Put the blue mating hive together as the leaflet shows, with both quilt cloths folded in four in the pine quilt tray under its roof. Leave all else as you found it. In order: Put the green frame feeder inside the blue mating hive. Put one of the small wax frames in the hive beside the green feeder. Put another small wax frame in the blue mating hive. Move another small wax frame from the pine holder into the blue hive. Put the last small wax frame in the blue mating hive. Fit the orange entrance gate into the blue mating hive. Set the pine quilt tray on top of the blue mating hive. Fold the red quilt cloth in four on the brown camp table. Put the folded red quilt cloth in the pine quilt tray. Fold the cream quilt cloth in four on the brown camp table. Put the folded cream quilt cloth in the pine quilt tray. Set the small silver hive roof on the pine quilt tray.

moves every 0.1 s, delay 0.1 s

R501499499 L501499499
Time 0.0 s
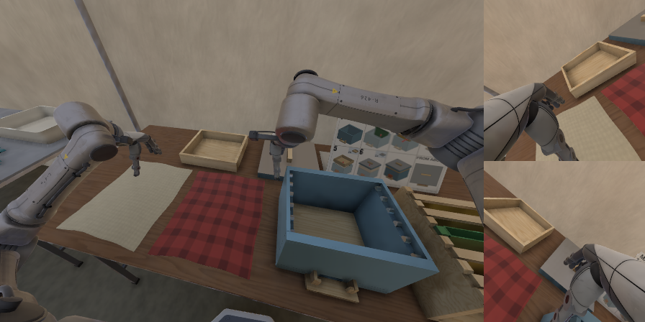C541 R527591351500600500512500599103t509490633i525612635m507613635r489613631e610543310 L415597359500600500488500401104t509510633i525388635m507387635r489387631e365599279 E508540

R501497499 L501497499
R501492499e500494500 L501491499e501492501
R501484499e500486500 L500483499e501484501
R501478498e500480500 L501477498e501479501
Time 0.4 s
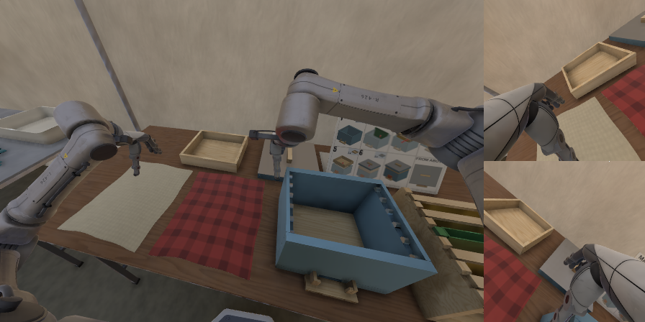C541 R527591351500600500512500599103t509490633i525612635m507613635r489613631e610544310 L415597359500600500488500401104t509510633i525388635m507387635r489387631e365600279 E508540

R501473498e499477500 L501473498e500476503
R500473499e499477500 L501473499e500476503
R500476499e499479500 L501476499e501478503
R501479499e500481500 L501478499e501480502
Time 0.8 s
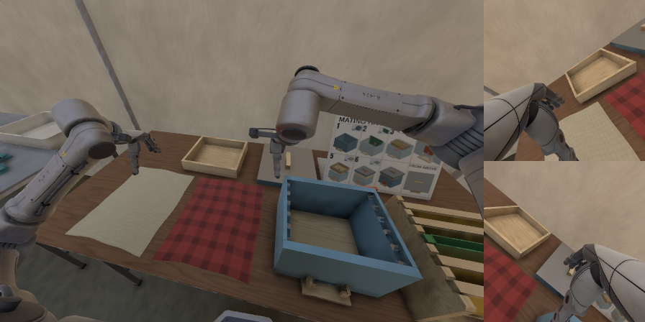C541 R527589351500600500512500599103t509490633i525612635m507613635r489613631e610543310 L415596359500600500488500401104t509510633i525388635m507387635r489387631e365599280 E508540

R501480499e500481500 L501479499e501481501
R501480499e500481500 L501479499e501480501
R501479498e500481500 L501479499e501480501
R501479498e500481500 L500478499e501480501
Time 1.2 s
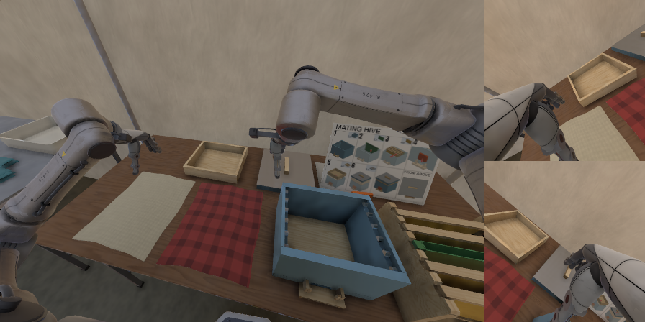C541 R527589351500600500512500599103t509490633i525612635m507613635r489613631e610543310 L415596359500600500488500401104t509510633i525388635m507387635r489387631e365599280 E508540

R501481499e500481501 L500480498e501481500
R501486499e500485501 L501486498e501484498
R501493499 L501493499
hold
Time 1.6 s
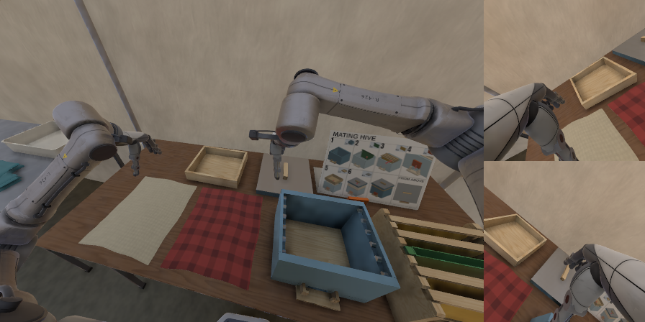C541 R527591351500600500512500599103t509490633i525612635m507613635r489613631e610544310 L415597359500600500488500401104t509510633i525388635m507387635r489387631e365599279 E508540

L501499499
hold
hold
hold
B497497499
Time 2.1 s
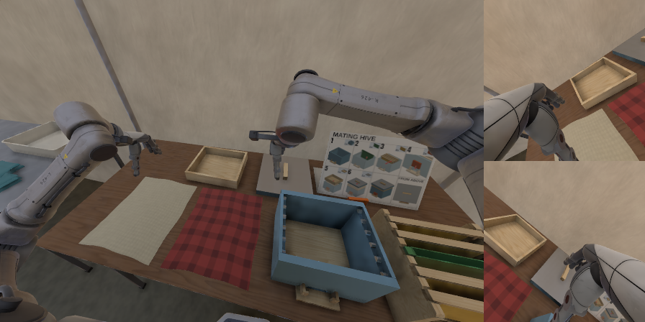C541 R527591351500600500512500599103t509490633i525612635m507613635r489613631e610543310 L415597359500600500488500401104t509510633i525388635m507387635r489387631e365598279 E508540

B491490498
B485483498
B478476496
B472470495
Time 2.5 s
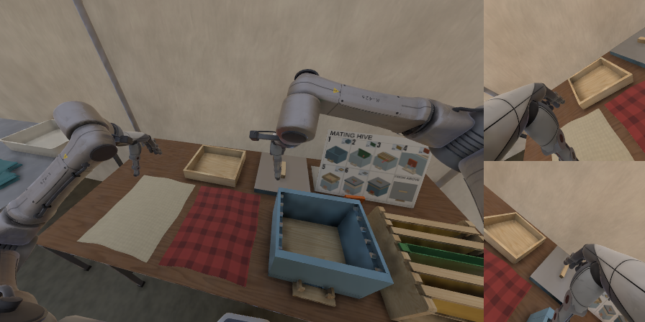C541 R528591350500600500512500599103t509490633i525612635m507613635r489613631e612543308 L416598358500600500488500401104t509510633i525388635m507387635r489387631e366598278 E508540

B467464494
R500499498 B463459493
B459455492
B456452492
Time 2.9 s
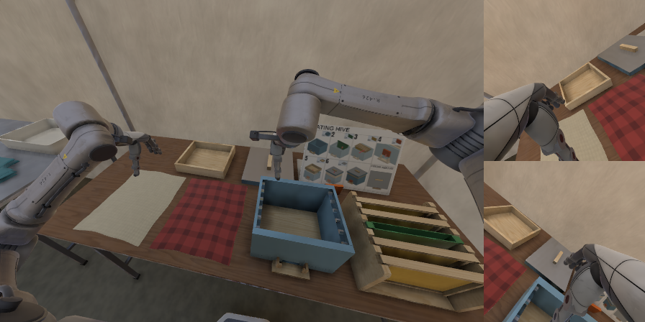C541 R527591350500600500512500599103t509490633i525612635m507613635r489613631e611543309 L416597358500600500488500401104t509510633i525388635m507387635r489387631e366598279 E508540

B454450492
B453449492
B454450491
B455452491
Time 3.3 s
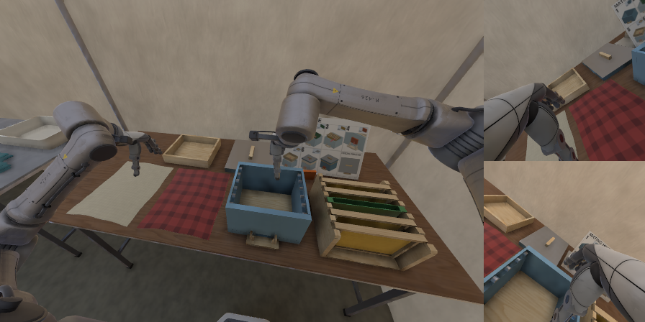C541 R527591350500600500512500599103t509490633i525612635m507613635r489613631e610543310 L415597359500600500488500401104t509510633i525388635m507387635r489387631e365598279 E508540

B457454492
B461457493
B466462494
B471467495
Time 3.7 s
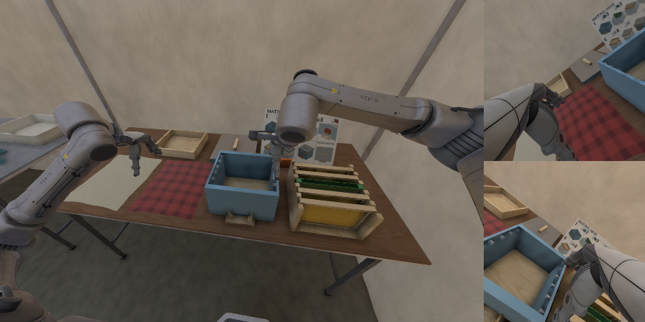C541 R527591351500600500512500599103t509490633i525612635m507613635r489613631e610543311 L415597359500600500488500401104t509510633i525388635m507387635r489387631e365598280 E508540

B476474495
B482481496
B489488498
hold
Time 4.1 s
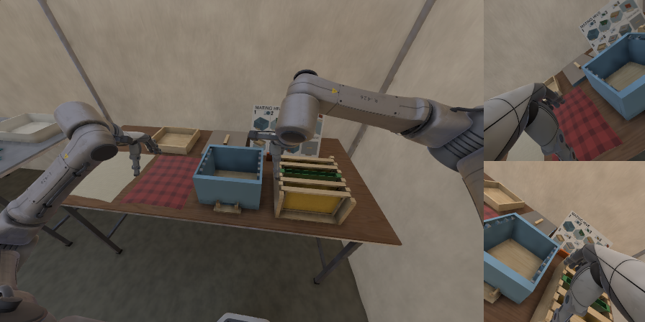C541 R527591351500600500512500599103t509490633i525612635m507613635r489613631e609543311 L415597359500600500488500401104t509510633i525388635m507387635r489387631e365599280 E508540

hold
hold
hold
hold
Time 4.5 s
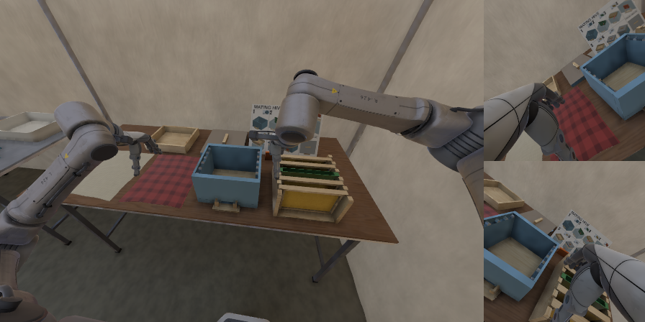C541 R527591351500600500512500599103t509490633i525612635m507613635r489613631e610543310 L415598359500600500488500401104t509510633i525388635m507387635r489387631e366598279 E508540

hold
hold
hold
E498501
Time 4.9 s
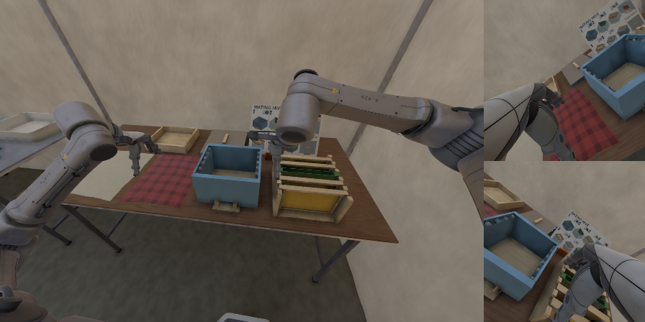C541 R527591351500600500512500599103t509490633i525612635m507613635r489613631e610543310 L415597359500600500488500401104t509510633i525388635m507387635r489387631e365598279 E508540

E488505
E473511
E467514
E474511
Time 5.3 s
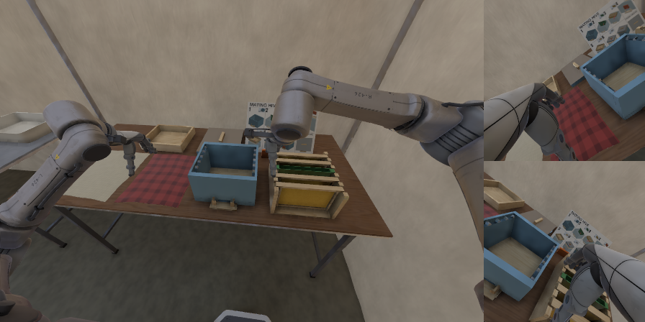C542 R522591352500600500508500600103t509490633i525612635m507613635r489613631e606543315 L410597355500600500492500400104t509510633i525388635m507387635r489387631e363598273 E505541

hold
hold
hold
hold
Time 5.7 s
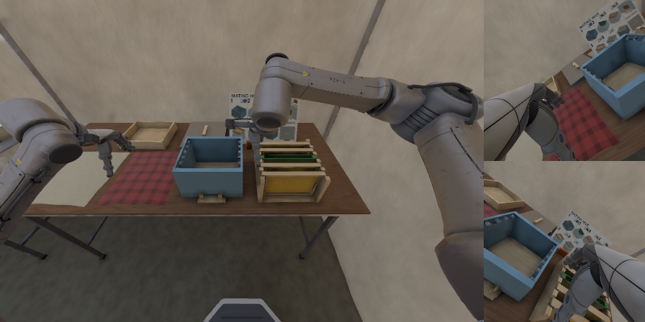C544 R510590353500600500499500600103t509490633i525612635m507613635r489613631e598542324 L399596347500600500501500400104t509510633i525388635m507387635r489387631e360597261 E500543

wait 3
Li498500500m499509500r500503500
Li496500500m499532493r499526500
Li493500500m499556471r499558481
Li494500500m501549453r500561454
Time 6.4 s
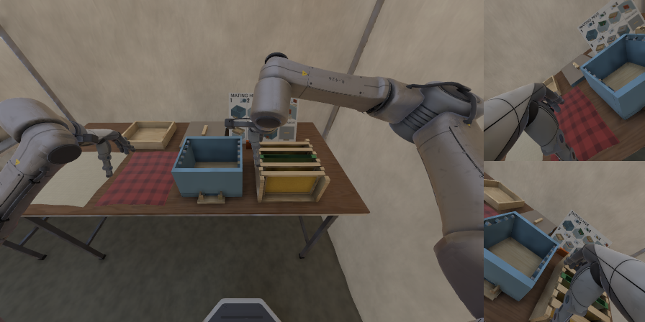C544 R510590353500600500499500600103t509490633i525612635m507613635r489613631e598542324 L398596347500600500501500400094t509510633i522387635m505412631r488406632e360597261 E500543

Lm503528456r501536447
Lr501511466
Lm500502491r501502488
Lr501500494
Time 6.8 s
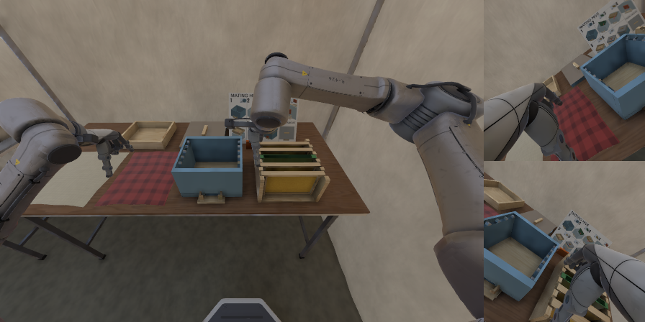C544 R510590353500600500499500600103t509490633i525612635m507613635r489613631e598542324 L398596347500600500501500400074t509510633i517388634m507453582r489457577e360597261 E500543

Lm500500499
hold
Lr500500499
hold
Ri499500500m500495500r500499500
Ri496500500m499469495r499481501
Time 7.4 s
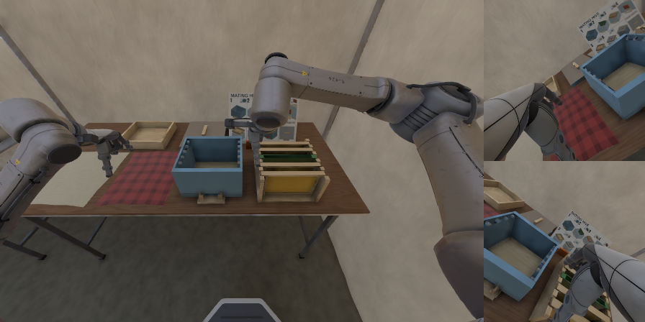C544 R510590353500600500499500600103t509490633i525612635m507613635r489613631e598542324 L398596347500600500501500400074t509510633i517388634m507453580r489457572e360597261 E500543

Ri494500500m499443473r499449488
Ri493500499m500446455r500435456
Ri497500500m500471455r501456447
Ri497502499m501492478r502485461
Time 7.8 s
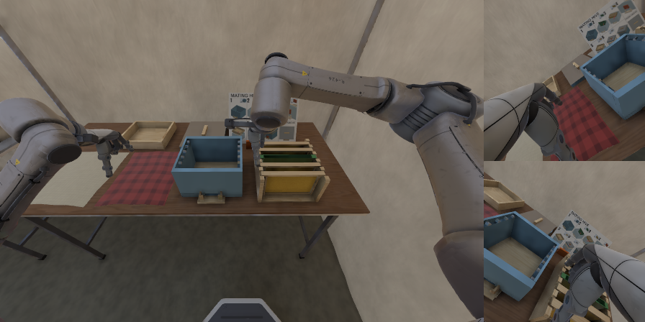C544 R510590353500600500499500600076t509490633i519610635m505555608r488558615e598542324 L398596347500600500501500400074t509510633i517388634m507453580r489457572e360597261 E500543

Ri499503499m501498492
Rm500500495r501499493
Rr500501495
hold
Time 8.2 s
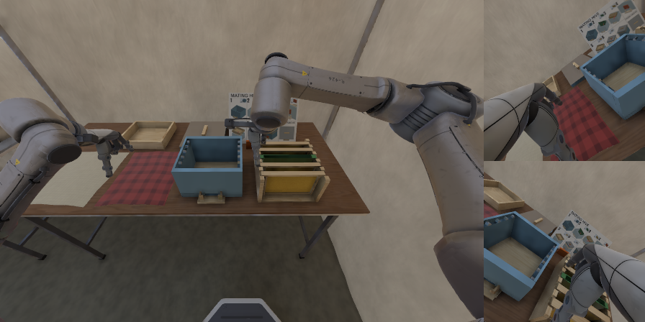C544 R510590353500600500499500600073t509490633i517611635m507547583r490543575e598542324 L398596347500600500501500400074t509510633i517388634m507453580r489457572e360597261 E500543

hold
R503500500t500502501 L501498500t500498501i499502501
R512504506501500500500t501506501i500496501 L499494505t501494500i499508501
R522509513t502509501i500493501 L498488512t501491501i499512501
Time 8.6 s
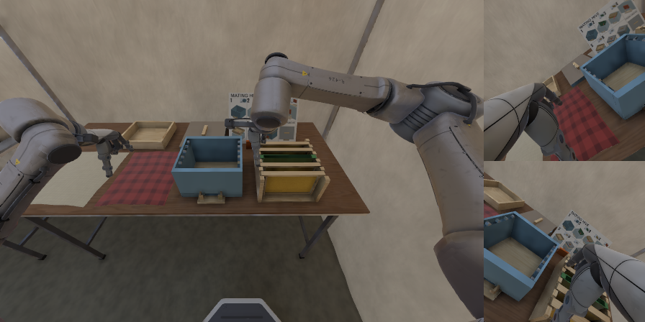C544 R511590354500600500499500600073t509490633i517612634m506548580r489544572e598542324 L398596347500600500501500400073t509510633i517388634m507453580r489457572e360597261 E500543

R533514520502500500500t502510500i500491500 L497483520t501490500i500510500
R540517525502500501500i500491500 L496480524i500505499
R543518527502500501500i500490500 L495478526i500505499
R543518527503500500500t501502499i500490500 L494477528t500498499i500508500
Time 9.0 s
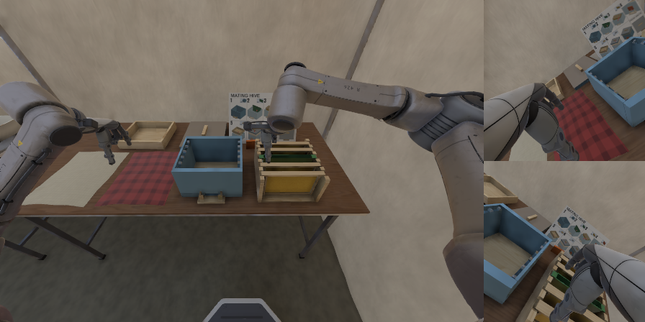C544 R523596362500600502499498600055t511502635i517601635m506548580r489544572e609545319 L396590355500600499501499400054t511498635i516402636m507453580r489457572e360592269 E500543

R543518527503500500500t501506500i500490500 L494477528t501494500i500510500
R541519526t501509500i499490500 L494477527t501491500i500510500
R539523525502500501500t502510500i500489500 L495478526t501490500i500510500
R535527522503500500500t502510500i500489500 L495480524t501490500i500510500
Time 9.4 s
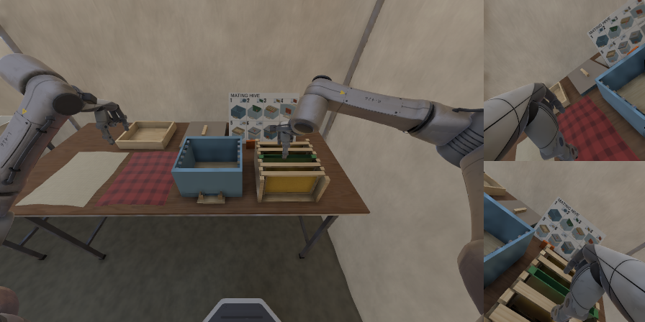C544 R541604375500600504499496600043t512508634i516588635m506548580r489544572e621550310 L393580367500600499501499400043t512492634i516413636m507453580r489457572e362584280 E500543

R522527513t502510500i500495500 L496484518t501490500i500505500
R510523504t502509500i500496500 L497489512t501491500i500504500
R502513500t501507500 L499494506t501492500
Rt500504499i501490498m500500499r500500499 Lt500496499i501510498m500500499r500500499
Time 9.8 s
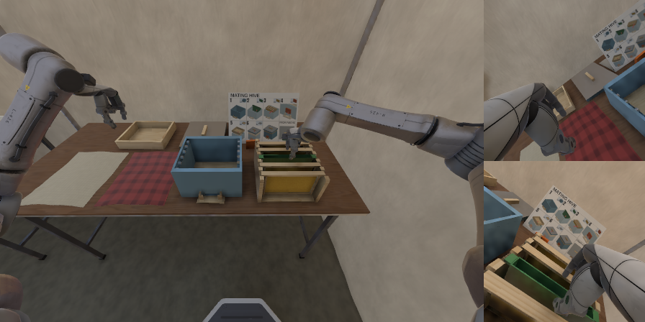C544 R550615381500600506498494600026t514520634i517579636m506547580r489544572e625555306 L391574376500600499501499400027t514480634i516421636m507453580r489457572e365578286 E500543

Rt500498500i500499500m500500501r500499500 Lt500502500i500501500m500500501
Rt500500501 Lt500500501m500500501
Rt500507499i500495499m501500500r500500499 Lt500495500i500503500m499500500
Rt502519496i502482495m500500497r500500497 L500499499t501483497i502516496m500500497r500500497
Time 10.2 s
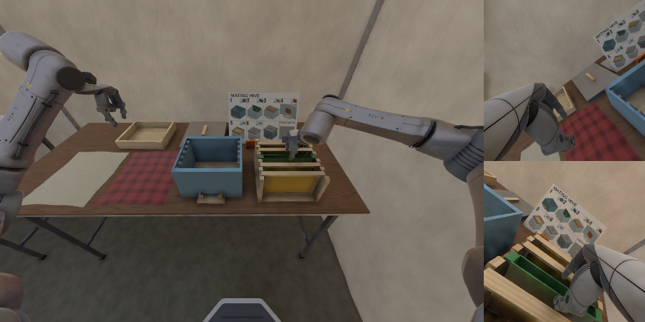C544 R551617382500600507498493600023t514522634i517576635m506547580r489543571e625556306 L391573377500600500501500400023t514478634i516424635m507453580r489457571e365578287 E500543

Rt500502500i499500500m500499500r500501500 Lt500499500i500498500m500499500r500500501
Rt499494501i499509502m500500501r500500501 L500498498m500500501
R501498498t498490502r500500502 Lr500500502
hold
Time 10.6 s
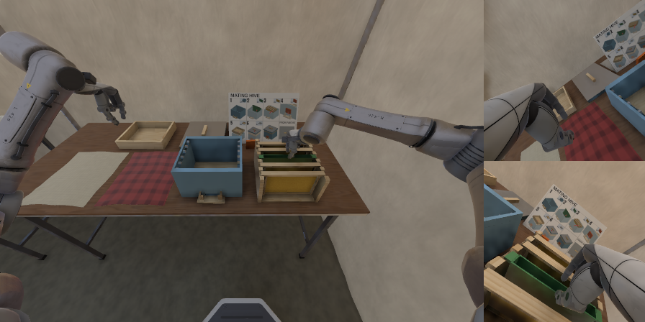C544 R551617382500600507499493600014t515529633i517572635m507547580r489544571e625556306 L391573377500600500501500400017t515472634i517426635m507453580r489457571e365578287 E500543

hold
R500500499
R500503499t501505500i500497500
R499507500i500496500
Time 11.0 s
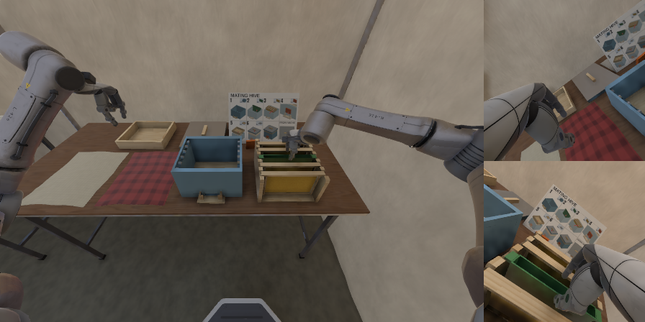C544 R551617381500600507498493600020t514525634i517576635m507547580r489543571e625556306 L391573377500600500501500400021t514475634i517423635m506453580r489457571e365577287 E500543

R499509500501500501500t501505500i500496500
R500508499t501504500i500496500
R501505499t501503500i500496500
R501502499t500499500i500496500
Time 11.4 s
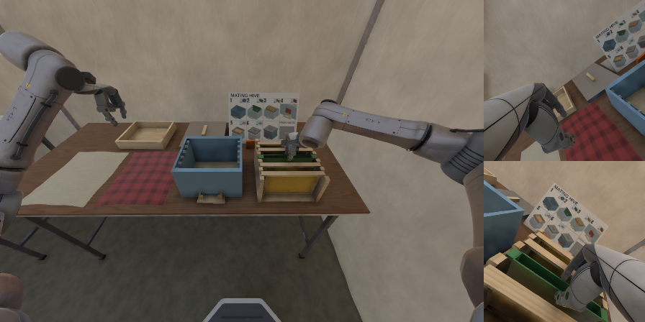C544 R550620382499600508499492600012t515531634i517571635m507547580r489543571e625558306 L391573377500600500501500400021t514475634i517423635m506453580r489457571e365577287 E500543

R500501499t500502499i500498499
R500501499t500507498i500494498m500500498r500500498
Rt501513497i501490497m500500496r500500497
Rt501513497i501489497r500500497
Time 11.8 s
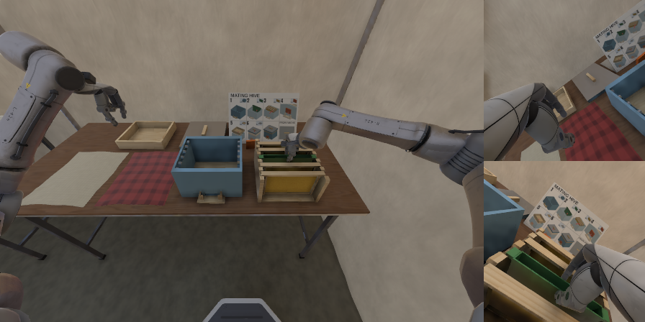C544 R550621382499600508499492600011t515531634i517569635m507547579r489543570e625558306 L391573377500600500501500400021t514475634i517423635m506453580r489457571e365577287 E500543

R500496499t501512497m500500497r500500497
R500491499t501512497m500500497r500500497
R501481499t501512497i502489497m500500497r500500497
R501468499t501512497m500500497r500500497
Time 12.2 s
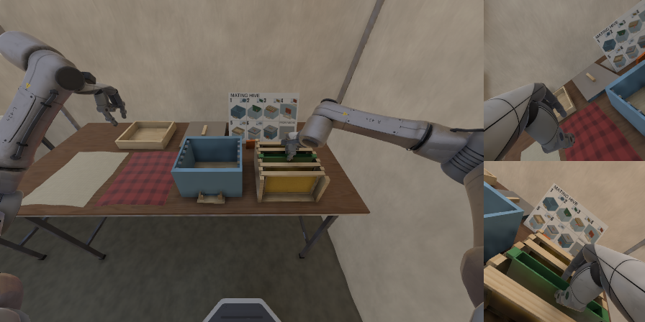C544 R550619382499600507499493600010t516532634i516569635m507547574r490543566e625558306 L391573377500600500501500400021t514475634i517423635m506453580r489457571e365577287 E500543

R500455498t501511497m500500497r500501497
R500447498t500511497m500500497r500501497
R500444499t500511497m500500497
R501443499t500511497m500501497r500501498
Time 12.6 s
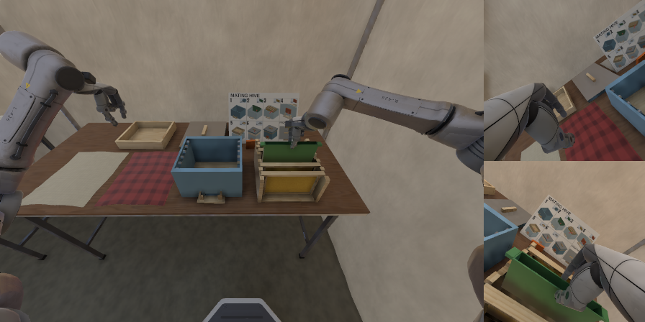C544 R550596382499600508499492600010t516532634i517569635m507547570r489544562e626546306 L391573376500600500501500400021t514475634i517423635m506453580r489457571e365577287 E500543

R494446501t500511497
R484452503t500511497r499501499
R470465506t500511497r499502499
R457483510t500511497
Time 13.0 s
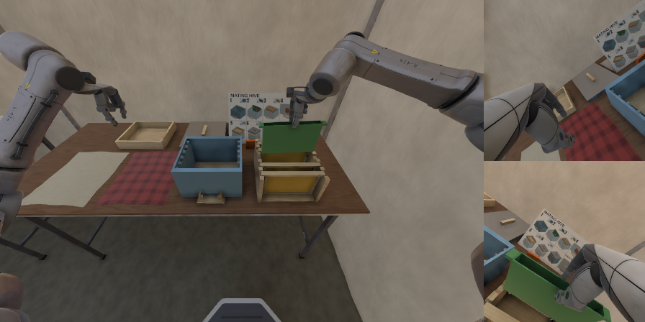C544 R545578383499600508499492600010t516532634i517569635m507548568r489546561e623539308 L391573377500600500501500400021t514475634i517423635m506453580r489457571e365578287 E500543

R448495512t500511497
R446499512t500511497
R447498511t500511497
R448498511t500511497
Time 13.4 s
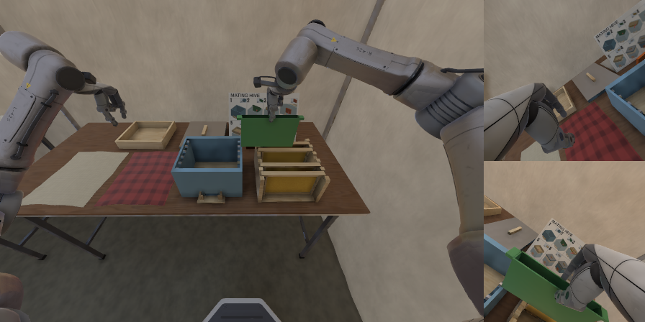C544 R523576388500600507498493600010t516532634i517569635m507548568r488547560e606536319 L391573376500600500501500400021t514475634i517423635m506453580r489457571e365577287 E500543

R447499511t500511497
R447499512501500500500t500511497
R447499512t500511497
R448499512t500511497
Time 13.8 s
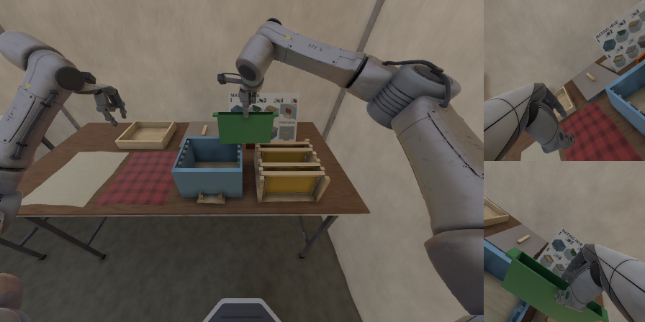C544 R500576393500600506499494600010t516532634i517569635m507548568r488547560e584535328 L391573376500600500501500400021t514475634i517423635m506453580r489457571e365577287 E500543

R448498512t500511497
R448498512t500511497e440504505 L502498498
R451505511t500511497
R457517509t500511497
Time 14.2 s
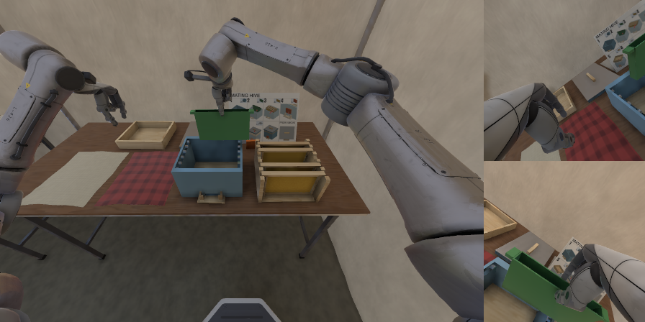C544 R477576399500600506499494600010t516532634i517569635m507548568r488547560e559535331 L391573376500600500501500400021t514475634i517423635m506453580r489457571e366577287 E500543

R470532507t500511497
R487544503t500511497
R499552501t500512497
R503554500t500512497
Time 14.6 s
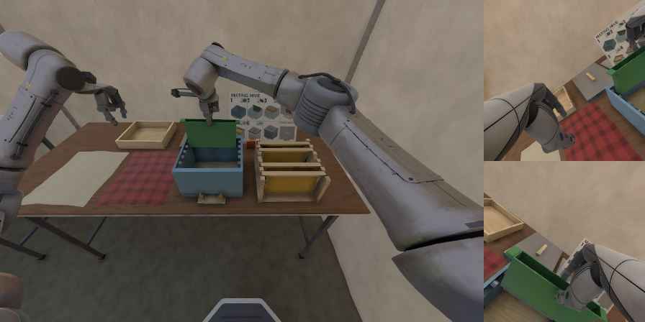C544 R466591401500600507499493600010t516532634i517569635m507548568r488547560e545541331 L392573376500600500501500400021t514475634i517423635m506453580r489457571e366577287 E500543

R502547499t500511497
R501536498t500511497
R501522498500500500500t500511497
Rt499511497
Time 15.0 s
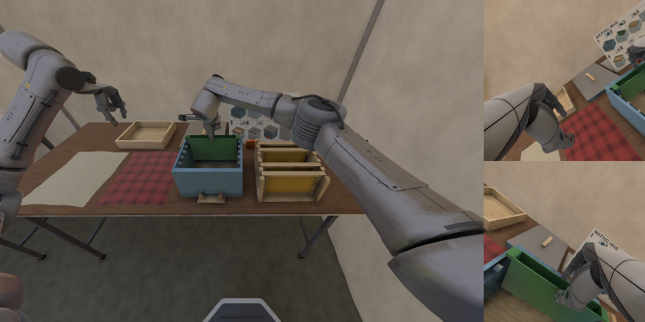C544 R466610401500600507499493600010t516532634i517569635m507548568r488547560e545552331 L391573376500600500501500400021t514475634i517423635m506453580r489457571e366577287 E500543

R502500498t499511497
Rt499511497
Rt499511497
Rt499511497
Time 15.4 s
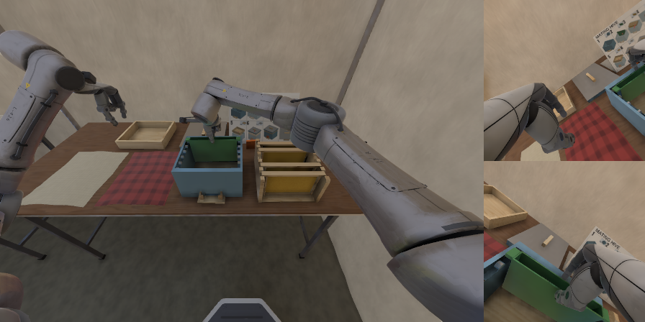C544 R466611401500600507499493600010t516532634i517569635m507548568r488547560e545553331 L391573376500600500501500400021t514475634i517423635m506453580r489457571e366577287 E500543

Rt499511497
R502498499t499511497
Rt499511497
R502498498t499511497
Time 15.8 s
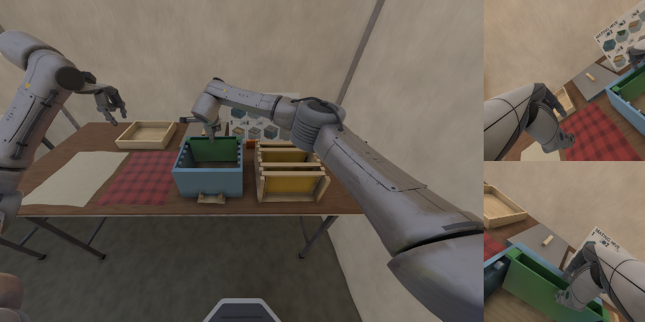C544 R466611402500600507499493600010t516532634i517569635m507548568r488547560e545553331 L391573376500600500501500400021t514475634i517423635m506453580r489457571e366577287 E500543

Rt499511497
Rt499511497
R501499499t499511497
R500502499t499511497
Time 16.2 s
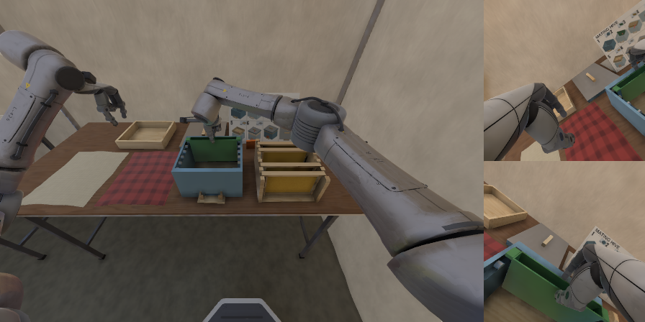C544 R466611401500600507499493600010t516532634i517569635m507548568r488547560e545553331 L391573376500600500501500400021t514475634i517423635m506453580r489457571e366577287 E500543

R498506498500501500500t499511497
R499508498t499511497e492512498
R500508498500501500500t499511497e493511498 Le502502502
R501505498t499512497
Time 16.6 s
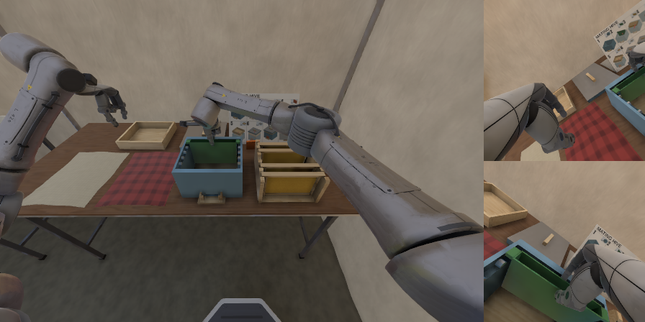C544 R466616401500600507500493600010t516532634i517569635m507548568r488547560e544557331 L391575376500600500501500400021t514475634i517423635m506453580r489457571e366579286 E500543

Rt499512497
Rt499512496
Rt499513496
Rt499510497i501492498
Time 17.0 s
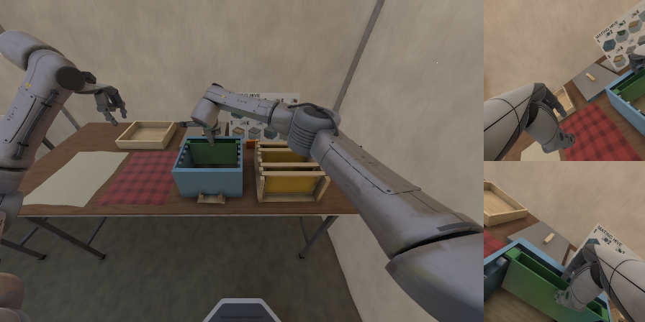C544 R465616401500600507500493600011t515531634i517568635m507548568r488547560e543556331 L391573376500600500501500400021t514475634i517423635m506453580r489457571e366578287 E500543

Rt500503499i501497499
R502496499t500499500i500501500
R505485498
R511475498i500501500
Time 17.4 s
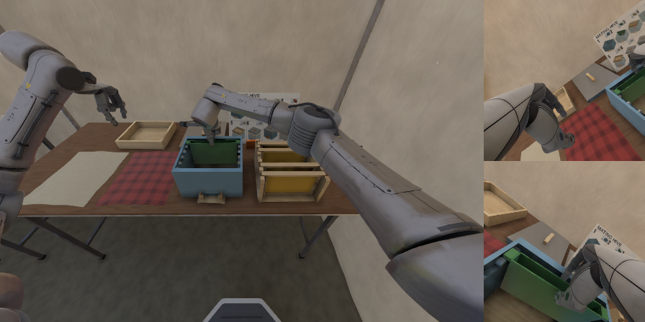C544 R466615401500600507500493600013t515529634i517569635m507548568r488547560e543556331 L391573376500600500501500400021t514475634i517423635m506453580r489457571e366578287 E500543

R529479499499500500500t500498500i500502500m500500502r500499502
R547490500i500503500m500499506r500497506
R556497502498500500500i499503500m500500506r501497507
R557499503i499502500m500500507r501498507
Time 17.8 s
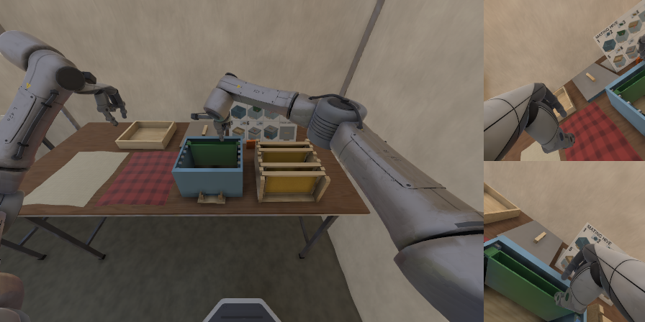C544 R480608402500600507500493600015t515528634i517572635m507548572r489545564e556552332 L392573376500600500501500400021t514475634i517423635m506453580r489457571e366578287 E500543

R557500502498500500500t500499500m500500502r500499505e547506496
R556500501498499500500i500501500m499500502
R556500502m499500502r500500502
R556499502498500500500
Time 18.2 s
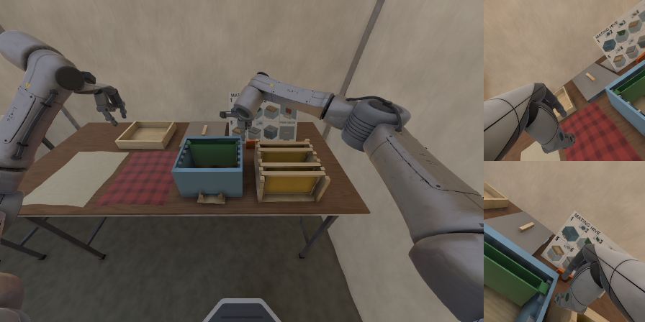C544 R504608403500600504499496600017t515527634i516574635m507548576r489543570e577553331 L391573376500600500501500400021t514475634i517423635m506453580r489457571e366578287 E500543

R556499502498500500500m500500502
R556500502498500500500m500500502
R556499503
R556500502498500500500m500500502
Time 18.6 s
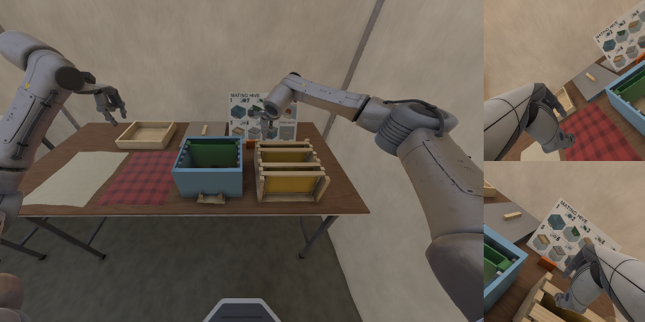C544 R528608405500600502499498600017t515527634i517575635m507547579r489543571e596552325 L391573376500600500501500400021t514475634i517423635m506453580r489457571e365578287 E500543

R553504502
R549510502
R533517501499499500500
R515521499
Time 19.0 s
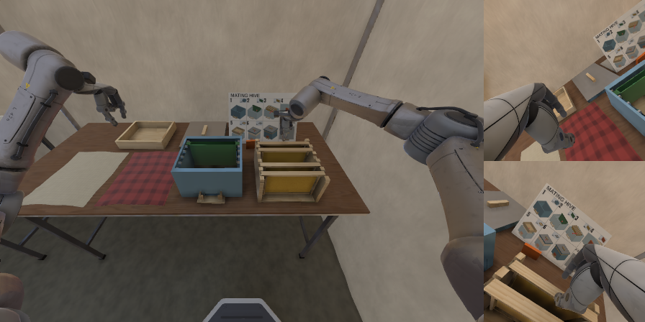C544 R549611406500600501499499600017t515527634i517575635m507547580r489543571e609553318 L391573376500600500501500400021t514475634i517423635m506453580r489457571e365578287 E500543

R504514499500500500500
R500504499
hold
hold
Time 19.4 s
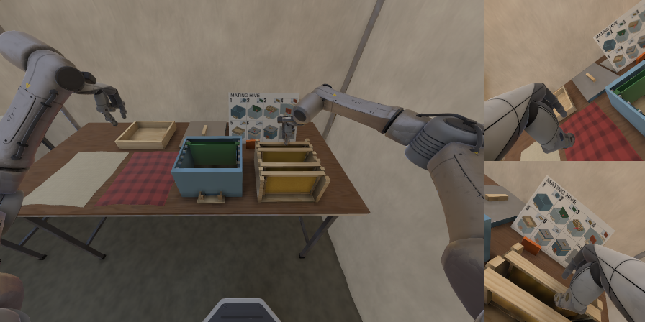C544 R551616406500600500498500600017t515527634i517575635m507547580r489543571e611556317 L391573376500600500501500400021t514475634i517423635m506453580r489457571e365578287 E500543

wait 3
R500499499
hold
hold
R499505499t500501500
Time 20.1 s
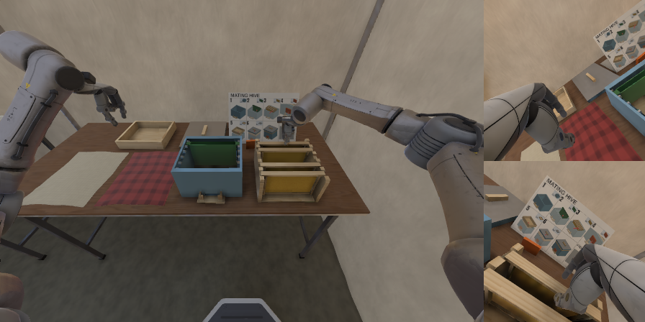C544 R551616406500600500498500600017t515527634i517575635m507547580r489543571e611556317 L391573376500600500501500400021t514475634i517423635m506453580r489457571e365578287 E500543

R499510500t501504500i500497500
R499510500
R500506499i500497500
R501503498t500503500i499497500
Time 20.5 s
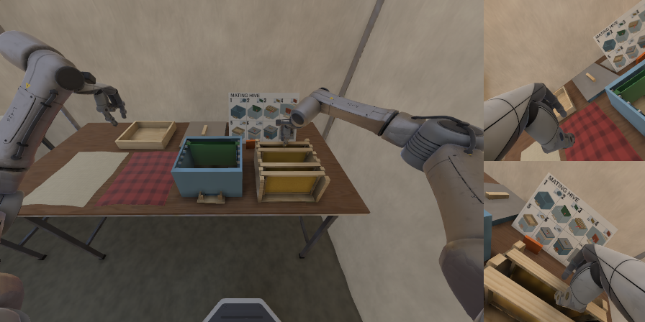C544 R550620407500600500498500600012t515531634i517572635m507547580r489543571e610558318 L391573376500600500501500400021t514475634i517423635m506453580r489457571e365578287 E500543

R501502498i499497500
R501501499t500503500i500496500
Rt500503500i500496500
Rt500498500i501496500
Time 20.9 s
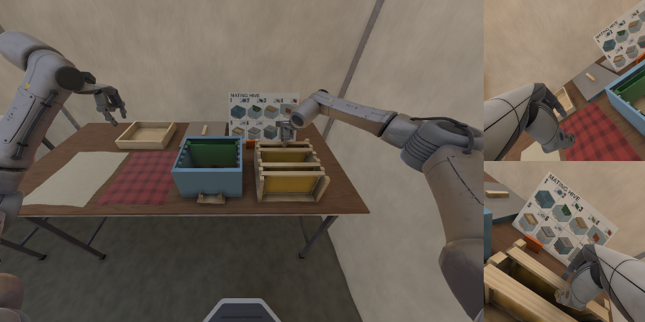C544 R550621407500600500498500600009t516533634i516569635m507547580r489543571e610559318 L391573376500600500501500400021t514475634i517423635m506453580r489457571e365578287 E500543

R501498499t500502499i500497499m500500499
R501494499t501508498i501493498m500500497r500500498
R501487498t501514497i501490497m500500496r500500497
R500474498t501513497r500500497
R500461499t501512497i502488497m500500497r500500497
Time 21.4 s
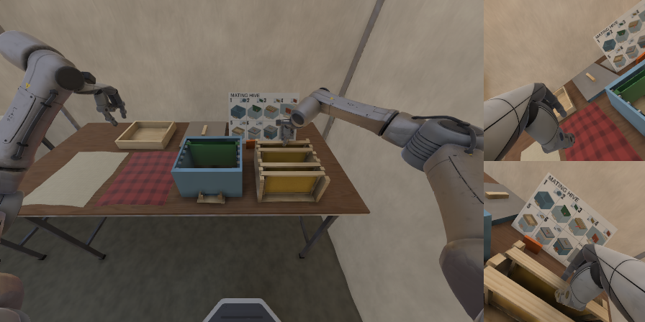C544 R550619407500600500499500600007t516534634i517567635m507547578r489543569e611557317 L391573376500600500501500400021t514475634i517423635m506453580r489457571e365578287 E500543

R500451499t501512497m500500497r500500497
R501447498t501512496i502488496m500500497r500500497e497480502
R501444499t501512496m500500497r500501497
R499445499t501512496m500500497r500501497
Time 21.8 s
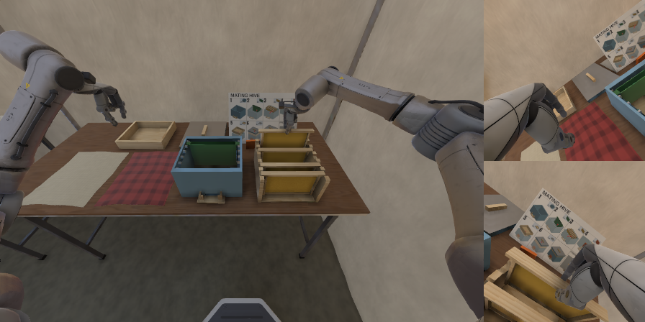C544 R550596407500600501499499600007t516534634i517567635m507548574r489544565e611546317 L391573376500600500501500400021t514475634i517423635m506453580r489457571e365578287 E500543

R490448497t501512497m500500497r500501497
R479456495t501512497m500500497r500501497
R463473493
R451489492t501512497m500501498r500501499
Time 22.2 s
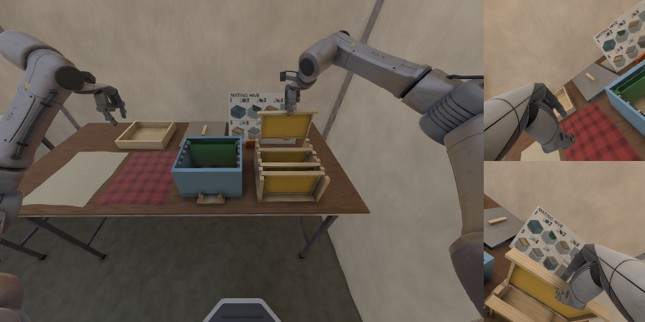C544 R546578406500600500499500600007t516534634i517567635m507548570r489545562e607538318 L391573376500600500501500400021t514475634i517423635m506453580r489457571e365578287 E500543

R447498491t501512497m500501498r500501499
R447499490t501513497
R447498489t501513497
R447498489t501513496
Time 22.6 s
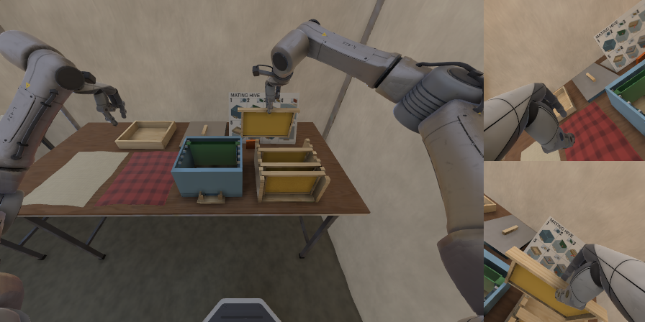C544 R521575402500600500499500600007t516534634i517567635m507549568r489546560e590534326 L391573376500600500501500400021t514475634i517423635m506453580r489457571e366578287 E500543

R447499490
R447499490
R447499490
R448499490
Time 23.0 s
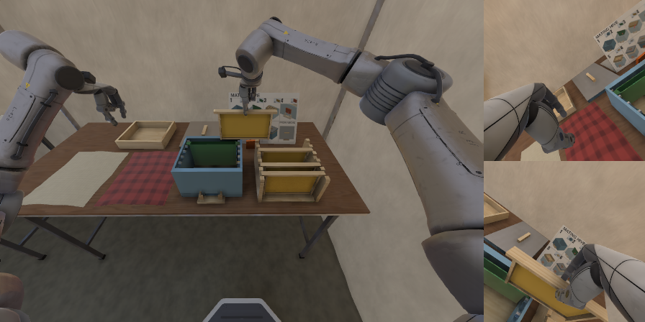C544 R500575398500600500499500600007t516535634i517568635m507549568r489546560e577533329 L391573376500600500501500400021t514475634i517423635m506453580r489457571e366578287 E500543

R448499489
R449501489e451503502
R454510491e455510501
R462524492
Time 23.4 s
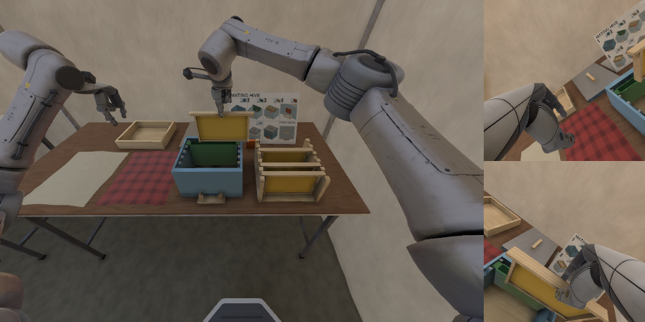C544 R477576394501600500499500600007t516535634i517568635m507549568r489546560e557532330 L391573376500600500501500400021t514475634i517423635m506453580r489457571e366578287 E500543

R479539495
R494549498
R502553499
R503551499
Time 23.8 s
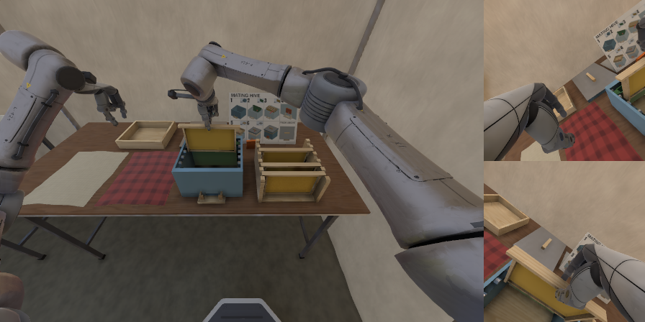C544 R466592392501600500499500600007t516535634i517568635m507549568r489546560e548540331 L392573376500600500501500400021t514475634i517423635m506453580r489457571e366578287 E500543

R501540498
R500528498
R501514498
hold
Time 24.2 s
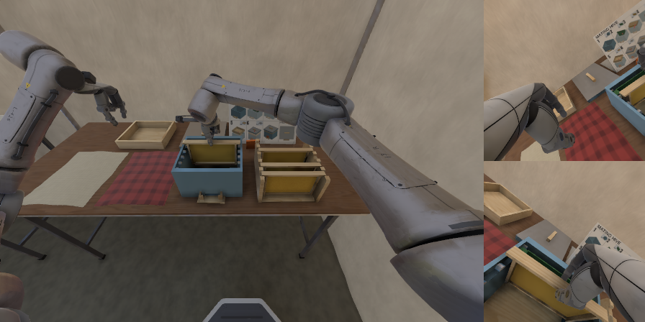C544 R466610392500600500498500600007t516535634i517568635m507549568r489546560e547550331 L391573376500600500501500400021t514475634i517423635m506453580r489457571e366578287 E500543

hold
hold
hold
hold
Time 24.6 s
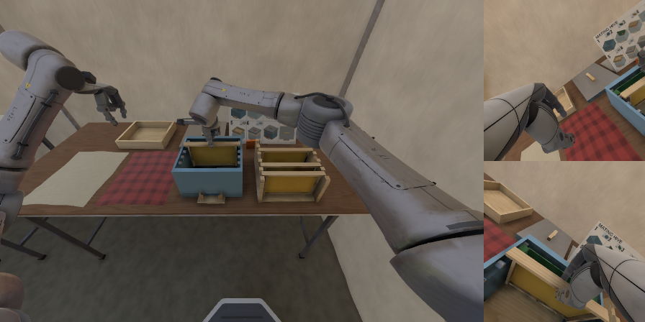C544 R466611392500600500498500600007t516535634i517568635m507549568r489546560e547550332 L391573376500600500501500400021t514475634i517423635m506453580r489457571e366578287 E500543

hold
R502498499
hold
hold
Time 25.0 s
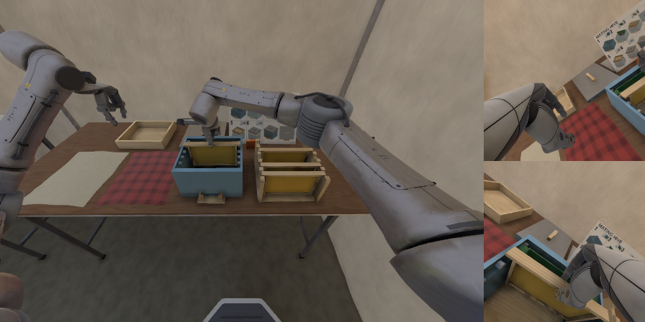C544 R466611392500600500498500600007t516535634i517568635m507549568r489546560e548550332 L391573376500600500501500400021t514475634i517423635m506453580r489457571e366578287 E500543

hold
R500502497501500500500
R499506496502500500500
R499509497
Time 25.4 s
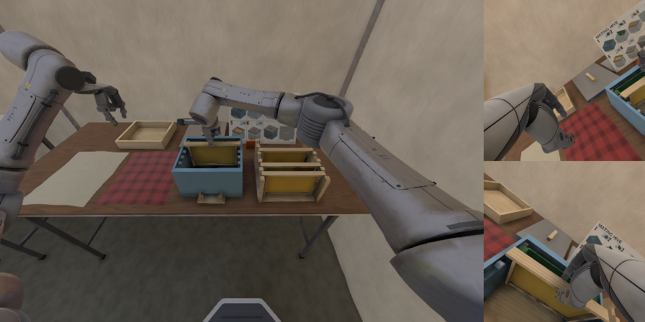C544 R466612392500600501498499600007t516535634i517568635m507549568r489546560e548550332 L391573376500600500501500400021t514475634i517423635m506453580r489457571e366578287 E500543

R500509498
R501509499
R501508499
R501505498
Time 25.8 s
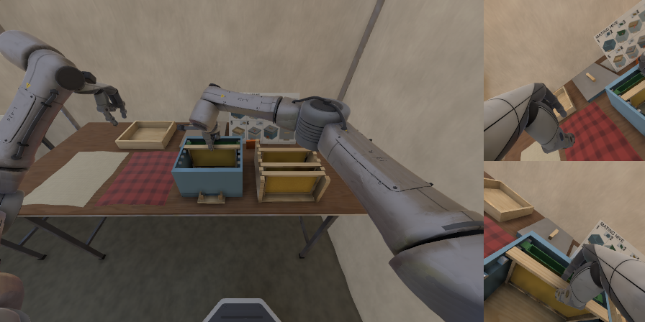C544 R466616392500600502498498600007t516535634i517568635m507549568r489546560e547553332 L391573376500600500501500400021t514475634i517423635m506453580r489457571e366578287 E500543

hold
hold
hold
Rt501506498i501494498
R501495498t500499500i500499500
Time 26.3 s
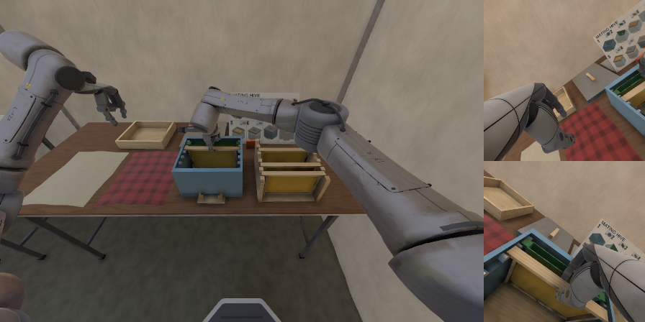C544 R466618392500600502499498600007t516535634i517568635m507549568r489546560e547553331 L391573376500600500501500400021t514475634i517423635m506453580r489457571e366578287 E500543

R502483497i500501500e500496500
R507473496e506491502
R526476497t500499500i500501500m500500501r500500501
R544485499t499495500i500505500m500500502r500498505
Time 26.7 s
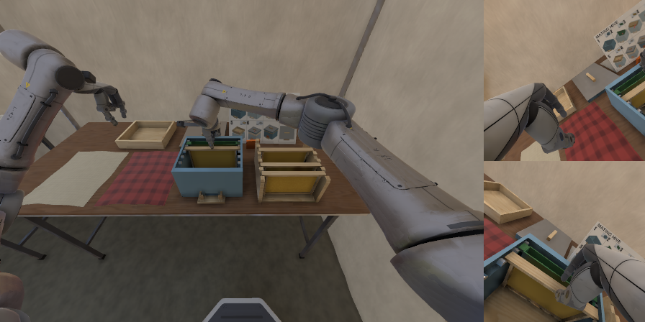C544 R468610391500600502498498600009t516533634i517569635m507549568r489546560e549551332 L391573376500600500501500400021t514475634i517423635m506453580r489457571e366578287 E500543

R555494500t499494500m500498508r500499506
R558498501m500499505r500499506
R558499501m500498506r500499506
R557499501m500499504r500499505
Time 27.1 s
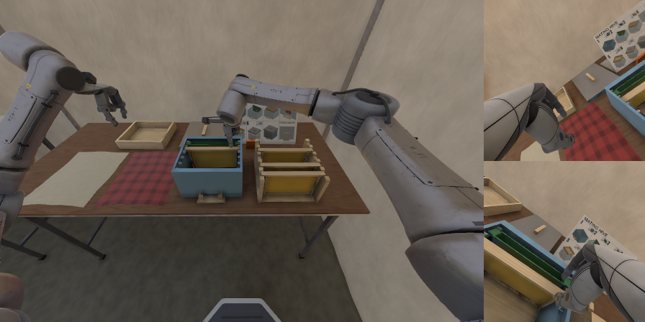C544 R493608392500600503498497600016t515528634i517574635m507547574r489544568e575548331 L391573376500600500501500400021t514475634i517423635m506453580r489457571e366578287 E500543

R557500500498500500500m500499504e545505490
R557500500
R558500501m500501502
R557499501
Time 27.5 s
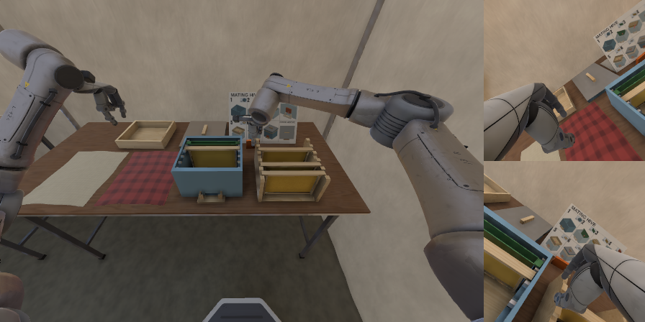C544 R515607393500600501498499600016t515527634i517574635m507546578r489544571e591548327 L391572376500600500501500400021t514475634i517423635m506453580r489457571e366577287 E500543

R556499500
R556500500m499501501
R555505500499500500500
R551510501m500500501
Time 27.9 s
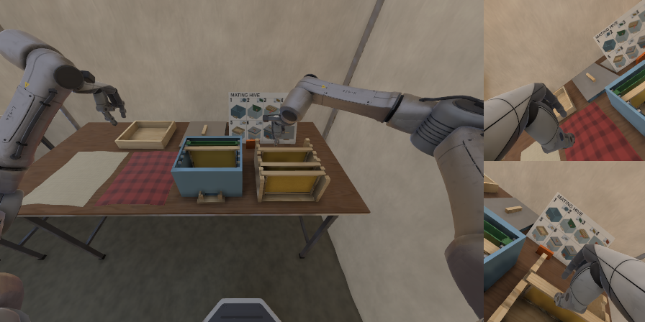C544 R539608393500600501498499600016t515527634i517574635m507547580r489544571e609547319 L391573376500600500501500400021t514475634i517423635m506453580r489457571e365577287 E500543

R534517500i499500500
R515521499
R504514500
hold
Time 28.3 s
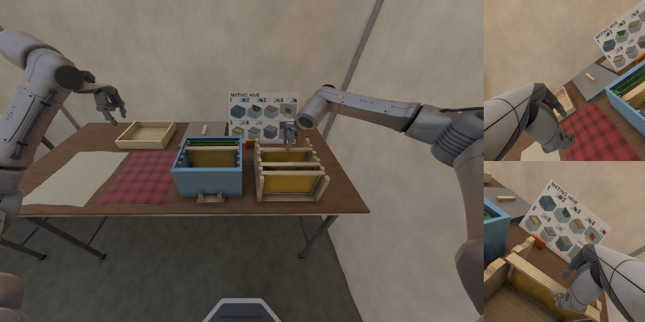C544 R550615394500600500498500600017t515527634i516574635m507547580r489544571e618550313 L391572376500600500501500400021t514475634i517423635m506453580r489457571e365577287 E500543

hold
hold
R500504498t500501500i500499500
R500510498t501504500i500496500
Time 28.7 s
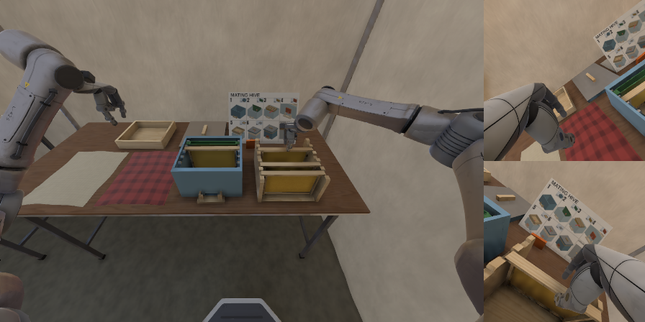C544 R551616394500600500498500600016t515527634i516574635m507547580r489544571e618551313 L391572376500600500501500400021t514475634i517423635m506453580r489457571e365577287 E500543

R500510499
R500506499t500504500i500495500
R500503499t500503500i500495500
R500501499t500503500i500495500
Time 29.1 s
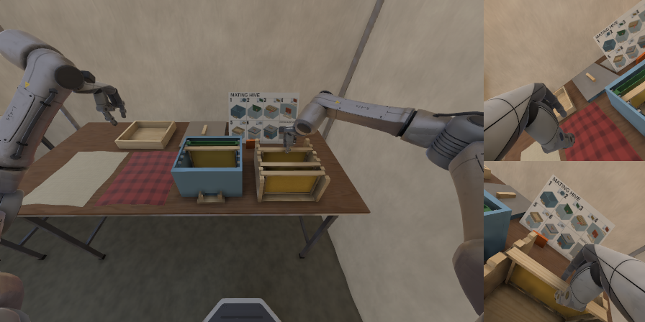C544 R550620394500600500498500600010t516532634i516570635m507547580r489544571e618553313 L391573376500600500501500400021t514475634i517423635m506453580r489457571e365577287 E500543

R500501499t500503500i500501500
Ri501496499
Rt500507498i501491497m500500497r500500498
R501498499t501511497i502486496r500500497
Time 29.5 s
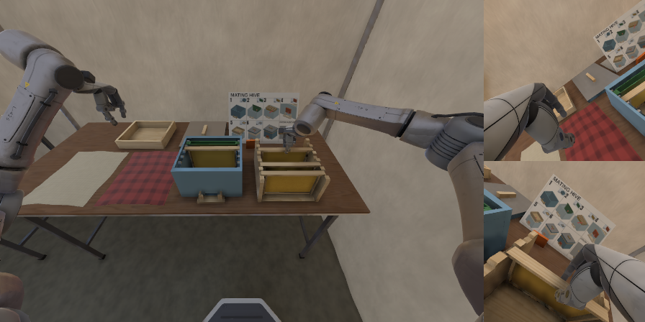C544 R550620394500600500498500600008t516533634i517568636m507547580r489544571e617553313 L391573376500600500501500400021t514475634i517423635m506453580r489457571e365577287 E500543

R501493498t501511496m500500496r500500497
R500486498t501512496m500500497r500500497
R500474498t501512496m500500497r500500497
R501463499t501512497m500500497r500500497
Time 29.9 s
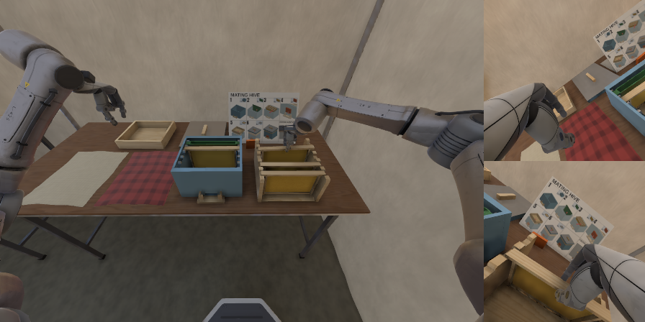C544 R550617394500600500498500600007t516534634i517567635m507547576r489544567e618552313 L391572376500600500501500400021t514475634i517423635m506453580r489457571e365577287 E500543

R501452499t501512497m500500497r500501497
R500447499499500500500t501512497m500500497r500501497
R500444499t501512497m500500497r500501497
R499445499t501512497m500500497
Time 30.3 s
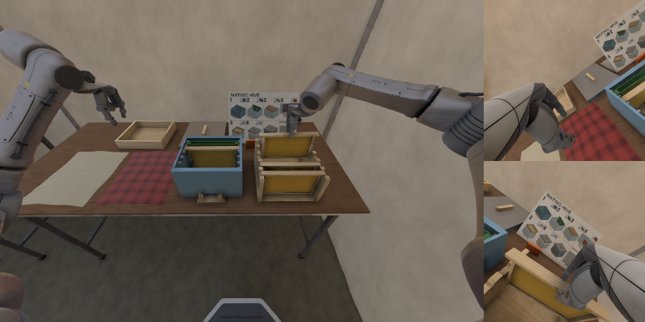C544 R550596394500600500498500600007t516534634i517567635m507547572r489545563e618543312 L391572376500600500501500400021t514475634i517423635m506453580r489457571e365577287 E500543

R491448498t501512497m500500497r500501498
R479456496t501512496m500501498
R464473495t501512496m500501498r500501499
R452489493t501512496
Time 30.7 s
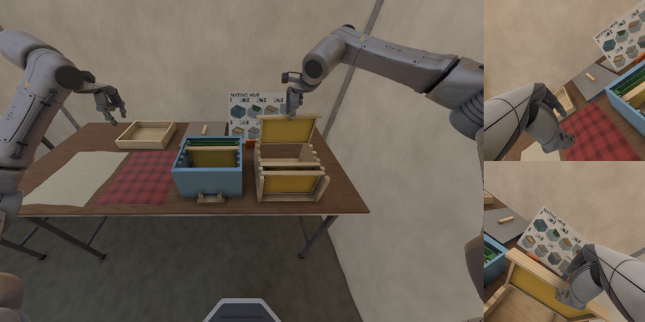C544 R544576393499600500499500600007t516534634i517567635m507548568r489546560e614533313 L391572376500600500501500400021t514475634i517423635m506453580r489457571e365577287 E500543

R446497493t501512497
R446498493
R447499492
R447499491501500500500
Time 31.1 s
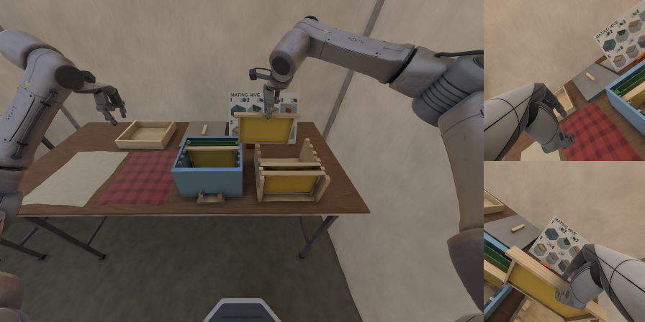C544 R521575390500600499499501600007t516534634i517567635m507548568r489546560e600530321 L391573376500600500501500400021t514475634i517423635m506453580r489457571e366577287 E500543

R447499491
R447499492
R447499493
R448499492
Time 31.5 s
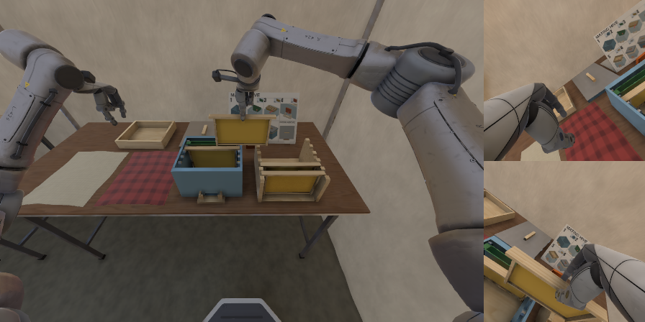C544 R497575387500600500499500600007t516534634i517567635m507548568r489546560e582528327 L391573376500600500501500400021t514475634i517423635m506453580r489457571e366577287 E500543

R448498492
R449501492
R454512492
R462525493
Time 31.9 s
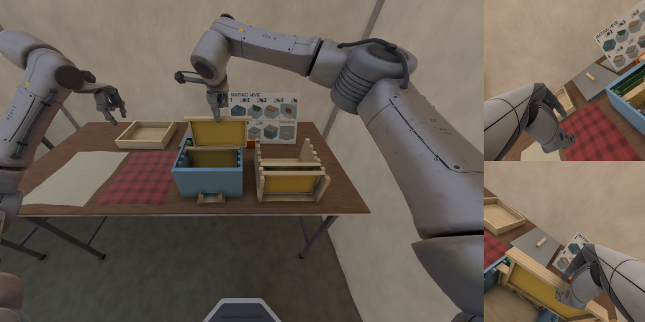C544 R475576384500600500499500600007t516534634i517567635m507548567r489546560e561527329 L391573376500600500501500400021t514475634i517423635m506453580r489457571e366577287 E500543

R479538496
R494548499
R502553499e500533505
R503551498e498535505
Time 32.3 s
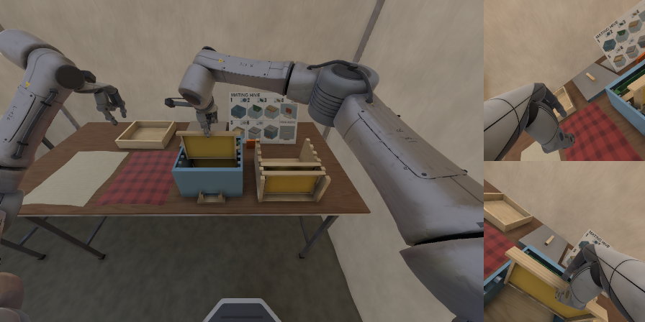C544 R466594383500600500499500600007t516534634i517567635m507548567r489546560e551535331 L392573376500600500501500400021t514475634i517423635m506453580r489457571e366577287 E500543

R501541498e498527502
R501529499
R501514499
hold
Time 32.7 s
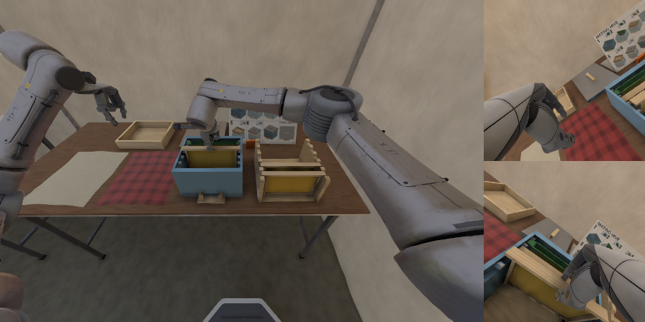C544 R467611383500600500498500600007t516534634i517567635m507548567r489546560e551546332 L391573376500600500501500400021t514475634i517423635m506453580r489457571e366578287 E500543

hold
hold
R500502499501501501500
R499506499
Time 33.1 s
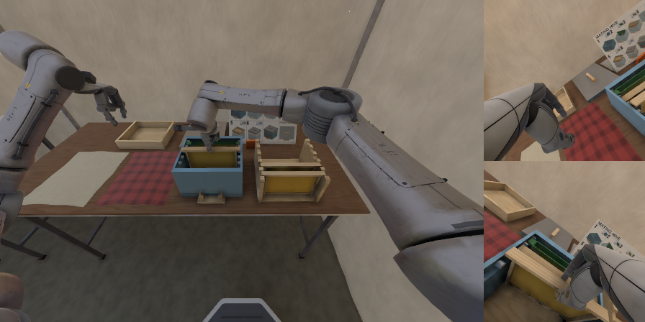C544 R466611383500600500499500600007t516534634i517567635m507548567r489546560e551547332 L391573376500600500501500400021t514475634i517423635m506453580r489457571e366578287 E500543

R500509498
R501509498500501500500
R502509498
R502508499
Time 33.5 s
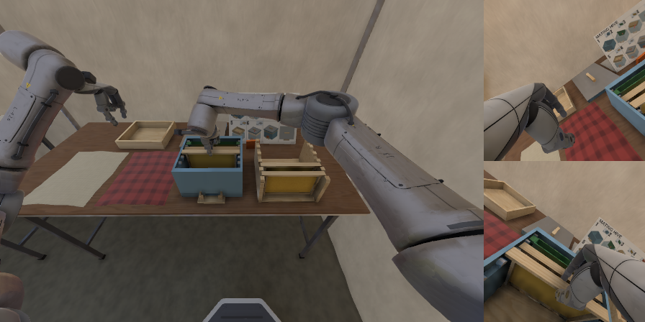C544 R466615383499600501500499600007t516534634i517567635m507548567r489546560e550549332 L391573376500600500501500400021t514475634i517423635m506453580r489457571e366578287 E500543

R501504499
hold
R501499499
hold
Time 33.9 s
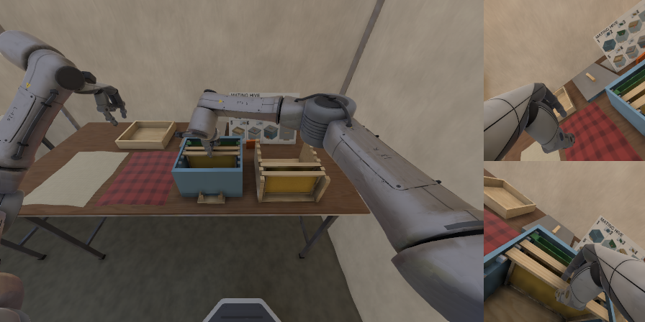C544 R466618383499600501500499600007t516534634i517567635m507548567r489546560e550550332 L391573376500600500501500400021t514475634i517423635m506453580r489457571e366578287 E500543

Rt501509498i501491498
R501498498t500503499i500497499
R501495498t500499500i500501500
R502485497
R505476496i500501500
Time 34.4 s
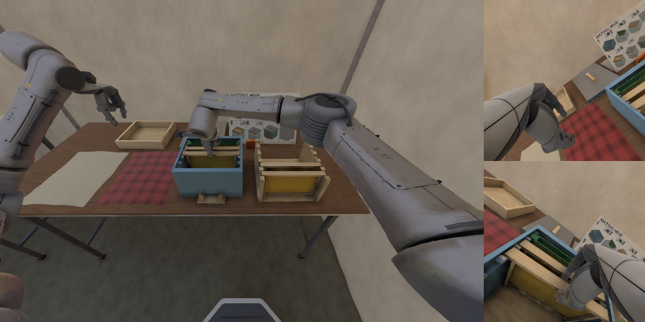C544 R466616383499600501500499600010t516532634i516568636m507548567r489546560e550550332 L391573376500600500501500400021t514475634i517423635m506453580r489457571e366578287 E500543

R520477493t500499500i500501500m500500501r500499501
R536483491t499495500i500505500m500499505r500498505
R548490492i500505500m500497506r500497507
R552497491m499499507r500498507
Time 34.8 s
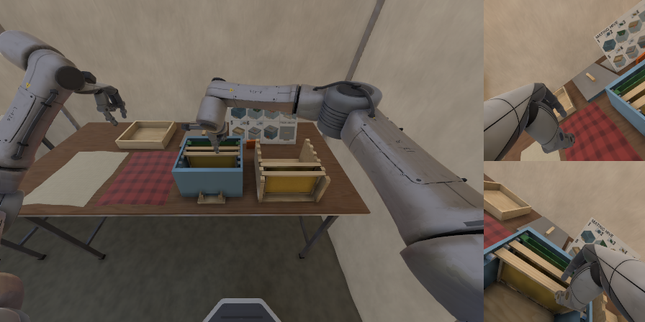C544 R477608380499600502500498600013t515530634i517571635m507547571r489544564e559544332 L392573376500600500501500400021t514475634i517423635m506453580r489457571e366578287 E500543

R552500491m499500507r500500506e549502494
R551500491499499499500m500500504
R551500491m500500502r500500502
R552500490m500501502
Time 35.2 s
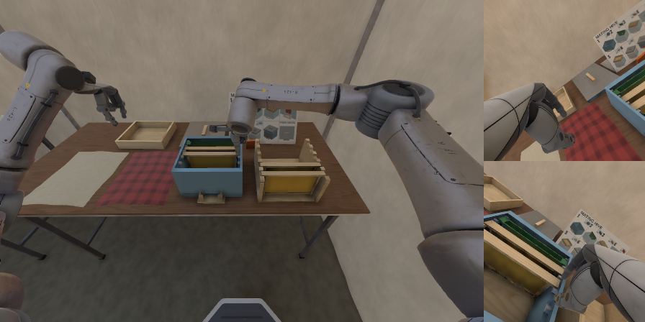C544 R498608377499600502499498600016t515528634i517574636m507546578r489544571e580542330 L391573376500600500501500400021t514475634i517423635m506453580r489457571e366578287 E500543

R552500490
R552499491m500501502
R552500491
R552500491
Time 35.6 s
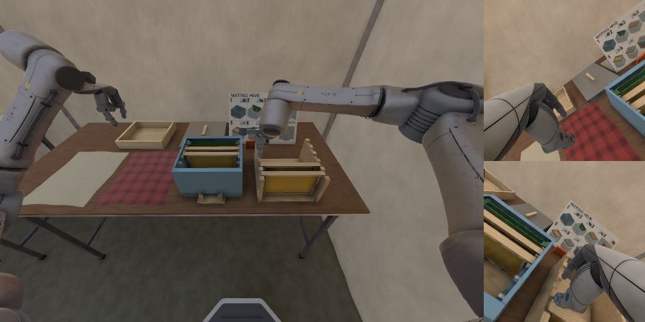C544 R520608374499600501499499600017t515527634i517574636m507547580r489543571e601541323 L391573376500600500501500400021t514475634i517423635m506453580r489457571e365578287 E500543

R551500491
R550500491
R548505491
R543512492499499500500
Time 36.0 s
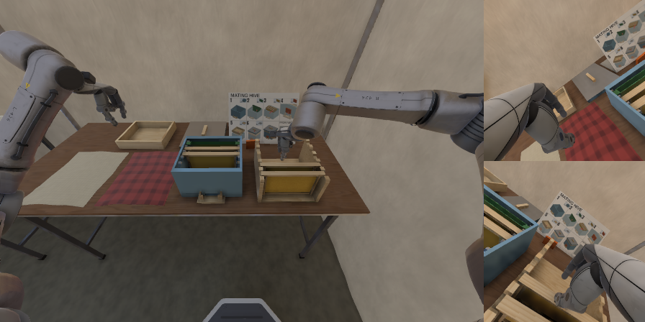C544 R542608371499600501499499600017t515527634i517574636m507547580r489543571e619540311 L391573376500600500501500400021t514475634i517423635m506453580r489457571e365578287 E500543

R527518495
R512519498
R503513499
hold
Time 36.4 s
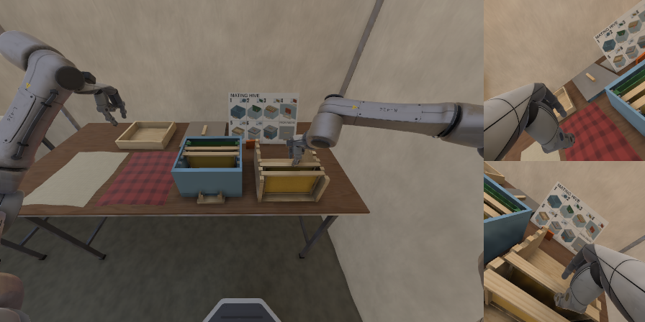C544 R551616369499600500498500600017t515527634i517574636m507547580r489543571e627542304 L391573377500600500501500400021t514475634i517423635m506453580r489457571e365578287 E500543

hold
hold
R500504499500501499500t501503500i500496500
R499509500t501504500i500495500
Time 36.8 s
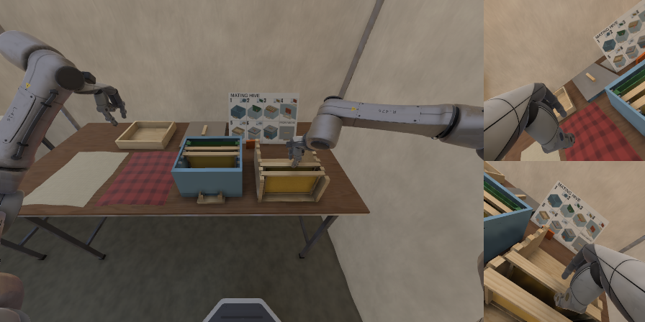C544 R551617369500600500499500600016t515528634i517573636m507547580r489543571e627543304 L391573376500600500501500400021t514475634i517423635m506453580r489457571e365578287 E500543

R498509500t501504500i500495500
R499506500t501504500i500495500
R500503499i500495500
R501501498t501503500i500500499
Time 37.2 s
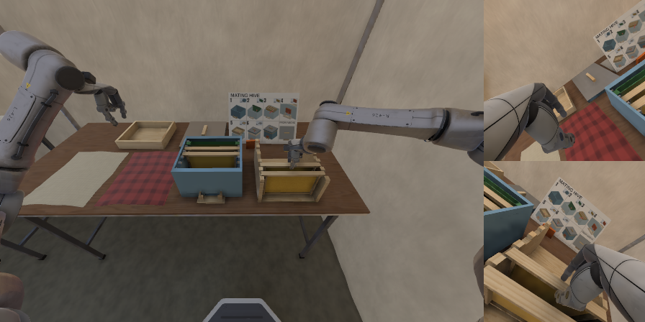C544 R551620369500600500499500600009t516532634i517568636m507547580r489543571e626545305 L391573376500600500501500400021t514475634i517423635m506453580r489457571e365578287 E500543

R501501498t500503499i501495498
R501501499t500507498i501490497m500500497r500501497
Rt501511497i502486496r500500497
R500498499t501511497m500500496r500500497
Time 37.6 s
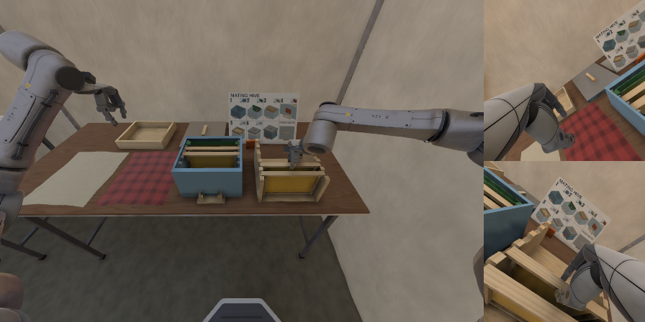C544 R551620369500600500499500600007t516533634i517567635m507547579r489544569e626545305 L391573376500600500501500400021t514475634i517423635m506453580r489457571e365578287 E500543

R500494499t501511497m500500497r500500497
R500487499t501512497m500500497r500500497
R501474498t501512497m500500497r500500497
R501462498t501512497m500500497r500501497
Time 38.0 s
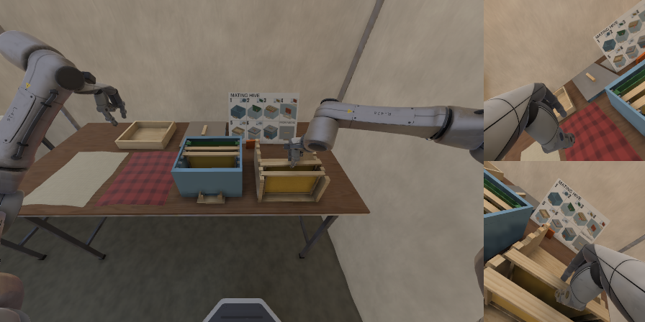C544 R551617369500600500499500600007t516533634i517566635m507548575r489544565e626544305 L391573376500600500501500400021t514475634i517423635m506453580r489457571e365578287 E500543

R500453499t501512497m500500497r500501497
R500447499t501512497m500500497r500501497
R500445499t501512497m500500497r500501498
R499445499t501512497m500500497
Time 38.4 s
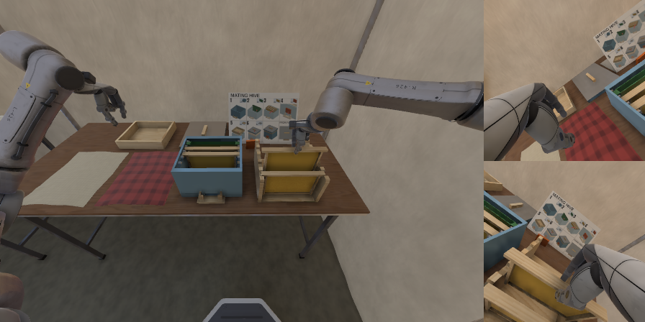C544 R551596369500600500499500600007t516533634i517566635m507548571r489545562e627535302 L391573376500600500501500400021t514475634i517423635m506453580r489457571e365578287 E500543

R490449500t501512497m500501498r500502499e490477503
R479456501t501512497m500501498
R464473502t501512497
R452490502t501512496
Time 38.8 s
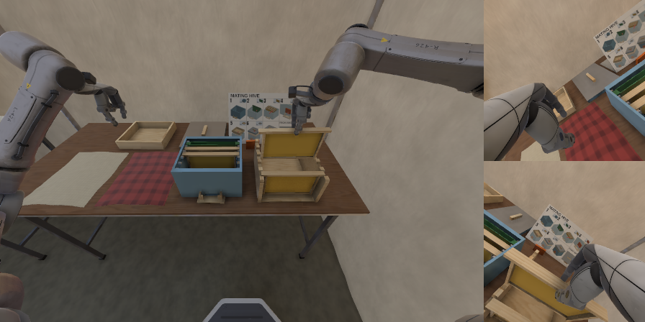C544 R544576370500600500499500600008t516533634i517566635m507549568r489547560e624525303 L391573377500600500501500400021t514475634i517423635m506453580r489457571e365578287 E500543

R446498502t501512496
R446499503t501512497
R447499502t501511497
R447499501t501512497
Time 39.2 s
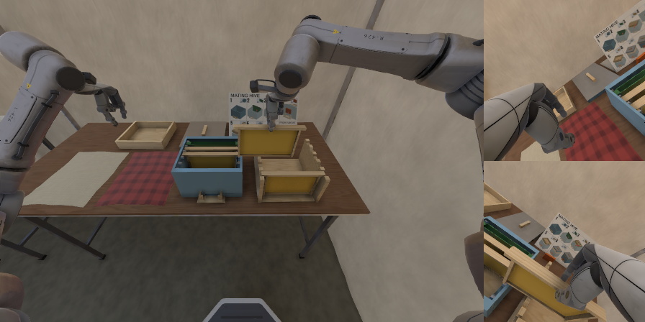C544 R521576371501600500499500600008t516533634i517566635m507549567r489547560e607523315 L391573376500600500501500400021t514475634i517423635m506453580r489457571e366578287 E500543

R447499501t501512497
R447498502t501512497i501489497
R447499502t501512497
R447499502t501512497
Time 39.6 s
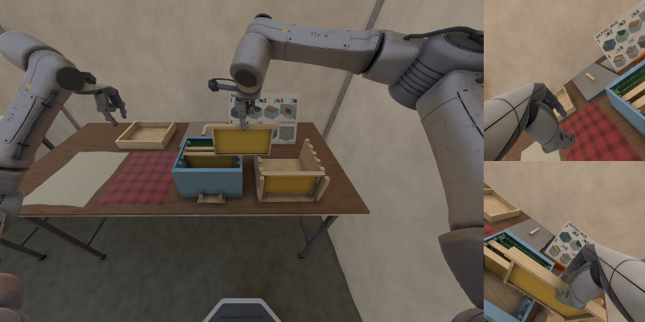C544 R498575372501600499499501600008t516534634i517567635m507549567r489547560e586522324 L391573376500600500501500400021t514475634i517423635m506453580r489457571e366578287 E500543

R447499502501499501500t501511496i502488496
R449501502t501511496
R454512502t501511496
R463525502t501512497
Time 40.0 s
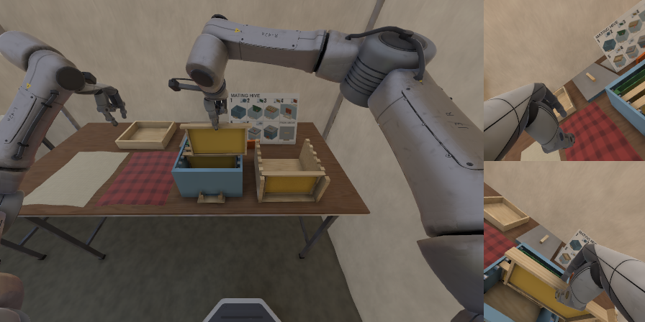C544 R475576373501600499498501600008t516533634i517566635m507549567r489547560e563523328 L391573376500600500501500400021t514475634i517423635m506453580r489457571e366578287 E500543

R480539501t501512497i502489497
R495549500t501512497
R502553499t501512497
R503550499t501511497
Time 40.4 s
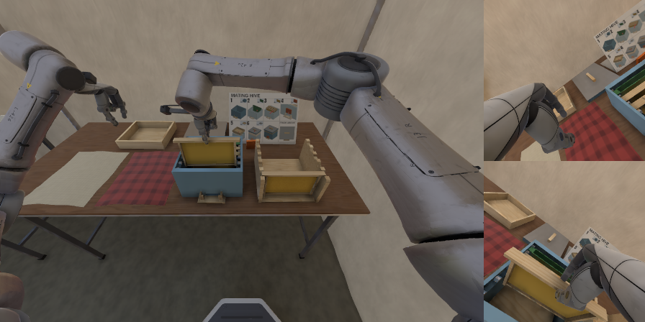C544 R467595374501600500498500600008t516534634i517567635m507549567r489547560e553531330 L392573376500600500501500400021t514475634i517423635m506453580r489457571e366578287 E500543

R501540498t500511497
R501529498t500511497
R501514498t501511497
Rt501511497
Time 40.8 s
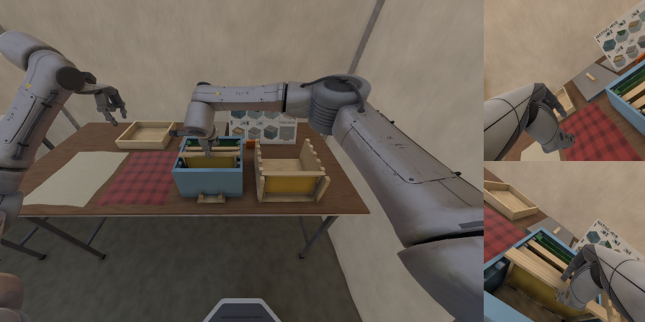C544 R467611374500600500498500600008t516534634i517567635m507549567r489547560e552540331 L391573376500600500501500400021t514475634i517423635m506453580r489457571e366578287 E500543

R502499499t501511497
Rt501511497
R501499499t501511497
Rt501511497
R500500499500501500500t501511497
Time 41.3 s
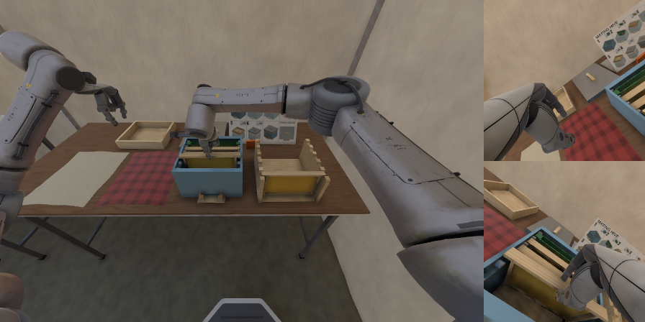C544 R467611374500600500498500600008t516534634i517567635m507549567r489547560e552541332 L391573376500600500501500400021t514475634i517423635m506453580r489457571e366578287 E500543

R500502499501502500500t501511497
R500505498502502501500t501511497
R500508498t501511497
R501509499t501511497
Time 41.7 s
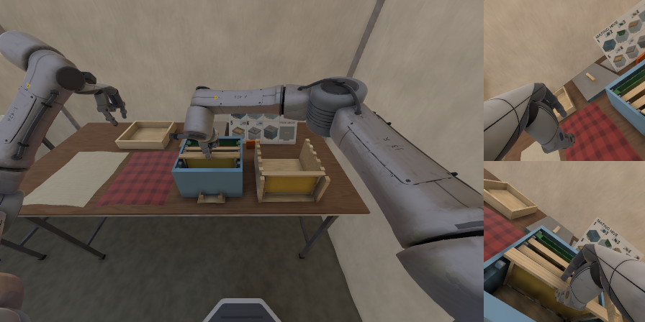C544 R466613374500600501500499600008t516534634i517567635m507549567r489547560e551542332 L391573376500600500501500400021t514475634i517423635m506453580r489457571e366578287 E500543

R501510499t501511497
R501507499t501511497
R501503499t501511497
hold
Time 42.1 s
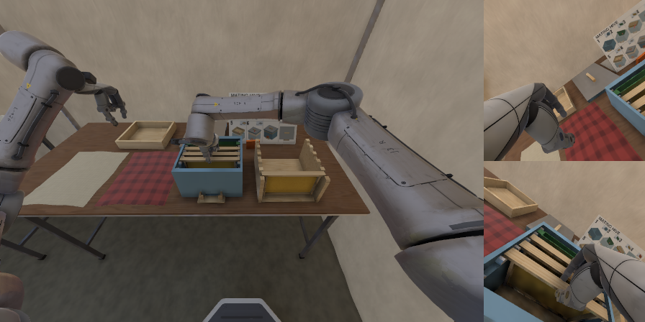C544 R466617374499600502501498600008t516534634i517567635m507549567r489547560e550544332 L391573376500600500501500400021t514475634i517423635m506453580r489457571e366578287 E500543

Rt501512497
hold
Rt500506498i500494498
R501498498t500500499i500500501
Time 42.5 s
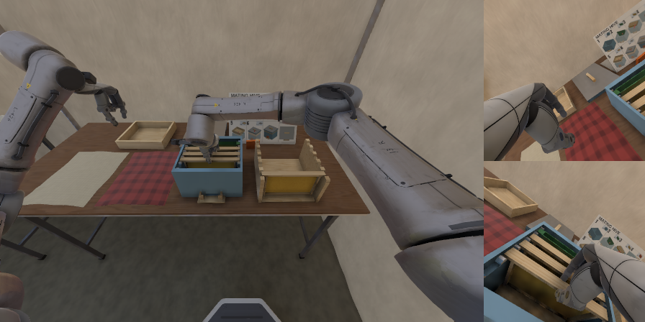C544 R466618374499600502501498600008t516534634i517567635m507549567r489547560e550545332 L391573376500600500501500400021t514475634i517423635m506453580r489457571e366578287 E500543

R502491497t500499500i500501500
R502479497
R512475494t500499500i500500499
R530480491t499495500i499506500m500499505r500498505
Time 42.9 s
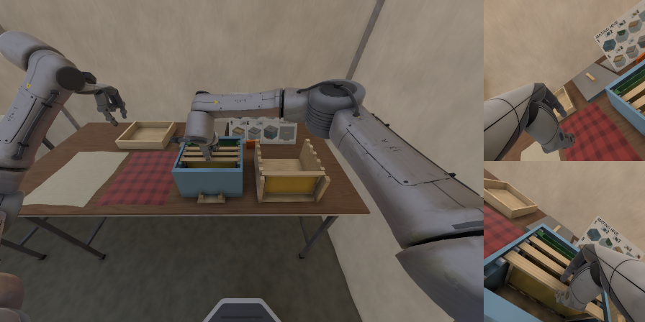C544 R466614373499600502501498600009t516532634i517568635m507549567r489547560e551542331 L391573376500600500501500400021t514475634i517423635m506453580r489457571e366578287 E500543

R544488490499500500500r500497507
R551494490m500499508r500497507
R552498489i500502500r500499505
R551500489m499501504r500500504
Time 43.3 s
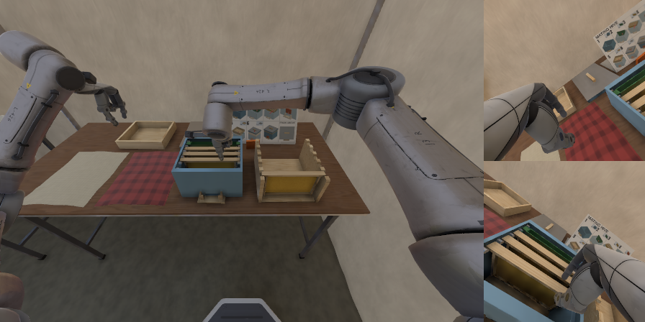C544 R482608370499600502501498600016t515528634i516573636m507547573r489544567e567536331 L392573376500600500501500400021t514475634i517423635m506453580r489457571e366578287 E500543

R551500488499499499500m499500502
R552500488m500500502
R552500489m500500502
R553500489m500500502
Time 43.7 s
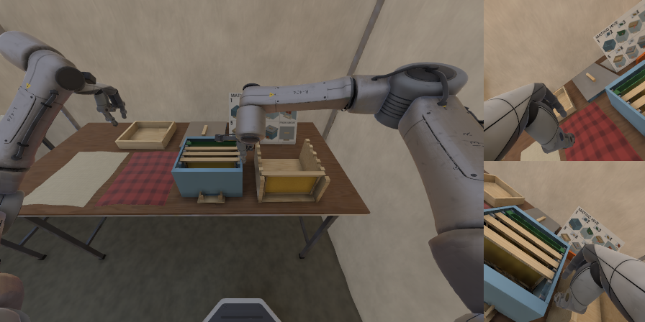C544 R504608365499600502500498600017t515527634i516575636m507547577r489544571e588534326 L391573376500600500501500400021t514475634i517423635m506453580r489457571e366578287 E500543

R552500489m500500502
R551500489
R551500489
R551500489499499500500
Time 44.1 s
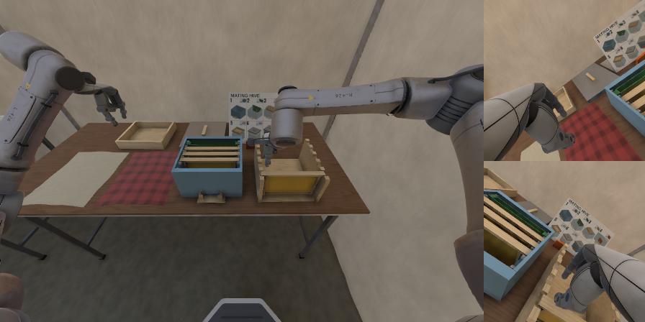C544 R526608361500600502500498600017t515527634i516575636m507547580r489544571e609533317 L391573376500600500501500400021t514475634i517423635m506453580r489457571e365578287 E500543

R550503489
R547509490
R536515492499500499500
R519520495
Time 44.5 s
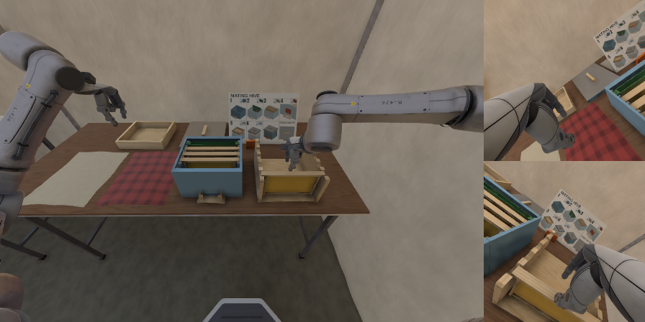C544 R547610358499600501499499600017t515527634i516575636m507547580r489544571e626533303 L391573377500600500501500400021t514475634i517423635m506453580r489457571e365578287 E500543

R506516498
R501507500
R500501499
hold
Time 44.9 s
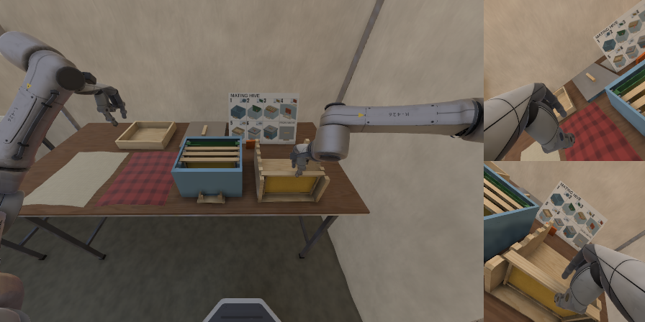C544 R552616357500600500499500600017t515527634i516575636m507547580r489544571e629535300 L391573377500600500501500400021t514475634i517423635m506453580r489457571e365578287 E500543

hold
hold
hold
R499500500
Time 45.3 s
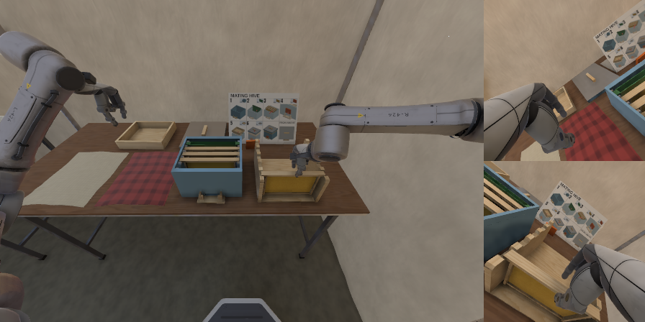C544 R552616357500600500499500600017t515527634i516575636m507547580r489544571e629536301 L391573377500600500501500400021t514475634i517423635m506453580r489457571e365578287 E500543

hold
hold
hold
R499504499500500501500t500502501i500496500
R498509499t501503501i500495500
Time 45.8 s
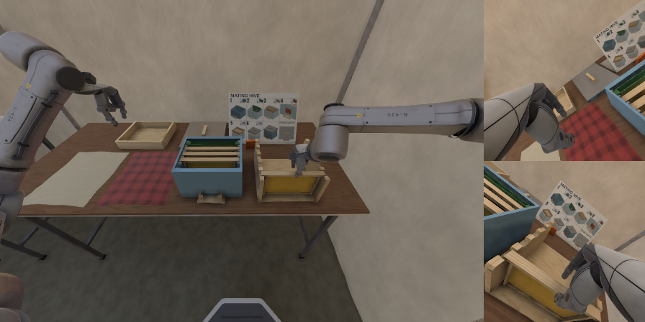C544 R552617357500600500499500600017t515527634i516575636m507547580r489544571e629536301 L391573377500600500501500400021t514475634i517423635m506453580r489457571e365578287 E500543

R499509499t501504500i500495500
R500506499t501505500i500494500
R500503499t501505500i500494500
R500502498t501504500i500499500
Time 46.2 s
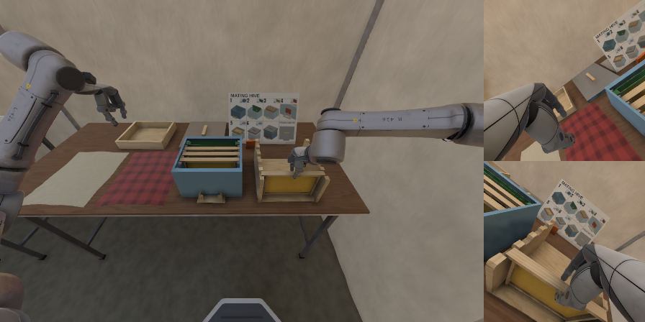C544 R551620357499600500499500600009t516532634i517568636m507547580r489544571e628538302 L391573377500600500501500400021t514475634i517423635m506453580r489457571e365578287 E500543

R501501498t500503499i500495499
R501501499t500507498i501490497m500500498r500500498
Rt501511496i503485495m500500496r500500497
R501499499t501512496r500500497
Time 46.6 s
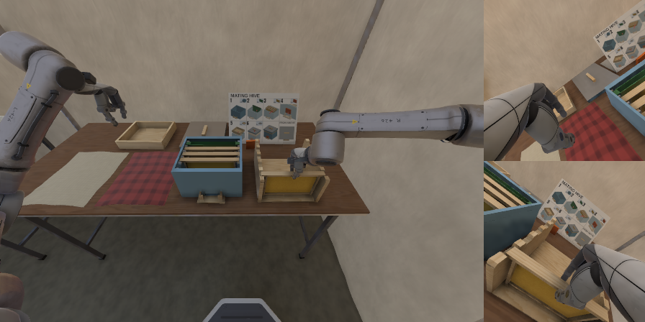C544 R551621357500600500499500600008t516533634i516567636m507547579r489544570e628538302 L391573377500600500501500400021t514475634i517423635m506453580r489457571e365578287 E500543

R501494498t501512496i502487496m500500497r500500497
R500487498t501512497m500500497r500500497
R500474498t501512497m500500497r500500497
R500462499t501512497m500500497r500501497
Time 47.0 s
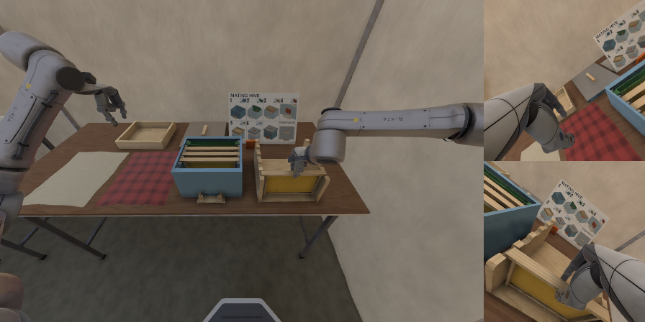C544 R551619356500600500499500600007t516534634i517567636m507547575r489544566e629537301 L391573376500600500501500400021t514475634i517423635m506453580r489457571e365578287 E500543

R500452499t501513496i502488496m500500497r500501497
R500447499t501513496m500500497r500501497
R500445499t501513496m500500497
R499445500t501512497m500500497r500501498e498476491
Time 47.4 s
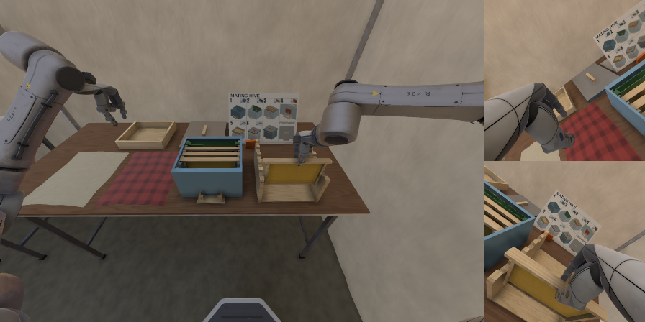C544 R551600357500600500499500600007t516533634i517566635m507548571r489545562e630528297 L391573376500600500501500400021t514475634i517423635m506453580r489457571e365578287 E500543

R490449501t501512497m500501498e491477500
R479456501t501512497
R463473503t501513496m500501499
R451490505t501513496
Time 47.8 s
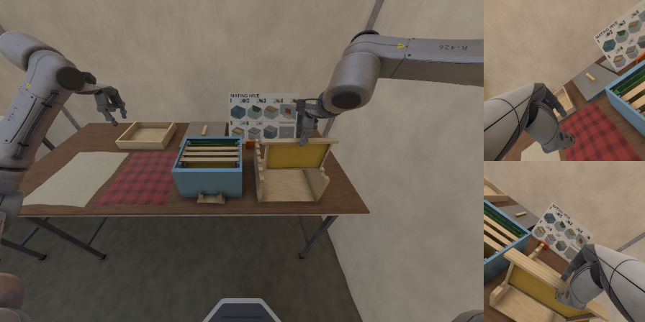C544 R546578357499600500499500600008t516533634i517566635m507548568r489546560e627519296 L391573377500600500501500400021t514475634i517423635m506453580r489457571e365578288 E500543

R446498505t501513496
R446499505t501512497e452495534
R447499504t501512497e451495530
R447498503t501512497
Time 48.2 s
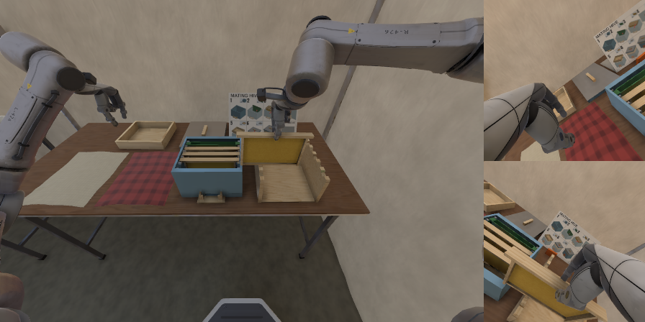C544 R524576359500600499499501600008t516533634i517566635m507549567r489546560e609515310 L391573377500600500501500400021t514475634i517423635m506453580r489457571e366578287 E500543

R447498503t501513496
R447499504t501513496
R447500505t501513496
R447499504t501512497
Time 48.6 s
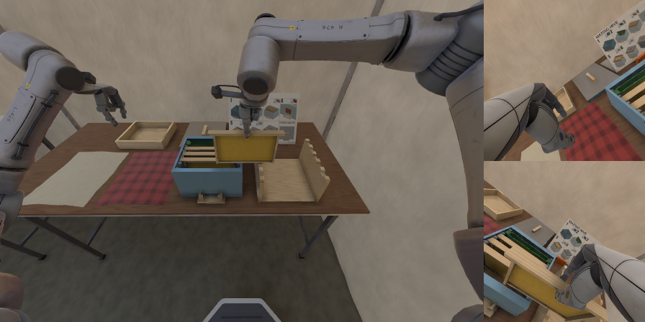C544 R501575361500600499499501600008t516533634i517566635m507549567r489546560e587514321 L391573376500600500501500400021t514475634i517423635m506453580r489457571e366578287 E500543

R448499504t501512497
R449501504t501512497
R454512504t501513496
R463525503t501513496
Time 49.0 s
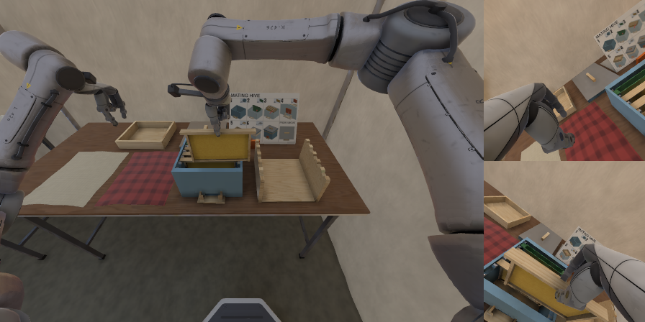C544 R477576363500600499499501600008t516533634i517566635m507549567r489546560e564515325 L391573376500600500501500400021t514475634i517423635m506453580r489457571e366578287 E500543

R479539502t501513496
R494549500t501512496
R502553500t501512497
R503551499
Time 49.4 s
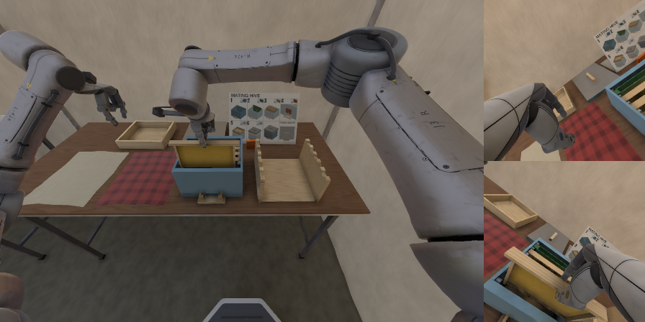C544 R466592365500600500499501600008t516533634i517566635m507549567r489546560e553524328 L392573376500600500501500400021t514475634i517423635m506453580r489457571e366578287 E500543

R502541499
R501528498
R501513498
hold
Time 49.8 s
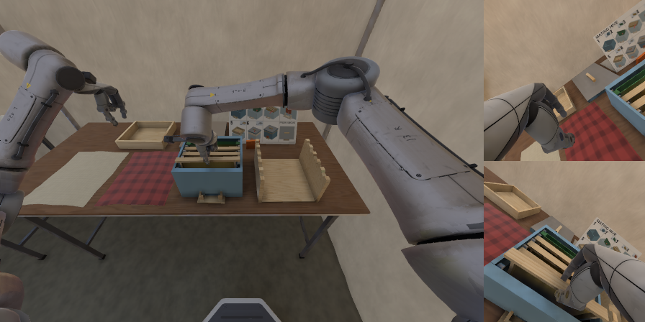C544 R466610365500600500499500600008t516533634i517566635m507549567r489546560e551534330 L391573376500600500501500400021t514475634i517423635m506453580r489457571e366578287 E500543

R502499499
hold
hold
hold
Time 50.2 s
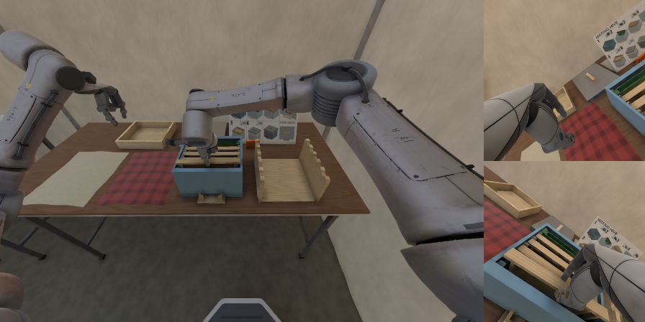C544 R467611365500600500499500600008t516533634i517566635m507549567r489546560e551534331 L391573376500600500501500400021t514475634i517423635m506453580r489457571e366578287 E500543

hold
R502498499
hold
hold
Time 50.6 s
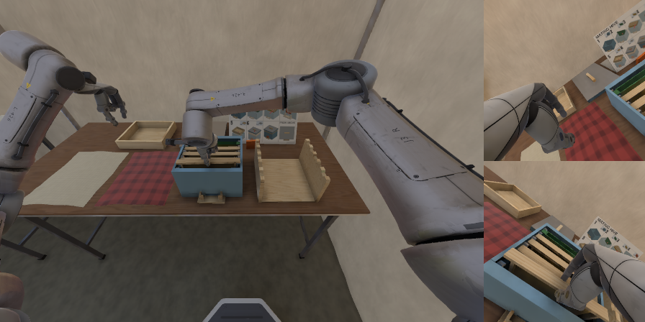C544 R467611365500600500499500600008t516533634i517566635m507549567r489546560e551534331 L391573376500600500501500400021t514475634i517423635m506453580r489457571e366578287 E500543

hold
R500503499500501499500
R499507499500503499500
R499510499
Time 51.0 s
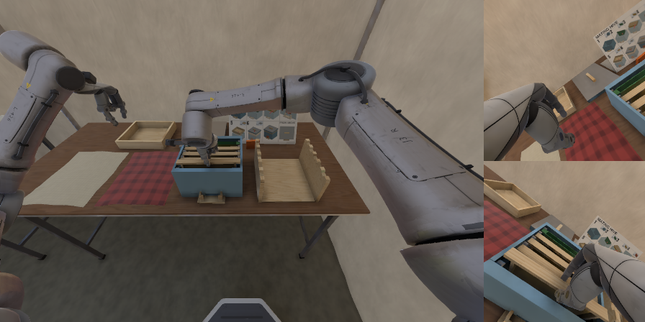C544 R466613365501600500501500600008t516533634i517566635m507549567r489546560e549535331 L391573376500600500501500400021t514475634i517423635m506453580r489457571e366578287 E500543

R500510499
R501506499
hold
hold
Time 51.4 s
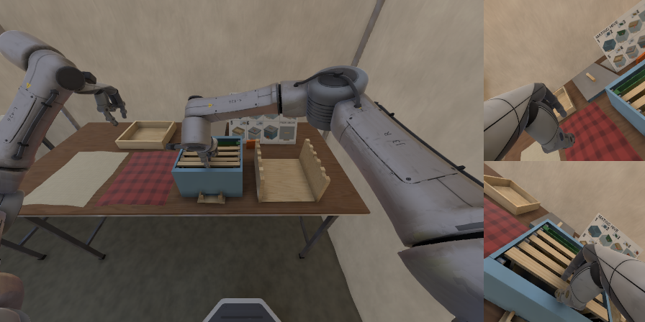C544 R466616365501600500501500600008t516534634i517567635m507549567r489546560e549537331 L391573376500600500501500400021t514475634i517423635m506453580r489457571e366578287 E500543

hold
Rt501506498i501493498
R502496499t500499500i500499500
R503484501501501500500i500500499
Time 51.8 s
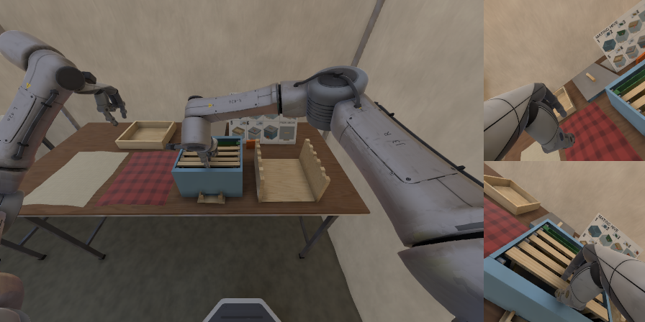C544 R466616365501600500501500600008t516534634i517568636m507549567r489546560e549537331 L391573376500600500501500400021t514475634i517423635m506453580r489457571e366578287 E500543

R506473505501503500500t500499500i500500499
R517475511500509501500t500499500i500501500
R528484515500516501500t500498500i500503501m500500502r500499502
R534489519501519501500t499494500i499506500m500499505r500499506
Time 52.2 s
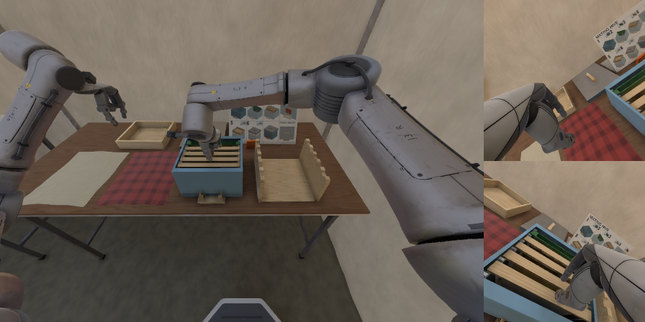C544 R471607369500600500511500599010t516532634i517569635m507549568r489546560e551532331 L391573376500600500501500400021t514475634i517423635m506453580r489457571e366578288 E500543

R534491519500519501500t499491500i500509500m500497506r500499506
R534491518500519501500t498490500i499510500m500499505r500499506
R533491517501519501500t498489500i500511500m499500507r500499505
R533491518501518501500t498489500i500511500m499500506r500499504
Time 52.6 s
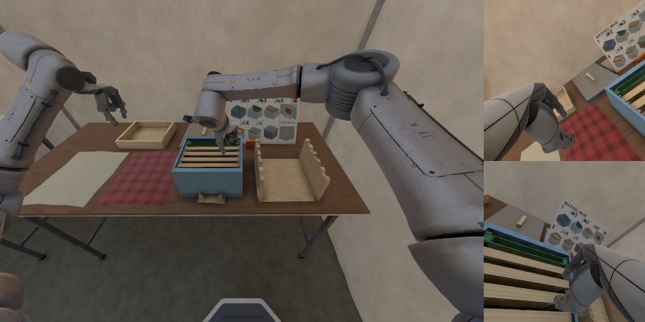C544 R485603377498600501539500592025t514522634i516580636m507547574r489544568e557530330 L391573376500600500501500400021t514475634i517423635m506453580r489457571e366578287 E500543

R533493518500518501500t498489500i500511500
R534494518501519501500t498489500i500510500
R533495518501519500500t498489500i500510500
R533496518501519500500t498490500i500510500
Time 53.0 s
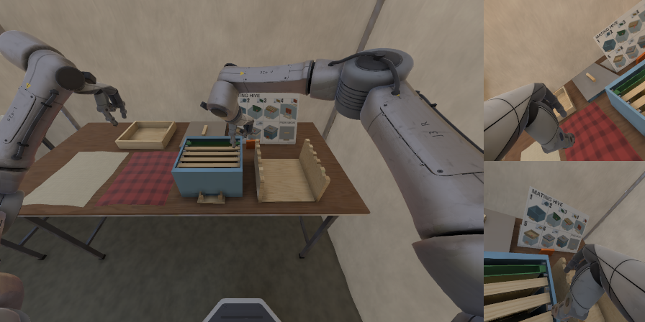C544 R499601386496600503563500578046t512508634i516594636m506547580r489543571e562530330 L391573376500600500501500400021t514475634i517423635m506453580r489457571e366578287 E500543

R533497518501518501500t498490500i500511500
R533499518501518501500
R534501518501519500500
R533502518502519500500
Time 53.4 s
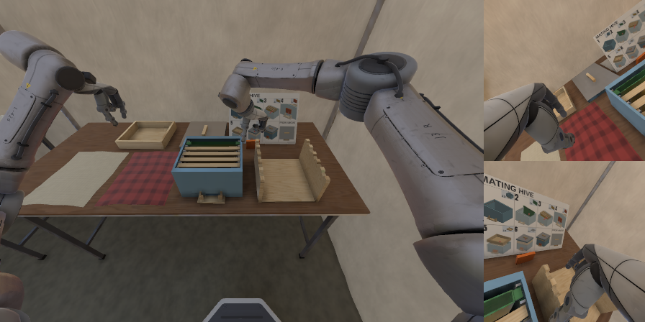C544 R513600394496600505582501557064t510496634i516606636m506547580r489543571e565531330 L391573376500600500501500400021t514475634i517423635m506453580r489457571e366578287 E500543

R533502518502519500500
R533502518502519500500
R533502519502518500500
R532502518502518500500
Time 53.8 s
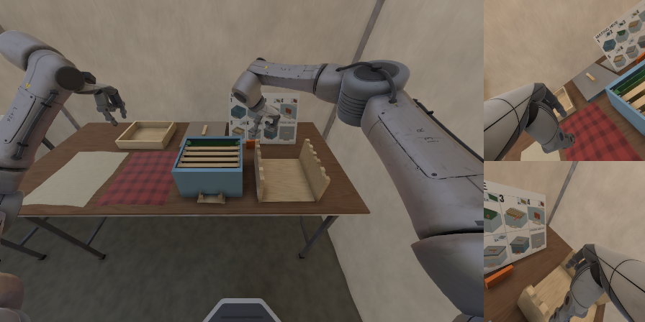C544 R527602403497600508595500531064t510496634i516606636m506547580r489543571e565534331 L391573376500600500501500400021t514475634i517423635m506453580r489457571e366578287 E500543

R531503517502518500500
R526502514501514500500
R519501509501510500500
R511499504
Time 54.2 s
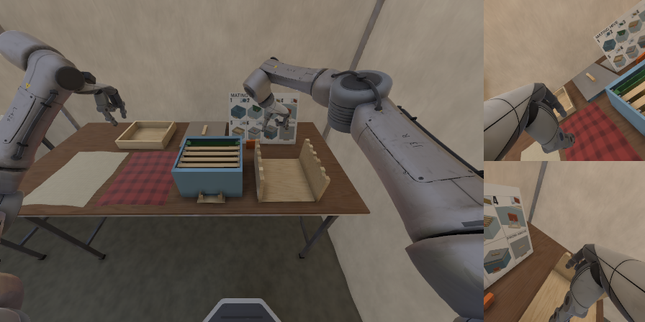C544 R539603411499600509600501508064t510496634i516606636m506547580r489543571e561539331 L391573376500600500501500400021t514475634i517423635m506453580r489457571e366578287 E500543

R504499500501502500500
R501499498
hold
hold
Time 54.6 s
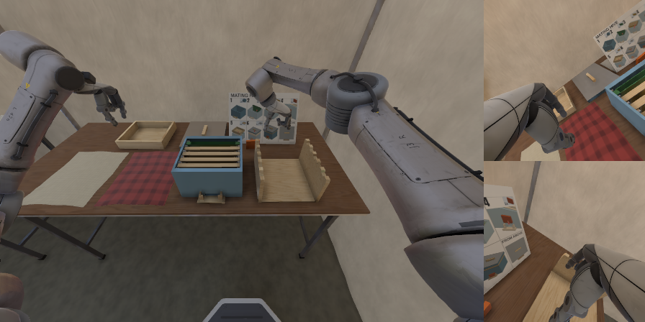C544 R540603412499600510600501505064t510496634i516606636m506547580r489543571e560540332 L391573376500600500501500400021t514475634i517423635m506453580r489457571e366578287 E500543

hold
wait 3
B503502500
B511508500
R500500499 B521515501
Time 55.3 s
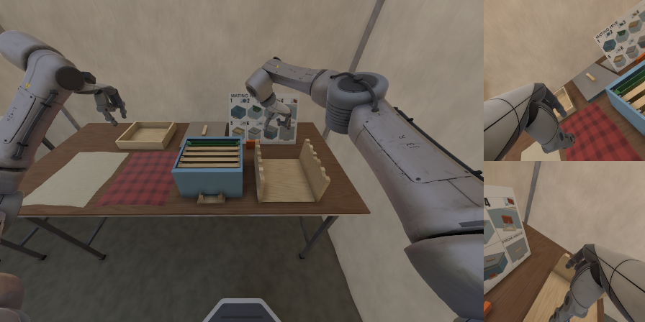C544 R540603412499599510600501505064t510496634i516606636m506547580r489543571e560540332 L391573376500600500501500400021t514475634i517423635m506453580r489457571e365578287 E500543

B531522502
B538527502
B542530502
B541530502
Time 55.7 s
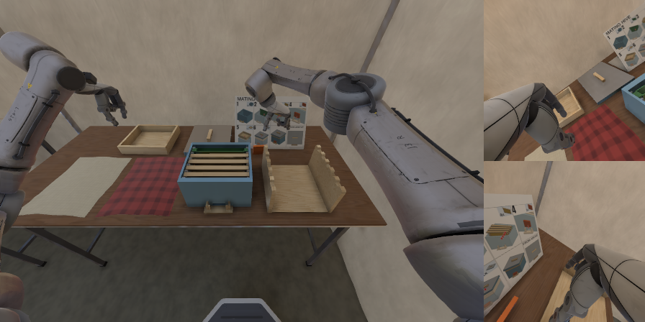C544 R540603412499600510600501505064t510496634i516606636m506547580r489543571e561540329 L391574377500600500501500400021t514475634i517423635m506453580r489457571e368578285 E500543

B537527502
B529521501
B520514501
hold
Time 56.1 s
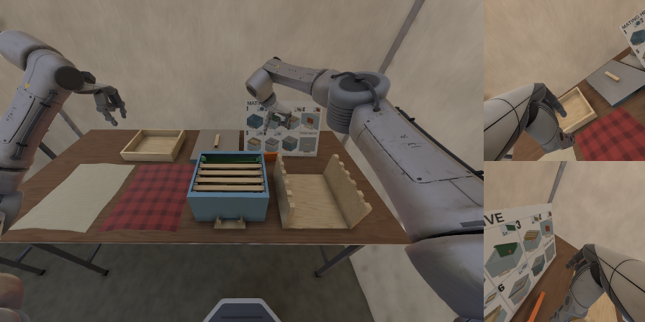C544 R541603411499600510600500505064t510496634i516606636m506547580r489543571e563539329 L392574376500600500501500400021t514475634i517423635m506453580r489457571e367578285 E500543

hold
hold
hold
hold
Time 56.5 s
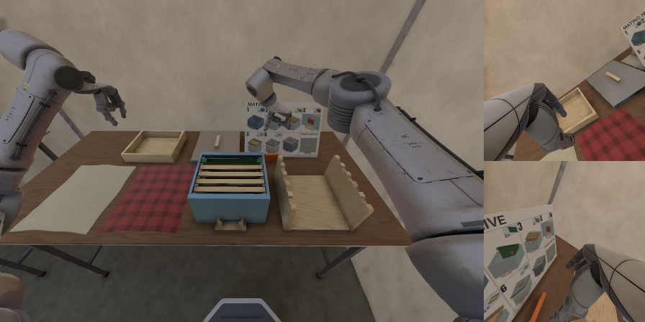C544 R540602412499599510600501505064t510496634i516606636m506547580r489543571e561540332 L391572376500600500501500400021t514475634i517423635m506453580r489457571e365578288 E500543

hold
hold
hold
hold
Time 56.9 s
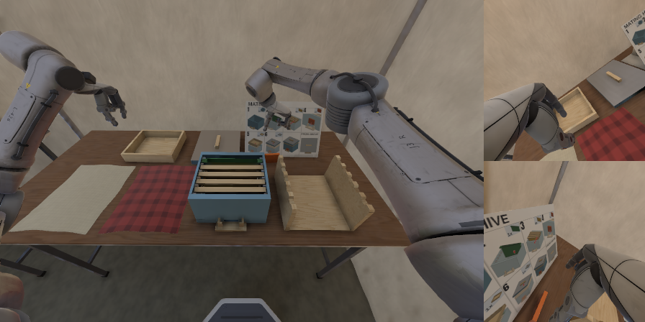C544 R540603411499600510600500505064t510496634i516606636m506547580r489543571e561540331 L391573376500600500501500400021t514475634i517423635m506453580r489457571e366578287 E500543

hold
R501512499
R501527499
R501540498
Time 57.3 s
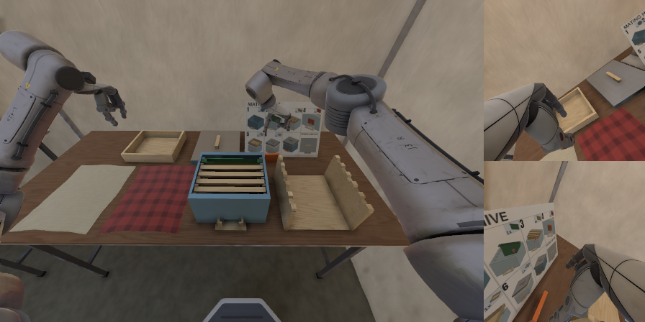C544 R540607412499600510600501505064t510496634i516606636m506547580r489543571e560541332 L391573376500600500501500400021t514475634i517423635m506453580r489457571e366578287 E500543

R501546498
R501549498
R501547498
R501538498
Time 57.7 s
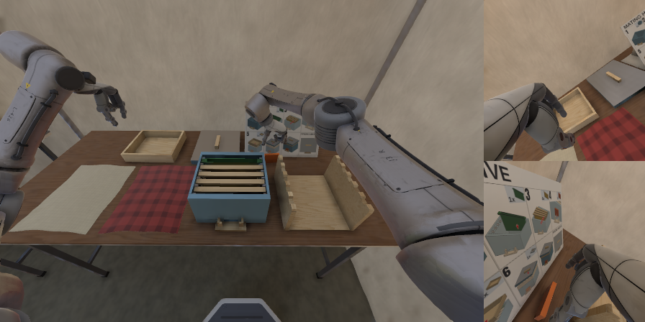C544 R540627412499600509600501505064t510496634i516606636m506547580r489543571e558552332 L391573376500600500501500400021t514475634i517423635m506453580r489457571e366578287 E500543

R501526498
R501512498
R501503497
hold
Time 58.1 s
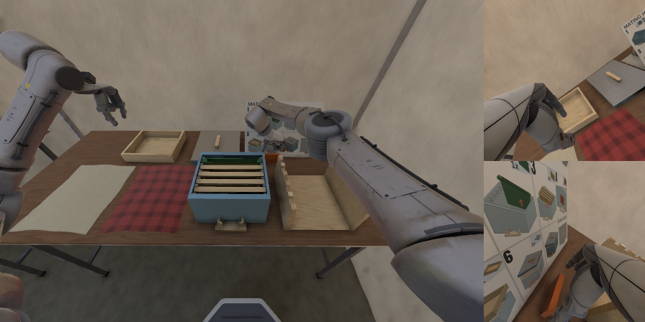C544 R540637412499600510600500505064t510496634i516606636m506547580r489543571e555561332 L391573376500600500501500400021t514475634i517423635m506453580r489457571e366578287 E500543

hold
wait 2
R501506498t500501500i500497500
R501513498t500503500i500495500
R501515498
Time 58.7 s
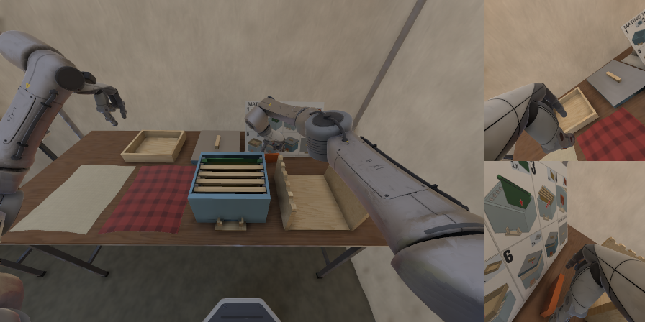C544 R540638412499600510600501505063t510496634i516605636m506547580r489543571e554561332 L391573376500600500501500400021t514475634i517423635m506453580r489457571e366578287 E500543

R502513498t500502500i500496500
R502509498t500502500i500496500
R501504498i500496500
R501501498t500502500i500496500
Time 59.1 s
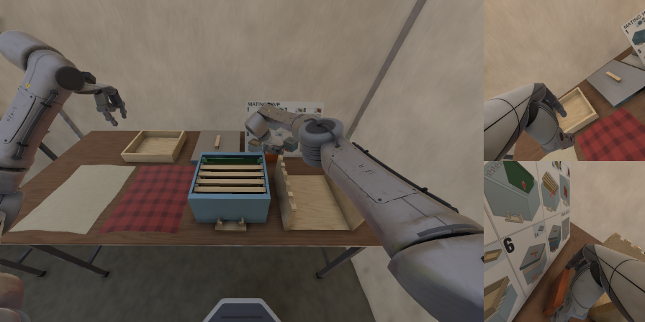C544 R540644412499600510600501505057t510499634i516599636m506547580r489543571e552566331 L391573376500600500501500400021t514475634i517423635m506453580r489457571e366578287 E500543

R501500498i500496500
R501500498t500502500i500496500
Ri500501500
Rt499500500i500498500
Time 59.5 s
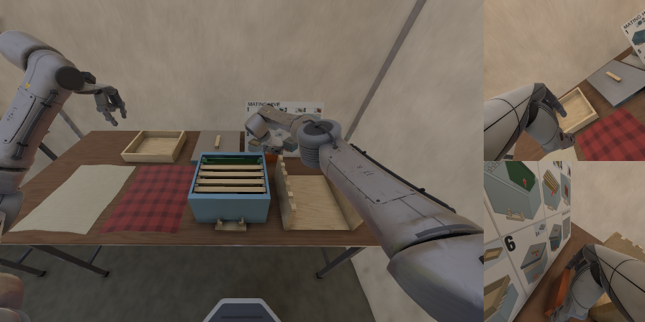C544 R540645412499600510600501505054t510501634i516595636m506547580r489543571e551566331 L391573376500600500501500400021t514475634i517423635m506453580r489457571e366578287 E500543

R501497497t499504500i500493500m500500499r500500499
R502493497t500509501i501488500m501500496r500500497
R502486498t500511501
R501473498t500512501i500489500m500500497r500500497
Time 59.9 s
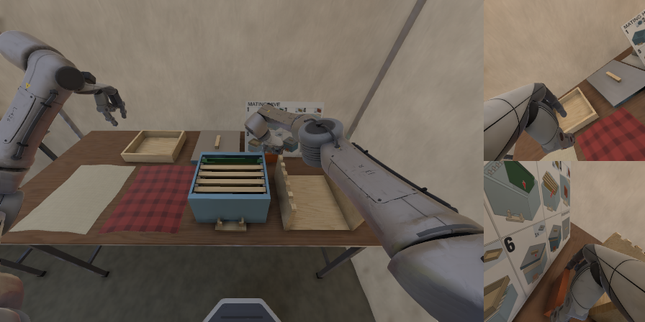C544 R540643412499600510600500505052t510501634i517593636m507547577r489544569e552565331 L391573376500600500501500400021t514475634i517423635m506453580r489457571e366578287 E500543

R500461497t500512500i500489500m500500497r500500497
R502451498t500512500m500500497r500500497
R502445498t500511500m500500497r500500497
R501443498t500511501m500500497r500501497
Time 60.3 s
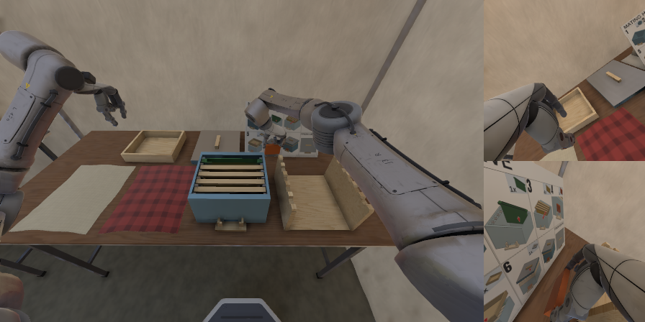C544 R540626412499599510600500505051t511502634i516593636m507547573r489544565e557555332 L391573376500600500501500400021t514475634i517423635m506453580r489457571e366578287 E500543

R500444497t500511501m500500497r500501497
R497447490t500511501m500500497
R492452480501500500500t500511501m500501498r500501498
R486467466502501500500t500511500m500501498
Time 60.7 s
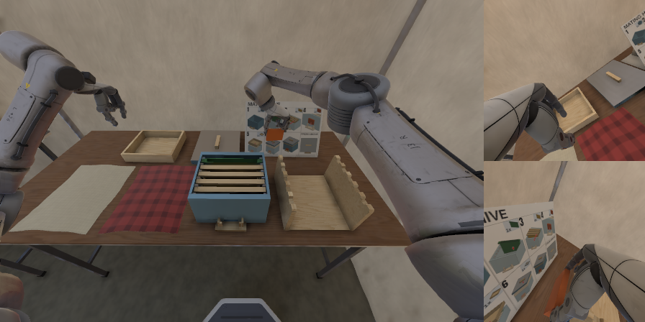C544 R539603409499599511600500505052t511502634i516593636m507547569r489545562e562540332 L391573376500600500501500400021t514475634i517423635m506453580r489457571e366578287 E500543

R480483455502501501500t500511500m500502499r500501499
R477493449502501501500t500511500r499501499e510482496
R476498448501502500500t500511501e500476494
R476499448501502500500t500511501e492473494
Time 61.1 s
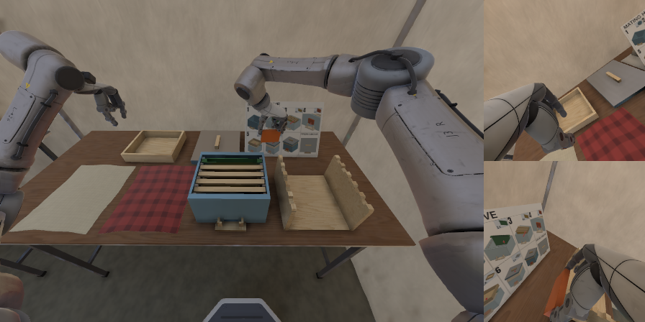C544 R530596391499599516600501504053t511502634i516593636m507549568r489546560e570529329 L391573376500600500501500400021t514475634i517423635m506453580r489457571e365578287 E500543

R476498448501502500500t500511501e489474493
R477498447501502501500t500512501e487478494
R477499447501502501500t500512501e487483495
R476500448501502500500t500512501e480483495
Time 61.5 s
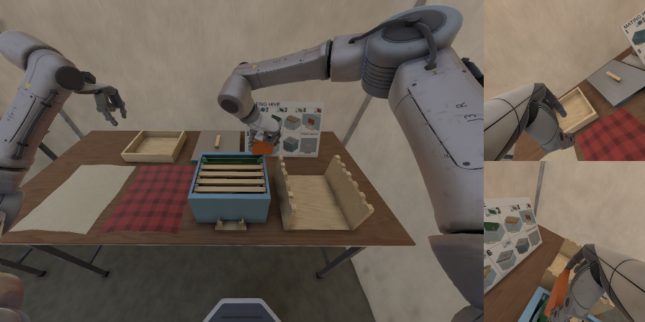C544 R520595369499598520600501502053t511502634i516593636m507549568r488546560e568517326 L391573376500600500501500400021t514475634i517423635m506453580r489457571e366578287 E500543

R476501449501502500500t500511500e476485495
R475501448t500511500
R476501447501501500500t500511500
R477501448502502500500t500511501
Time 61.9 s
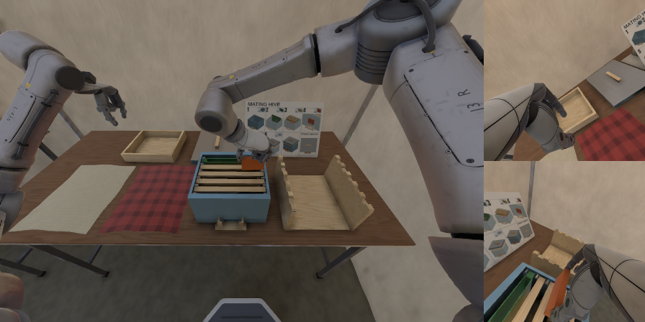C544 R510595347499597523600501500053t511502634i516593636m507549568r488546560e559510324 L391573376500600500501500400021t514475634i517423635m506453580r489457571e366578287 E500543

R476502448502502501500t500511501
R475503448501502501500t500511501
R475504448501501500500t500512501
R476510451502501500500t500512501e459505495
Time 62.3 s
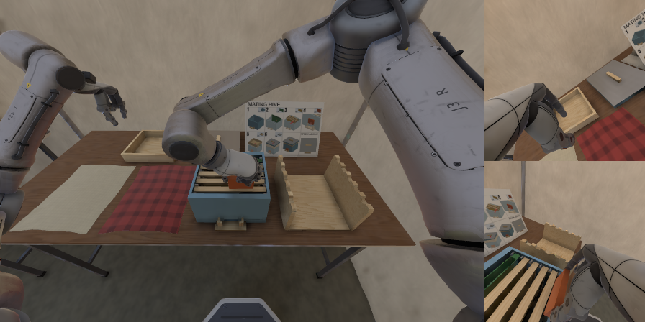C544 R498596322500596528600501497053t511502634i516593636m507549568r488546560e543509322 L391573376500600500501500400021t514475634i517423635m506453580r489457571e366578287 E500543

R478520457t499512500e458512495
R484535474501501501500t499511500
R491548493500501501500t499511500
R497553507t499511501
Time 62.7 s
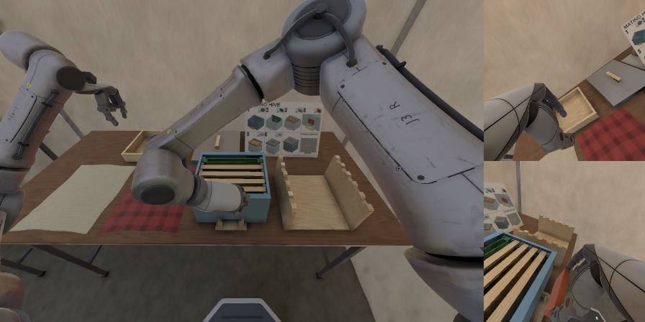C544 R491608312500595530600501496053t511502634i516593636m507549568r488546560e531514321 L392573377500600500501500400021t514475634i517423635m506453580r489457571e366578288 E500543

R500551512t499512501
R501540510t499512501e496536508
R501528506t499512500e499528506
R501514503t499511500e500516503
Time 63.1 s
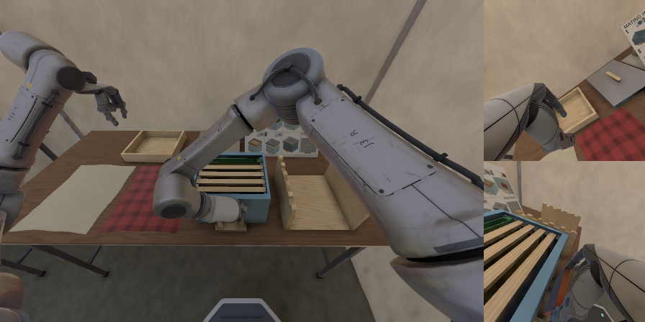C544 R490628316500596529600501495053t511502634i516593636m507549568r488546560e526530324 L392573376500600500501500400021t514475634i517423635m506453580r489457571e366578287 E500543

R501504500t499511500
R501499499t499511501
Rt499512501
Rt499512501
Rt499512500
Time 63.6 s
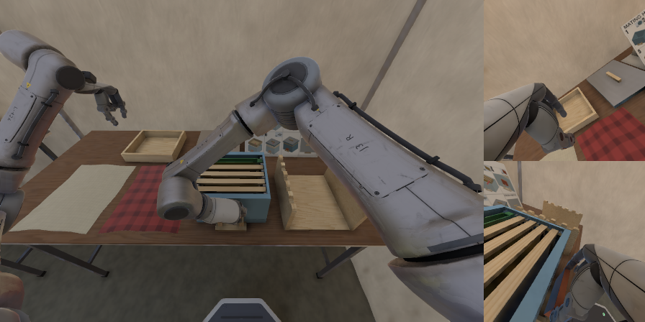C544 R490630317500596529600502496053t511502634i516593636m507549568r488546560e526533325 L392573377500600500501500400021t514475634i517423635m506453580r489457571e366578288 E500543

Rt499512500
R501499500t499511500
Rt499511501
Rt499512501
Rt499512501
Rt499512500
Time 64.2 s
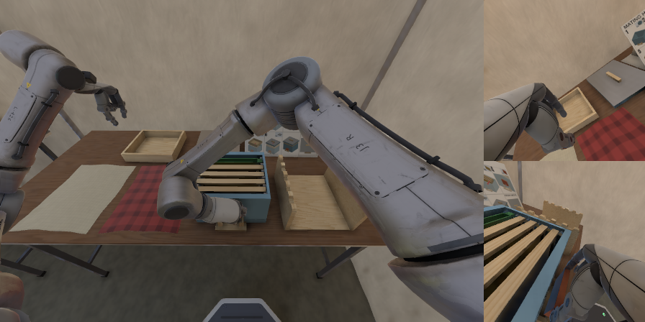C544 R490630317500596529600502496053t511502634i516593636m507549568r488546560e526533325 L392573377500600500501500400021t514475634i517423635m506453580r489457571e366578288 E500543

R500500502t499512500
R501501507t499511500
R501504509t499511501
R501507507501500500500t499512501
R501510504t499512501
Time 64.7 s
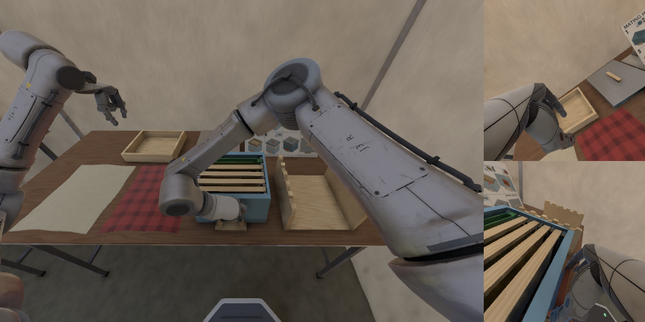C544 R490631320500596529600502496053t511502634i516593636m507549568r488546560e527534325 L392573377500600500501500400021t514475634i517423635m506453580r489457571e366578288 E500543

R501512501t499512500
R501513499t499512500i501489500
R500514499t498511500
R500514499t498511501
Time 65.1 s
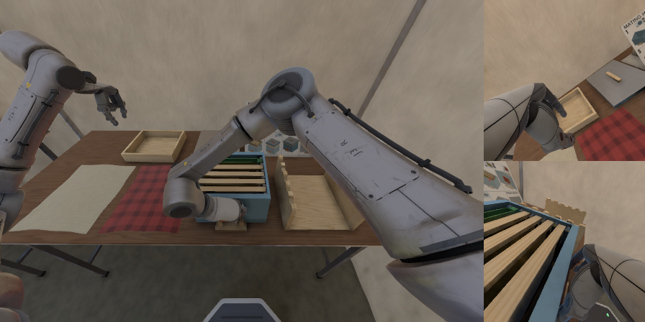C544 R490636321500595530600501496053t511502634i516593636m507549568r488546560e526538326 L392573377500600500501500400021t514475634i517423635m506453580r489457571e366578288 E500543

R501514499t498511501
R501510499t498511500
Rt498511500
Rt498511500
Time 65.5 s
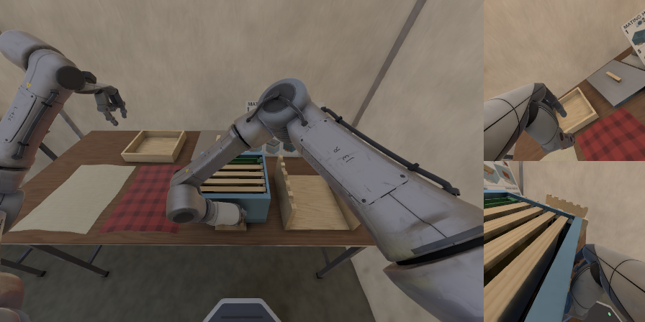C544 R490642321500595530600501496052t511502634i516593636m507549568r488546560e524542325 L392573377500600500501500400021t514475634i517423635m506453580r489457571e366578288 E500543

Rt498511500
Rt498511500
R500500499500500500500t499505500i500494500 Lt501496500i500503500
Rt500500501i500500501 L501498499t501495499
R501499499t500499500i500501500 L501497499t501484497i501514497m500500498r500500498
R501498499t500499500 Lt500499500i499502500m500500501r499500500
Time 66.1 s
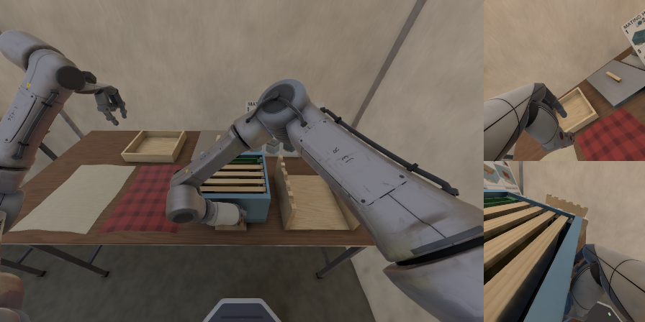C544 R490642321500595530600501496054t511502634i516595636m507549568r488546560e524542325 L391573377500600500501500400017t515472634i517425636m506453580r489457571e366578288 E500543

R501492497t500499500 L505499498t500496499i500505499m500499500r500500499
R501481493t500499500i500501500 L512502499500501500500t499506501i499496501m500500501r500500501
R501467489t499497500i500504500 L518504499500502500500
R501455486 L521504499
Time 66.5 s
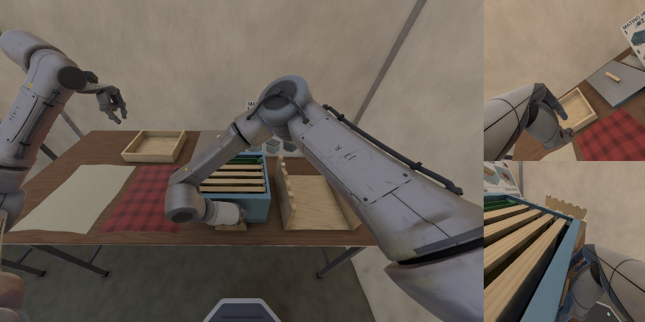C544 R490638320500595530600501496056t510500634i516596636m507549568r488546560e525539325 L394573377500600500501500400009t516467633i517431635m507453580r489457571e367578288 E500543

R501449485i500506500m500499505r500498505 L523504499500502500500
R502447485m500498508r501499506 L527506500500503500500
R504450495499497499500t500501500m500498508r501499506 L530506500500503500500
R508456512498492498500i500501500m500500506r500499506 L530506500500502500500
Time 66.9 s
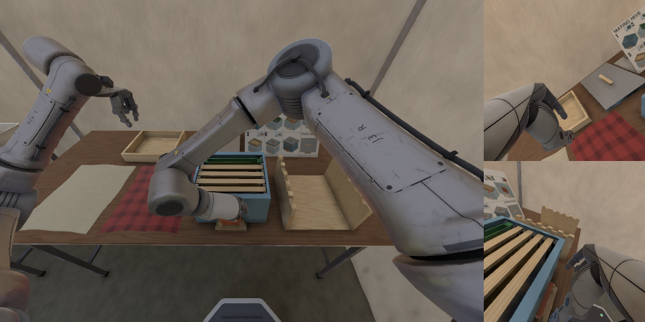C544 R490617314499595530600502496061t510497634i516603636m507548573r489545564e528525324 L403576377500600500497500400013t515470634i516429635m507453580r489457571e370580291 E500543

R513466529497487497500m500500504r500499505 L530506500500502500500
R516481543497484497500 L531507500500503500500
R517490550497483497500 L531506501500503500500
R517493552498483498500m500500501 L530506501500503500500
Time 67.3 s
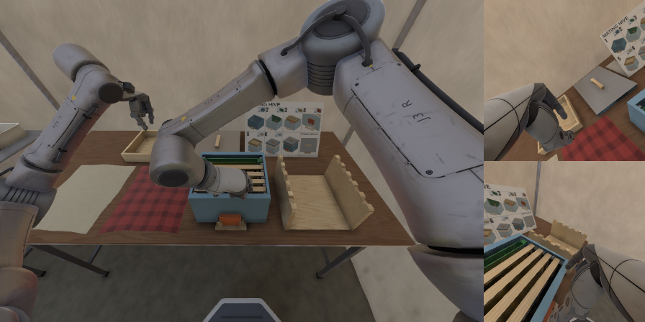C544 R495603325498597526599499514061t510498634i516604636m507547579r489544571e539514323 L416579378500600500494500400013t515470634i516429635m507453580r489457571e374583296 E500543

R517493552498482498500e529492501 L530506500500503500500
R517494552498482497500 L530506499501503500500
R517493552498482497500 L529506499501503500500
R517494552498482498500 L530506499
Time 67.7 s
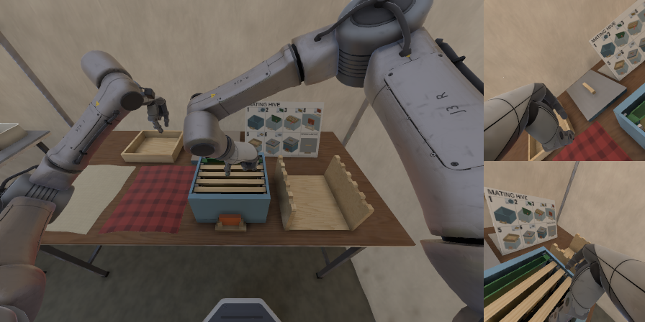C544 R501601347495598520592497539060t510498634i516604636m507547580r489544571e552511324 L428583378499600500489500401013t515470634i516429635m507453580r489457571e379585300 E500543

R518494553498482498500 L530506500500502500500
R518494552498482498500 L531506500500503500500
R517493552498482498500 L530506500500503499500
R517493552498482498500 L529506500500503500500
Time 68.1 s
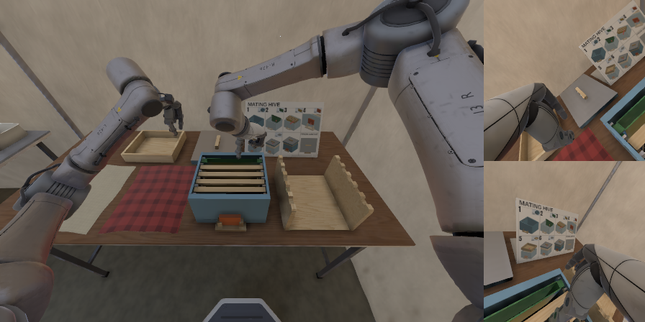C544 R508598373495599512576496565060t510498634i516604636m507547580r489544571e566512324 L443586379500600500485500401013t515470634i516429635m507453580r489457571e387588305 E500543

R517494553498482498500 L530506500500503500500
R517494553498482498500 L530506500500502500500
R517494553499482498500 L530507500500503500500
R517494552499482498500 L529506500
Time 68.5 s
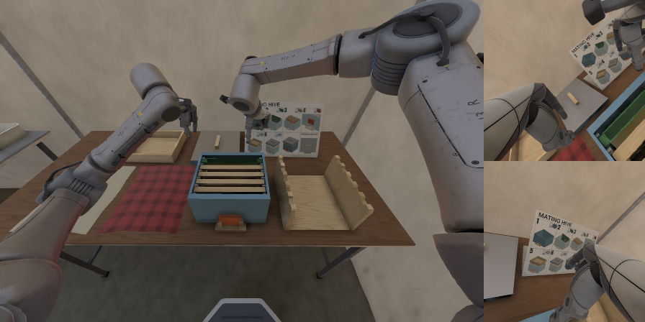C544 R514596392496600506559497581060t510498634i516604636m507547580r489544571e571516325 L454589379500600500482500402013t515470634i516429635m507453580r489457571e393589309 E500543

R517494551498482498500 L526505499500502499500
R516494552498482498500 L522504499500502499500
R514494545499485499500 L517504499501502500500
R511496534500488499500 L515503499
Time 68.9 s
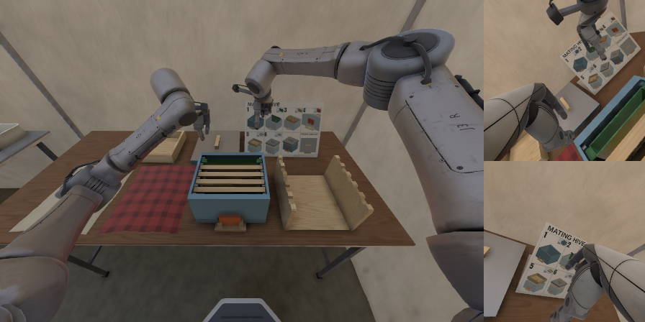C544 R520594415499600500535500594060t510498634i516604636m507547580r489544571e571525328 L465592380500600500478500402013t515470634i516429635m507453580r489457571e399591312 E500543

R508498521501492499500 L511501499500501500500
R504499508
R501499501 L501499498
hold
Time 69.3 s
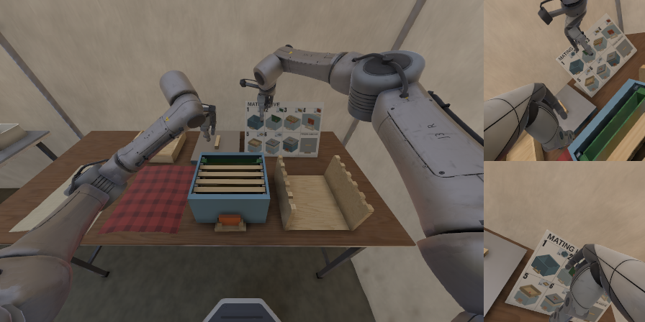C544 R523593425501600499523501597060t510498634i516604636m507547580r489544571e568531329 L469593380500600500477500403013t515470634i516429635m507453580r489457571e402591313 E500543

hold
hold
hold
B503505502
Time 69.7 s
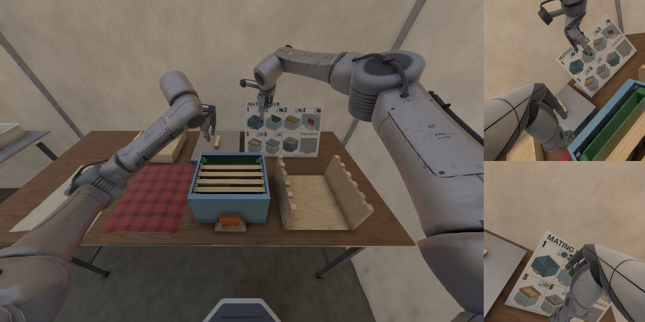C544 R523593426500600500523500597060t510498634i516604636m507547580r489544571e569531330 L469593380500600500477500403013t515470634i516429635m507453580r489457571e402591313 E500543

B508513505
B513522509
B518530513
B523538516
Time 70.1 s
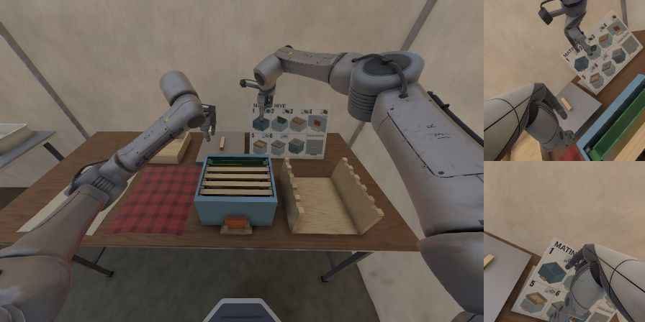C544 R523593426500600500523500597060t510498634i516604636m507547580r489544571e569531329 L468593380499600500477500403013t515470634i516429635m507453580r489457571e403591313 E500543

B527544518
B530550520
B532554522
B534557523
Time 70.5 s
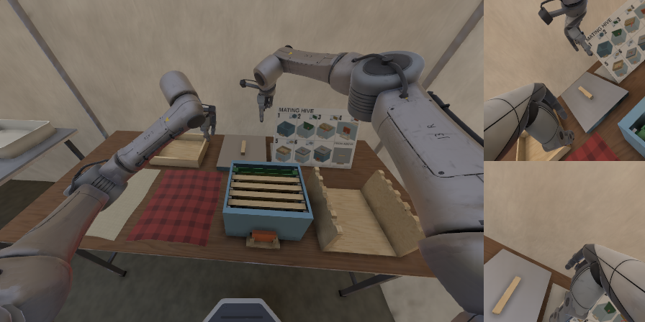C544 R523593426500600500523500597060t510498634i516604636m507547580r489544571e572531327 L469593380499600500477500403013t515470634i516429635m507453580r489457571e405591312 E500543

B535558524
B535558524
L500499499 B533556523
B531553522
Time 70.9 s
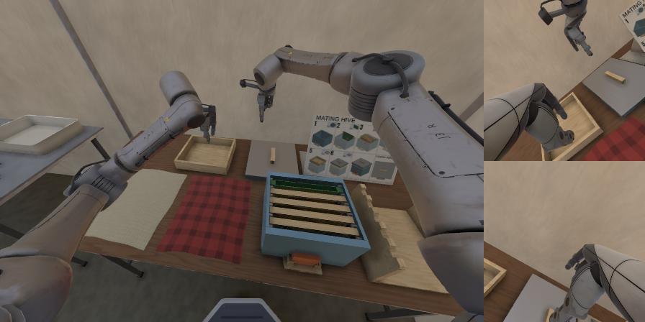C544 R523593425500600500523500597060t510498634i516604636m507547580r489544571e573531327 L469593380500600500477500403013t515470634i516429635m507453580r489457571e406591312 E500543

B528548520
B525542518
B521534514
B516526511
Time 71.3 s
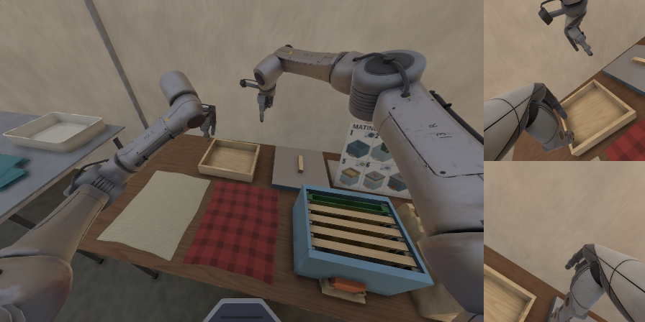C544 R524593425501600500523500597060t510498634i516604636m507547580r489544571e572531327 L469593380500600500477500403013t515470634i516429635m507453580r489457571e406591312 E500543

B511517508
B505509504
hold
hold
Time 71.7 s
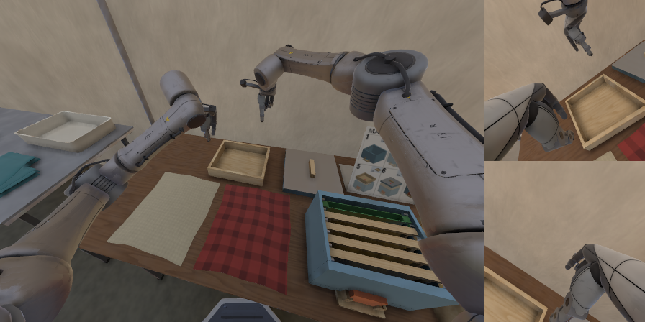C544 R524593425501600500523500597060t510498634i516604636m507547580r489544571e570530329 L470593379500600500477500403013t515470634i516429635m507453580r489457571e403591313 E500543

hold
hold
hold
hold
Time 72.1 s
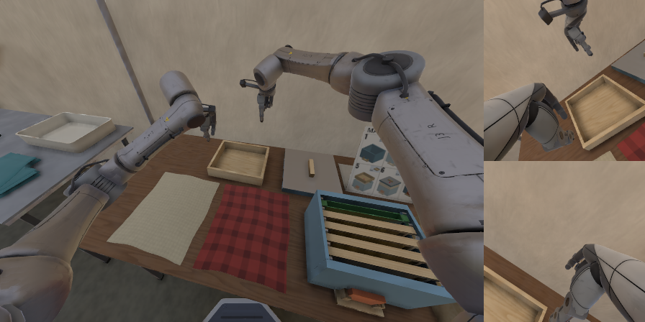C544 R523593426500600500523500597060t510498634i516604636m507547580r489544571e569531330 L469593380500600500477500403013t515470634i516429635m507453580r489457571e402591313 E500543

hold
hold
hold
R501513499t500499500i500501500 L501513500
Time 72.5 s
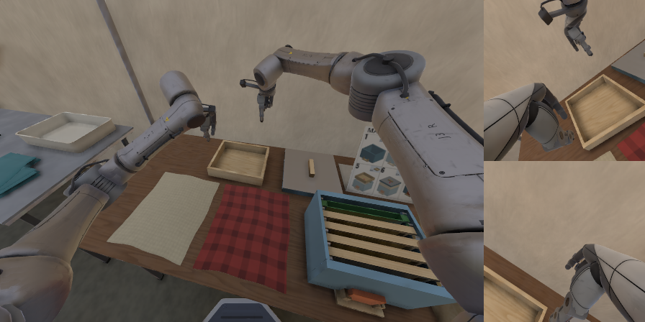C544 R523593426500600500523500597060t510498634i516604636m507547580r489544571e569531330 L469593380500600500477500403013t515470634i516429635m507453580r489457571e402591313 E500543

R502528500t500502500i500497500 L501528501
R502542501t501506500i500493500 L501542502
R503549502t501509500i500490500 L502549503
R503554501t502509500i500490500 L503553502
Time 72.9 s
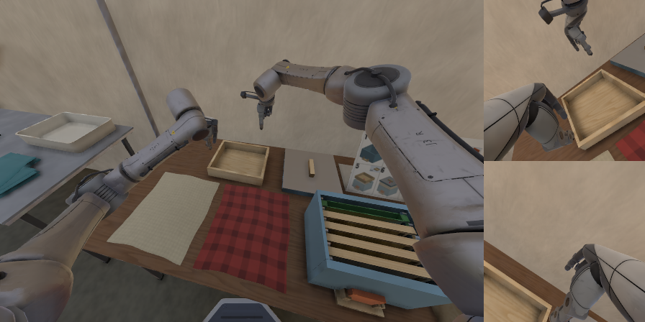C544 R524607426500600500523500597054t511502634i516598636m507547580r489544571e568537331 L469606381500600500477500403013t515470634i516429635m507453580r489457571e402597310 E500543

R503552501t501509500i500490500 L502553502500501499500
R502552500501501500500t502509500i500490500 L502553501
R502550500t501509500i500490500 L501551501
R501541499t501509500i500489500 L501541500501500500500
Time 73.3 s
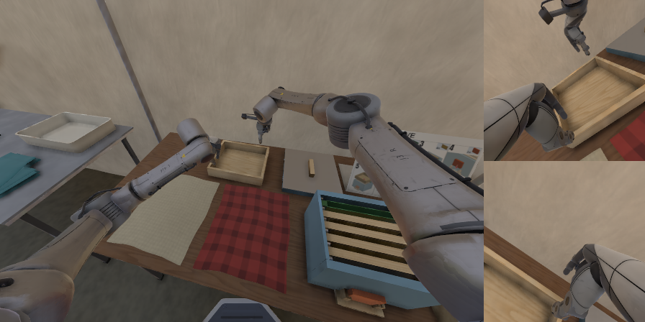C544 R525630427500600500524500597036t513514634i516585636m507547580r489544571e565551332 L470630382500600499476499403013t515470634i516429635m507453580r489457571e402609302 E500543

R501528498t501508500 L501529499
R501513498t501507500i500494500 L501515499
Rt501508500i500495500
Rt500501499i500494499 L500499498
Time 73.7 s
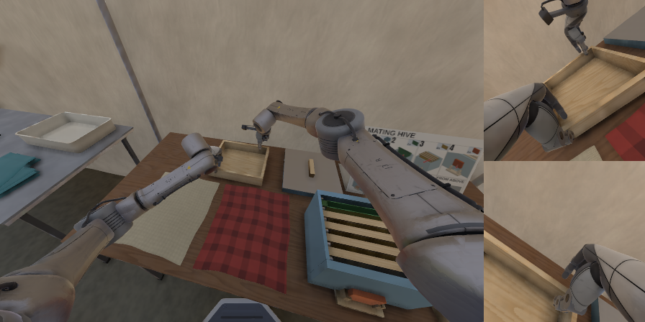C544 R525641428500600500524500597021t514524634i516575636m507547580r489544571e562560332 L470641383500600500476500403013t515470634i516429635m507453580r489457571e403615298 E500543

Rt500506499i501490498m500500497r500500498
Rt500502500i500499500m499500500r500500501
Rt500501500i499500500m500500501r500500501
Rt500501501i499504501
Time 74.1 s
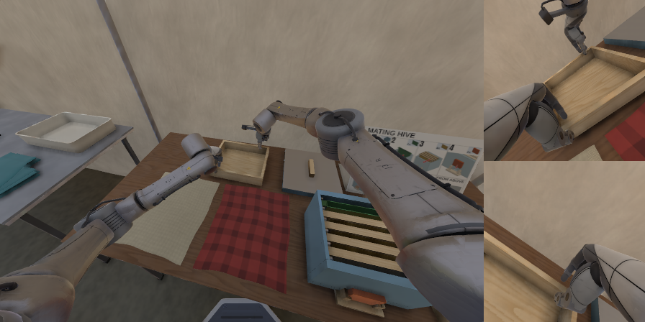C544 R525641428500600500524500597013t515528634i517569635m507547579r489544571e562560332 L470641382500600500476500403013t515470634i516429635m507453580r489457571e403615298 E500543

R500498497t500501500
Ri500502500
hold
hold
hold
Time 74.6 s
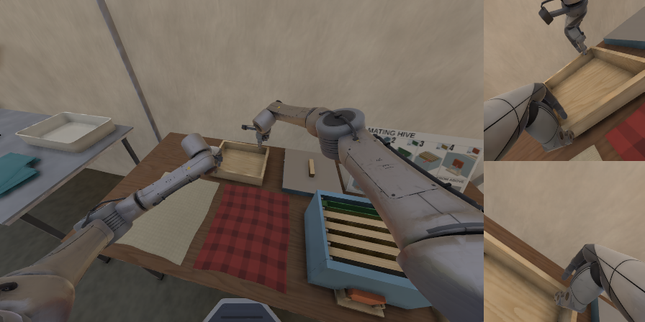C544 R525640428500600500524500597014t515529634i516572635m507547580r489544571e562560332 L470641382500600500476500403013t515470634i516429635m507453580r489457571e403615298 E500543

R500506498500500501500t500503500i500497500 L500506499t501497500i500502500
R501513498t501504500i500496500 L500513499t501496500i500504500
R501513499t501504500i500495500 L501513500t501496500
R500509498t500504500i500495500 L501508500t500497500i500504500
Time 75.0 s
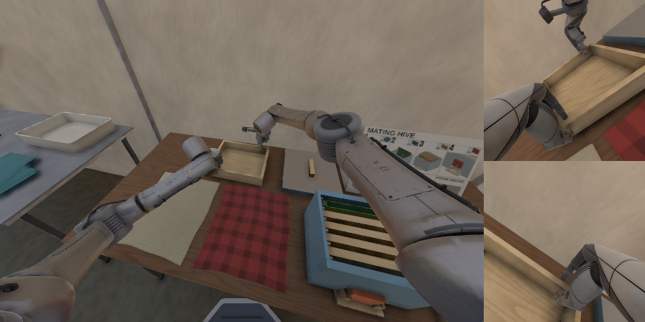C544 R525645428500600500524500597008t516533634i516568635m507547580r489544571e561563332 L470645383500600500476500403008t516467634i517432635m507453580r489457571e404617297 E500543

R500504498i500495500 L500504499t500497500i500504500
R501501497t501503500i501495500 Li500504500
R500500497t501503500i501495500 L501500499t500497500i500504500
Rt501504500i500499500 L501500499t500497500i500504500
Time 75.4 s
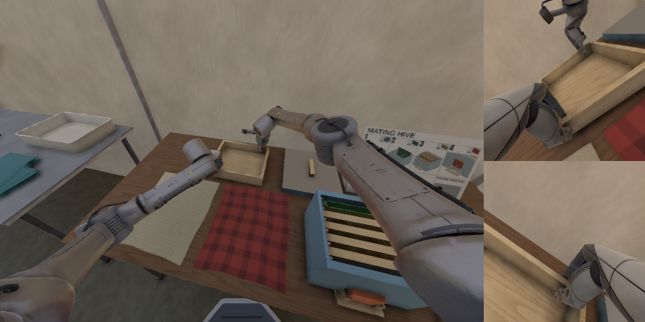C544 R525646428500600500524500597003t516536634i517564636m507547580r489544571e560564331 L470646383500600500476500403004t516464634i517436635m507453580r489457571e404617296 E500543

R500499498 Li501505500
Rt499500500i500496499 Lt500501500i500502499
Rt501507498i502488497m500500498r500500499 Lt500493498i501509497m500500499r500500499
R501499498t501515494i503481493m500500496r500500497 Lt501485495i503516494m500500496r500500497
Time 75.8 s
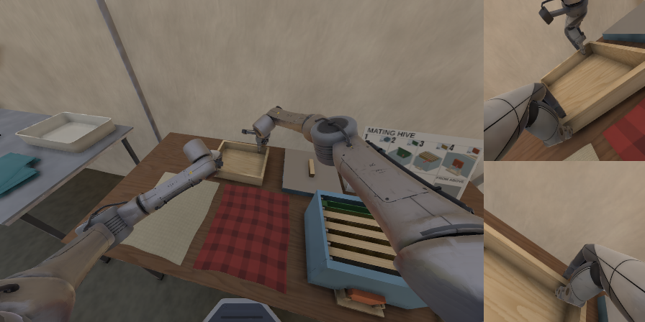C544 R525647428500600500524500597001t516537634i517563636m507547580r489544571e560564331 L470647383500600500476500403002t516463634i517437636m507453580r489457571e404617296 E500543

Rt502521492i504478491 Lt502479492i504520491
R501497497t502521492m500500497r500500497 L500497499t502480493m500500497r500500497
R500493497t502521492m500500497r500500497 L501493499t502480493i503520492m500500497r500500497e499495504
R500487498t502521492m500500497r500500497 L501487499t502480493m500500497r500500497
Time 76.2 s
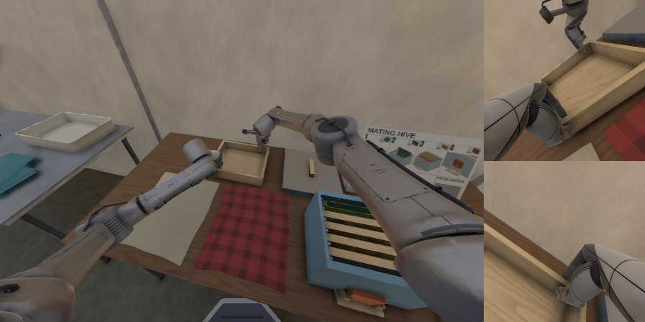C544 R525646428500600500524500597000t517538634i517560636m507547576r489544568e560564331 L470646383500600500476500403000t517462634i520439635m507453576r489457568e404617296 E500543

R500475498t502521492m500500497r500500497 L501475498t502480493m500500497r500500497
R500463497t502521492m500500497r500501497 L500464499t503480492m500500497r500499497
R500453497t502521492m500500497r500501497 L500454499
R500449498t502521492m500500497r500501497 L501450499t503480492i498520491m500500497r500499497
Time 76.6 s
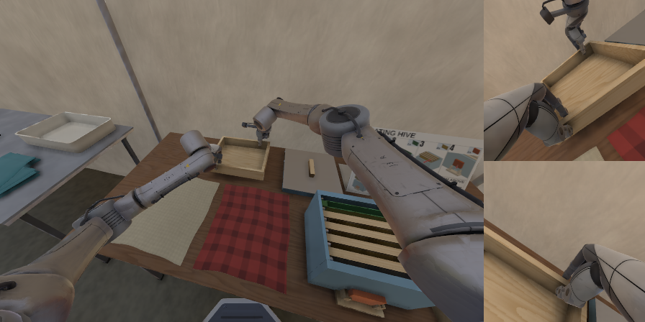C544 R525635427500600500524500597000t517538634i517561636m507547572r489545563e563557332 L470635382500600500476500403000t517462634i523439636m507453572r489456564e403613299 E500543

R500448498t502521492m500500497 L501449499
R501448498t502520492m500501498r500501498 L501448499i501519491m500499498r500499498
R502449497t502521492m500501498 L501448498
R505451495499499500500t502521492r500501499 L504450496
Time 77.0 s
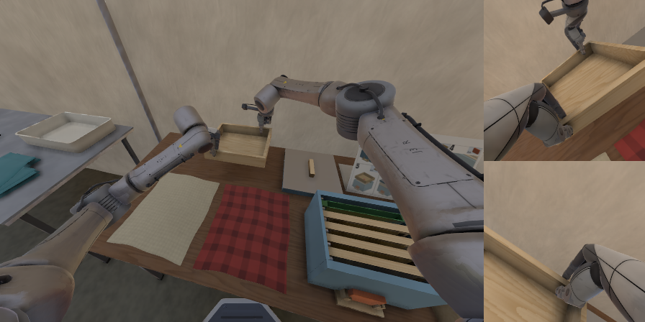C544 R525614427500600501524500597000t517538634i517561636m507548569r489546561e567544331 L471614382501600500476500403000t517462634i517440635m507452569r489455561e403604306 E500543

R515457490t502520492 L516458489500499501500t504479492i503518492m500499499r500499499e511477519
R526467484500498500500t502521492 L528467480500498501500
R535481478500497500500t502521492 L538481474500498500500
R540492475499497500500t502521492 L544491471500497500500e526493513
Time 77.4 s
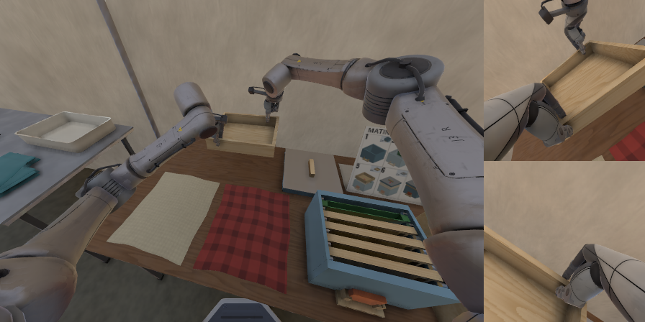C544 R533598423500600501522499598000t517538634i517561636m507548568r489546560e577532328 L479598377500600501478501403000t517462634i517440635m507451568r489454560e407595313 E500543

R541498475499497501500t502521492 L545497470499497501500e518481515
R539499475499497501500t502520492 L544498470499497500500e513471517
R539499474499498500500t502520492 L543499470e515465518
R539499474499498500500t502520492 L543499470500498500500e518463518
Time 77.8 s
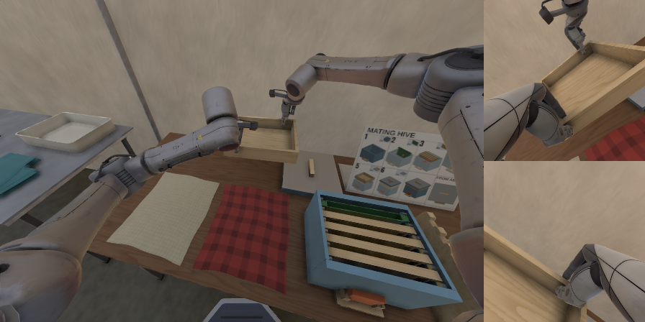C544 R549597413499600501518499598000t517539634i517561636m507548568r489546560e596527321 L498597365500600500482500402000t517462634i517440635m507451568r489454560e415588320 E500543

R539498474499497500500t502520493 L543498470500497500500e523462517
R539499474499497500500t502520493 L544498470499497499500e529458516
R539499474499497500500t502520492 L544498470499497499500e532457514
R538499474499497500500t502520492 L543498470499497499500e537456511
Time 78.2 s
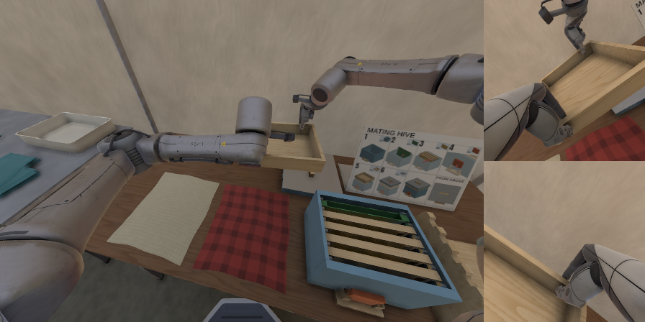C544 R567597402500600500514500599000t517539634i517561636m507548568r489546560e613525311 L517597352500600501486500401000t517462634i517440635m507451568r489454560e425572327 E500543

R537498475499497500500t502520492 L542498471499497500500e542454508
R537498475499497500500t502520493e527500472 L542498470500498500500e545460503
R537498474500497500500t502520493 L543497470500498499500e547467499
R537497474500497500500t502520492 L543496470500497499500e550466495
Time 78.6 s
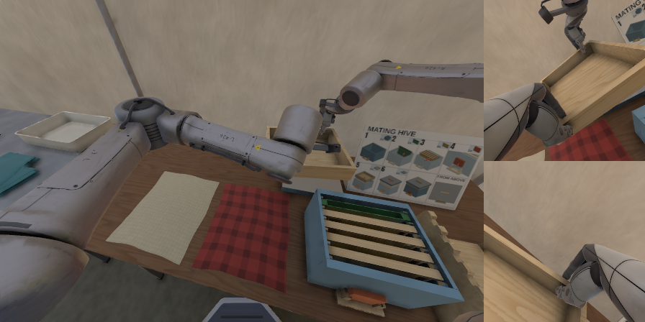C544 R586597391500600501509499600000t517539634i517561636m507548568r489546560e630524294 L538597338500600501490500400000t517462634i517440635m507451568r489454560e448549331 E500543

R538500473499497500500t502520492 L542499470499497500500e552462490
R537497475499498500500t502520493 L543498471500497500500e551462486
R537497475499498500500t502520493 L543497471500497499500e551469482
R535498476499497500500t502520493 L541497472500498499500e548482481
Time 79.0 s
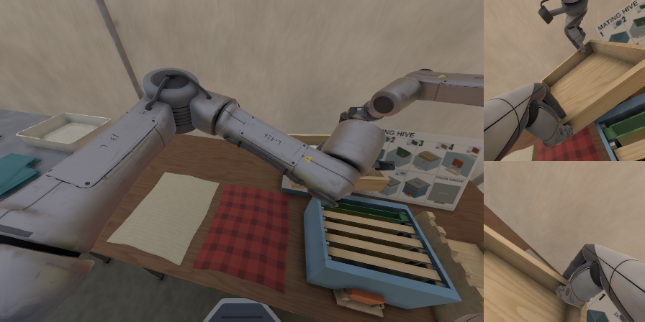C544 R600597382500600500506500600000t517539634i517561636m507548568r489546560e637525283 L555598328499600500494500400000t517462634i517440635m507451568r489454560e465537327 E500543

R529498479t502520492 L533498477500498499500e540493483
R520498485500499500500t502520492 L523498483
R509498492500499500500t502520493i504478491 L511498491
Rt502520493
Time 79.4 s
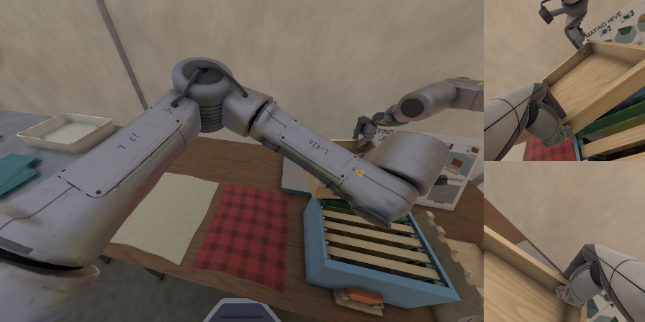C544 R612597375499600500503500600000t517539634i517561636m507548568r489546560e643526272 L568597320500600500497500400000t517462634i517440635m507451568r489454560e481532321 E500543

Rt501520493
Rt501520492 L498498499500500500500
Rt501520492
Rt501520492
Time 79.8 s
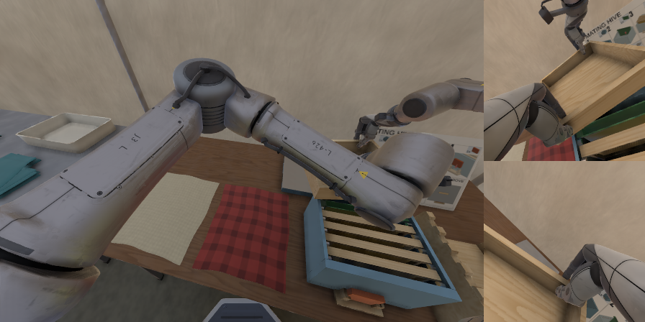C544 R612597375500600500503500600000t517539634i517561636m507548568r489546560e644526271 L568597319500600500497500400000t517462634i517440635m507451568r489454560e483532320 E500543

Rt501520492 Li503517493
Rt501520492
R497498499t501520492
Rt501520493 L498498499
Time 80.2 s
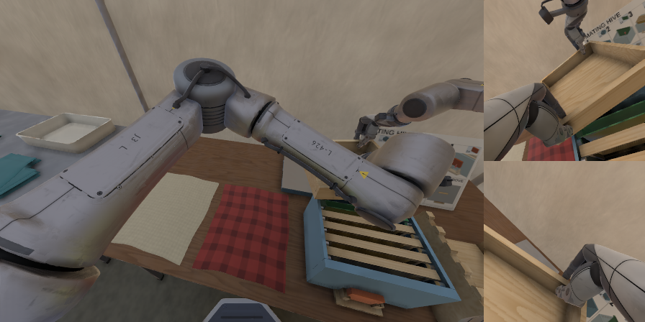C544 R612597375500600500503500600000t517539634i517561636m507548568r489546560e644526271 L568597319500600500497500400000t517462634i517440635m507451568r489454560e483532320 E500543

Rt501520493
R498498498t501520492
Rt501520492
R498496498t501520492 L499497499
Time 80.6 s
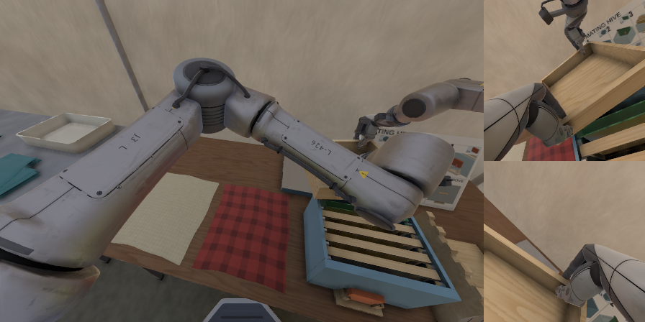C544 R612598375500600500503500600000t517539634i517561636m507548568r489546560e644526271 L568597319500600500497500400000t517462634i517440635m507451568r489454560e483532320 E500543

R498490498t501520492e500494502 L499491499e501494500
R498482498t501520492e500485502 L499483499e501485500
R498476498t501519492e499478502 L498476499e501479499
R498472498t501519492e499479501 L498472499e501478499
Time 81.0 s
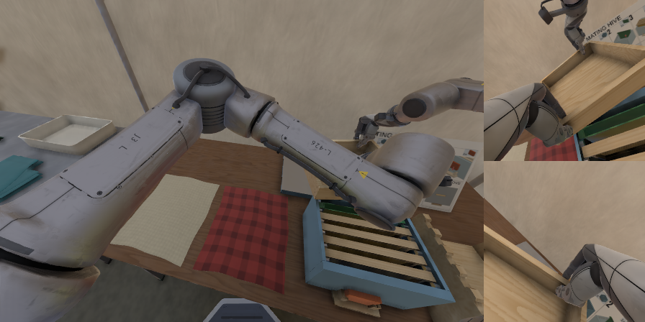C544 R612597375500600500503500600000t517539634i517561636m507548568r489546560e644527271 L568597319500600500497500400000t517462634i517440635m507451568r489454560e482533320 E500543

R498474498t501519493e500481501 L499474499e501479499
R499476499t501520493e500481502 L499476499e502480499
R499477499t501520493e500481502 L499477499e502480499
R498478499t501520493e499481502 L499478499e502481499
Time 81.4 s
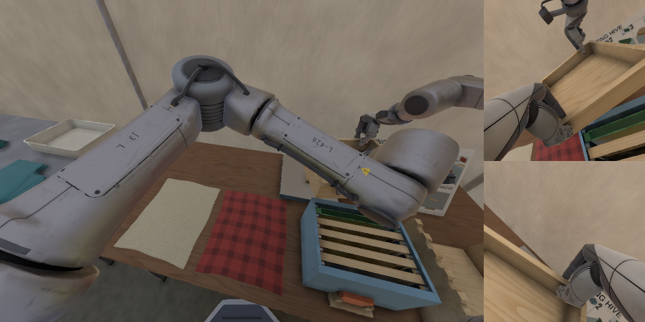C544 R612596375500600500503500600000t517539634i517561636m507548568r489546560e644527271 L568595319500600500497500400000t517462634i517440635m507451568r489454560e482532320 E500543

R498480498t501520492e499483502 L499480499e502483499
R498482498t501520492e500485502 L499482499e502485500
R498482498t501520492e500483503 L499482499t505478492e502484500
R498485498t501520492e499483504 L499486499e502485500
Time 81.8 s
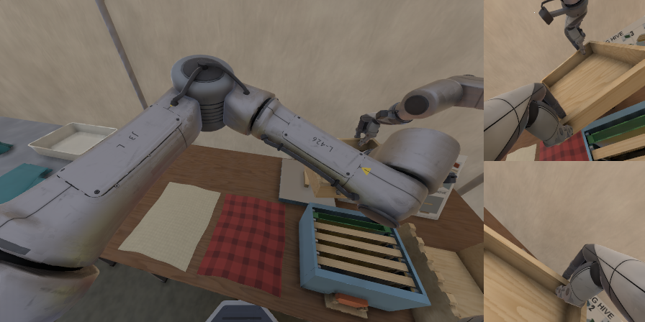C544 R612596375500600500503500600000t517539634i517561636m507548568r489546560e644526271 L568596319500600500497500400000t517462634i517440635m507451568r489454560e482531320 E500543

Rt501520492e499491504
Rt501520492
Rt501520492
Rt501520492
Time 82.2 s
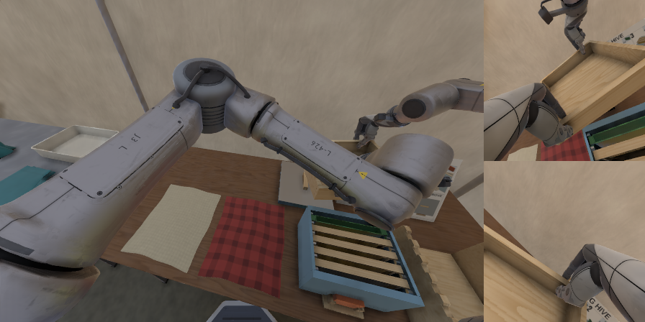C544 R612598375500600500503500600000t517539634i517561636m507548568r489546560e644526271 L568597319500600500497500400000t517462634i517440635m507451568r489454560e483532320 E500543

Rt501520492
R498497498t501520493 B499501499
Rt501520493 B493505494
Rt501520492 B481512484
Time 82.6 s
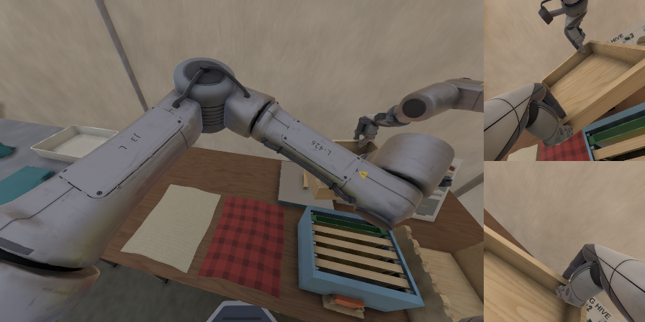C544 R612598375500600500503500600000t517539634i517561636m507548568r489546560e643526271 L568597319500600500497500400000t517462634i517440635m507451568r489454560e482532320 E500543

Rt501520492 B468519473
Rt501520492 B459526465
Rt501520492 B455529461
Rt501520492 B454529461
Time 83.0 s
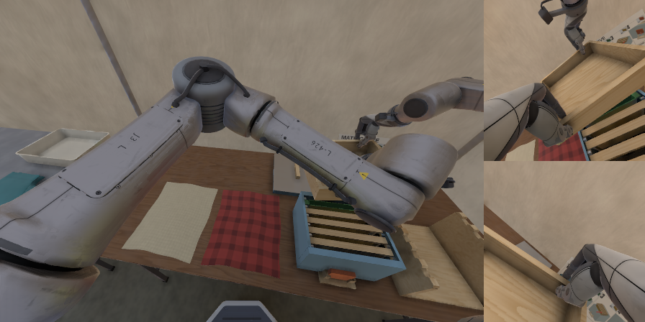C544 R611597373499600500503500600000t517539634i517561636m507548568r489546560e644525274 L568597318500600500497500400000t517462634i517440635m507451568r489454560e482531322 E500543

Rt501520492 B459526465
Rt501520492 B468521472
Rt501520492 B480513482
Rt501520492
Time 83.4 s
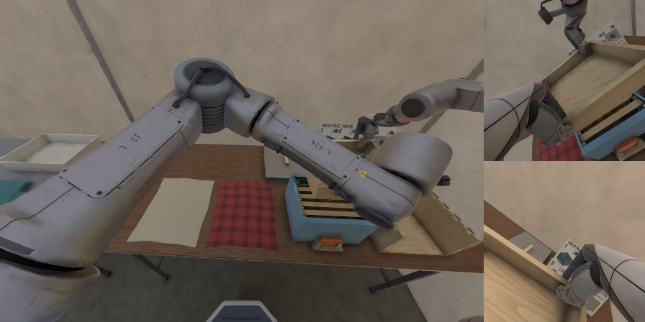C544 R612597376500600500503500600000t517539634i517561636m507548568r489546560e644526276 L568597320500600500497500400000t517462634i517440635m507451568r489454560e483532323 E500543

Rt501520492
Rt501520492
Rt501520492
Rt501519492 L497495494
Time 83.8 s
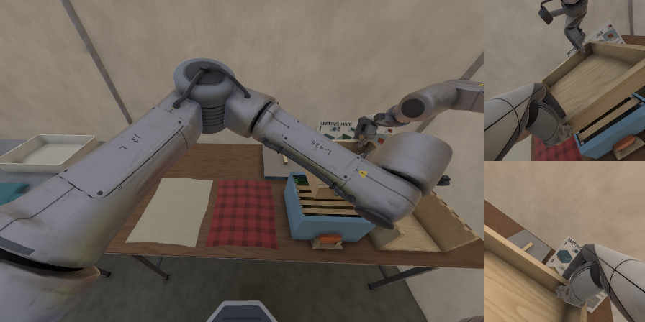C544 R612598375499600499503501600000t517539634i517561636m507548568r489546560e643526271 L568598319499600499497499400000t517462634i517440635m507451568r489454560e482532319 E500543

Rt501519492
Rt501520493 Lt506478492i503517494
Rt501520493
Rt501520493
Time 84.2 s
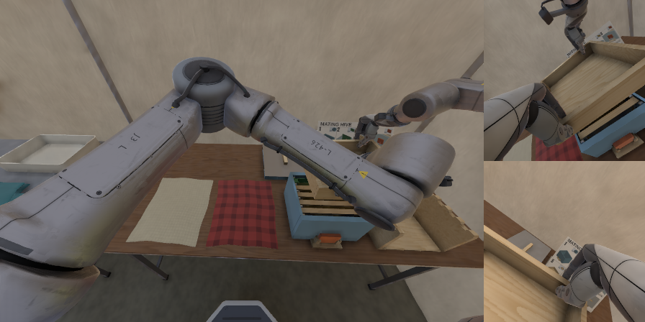C544 R612597375500600500503500600000t517539634i517561636m507548568r489546560e644526272 L568597319500600500497500400000t517462634i517439635m507451568r489454560e483532321 E500543

Rt501520492 Lt506478492i503517493
R498500497t501520492 L498501497t506478492
R497507496t501520492 L497508496t506478492
R496517497t501520492 L497519497t506478491
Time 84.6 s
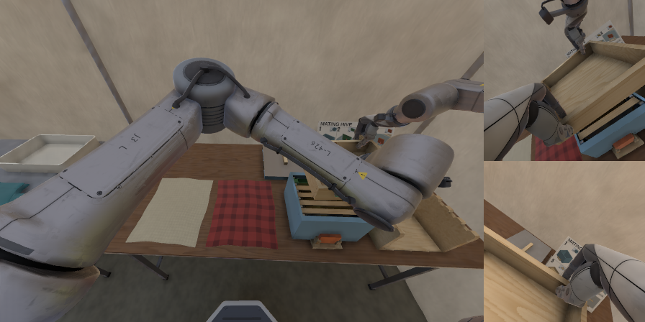C544 R612598375500600500503500600000t517539634i517561636m507548568r489546560e643526271 L568598319500600500497500400000t517461634i518439636m507451568r489454560e482532320 E500543

R497528499t501520492 L498529498t506479491
R499534499t501520492 L499535499t506479491e505516500
R499536499t501520492 L499537499t506479492e508507497
R499533498t501520493 L499533499t506479492i503518492e509505496
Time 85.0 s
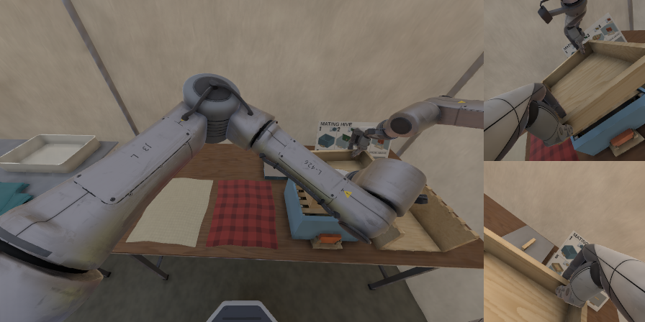C544 R612612374500600499503501600000t517539634i517561636m507548568r489546560e643529274 L568612319500600500497500400000t517461633i518439636m507451568r489454560e484538320 E500543

R498525497t501520493 L498524498t506479492
R498515498t501520492 L498515498t506479492
R498506498t501520492 L498506499t506479492i500519492
Rt500520492 Lt506479492
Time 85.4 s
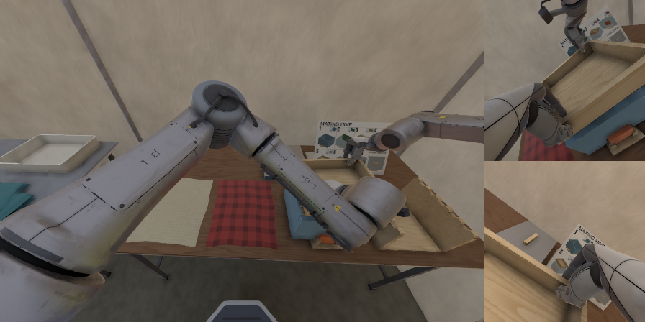C544 R611622374500600499503501600000t517539634i517561636m507548568r489546560e643533277 L567622319500600500497500400000t517461634i520439635m507451568r489454560e486541320 E500543

Rt500520492 Lt506479492i502518493
Rt500520492 Lt506479492
Rt500520492 Lt506479492
Rt500520492 L499499499t506479492
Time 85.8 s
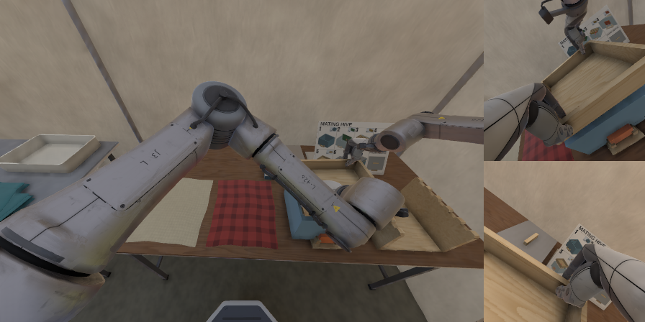C544 R611622374500600500503500600000t517539634i517561636m507548568r489546560e643533278 L568622319500600500497500400000t517461634i517439635m507451568r489454560e486542320 E500543

R498503499t500520492 L498504499t506479492
R496510500t500520492 L497510500t506479492
R497513500t500520493 L498513500t506479492
R498512499t500520493 L499513499t506479492
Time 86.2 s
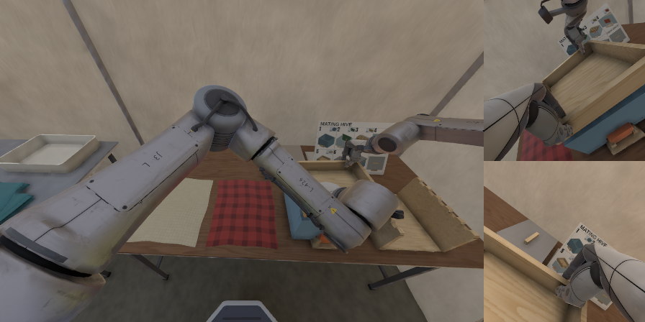C544 R611625375500600500503501600000t517539634i517561636m507548568r489546560e642534279 L567625319500600500497500400000t517461634i517439635m507451568r489454560e486543320 E500543

R498511498t500520492 L498512499t506479492
R498510498t501520492 L498510499t506479492
R498507498t501520492 L499506498t506479492
Rt501520492 Lt506479492
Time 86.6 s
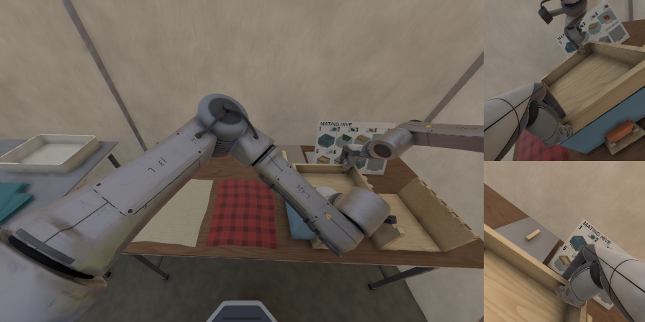C544 R611631375500600499503501600000t517539634i517561636m507548568r489546560e642537281 L567631319500600500497500400000t517461634i517439635m507451568r489454560e487547320 E500543

Rt501521493 Lt506479492
Rt501521493 L499499499500499500500t506479492
Rt501521492 Lt506479492
Rt500519493i503481492 L499500499t506481493i503516494
Rt500508497i501491497 L499499499t503491498i501507498
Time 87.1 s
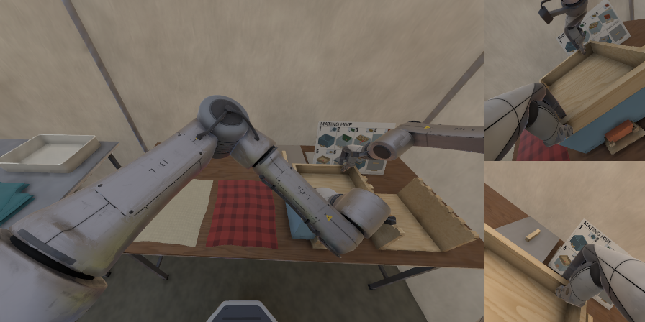C544 R611631375500600500503500600000t517538634i517561636m507548568r489546560e642537281 L567631319500600500498500400000t517461634i517439635m507451568r489454560e487548320 E500543

Rt500499500i501500500 Lt500501500i500499500
R499498499i500501500 L499498499
R499497499 Li500499500
R498489499t500499500i500500499 L498489499t500500499e501491499
R498478498t500499500i500501500e500492497 L498476499t500501500i500498500
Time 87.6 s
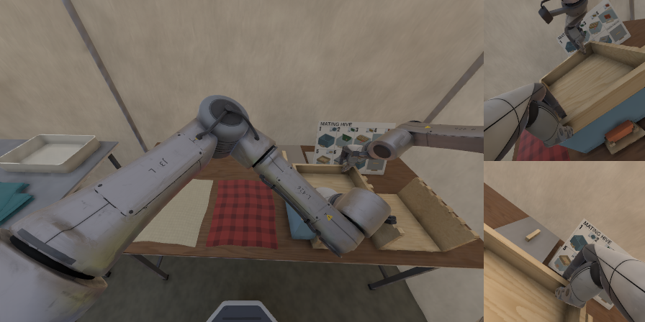C544 R611631375500600499503501600003t516536634i517563636m507548568r489546560e642537281 L567631319500600500498500400003t516463634i517437636m507451568r489454560e487548320 E500543

R494467497t499495500i499506500m500500502r500499502e500486494 L494464501t499505500i499494500m500501502r500501502
R488460496t499492500i499509500r500499505 L486457504500500499500t499509500i499491500m500499504r500501505
R475467494t498490500i499511500m500499507r500497507 L471467510t498511500i499489500m500500505r500502508
R462481491500500501500t498490500i499511500m500499505r500498507 L457485517500501499500t498511500i499489500m500503506r500502507
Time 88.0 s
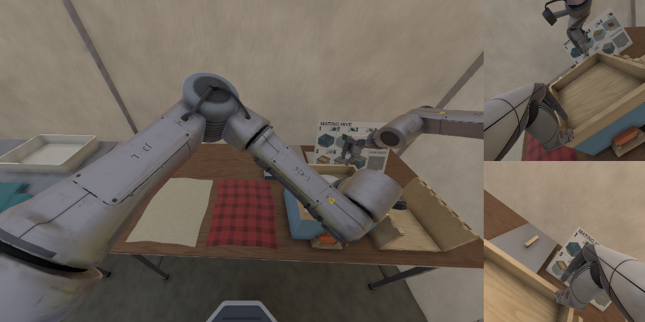C544 R607617374500600500503500600013t515530634i517570636m507548570r489545564e642531278 L563615321501600500498500400014t515470634i517430636m507451571r489455563e482538321 E500543

R454492490t499490500i500511500m499499508r500499506 L449496522500501499500t498510500i499489500m500503505r500501505e449494517
R450496489500500502500t498490500i500511500m499500506 L447499523499500499500t498510500i500489500m500500505r500500503e447495514
R449498488500500502500i500508500 L448500521499500499500t499506500m500499504r500500502e446496511
R451499487500500502500m500500502r500500501 L448500520500500499500e444499508
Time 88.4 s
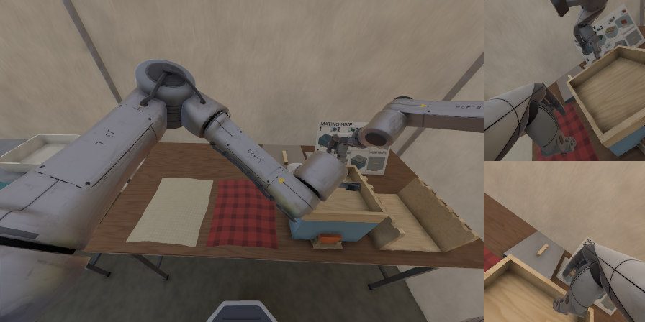C544 R589614370497600501503500600032t513517635i516584636m506547579r489544571e640528281 L542614330503600500497500400033t513483634i516415636m507453578r489456570e462534328 E500543

R450498487 L448499520500500499500t500501500m500500502e444500504
R449499487499500502500 L448499521500500499500e443499500
R449499487 L448499522500500499500e441499497
R450499488500500501500 L448499521500500498500e443500492
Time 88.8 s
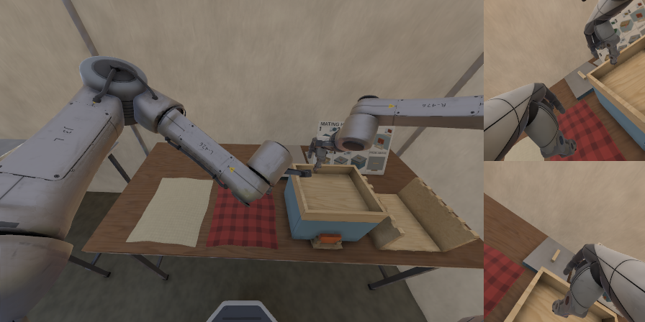C544 R564614364494600500503500600035t513515635i516586636m507547580r489543571e633528293 L518614340505600500496500400036t513485634i516413636m507453580r489456571e430534329 E500543

R450499488500500502500 L448499520e442501489
R450501487500500502500 L449499520500500499500e444500485
R452505488 L449500521500500498500e446499481
R455512489500500501500 L449502521
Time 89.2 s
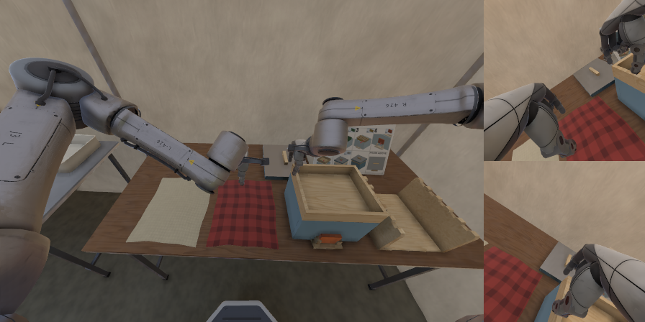C544 R546614359492600501504500600035t513515635i516586636m507547580r489543571e625528302 L499613348508600500496500400036t513485634i516413636m507453580r489456571e412533324 E500543

R462521491500500502500 L452511519500500499500
R470532492 L458524517500500499500
R480541494 L470537513500500499500
R490547497e484532516 L483547507e491535499
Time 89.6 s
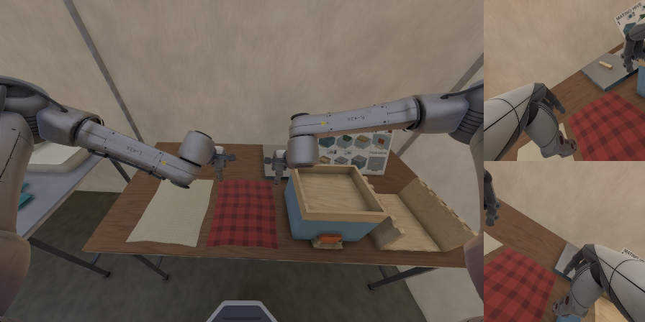C544 R531625356491600500504500600035t513515635i516587636m507547580r489543571e614535314 L480621357509600500496500400036t513485634i516413636m507453580r489456571e393537316 E500543

R497549498e489532511 L494552502e500540504
R501550498 L499555499
R501550498 L501555498e506544503
R501550498 L501555498e509543502
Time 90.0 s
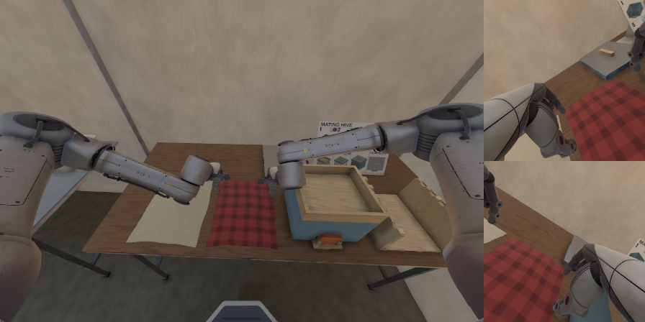C544 R529647355490600500504501600035t513515635i516587636m507547580r489543571e608550319 L476644358509600499496500400036t513485634i516413636m507453580r489456571e390554315 E500543

R501549499 L501554499e509542500
R501547499 L501553499e510542498
R501539499 L501545499e509536497
R501530498 L501534498e507528497
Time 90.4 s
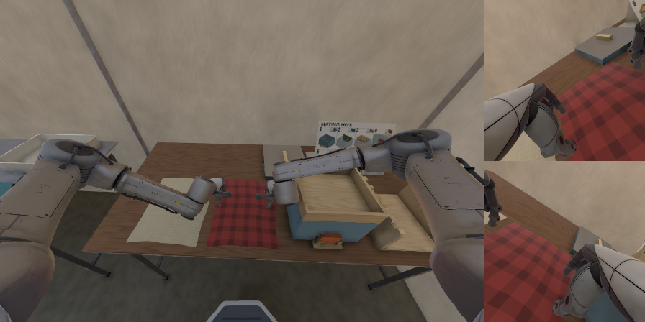C544 R529668355490600500504501600035t513515635i516587636m507547580r489543571e604566320 L476668358509600499495500400036t513485634i516413636m507453580r489456571e394572315 E500543

R501517499 L501519498
R501506499 L501506499
hold
hold
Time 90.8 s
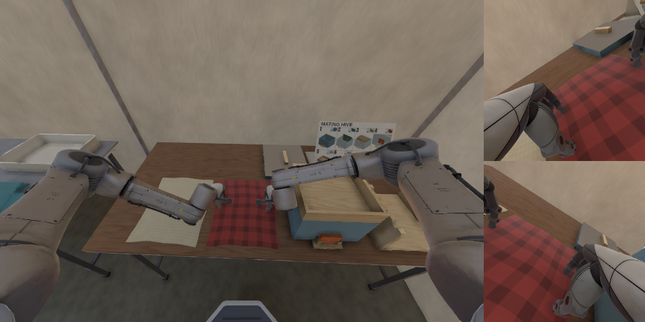C544 R530675355490600500504500600035t513515635i516587636m507547580r489543571e603572320 L476674358510600500496500400036t513485634i516413636m507453580r489456571e395579315 E500543

hold
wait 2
R501499500 L501499499
hold
L501499499
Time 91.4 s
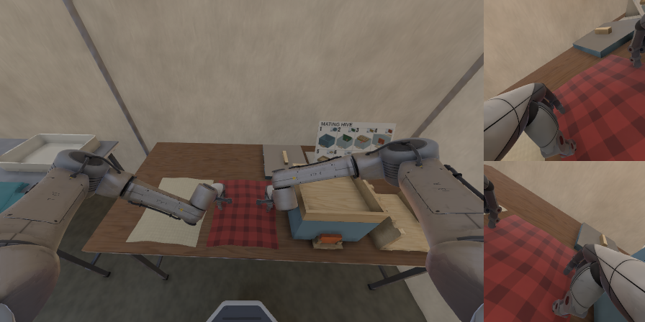C544 R530674356490600500504500600035t513515635i516587636m507547580r489543571e603572320 L477674358510600500496500400036t513485634i516413636m507453580r489456571e396579315 E500543

hold
hold
R500507499 L500507499
R500515498 L500515499
R500515498 L500515499
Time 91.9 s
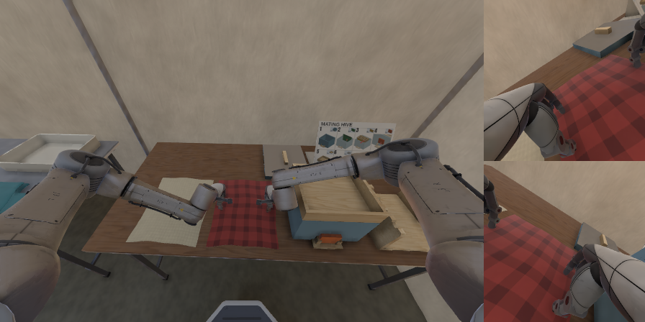C544 R530676356490600500504500600035t513515635i516587636m507547580r489543571e603573320 L477676358510600500496500400036t513485634i516413636m507453580r489456571e396580315 E500543

R500510499 L500510499
L500505499
hold
R500501499
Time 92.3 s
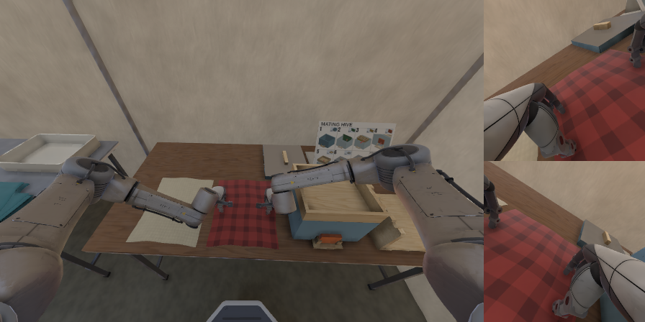C544 R530680356490600500504500600035t513515634i516587636m507547580r489543571e602576319 L477680358510600500496500400036t513485634i516413636m507453580r489456571e397584314 E500543

Rt500500499
Rt500503500i500498500 Lt500499500i500502500
Rt501505500i500495500 L499501499t501496500i500505500
R499501499t501504500i500495500
R500501499i500495500 Li500505500
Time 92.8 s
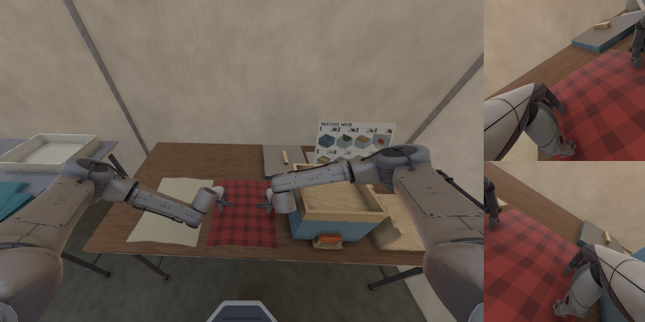C544 R530680356490600500504500600032t513517634i516585636m507547580r489543571e602576320 L477680358510600500496501400034t513484634i516415636m507453580r489456571e397584314 E500543

R501501499t500503500i500494500 L501501499t500497500i500505500
Rt500503500i500494500 Li500505500
R500501498t500503500i500494500 L500501498t500497500i500506500
Rt500504500i500493500 Lt501496500i500506500
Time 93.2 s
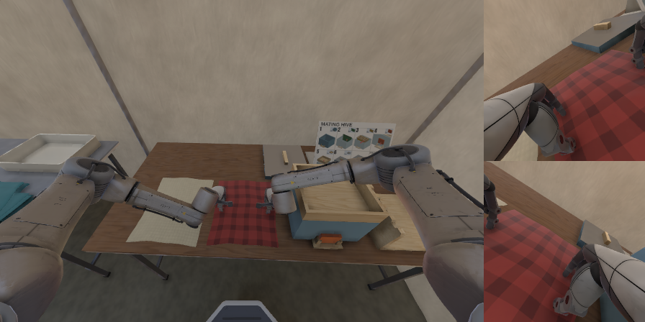C544 R530680356490600501504500600028t513519634i516580636m507547580r489543571e602576319 L477680358510600500496501400029t513482634i516420636m507453580r489456571e397584314 E500543

Rt501504500i500493500 L500501498i500506500
Rt501504500i500492499 Lt501496500i500506500
Rt501505500i501492499 L499501498t501496500i500507499e502497502
Ri501493500 Li500507499
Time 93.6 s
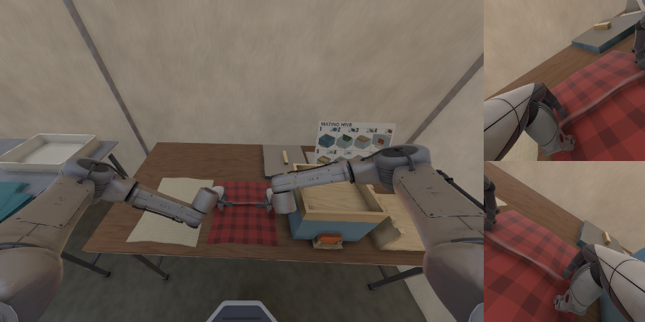C544 R530680356490600501504500600020t514523634i516573636m507547580r489543571e602576319 L477680358510600500496501400022t514478634i516425636m507453580r489456571e397585314 E500543

Rt501505500i500495500 L500501498t500496500i500506500
Rt501505500i500495500 Li500504500
Rt501505500i500494500 Lt501496500i501505500
Rt501505500i501494500 L500501499t501496500i501506500
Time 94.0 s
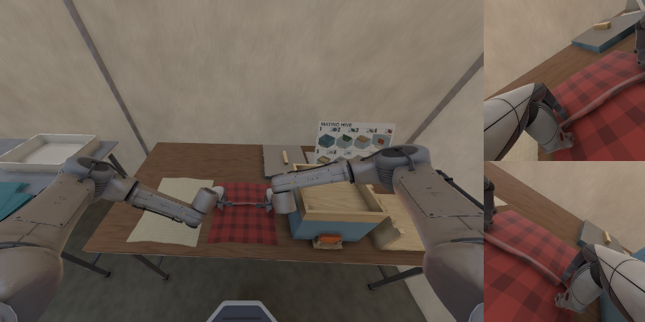C544 R530681356490600500504500600013t515527634i517567636m507547580r489543571e602576320 L477680358510600500496501400016t515474634i516432636m507453580r489456571e397584314 E500543

R501501499t501506500i501494500 L501501499t501495500
R500501499t501506500i501493500 L500501499t501495500i501505500
Rt501506500i500493500 Lt501495500i501506500
Rt501506500i501492499 Li500506500
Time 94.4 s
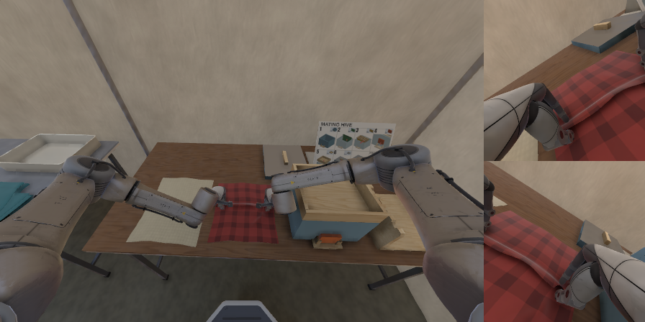C544 R530680356490600501504500600003t516534635i518560637m507547580r489543571e602576319 L477680358510600500496501400007t515469634i518438636m507453580r489456571e397584314 E500543

Rt501506500i501492498 Lt501496500i500506499
Rt501507500 Lt501496500i501506499
Rt501504499i500499500 Lt501495500i501506499
Rt502514496i502489496m500500499r500500499 Lt501495500
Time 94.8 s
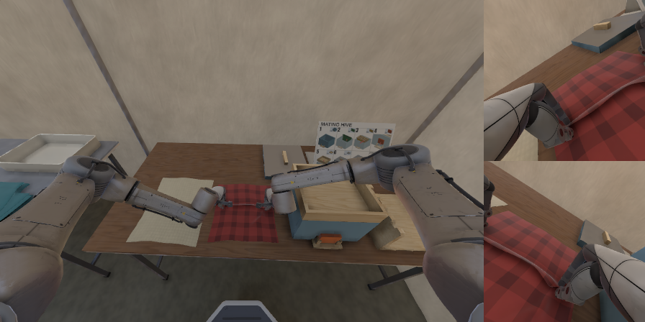C544 R530680356490600500504500600000t516537636i518555635m507547580r489543571e602576320 L477681358510600500496500400001t516465634i518444636m507453580r489456571e397584314 E500543

Rt503525491i504478490m500500496r500500497 Lt501494500i500504499
Rt504533486i506471484 Lt501493498i501505498
Rt504534486m500500497r500500497 Lt502482494i503516493m500500497r500500498
Rt504533486m500500497r500500497 Lt503473489i505525487r500500497
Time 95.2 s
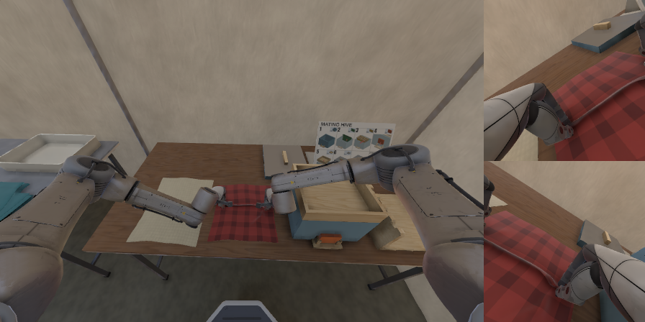C544 R530680356490600500504500600000t516538635i519553635m507547576r489544569e602576320 L477680358510600500496500400000t516463635i518446635m507453580r489456571e397584315 E500543

R501501499t504533486m500500497r500500497 L501500499t504470487i506528485m500500496r500500497
R501498499t504533486m500500497r500500497 L500497499t504470488m500500497r500500497
R500493499t504533486m500500497r500501497 L500493499t504470488m500500497r500500497
R500487499t504532486m500500497r500501497 L500487499t504470488m500500497r500500497
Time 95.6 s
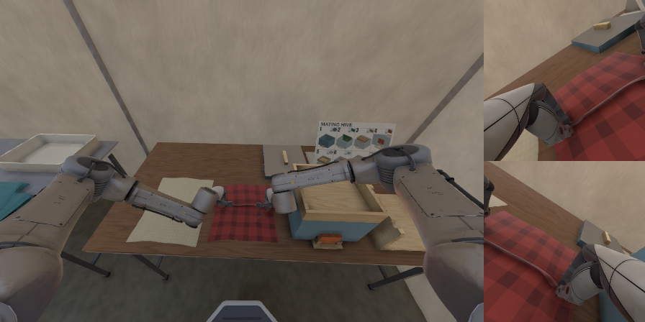C544 R530680356490600500504500600000t516538635i518554635m507547573r489544565e602576319 L477680358510600500496500400000t516462634i518447635m507453575r489456567e397583314 E500543

R500482499t504532486m500500497r500501497 L500482499t504471487m500500497r500499497
R500480498t504532486m500501497r500501498 L500480499t504471487m500500497r500499497
R500482499t504532486 L500482499t504471487m500500497r500499497e499485504
R500489499t504532486m500501498r500502499 L500489499t504471487m500500497
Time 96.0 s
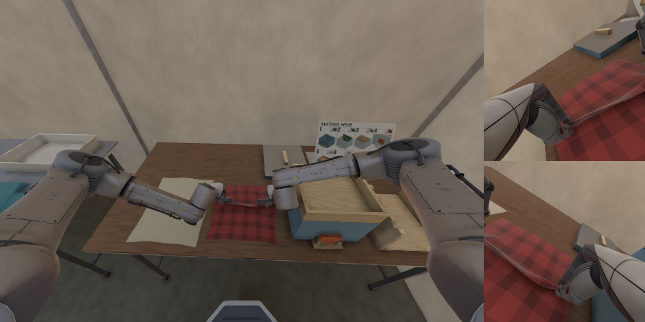C544 R530673356490600501504500600000t517539635i518554635m507548569r489545561e604571320 L477673358510600500496500400000t516462634i518447635m507453572r489455563e395579315 E500543

Rt504532486 L500496499t504471488m500499497r500499498
Rt504532486 Lt504470488
Rt504532486 Lt504470488r500499499
Rt504532486 Lt504470488
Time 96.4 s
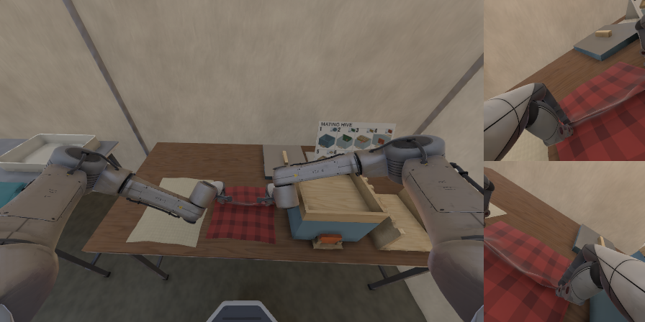C544 R530671355490600500504500600000t517539635i518554635m507548567r489547560e604569319 L477671358510600500496500400000t516462634i518447635m507452568r489454560e395577315 E500543

Rt504532486 Lt504471487r500499500
Rt504532486 Lt504471487
Rt504532486 Lt504471487
Rt504532486 Lt504471488
Rt504532486 Lt504471488
Rt504532486 Lt504471488
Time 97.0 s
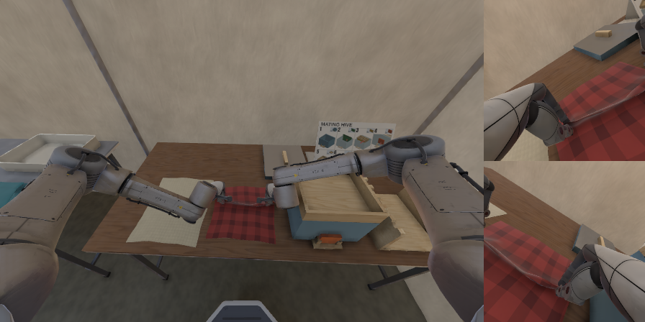C544 R530671355490600500504500600000t517539635i518554635m507548567r489547560e604569320 L477671358510600500496500400000t516462634i518447635m507452568r489453560e395577315 E500543

Rt504532486 Lt504471488
Rt504532486 Lt504471488
Rt504532486 Lt504471488
Rt504532486 Lt504471488
Rt504532486 Lt504471488
Rt504532486 Lt504471488
Rt504532486 Lt504471488
Rt504532486 Lt504471488
Rt504532486 Lt504471488
Rt504532486 Lt504471488
Rt504532486 Lt504471488
Rt504532486 Lt504471488
Rt504532486 Lt504471488
Rt504531486 Lt504471488
Rt504531486 Lt504471488
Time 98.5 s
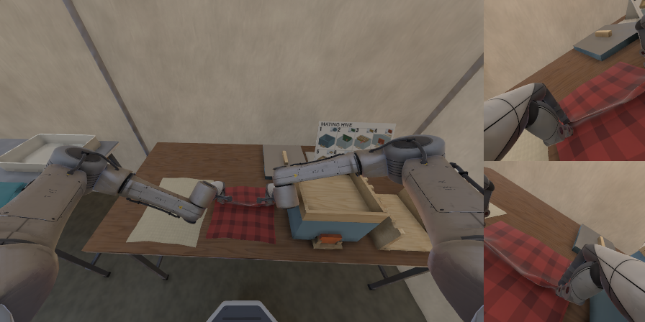C544 R530671355490600500504500600000t517539635i518554635m507548567r489547560e604569320 L477671358510600500496500400000t516462634i518447635m507452568r489453560e395577315 E500543

Rt504531487 Lt504471488
Rt504531487 Lt504471488
Rt504531487i506470484 Lt504471488
Rt504531487 Lt504471488
Rt504531487 Lt504471488
Rt504531487 Lt504471488
Rt504531487 Lt504471488
Rt504531487 Lt504471488
Rt504531487 Lt504471488
Rt504531487 Lt504471488
Rt504531487 Lt504471488
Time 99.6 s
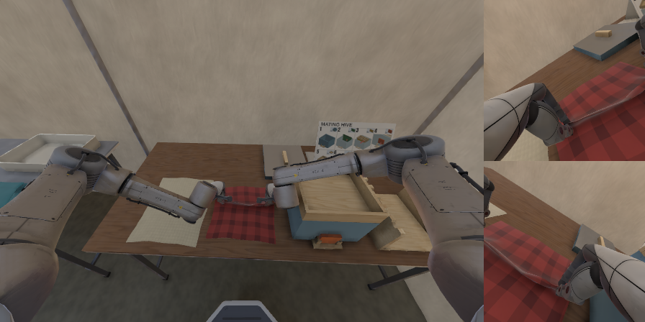C544 R530671355490600500504500600000t517540635i518555635m507548567r489547560e604569320 L477671358510600500496500400000t516462634i518447635m507452568r489453560e395577315 E500543

Rt504531487 Lt504471488
Rt504531487 Lt504471488
Rt504531487 Lt504471488
Rt504531487 Lt504471488
Rt504531487 Lt504471488
Rt504531487 Lt504471488
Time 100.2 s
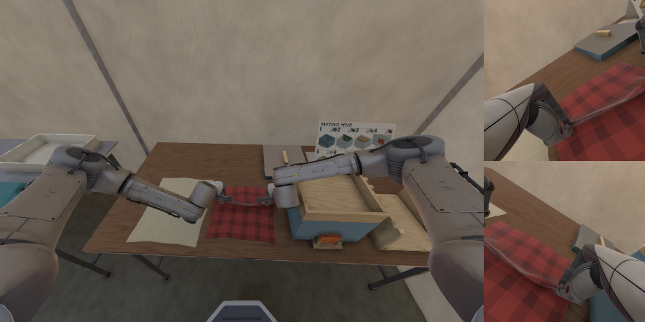C544 R530671355490600500504500600000t517540635i518555636m507548567r489547560e604569320 L477671358510600500496500400000t516462634i518447635m507452568r489453560e395577315 E500543

Rt504531487 Lt504471488
Rt504531487 Lt504471488
Rt504531487 Lt504471488
Rt504531487 Lt504471488
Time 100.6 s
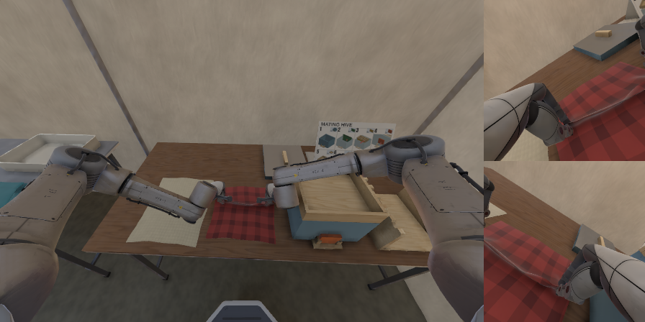C544 R530671355490600500504500600000t517540635i518555636m507548567r489547560e604569320 L477671358510600500496500400000t516462634i518447635m507452568r489453560e395577315 E500543

Rt504531487 Lt504471488
Rt504531487 Lt504471488
Rt504531487 Lt504471488
Rt504530487 Lt504471488
Rt503530487 Lt504471488
Rt503530487 Lt504471488
Rt503530487 Lt504471488
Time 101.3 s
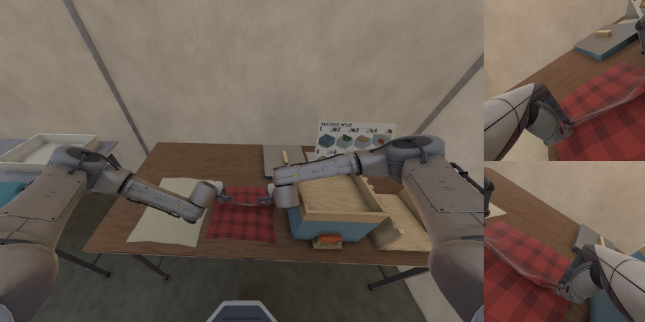C544 R530671355490600500504500600000t517540635i518556636m507548567r489547560e604569320 L477671358510600500496500400000t516462634i518447635m507452568r489453560e395577315 E500543

Rt503530487 Lt504471488
Rt503530487 Lt504471488
Rt503530487 Lt504471488
Rt503530487 Lt504471488
Rt503530487 Lt504471488
Rt503530487 Lt504471488
Rt503530487 Lt504471488
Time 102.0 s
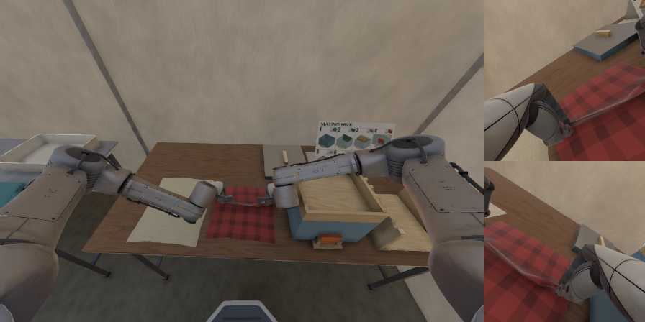C544 R530671355490600500504500600000t517540635i518556636m507548567r489547560e604569320 L477671358510600500496500400000t516462634i518447635m507452568r489453560e395577315 E500543

Rt503530487 Lt504471488
Rt503530487 Lt504471488
Rt503530487 Lt504471488
Rt504530487 Lt504471488
Rt503530487 Lt504471488
Rt504530487 Lt504471488
Rt504530487 Lt504471488
Rt504530487 Lt504471488
Rt504530487 Lt504471488
Rt504530487 Lt504471488
Rt504530487 Lt504471488
Rt504530487 Lt504471488
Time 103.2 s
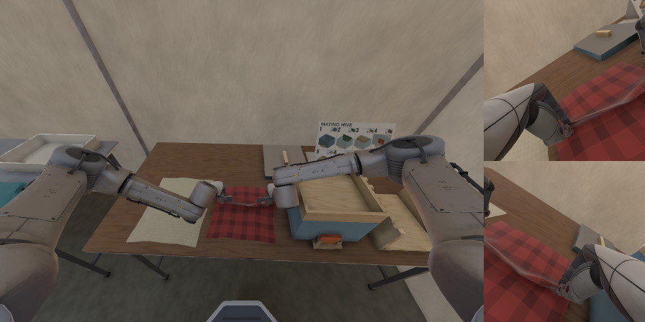C544 R530671355490600500504500600000t517541635i518556636m507548567r489547560e604569320 L477671358510600500496500400000t516462634i518447635m507452568r489453560e395577315 E500543

Rt504530487 Lt504471488
Rt504530487 Lt504471488
Rt504530487 Lt504471488
Rt504530487 Lt504471488
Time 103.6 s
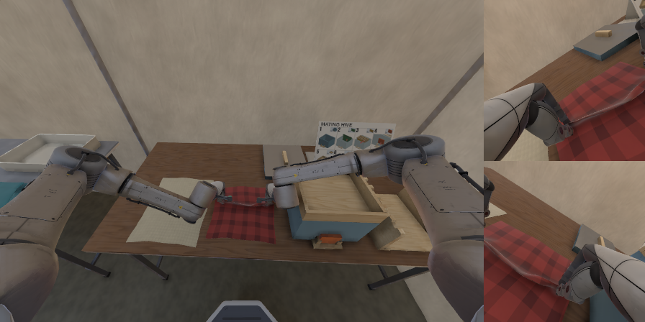C544 R530671355490600500504500600000t517541635i518556636m507548567r489547560e604569320 L477671358510600500496500400000t516462634i518447635m507452568r489453560e395577315 E500543

Rt504530487 Lt504471488
Rt504530487 Lt504471488
Rt504530487 Lt504471488
Rt504530487 Lt504471488
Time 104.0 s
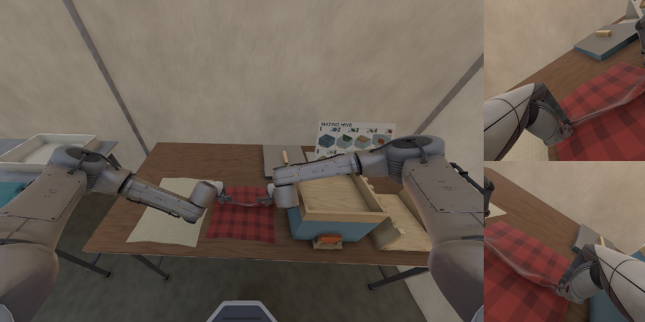C544 R530671355490600500504500600000t517541635i518556636m507548567r489547560e604569320 L477671358510600500496500400000t516462634i518447635m507452568r489453560e395577315 E500543

Rt504530487 Lt504471488
Rt504530487 Lt504471488
Rt504530487 Lt504471488
Rt504530487 Lt504471488
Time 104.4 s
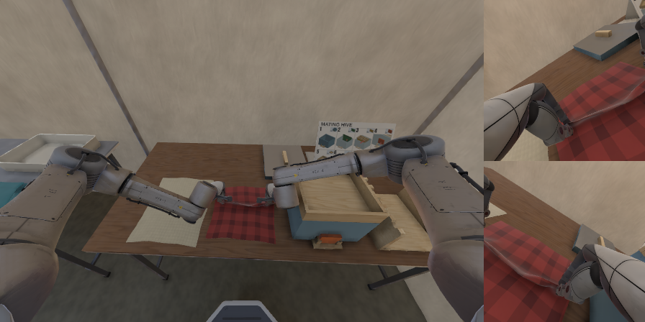C544 R530671355490600500504500600000t517541635i518556636m507548567r489547560e604569320 L477671358510600500496500400000t516462634i518447635m507452568r489453560e395577315 E500543

Rt504530487 Lt504471488
Rt504530487 Lt504471488
Rt504530487 Lt504471488
Rt504530487 Lt504471488
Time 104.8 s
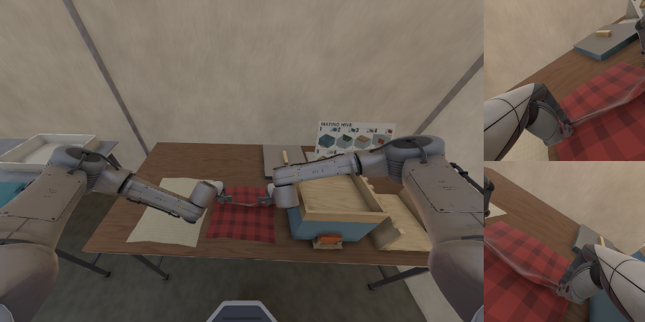C544 R530671355490600500504500600000t517541635i518556636m507548567r489547560e604569320 L477671358510600500496500400000t516462634i518447635m507452568r489453560e395577315 E500543

Rt504530487 Lt504471488
Rt504530487 Lt504471488
Rt504530487 Lt504471488
Rt504530487 Lt504471488
Rt504530487 Lt504471488
Rt504530487 Lt504471488
Rt504530487 Lt504471488
Rt504530487 Lt504471488
Rt504530487 Lt504471488
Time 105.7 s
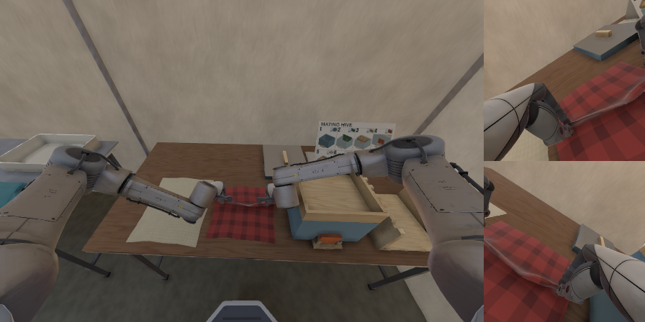C544 R530671355490600500504500600000t517540635i518556636m507548567r489547560e604569320 L477671358510600500496500400000t516462634i518447635m507452568r489453560e395577315 E500543

Rt504530487 Lt504471488
Rt504530487 Lt504471488
Rt504530487 Lt504471488
Rt504530487 Lt504471488
Rt504530487 Lt504471488
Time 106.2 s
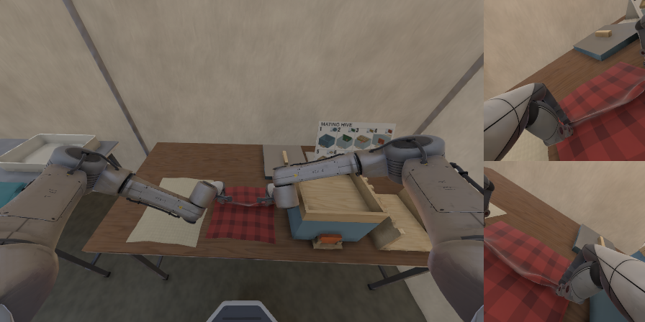C544 R530671355490600500504500600000t517540635i518556636m507548567r489547560e604569320 L477671358510600500496500400000t516462634i518447635m507452568r489453560e395577315 E500543

Rt504530487 Lt504471488
Rt504530487 Lt504471488
Rt504530487 Lt504471488
Rt504530487 Lt504471488
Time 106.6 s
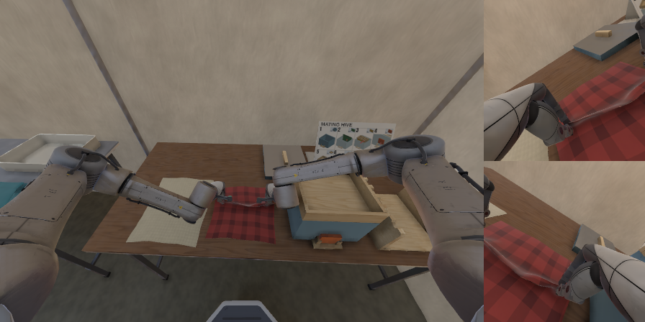C544 R530671355490600500504500600000t517540635i518556636m507548567r489547560e604569320 L477671358510600500496500400000t516462634i518447635m507452568r489453560e395577315 E500543

Rt504530487 Lt504471488
Rt504530487 Lt504471488
Rt504530487 Lt504471488
Rt504530487 Lt504471488
Rt504530487 Lt504471488
Rt504530487 Lt504471488
Rt504530487 Lt504471488
Rt504530487 Lt504471488
Rt504530487 Lt504471488
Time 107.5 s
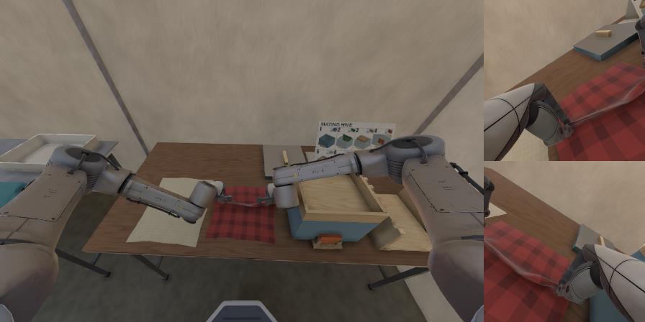C544 R530671355490600500504500600000t517540635i518556636m507548567r489547560e604569320 L477671358510600500496500400000t516462634i518447635m507452568r489453560e395577315 E500543

Rt504530487 Lt504471488
Rt504530487 Lt504471488
Rt504530487 Lt504471488
Rt504530487 Lt504471488
Rt504530487 Lt504471488
Rt504530487 Lt504471488
Rt504530487 Lt504471488
Rt504530487 Lt504471488
Rt504530487 Lt504471488
Rt504530487 Lt504471488
Rt504530487 Lt504471488
R500497499t504530487 L500497499t504471488
R499486499t504530487 L500486499t504471488
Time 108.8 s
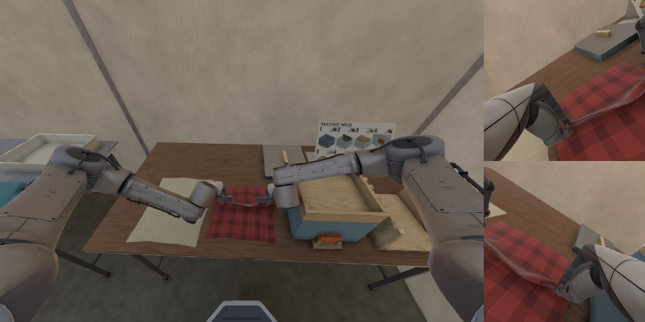C544 R530671355490600500504500600000t517540635i518556636m507548567r489547560e604569320 L477671358510600500496500400000t516462634i518447635m507452568r489453560e395577315 E500543

R499473499500501500500t504530487 L500473499t504471488
R501460497499503500500t504530487 L502460502499503500500t504471488e496467505
R503453495499506499500t503530487 L505453506499507500500t504471488e499457507
R505460492498511499500t503530487 L510460513498511501500t504471488e503460507
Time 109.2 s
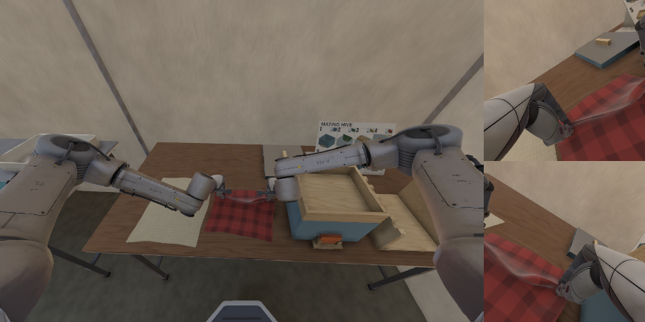C544 R530658355490600500507500600000t517541635i518556636m507548567r489547560e606562320 L478658359510599499493500400000t516462634i518447635m507452568r489453560e394569316 E500543

R507473489497516498500t503530487 L513472518497515501500t504471488e511468509
R507482489496518498500t503530487 L516481520497517502500t504471488
R506486489495517498500t503530487 L516485520497518502500t504471488
R505487489495517499500t503530487 L517486520497518502500t504471488
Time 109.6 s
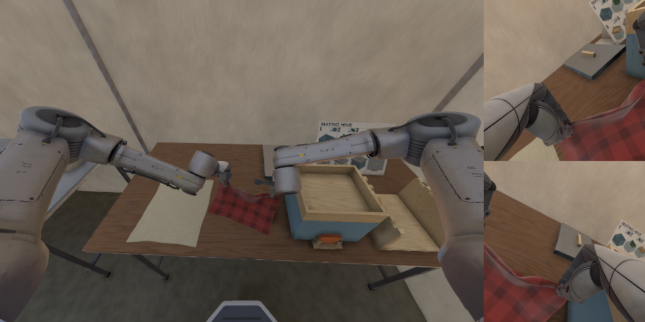C544 R533647351492600498530504595000t517541635i518556636m507548567r489547560e607555320 L483647366507600493470495405000t516462634i518447635m507452568r489453560e397554320 E500543

R504487489496518499500t503530487 L518486519498517501500t504471488
R503488489496518499500t503530487e490495506 L519486518498517501500t504471488
R502488490496517499500t504530487e491495506 L520486517498518502500t504471488
R502487492496517499500t503530487e493498505 L522486516498518503500t504471488
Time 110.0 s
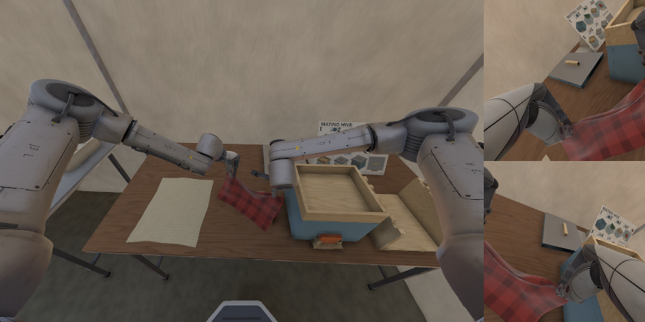C544 R535641346492599494556510583000t517541635i518556636m507548567r489547560e604552322 L492641376501599487443490418000t516462634i518447635m507452568r489453560e413538325 E500543

R501488492495518499500t503530487 L522487515498517503500t504471488
R501490493496515500500t503530487 L519488513499514502500t504471488e566464502
R500492495497511500500t503530487 L514488513501510502500t504471488e549480500
R499493496498509500500t503530487 L513492507501509502500t504471488e524500502
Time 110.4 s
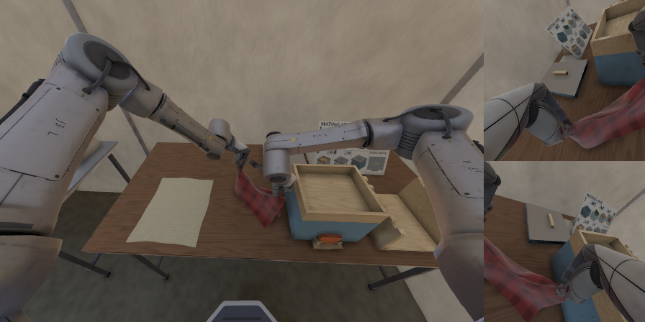C544 R535636344490599491572514568000t517541635i518556636m507548567r489547560e601552322 L499636383495599486428487432000t516462634i518447635m507452568r489453560e436523327 E500543

R498492496498509500500t503530487 L514493503500510502500t504471488e497522506
R497490495497513500500t503530487 L516492506499513503500t504471488e487537508
R496489495496516501500t503530487 L519489511499516503500t504471488e498539508
R495490496496517502500t503530487 L522489510499517503500t504471488e510536507
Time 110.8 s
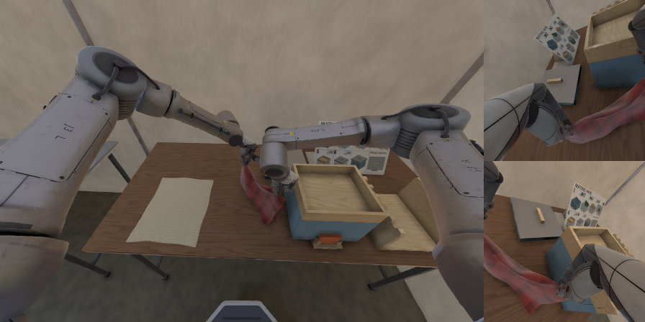C544 R535633342488599489582516555000t517541635i518556636m507548567r489547560e600552323 L506633386490599487418484445000t516462634i518447635m507452568r489453560e435530328 E500543

R493494494497515501500t503530487 L518493505499516503500t504471488e513531505
R485506491498510501500t503530487 L500505498500511502500t504471488e503521503
R475517489t503530487 L482517491500505501500t504471488
R470522488499501500500t503530487 L473521489t504471488
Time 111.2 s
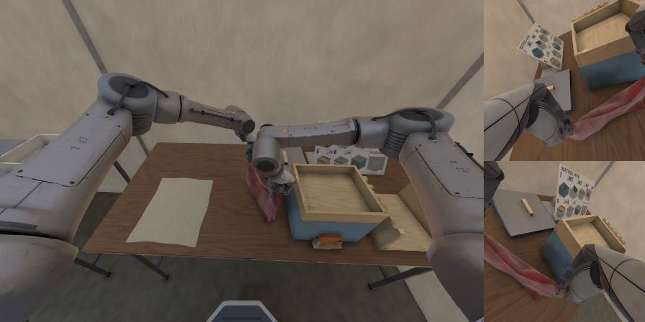C544 R528635339483598488590520538000t517541635i518556636m507548567r489547560e593557326 L508635387483598488410480462000t516462634i518447635m507452568r489453560e435542330 E500543

R470523488t503530487 L471523488t504471488
R472525488t503530487 L471525487t504471488
R472527487501500500500t503530487 L472528487t504471488e481513498
R472527487t503530487 L472528487t504471488e484511498
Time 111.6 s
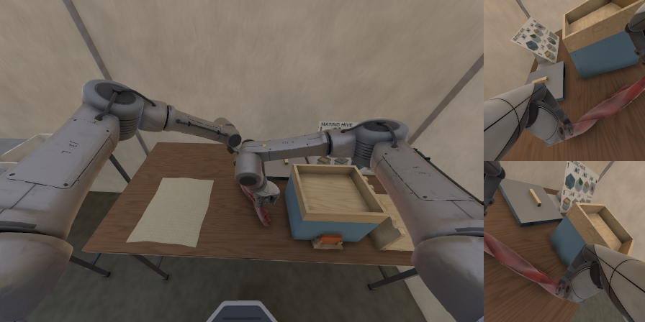C544 R518645334484598487591520538000t517540635i518556636m507548567r489547560e584564328 L498645383484598488410480462000t516462634i518447635m507452568r489453560e429544329 E500543

R471528487t503530487 L471528486t504471488
R471528487t503530487 L471528487t504471488
R471528487t503530487 L471528487t504471488
R472527487t503530487 L471527487t504471488
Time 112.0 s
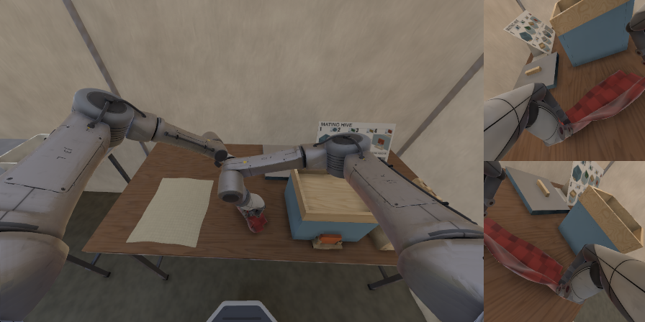C544 R504659329484598488591519538000t517540635i518556636m507548567r489547560e567577329 L484659377484598488409480462000t516462634i518447635m507452568r489453560e419549328 E500543

R472528487t503530487 L471528487t504471488e485516496
R472527487t503530487 L472528486t504471488e485516495
R473526488t503530487 L473526487t504471488e485518495
R476521489t503530487 L476521489t504471488e486517495
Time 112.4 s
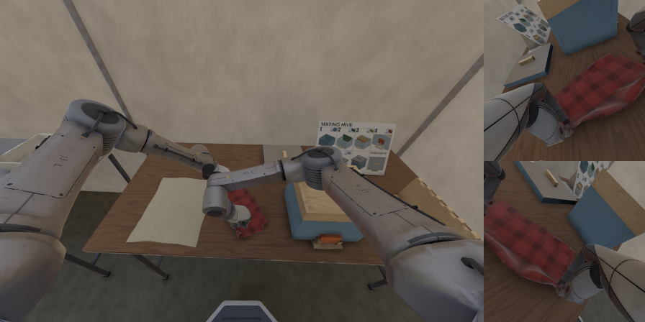C544 R493670324484598488591519538000t517540635i518556636m507548567r489547560e557584327 L473670373484598488410480462000t516462634i518447635m507452568r489453560e414553326 E500543

R479517490t503530487 L480517489t504471488e487515495
R482513492t503530487 L482513491t504471488e489510495
R486511493t503530487 L485511492t504471488
R493505495t503530487 L493505494t504471488
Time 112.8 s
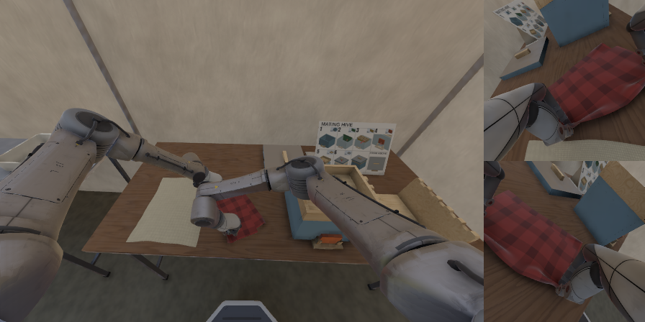C544 R484677320484598488591519538000t517540635i518556636m507548567r489547560e547591324 L464677369484598488410480462000t516462634i518447635m507452568r489453560e408557324 E500543

R498501498t503530487 Lt504471488
Rt503530487 Lt504471488
Rt503530487 Lt504471488
Rt503530487 Lt504471488
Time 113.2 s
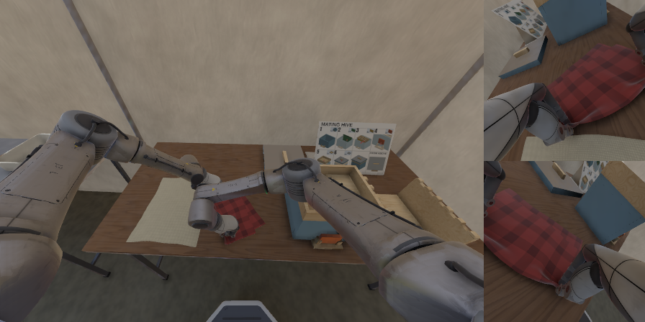C544 R482679320484598488591520538000t517540635i518556636m507548567r489547560e544592323 L463678368484598488409480462000t516462634i518447635m507452568r489453560e407558324 E500543

R501499499t503530487 Lt504471488
Rt503530487 Lt504471488
Rt503530487 L501499497t504471488
Rt503530487 Lt504471488
Rt503530487 Lt504471488
Rt503530487 Lt504471488
Rt503530487 Lt504471488
Rt503530487 Lt504471488
Rt503530487 Lt504471488
Rt503530487 Lt504471488
Rt503528488i506471486m500500501 L502498498t503473489i505525487
R501498499t500512494i502489494m500499505r500498503 Lt501488495i502508496m500501504r500502504
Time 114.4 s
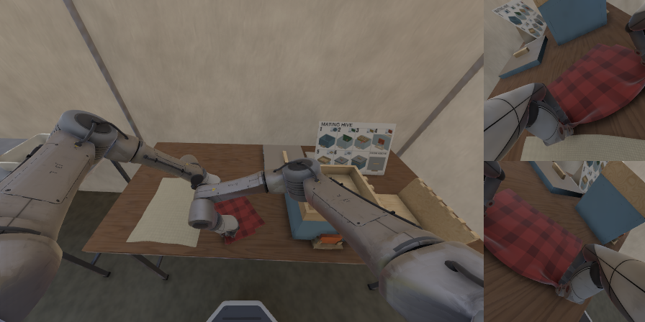C544 R483678320484598488591520538000t517540635i518556636m507548567r489547560e545592323 L463678368484598488409480462000t516462634i518447635m507452568r489453560e407558324 E500543

Rt498490499i499514500m500499509r500499505 L501497498t498509499i499483501m500500506r500501505
R501498499t496479500i498526500m500501508r500497508 Lt497519500i498474501m500502509r500503508
R501497499t496475500i499528500m500500506r500499506 L501497498t496523501i497469500m500501508r500502507
Rt498486500i499516500m500499504r500499505 Lt498513501i498483500r500501505
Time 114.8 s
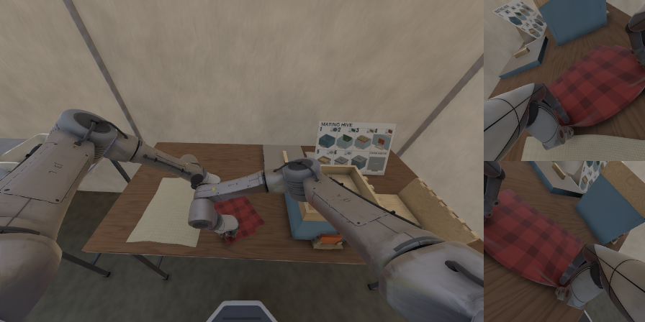C544 R483678320484598488591520538018t515526634i517574636m507548576r489544567e545591323 L463678368484598488409480462018t514474634i517427636m507453576r489456568e407557324 E500543

R501496499m500499503 L501496498t499504500i499494500
R500491499r500499502 L501491498m500499501r500500501
R499484498i500499500 L498483497t500499500i500501500
R496476497500498500500 L492475494500498500500
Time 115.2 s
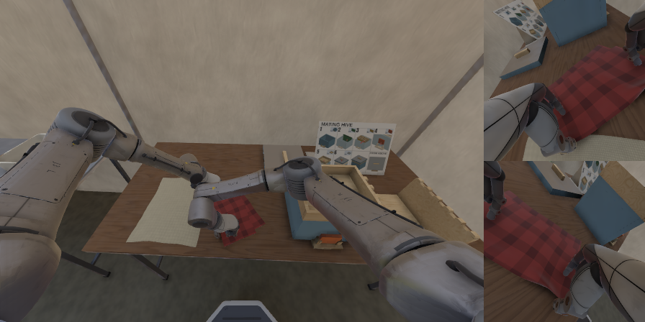C544 R483676320484598488591520538031t513518634i516584635m507547580r489544571e545590323 L463676368484598488409480462032t513482634i516416636m507453580r489456571e407556324 E500543

R498474499501493500500 L489474493500493500500
R508483505501488501500 L490483492499487500500e492483496
R518494510501484501500 L495493490499484500500e481502491
R521498513501483501500 L498499489499482500500
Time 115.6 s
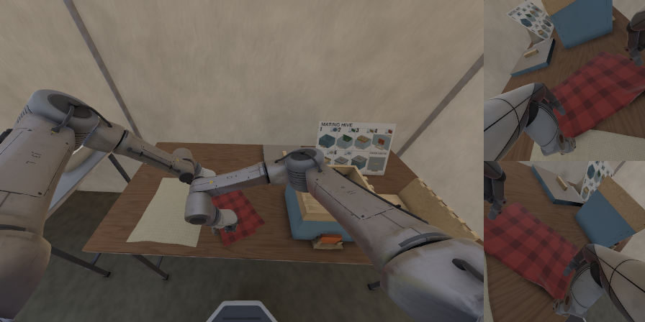C544 R483667321484598488586520547031t513518634i516583635m507547580r489543571e547584326 L458667367485598486414480453031t513482634i516417636m507453580r489457571e403546322 E500543

R519498514502483501500 L497500490499482499500
R518498514502482501500 L496499490499482498500
R518499514501482501500 L498499489500482499500
R518499515501483502500 L500499489500482499500
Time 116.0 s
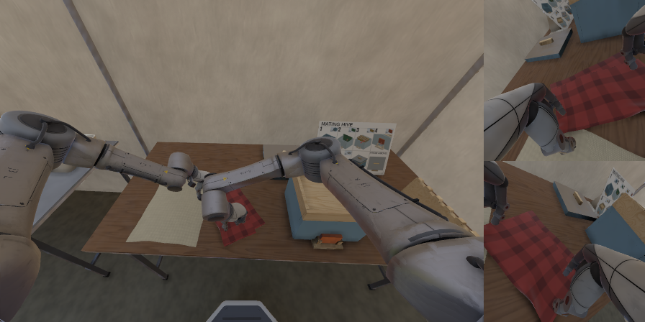C544 R491666327487598486571520568031t513518634i516583635m507547580r489543571e556577329 L457666362490598481429480432031t513482634i516417636m507453580r489457571e389556314 E500543

R517499516502483502500 L501499489500482499500
R515498516502483502500 L501499489500482499500
R514498516502483501500 L502499488500482499500
R513498516502483501500 L503499488501482498500
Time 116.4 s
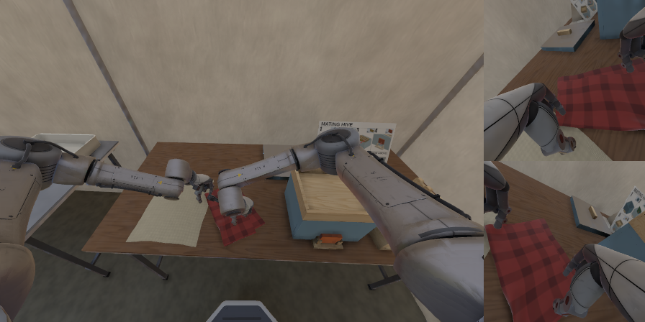C544 R498666334488598484550520585031t513518634i516583635m507547580r489543571e566571330 L457666358497598479450480416031t513482634i516417636m507453580r489457571e380565307 E500543

R512499515503483501500 L503499488502482498500
R511499515504483502500 L505499487503483499500
R510498516504483502500 L507499487503483499500e499519493
R509498516504483501500e517493498 L508499487504483498500e501519494
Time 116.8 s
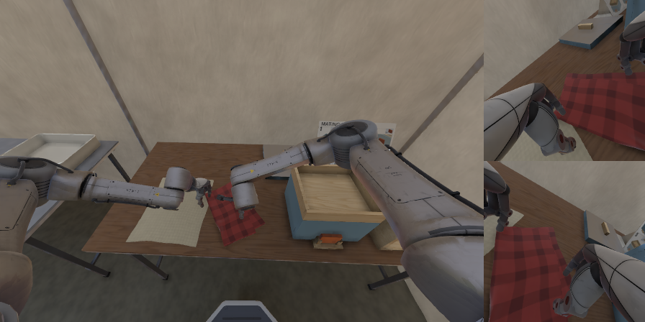C544 R502666341491599486526516595031t513518634i516583635m507547580r489543571e574566330 L458666353505598482474484405031t513482634i516417636m507453580r489457571e377574302 E500543

R508498515505483501500 L508499487504483499500
R507499514505483502500 L509500487504483499500
R506499514505483503500 L511500487505483499500
R506499514504484503500 L512500487505483500500
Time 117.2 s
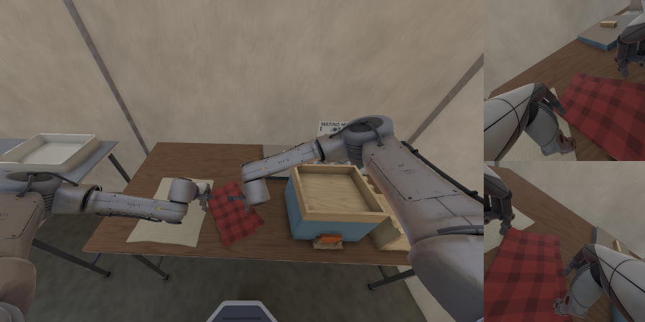C544 R505666349493599490500510599031t513518634i516583635m507547580r489543571e580562330 L462665349511599490500490401031t513482634i516417636m507453580r489457571e377583299 E500543

R506498514504484503500 L512499488504483501500
R504498514504483504500 L513499489504483501500e519522505
R503499512504484504500 L513500490504484501500e520520506
R502499509503488503500 L511500491503488501500
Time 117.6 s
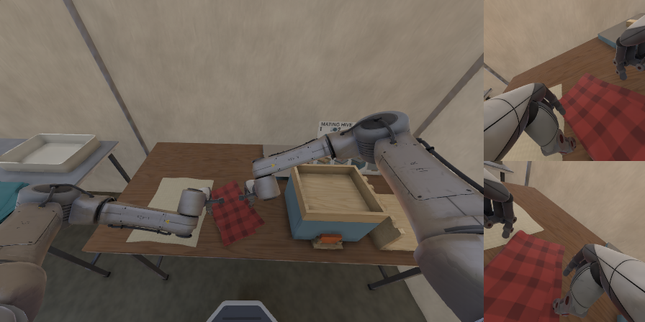C544 R507666355490599494474504597031t513518634i516583635m507547580r489543571e586559329 L466665345513599500526496403031t513482634i516417636m507453580r489457571e382593299 E500543

R502499506502492502500 L508500494502492501500
hold
hold
hold
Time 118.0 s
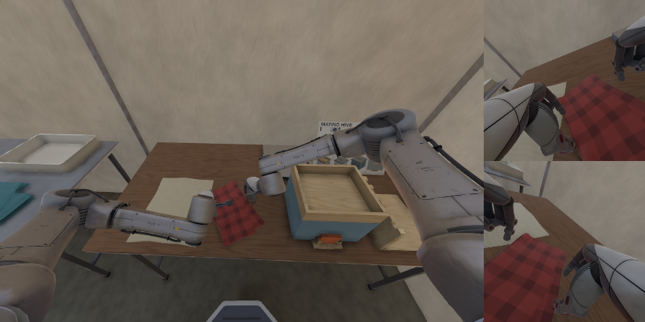C544 R507666359488599495462500592031t513518634i516583635m507547580r489543571e588558328 L469666343512599505538500408031t513482634i516417636m507453580r489457571e387599300 E500543

hold
hold
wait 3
R499503487500499500500
R498509474
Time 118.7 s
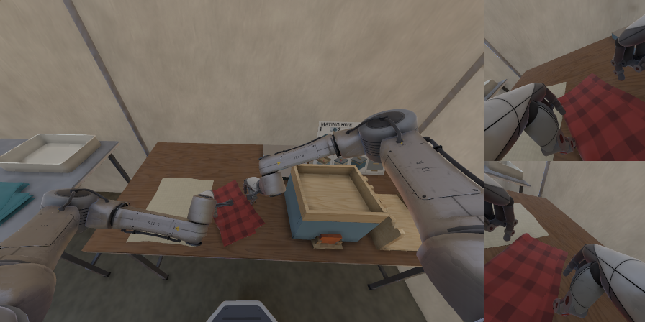C544 R507666358488599495462500592031t513518634i516583635m507547580r489543571e588558328 L469666343512599505538500407031t513482634i516417636m507453580r489457571e387599300 E500543

R497513463500498499500
R497516457501498499500
R497517459501498499500
R497515467500498500500
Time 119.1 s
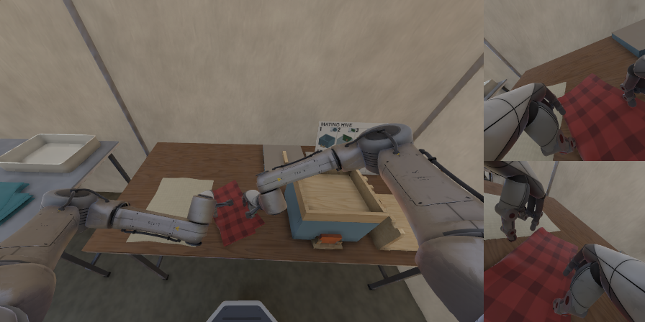C544 R506673342489599495459500591031t513518634i516583635m507547580r489543571e590566326 L469666343512599505538500407031t513482634i516417636m507453580r489457571e387599300 E500543

R498513479
R500512490
R500512497
R501511499
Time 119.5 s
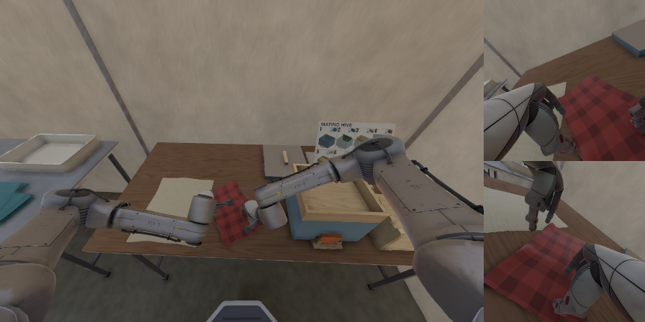C544 R506678335489599495458500591031t513518634i516583635m507547580r489543571e591575325 L469666343512599505538500407031t513482634i516417636m507453580r489457571e387599300 E500543

R503506500500498500500
R505501502500496500500
R506501503501496500500t500501500
R507501503501496500500
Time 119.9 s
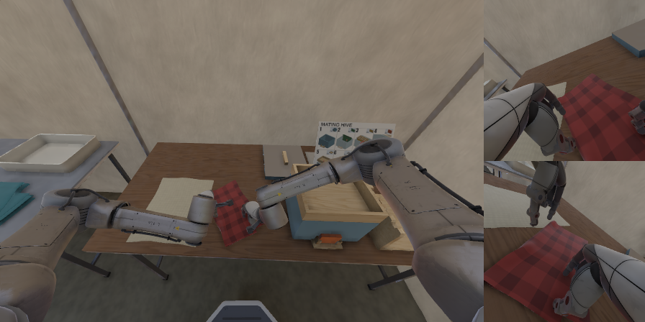C544 R507681336490599494455500589030t513518634i516583635m507547580r489543571e591575325 L469666343512599505538500407031t513482634i516417636m507453580r489457571e388599300 E500543

R507501503500495500500
R507501503500496500500
R507501503500496500500
R507501503500496500500i500501500
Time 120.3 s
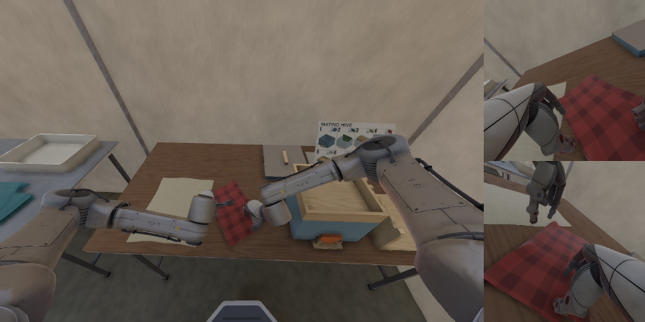C544 R509681337490599494449500586029t513519634i516583635m507547580r489543571e592573325 L469666343512599505538500407031t513482634i516417636m507453580r489457571e388599300 E500543

R507501503500496500500t500499501
R507500502501496500500
R505497501e507498498
R503493501500499500500e508499497
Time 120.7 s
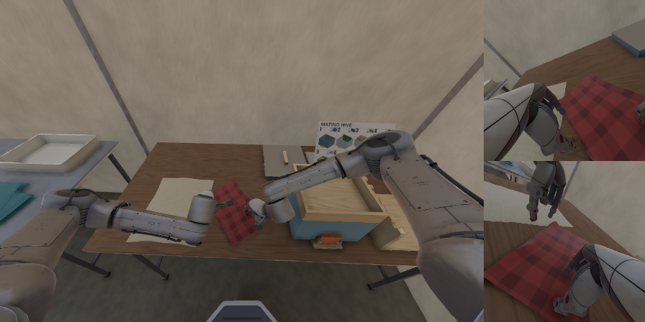C544 R511680338491599494444500583030t513519634i516584635m507547580r489543571e593570325 L469666343512599505538500407031t513482634i516417636m507453580r489457571e388599300 E500543

R500484503t500499500
R498477508 L500499499
R495479523500502501500
R492486538500504501500i500499500
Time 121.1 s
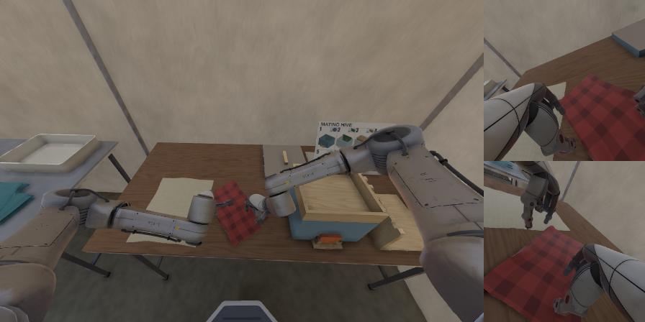C544 R511673341490599494444500583031t513518635i516584635m507547580r489543571e595566325 L469666343512599505538500407031t513482634i516417636m507453580r489457571e387599300 E500543

R491490543499504501500
R491491542500504500500
R493492533500503500500
R495494522500502501500
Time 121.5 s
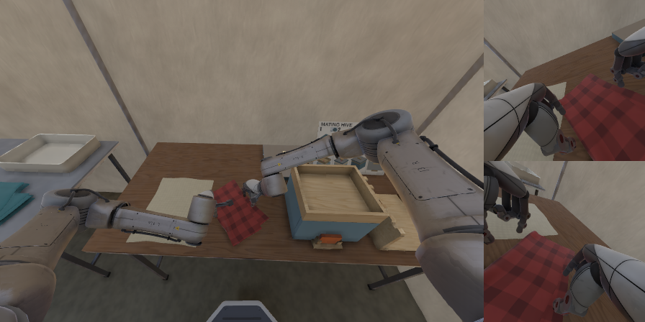C544 R507670359490599493449500586031t513518635i516583635m507547580r489543571e587559328 L469666343512599505538500407031t513482634i516417636m507453580r489457571e388599300 E500543

R498496510
R500498502
R501499499
hold
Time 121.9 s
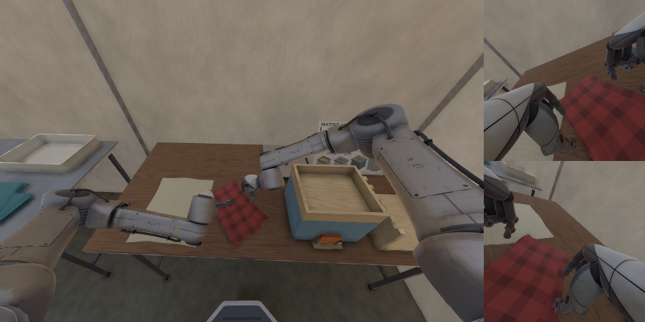C544 R506669364489599493450500587031t513518635i516583635m507547580r489543571e583556329 L469666343512599505538500407031t513482634i516417636m507453580r489457571e387599300 E500543

hold
hold
R501500498
hold
hold
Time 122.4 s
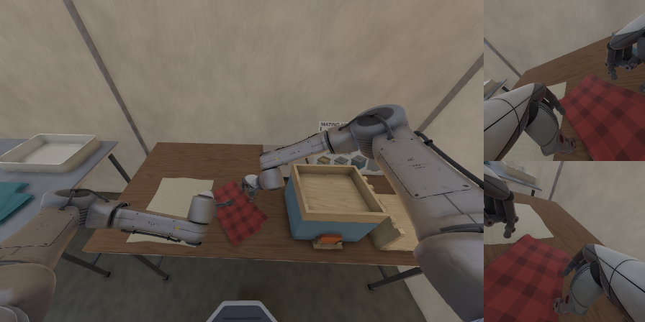C544 R506669364489599493450500587031t513518635i516583635m507547580r489543571e583556329 L469666343512599505538500407031t513482634i516417636m507453580r489457571e387599300 E500543

hold
R503502488500501499500
R506505477501502499500
R508507468501503499500
R510509461501503499500e518520492
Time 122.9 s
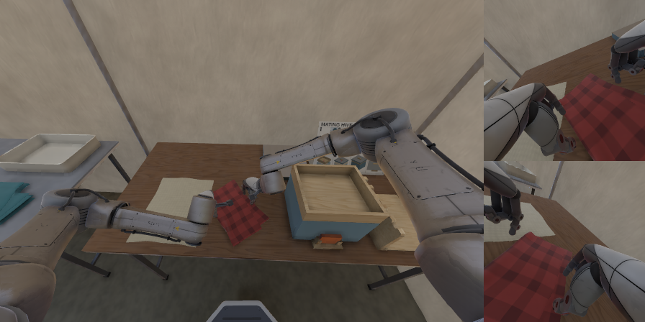C544 R507670359489599494452500588031t513518635i516583635m507547580r489543571e587559328 L469666343512599505538500407031t513482634i516417636m507453580r489457571e388599300 E500543

R511511457501503499500e518521491
R510512459501504499500
R507514470500503499500
R504517482
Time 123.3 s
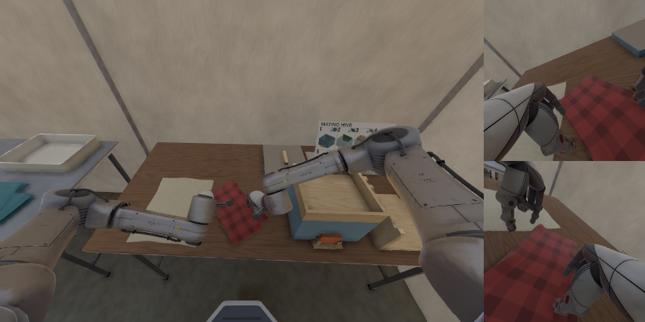C544 R512674342490599496456499590031t513518635i516583635m507547580r489543571e595569324 L469666343512599505538500407031t513482634i516417636m507453580r489457571e387599300 E500543

R502515492
R500510497
R500504498
R500502498t500501499
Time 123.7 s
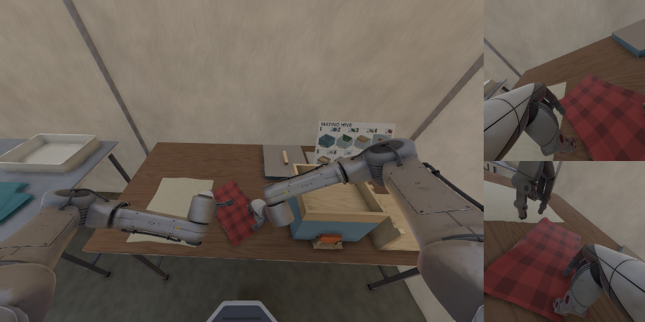C544 R513680338491599496457500590031t513517634i516583635m507547580r489543571e596575323 L469666343512599505538500407031t513482634i516417636m507453580r489457571e387599300 E500543

hold
hold
Rt500501500
Ri500499500
R499501498t501504500i500495500
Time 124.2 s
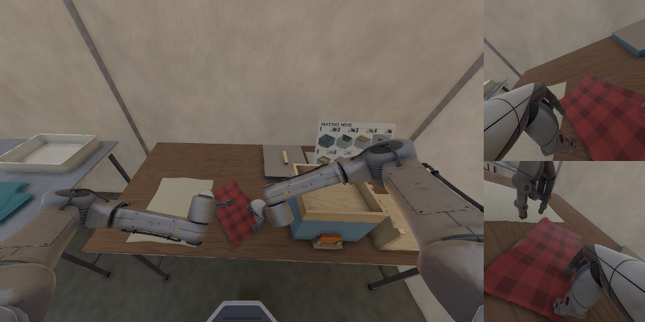C544 R513681338491599496457500590031t513518634i516583635m507547580r489543571e596575323 L469666343512599505538500407031t513482634i516417636m507453580r489457571e387599300 E500543

hold
R500501499
Rt500503500i500495500
R501501499t500503500
Ri500495500
Rt500503501i500495500
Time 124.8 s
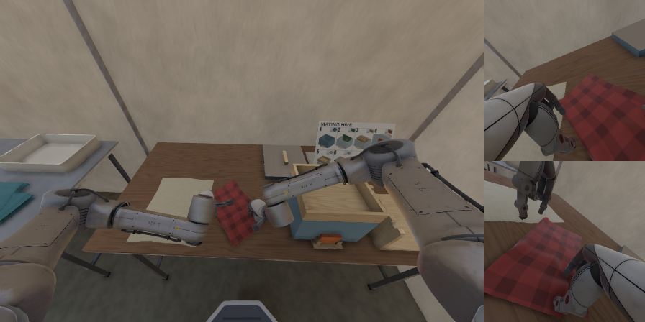C544 R513680338491599496457500590024t514522634i516578635m507547580r489543571e596575323 L469666343512599505538500407031t513482634i516417636m507453580r489457571e387599300 E500543

R501501499t501504501i500494500
Rt501504500i500494500
R500501499t501506500i500494500
R500501499t501506500i500493500
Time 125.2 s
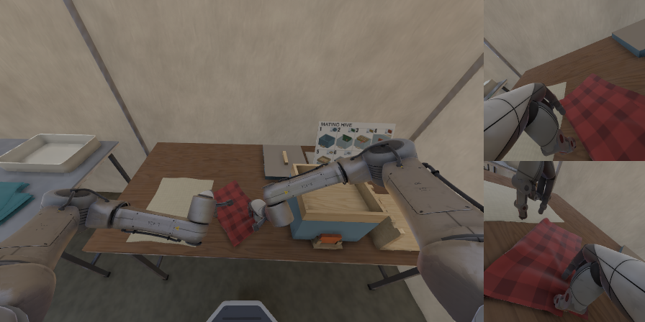C544 R513680338491599496457500590019t514525634i516573636m507547580r489543571e596575323 L469666343512599505538500407031t513482634i516417636m507453580r489457571e387599300 E500543

Rt501505500i501493500
Rt501506500i501492500
Rt501506500i501492500
Rt501505500i501492500
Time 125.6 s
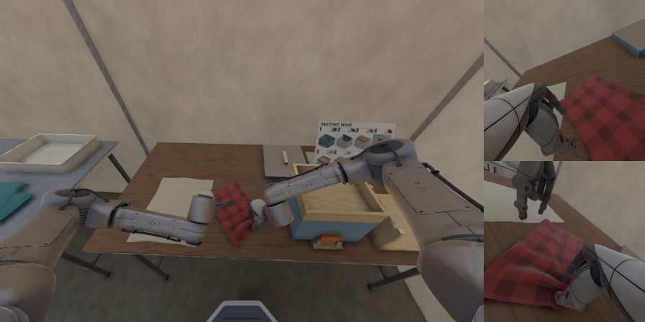C544 R513680338491599496457500590009t515531635i517566636m507547580r489543571e596575323 L469666343512599505538500407031t513482634i516417636m507453580r489457571e387599300 E500543

Rt501506500i501492499
Rt501506500i501491499
Rt501507499
Rt501508498i501490497
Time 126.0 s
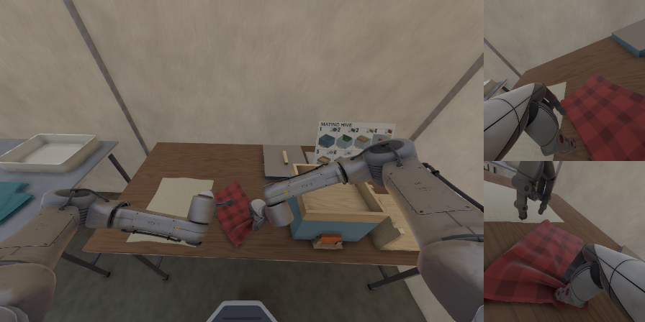C544 R513680338491599496457500590003t516535635i517561637m507547580r489543571e596575323 L469666343512599505538500407031t513482634i516417636m507453580r489457571e387599300 E500543

R501502499t502519493i503479492m500500497r500501497
Rt504529488i506469486r500500497
R500501499t503528488i506471486m500500496r500500497
Rt503528489m500500497r500500497
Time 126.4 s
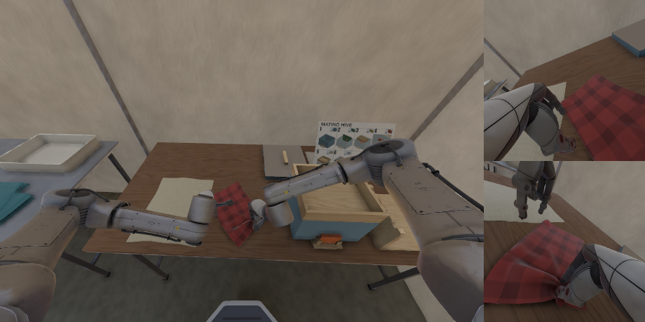C544 R513680338491599495457500590000t517539634i518555635m507547577r489543569e596575323 L469666343512599505538500407031t513482634i516417636m507453580r489457571e387599300 E500543

Rt503528488m500500497r500500497
Rt503528488m500500497r500500497
Rt503529488m500500497r500501497
R500497499t503529488m500500497r500501497
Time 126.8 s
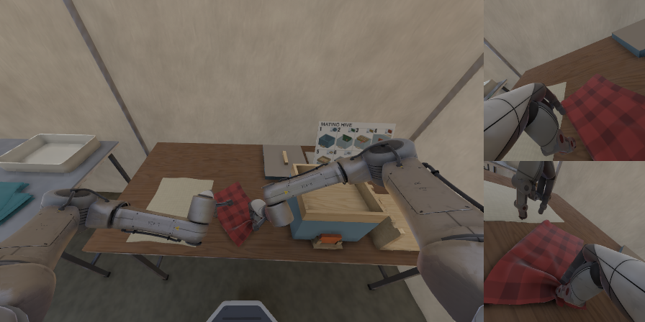C544 R513680338491599495457500590000t517539634i518555635m507547573r489544565e596575323 L469666343512599505538500407031t513482634i516417636m507453580r489457571e387599300 E500543

R501493499t503529488i506472486m500500497r500501497
R503489501t503529488m500500497
R505487503t503529488m500501497r500501498
R509491505501500499500t503529488
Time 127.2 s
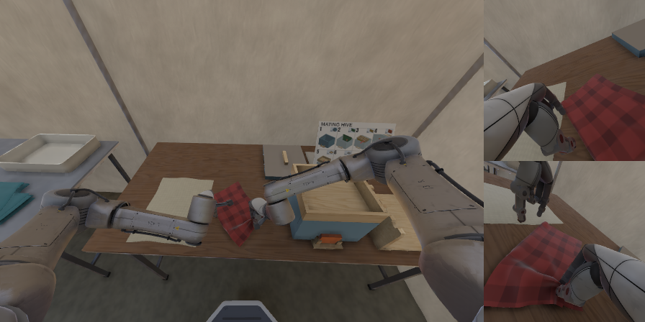C544 R513677338491599496457500590000t517539634i518555635m507547569r489545561e597573323 L469666343512599505538500407031t513482634i516417636m507453580r489457571e387599300 E500543

R511496507501500498500t503529488m500501499r500502499
R511500508501500497500t503529488
R511502507501500497500t503529488
R508506504501500498500t503529488
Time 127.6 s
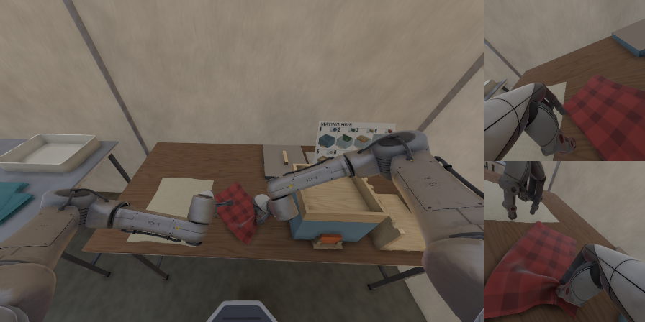C544 R518676342494600497457500590000t517539634i518555636m507548568r489547560e598569323 L469666343512599505538500407031t513482634i516417636m507453580r489457571e387599300 E500543

R505508502t503529487i506471485
R502506500t503529487
Rt503529488
Rt503529488
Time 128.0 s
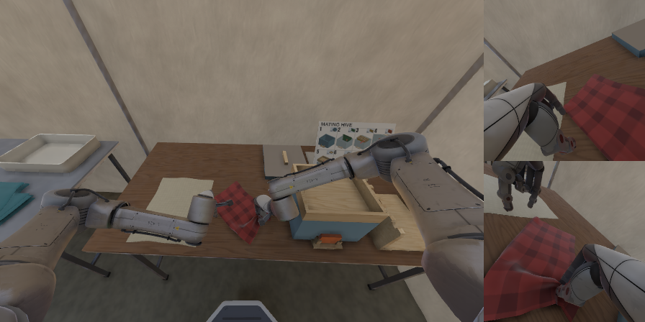C544 R520679343495600497457500590000t517539634i518555636m507548568r489547560e599570322 L469666343512599505538500407031t513482634i516417636m507453580r489457571e387599300 E500543

Rt503529488
Rt503529487
Rt503529487
Rt503529488
R500499500t503529488
Rt503529488
Rt503529488
Rt503529487
Rt503529487
R500499499t503526490i505475488m500500501r500499501 L504499505500499500500i500501500
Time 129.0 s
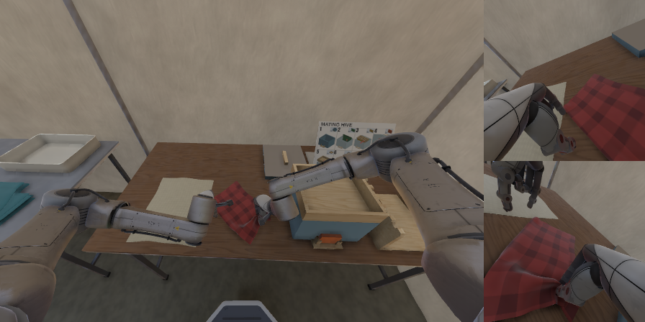C544 R520679343495600498457500590000t517539634i518555636m507548568r489547560e599570322 L469666343512599505538500407031t513482634i516417636m507453580r489457571e387599300 E500543

Rt501511495i502492495m500499505r500498505 L511499516500497500500t501493499i501507499m500500499r500500499
R500498499t499495499i499511499m500499509r500499506 L519499527500496501500t500499500i500502500m499500500r500500501e526501518
Rt498488500i498520501m500501508r500497508 L526500537500494501500t500496500i500504500r500499500e535500523
R501498499t498486501i498519500m500501505r500498507 L529499542500493501500t500501500i500499500m500500501r500500501e541501523
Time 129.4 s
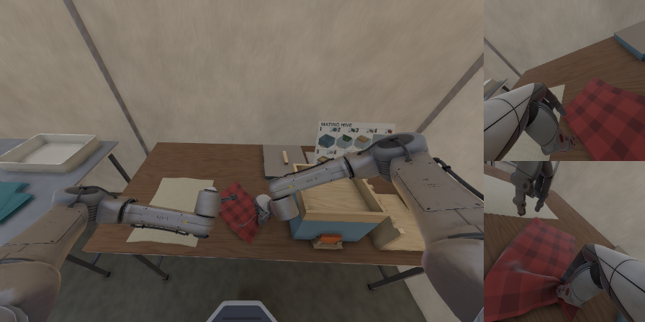C544 R520678343495600498457500590000t517538633i518560634m507547575r489545566e599570323 L475666352511599505542500409026t514479634i516420635m506453580r489457571e398599307 E500543

R501498499t499492501i499510500 L530499543500494501500i500499500e543500522
R500497499i500501500m500499502 L530498543501494501500e545499520
L529498543501493500500e547499518
R501498499501501499500 L528503541501493500500e548500514
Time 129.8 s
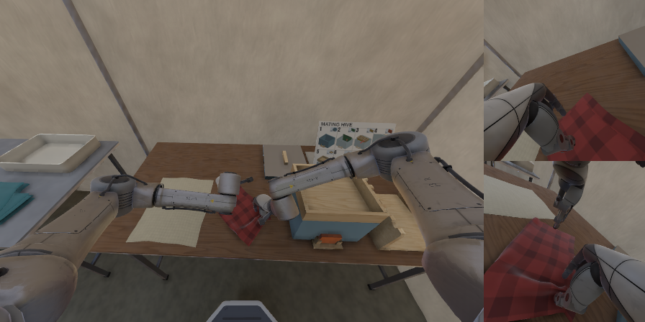C544 R520678343495600498457500590018t515527634i516575635m507548578r489543571e599569322 L486666369509599505550500413027t514479634i516420635m507453581r489457572e411599314 E500543

R504499501501502498500m500499501 L526511538501494501500e549502510
R506500502501502498500 L519517528501496501500
R506500502501502498500m500500501 L509521513501498500500
R506500501501502497500 L501517503
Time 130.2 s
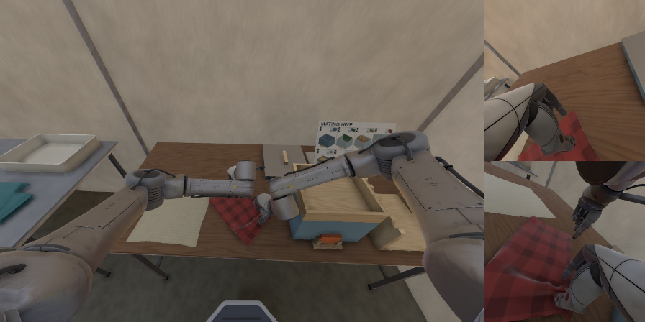C544 R521677344497600499459500591017t515527634i517574636m507547580r489543571e598569322 L496671385508600505557499418027t514479634i516419635m507453581r489457572e431599318 E500543

R505500501501502497500 L498508499
R505500502501502498500
R506500502501502498500
R507500503501502497500
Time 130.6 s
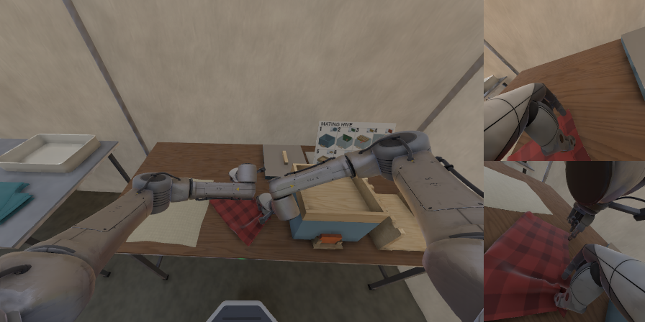C544 R524678345500600500462500593017t515527634i517574636m507547580r489543571e599569322 L497675386508600506558500418027t514479634i516419635m507453581r489457572e433602317 E500543

R506500503501502497500e494497503
R505500502501502497500
R505500502501502497500
R506501502501502498500
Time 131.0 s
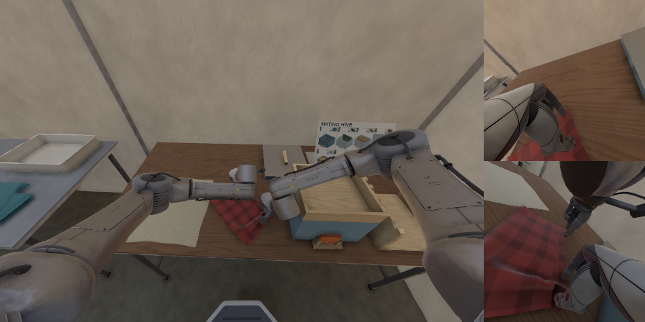C544 R527678347504600502465500594017t515527634i517574636m507547580r489543571e598568323 L497675386508599506558500418027t514479634i516419635m507453581r489457572e433602317 E500543

R506501502501502498500
R505500501
R502499500
hold
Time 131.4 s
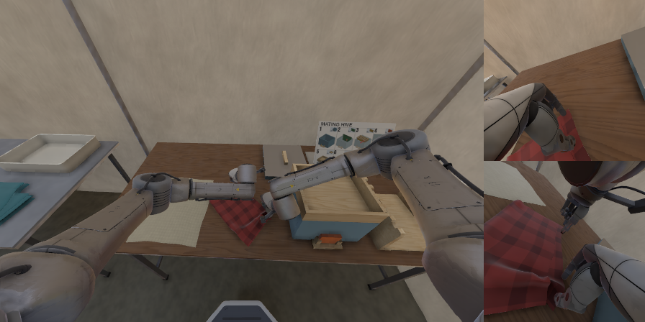C544 R530679348507600502467500594017t515527634i517574636m507547580r489543571e598568323 L497675386508599506558500418027t514479634i516419635m507453581r489457572e433602317 E500543

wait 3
L499499499
hold
hold
R499499499 L499499499
hold
R499499498
R499500498 L499503499
R498501497500499500500 L499508499
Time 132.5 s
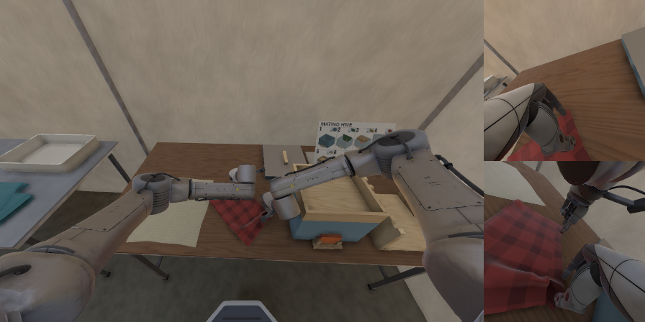C544 R530679348507600503467500594017t515527634i517574636m507547580r489543571e598568323 L497675386508599506558500418027t514479634i516419635m507453581r489457572e433602317 E500543

R498502497500498501500 L500509499
R498502497499498501500 L500507499
R498501497499498501500 L499506499
R497501497500498502500 L499505499
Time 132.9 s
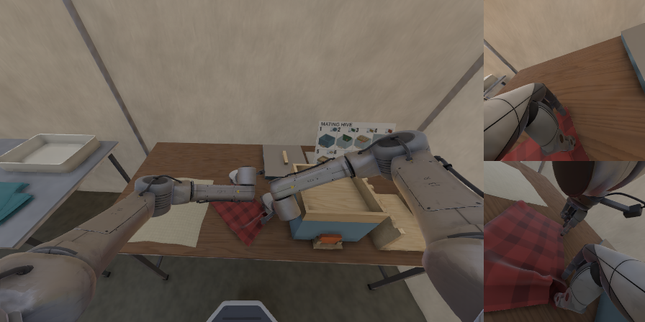C544 R529680347506600502465500594017t515527634i517574636m507547580r489543571e598569322 L497679386508600506558500418027t514479634i516419635m507453581r489457572e434604316 E500543

hold
L500501498
hold
hold
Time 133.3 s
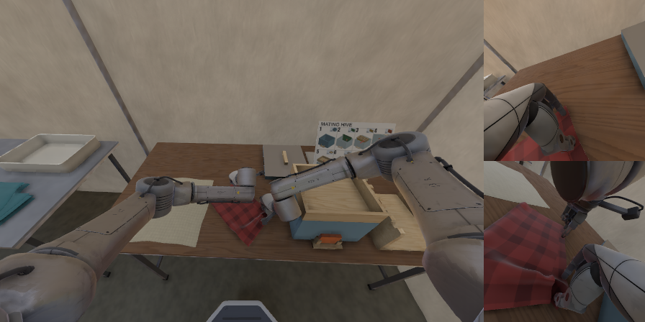C544 R528680347504600502464500593017t515527634i517574636m507547580r489543571e599569322 L497680386508599506558500418027t514479634i516419635m507453581r489457572e435605316 E500543

R499499499t500502500i499497500 L500501498t500499500i500501500
R499499498t501505500i500494500 L500500497t501496500i500505500
Ri500494500 L501500497
R500500499t501504500i501493500 L501500496t501496500i500505500
Rt501504500i501493500 L502500496i500505500
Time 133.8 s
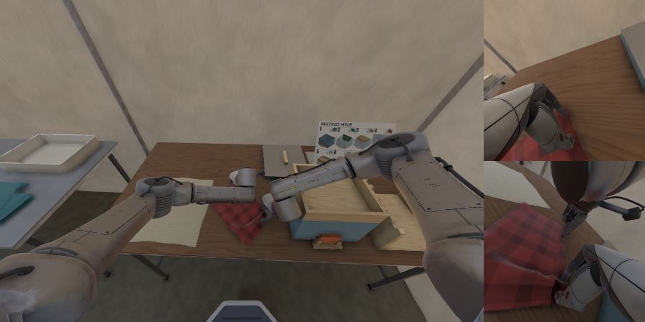C544 R528680347504600502464500593010t515531634i517569636m507547580r489543571e599570322 L497680386508599506558500418022t514476634i516423635m507453581r489457572e435605316 E500543

Rt501504500i501493499 L502501496t501497500i500505500
R500500499t501504500i501492499 L501501496i500505500
Rt501504500i501493499 L501500496t501497501i500506500
Rt500504500 L501501496i500506500
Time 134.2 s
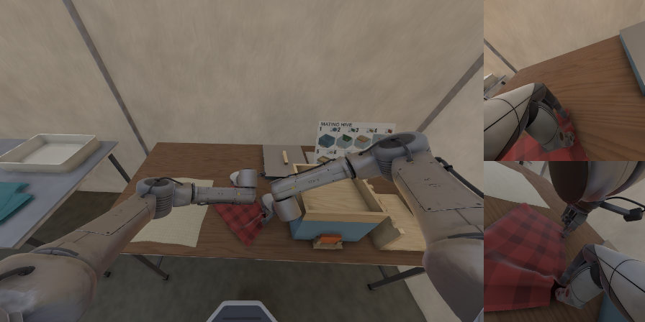C544 R528680347504600502464500593001t516537634i518560636m507547580r489543571e599570322 L498680384508599506558500418016t515472634i517428636m507453581r489457572e435605316 E500543

Rt500504500i500495500 L501501496t501496500i500506500
Rt501505500i500495500 L501501496t501495500i500506500
Rt501505500i501494499 L501501496t501495500i501506500
Rt501506500i501493498 L501501496t501495500i501507500e503498501
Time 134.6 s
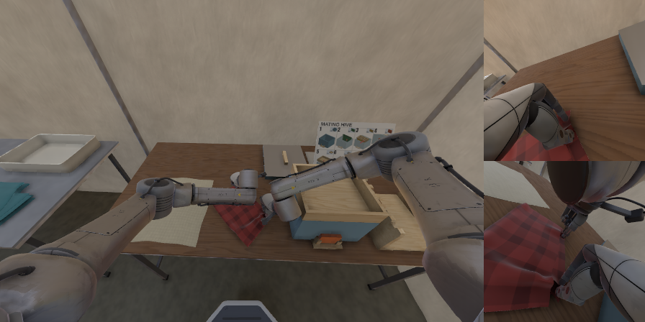C544 R528680347504600502464500593000t517539635i518558636m507547580r489543571e599569322 L499680383508599506558500418009t515468634i517434636m507453581r489457572e435606315 E500543

Rt501507499i500497499 L502501496t501495500i501507500
Rt501507499 L502501497t501495500i501507500
Rt502514495i502488495m500500498r500500499 L502501497t501495500i501507499
Rt503525490i504477490m500500496r500500497 L500501497t501495500i501507498
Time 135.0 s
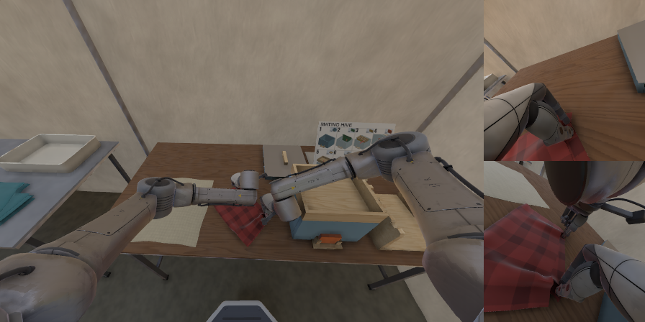C544 R528680347504600502464500593000t517540636i518556636m507547580r489543571e599570322 L500681383508599506558500418000t516463635i518442636m507453581r489457572e435605316 E500543

Rt504535485i506469484 Lt501494500i501507498
Rt504535485m500500497r500500497 Lt501494500
Rt504534486m500500497r500500497 L499501499t501492498i501507498m500500499r500500499
Rt504533486m500500497r500500497 Lt502481493i503519492m500500497r500500497
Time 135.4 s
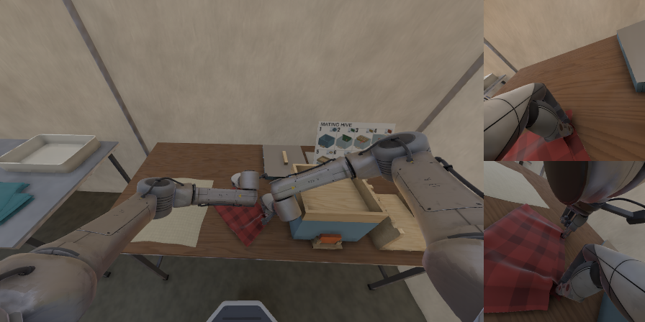C544 R528680347504600502464500593000t517541635i518555636m507547576r489543568e599570322 L500680382508599506558500418000t517460635i518444636m507453581r489457572e435605316 E500543

R499500499t504533485m500500497r500500497 Lt503471487i505529486m500500496
R499497499t504533485m500500497r500501497 L498498499t504469486i506530484r500500497
R499493499t504533485m500500497r500501497 L498493499t504470487i505529485m500500497r500500497
R499488498t504533485m500500497r500501497 L499487499t503470487m500500497r500500497
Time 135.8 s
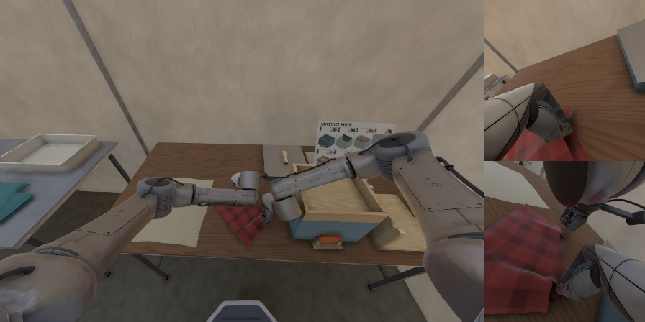C544 R528680347504600502464500593000t517542635i518555636m507547572r489544564e599569322 L500680382508600506558500418000t517459635i518446635m507453577r489457568e435605315 E500543

R499484498t504533485m500500497r500501498 L499483498t504470486m500500497r500500497
R499482499t504533485m500501498 L500481498t504471487m500500497r500499497
R500483499t504533485m500501498r500502499 L498482500t504470486m500500497r500499497
R500490499t504533485m500501499 L498488499t504470487i506529485m500500497r500499497
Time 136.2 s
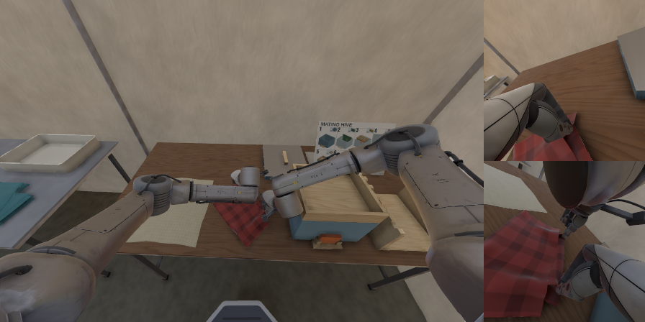C544 R528673347504600502464499593000t517542635i518555636m507548568r489545561e600565322 L500673382508599506558500418000t517459635i518447635m507453573r489456564e433603316 E500543

Rt504533485 Lt504470487m500500497r500499497
Rt504533485 Lt504469487m500499497
Rt504533485 Lt504469487r500499499
Rt504533485 Lt504469487r500499499
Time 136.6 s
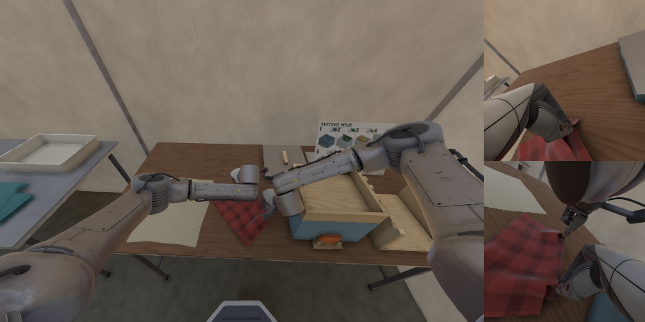C544 R528672347504600502464500593000t517542635i518555636m507549568r489547560e601563322 L500672382508599506558500418000t517459635i518447635m507452569r489455561e432602317 E500543

Rt504533485 Lt504469486
Rt504533485 Lt504469486i506530484
Rt504533485 Lt504469486
Rt504533485 L500499499t504469486
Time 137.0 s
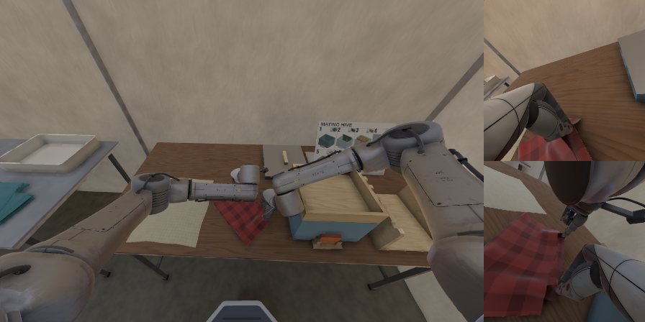C544 R528672347504600502464500593000t517542635i518555636m507549568r489547560e601563322 L499672382508599506558500418000t517458635i518446635m507452568r489454560e432602317 E500543

Rt504533485 Lt504469486
Rt504533485 Lt504469486
Rt504533485 Lt504469486
Rt504533485 Lt504469486
Rt504533485 Lt504469486
Rt504533485 Lt504469486
Rt504533485 Lt504469486
Rt504533485 Lt504469486
Rt504533485 Lt504469486
Rt504533485 Lt504469486
Rt504533485 Lt504469486
Rt504533485 Lt504469486
Rt504533485 Lt504469486
Rt504533485 Lt504469486
Rt504533485 Lt504469486
Rt504533485 Lt504469486
R499491499t504533485 L499491500t504469486e499494504
R499478500500501499500t504533485 L500478500501501499500t504469486e495489506
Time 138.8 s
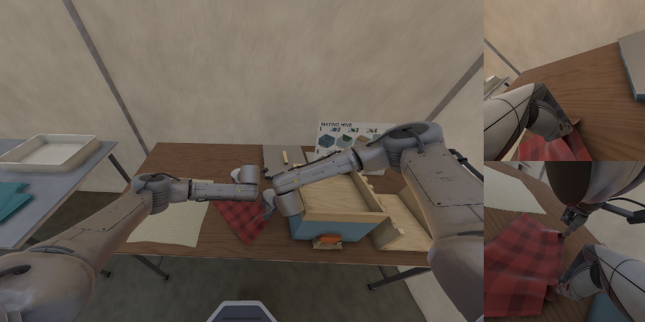C544 R528671347504600502464500593000t517542635i518555636m507549568r489547560e601563322 L500671382508599506558500418000t517458635i518446635m507452568r489454560e432602317 E500543

R500464501t504533485 L500464501502501497500t504469486e490484507
R500452501500501500500t504533485 L501452502502501496500t504469486e489480509
R500446501499502500500t504533485 L502446502502502497500t504469486e490477510
R501445501499503500500t504533485 L504445503502503498500t504469486e493475510
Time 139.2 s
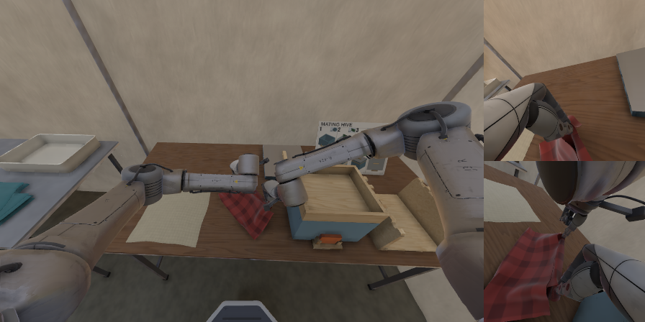C544 R529654347505600502465499594000t517542635i518555636m507549568r489547560e603551322 L500654383512599509556500417000t517459635i518446635m507452568r489454560e428595320 E500543

R501446501499503500500t504533485 L505446504501503498500t504469486e496473510
R501446501499504501500t504533485 L507445505500504498500t504469486e499473510
R501446501499505501500t504533485 L507445506500505499500t504469486e502472510
R502446501499505501500t504533485 L508445506501505499500t504469486e502470509
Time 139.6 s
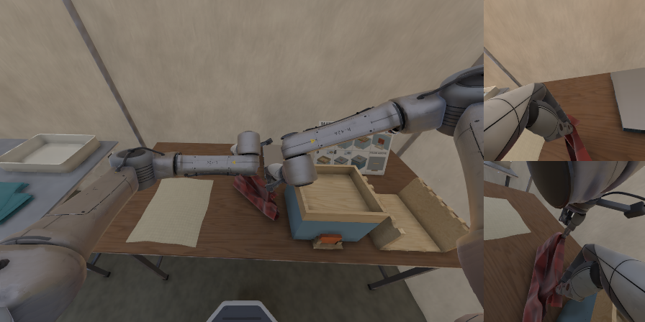C544 R529631348503600501471500596000t517542635i518555636m507549568r489547560e606532318 L503631385516598509552500414000t517459635i518446635m507452568r489454560e425584324 E500543

R502446501499505501500t504533485 L508445505501506499500t504469486e504469509
R502446502500506501500t504533485 L508446505500506500500t504469486e506470508
R501446502500506501500t504533485 L509446505500506500500t504469486e507470507
R501446501499505501500t504533485 L509446505500505499500t504469486e508469506
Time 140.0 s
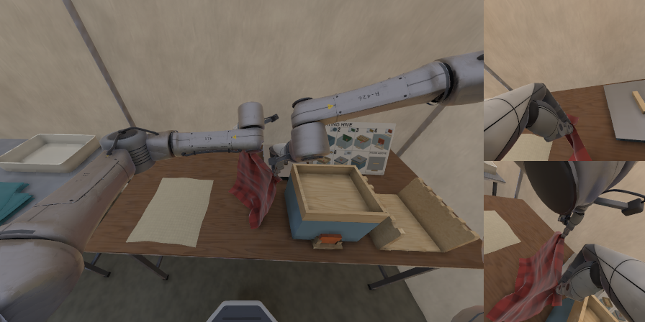C544 R530608349501600501479499598000t517542635i518555636m507549568r489547560e610517310 L507608388517598509544500410000t517458635i518446635m507452568r489454560e426571328 E500543

R496455499499505501500t504533485 L503455503500505499500t504469486
R489471495499504502500t504533485 L494471498500504500500t504469486
R481491492499502503500t504533485 L484490493500503501500t504469486
R477508490499501503500t504533485 L477508490t504469486
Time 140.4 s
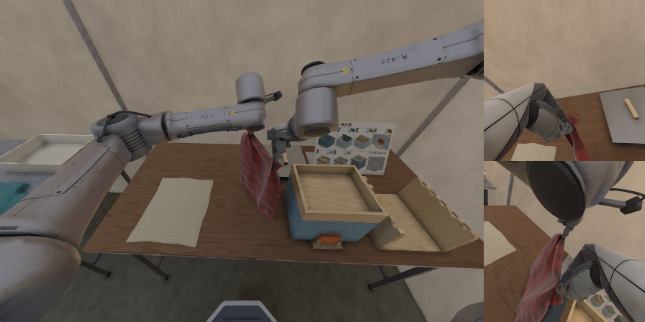C544 R527592349498600500485500599000t517542635i518555636m507549568r489547560e610507305 L507592389518598508538500408000t517458635i518446635m507452568r489454560e426561330 E500543

R475519488t504533485 L475519489499500501500t504469486
R475522487500500502500t504533485e475508520 L475523488t504469486
R476523487500500502500t504533485 L476523487500500501500t504469486
R476523486t504533485 L476523486500500501500t504469486e477513491
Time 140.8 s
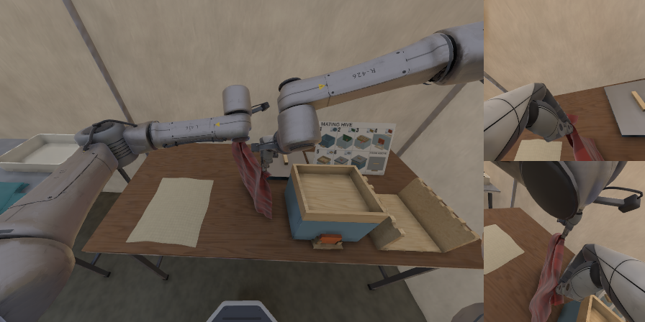C544 R518600344495600499486500599000t517542635i518555636m507549568r489547560e603509311 L497600384517598507538500407000t517458635i518446635m507452568r489454560e417565326 E500543

R476524486500500501500t504533485 L476524487499500501500t504469486e479511491
R476524487t504533485 L476524488499500501500t504469486e479512490
R476524488500500501500t504533485 L476524488499500501500t504469486
R476524487t504533485 L476524487499500501500t504469486
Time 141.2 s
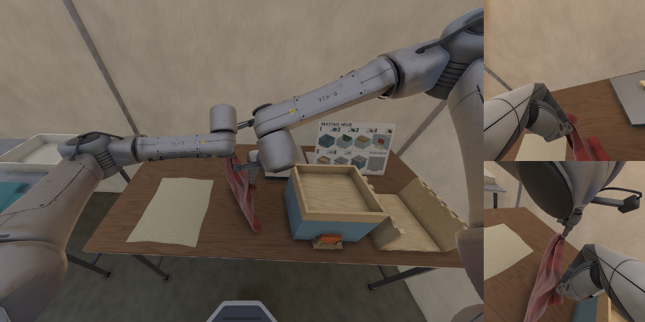C544 R507611338494600499486500599000t517542635i518555636m507549568r489547560e590515320 L487611379515599506538500407000t517458635i518446635m507452568r489454560e406571322 E500543

R476524487500500501500t504533485 L477524487t504469486
R477524487t504533485 L477524487500500502500t504469486
R477523487501500501500t504533485 L477523487t504469486
R477524487t504533485 L477523488499500501500t504469486e479509485
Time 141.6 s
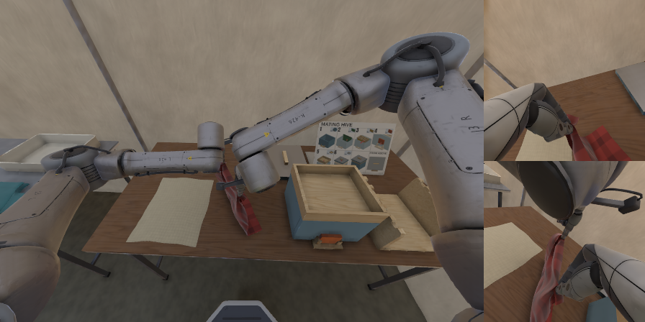C544 R497622333493600498486500599000t517542635i518555636m507549568r489547560e577524327 L477622373513599506538501407000t517458635i518446635m507452568r489454560e397577316 E500543

R477524487500500501500t504533485 L476524488499500501500t504469486e480507485
R477524487t504533485 L477524487t504469486
R479522488500500502500t504533485 L479522488499500501500t504469486
R482519489t504533485 L481519490t504469486
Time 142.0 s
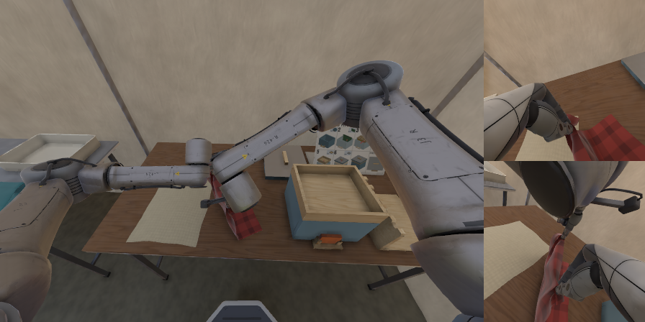C544 R487633328492600498486501599000t517542635i518555635m507549568r489547560e564535331 L467632368512599505538500407000t517458635i518446635m507452568r489454560e388581309 E500543

R488513492t504533485 L488513492500500501500t504469486
R495505496t504533485 L495505496t504469486
Rt504533485 Lt504469486
Rt504533485 Lt504469486
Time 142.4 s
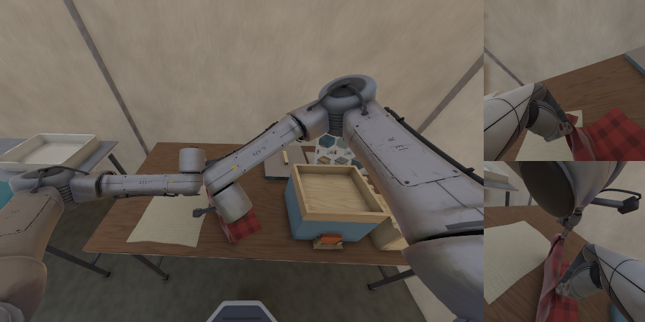C544 R482637326490600498486500599000t517542635i518555635m507549568r489547560e558542332 L462637366511599505538500407000t517458635i518446635m507452568r489454560e384583304 E500543

Rt504533485 Lt504469486
Rt504533485 L501499499t504469486
Rt504533485 Lt504469486
R502499499t504533485 L502499499t504469486
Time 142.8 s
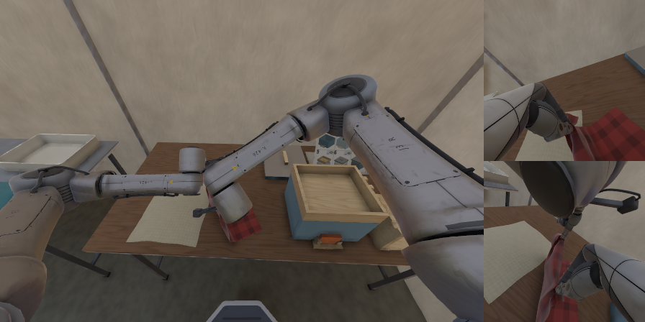C544 R482637326490600499486500599000t517542635i518555635m507549568r489547560e557542332 L462637366511599505538500407000t517458635i518446635m507452568r489454560e384583304 E500543

Rt504533485 Lt504469486
Rt504533485 Lt504469486
Rt504533485 Lt504469486
Rt504533485 Lt504469486
Rt504533485 Lt504469486
R500500498t504533485 L500500498t504469486
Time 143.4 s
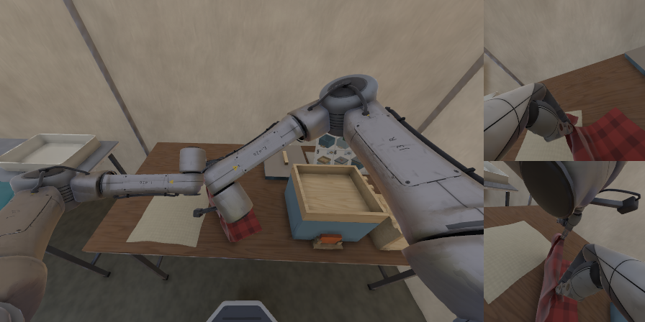C544 R482637326490600499486500599000t517542635i518555635m507549568r489547560e558541332 L462637366511599505538500407000t517458635i518446635m507452568r489454560e384584305 E500543

R495506494t504533485 L496506494t504469486
R490513490500501500500t504533485 L492512490500501500500t504469486
R494518491t504533485 L495518492t504469486
R503521495t504533485 L504521496500501500500t504469486e505511499
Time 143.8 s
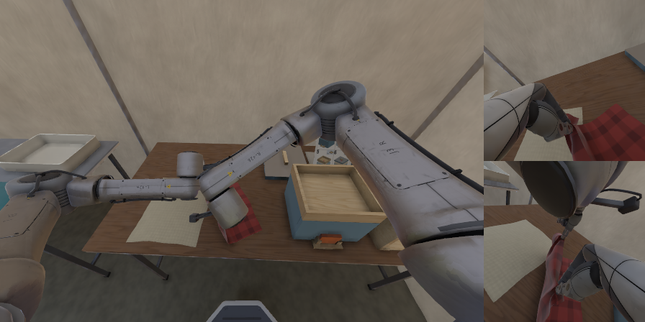C544 R479641323490600498487500599000t517542635i518555635m507549568r489547560e554545332 L460641364511599504537500407000t517458635i518446635m507452568r489454560e382585302 E500543

R517522502t504533485 L518521503t504469486e516513507
R527520508500501501500t504533485 L527519509t504469486e524515512
R530519510t504533485 L531520510t504469486e528516513
R529520509500501500500t504533485 L530520510501501500500t504469486
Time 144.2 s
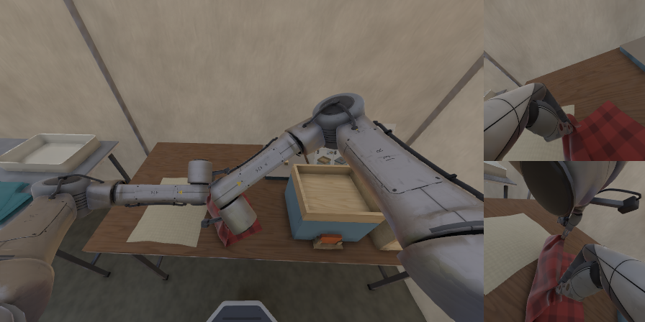C544 R487651326490599498488500599000t517542635i518555635m507549568r489547560e558551332 L468651366511599504536499407000t517458635i518446635m507452568r489454560e388591304 E500543

R526520508t504533485 L527519509501501500500t504469486
R524519508t504533485 L523519508t504469486
R521518507t504533485 L521518507t504469486
R519517507501500499500t504533485 L519517506t504469486
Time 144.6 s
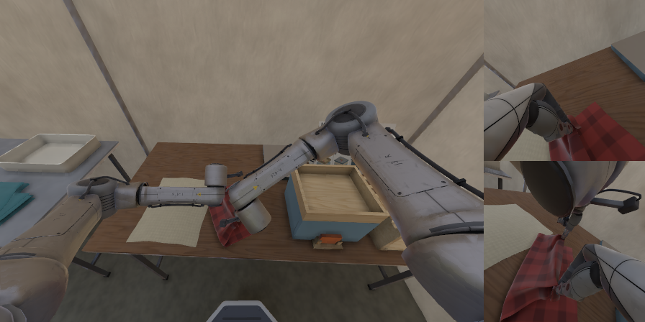C544 R498660330490599498488501599000t517542635i518555635m507549568r489547560e568556332 L478660370511599504536500407000t517458635i518446635m507452568r489454560e399597309 E500543

R518517506t504533485 L518517506t504469486e521508506
R517518506t504533485 L517517506500500501500t504469486
R516518507t504533485 L516517507t504469486
R517518507t504533485 L516518506t504469486
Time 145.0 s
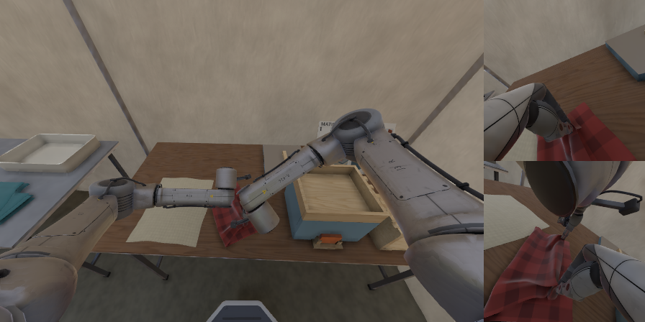C544 R505668333491600499488500599000t517542635i518555635m507549568r489547560e573560331 L486667374510599503536500407000t517458635i518446635m507452568r489454560e408601311 E500543

R517518506500501499500t504533485 L516518506t504469486
R516518505t504533485 L516517506t504469486
R514516506t504533485 L515516506t504469486
R513514505t504533485 L513514505501500501500t504469486
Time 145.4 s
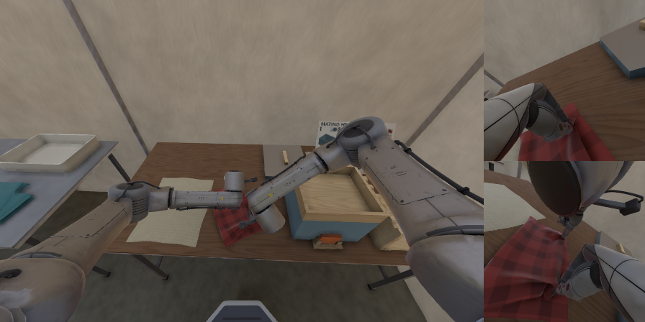C544 R512676336492600499489500599000t517542635i518555635m507549568r489547560e578564330 L493676377510599503536499407000t517458635i518446635m507452568r489454560e417606312 E500543

R508508502t504533485e502503499 L507507502t504469486
Rt504534485 L502501500t504469486
Rt504534485 Lt504469486
Rt504534485 Lt504469486
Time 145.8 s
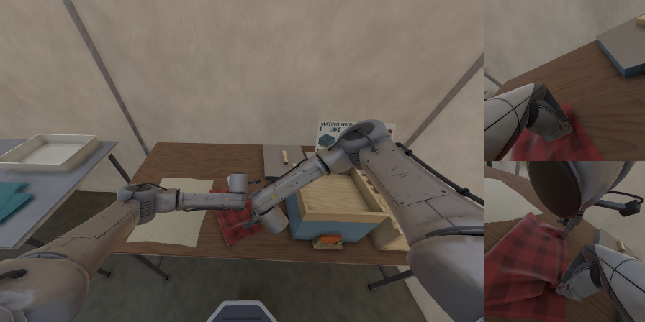C544 R515679337492600499489500599000t517541636i519555635m507549568r489547560e579566329 L495679378509600504536500407000t517458635i518446635m507452568r489454560e423608312 E500543

Rt504534485 Lt504469486
Rt504534485 Lt504469486
Rt504534485 Lt504469486
R500499499t503529487i504474487m500500501 Lt503474489i505525488r500500501
Rt500509495i500495497m500499505r500498504 Lt500493495i501504497m500501505r500501505
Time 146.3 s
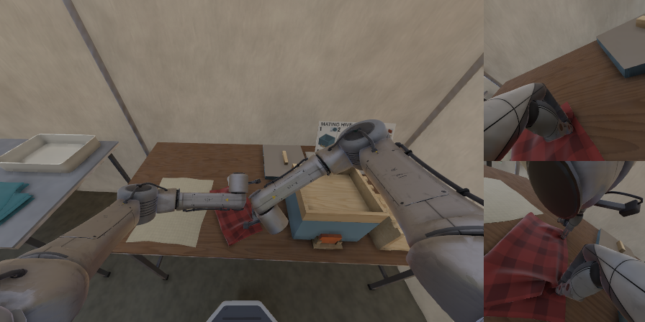C544 R515679337492600499489500599000t517541636i519555635m507549568r489547560e579566329 L495679378509600504536500407000t517458635i518446635m507452568r489454560e422608312 E500543

R500498499t497485499i498519500m500499509r500497507 L500498499t497515499i498479501m500500506r500501506
Rt496477499i498523500m500501508r500499506 L500497499t496523499i498477500m500502509r500503508
R500497500t496476500i499526500m500501505r500499506 L500497499t496523501i498475500m500501507r500502507
Rt498488500i499515500r500499505 Lt498512500i499486499m500500505
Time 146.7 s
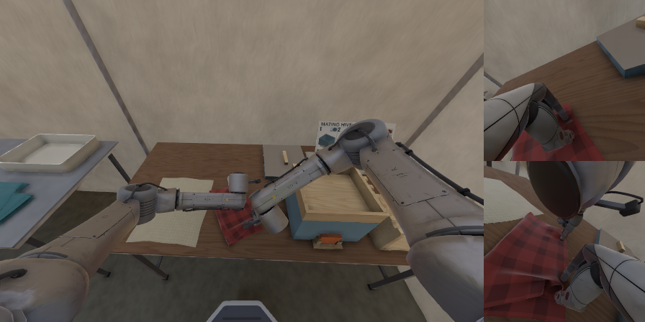C544 R515678337492600499489500599020t514524635i517573635m507548577r489544567e579566329 L495678378509600504536500407019t514475634i517427636m507453577r489457568e422608312 E500543

R499498499t500497500i500506500m500500502 L500498499t500503500i500493500
R499498499i500501500m500499503 L500497499
R500496499t500501500 L500495499e500495503
R501493499 L499491499
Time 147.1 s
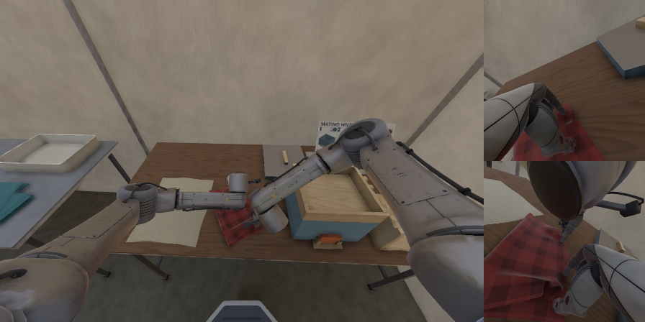C544 R514678337492600499489500599031t513518634i517583635m507548580r489543572e579565329 L496678378509600504536500407031t513482634i516416635m507453580r489457571e422607312 E500543

R501489499 L497487498
R503487500 L494483495
R505485503500499500500 L485480491
R506484506500498500500 L475477485e470489497
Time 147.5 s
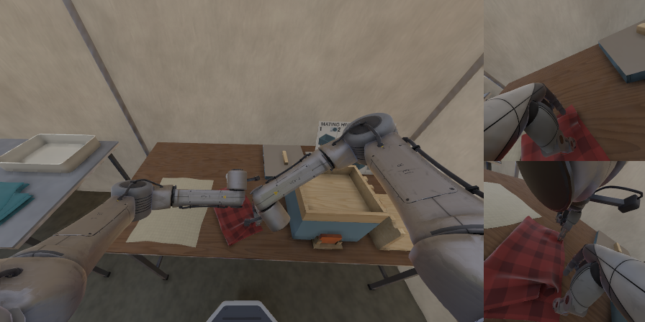C544 R515673338492600499488500599031t513518634i517583635m507547581r489543572e581562329 L493672377509599504536501407031t513482634i516416635m507453580r489457571e419605313 E500543

R507483509500495500500 L468481477500499499500e463491492
R506482514500492501500 L464489471500497499500e461496486
R504485518499490502500 L462495467500497499500
R500492520499489502500 L463498466499497499500
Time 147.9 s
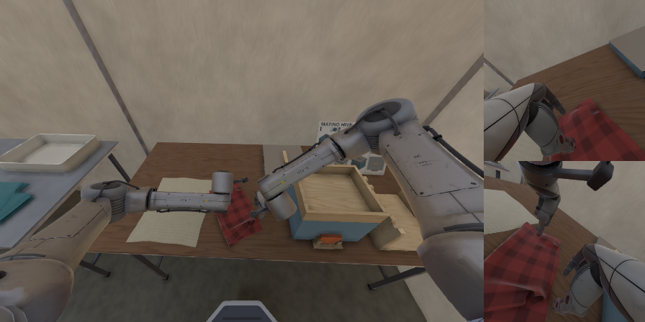C544 R518666343491600498480500598031t513518634i517583635m507547581r489543572e585553329 L480665367510599506538501408031t513482634i516416635m507453580r489457571e404602309 E500543

R496497521500488502500 L473500463499497499500
R492499522500489502500 L488501459500498499500e484507483
R489499522500491502500e493499502 L502502461500499500500e495509490
R487500521500493501500e491503503 L509503470e504510496
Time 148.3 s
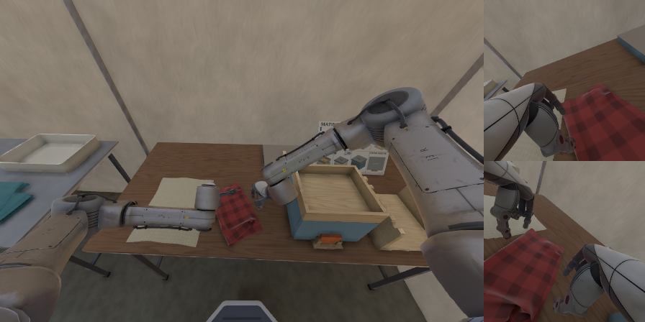C544 R516665353489599496463500593031t513518634i517583635m507547581r489543572e585547329 L471665351512599506541501409031t513482634i516416635m507453580r489457571e391604299 E500543

R487501518500495501500 L509502482e506507499
R487501514 L505501492
R490501508
R495500504 L500499498
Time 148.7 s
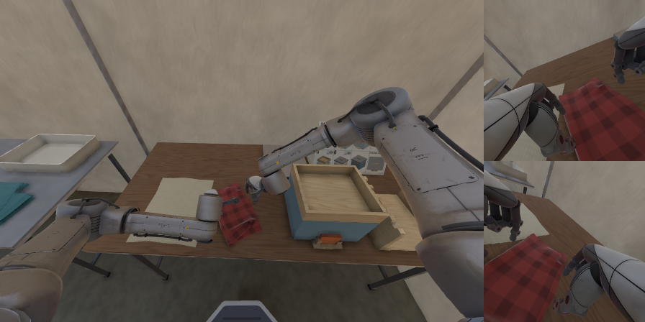C544 R509666360489599494458500591031t513518634i517583635m507547581r489543572e579548330 L474666345512599506541500409031t513482634i516416635m507453580r489457571e392607298 E500543

R499499500
hold
hold
R501512499 L500512500
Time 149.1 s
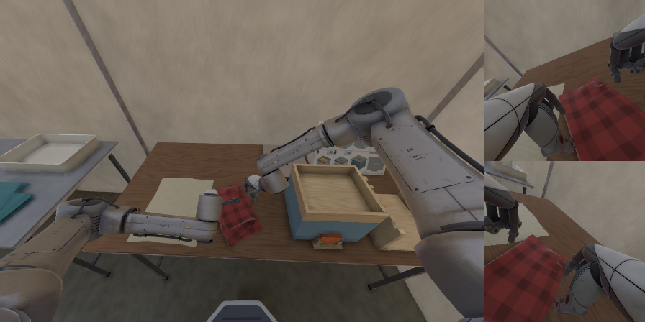C544 R509666361488599495458500591031t513518634i517583635m507547581r489543572e578548330 L474666345512599506541500409031t513482634i516416635m507453580r489457571e392607298 E500543

R500524498500501500500 L500524500
R500529498 L500529500500501500500
R500527499500501500500 L500527500e503508496
R500520498 L500520500
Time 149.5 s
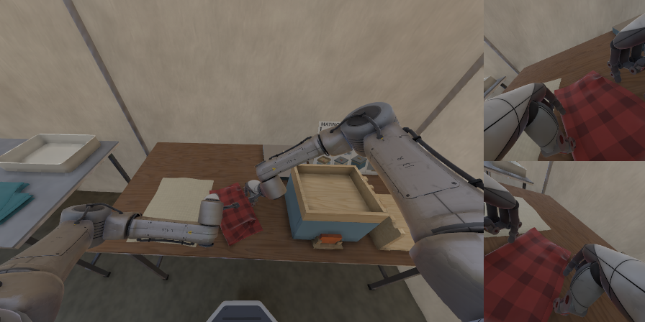C544 R509677361488599494459501591030t513518634i517583635m507547581r489543572e577558330 L474677345512599505541500409031t513482634i516416635m507453580r489457571e394611295 E500543

R501512498 L500512499
R501505499 L500505499
hold
L500501499
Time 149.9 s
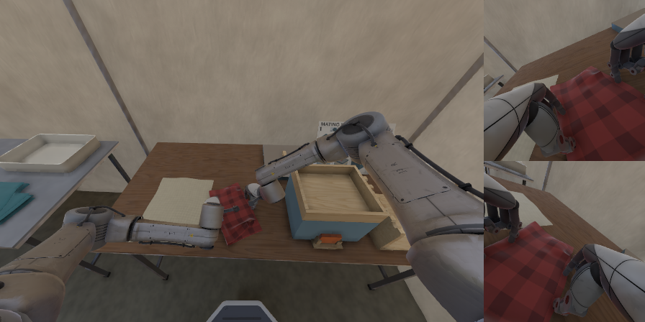C544 R509680361488599494459500591030t513518634i517583635m507547581r489543572e577561331 L474680345512599505541500409031t513482634i516417635m507453580r489457571e394612295 E500543

hold
Rt500502499i499499500 Lt501498500i500502500
R499501499t501505500i500496500 L499501499t501494500i500505500
Lt501495500
R500500498i500496500 Li500505500
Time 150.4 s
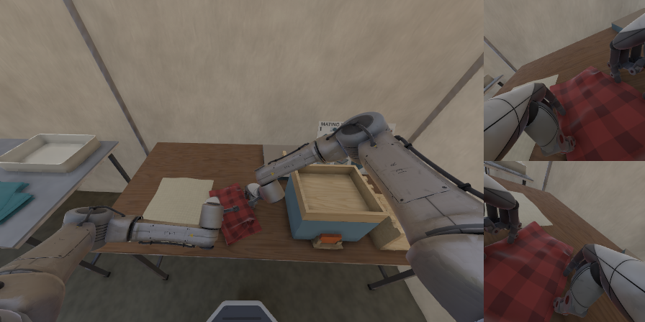C544 R509680361488599495459500591027t514520634i516581635m507547581r489543572e577562331 L473680345512599505541500409026t514478634i516419635m507453580r489457571e394612295 E500543

R501501499t501504500i500496500 L501500500t501497500i500505500
R501501499t501505500i500496500 L500500499i500505500
Ri500496500 Lt501497500i500505500
Rt501505500i500496500 Lt501497500i500505500
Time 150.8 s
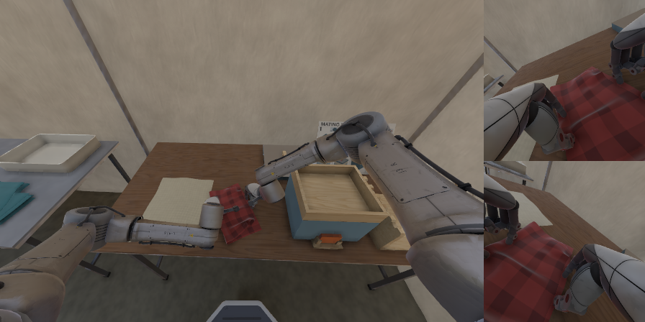C544 R509680361488599494459500591022t514524634i516577635m507547581r489543572e577561331 L473680345512599505541500409021t514475634i517424636m507453580r489457571e394612295 E500543

Rt501505500i500496500 L501501499t501497500i500505500
Rt501505500i500495500 Lt501497501i500506500
R500501499t501505500i500495500 L500501499t501497501i500506500
Rt501505500i500495500 Lt501496500i500506500
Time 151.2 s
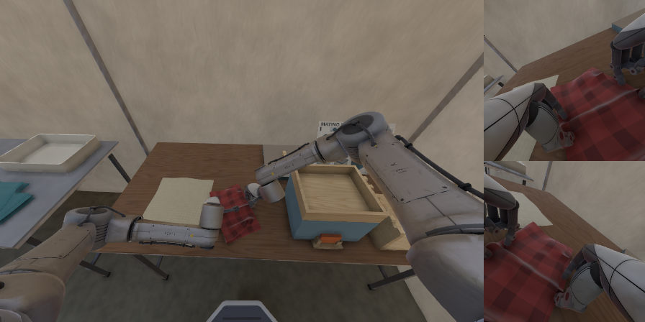C544 R509680361488599494459500591016t515528635i516573635m507547581r489543572e577561331 L474680346512599506541500409016t515473634i516429636m507453580r489457571e395613295 E500543

Rt501505500i500495500 L500501499t501494500i500507500
Rt501505500i500495500 Lt501494500i501507500
Rt501505500i500494500 Lt501494500i501508500
Rt501505500i501494500 Lt501494499i501508499
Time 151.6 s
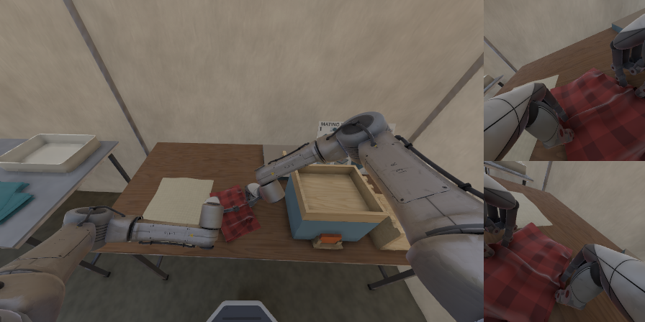C544 R509680361488599495459500591008t516533635i517567636m507547581r489543572e577561331 L473680346512599505541500409007t516467635i517436636m507453580r489457571e394612295 E500543

Rt501505500i501494500 Lt501494500i501508499
Rt501505500i501494500 Lt501495500i501507499
Rt501506500i501494500 Lt501495500i501507499
Rt501506499i501493499 Lt501493499i501506498
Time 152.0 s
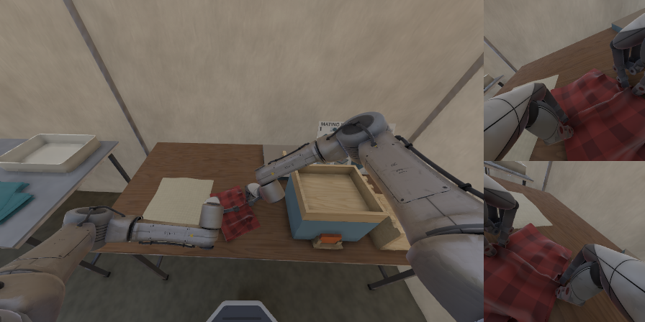C544 R509680361488599495459500591001t516537635i517561636m507547581r489543572e577562331 L474680345512599505541500409000t516463635i518443636m507453580r489457571e394612295 E500543

Rt501508499i501492498 Lt501493498i501506498
Rt501503499i501493498 Lt502482494i503517494m500500498r500499498
Ri500497499 Lt503473489i505527488m500500496r500500497
Rt501513496i502487496m500500498r500500498 Lt504469487i506530485r500500497
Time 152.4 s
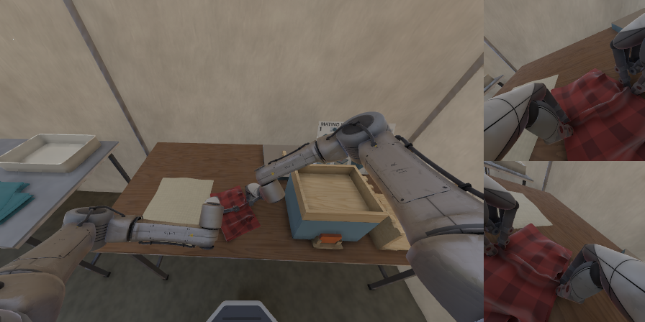C544 R509680361488599495459500591000t517540635i518557636m507547581r489543572e577562331 L474680345512599505541500409000t516462635i519445636m507453579r489456570e394612295 E500543

Rt503524491i504477490m500500496r500500497 Lt504467486i505530484m500500497r500500497
Rt504531486i506471485r500500497 Lt504467486m500500497r500500497
R500501499t504531486m500500497r500500497 Lt504467486m500500497r500500497
R500498499t504531487m500500497r500500497 L500498500t504468486m500500497r500499497
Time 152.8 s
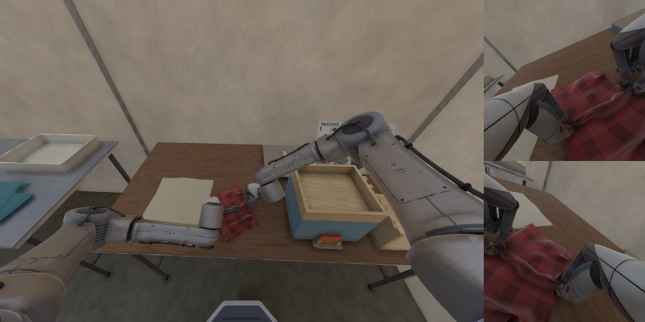C544 R509680361488599494459500591000t517541635i518555635m507548577r489543568e577562331 L474680346512599505541500409000t516462635i518446635m507453574r489456566e394612295 E500543

R500494499t504530487m500500497r500500497 L500493500t504468486m500500497r500499497
R500487499t504530487m500500497r500500497 L500487499t504468486m500500497r500499497
R501481499t504530487m500500497r500501497 L500482499t504468486m500500497r500499497e497491505
R501480498t504530487m500500497r500501497 L500480498t504468487m500499497e497489506
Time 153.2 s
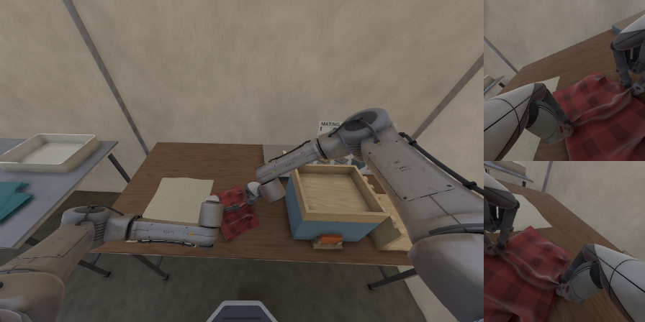C544 R509677360488599495459500591000t517541635i518555635m507548573r489543564e578559330 L474676345512599505541500409000t516462635i519446635m507452570r489455562e394612295 E500543

R500482498t504530487m500500497 L501482498t504468487r500499499e498491506
R500489499t504530487m500500497r500501498 L501489499t504468486r500499499
Rt504530487m500501497 Lt504468486
Rt504530487r500501499 L500499500t504468486
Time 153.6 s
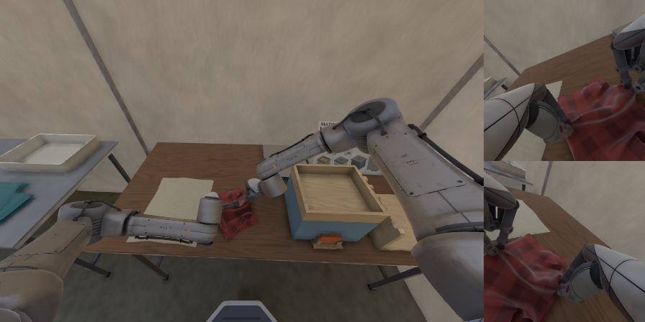C544 R509671361488599495459500591000t517541635i518555635m507548568r489545561e579553331 L474671345512599505541500409000t516461635i519446635m507451568r489454560e393608297 E500543

Rt504530487r500502499 Lt504468486
Rt504530487 Lt504468486
R500496499t504530487 L500497499t504468486
R500485499t504529487 L501485499t504468486
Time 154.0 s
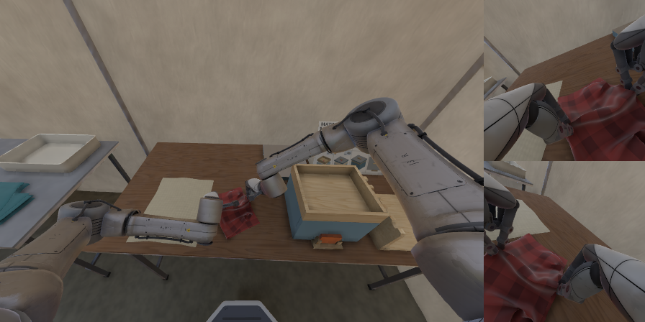C544 R509671360488599494459500591000t517541635i518555635m507549568r489547560e579553330 L473671345512599505541500409000t516461635i519446635m507451568r489454560e393608297 E500543

R501471499501501500500t504530487 L502472500501501500500t504468486
R505458498501502500500t504530487e504463497 L505459501501502500500t504468486e499483512
R509451497502502500500t504530487e507456494 L510451501502503500500t504468486e502479517
R516449497503504499500t504530487 L516449503503504500500t504468486e508479520
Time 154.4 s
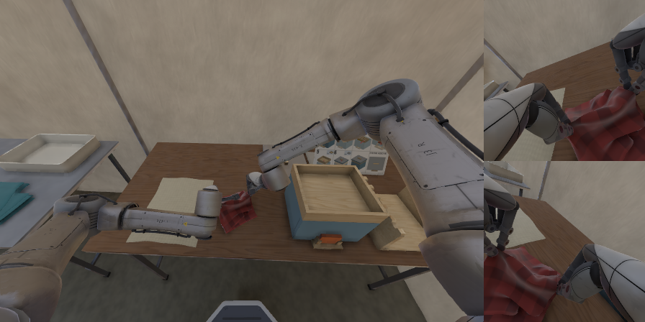C544 R510657361488599497461499592000t517541635i518555635m507549568r489547560e581543330 L475657346512599506539501408000t516461635i519446635m507451568r489454560e392604299 E500543

R522451498503506499500t504530487 L521451505504505500500t504468486e511481520
R526452498504506499500t504530487 L524451507504506499500t504468486e513481520
R528453498505506498500t504529487 L525453507505507499500t504468486e514479520
R528453498505507498500t504529487 L524453507505507499500t504468486e515478520
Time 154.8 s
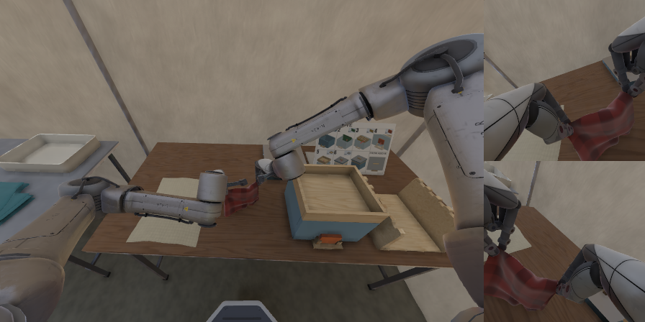C544 R521633360489599505470492595000t517542635i518555635m507549568r489547560e592521321 L485633349514598512530507405000t516461635i519446635m507451568r489454560e397593310 E500543

R527453498504507498500t504529487 L524453506505507499500t504468486e515478519
R526453498504507498500t504529487 L524452506505507499500t504468486e516477518
R526452498505508498500t504529487 L524452507505507498500t504468486e515476516
R527453498505508497500t504529487 L525453507505507498500t504468486e516474516
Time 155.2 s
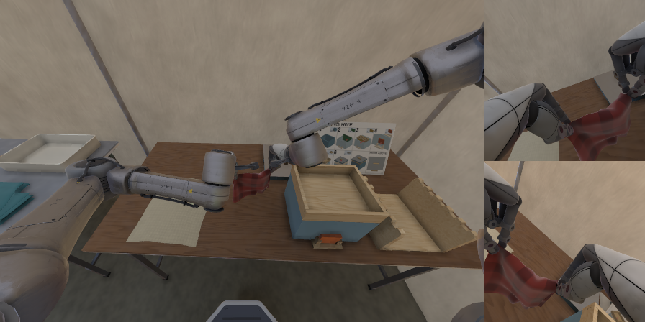C544 R532613360492599513480485597000t517542635i518555635m507549568r489547560e601506310 L495613353518597518520514403000t517461635i519446635m507451568r489454560e404583318 E500543

R529455498505507497500t504529487 L527455507505508498500t504468486e519474515
R533459498504507498500t504529487 L532459508506508498500t504468486e522478514
R539464498504508498500t504529487 L537464508506507498500t504468486e527480514
R545472499504508498500t504529487e535498465 L543472507505507499500t504468486
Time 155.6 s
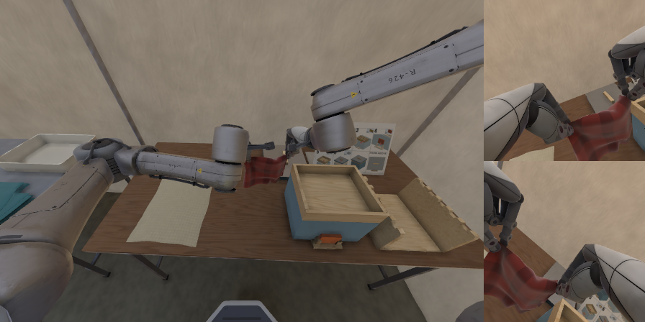C544 R545597360496598520489480597000t517542635i518555635m507549568r489547560e608497299 L507597356522595522511521403000t517461635i519446635m507451568r489454560e411575323 E500543

R549479499504507499500t504529487e543511464 L548479506504507499500t504468486
R552486500504506500500t504529487e544519463 L551485507504506499500t504468486
R553490500504505500500t504529487e541522463 L552489507505505499500t504468486
R552493501504505499500t504529487e535522464 L551493507505504500500t504468486
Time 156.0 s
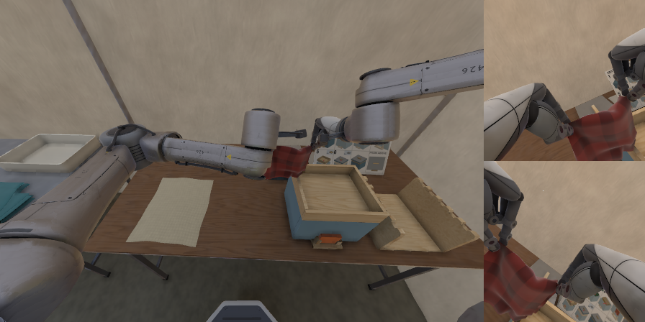C544 R566589361499596526498474596000t517542635i518555635m507549568r489547560e626500283 L528589360524594526502526403000t517461635i519446635m507451568r489454560e427568329 E500543

R551494502504504499500t504529487e531524465 L551495506504504499500t504468486
R550497504503502499500t503529487 L550499506503503499500t504468486
R552500505502502500500t503529487 L551501507503501499500t504468486
R552502506503501500500t503529487e518522472 L551503508504500499500t504468486e549498494
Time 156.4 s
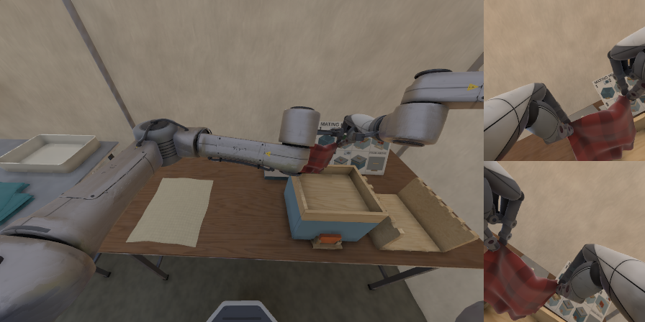C544 R589588363501595531502469595000t517542635i518555635m507549568r489547560e640510266 L551588364525593529497530405000t517461635i519446635m507451568r489454560e447565330 E500543

R550503506t503529487 L549504507t504468486e546496492
R540502505502500500500t503529487 L540503505503500499500t504468486
R527500503502500500500t503529487 L527502503t504468486
R513499501t503529487 L512500501t504468486
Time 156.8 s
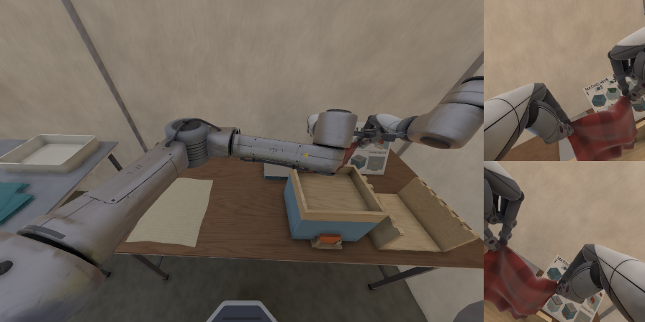C544 R608589367501594534502466594000t517542635i518555635m507549568r489547560e645517255 L570589367525592532497534406000t517461635i519446635m507451568r489454560e466563327 E500543

Rt503529487 Lt504468486
Rt503529487 Lt504468486
Rt503529487 Lt504468486
Rt503529487 L499500499t504468486
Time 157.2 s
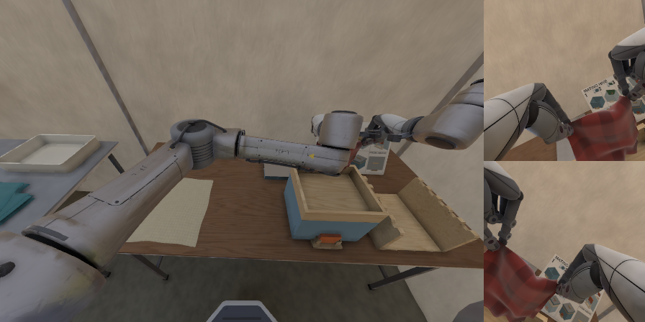C544 R610589367501594534502466594000t517542635i518555635m507549568r489547560e647518254 L573589368525591532497534406000t516461635i519446635m507451568r489454560e470563326 E500543

Rt503529487 Lt504468486
Rt503529487 Lt504468486
Rt503529487 L497499499t504468486
R497498498t503529487 L497499499t504468486
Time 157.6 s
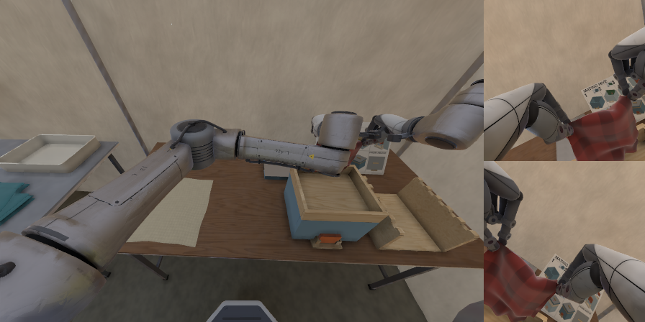C544 R610589367501594534502466594000t517542635i518555635m507549568r489547560e646518254 L573589368525591532497534406000t516461635i519446635m507451568r489454560e470563326 E500543

Rt503529487 Lt504468486
R498499499t503529487 Lt504468486
Rt503529487 Lt504468486
Rt503529487 Lt504468486
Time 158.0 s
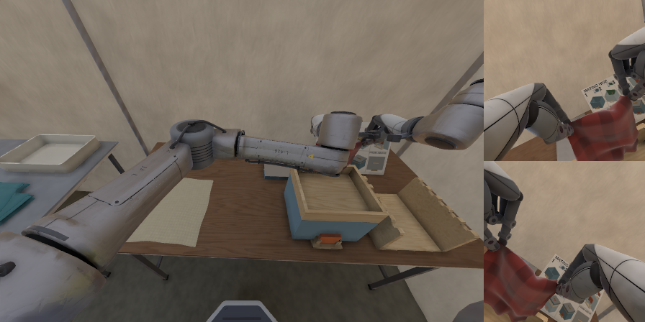C544 R610589367501594534502466594000t517542635i518555635m507549568r489547560e646518254 L572589368525591532497534406000t516461635i519446635m507451568r489454560e469564326 E500543

Rt503529487 Lt504468486
Rt503529487 Lt504468486
Rt503529487 Lt504468486
Rt503529487 Lt504468486
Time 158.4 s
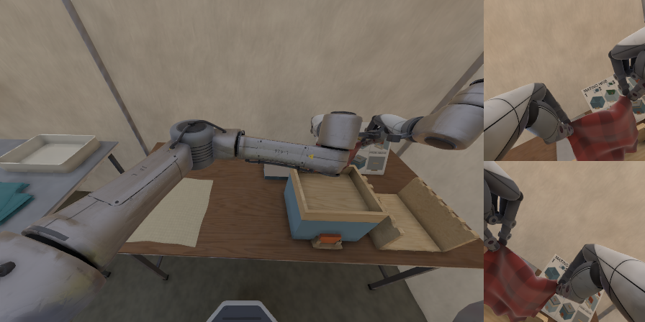C544 R610589367501594534502466594000t517542635i518555635m507549568r489547560e646518254 L572589368525591532497534406000t516461635i519446635m507451568r489454560e469564326 E500543

Rt503529487 Lt504468486
R499501498t503529487 L499502499t504468486
R499512499502500500500t503529487 L499512499502500500500t504468486
R499523499504500500500t503529487 L499523499504500499500t504468486
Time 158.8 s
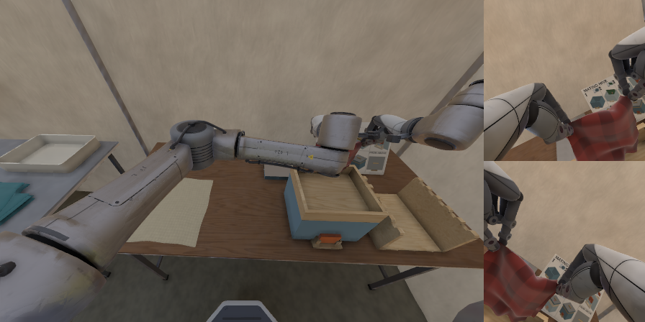C544 R610590367501594535503465594000t517542635i518555635m507549568r489547560e646518254 L572590368525591533497535406000t517461635i519446635m507451568r489454560e469564326 E500543

R499530499505501499500t503529487 L499530499505500499500t504468486e499517497
R499532498505501499500t503529487 L499533498505500500500t504468486e500517496
R498532495504500500500t503529487 L498533494504500500500t504468486e501520495
R498530489t503529487 L498530488t504468486e501520495
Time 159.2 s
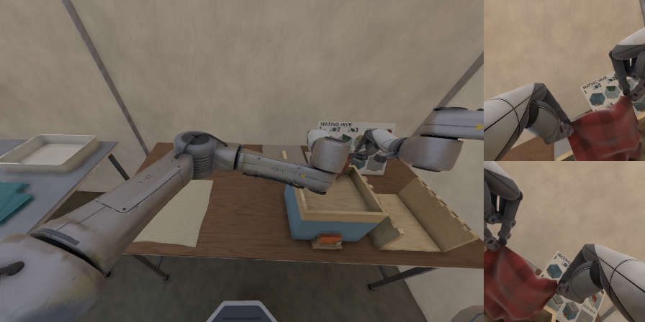C544 R610604367501591540503459591000t517542635i518555635m507549568r489547560e646521258 L573604368526588539498541409000t517461635i519446635m507451568r489454560e469571325 E500543

R498523479499500500500t503529487 L498523480499500500500t504468486e500515496
R498517471495500500500t503529487 L498518472495500500500t504468486
R498517468491501500500t503529487 L498517468491500500500t504468486
R498519469489500500500t503529487 L498520469488500501500t504468486
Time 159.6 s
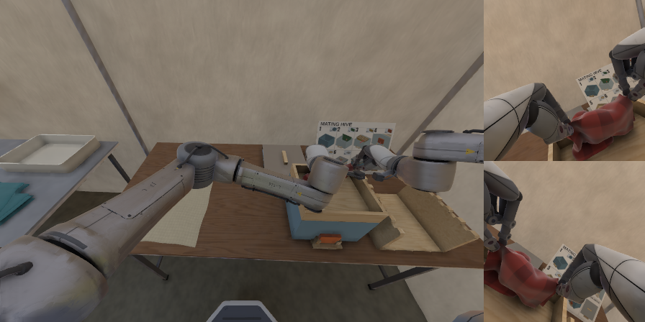C544 R610614358501593537503463593000t517542635i518555635m507549568r489547560e648524257 L572614359526590535498537407000t517461635i519446635m507451568r489454560e469578323 E500543

R498522470487500500500t503529487 L498522471487500501500t504468486e502513495
R498522472486500500500t503529487 L498522471487500501500t504468486
R497521472487500500500t503529487 L498521472487500501500t504468486
R497519473488500501500t503529487 L498518473488501500500t504468486e502506497
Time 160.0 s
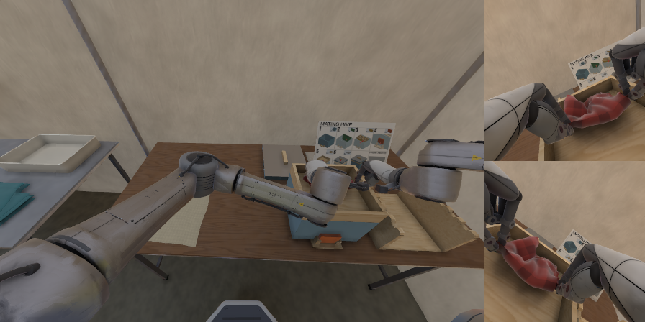C544 R610624345501598519503481598000t517542635i518555635m507549568r489547560e648524255 L572624346525595518497519402000t516461635i519446635m507451568r489454560e469585321 E500543

R498516478489500501500t503529487e501503501 L498515478490500500500t504468486e502494501
R498511484491500501500t503529487 L498511484491500501500t504468486e502495501
R499509487492500500500t503529487 L498509487492500501500t504468486e501502499
R499507490494499500500t503529487 L498507489494500500500t504468486
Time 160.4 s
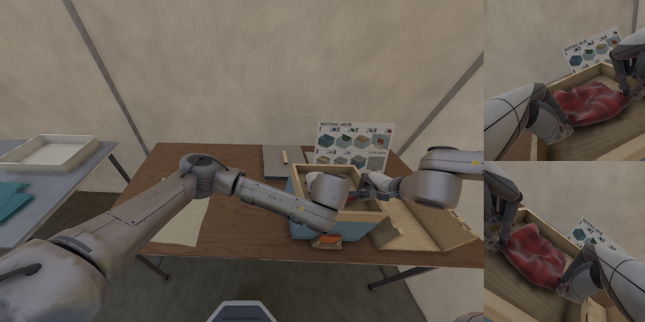C544 R609631335500600503503497600000t517542634i518555635m507549568r489547560e649526255 L571632336525597502497503400000t516462635i519446635m507451568r489454560e469587321 E500543

R498504494t503529487 L499503494497500500500t504468486
R498500497499500500500t503529487 L499500497t504468486
Rt503529487 Lt504468486
Rt503529487 Lt504468486
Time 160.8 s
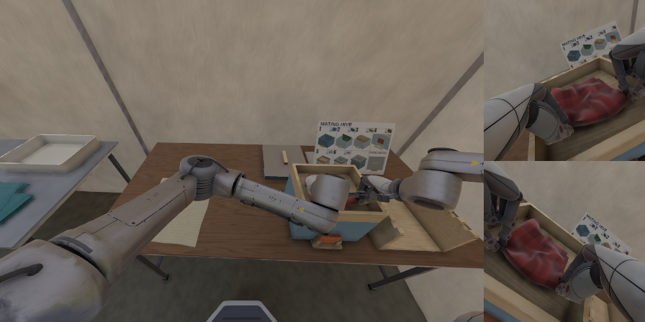C544 R609632333500600500503500600000t517542634i518555635m507549568r489547560e649526255 L571633334525597500497501400000t516462635i519446635m507451568r489454560e469587320 E500543

Rt503529487 Lt504468486
Rt503529487 Lt504468486
R498499499t503529487 L499498500t504468486
Rt503529487 Lt504468486
Rt503529487 L498498499t504468486
Rt503529487 Lt504468486
Rt503529487 Lt504468486
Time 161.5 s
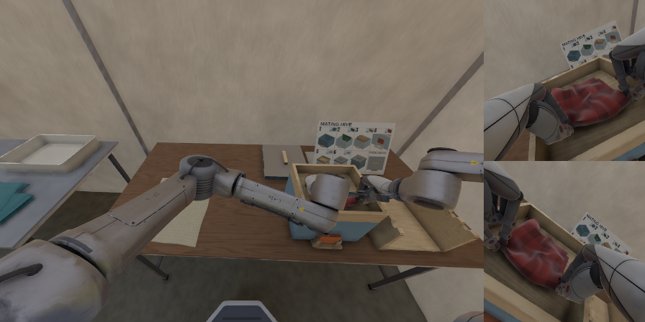C544 R609632333500600500503500600000t517542634i518555635m507549568r489547560e649526255 L571632335525597500497501400000t516462635i519446635m507451568r489454560e469587321 E500543

Rt503529487 Lt504468486
Rt502523490i504478490m500500501r500499501 Lt503474490i504523489m500500501r500500501
R499498499t499502497i501501498m500499506r500498505 Lt500495497i500499499m500501506r500502505
Rt496479500i498524501m500498509r500497508 L499498499t497517499i498477501r500500507
R499497499t496473500i498527500m500500506r500499506 L499497499t496524500i498473501m500502509r500502509
Rt496475500i498527500m500500503r500499506 L499497499t496524500i498474500m500502505r500502507
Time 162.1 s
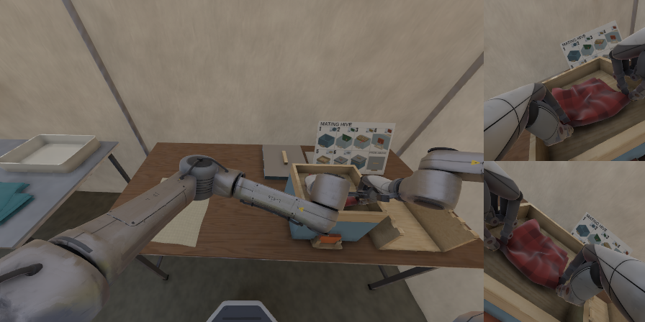C544 R609632333500600500503500600009t515532634i517569636m507547575r489544567e649526255 L571632335525597500497501400010t515469634i517433636m507453574r489455566e469587321 E500543

R498497499t498489499i499513499m500500502 L499497499t498511500i499486499m500501504
R498494499i500504500m500499504 L499494499m500499503
R499489499 L499489499
R499480499 L499480499
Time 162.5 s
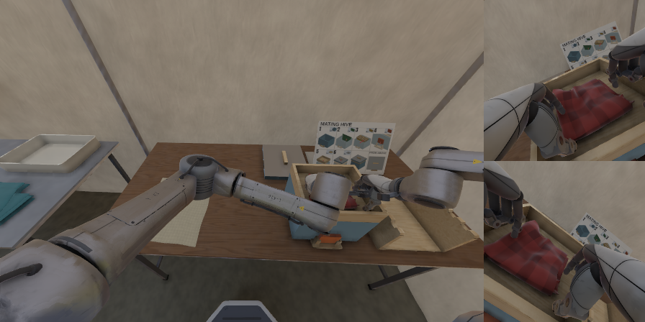C544 R609631334500600500503500600036t513515633i516587635m507547578r489543571e649525254 L571631335525597500497500400036t513486634i516414636m507454579r489457572e469587321 E500543

R499470498t500500501 L498470498
R494462499 L493462499e498481507
R485459501500500501500 L483459502500501501500e490472512
R473469505 L469469505e476467516
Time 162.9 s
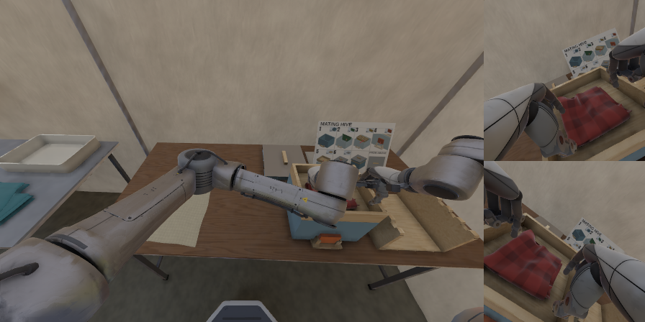C544 R608619334500600500503500600036t513514634i516586636m507547580r489543571e649525246 L570619335525597500497501400036t513486634i516413635m507453580r489457572e468581323 E500543

R461486507499500501500 L456485508499500502500e463480514
R455497509500501501500 L448497510499500502500e455493510
R454500508500501501500 L446501510500501503500e452497507
R455499507500501502500 L447501508500501503500
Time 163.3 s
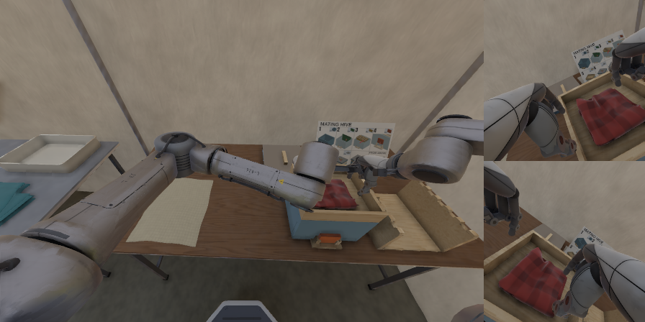C544 R594611337499600500504500600035t513515634i516586636m507547580r489543571e647521255 L554611338523597500497500400036t513486634i516413635m507453580r489457572e453573329 E500543

R456499506 L448500507500501503500
R455499506 L447500508
R455500507500500501500 L447501509499501503500e449495496
R454500507500501502500 L446501509499501503500e449493493
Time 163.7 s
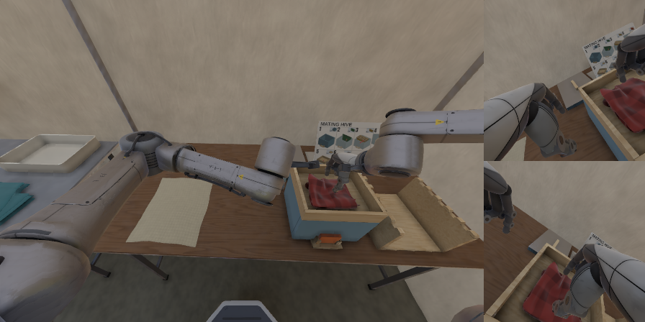C544 R575611340497600500505500600035t513515634i516586636m507547580r489543571e640518274 L531611342520598500495501400036t513486634i516413635m507453580r489457572e432573329 E500543

R455500507 L447500509500500503500e449493490
R455499507501500501500 L448500509500500502500e450500485
R455500507501500502500 L447500508500501503500e450504481
R455500507 L447500508e452498479
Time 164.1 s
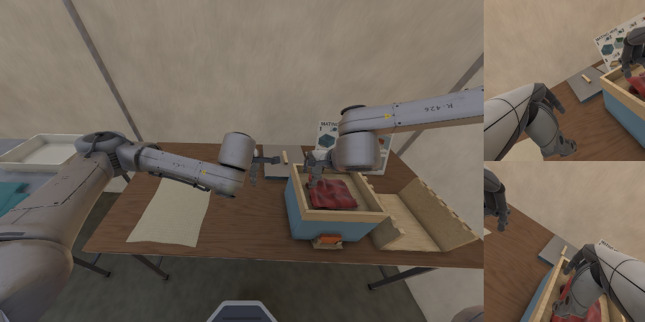C544 R553612343494600500506500600035t513515634i516586636m507547580r489543571e624517297 L506612346516599499494500400036t513486634i516413635m507453580r489457572e404572321 E500543

R455499507500501501500 L448500509500500502500
R455499507500501501500e461501534 L448500509500500502500
R455501507501501502500e460503531 L447501509500501503500
R455504506e458507530 L448504508
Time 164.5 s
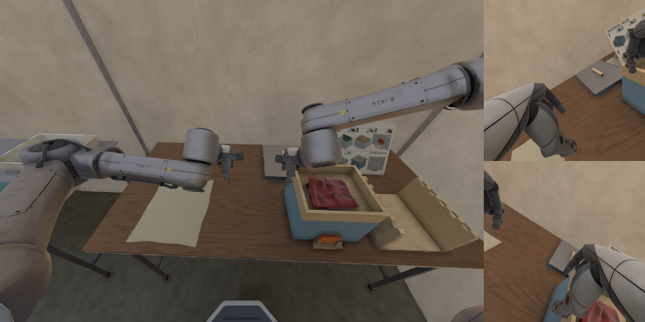C544 R537612346493600500507501600035t513515634i516586636m507547580r489543571e612517308 L486612350514599499494500400036t513486634i516413635m507453580r489457572e389569313 E500543

R455508506e458511529 L449508507500500502500
R455513506500500501500e457514527 L450513507
R456518505 L452517507500500501500
R456522505501500501500 L454522506
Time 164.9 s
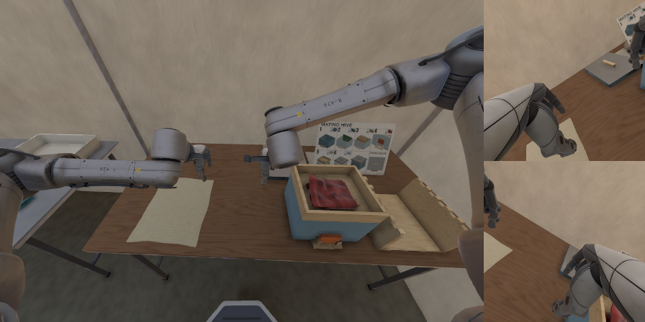C544 R517616350491600500508501600035t513515634i516586636m507547580r489543571e594520321 L464616353511599499493500400036t513486634i516413635m507453580r489457572e372566299 E500543

R457526504 L456526505
R458528503 L457529504
R460530504 L458530503
R460531504 L459530503e486500476
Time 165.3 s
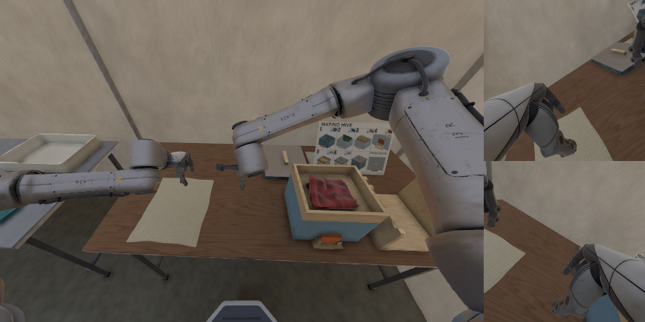C544 R498627352491600500508500600035t513515634i516586636m507547580r489543571e574531329 L444627356510599499492500400036t513486634i516413635m507453580r489457572e361567284 E500543

R460531504 L459530503
R460531503 L459530504
R459531503 L459530504
R459531504 L459530504
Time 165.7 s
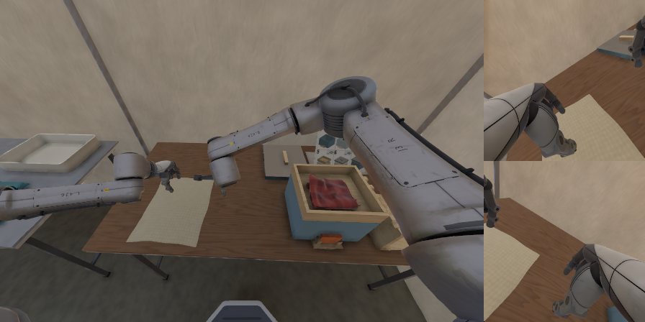C544 R480641354491600500508500600035t513515634i516586636m507547580r489543571e556544332 L426641358510599499492500400036t513486634i516413635m507453580r489457572e356567274 E500543

R459530504 L459530503
R460530504 L459530503
R460531504 L459530504
R463533504 L461533503
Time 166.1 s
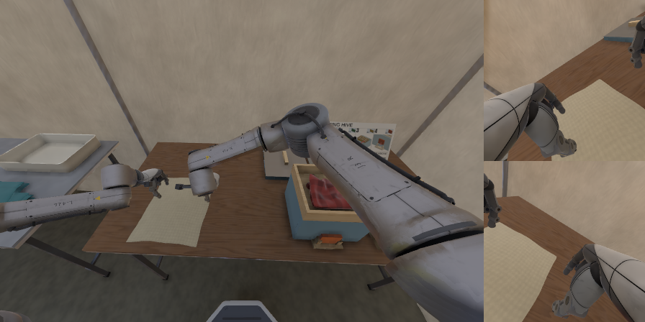C544 R461655355491600500508501600035t513515634i516586636m507547580r489543571e538558330 L408655360510599499492500400036t513486634i516413635m507453580r489457572e354570267 E500543

R467536504 L466536503
R478534503e478541483 L477534502e505518503
R491529501e493539487 L490529500
R500519501e500527492 L499517499
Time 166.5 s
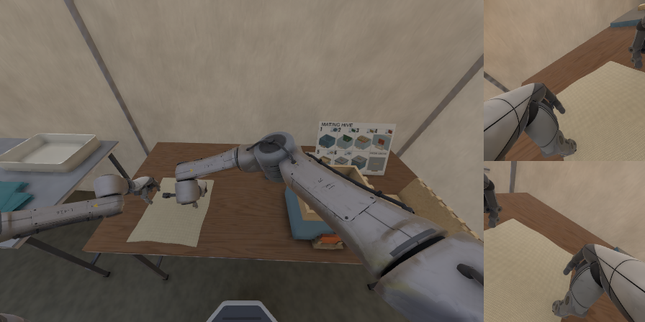C544 R447670357491600500508501600035t513515634i516586636m507547580r489543571e524574323 L394670361511599499492500400036t513486634i516413635m507453580r489457572e355576266 E500543

R503508500 L501506499
hold
hold
hold
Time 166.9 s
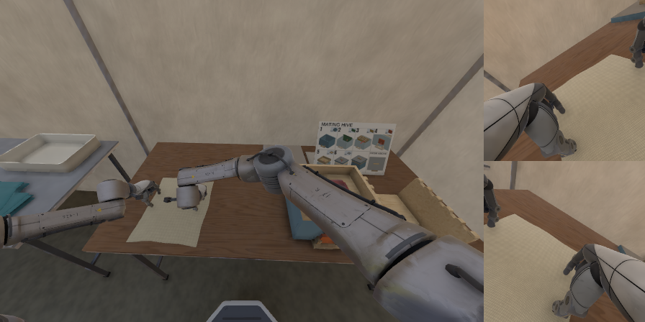C544 R446675357491600501508500600035t513515634i516586636m507547580r489543571e524580321 L392675361510599499493500400036t513486634i516413635m507453580r489457572e355579266 E500543

hold
L502499499
R503498500 L504498499
R503498500
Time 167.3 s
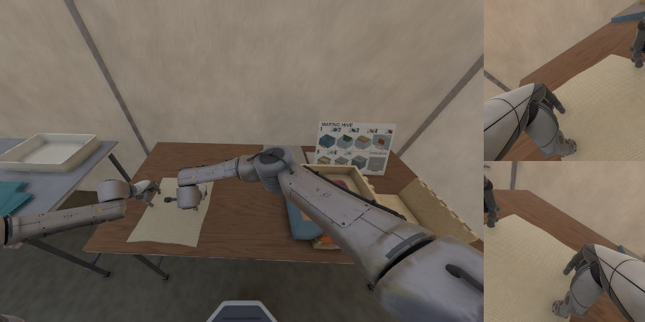C544 R446675357490600501508500600035t513515634i516586636m507547580r489543571e524580321 L393675361510599499493500400036t513486634i516413635m507453580r489457572e355579266 E500543

hold
R502499499
L501499499
R501499499
R501504499 L501504499
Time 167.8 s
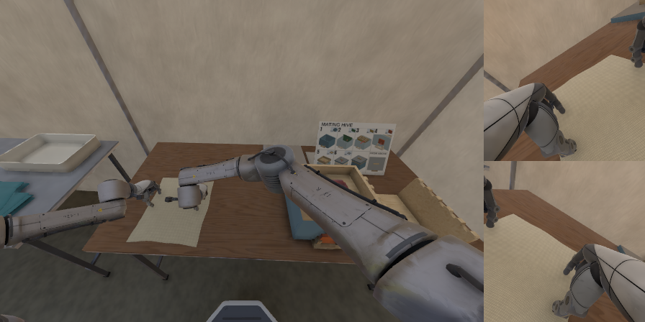C544 R447675357490600501508500600035t513515634i516586636m507547580r489543571e525580321 L393675362510599499493500400036t513486634i516413635m507453580r489457572e356579266 E500543

R501511499e500518494 L501511499
R500514499e502523492 L501514499
R501512499e501519492 L501511500
R501506499e500510495 L501506499
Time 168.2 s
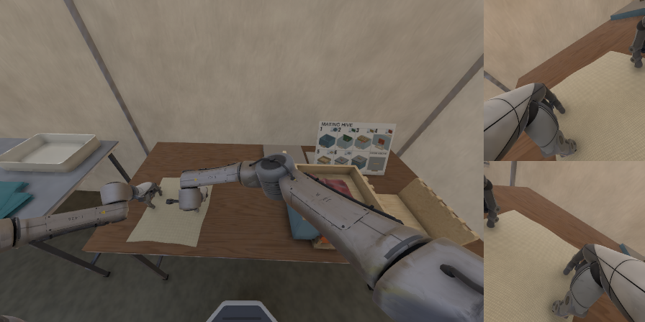C544 R447680357491600500507500600035t513515634i516586636m507547580r489543571e525585320 L393680362510599499493500400036t513486634i516413635m507453580r489457572e357583267 E500543

R501502499e499506497
Ri500498500 Lt500499500
Rt500504499i500493499m500500499r500500499 Li500501500
Rt500509499i501488499m500500497r500500497 Lt500499500
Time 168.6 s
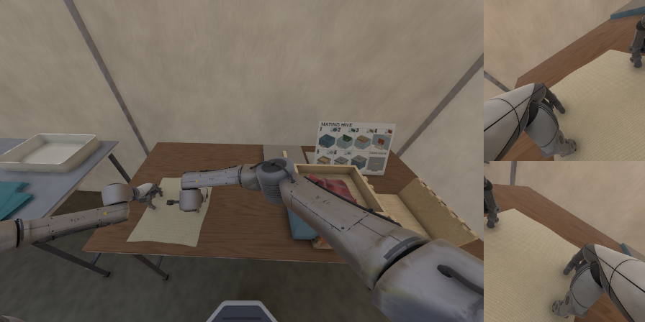C544 R446680358490600501508500600035t513515634i516586636m507547580r489543571e526588319 L393680362510599499493500400036t513485634i516413635m507453580r489457572e357584267 E500543

Rt501519497i502481497m500500496 Lt500496500i500504500
R501500499t502528494i503474493r500500497e500505497 L500500499t500497500i500505500
Rt502526494i503477493m500500497r500500497e501508497 Li500505500
R502499499t501518495i502484495m500500497r500500497 L501500499t500497500i500505500
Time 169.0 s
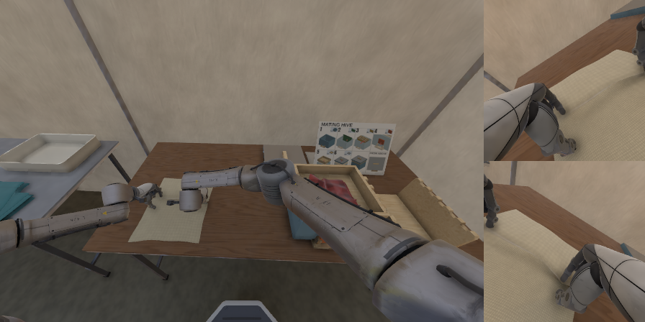C544 R446681358490600501508500600000t517538630i519560630m507547576r489544567e526589319 L393681362510599499493500400033t513484634i516416636m507453580r489457572e357584267 E500543

Rt500511497i501491498m500500497r500500497 Li500505500
Rt500511496i501490497m500500497r500501497 Lt500497500i500506500
Rt500512496i501489496m500500497r500501497 Lt500496500i500506500
Rt496480504i497514505m499500508r500500508 Lt501495500i500506500
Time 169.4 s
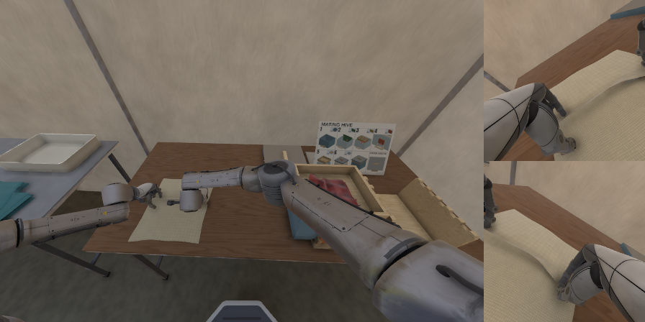C544 R447681358490600501508500600000t518543630i519554630m507547572r489544563e527590319 L393680362510599499493500400029t513482634i516421636m507453580r489457572e357584267 E500543

Rt496479504i498510505 Lt501495500i500506500
Rt497484503i498507504 Lt501495500i500506500
Rt498490501i500499501 Lt501495500i500507500
R501499499t499497500i500496500 L501499499t501494500i501507500
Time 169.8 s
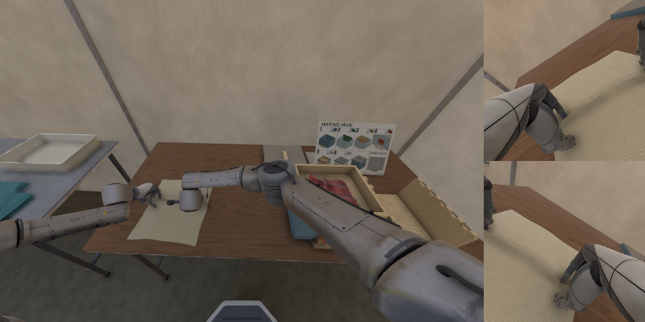C544 R447681358490600501508500600012t515527634i517563635m506547580r489544572e527590319 L393680362510599499493500400021t514477635i516428636m507453580r489457572e357584267 E500543

Rt500502500i500496500 Lt501494500i501507500
Rt501506500i501496500 Lt501494500i501507500
Rt501506500i501495500 Lt501494500i501507500
Rt501506500 Lt501494500i501507500
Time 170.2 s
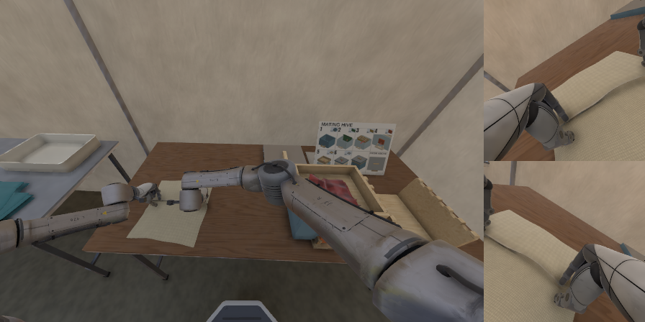C544 R447680358490600501508500600008t515528634i518559636m506547580r489544572e527589319 L393680362510599499493500400010t515470635i517436636m507453580r489457572e357584267 E500543

Rt501505500i500495499 Lt501494499i501508499
Rt501505500i501495499 Lt501494500i501508499
Rt501505500 Lt501495500i501507498
Rt501505500 Lt501496500
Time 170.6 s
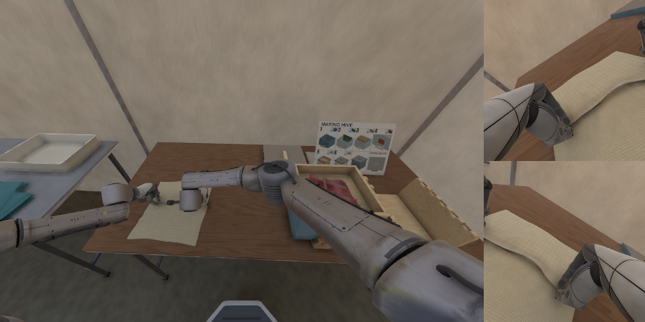C544 R447680358490600501508500600000t516534634i519553635m506547580r489544572e527589319 L393680362510599499493500400000t516464635i518444636m507453580r489457572e357584267 E500543

Rt501505500 Lt501494500i500504499
R500500499t501505500e498506497 L500500499t501493499
Rt501505500e500508496 Lt501492499
R501500499t501506500 L501501499t501491497i501506498m500500499r500500499
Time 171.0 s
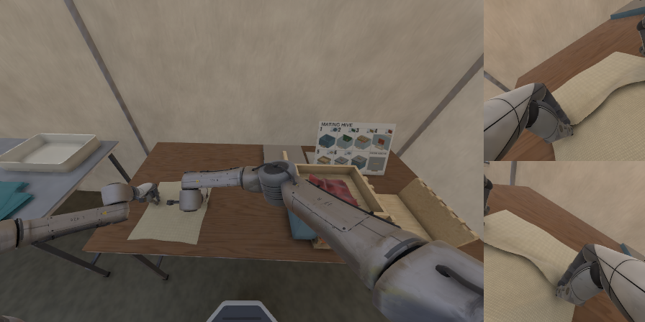C544 R446680358490600501508500600000t517539635i519552635m506547580r489544572e527590319 L393680362510599499493500400000t516462635i518445636m507453580r489457572e357584267 E500543

Rt501506500e501507497 Lt502480493i503517493m500500497r500500497
Rt501507499 L500501499t503471488i505527487m500500496
Rt502508499i500498499 Lt504469486i505529485r500500497
Rt502508499 L501501499t504469486m500500497r500500497
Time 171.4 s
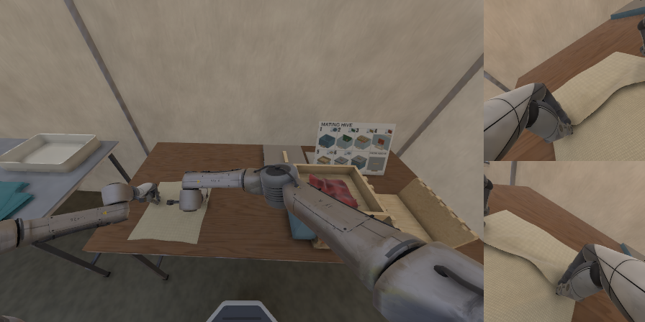C544 R446680358490600501507500600000t517542635i519554635m506547580r489544572e528592318 L393680362510599499493500400000t517460635i519446635m507453577r489457569e357584267 E500543

Rt501508499i499499500 Lt504469486m500500497r500500497
Rt502515495i502488496m500500499r500500498 Lt504469486m500500497r500500497
Rt503525489i504476490m501500496r500500497 Lt504469486m500500497r500499497
Rt504531485i506469484r500500497 Lt504469486m500500497r500499497
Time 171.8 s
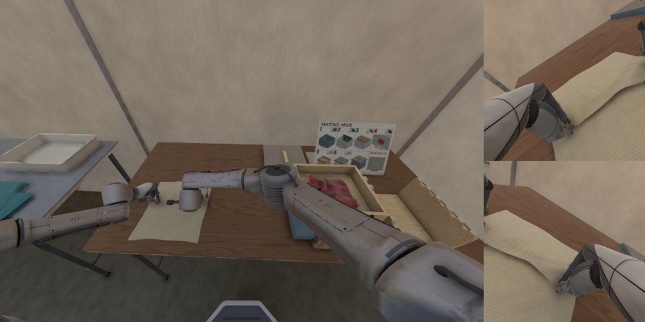C544 R446680358490600501508500600000t518545635i519556636m506547579r489544571e528592318 L393680362510599499493500400000t517460635i519446635m507453573r489457565e357584267 E500543

R502499499t504531485m500500497r500500497 L501499498t504469486m500500497r500499497
R501495498t504532485i506470484m500500497r500500497 L500496497t504469486m500500497r500499498
R500490498t504532486m500500497r500500497 L500491497t504469486m500499497r500499498
R500484498t504532486m500500497r500500497 L500484497t503469486r500498499
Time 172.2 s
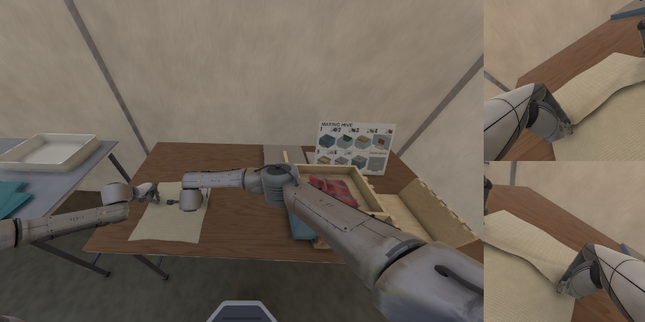C544 R447679357490600501508500600000t517545635i518554635m507547574r489544566e529591318 L393679361510599499493500400000t517460635i518445635m507453569r489455561e356582266 E500543

R501480499t504532486m500500497r500501497 L502480498t504469486m500499499
R501480499t504532485m500500497r500501497 L501480499t504469487
R501485500t501505498i501497499m500501497e499488504 L501485500t504469487
Ri501496499m500501501r500500501e497492502 L501493499t504470487
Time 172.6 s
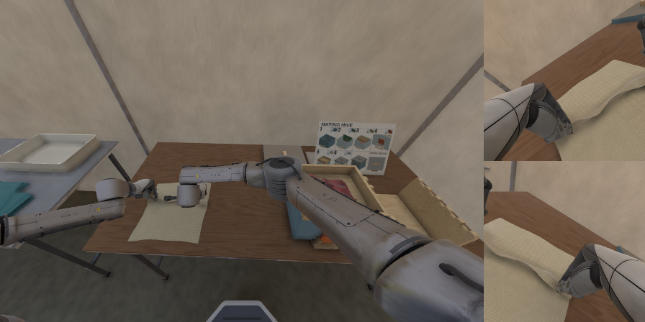C544 R446672357490600501508500600000t517545635i518555635m507547571r489545563e530588321 L393672362510600500493501400000t517459635i518446635m507452568r489453561e355578266 E500543

R501498499t501509497i501492498m500500504r500499504 Lt504469487
Rt502514495i502487495m500501499r500501499 Lt503470486
Rt501508497i501493497m500500497r500501497 Lt503470487
Rt500501499i500501500m500500499r500501499 Lt504469486
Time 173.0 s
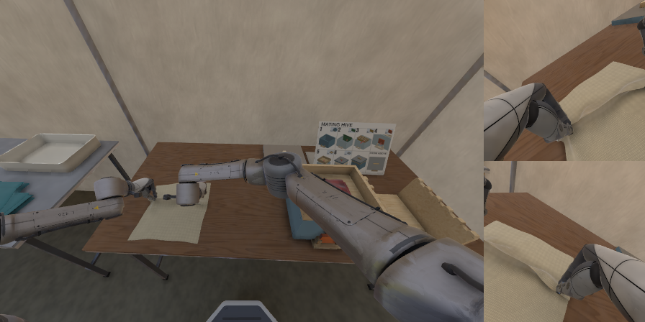C544 R446671357490600501508500600000t517543635i518554635m507548571r489545563e530585322 L393671361510599500493500400000t517460635i519447635m507452568r489453561e354577266 E500543

Rm500499505r500499504 Lt504469486
R501499499i500503501m500499507r500498506 Lt504469487
Rm500500507r500499506 Lt504469487
Rr500499504 Lt503469487
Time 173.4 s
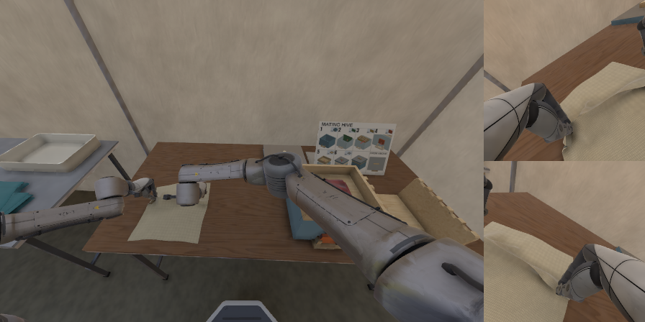C544 R446671357490600501508500600000t517542635i519555636m507547576r489544567e530585321 L393671362510599499493500400000t517459635i519447635m507452568r489453561e355576266 E500543

Rt501507498i500497499 Lt503470487
Rm500500498r500500499 Lt503470486
Rm500500497r500501497 Lt503470486
Rt501504499i500499500m500500498r500501498 Lt503470487
Rm500500501r499500500 Lt503470487
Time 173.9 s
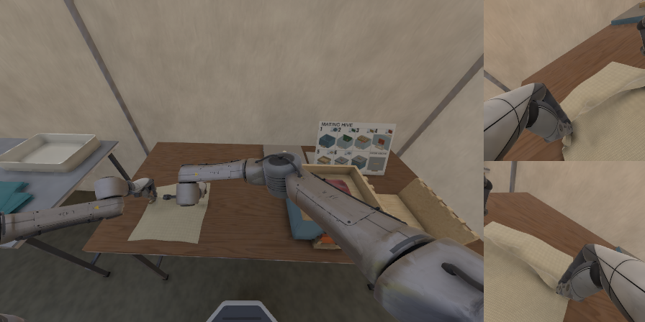C544 R446671357490600501508500600000t517543635i518555635m507547576r489544568e530585321 L393671361510599499493500400000t517459635i518446635m507452568r489453561e355576266 E500543

Rt501506498i501497499m500500501r500500501 Lt503470487
R501499500i501497499 Lt503471487i505527486
R501500505t500498499i500503500r500500501 Lt502482492i503514493m500501503r500501502
R501500511t498486500i499515501m500500502r500499502 L501498499t499502498i499492500m500502508r500503507
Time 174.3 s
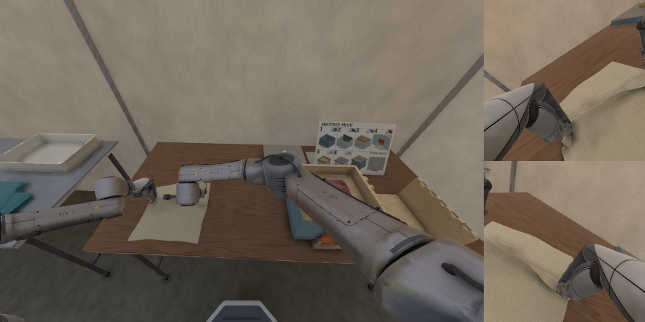C544 R446671358490600501508500600000t517544634i519557636m507547577r489544568e530585321 L393671361510599499493500400000t517459635i519446635m507452568r489453561e355576266 E500543

R501500513500500501500t497480500i498521501m500500503r500499503 L501497499t497516500i496479501m500500509r500502507
R501500515i498517500 Lt497519501i493476500m500500507r500501506
R501500518 L501497499i496484500m500500505r500500505
R501500521 L502497501t499505500i498495499
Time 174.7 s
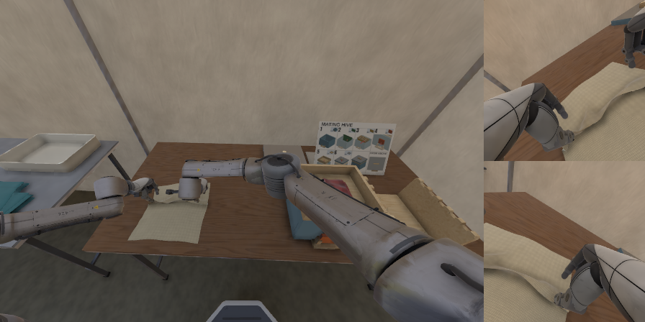C544 R446672364490599500508500600020t514525634i517576636m507547580r489543571e529585321 L393670361510599499493500400019t515474634i518425636m507453578r489456569e354576266 E500543

R501501523 L503499509i499500500
R502501522 L504501520t500499500
R501501518t500501500 L504501531
R501500514 L505501535i500501500
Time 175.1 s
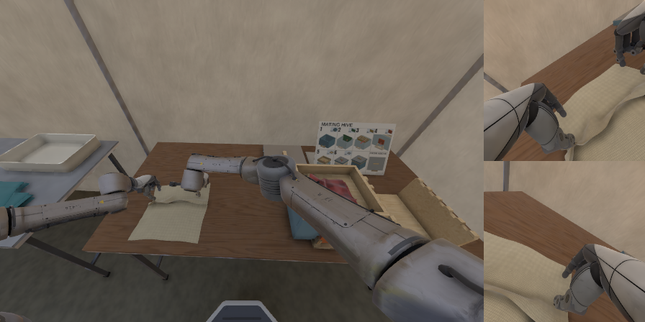C544 R446673374490600500508501600023t514523634i516578636m507547580r489543571e525586320 L394671368511599499493500400022t514476634i516423636m507453580r489456571e356577270 E500543

R501500511 L505500529
R501499508 L503499519
R502498503 L501498508
hold
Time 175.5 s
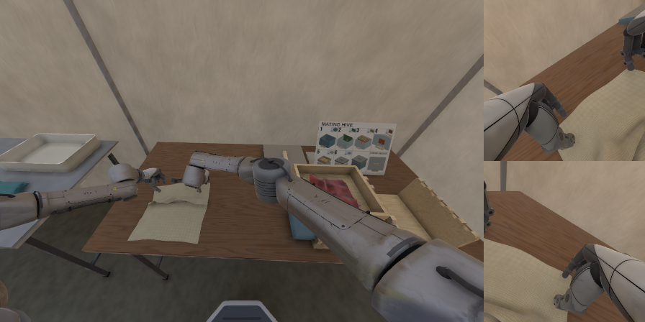C544 R446673379490600500508500600022t514524634i516578636m507547580r489543571e522586317 L395671379511599499492500400021t514475634i516423636m507453580r489456572e362578280 E500543

hold
R501499499
hold
hold
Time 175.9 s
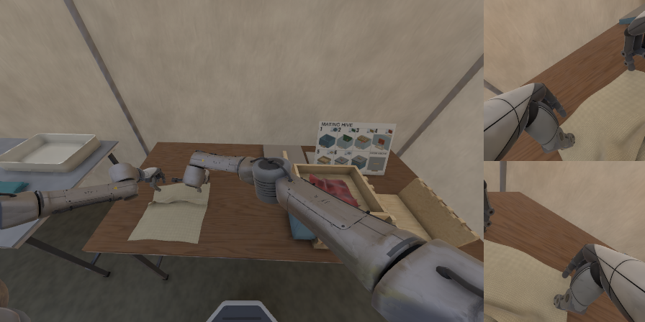C544 R446673379490599501508500600022t514524634i516578636m507547580r489543571e522586318 L395671379510599499493500400021t514475634i516423636m507453580r489456572e362578280 E500543

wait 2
R502498498 L501499498
hold
R502498498
hold
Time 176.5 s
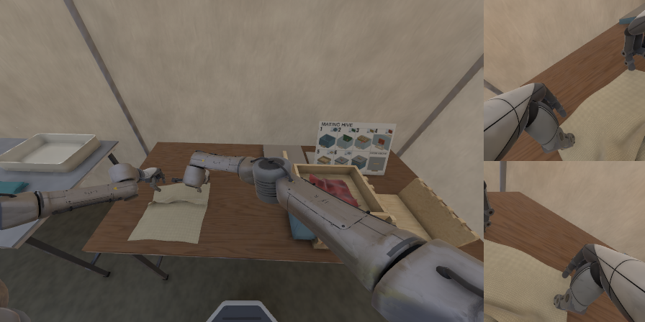C544 R446673379490599501508500600022t514524634i516578636m507547580r489543571e522586318 L395671379510599499493500400021t514475634i516423636m507453580r489456572e362578280 E500543

hold
R501499498500499500500 L501500498
R501501496500496500500 L501505497500499500500
R502504494501492500500 L501510497501498500500
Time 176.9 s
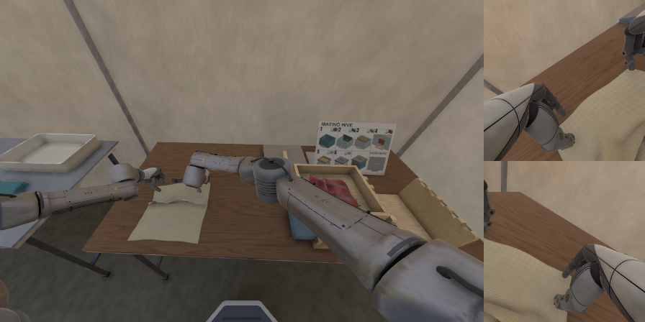C544 R446673379490599501506500600022t514524634i516578636m507547580r489543571e522586318 L395672379510599499493500400021t514475634i516423636m507453580r489456571e362578280 E500543

R502507493501487500500 L500512497501498501500
R501509491501484500500 L500512497501498501500
R502508491501485500500 L501511497501498500500
R502507492500488501500 L501509497500498500500
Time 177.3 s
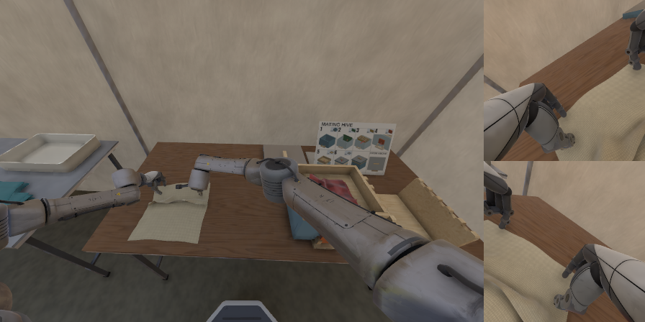C544 R446677376490600500487498599022t514524634i516578636m507547580r489543571e527588319 L394678378510600500496501400021t514475634i516423636m507453580r489456572e363584279 E500543

R501507495500493501500 L501506498
R501508499 L501505500e505503506
R502505503 L502502506501501500500e507500512
R504501508500501500500 L503501513501503500500e510499517
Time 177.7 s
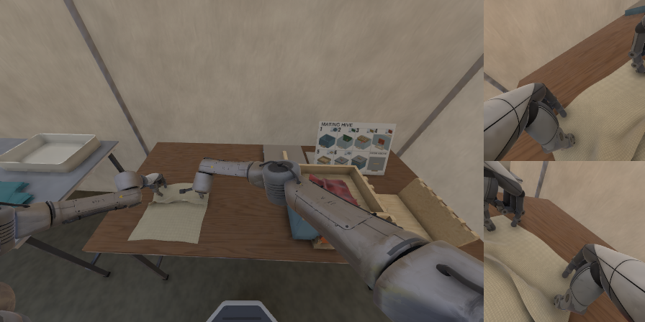C544 R446680375490599499478498598022t514524634i516578636m507547580r489543571e529590319 L394680379510600500497501400021t514476634i516423635m507453580r489456572e364587279 E500543

R505501511500502500500t500501500i500500499 L504501517500503500500
R505501512500502500500 L505501518500503500500
R505500512500502500500 L505501517500503500500
R504500511 L504502517500503500500t501497499
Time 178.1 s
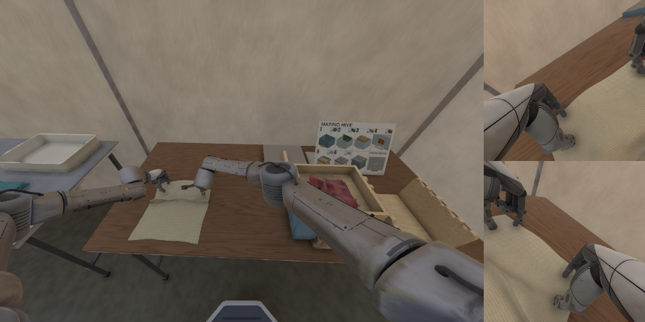C544 R448680380490600499480499598022t514524634i516577635m507547580r489543571e527591319 L396680386510599500492501400022t514477634i516424635m507453580r489456572e368585287 E500543

R504500511501502501500i500499500 L505502517501503500500
R504500511 L505501517501503501500
R504500510501502500500t500502500 L504501516500503501500
R504500509 L504500514i499498500
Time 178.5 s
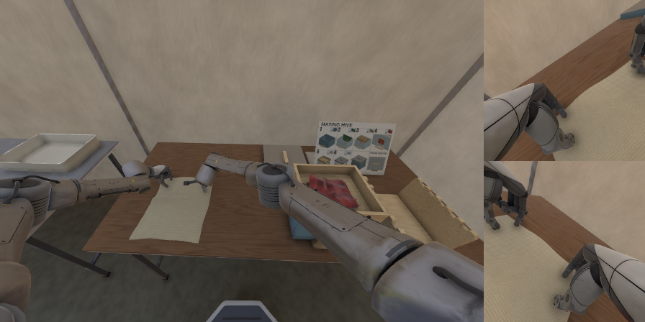C544 R449680385490599499482499598022t514524634i517577635m507547580r489543571e524591317 L397680394510599500488501401019t514475634i517426635m507453580r489456572e373582295 E500543

R504496505 L503497508501501500500i499496500
R503492501 L501492502t500499501i499496501
R501485498 L501484499t500500501
R501480497t500499500 L501480497500500501500i500501500
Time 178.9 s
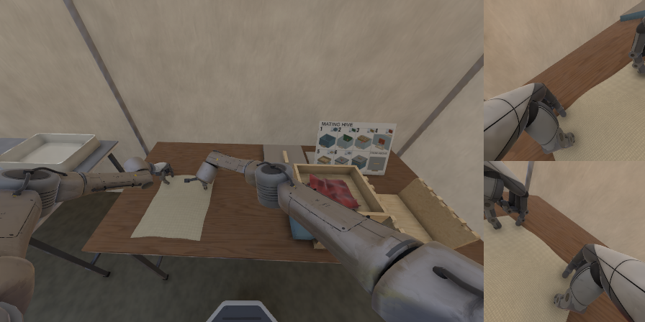C544 R450679387490599499483499599020t514526634i517577635m507547580r489543571e524590316 L398679396510599500486501401021t515474634i516422636m507453580r489456572e377579299 E500543

R502485497 L502486497t500501500
hold
L502499498
hold
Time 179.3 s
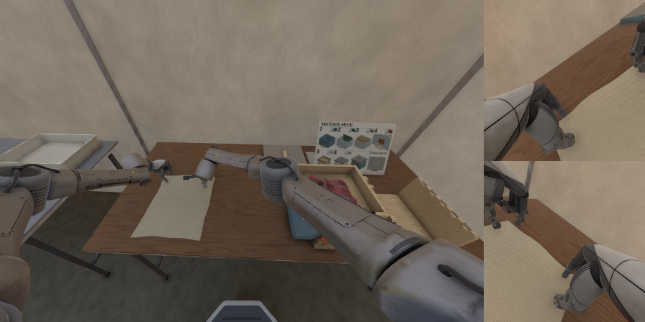C544 R449674387490599500483498599021t514525634i517577635m507547580r489543571e527587319 L397674397510600500486501401021t514475634i516423635m507453580r489456572e374576298 E500543

hold
hold
L502498497
hold
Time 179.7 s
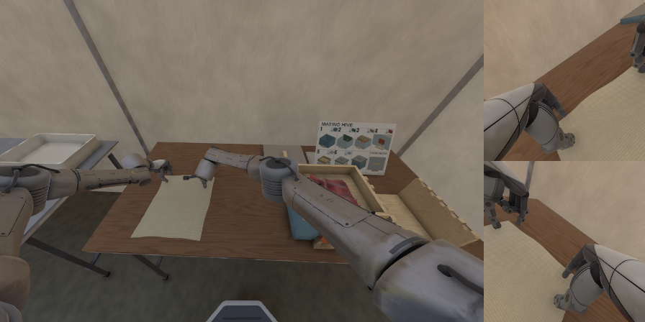C544 R450674387490599500483498599021t514525634i517577635m507547580r489543571e527587319 L398674397510600500486501401021t514475634i516423635m507453580r489456572e375576298 E500543

L502499497
hold
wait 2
R501498491500503500500t500496500i500504500 L501498490t499504500i500497500
R500498484500505500500t499492500i500507500 L499499481500499500500t499507500i500494500
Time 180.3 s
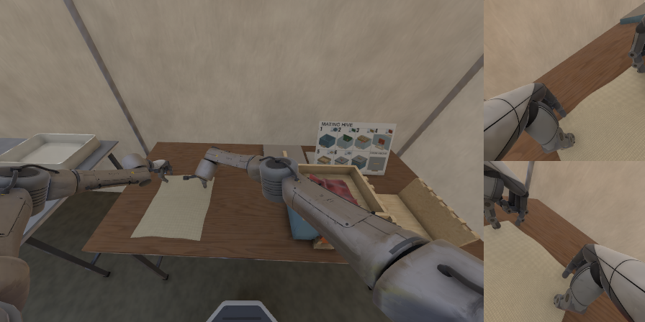C544 R449674386490599500485499599022t514524634i517578635m507547580r489543571e527587319 L397674395510600500486501401022t514476634i516422635m507453580r489456572e373576296 E500543

R498497479501506500500t499490500i500510500 L497499474500498500500t498510500i500491500
R498498476500507500500t498489500i499510500e501502499 L497499471t498510500i500490500
R498498473500508500500t499490500i500510500 L496499469500498499500t498510500i500490500
R498499471500509500500i500506500 L497499467500498499500
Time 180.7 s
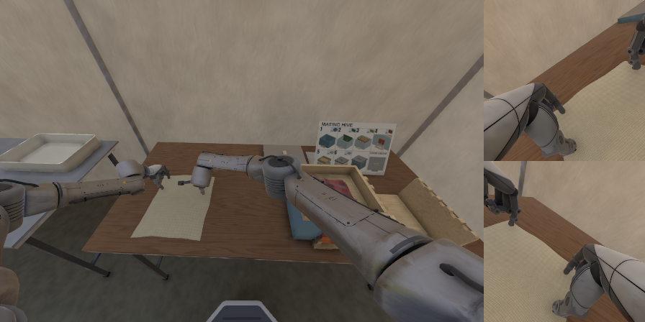C544 R449674378489599501494498600039t512513634i516589635m507547580r489543571e529587320 L396674386509600500489501401038t512487634i516412635m507453580r489456572e367579288 E500543

R497500470500508499500 L496500465500498500500
R497501471499506499500 L496501466
R498502474499505500500 L497502470500499499500
R499503477499504500500 L498503474
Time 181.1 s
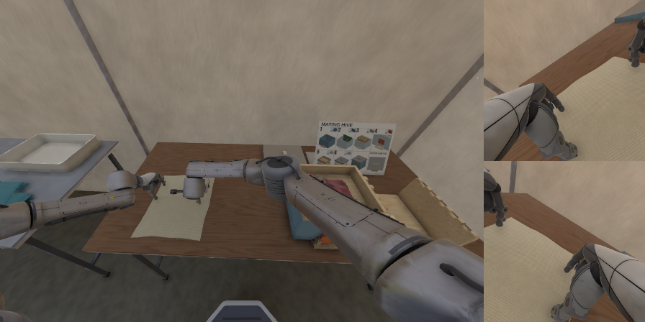C544 R447675366490599502505498600046t512508634i516593635m507547580r489543571e529587321 L394675372509600501491501400046t512492634i516407635m507453580r489456572e360581275 E500543

R499503482 L499504479
R500502486 L499503483
R500501492500500499500 L500502490
Le501498504
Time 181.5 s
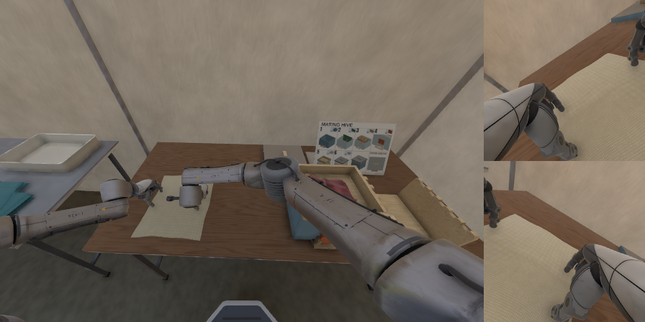C544 R447676360490599502508498600046t512508634i516593635m507547580r489543571e528588320 L393676364510599501492501400046t512492634i516407635m507453580r489456572e357582267 E500543

hold
hold
hold
hold
hold
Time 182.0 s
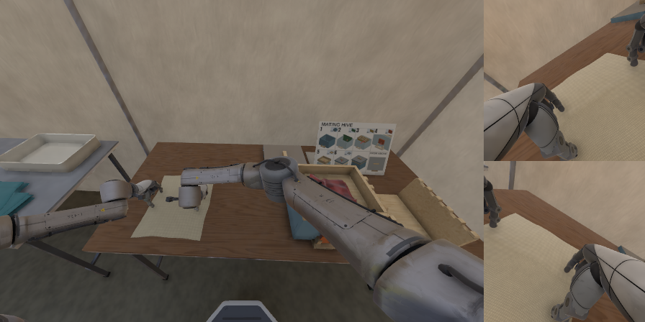C544 R446676359490600502508498600046t512508634i516593635m507547580r489543571e528588320 L393677363510599500492501400046t512492634i516407635m507453580r489456572e356581268 E500543

L500499500
hold
hold
hold
R504506505500499500500t500501500i500496500 L504505503500498501500i500503500
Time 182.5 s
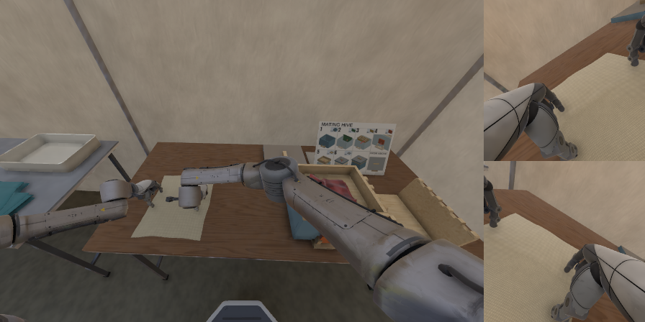C544 R446676359490600502508498600046t512508634i516593635m507547580r489543571e528588320 L393677364510599500492501400046t512492634i516407635m507453580r489456572e357581268 E500543

R506512511500498500500t501503500i500495500 L506511506500497501500t500498500i500505500
R504511509i500495500 L505510505500498500500
R501505503t501503500i500495500 L502505501i500505500
R501501499i500495500 L500501499t500498500i500505500
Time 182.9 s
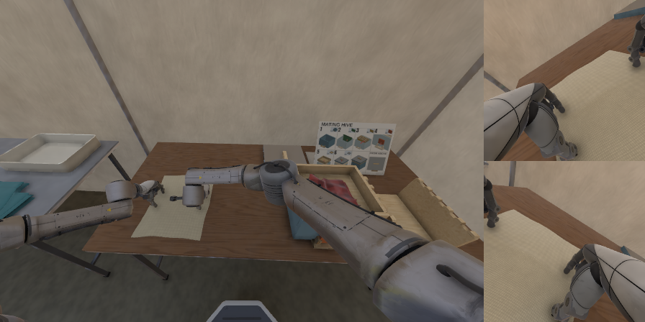C544 R448680363491600502506499600042t512510634i516589635m507547580r489543571e527590319 L394680366510599500494501400042t512491634i516411635m507453580r489456572e359585269 E500543

Rt501503500i500495500 L501501498i500505500
R501501499i500495500 L501501499i500505500
Rt501503500i500495500 L500501499i500505500
Ri500495500 Lt500498500i500505500
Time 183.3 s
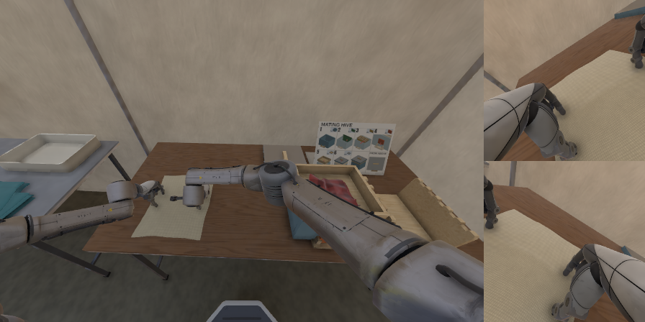C544 R447681363490600501506499600037t512511634i516582635m507547580r489543571e527590319 L394681366510599500495501400038t512490634i516418635m507453580r489456572e359586270 E500543

Rt501504500i500495500 L501501499i500505500
Ri500495500 Li500505500
Rt501504500i500495500 L500501499t500497500i500506500
Rt501505500i500495500 Li500506500
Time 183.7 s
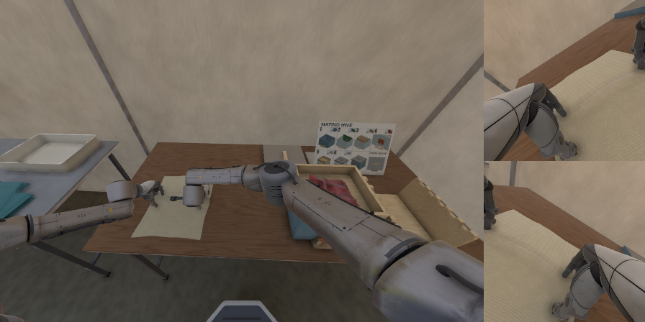C544 R447681363490600502506499600034t512512634i516577635m507547580r489543571e527590319 L394681366510599500495501400036t512490634i516423636m507453580r489456572e359586270 E500543

Rt501505500i500495500 L501501499t501496500i500506500
Rt501505500i500494500 Lt501495500i501506500
Rt501505501i500494500 Lt501494500i501506500
Rt501505501i500494500 Lt501494500i501507500
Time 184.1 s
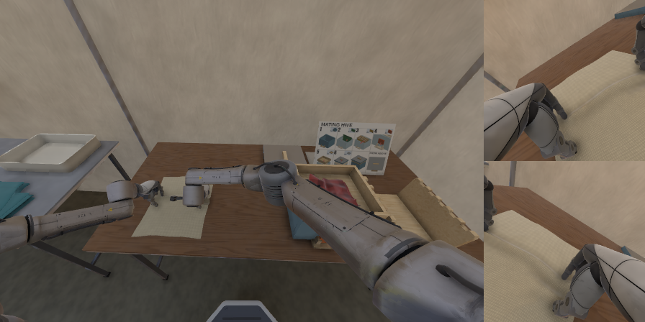C544 R447681363490600502506499600027t513516634i516572636m507547580r489543571e527590319 L394680366510599501495501400030t512488634i516429636m507453580r489456572e359586270 E500543

Rt501506500i501494500 Lt501494500i500507500
Rt501507500i501493500 Lt501494500i500507500
Rt501507500i501493500 L500501498t501493500i501507500
Rt501507500i500493500 Lt501493500i501508499
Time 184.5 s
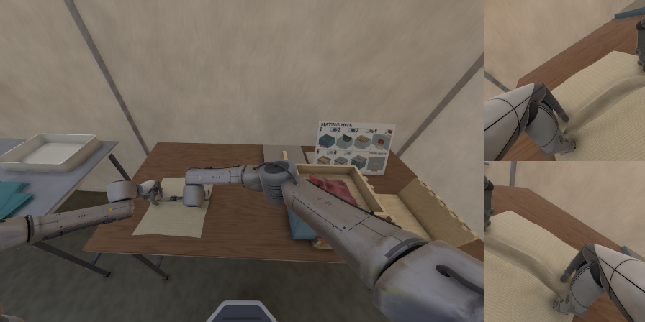C544 R447680363490600502506499600020t514520634i517565636m507547580r489543571e527590319 L394680367510599501495501400021t513482634i517437636m507453580r489456572e359586270 E500543

Rt501507500i501492500 L501501498t501493500i501508499
Rt501507500i501492499 L501501499t501493500i501507498
Rt501507500i501492498 Lt501493500
Rt501507500 Lt501493500i500502499
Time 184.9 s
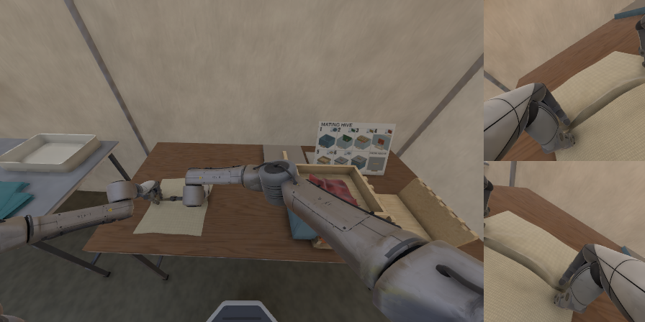C544 R447680363490600502506499600009t515527635i518556636m507547580r489543571e527590319 L394680366510599501495501400009t514475634i518446635m507453580r489456572e359586270 E500543

Rt501507499 L501501499t501493500
Rt501508500 Lt501493500
Rt501507500 L500501499t501492500
Rt501506500 Lt501490498i500503499r500500499
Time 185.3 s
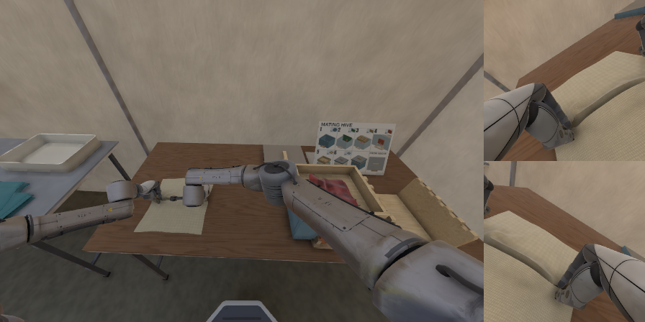C544 R447681363490600502506499600000t516534634i518552635m507547580r489543571e527590319 L394680366510599500495501400001t515470635i519451633m507453580r489456572e359586270 E500543

Rt501507498i501495498 L501501499t502479494i502514494m500500497r500500497
Rt502517494i503484493m500500498r500501497 L501501499t504471489i505523488
Rt503527490i505474487m500500496r500500497 L500501499t504470488i505525486m500500496r500500497
Rt504530488i506471485r500500497 Lt503470488m500500497r500500497
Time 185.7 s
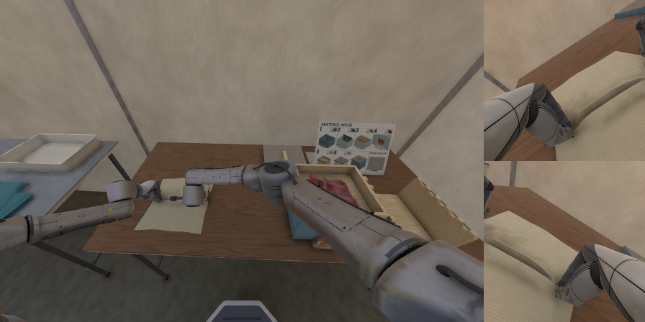C544 R447680363490600502506499600000t516536635i518553635m507547579r489544571e527590319 L394680366510599500495501400000t516466635i520452633m507453578r489456569e359586270 E500543

Rt504530488m500500497r500500497 L501500499t504470488m500500497r500500497
R502497499500500500500t504531487m500500497r500500497 L501497499t504470488m500500497r500500497
R501492499499500500500t504532487m500500497r500500497 L501493499499500500500t504469488m500500497r500499497
R501486500t504532487m500500497r500501497 L501486499t504469488m500500497r500499497
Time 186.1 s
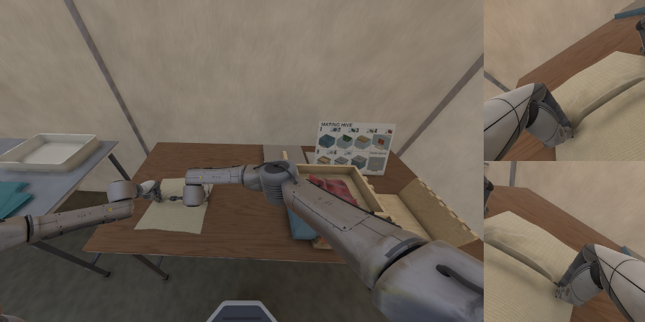C544 R448680363490600501506499600000t516536635i519551634m507547575r489544566e528590319 L394680366510599500495501400000t516466635i519452633m507453574r489456565e359585270 E500543

R501482499t504532487m500500497r500501497 L501481498t504469488m500500497r500499497
R502480498t504532487m500500497r500501497e505494504 L501480498t504469488m500500497
R501481498t504532487m500500497e505495503 L501481499t504469488m500499498r500499498
R501488499t504532487m500501497r500501498e501496502 L501488499t504469488m500499498
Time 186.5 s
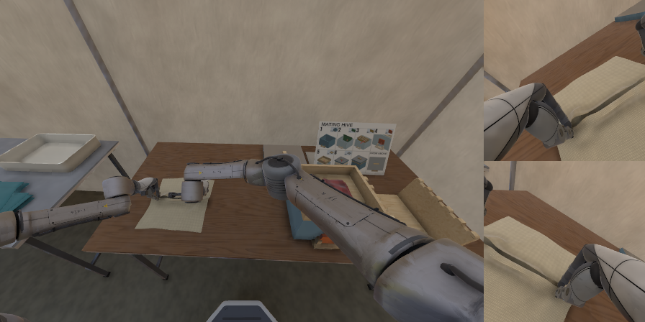C544 R448674363490600501506500600000t516536635i519551634m507547571r489545562e530586321 L394674366510599500495500400000t516466635i519452633m507453570r489455562e357580269 E500543

Rt504532487e498498500 Lt504469488m500499499r500499499
Rt504532487r500502499 Lt504469488m500499499
Rt504532487 Lt504469488
Rt504532487 Lt504469488
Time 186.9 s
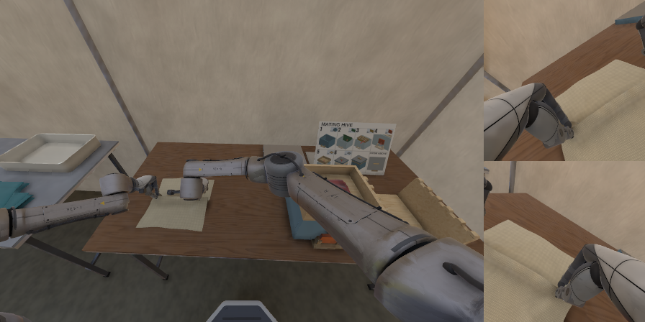C544 R448671363490600501506500600000t516536635i519551634m507548568r489546560e531585322 L394671366510599500495500400000t516467635i519453633m507452568r489454560e356577269 E500543

Rt504532487 Lt504469488
R501499499t504532487 Lt504469488
Rt504532487 Lt504469488
Rt504532487 Lt504469488
Rt504532487 Lt504469488
Rt504532487 Lt504469488
Rt504532487 Lt504469488
Rt504532487 Lt504469488
Rt504532487 Lt504469488
Rt504532487 Lt504469488
Rt504532487 Lt504469488
Rt504532487 Lt504469488
Rt504532487 Lt504469488
Rt504532487 Lt504469488
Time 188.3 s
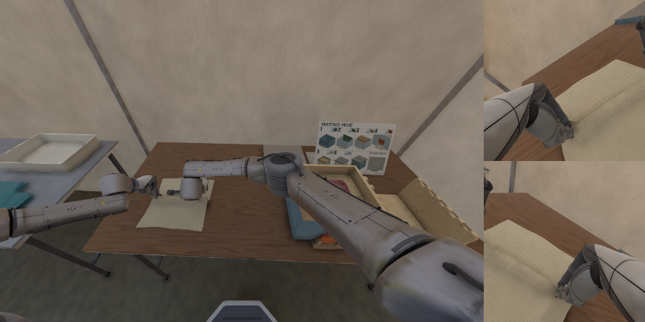C544 R448671363490600501506500600000t516536635i519551634m507548568r489547560e531585322 L394671366510599500495500400000t516466635i519452633m507451568r489453560e356578269 E500543

Rt504532487 Lt504469488
Rt504532487 Lt504469488
Rt504532487 Lt504469488
Rt504532487 Lt504469488
Rt504532487 Lt504469488
Rt504532487 Lt504469488
Rt504532487 Lt504469488
Rt504532487 Lt504469488
Rt504532487 Lt504469488
Rt504532487 Lt504469488
Rt504532487 Lt504469488
Rt504532487 Lt504469488
Rt504532487 Lt504469488
Rt504532487 Lt504469488
Rt504532487 Lt504469488
Rt504532487 Lt504469488
Rt504532487 Lt504469488
Rt504532487 Lt504469488
Rt504532487 Lt504469488
Rt504532487 Lt504469488
Rt504532487 Lt504469488
Rt504531487 Lt504469488
Rt504531487 Lt504469488
Rt504532487 Lt504469488
Rt504532487 Lt504469488
Rt504531487 Lt504469488
Rt504531487 Lt504469488
Rt504532487 Lt504469488
Rt504532487 Lt504469488
Rt504531487 Lt504469488
Rt504531487 Lt504469488
Rt504532487 Lt504469488
Rt504532487 Lt504469488
Rt504531487 Lt504469488
Rt504531487 Lt504469488
Rt504531487 Lt504469488
Rt504532487 Lt504469488
Rt504532487 Lt504469488
Rt504531487 Lt504469488
Rt504531487 Lt504469488
Rt504531487 Lt504469488
Rt504532487 Lt504469488
Rt504532487 Lt504469488
Rt504531487 Lt504469488
Rt504531487 Lt504469488
Rt504532487 Lt504469488
Rt504532487 Lt504469488
Rt504532487 Lt504469488
Rt504531487 Lt504469488
Rt504531487 Lt504469488
Rt504532487 Lt504469488
Rt504532487 Lt504469488
Rt504532487 Lt504469488
Rt504531487 Lt504469488
Rt504531487 Lt504469488
Rt504532487 Lt504469488
Rt504532487 Lt504469488
Rt504532487 Lt504469488
Rt504531487 Lt504469488
Rt504532487 Lt504469488
Rt504532487 Lt504469488
Rt504532487 Lt504469488
Rt504532487 Lt504469488
Rt504532487 Lt504469488
Rt504532487 Lt504469488
Rt504532487 Lt504469488
Rt504532487 Lt504469488
Rt504532487 Lt504469488
Rt504532487 Lt504469488
Rt504532487 Lt504469488
Rt504532487 Lt504469488
Rt504532487 Lt504469488
Rt504532487 Lt504469488
Rt504532487 Lt504469488
Rt504532487 Lt504469488
Rt504532487 Lt504469488
Rt504532487 Lt504469488
Rt504532487 Lt504469488
Rt504532487 Lt504469488
Rt504532487 Lt504469488
Rt504532487 Lt504469488
Rt504532487 Lt504469488
Rt504532487 Lt504469488
Rt504532487 Lt504469488
Rt504532487 Lt504469488
Rt504532487 Lt504469488
Rt504532487 Lt504469488
Rt504532487 Lt504469488
Rt504532487 Lt504469488
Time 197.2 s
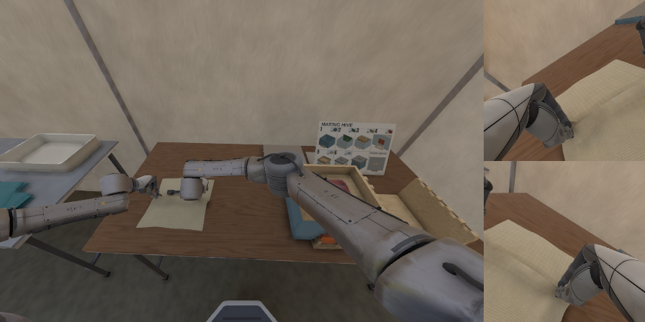C544 R448671363490600501506500600000t516536635i519551634m507548568r489547560e530585322 L394671366510599500495500400000t516466635i519452633m507451568r489453560e356578269 E500543

Rt504532487 Lt504469488
Rt504532487 Lt504469488
Rt504532487 Lt504469488
Rt504532487 Lt504469488
Rt504532487 Lt504469488
Rt504532487 Lt504469488
Rt504532487 Lt504469488
Rt504532487 Lt504469488
Rt504532487 Lt504469488
Rt504532487 Lt504469488
Rt504532487 Lt504469488
Rt504532487 Lt504469488
Rt504532487 Lt504469488
Rt504532487 Lt504469488
Rt504532487 Lt504469488
Rt504532487 Lt504469488
Rt504532487 Lt504469488
Rt504532487 Lt504469488
Rt504532487 Lt504469488
Rt504532487 Lt504469488
Rt504532487 Lt504469488
Rt504532487 Lt504469488
Rt504532487 Lt504469488
Rt504532487 Lt504469488
Rt504532487 Lt504469488
Rt504532487 Lt504469488
Rt504532487 Lt504469488
Rt504532487 Lt504469488
Rt504532487 Lt504469488
Rt504532487 Lt504469488
Rt504532487 Lt504469488
Rt504532487 Lt504469488
Rt504532487 Lt504469488
Rt504532487 Lt504469488
Rt504532487 Lt504469488
Rt504532487 Lt504469488
Rt504532487 Lt504469488
Rt504532487 Lt504469488
Rt504532487 Lt504469488
Rt504532487 Lt504469488
Rt504532487 Lt504469488
Rt504532487 Lt504469488
Rt504532487 Lt504469488
Rt504532487 Lt504469488
Rt504532487 Lt504469488
Rt504532487 Lt504469488
Rt504532487 Lt504469488
Rt504532487 Lt504469488
Rt504532487 Lt504469488
Rt504532487 Lt504469488
Rt504532487 Lt504469488
Rt504532487 Lt504469488
Rt504532487 Lt504469488
Rt504532487 Lt504469488
Rt504532487 Lt504469488
Rt504532487 Lt504469488
Rt504532487 Lt504469488
Rt504532487 Lt504469488
Rt504532487 Lt504469488
Rt504532487 Lt504469488
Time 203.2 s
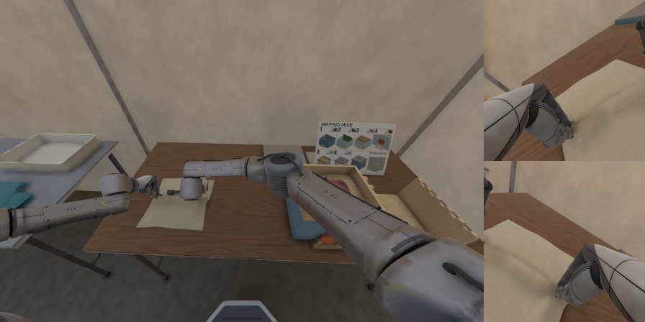C544 R448671363490600501506500600000t516536635i519550634m507548568r489547560e530585322 L394671366510599500495500400000t516466635i519452633m507451568r489453560e356578269 E500543

Rt504532487 Lt504469488
Rt504532487 Lt504469488
Rt504532487 Lt504469488
Rt504532487 Lt504469488
Rt504532487 Lt504469488
Rt504532487 Lt504469488
Rt504532487 Lt504469488
Rt504532487 Lt504469488
Rt504532487 Lt504469488
Rt504532487 Lt504469488
Rt504532487 Lt504469488
Rt504532487 Lt504469488
Rt504532487 Lt504469488
Rt504532487 Lt504469488
Rt504532487 Lt504469488
Rt504532487 Lt504469488
Rt504532487 Lt504469488
Rt504532487 Lt504469488
Rt504532487 Lt504469488
Rt504532487 Lt504469488
Rt504532487 Lt504469488
Rt504532487 Lt504469488
Rt504532487 Lt504469488
Rt504532487 Lt504469488
Rt504532487 Lt504469488
Rt504532487 Lt504469488
Rt504532487 Lt504469488
Rt504532487 Lt504469488
Rt504532487 Lt504469488
Rt504532487 Lt504469488
Rt504532487 Lt504469488
Rt504532487 Lt504469488
Rt504532487 Lt504469488
Rt504532487 Lt504469488
Rt504532487 Lt504469488
Rt504532487 Lt504469488
Rt504532487 Lt504469488
Rt504532487 Lt504469488
Rt504532487 Lt504469488
Rt504532487 Lt504469488
Rt504532487 Lt504469488
Rt504532487 Lt504469488
Rt504532487 Lt504469488
Rt504532487 Lt504469488
Rt504532487 Lt504469488
Rt504532487 Lt504469488
Rt504532487 Lt504469488
Rt504532487 Lt504469488
Rt504532487 Lt504469488
Rt504532487 Lt504469488
Rt504532487 Lt504469488
Rt504532487 Lt504469488
Rt504532487 Lt504469488
Rt504532487 Lt504469488
Rt504532487 Lt504469488
Rt504532487 Lt504469488
Rt504532487 Lt504469488
Rt504532487 Lt504469488
Rt504532487 Lt504469488
Rt504532487 Lt504469488
Rt504532487 Lt504469488
Rt504532487 Lt504469488
Rt504532487 Lt504469488
Rt504532487 Lt504469488
Rt504532487 Lt504469488
Rt504532487 Lt504469488
Rt504532487 Lt504469488
Rt504532487 Lt504469488
Rt504532487 Lt504469488
Rt504532487 Lt504469488
Rt504532487 Lt504469488
Rt504532487 Lt504469488
Rt504532487 Lt504469488
Rt504532487 Lt504469488
Rt504532487 Lt504469488
Rt504532487 Lt504469488
Rt504533487 Lt504469488
Rt504533487 Lt504469488
Rt504533487 Lt504469488
Rt504533487 Lt504469488
Rt504533487 Lt504469488
Rt504533487 Lt504469488
Rt504533486 Lt504469488
Rt504533486 Lt504469488
Rt504533486 Lt504469488
Rt504533487 Lt504469488
Rt504533487 Lt504469488
Rt504533486 Lt504469488
Rt504533486 Lt504469488
Rt504533486 Lt504469488
Rt504533486 Lt504469488
Rt504533486 Lt504469488
Rt504533487 Lt504469488
Rt504533487 Lt504469488
Rt504533486 Lt504469488
Rt504533486 Lt504469488
Rt504533486 Lt504469488
Rt504533486 Lt504469488
Rt504533486 Lt504469488
Rt504533486 Lt504469488
Rt504533486 Lt504469488
Rt504533486 Lt504469488
Rt504533486 Lt504469488
Rt504533486 Lt504469488
Rt504533486 Lt504469488
Rt504533486 Lt504469488
Rt504533486 Lt504469488
Rt504533486 Lt504469488
Rt504533486 Lt504469488
Rt504533486 Lt504469488
Rt504533486 Lt504469488
Rt504533486 Lt503469488
Rt504533486 Lt503469488
Rt504533486 Lt503469488
Rt504533486 Lt503469488
Rt504533486 Lt503469488
Rt504533486 Lt503469488
Rt504533486 Lt503469488
Rt504533486 Lt503469488
Rt504533486 Lt503469488
R501492499t504533486 L501492499t503469488
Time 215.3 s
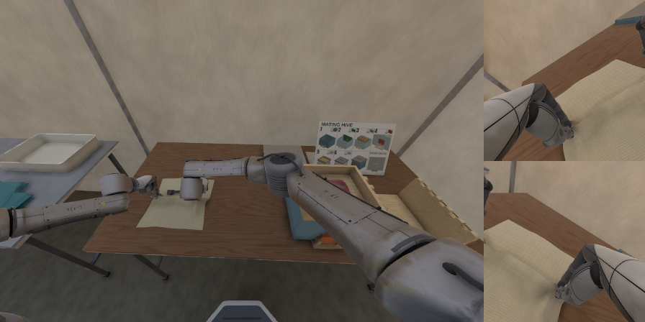C544 R448671363490600501506500600000t516536635i519550634m507548568r489547560e530585322 L394671366510599500495500400000t516466635i519452633m507451568r489453560e356578269 E500543

R501479499t504533486 L502479499t503469488
R502466497500501500500t504533486 L503465499500502501500t503469488
R503456492499503500500t504533486 L504456499499504501500t503469488
R505456485498508499500t504533486 L508457499498508500500t503469488
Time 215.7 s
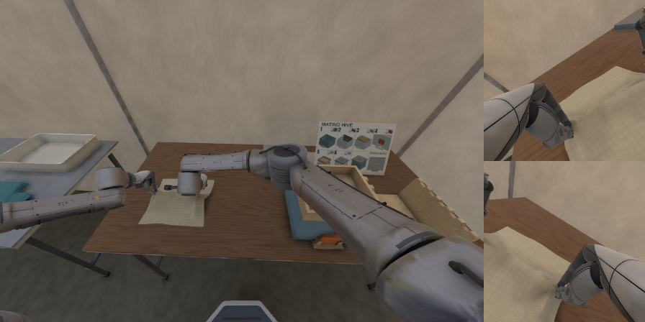C544 R448661362490600501507500600000t516535635i519550634m507548568r489547560e532580324 L395661366509600500493500400000t516466635i519452633m507451568r489453560e355572269 E500543

R507466477497513499500t504533486 L513466500497513501500t503469488
R508476472496516498500t504533486 L515475501497516501500t503469488e506468518
R508483471496517498500t504533486 L517482501497517501500t503469488
R507486470496517498500t504533486e491500497 L518485501497517502500t503469488
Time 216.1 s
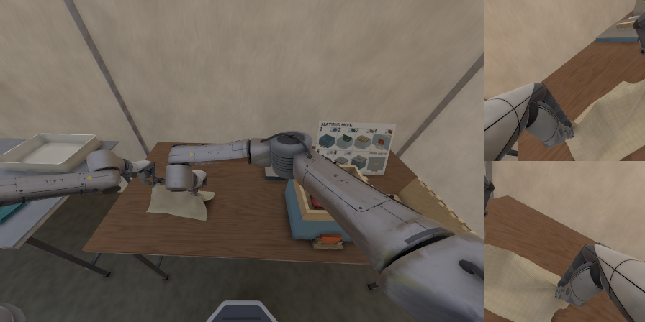C544 R451647353491600499526504596000t516536635i519550634m507548568r489547560e533572327 L400648367508600495474497404000t516466635i519452633m507451568r489453560e355557273 E500543

R506488470496517498500t504533486e490504496 L520486500497517502500t503469488
R506488471495517498500t504533486 L521486499497517502500t503469488
R505487471495517499500t504533486e485495496 L522486498497517502500t503470488
R504487472496517499500t504533486e484486497 L522486498497517503500t503470488
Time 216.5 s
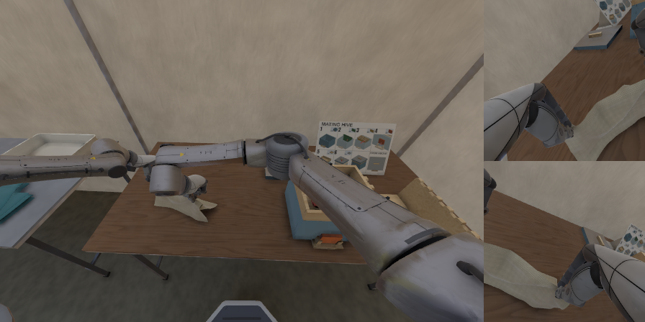C544 R453642341492600495550508586000t516536635i519550634m507548568r489547560e530571326 L408642367503599489450492413000t516465635i519451633m507451568r489453560e358548280 E500543

R503487473496517499500t504533486e484485497 L523486498498517503500t503470488
R502487473495516499500t504533487e487488497 L524487497498517502500t503470488
R502487474495516500500t504533487e487487497 L525486496498517502500t503470488
R502487475496517500500t504533487e489488497 L525486495498517503500t503470488
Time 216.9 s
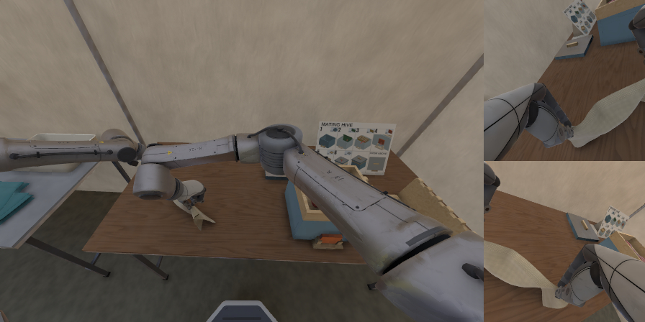C544 R454637329490599492569513571000t516536635i519551634m507548568r489547560e525566325 L417637366496599487431488429000t516465635i519451633m507451568r489453560e362545285 E500543

R501487476496517501500t504533487e489489497 L526486495498517503500t503470488
R500488476495517501500t504533486e490490497 L526487494498517503500t503470488
R500488477495517501500t504532486e491491497 L527487493499517503500t503470488
R500488480496515501500t504532486e494491498 L524488493499515503500t503470488
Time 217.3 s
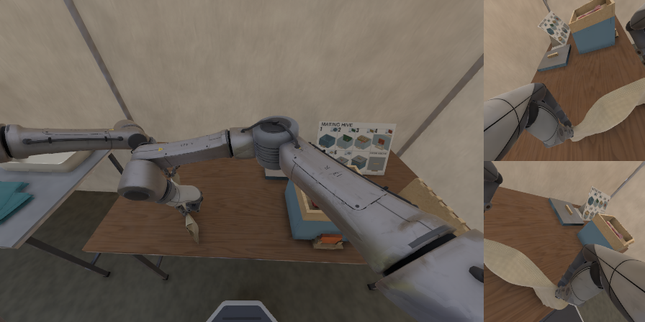C544 R454631319486598489584517551000t516536635i519551634m507548568r489547560e521560324 L427631364488598486415483450000t516465635i519451633m507451568r489453560e366543291 E500543

R500491485497511501500t504532487e496492499 L518491494499511502500t503470488
R500495490498507500500t504532487e497496499 L511494496499507501500t503470488e507499508
R500497495499503500500t504532487 L505496498t503470488
Rt504532487 Lt503470488
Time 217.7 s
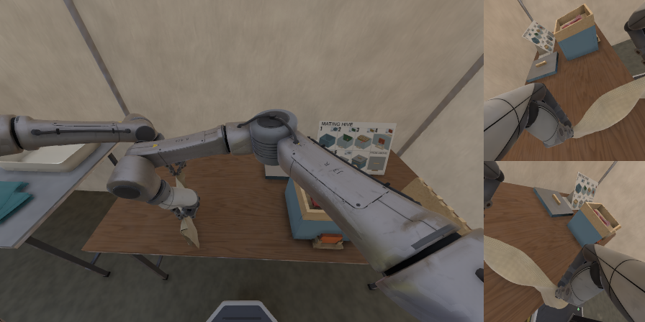C544 R454628314484598488591520538000t516536635i519551634m507548568r489547560e519556323 L433628362484598488409480463000t516465635i519451633m507451568r489453560e369542295 E500543

Rt504532487 L501500498t503470488
Rt504532487 Lt503470488
Rt504532487 Lt503470488
Rt504532487 Lt503470488
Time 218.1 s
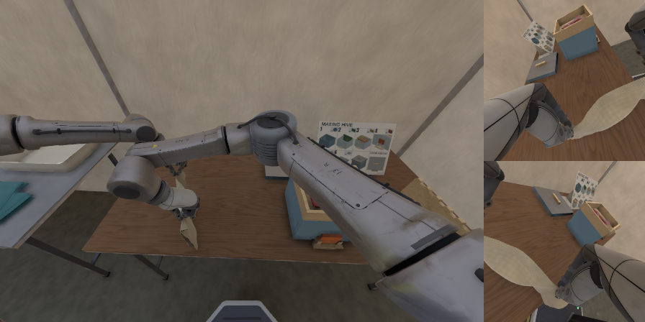C544 R454628314484598488591520538000t516536635i519551634m507548568r489547560e519556323 L434628362484598487409480463000t516465634i519451633m507451568r489453560e370541296 E500543

R501500499t504532487 Lt503470488
Rt504532487 Lt503470488
Rt504532487 Lt503470488
Rt504532487 Lt503470488
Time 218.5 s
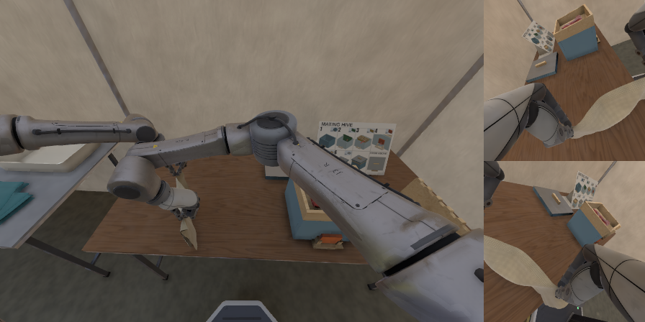C544 R454628314484598488591520537000t516536635i519551634m507548568r489547560e519557323 L433628362484598487409480463000t516465634i519451633m507451568r489453560e370541296 E500543

R501499499t504532487 Lt503470488
Rt504532487 Lt503471488
Rt504532487 Lt503471488
Rt504532487 Lt503471488
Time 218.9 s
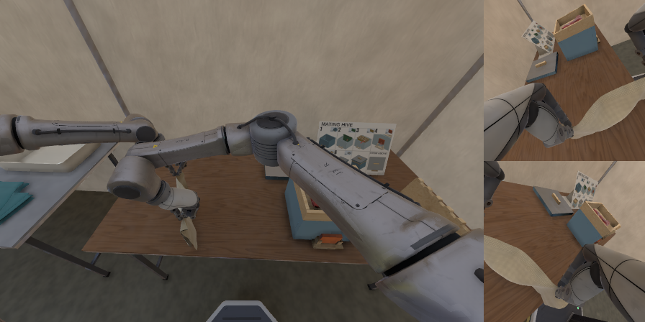C544 R454628314484598488591520538000t516536635i519551634m507548568r489547560e519557323 L433628362484598487409480463000t516465634i519451634m507451568r489453560e370541296 E500543

Rt504532487 Lt503471488
Rt504532487 Lt503471488
Rt504532487 Lt503471488
Rt504532487 Lt503471488
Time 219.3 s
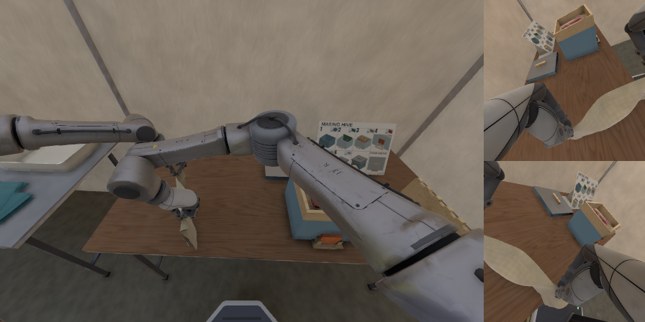C544 R454628314484598488591520538000t516536635i519551634m507548568r489547560e519557323 L433628362484598487409480463000t516464634i519451634m507451568r489453560e370541296 E500543

Rt504532487 Lt503471488
Rt504532487 Lt503471488
Rt504532487 Lt503471488
Rt504532487 Lt503471488
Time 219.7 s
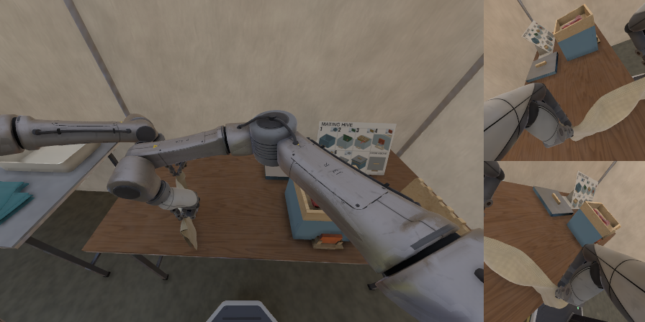C544 R454628314484598488591520538000t516536635i519551634m507548568r489547560e519557323 L433628362484598487409480463000t516464634i519451634m507451568r489453560e370541296 E500543

Rt504532487 Lt503471488
Rt504532487 Lt503471488
Rt504532487 Lt503471488
Rt504532487 Lt503471489
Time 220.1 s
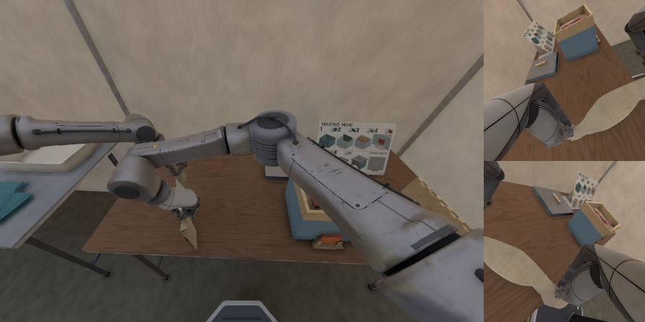C544 R454628314484598488591520538000t516536635i519551634m507548568r489547560e519557323 L433628362484598487409480463000t516464634i519451634m507451568r489453560e370541296 E500543

Rt504532487 Lt503471488
Rt504532487 Lt503471488
Rt504532487 Lt503471488
Rt504532487 Lt503471488
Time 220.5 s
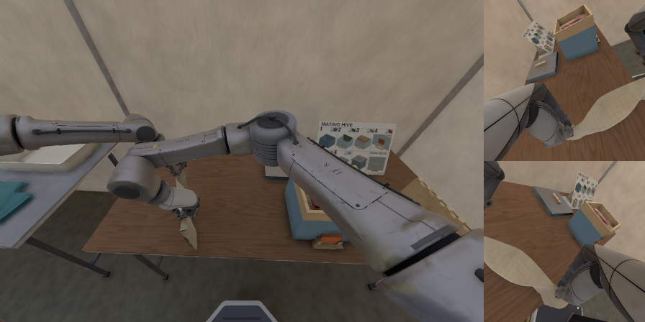C544 R454628314484598488591520538000t516536635i519551634m507548568r489547560e519557323 L433628362484598487409480463000t516464634i519451634m507451568r489453560e370541296 E500543

Rt504532487 Lt503471488
Rt504532487 Lt503471489
Rt504532487 Lt503471488
Rt504532487 Lt503471488
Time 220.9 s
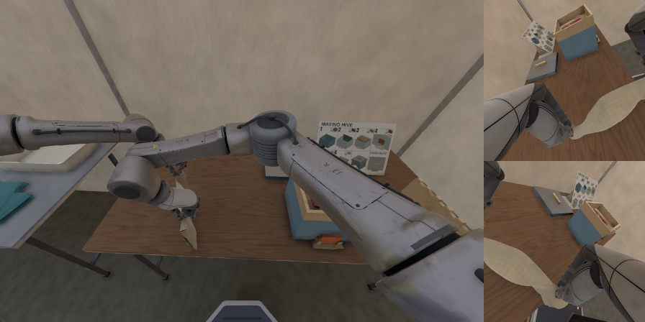C544 R454628314484598488591520538000t516536635i519551634m507548568r489547560e519557323 L433628362484598487409480463000t516464634i519451634m507451568r489453560e370541296 E500543

Rt504532487 Lt503471488
Rt504532487 Lt503471488
Rt504532487 Lt503471488
Rt504532487 Lt503471489
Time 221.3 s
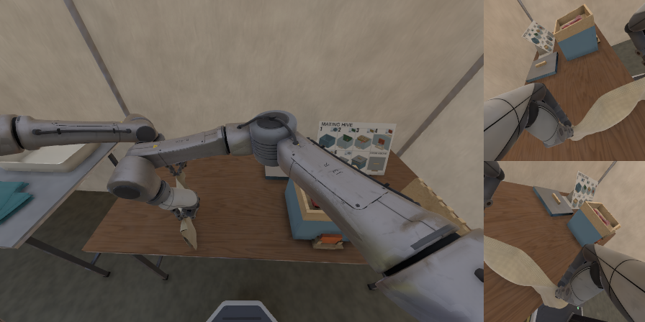C544 R454628314484598488591520538000t516536635i519551634m507548568r489547560e519557323 L433628362484598487409480463000t516464634i519451634m507451568r489453560e370541296 E500543

Rt504532487 Lt503471488
Rt504532487 Lt503471488
Rt504532487 Lt503471488
Rt504532487 Lt503471488
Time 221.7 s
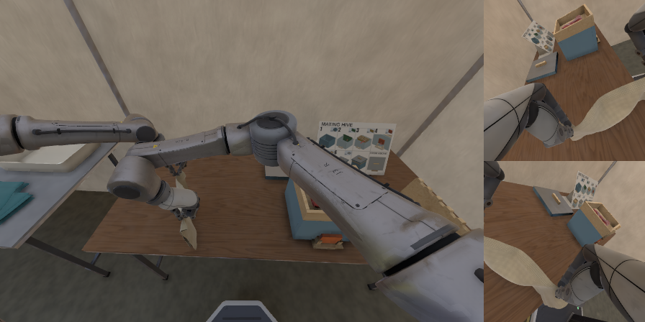C544 R454628314484598488591520538000t516536635i519551634m507548568r489547560e519557323 L433628362484598487409480463000t516464634i519451634m507451568r489453560e370541296 E500543

Rt504532487 Lt503471488
Rt504532487 Lt503471488
Rt504532487 Lt503471488
Rt504532487 Lt503471488
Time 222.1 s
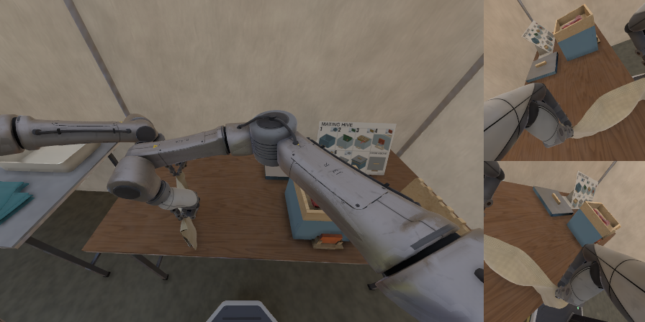C544 R454628314484598488591520538000t516536635i519551634m507548568r489547560e519557323 L433628362484598487409480463000t516464634i519451634m507451568r489453560e370541296 E500543

Rt504532487 Lt503471488
Rt504532487 Lt503471488
Rt504532487 Lt503471488
Rt504532487 Lt503471488
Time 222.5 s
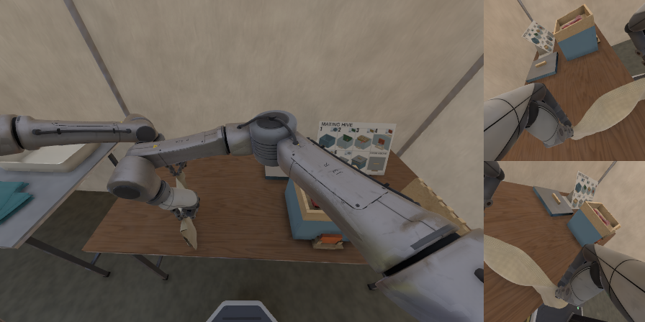C544 R454628314484598488591520538000t516536635i519551634m507548568r489547560e519557323 L433628362484598487409480463000t516464634i519451634m507451568r489453560e370541296 E500543

Rt504532487 Lt503471488
Rt504532487 Lt503471488
Rt504532487 Lt503471488
Rt504532487 Lt503471488
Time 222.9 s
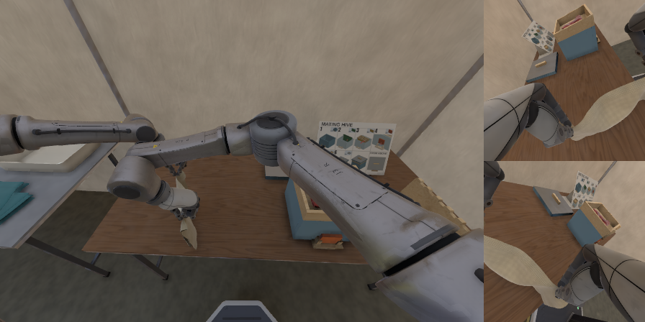C544 R454628314484598488591520538000t516536635i519551634m507548568r489547560e519557323 L433628362484598487409480463000t516464634i519451634m507451568r489453560e370541296 E500543

Rt504532487 Lt503471488
Rt504532487 Lt503471488
Rt504532487 Lt503471489
Rt504532487 Lt503471489
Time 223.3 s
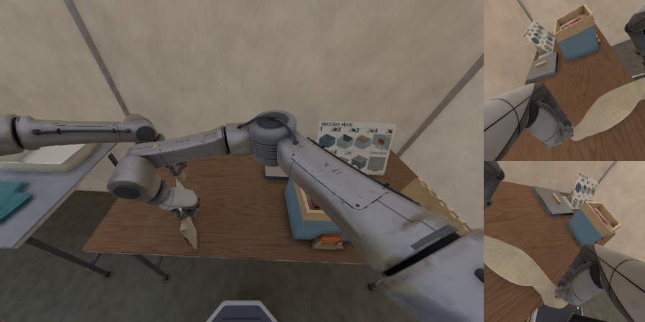C544 R454628314484598488591520538000t516536635i519551634m507548568r489547560e519557323 L433628362484598487409480463000t516464634i519451634m507451568r489453560e370541296 E500543

Rt504532487 Lt503471488
Rt504532487 Lt503471488
Rt504532487 Lt503471488
Rt504532487 Lt503471488
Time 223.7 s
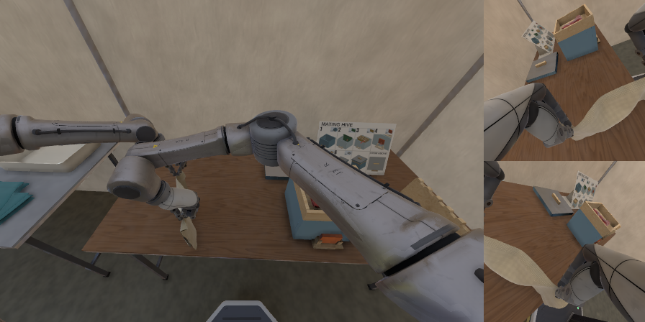C544 R454628314484598488591520538000t516536635i519551634m507548568r489547560e519557323 L433628362484598487409480463000t516464634i519451634m507451568r489453560e370541296 E500543

Rt504532487 Lt503471488
Rt504532487 Lt503471488
Rt504532487 Lt503471488
Rt504532487 Lt503471488
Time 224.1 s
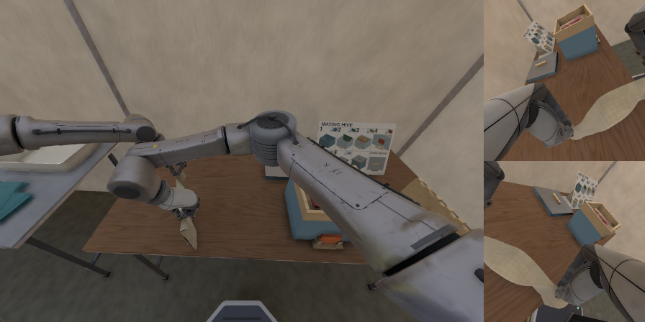C544 R454628314484598488591520538000t516536635i519551634m507548568r489547560e519557323 L433628362484598487409480463000t516464634i519451634m507451568r489453560e370541296 E500543

Rt504532487 Lt503471488
Rt504532487 Lt503471488
Rt504532487 Lt503471488
Rt504532487 Lt503471488
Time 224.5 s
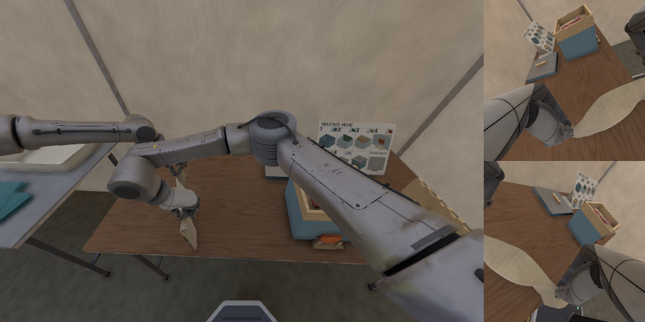C544 R454628314484598488591520538000t516536635i519551634m507548568r489547560e519557323 L433628362484598487409480463000t516464634i519451634m507451568r489453560e370541296 E500543

Rt504532487 Lt503471488
Rt504532487 Lt503471488
Rt504532487 Lt503471488
Rt504532487 Lt503471488
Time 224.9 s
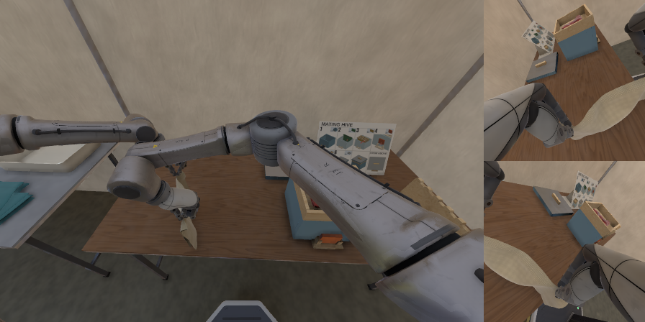C544 R454628314484598488591520538000t516536635i519551634m507548568r489547560e519557323 L433628362484598487409480463000t516464634i519451634m507451568r489453560e370541296 E500543

Rt504532487 Lt503471488
Rt504532487 Lt503471488
Rt504532487 Lt503471488
Rt504532487 Lt503471488
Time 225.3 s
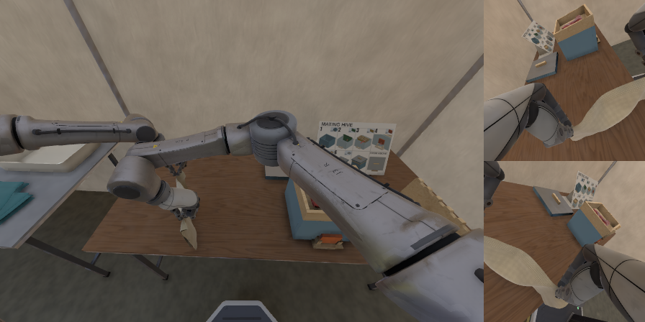C544 R454628314484598488591520538000t516536635i519551634m507548568r489547560e519557323 L433628362484598487409480463000t516464634i519451634m507451568r489453560e370541296 E500543

Rt504532487 Lt503471488
Rt504532487 Lt503471488
Rt504532487 Lt503471488
Rt504532487 Lt503471488
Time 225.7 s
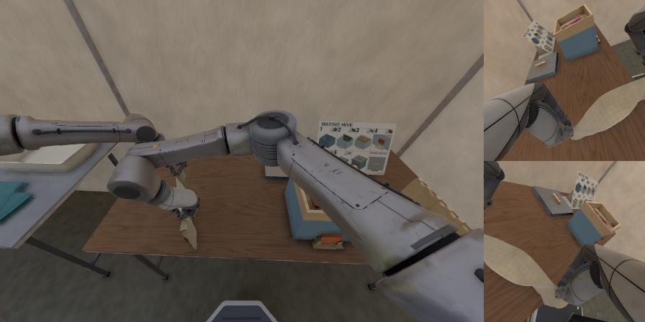C544 R454628314484598488591520538000t516536635i519551634m507548568r489547560e519557323 L433628362484598487409480463000t516464634i519451634m507451568r489453560e370541296 E500543

Rt504532487 Lt503471488
Rt504532487 Lt503471488
Rt504532487 Lt503471488
Rt504532487 Lt503471488
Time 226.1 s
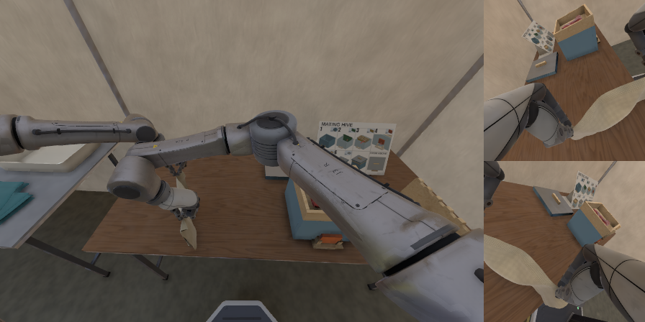C544 R454628314484598488591520538000t516536635i519551634m507548568r489547560e519557323 L433628362484598487409480463000t516464634i519451634m507451568r489453560e370541296 E500543

Rt504532487 Lt503471488
Rt504532487 Lt503471488
Rt504532487 Lt503471488
Rt504532487 Lt503471488
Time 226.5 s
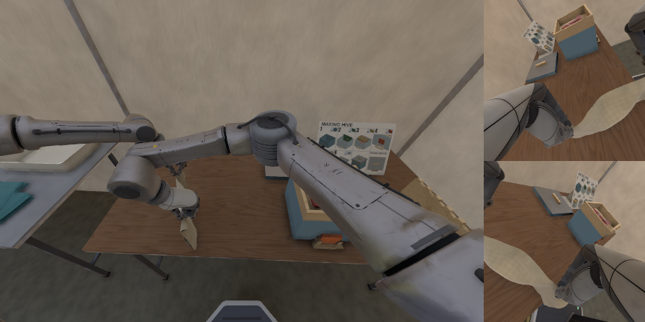C544 R454628314484598488591520538000t516536635i519551634m507548568r489547560e519557323 L433628362484598487409480463000t516464634i519451634m507451568r489453560e370541296 E500543

Rt504532487 Lt503471488
Rt504532487 Lt503471488
Rt504532487 Lt503471488
Rt504532487 Lt503471488
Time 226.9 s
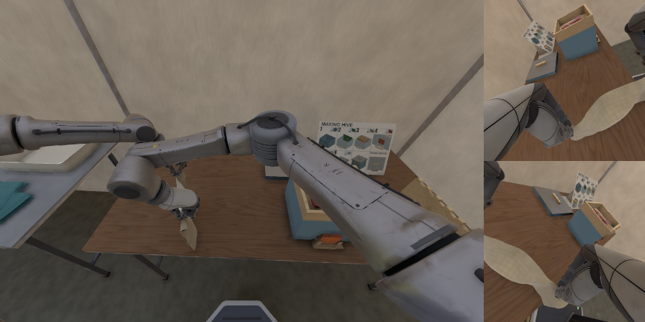C544 R454628314484598488591520538000t516536635i519551634m507548568r489547560e519557323 L433628362484598487409480463000t516464634i519451634m507451568r489453560e370541296 E500543

Rt504532487 Lt503471488
Rt504532487 Lt503471488
Rt504532487 Lt503471488
Rt504532487 Lt503471488
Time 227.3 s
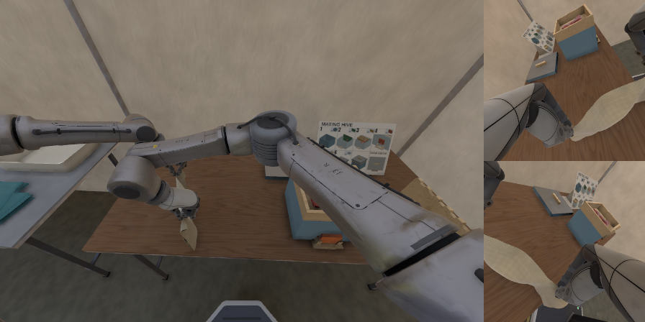C544 R454628314484598488591520538000t516536635i519551634m507548568r489547560e519557323 L433628362484598487409480463000t516464634i519451634m507451568r489453560e370541296 E500543

Rt504532487 Lt503471488
Rt504532487 Lt503471488
Rt504532487 Lt503471488
Rt504532487 Lt503471488
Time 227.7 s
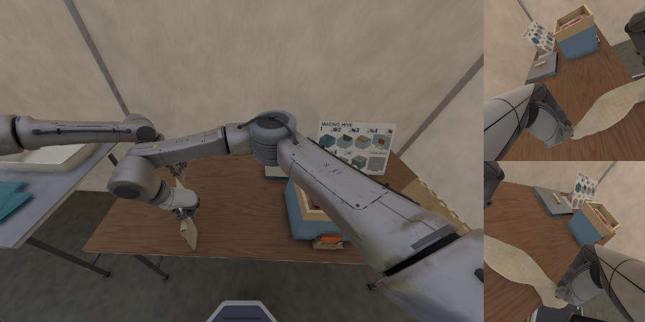C544 R454628314484598488591520538000t516536635i519551634m507548568r489547560e519557323 L433628362484598487409480463000t516464634i519451634m507451568r489453560e370541296 E500543

Rt504532487 Lt503471488
Rt504532487 Lt503471488
Rt504532487 Lt503471488
Rt504532487 Lt503471488
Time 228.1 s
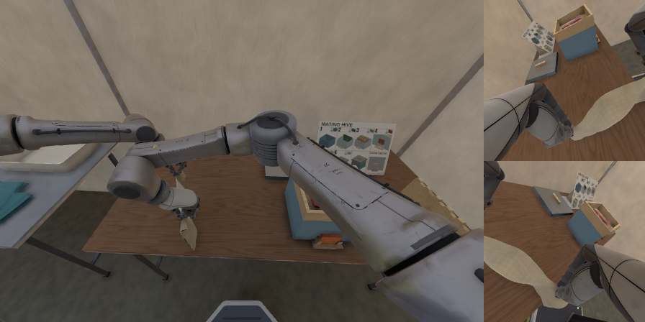C544 R454628314484598488591520538000t516536635i519551634m507548568r489547560e519557323 L433628362484598487409480463000t516464634i519451634m507451568r489453560e370541296 E500543

Rt504532487 Lt503471488
Rt504532487 Lt503471488
Rt504532487 Lt503471488
Rt504532487 Lt503471488
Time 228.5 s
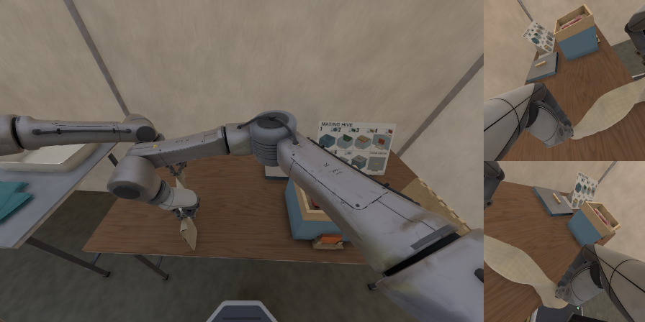C544 R454628314484598488591520538000t516536635i519551634m507548568r489547560e519557323 L433628362484598487409480463000t516464634i519451634m507451568r489453560e370541296 E500543

Rt504532487 Lt503471488
Rt504532487 Lt503471488
Rt504532487 Lt503471488
R502500499t504532487 L502499499t503471488
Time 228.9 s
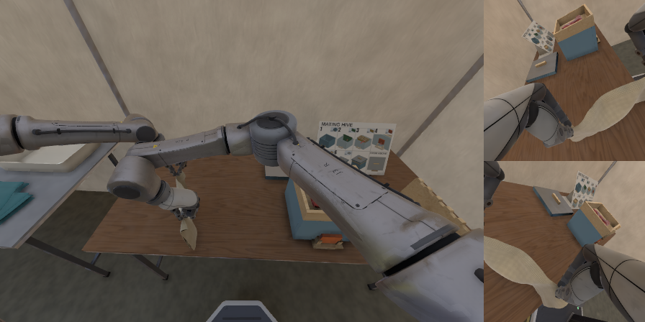C544 R454628314484598488591520538000t516536635i519551634m507548568r489547560e519557323 L433628362484598487409480463000t516464634i519451634m507451568r489453560e370541296 E500543

R509506502t504532487e504499502 L509506502t503471488
R517513506t504532487e511494505 L517513506t503471488
R524519509t504532487e513490506 L524519508t503471488
R527521510t504532487e517494507 L527521509501500501500t503471488
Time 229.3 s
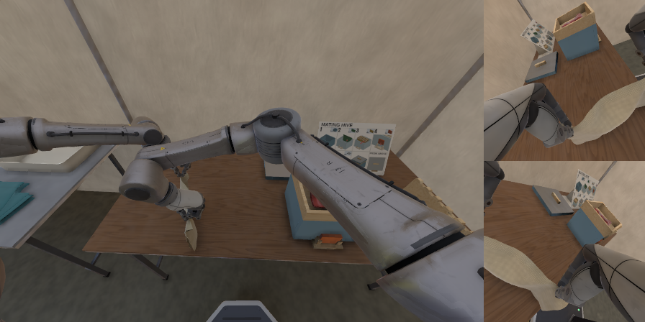C544 R460634317484598488591520538000t516536635i519551634m507548568r489547560e523555325 L440634365484598487409480463000t516464634i519451634m507451568r489453560e374545301 E500543

R528522509t504532487e519502507 L528522509t503471488
R528523509t504532487e522510507 L527523509501500500500t503471488
R528524510t504532487 L527524510t503471488
R528526510t504532487 L528527509t503471488
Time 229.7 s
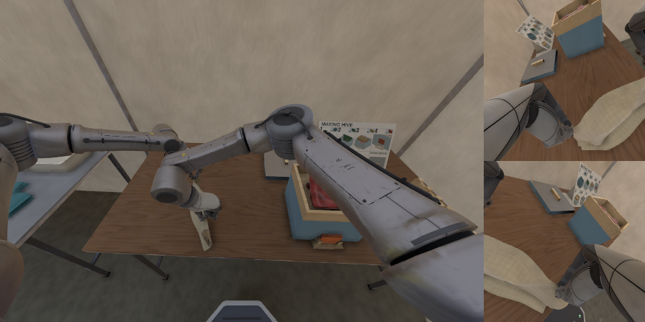C544 R470643321483598488591520538000t516536635i519551634m507548568r489547560e530556328 L449643369483598487409480463000t516464634i519451634m507451568r489453560e380550307 E500543

R528526509t504532487 L529527509t503471488
R528526510t504532487e526520504 L529526510t503471488
R528527510t504532487 L528526510t503471488
R528527510t504532487 L528527509t503471488
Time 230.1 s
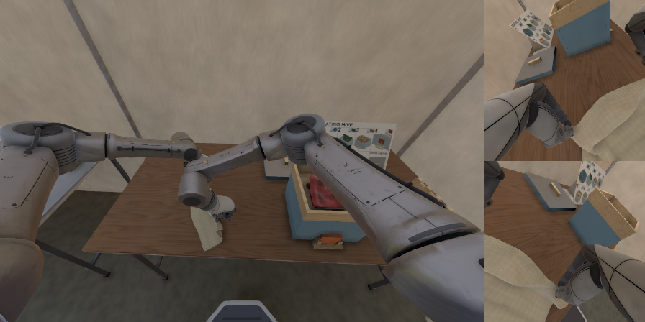C544 R481655325483598488590520538000t516536635i519551634m507548568r489547560e540562330 L461654374483598487409480463000t516464634i519451634m507451568r489453560e390559315 E500543

R528526510t504532487 L529526509t503471488e532522514
R529526509t504532487 L529527509t503471488
R529526510t504532487 L528526510t503471488
R527525510t504532487 L527525510t503471488
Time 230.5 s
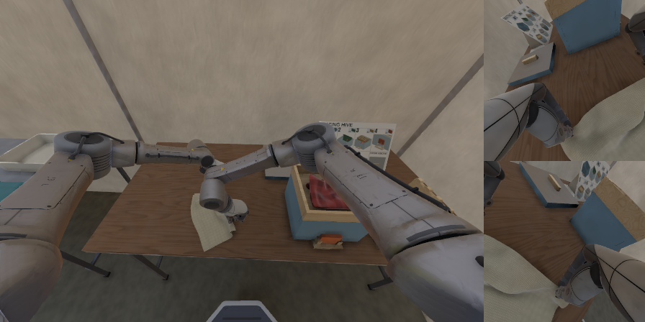C544 R493667330484598488591520538000t516536635i519551634m507548568r489547560e549569330 L473667378483598487409480463000t516464634i519451634m507451568r489453560e403569321 E500543

R525520508t504532487 L525521509t503471488
R522516507t504532487 L521517507t503471488
R519513506t504532487 L518512506t503471488
R516510505t504532487 L516510504t503471488
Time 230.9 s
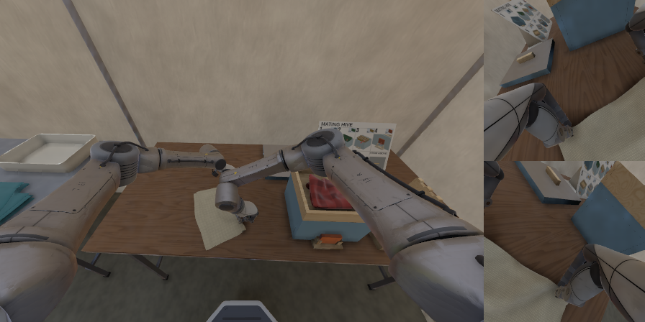C544 R503676334484598488591520538000t516536635i519551634m507548568r489547560e556573330 L482676383483598487409480463000t516464634i519451634m507451568r489453560e415578323 E500543

R510506503t504532487 L510506502t503471488
Rt504532487 Lt503471488
Rt504532487 Lt503471488
Rt504532487 Lt503471488
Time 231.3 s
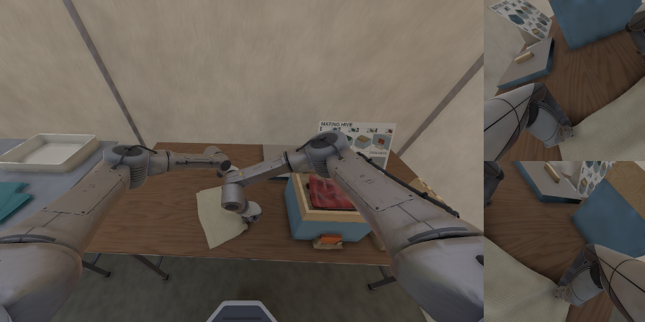C544 R506679336483598488591520538000t516536635i519551634m507548568r489547560e559574330 L486678384483598488409480463000t516464634i519451634m507451568r489453560e421581324 E500543

Rt504532487 Lt503471488
Rt504532487 Lt503471488
Rt504532487 Lt503471488
R500499500t504532487 Lt503471488
Rt504532487 Lt503471488
Rt504532487 Lt503471488
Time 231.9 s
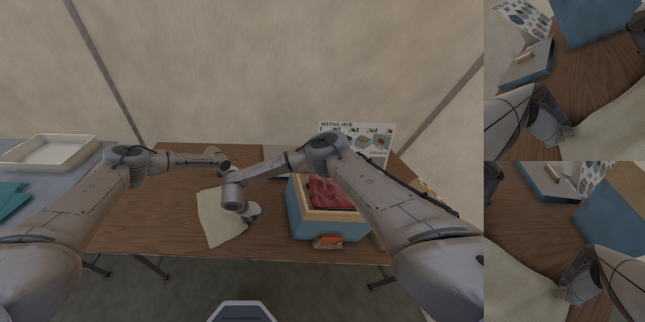C544 R506678336484598488591520538000t516536635i519551634m507548568r489547560e559574330 L486678384483598488409480463000t516464634i519451634m507451568r489453560e421581324 E500543

Rt504532487 Lt503471488
Rt504532487 Lt503471488
Rt504532487 Lt503471488
Rt504532487 Lt503471488
Rt504532487 Lt503471488
R500499499t504532487 Lt503471489i505525486
Rt502523491i503483491m500500502r500499502 L501498499t502480492i503515492m500501502r500501502
R500498499t499499498i499511501m500499506r500497506 Lt499502499i499487502m500502507r500501506
Rt496479499i497536502m500497509r500499507 L501497498t496522500i497465502m500501508r500504508
R501498499t495473500i497538501m500499509r500497508 L500497498t496527500i498461501m500500507r500502508
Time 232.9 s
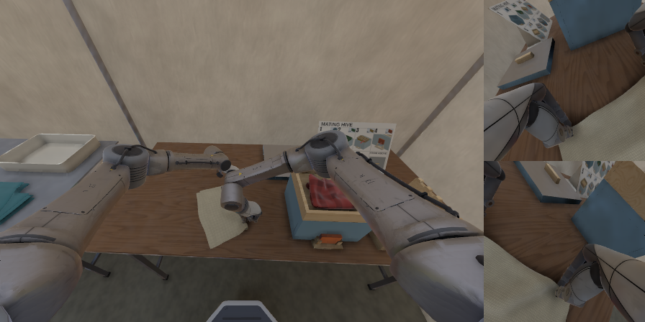C544 R506678336484598488591520538000t516537634i519553634m507548570r489545563e559574330 L486678384484598488409480463000t516464634i519449634m507453571r489455563e421581324 E500543

R501497499m500499504r500499505 L500497499t496521500i498471500m500500502r500501505
R500497499t499491500m500501503r500499503 Lt499508499i500489499m500500504
R500494499 L501493498r500500501
R501488499 L501488498e501492503
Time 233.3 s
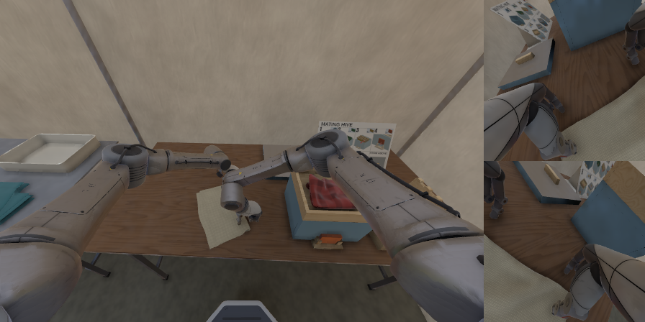C544 R506677336484598488591520538041t512511634i516591635m507546579r489543571e559573330 L486678384484598488409480463042t512489634i516409635m507453577r489457571e421581324 E500543

R504479500500498500500 L500479499500498500500e498485504
R508472502500495500500 L500471498500495500500
R508477505501491501500 L493476494499490500500
R507490505502486501500 L485489490499485500500
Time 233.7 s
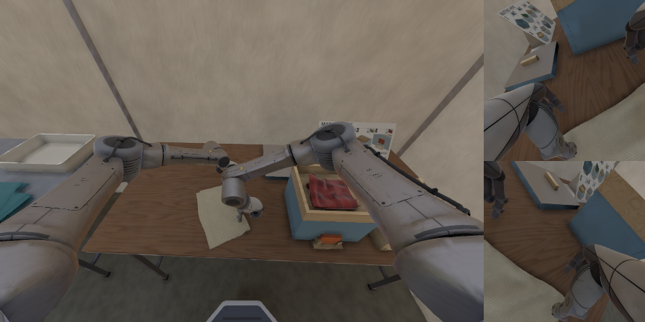C544 R507669336484598488589520541042t512511634i516591635m507547580r489543571e562567331 L486670384484598488411480460042t512489633i517409635m507453580r489457571e417574325 E500543

R505497506502483501500 L480497487499482500500
R504498507501483501500 L480499486499482499500
R504498508501483501500 L480499484499482499500
R503498508502482501500 L482499483499482499500
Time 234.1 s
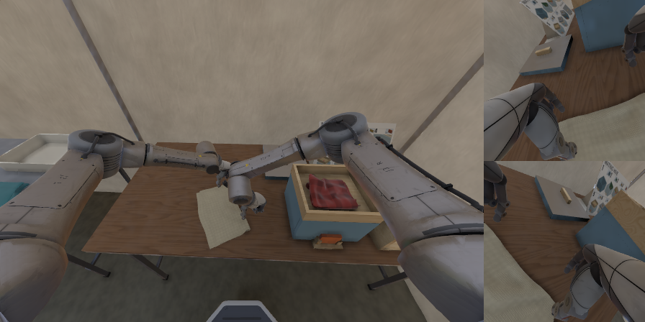C544 R510667340485598486577520561042t512511634i516591635m507547580r489543571e566562331 L479667379488598483423480439042t512489633i517409635m507453580r489457571e406569322 E500543

R502498508502482502500 L483499483499482499500e477505488
R501498509502483502500 L484499483499482499500
R501498510502483501500 L485499483500482499500
R499499509502483501500 L486499482500482499500
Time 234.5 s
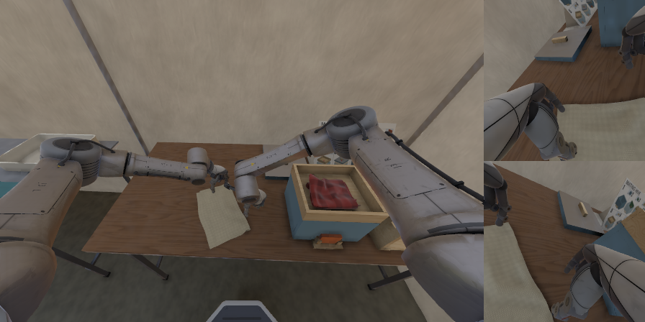C544 R511666344487598485558520579042t512511634i516591635m507547580r489543571e569558332 L471666373495598479442480421042t512489633i517409635m507453580r489457571e395571316 E500543

R498499509502483502500 L487499481500482499500
R497498510503483502500 L488500481501483499500
R497498510504483501500 L489500481502483499500
R496498510504483501500 L490499481503482498500
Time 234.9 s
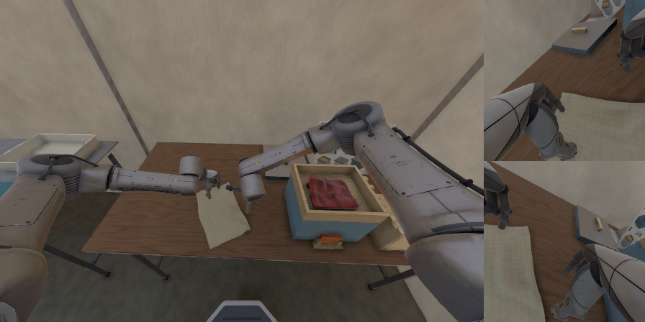C544 R510666348489598485535518592042t512511634i516591635m507547580r489543571e572555331 L466666365502598480465482408042t512489633i517409635m507453580r489457571e385578308 E500543

R494498510504483502500 L491499481503482498500
R493498509505484502500 L492500480503483499500e491515485
R493498508505484502500 L493500481504483499500e494515487
R492498508505483502500 L495500481504483499500
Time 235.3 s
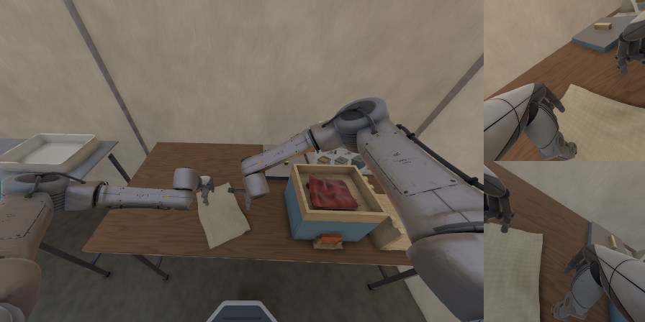C544 R507666353492599488510513599042t512511634i516591635m507547580r489543571e572553332 L462666358509599487490487401042t512489633i517409635m507453580r489457571e379585300 E500543

R492498509505483502500 L496499481504483500500
R491499509504483503500 L497500482504483501500
R490504508504483504500 L499505482504483501500
R490509507504484504500 L499511483504483501500
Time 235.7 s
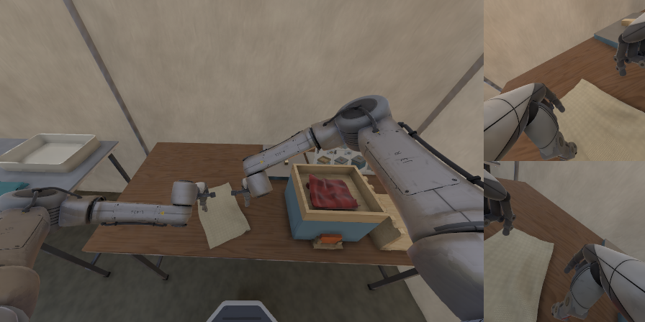C544 R502666358491599493480505598042t512511634i516591635m507547580r489543571e573553332 L459666350513599497519495402042t512489633i517409635m507453580r489457571e377595293 E500543

R492511506503487503500 L500513486504486501500
R493510504502490502500 L501511489503490501500e509516497
R496506502502494502500 L501507493501494501500
hold
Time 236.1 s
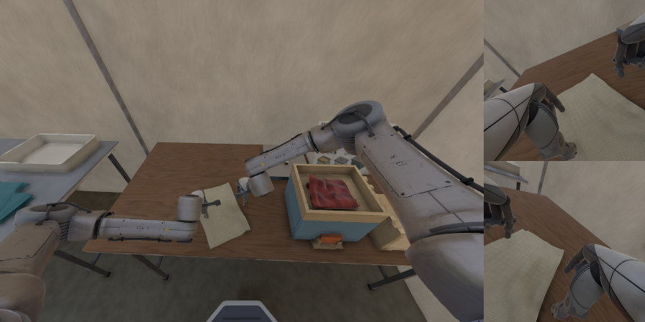C544 R498670361489599494464501593042t512511634i516591635m507547580r489543571e572556332 L459670345512599504537500407042t512489633i517409635m507453580r489457571e380602290 E500543

hold
hold
R489511495501499500500t500499500i500499500 L493511495501499500500t500499501i499502501
R479522491501498500500t500502500i500495500 L486522491501498500500t501495501i500505501
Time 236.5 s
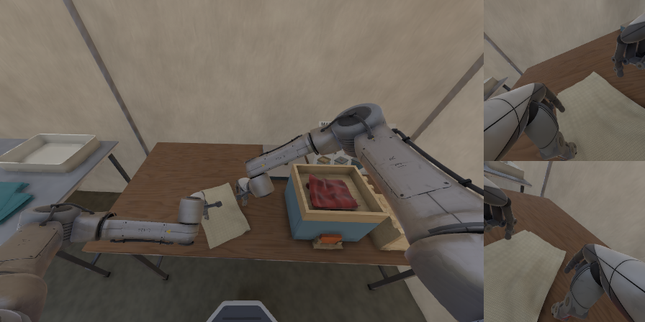C544 R498671361488599495462500592042t512511634i516591635m507547580r489543571e572557331 L459671345512599505538500408042t512489633i517409635m507453580r489457571e380602290 E500543

R481522492 L486522492t501496500i500505500
R490515496i500495500 L492516495t500498500i500504500
R497509498i500495500 L498510498t500499500i500505500
R501506498t500501500i500495500 L501506498t500499500i500505500e502501502
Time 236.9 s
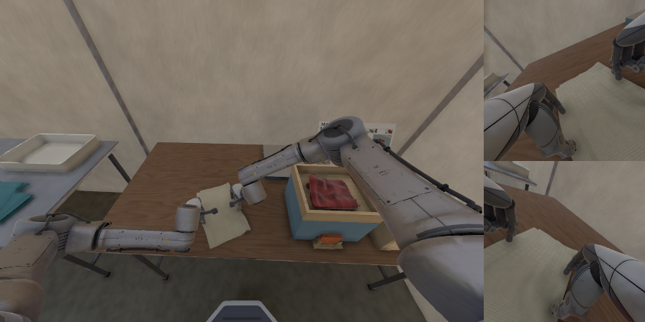C544 R491679359488599495460500592038t512512634i516586635m507547580r489543571e567566331 L454679342512599506540500408036t513485634i516415636m507453580r489457571e379606285 E500543

Rt500502500i500495500 L501502499t500498500i500506500
R501501499t500502500i500495500 L501502499t501497500i500506500
Rt500503500i500495500 Lt501497500i500506500
Ri500495500 L500502499t501496500i500507500
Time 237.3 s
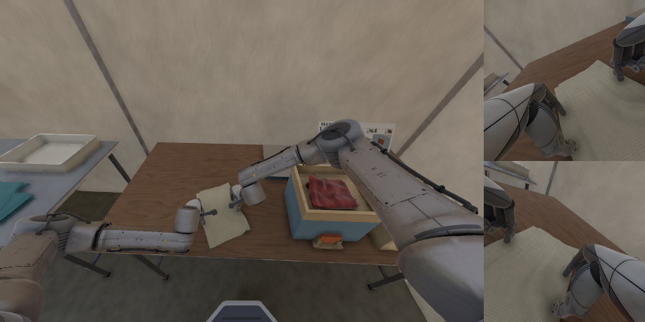C544 R491680359488599495460499592033t513514634i516580635m507547580r489543571e566567332 L454680342512599506540501408032t513485634i516420636m507453580r489457571e378606286 E500543

Rt501504500i500495500 Lt501496500i500507499
Rt501505500i500495500 L501502499t501495500i500507499
Rt501505500i500494500 Li500506500
Rt501506500i500494500 Lt501495500
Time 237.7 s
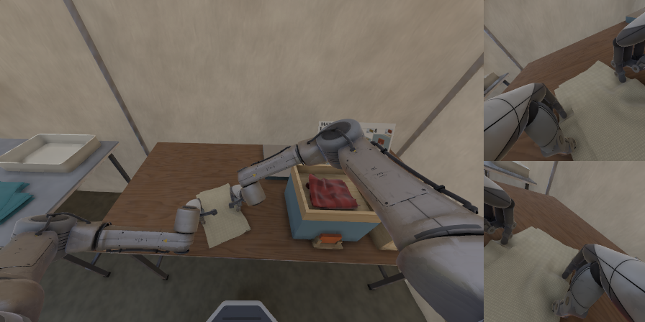C544 R491680359488599495460499592029t513516634i516575636m507547580r489543571e566567332 L454680342512599506540500408026t513482634i516427635m507453580r489457571e378606286 E500543

Rt501506500i500494500 Lt501495500i500505500
Rt501506500i501494500 Lt501495500i501506500
Rt501506500i501493500 Lt501495500i501506500
Rt501506500i501493500 Lt501495500i501506500
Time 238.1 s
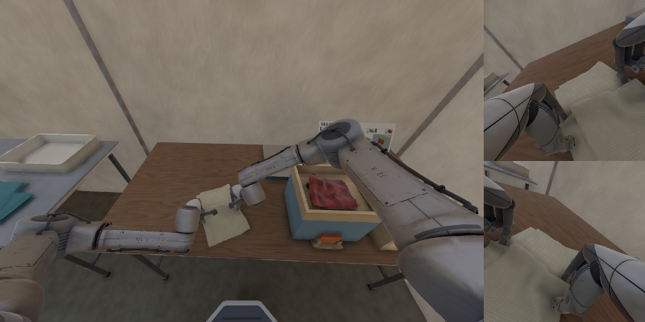C544 R491680359488599496460499592020t514521634i517567636m507547580r489543571e566567332 L454680343512599506540501408018t514477634i517433636m507453580r489457571e379606286 E500543

Rt501506500i500493500 Lt501495500i501506500
Rt501506500i501493500 Lt501495500i501507499
Rt501507500i501492499 Lt501495500i501507499
Rt501507500i501491498 L500502499t501495500i500506499
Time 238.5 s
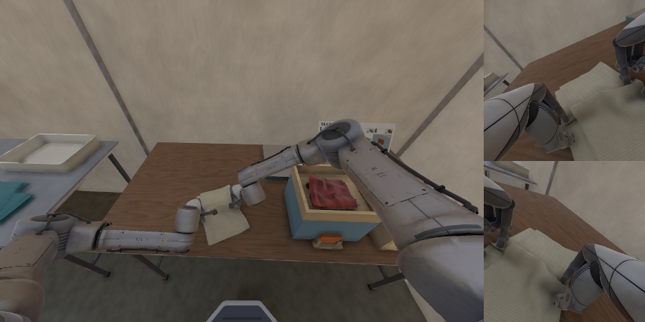C544 R491680359488599496460499592012t514525635i517561637m507547580r489543571e566567332 L454680343512599506540501408011t515473634i518439636m507453580r489457571e379606286 E500543

Rt501507500i501493498 Lt501494500
Rt501508500 L500502500t501494500i500504500
Rt501508499 Lt501494500
Lt501494500i500503500
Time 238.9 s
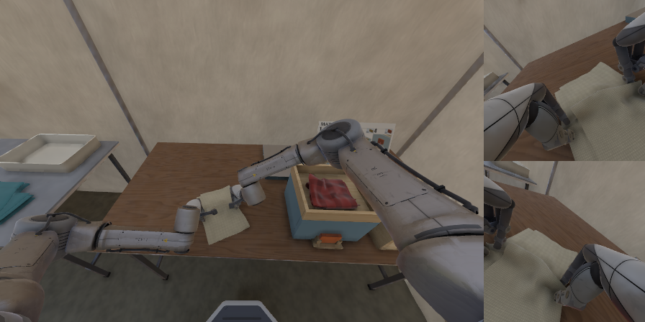C544 R491680359488599495460499592003t515531635i518553635m507547580r489543571e566567332 L454680343512599505540500408004t515469634i518445635m507453580r489457571e378606286 E500543

Rt501514496i501492497m500500499r500500499 Lt501493500
Rt502523492i503481491m500500497r500500497 Lt501492498i501505498
Rt503530488i505474486m500500496 Lt502479494i503517493m500500497r500499498
R500500499t503529489r500500497 L500502499t503469488i505526486r500500497
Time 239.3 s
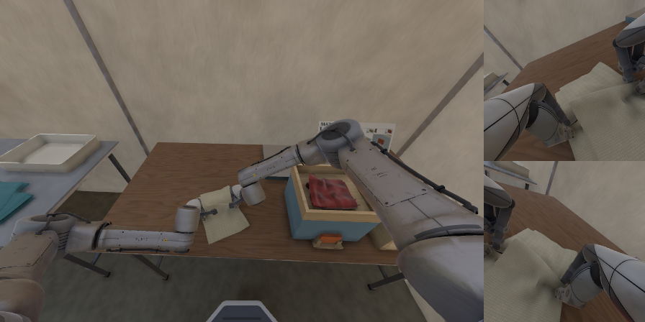C544 R491680359488599496460499592000t516536634i519552635m507547579r489543570e566567332 L454680343512599505540500408000t516466635i518447635m507453580r489457571e378606286 E500543

R500497499t503528489m500500497r500500497 L500498499t504467487i505528485m500500496r500500497
R501492499499499500500t503528488m500500497r500500497 L500493499t504468487m500500497r500500497
R501486499t503528488i505474486m500500497r500500497 L501487499t504468488m500500497r500500497
R501482499500500500500t503528488m500500497r500501497 L501482499500500500500t504468487m500500497r500500497
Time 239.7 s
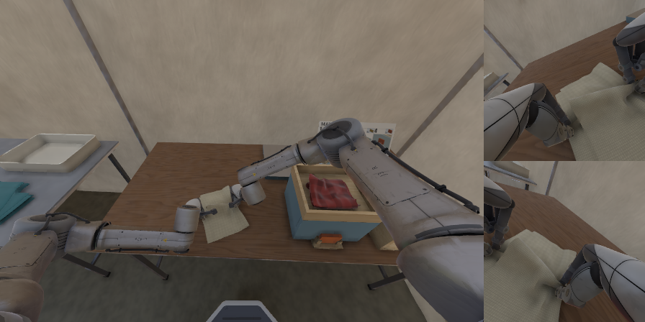C544 R491679359488599495460500592000t516537634i519552634m507547574r489543566e566565331 L454679342512599506540500408000t516464635i519448635m507453575r489456567e378605285 E500543

R501481498t503528488m500500497r500501497 L501480498t504468487m500500497r500499497
R502482498t503529488m500500497 L501481499t504468487m500500497r500499497e498490506
R501489499t503530488i505473485m500501497r500501498 L501489500t504468487m500500497r500499497
Rt503530488 L501496500t504468487m500500497
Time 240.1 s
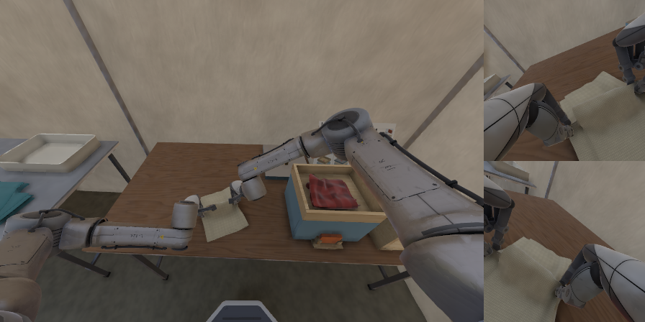C544 R491671359488599495460500592000t516537634i519551634m507547570r489544562e568559332 L454671342512599506540500408000t516464635i519448635m507453572r489455563e377602287 E500543

R501499499t503530488m500501498r500501499 L501499499t504468487m500499498r500499498
Rt503530488r500502499 Lt504468487m500499498
Rt503530488 Lt504468487r500498499
Rt503530488 Lt504468487
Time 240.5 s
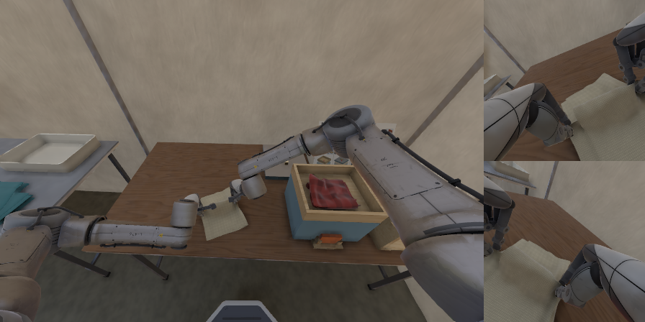C544 R491670358488599495460500592000t516537634i519552635m507548567r489547560e568558332 L454671342512599505540500408000t516464635i519448635m507452568r489454561e376601287 E500543

Rt503530488 Lt504468487
Rt503530488 Lt504468487
Rt503530488 Lt504468487
Rt503530488 Lt504468487
Rt503530488 Lt504468487
Rt503530488 Lt504468487
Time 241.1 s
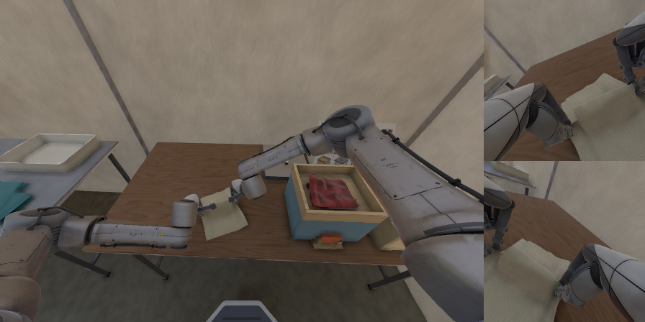C544 R491670358488599495460500592000t516538634i519552635m507548567r489547560e568558332 L454671342512599505540500408000t516464635i519447635m507452568r489453560e376601287 E500543

Rt503530488 Lt504468487
Rt503530488 Lt504468487
Rt503530488 Lt504468487
Rt503530488 Lt504468487
Rt503530488 Lt504468487
Rt503530488i505472485 Lt504468487
Rt503530488 Lt504468487
Rt503530487 Lt504468487
Rt504531487 Lt504468487
Rt504531487 Lt504468487
Rt504531487 Lt504468487
Rt504531487 Lt504468487
Rt504531487 Lt504468487
Rt504531487 Lt504468487
Rt504531487 Lt504468487
Rt504531487 Lt504468487
Rt504531487 Lt504468487
Rt504531487 Lt504468487
Rt504531487 Lt504468487
Rt504531487 Lt504468487
Rt504531487 Lt504468487
Rt504531487 Lt504468487
Rt504531487 Lt504468487
Rt504531487 Lt504468487
Rt504531487 Lt504468487
Rt504531487 Lt504468487
Rt504531487 Lt504468487
Rt504531487 Lt504468487
Rt504531487 Lt504468487
Rt504531487 Lt504468487
Rt504531487 Lt504468487
Rt504531487 Lt504468487
Rt504531487 Lt504468487
Rt504531487 Lt504468487
Rt504531487 Lt504468487
Rt504531487 Lt504468487
Rt504531487 Lt504468487
Rt504531487 Lt504468487
Rt504531487 Lt504468487
Rt504531487 Lt504468487
Rt504531487 Lt504468487
Rt504531487 Lt504468487
Rt504531487 Lt504468487
Rt504531487 Lt504468487
Rt504531487 Lt504468487
Rt504531487 Lt504468487
Rt504531487 Lt504468487
Rt504531487 Lt504468487
Rt504531487 Lt504468487
Rt504531487 Lt504468487
Rt504531487 Lt504468487
Rt504531487 Lt504468487
Rt504531487 Lt504468487
Rt504531487 Lt504468487
Rt504531487 Lt504468487
Rt504531487 Lt504468487
Rt504531487 Lt504468487
Rt504531487 Lt504468487
Rt504531487 Lt504468487
Rt504531487 Lt504468487
Rt504531487 Lt504468487
Rt504531487 Lt504468487
Rt504531487 Lt504468487
Rt504531487 Lt504468487
Rt504531487 Lt504468487
Rt504531487 Lt504468487
Rt504531487 Lt504468487
Rt504531487 Lt504468487
Rt504531487 Lt504468487
Rt504531487 Lt504468487
Rt504531487 Lt504468487
Rt504531487 Lt504468487
Rt504531487 Lt504468487
Rt504531487 Lt504468487
Rt504531487 Lt504468487
Rt504531487 Lt504468487
Rt504531487 Lt504468487
Rt504531487 Lt504468487
Rt504531487 Lt504468487
Rt504531487 Lt504468487
Rt504531487 Lt504468487
Rt504531487 Lt504468487
Rt504531487 Lt504468487
Rt504531487 Lt504468487
Rt504531487 Lt504468487
Rt504531487 Lt504468487
Rt504531487 Lt504468487
Rt504531487 Lt504468487
Rt504531487 Lt504468487
Rt504531487 Lt504468487
Rt504531487 Lt504468487
Rt504531487 Lt504468487
Rt504531487 Lt504468487
Rt504531487 Lt504468487
Rt504531487 Lt504468487
Rt504531487 Lt504468487
R502490499t504531487 L501489499t504468487
R502476498t504531487e499477501 L502475499t504468487
R506462499501501500500t504531487 L506462501t504468487
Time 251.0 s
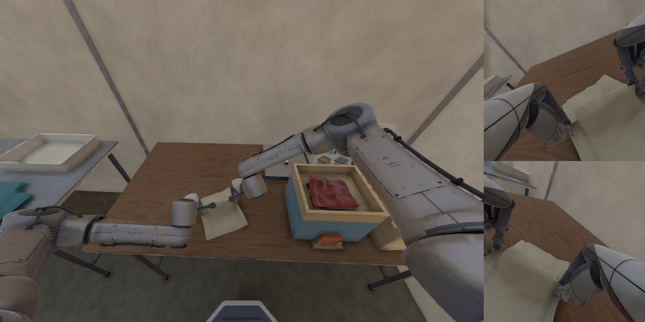C544 R491668358488599495460500592000t516537635i519552635m507548567r489547560e568557332 L454668342512599506540500408000t516464635i519447635m507452568r489453560e376601287 E500543

R511454499501502500500t504531487 L512453502501502500500t504468487e502480517
R520453499502503499500t504531487 L519452504502504500500t504468487e507481521
R528455499503504499500t504531487 L526454506503504500500t504468487e513485524
R534457500504505499500t504531487 L531457507504505500500t504468487e518488525
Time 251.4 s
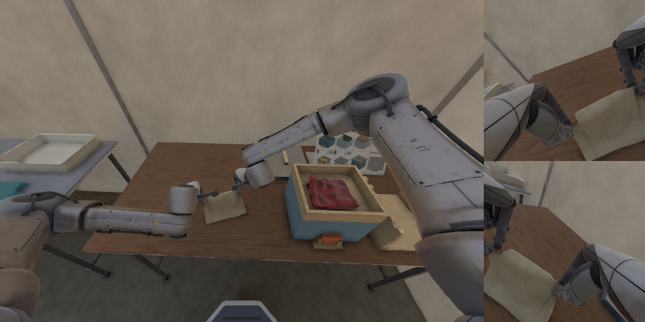C544 R499646359488599499464496593000t516537635i519552635m507548567r489547560e577537330 L462646344513599508536503407000t516464635i519447635m507452568r489453560e378592295 E500543

R536458500504506499500t504531487 L533458508504506500500t504468487e521488526
R536459500504506499500t504531487 L534459508504506499500t504468487e522486526
R536459500504506498500t504531487 L534459508504506499500t504468487
R536459500504506498500t504531487 L533459508505506499500t504468487
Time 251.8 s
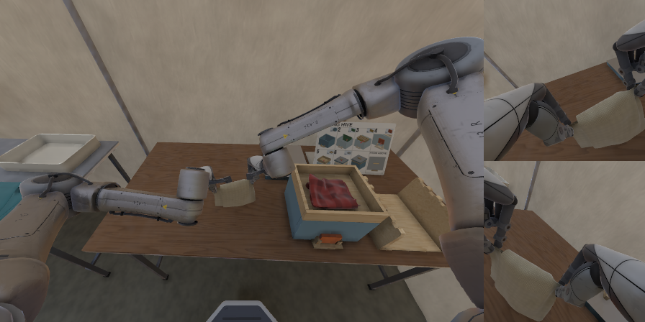C544 R512631360489599506471491595000t516537635i519551634m507548567r489547560e587526325 L474631348515598512529508405000t516463635i519447635m507452568r489453560e384588304 E500543

R536459500504506498500t504531487 L533459508505506499500t504468487
R536460500504506498500t504531487 L534459508504506499500t504468487e526481523
R535460500503506498500t504531487 L534459508504506498500t504468487e524479521
R536459500504507498500t504531487 L533460508505506498500t504468487e524479519
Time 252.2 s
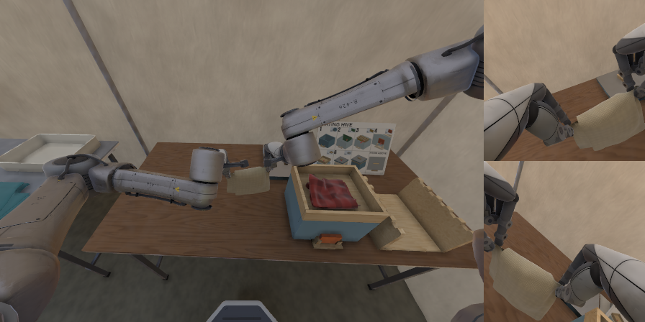C544 R529612361493599514480485597000t516537635i519551634m507548567r489547560e603510311 L490611353518597518519514403000t516463635i519447635m507452568r489453560e398579316 E500543

R536459500504507498500t504531487 L534460508505507498500t504468487e526478518
R539464499504507497500t504531487e524479468 L537463507504507498500t504468487
R542468499504507498500t504531487e526484466 L540467507504506499500t504468487
R546473499504506499500t504531487e530491464 L544474507505506499500t504468487
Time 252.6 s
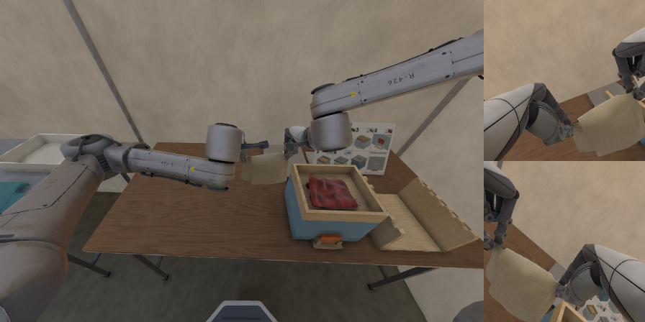C544 R543597361496598520489479597000t516537635i519551634m507548567r489547560e612503301 L504597357521595521511519403000t516463635i519447635m507452568r489453560e407572322 E500543

R549479499504506499500t504531487 L548479507505506499500t504468487
R551485499503506499500t504531487 L550484507505506499500t504468487
R551489498503506499500t504531487 L550488506505506499500t504468487e542494508
R551491499504505499500t504531487 L550492506504505499500t504468487e543493506
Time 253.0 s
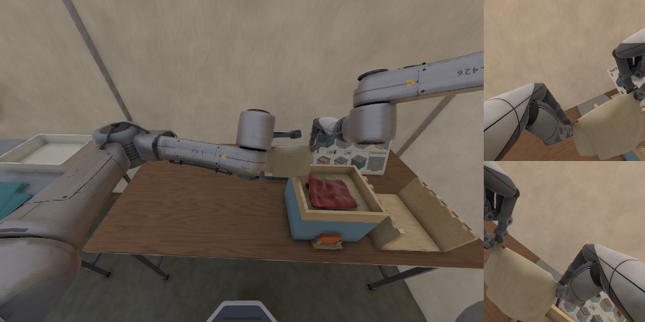C544 R565590362499597526497474597000t516537635i519551634m507548567r489547560e626502284 L525589361523594526502526403000t516463635i519447635m507452568r489453560e424566328 E500543

R550494501504504500500t504531487e530522464 L550495507504504499500t504468487e544494504
R550497504503503500500t504531487e527525466 L550498507504503499500t504468487e545496502
R552499505503502499500t504531487e521522469 L551500507504502499500t504468487e547498499
R551502506503501499500t504531487e518521473 L550502508504501499500t504468487e548499496
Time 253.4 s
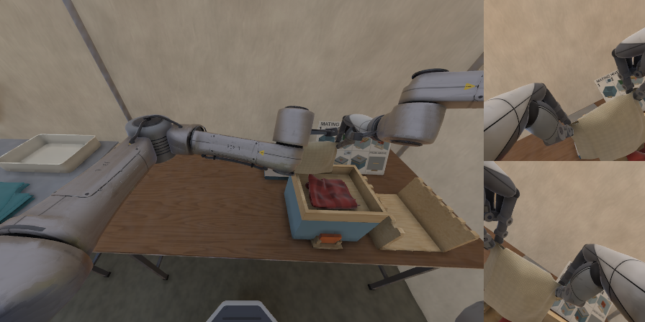C544 R587588363500595531502469595000t516537635i519551634m507548567r489547560e639509267 L547587364525593529497530405000t516463635i519447635m507452568r489453560e443563331 E500543

R550505507503501500500t504531487 L550505508t504469487e548501493
R541513506504501500500t504531487 L541514506504500499500t504469487e540508491
R529523504506500500500t504531487 L527525504506500498500t504469487e526515492
R515531502506500499500t504531487 L513533503507500498500t504468487e513519494
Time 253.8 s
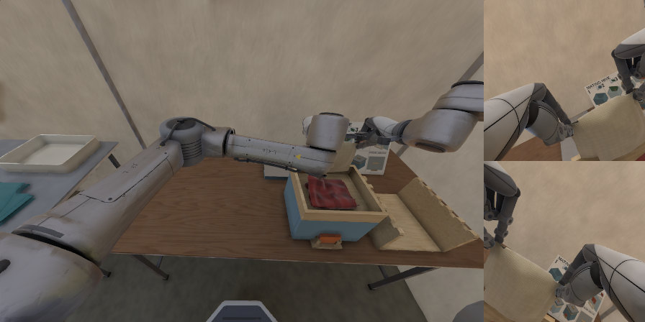C544 R607593367501594535503465593000t516537635i519551634m507548567r489547560e645517257 L567592368524591533497535406000t516463635i519447635m507452568r489453560e462563328 E500543

R503536500506501499500t504531487 L503537501507500499500t504468487
R497531492t504531487 L498533492t504469487
R496525480501500500500t504531487 L497528480500500499500t504469487
R497521470496500500500t504531487 L498522470496500499500t504469487
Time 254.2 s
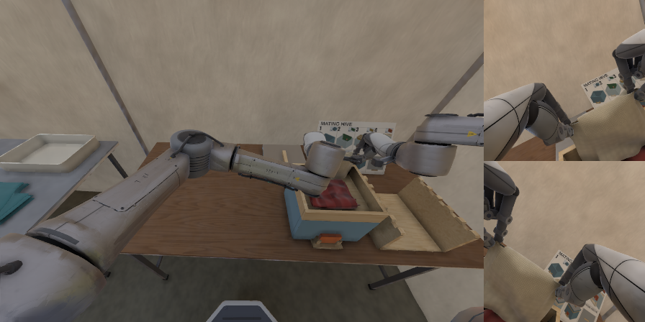C544 R609606365501591541503459591000t516537635i519551634m507548567r489547560e647522259 L570606366525589539497541409000t516463635i519447635m507452568r489453560e466571325 E500543

R498519466491500500500t504531487 L498519466492500500500t504469487e502513496
R497519466488500500500t504531487 L497520466488500501500t504469487e502511496
R497521468487500501500t504531487 L497521468486500501500t504469487e502514495
R497522469485500501500t504531487 L497522469485500501500t504469487e503516494
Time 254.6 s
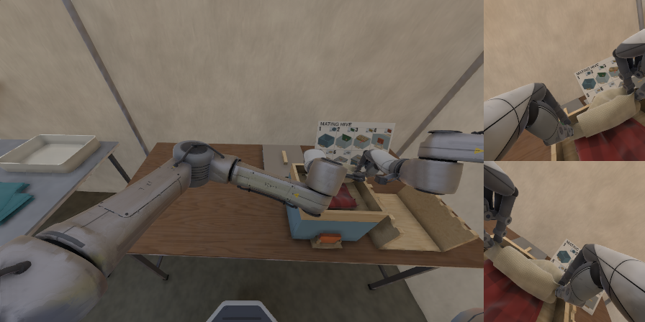C544 R609616352501596529503471596000t516537635i519551634m507548567r489547560e648524255 L569616353526593527497529404000t516463635i519447635m507452568r489453560e466578325 E500543

R497521469485500501500t504531487e502503496 L498521469486500501500t504468487e503516494
R497518472487500500500t504531487e502505497 L498518472488500501500t504468487e503514494
R498516476489500500500t504531487e501505499 L498515477490500501500t504468487e502512494
R498513481491500501500t504531487 L499512481491500500500t504468487e502509496
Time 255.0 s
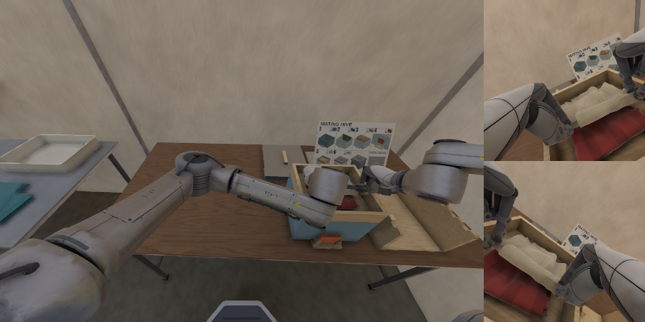C544 R609625339501600510503490599000t516537635i519551634m507548567r489547560e649525252 L569625340525596509497510401000t516463635i519447635m507452568r489453560e467585322 E500543

R498511484492499501500t504531487 L498511484492500500500t504468487
R498507489t504531487 L498506489495500500500t504468487
R498502495498500500500t504531487 Lt504468487
Rt504531487 L499499498t504468487
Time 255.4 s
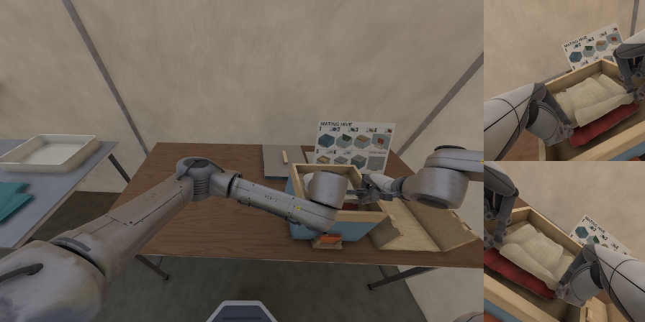C544 R609629333500600501503499600000t516537635i519552635m507548567r489547560e649526251 L569629334525597500497500400000t516463635i519447635m507452568r489453560e467589321 E500543

R499499499499500500500t504531487 Lt504468487
R499499499t504531487 Lt504468487
Rt504531487 Lt504468487
Rt504531487 Lt504468487
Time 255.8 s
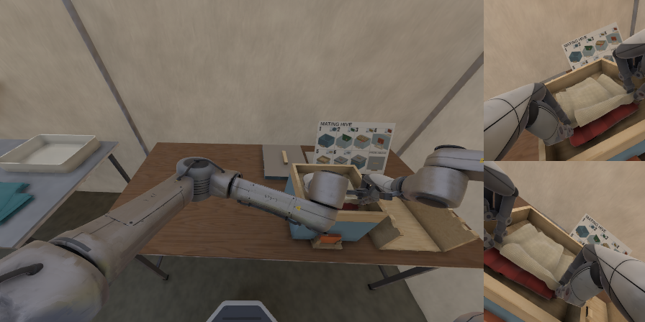C544 R608629333500600500503500600000t516537635i519552635m507548567r489547560e649526252 L569629334525597500497500400000t516463635i519447635m507452568r489453560e467589321 E500543

Rt504531487 Lt504468487
R498499499t504531487 L498499499t504468487
R497499499t504531487 L497500499t504468487
R497499499t504531487 L497500499t504468487
Rt504531487 Lt504468487
Rt504531487 Lt504468487
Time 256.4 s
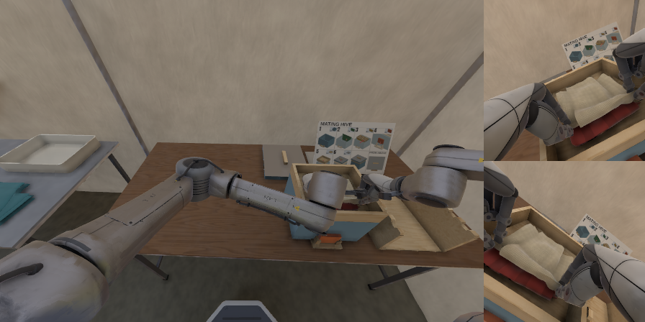C544 R608629333500600500503500600000t516537635i519552635m507548567r489547560e649526252 L568629334525597500497500400000t516463635i519447635m507452568r489453560e466589321 E500543

Rt504531487 Lt504468487
R499499498t504531487 L499499499499500500500t504468487
R499499497497500500500t504531487 L499499497496500500500t504468487
R498500495493500500500t504531487 L499499495493500501500t504468487
R498501494489500500500t504531487 L498500493490500501500t504468487
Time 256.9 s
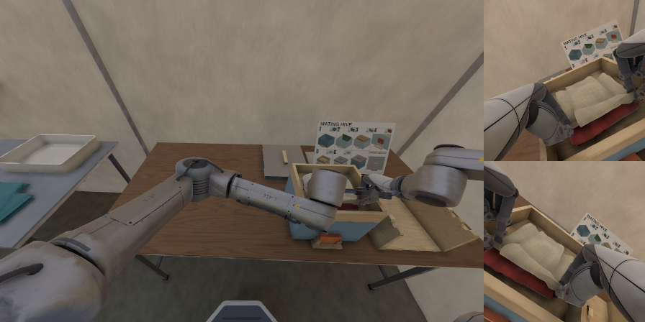C544 R608630332500600495503505600000t516537635i519552635m507548567r489547560e649525253 L568629333524597494497495400000t516463635i519447635m507452568r489453560e466589321 E500543

R498500493487500501500t504531487 L498501493488500500500t504468487
R499500494489500501500t504531487 L499501494489500500500t504468487
R499500495493500500500t504531487 L499500495492500500500t504468487
R499500496496500500500t504531487 L499499496496500500500t504468487
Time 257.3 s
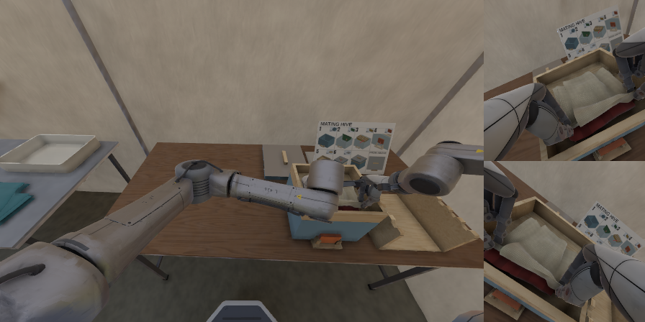C544 R608630329499598480503520598000t516537635i519552635m507548567r489547560e648525255 L568630330524595480497480402000t516463635i519447635m507452568r489453560e466591320 E500543

Rt504531487 Lt504468487
Rt504531487 Lt504468487
Rt504531487 Lt504468487
Rt504531487 Lt504468487
Rt503530487 Lt504469487
R498498499t502521492i503484492m500500503r500498503 Lt502478491i503518491m500500503r500502502
R498497499t499503498i499507500m500499506r500499505 L498498499t500497497i499492500m500501506r500503507
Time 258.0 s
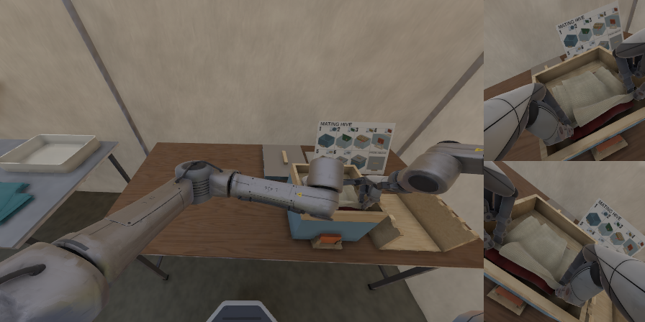C544 R608630329499598478503522598000t516537635i519551634m507548567r489547560e648525256 L568630330524595478497478402000t516463635i519447635m507452568r489453560e466591320 E500543

Rt498490499i497523501m500497509r500497508 L498497499t498510499i498482500m499501511r500501508
R499498499t498487500i498525501m500499509r500499506 L499497499t498514500i498477500m500501508r500502507
R499498499t498487501m500498504r500499505 Li498482500m500500506r500501505
R499497499t499495500i500506500m500500502r500499503 L499497499t499505500i499493500
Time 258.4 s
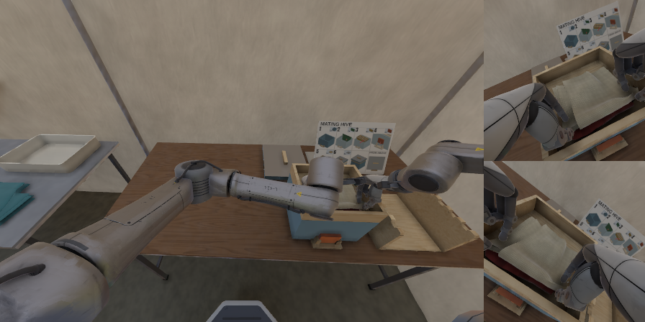C544 R608630329499598478503522598016t515528634i517574635m507546578r489544568e648525256 L568629330524595478497478402017t515473634i517427635m507453579r489456569e466591320 E500543

R499494498t500499500m499501502 L499494499t500501500
R499491498i500499500 L499490499
R499486499m500501501 L499482499e503488504
R498479499 L498473499e502473510
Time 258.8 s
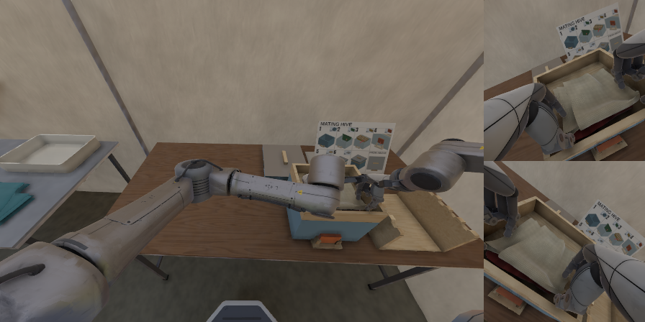C544 R608628328499598478503522598020t514525634i517577635m506547580r489543571e648525254 L568627330524595478497478402021t514475634i516423635m507453580r489457571e466590320 E500543

R499469499 L495461501500501500500e498459515
R499461499 L489457505501503501500e491451517
R498465498 L474472513502506501500e474466515
R498475498 L460493521502508501500e459488511
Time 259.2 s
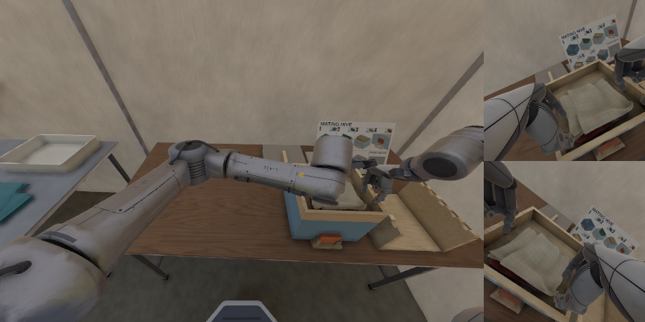C544 R608613329499598479503521598020t514525634i517577636m507547580r489543571e649524246 L565611332523595479495480402021t514475634i516423635m507453580r489457571e460572328 E500543

R497486500 L453505526502510501500e451506506
L452508528503511501500e450511502
L453509527503510501500e451507500
L454509525503510501500
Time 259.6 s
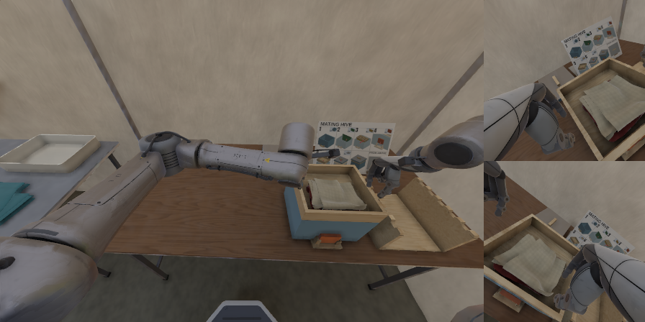C544 R608609329499598478503522598020t514525634i517577636m507547580r489543571e650524245 L545614343519596480480484403021t514475634i516423635m507453580r489457571e439574329 E500543

L454508524503510501500
L453508525504510501500
L453509526504510502500
R499499499 L453509526503509502500
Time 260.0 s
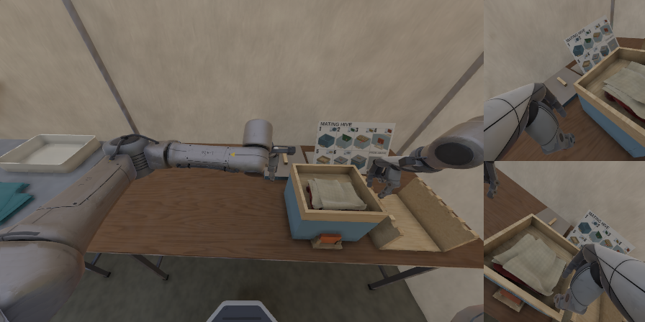C544 R608609328499598478503522598020t514525634i517577636m507547580r489543571e650524245 L528617353514597482468488406021t514475634i516423635m507453580r489457571e422575327 E500543

L453508526503509501500e460494489
L453508526503510501500
L453508526503510501500
L454508525504510501500
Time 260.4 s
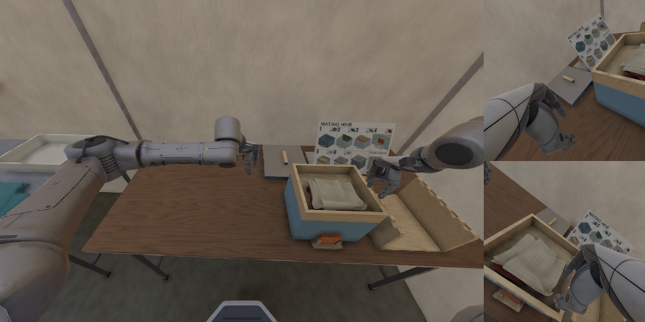C544 R608609328499598478503522598020t514525634i517577636m507547580r489543571e650524244 L507621365509598485455491411021t514475634i516423635m507453580r489457571e405573322 E500543

L453508525504510501500
L453509525503509501500
L453508526503509501500e478489489
L453508526504510501500
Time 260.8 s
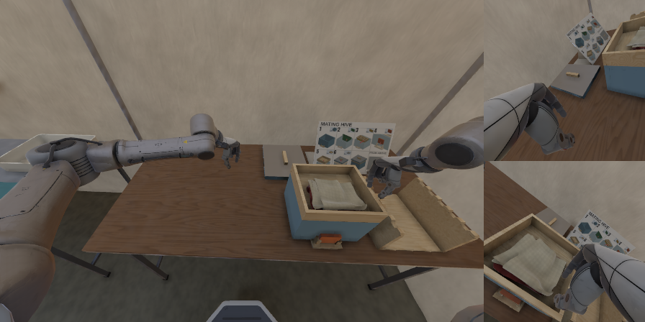C544 R608609328499598478503522598020t514525634i517577636m507547580r489543571e650524244 L487625376506599489442494419021t514475634i516423635m507453580r489457571e392571315 E500543

L454508526504510501500
L453508525504510501500
L453508525504510501500
L453508526503509501500
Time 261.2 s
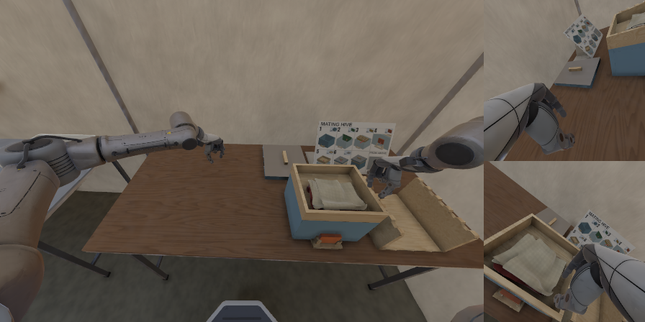C544 R608609328499598478503522598020t514525634i517577636m507547580r489543571e650524244 L467629388503600494430497429021t514475634i516423635m507453580r489457571e385567311 E500543

L453508525503509501500
L456508524504510501500
L464507519503508501500
L474504513502505501500
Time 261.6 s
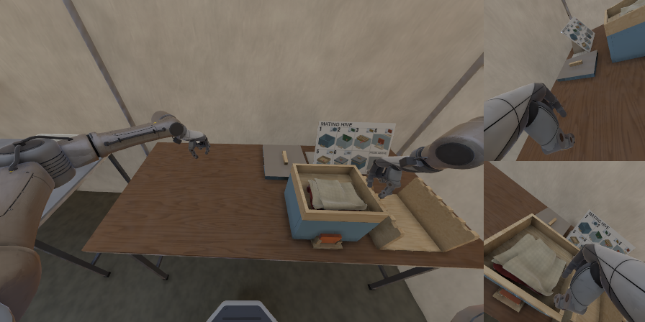C544 R608609328499598478503522598020t514525634i517577636m507547580r489543571e650524244 L448633399501600498421500439021t514475634i516423635m507453580r489457571e384567310 E500543

L487501506502503501500
hold
hold
hold
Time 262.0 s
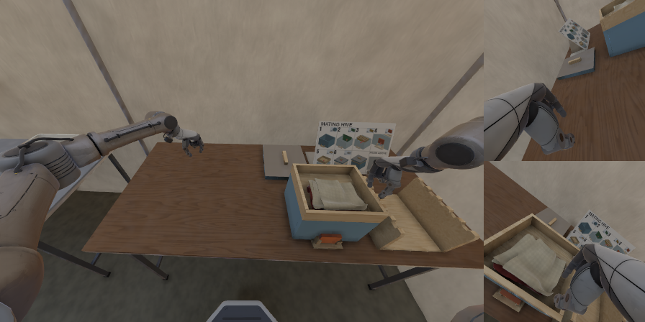C544 R608609328499598478503522598020t514525634i517577636m507547580r489543571e650524244 L441635403501600500417500444021t514475634i516423635m507453580r489457571e385569311 E500543

L499499499
B501500497
B505501488
B510503475
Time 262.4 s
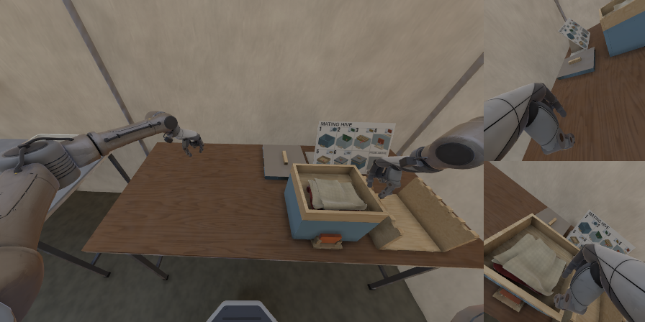C544 R608609328499598478503522598020t514525634i517577636m507547580r489543571e651524244 L441635403500600500417500444021t514475634i516423635m507453580r489457571e385569311 E500543

B515504462
B519505451
B523506442
B526506434
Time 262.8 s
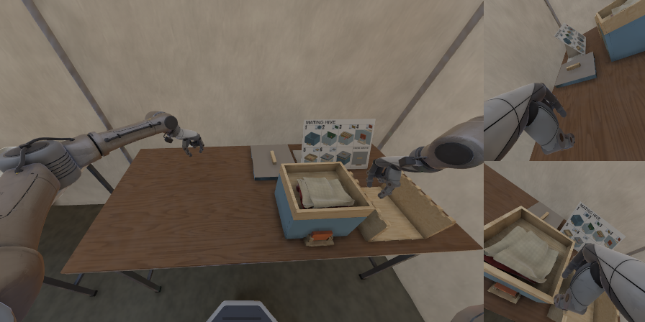C544 R608609329499598478503522598020t514525634i517577636m507547580r489543571e651524245 L441635403500600500417501443021t514475634i516423635m507453580r489457571e385569311 E500543

B528506428
B529507425
B529507424
B529506427
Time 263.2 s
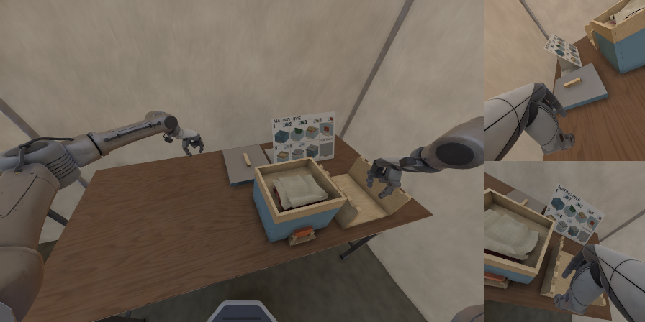C544 R609609328499598478503522598020t514525634i517577636m507547580r489543571e650524244 L441635403500600500417500444021t514475634i516423635m507453580r489457571e385569311 E500543

B527506431
B524506438
B521505447
B517504458
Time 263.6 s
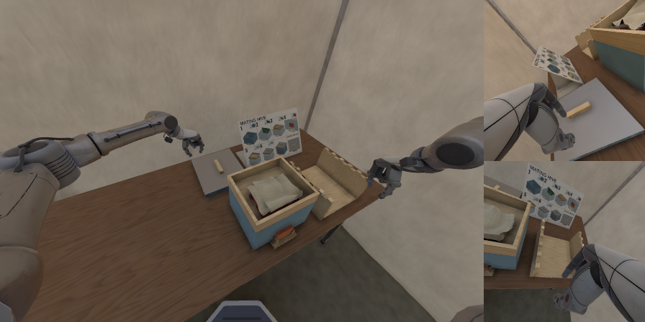C544 R608609328499598478503522598020t514525634i517577636m507547580r489543571e650524243 L441635403500600500417500444021t514475634i516423635m507453580r489457571e385569310 E500543

B512503470
B506502483
hold
hold
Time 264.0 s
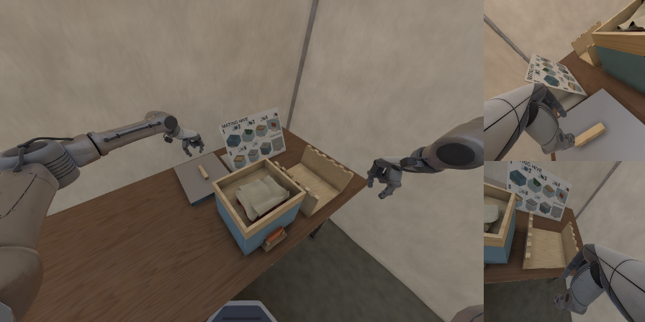C544 R608609328499598478503522598020t514525634i517577636m507547580r489543571e650524243 L441635402500600500417500444021t514475634i516423635m507453580r489457571e384569310 E500543

hold
hold
hold
L501511500
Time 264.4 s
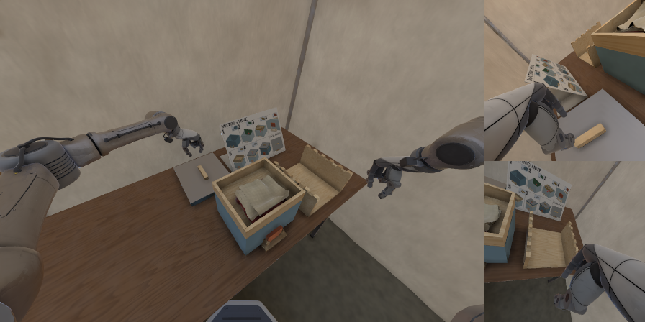C544 R608609328499598478503522598020t514525634i517577636m507547580r489543571e650524244 L441634403500600500418500443021t514475634i516423635m507453580r489457571e385569311 E500543

L503524500
L504536500500501500500
L504543501
L504547501
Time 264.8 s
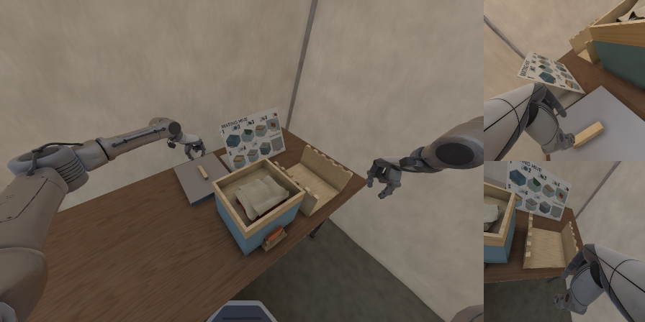C544 R608609328499598478503522598020t514525634i517577636m507547580r489543571e650524244 L442644404500600500417500444021t514475634i516423635m507453580r489457571e388574312 E500543

L504545501e522524505
L502536499
L500524499
L499512498
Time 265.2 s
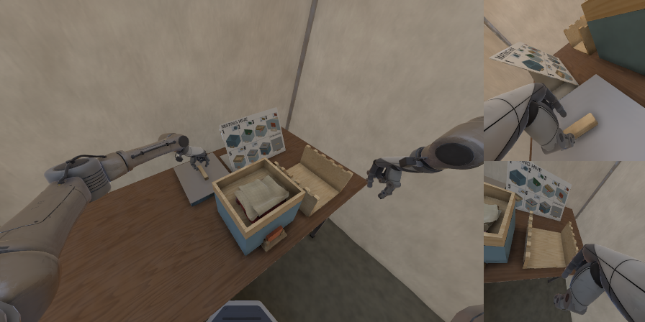C544 R608609328499598478503522598020t514525634i517577636m507547580r489543571e650524244 L444663404500600499417500444021t514475634i516423635m507453580r489457571e396585313 E500543

hold
L499499499
hold
L499500499t500499500
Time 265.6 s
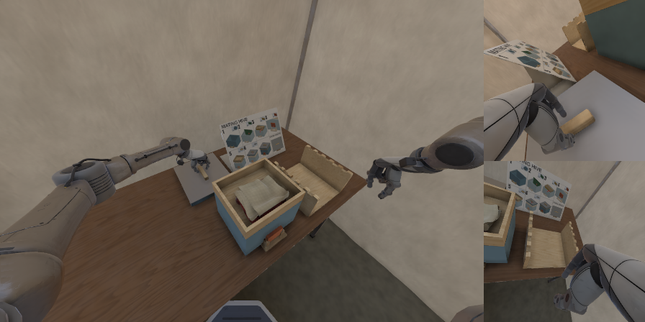C544 R608609328499598478503522598020t514525634i517577636m507547580r489543571e650524244 L444667404500600500417500444021t514475634i516423635m507453580r489457571e397587313 E500543

L499505498t501496500i500504500
L499511498
L499511499t501496500i500504500
L500508499i500504500
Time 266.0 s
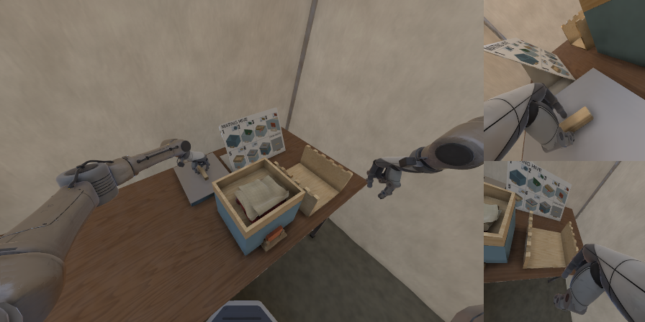C544 R608609328499598478503522598020t514525634i517577636m507547580r489543571e650524244 L443670404500600500417500444016t515472634i516426635m507453580r489457571e398588313 E500543

L500504498t501497500i500504500
L499502498i500504500
Lt500497500i500504500
L499500499i500504500
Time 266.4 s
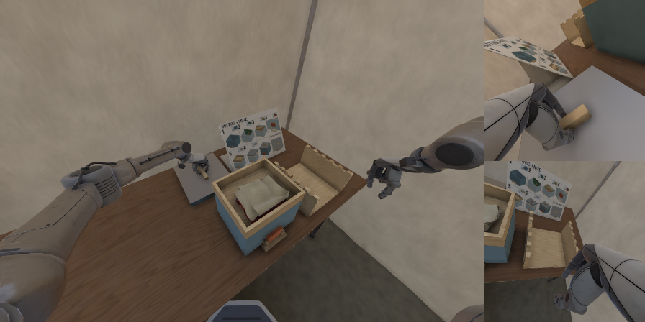C544 R608609328499598478503522598020t514525634i517577636m507547580r489543571e650524244 L444672404500600500417500444011t515469634i517431635m507453580r489457571e400590313 E500543

Lt501497500i500499500
Lt500496499i501506498
Lt501483495i503518494m500500497r500500497
Lt503471489i505530488
Lt503468486i506532485m500500496r500500497
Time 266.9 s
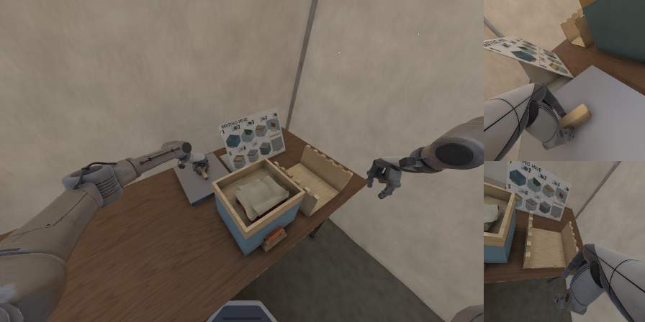C544 R608609328499598478503522598020t514525634i517577636m507547580r489543571e650524244 L443672404500600500417500444008t516467634i517433635m507453580r489456571e400590313 E500543

L500498498t504468486i506532485m500500497r500500497
Lt504468486m500500497r500500497
L499498498t503468486m500500497r500500497
L499493498t503468486m500500497r500499497
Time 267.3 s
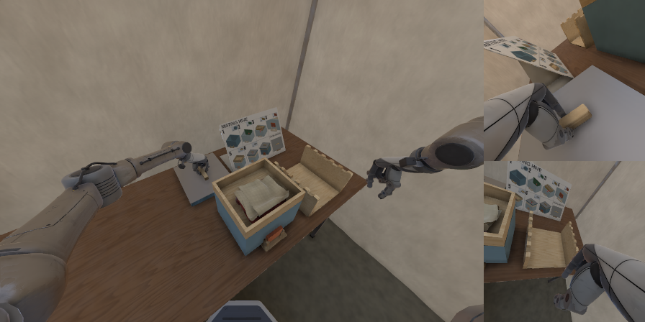C544 R608609328499598478503522598020t514525634i517577636m507547580r489543571e650524244 L444672404500600500417500444006t516466634i517434635m507453575r489456566e400590313 E500543

L499486498t503468486m500500497r500499497
L500471499t503468486m500500497r500499497
L500458499t503468486m500500497e487476503
L499446499t503468486m500500497r500499498
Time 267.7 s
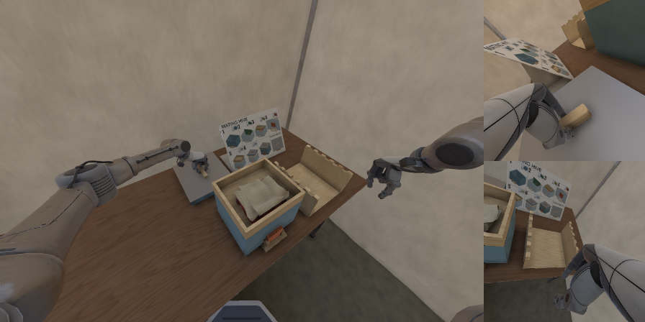C544 R608609328499598478503522598020t514525634i517577636m507547580r489543571e650524243 L444667404500600500417500444006t516466634i517434635m507452571r489455562e397587312 E500543

L499441498500501500500t503468486m500499497
L500440499t503468486r500498499
L500442499t503468486
L500442499t503468486e494470503
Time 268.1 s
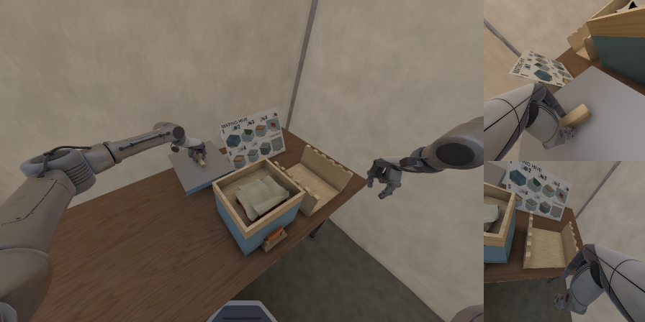C544 R608609328499598478503522598020t514525634i517577636m507547580r489543571e651524244 L444644404500600500417500445007t516466634i517434635m507452568r489454560e389575312 E500543

L500441499500499500500t503468486e495468503
L503442496500498500500t503468486e495470501
L507447492500495500500t503468486e494474498
L513464487500491500500t503468486e493481496
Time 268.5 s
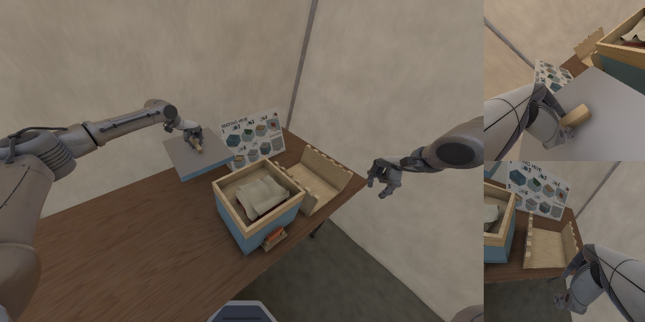C544 R608609328499598478503522598020t514525634i517577636m507547580r489543571e651524243 L444621403500600501417500444007t516465634i517434635m507451568r489453560e385561311 E500543

L518482484500489500500t503468486e495488497
L520495482499488500500t503468486
L520496482500487499500t503468486
L520498481500487499500t503468486
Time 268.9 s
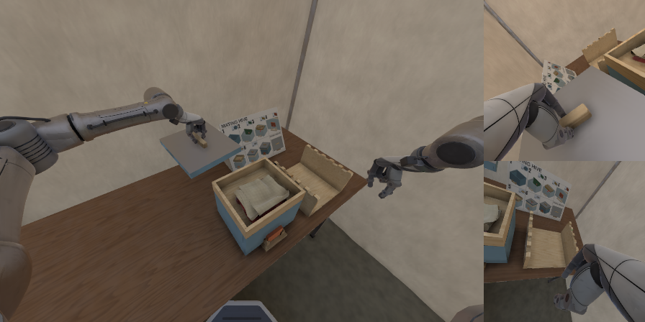C544 R608608328499598478503522598020t514525634i517577636m507547580r489543571e650524244 L451611398499600500427499431007t516466634i517434635m507451567r489453560e381555309 E500543

L520497480500487500500t503468486
L520497480500487500500t503468486
L521498481500487500500t503468486
L521498481500487500500t503468486
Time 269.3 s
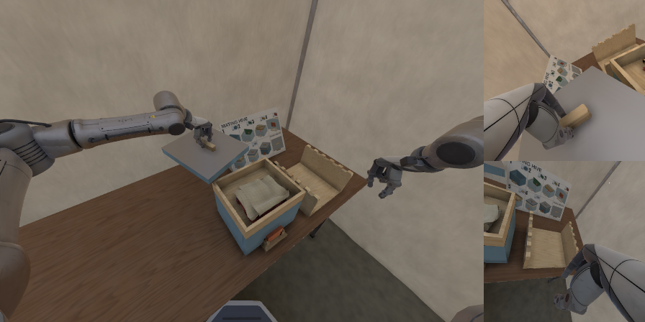C544 R608608328499598478503522598020t514525634i517577636m507547580r489543571e650524244 L460611390499600500442500418007t516466634i517434635m507451567r489453560e380556309 E500543

L520498481500487499500t503468486
L520498482500487499500t503468486
L520497482500487500500t503468486
L520497481500487500500t503468486
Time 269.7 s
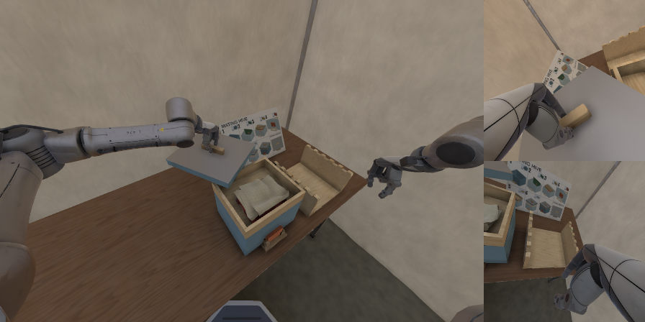C544 R608608328499598478503522598020t514525634i517577636m507547580r489543571e650524244 L469611383500600500460500408007t516465634i517434635m507451567r489453560e383559311 E500543

L520497481500487500500t503468486
L520497481500487500500t503468486e519503512
L520497482500487500500t503468486e521501513
L520497482500487500500t503468486
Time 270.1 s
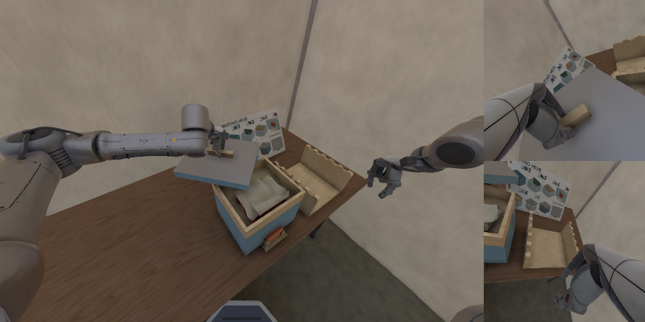C544 R608609328499598478503522598020t514525634i517577636m507547580r489543571e650524244 L479611375500600500479500402007t516466634i517434635m507451567r489453560e389562315 E500543

L520499481499488501500t503468486
L520498481500487501500t503468486
L520497481500487500500t503468486
L520497481500487500500t503468486
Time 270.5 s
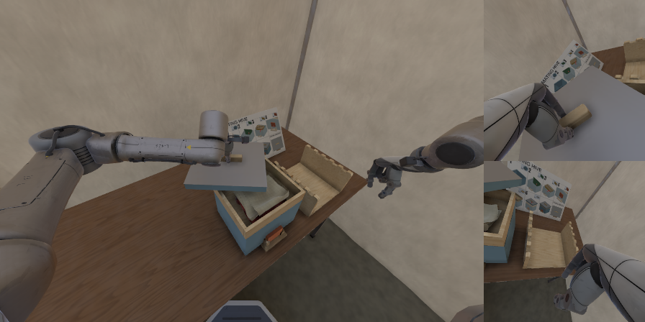C544 R608609328499598478503522598020t514525634i517577636m507547580r489543571e650524244 L488611368500600501499501400007t516466634i517434635m507451567r489453560e399564320 E500543

L519498481499487501500t503468486
L520498481499487501500t503468486
L520497482500488500500t503468486e533494511
L520497481500488500500t503468486e533484511
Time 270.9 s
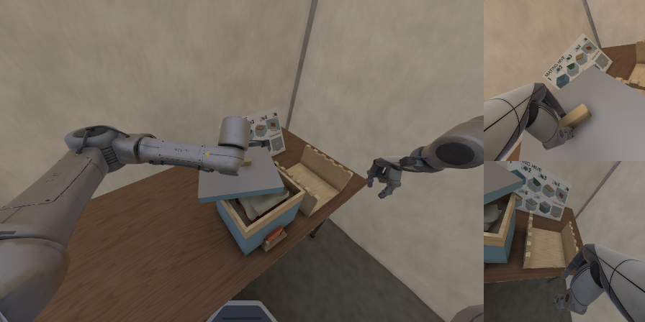C544 R608609328499598478503522598020t514525634i517577636m507547580r489543571e650524244 L496611360500600500519500402007t516466634i517434635m507451567r489453560e412567325 E500543

L519498481499487501500t503468486e534482510
L519497481499487501500t503468486e534485508
L520497482500487500500t503468486e536483507
L520497482500487500500t502468486e534483505
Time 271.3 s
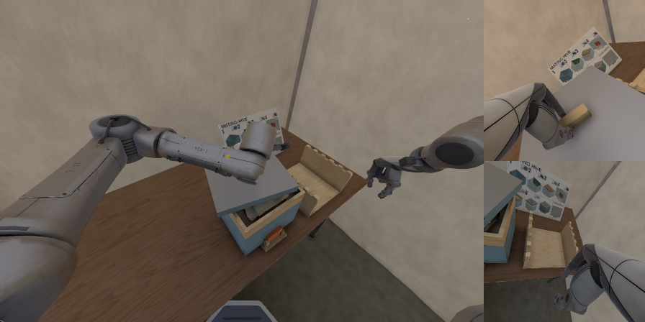C544 R608609328499598478503522598020t514525634i517577636m507547580r489543571e650524244 L505612353500600500537500407007t516466634i517434635m507451567r489453560e425561329 E500543

Re500499503 L519497482500488500500t502468486e534483504
L515496485500490500500t502468486e527484502
L510498488499493500500t502468486e521492501
L504496494500496500500t502468486e510493500
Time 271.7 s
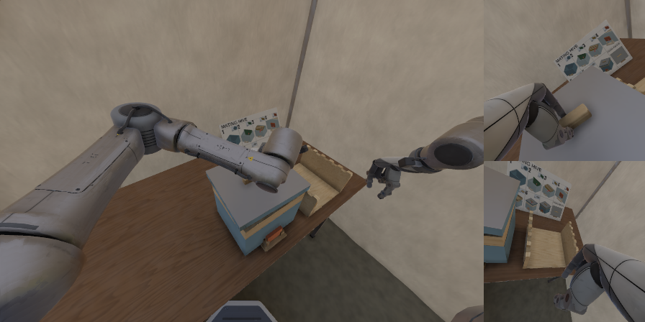C544 R608609328499598478503522598020t514525634i517577636m507547580r489543571e650524244 L514612346500600501553501415007t516466634i517434635m507451567r489453560e439555331 E500543

Lt502468486
Lt502468486
L499497499t502468486
L500498499t502468486
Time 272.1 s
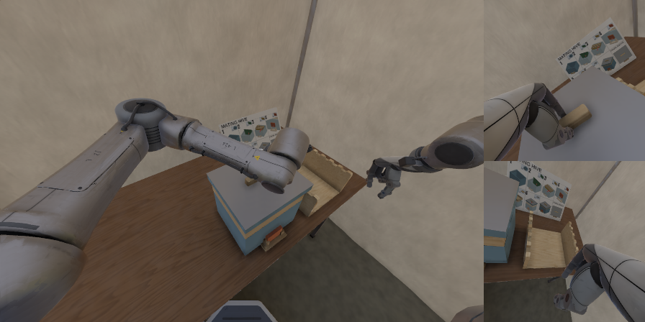C544 R608609328499598478503522598020t514525634i517577636m507547580r489543571e650524244 L515612345500600501556501417007t516466634i517434635m507451567r489453560e441553331 E500543

L499502499t502468486e501500500
L498507499t502468486e501497500
L498508499t502468486e502495500
L499508499t502468486e503494501
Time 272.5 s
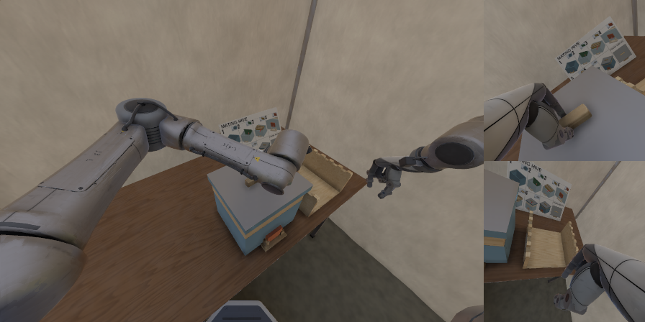C544 R608609328499598478503522598020t514525634i517577636m507547580r489543571e650524244 L515614345500600500556501417007t516466634i517434635m507451567r489453560e442553331 E500543

L499507499t502468486e504492500
L499507498t502468486e504493500
L499507498t502468486e503495500
L499506498t502468486e503496500
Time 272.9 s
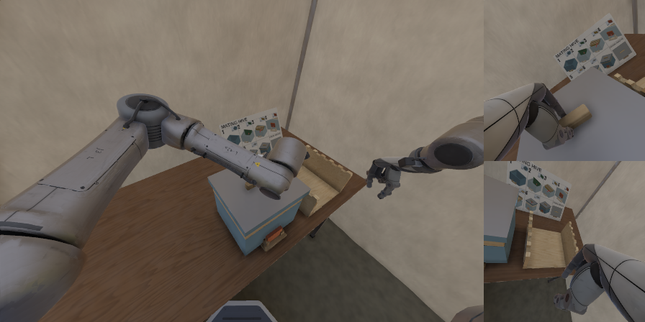C544 R608609328499598478503522598020t514525634i517577636m507547580r489543571e650524244 L515619345500600500556501417007t516466634i517434635m507451567r489453560e443551331 E500543

L499502499t502468486e502497500
L499499499t502468486e501499500
Lt502468486e501500500
Lt502468486
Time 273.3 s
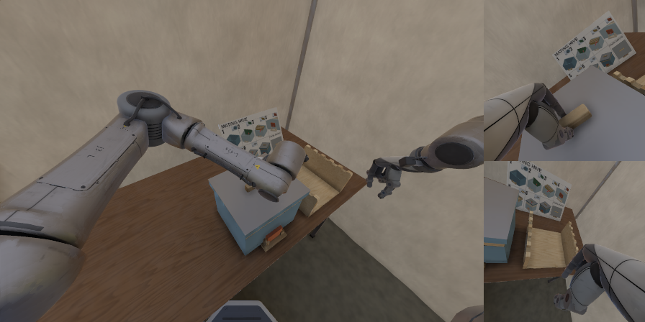C544 R608609328499598478503522598020t514525634i517577636m507547580r489543571e650524244 L515621345500600501556501417007t516466634i517434635m507451567r489453560e444549331 E500543

L499499499t502475491i505525490
Lt500491498i501509498e501495500
Lt500501500i497500500e505489499
Re500498503 L500498499i492499499
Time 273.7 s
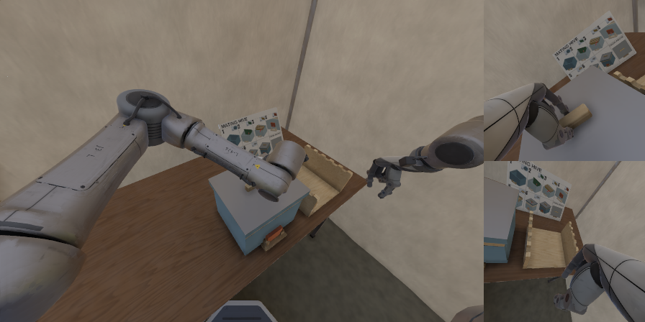C544 R608609328499598478503522598020t514525634i517577636m507547580r489543571e650524244 L515620345500600501556501417008t516466634i525434636m507451567r489453560e444548331 E500543

L499496499t500500499e504488499
L498489498t500500499i499500499
L498481497t500502500i499498500
L499471492t499507500i499494500m500501504r500501503e503469496
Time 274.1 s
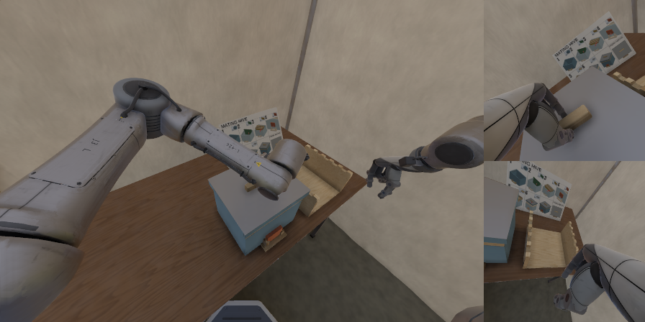C544 R608609328499598478503522598020t514525634i517577636m507547580r489543571e650524244 L515619345500600501556501417010t516468633i517431635m507451567r489453560e445542331 E500543

L499465485t498510501i499489500m500501507r500503507e505457493
L499464478t499509500r500503507e507453490
L499469474t499505500m499500507r500502506e508460489
L499476477m499500506r500501504e506474492
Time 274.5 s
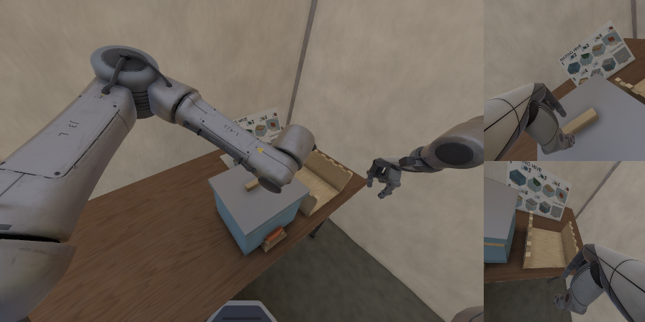C544 R608609328499598478503522598020t514525634i517577636m507547580r489543571e650524244 L515606340500600501556501417024t514477634i516421635m507453574r489456567e446526328 E500543

L499484483r500500503e503488496
L499492492m500500502e503494498
Le502499500
L499499499
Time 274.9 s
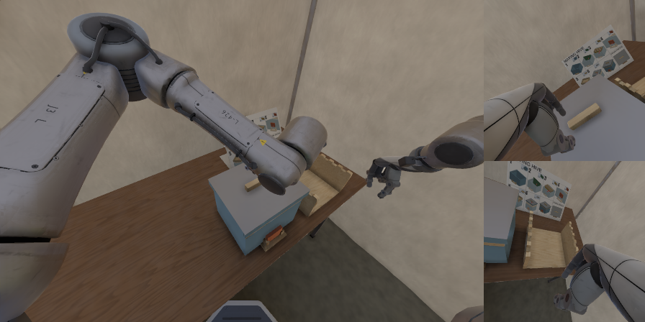C544 R608609329499598478503522598020t514525634i517577636m507547580r489543571e650524245 L515599333500600501556501417027t514479634i516419635m506453579r489457571e447518326 E500543

L499499498
hold
hold
hold
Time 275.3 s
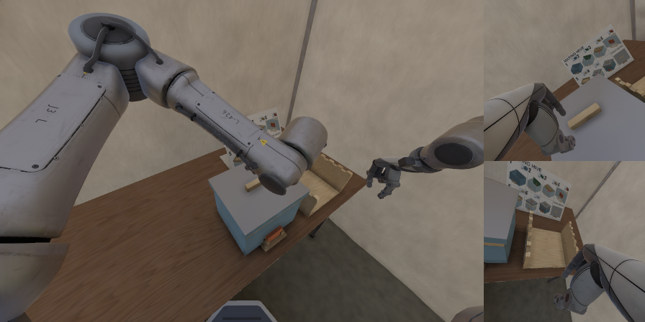C544 R608609328499598478503522598020t514525634i517577636m507547580r489543571e650524245 L515599333500600501556501417027t514479634i516419635m507453580r489456571e447519326 E500543

L499499498
hold
hold
L499499499
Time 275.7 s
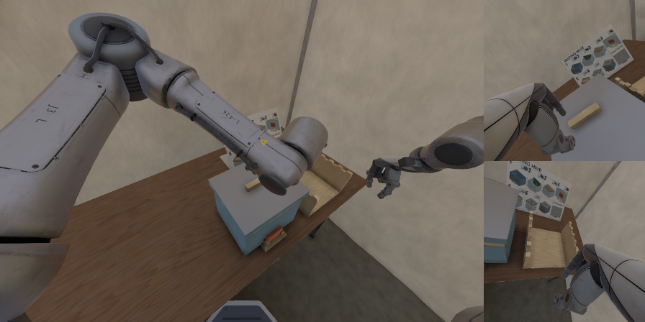C544 R608609329499598478503522598020t514525634i517577636m507547580r489543571e650524245 L515599333500600500556501417027t514479634i516419635m507453580r489456571e448519326 E500543

hold
hold
hold
hold
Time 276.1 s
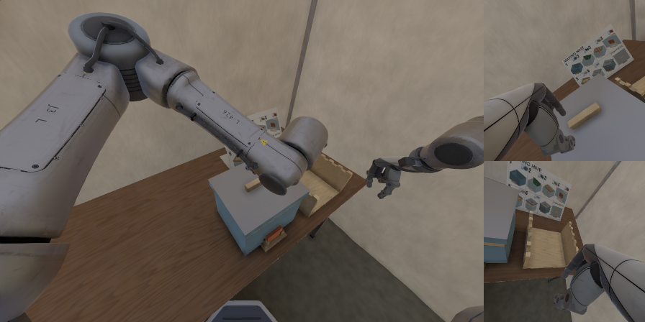C544 R608609329499598478503522598020t514525634i517577636m507547580r489543571e650524245 L515599333500600500556501417027t514479634i516419635m507453580r489456571e448519326 E500543

done
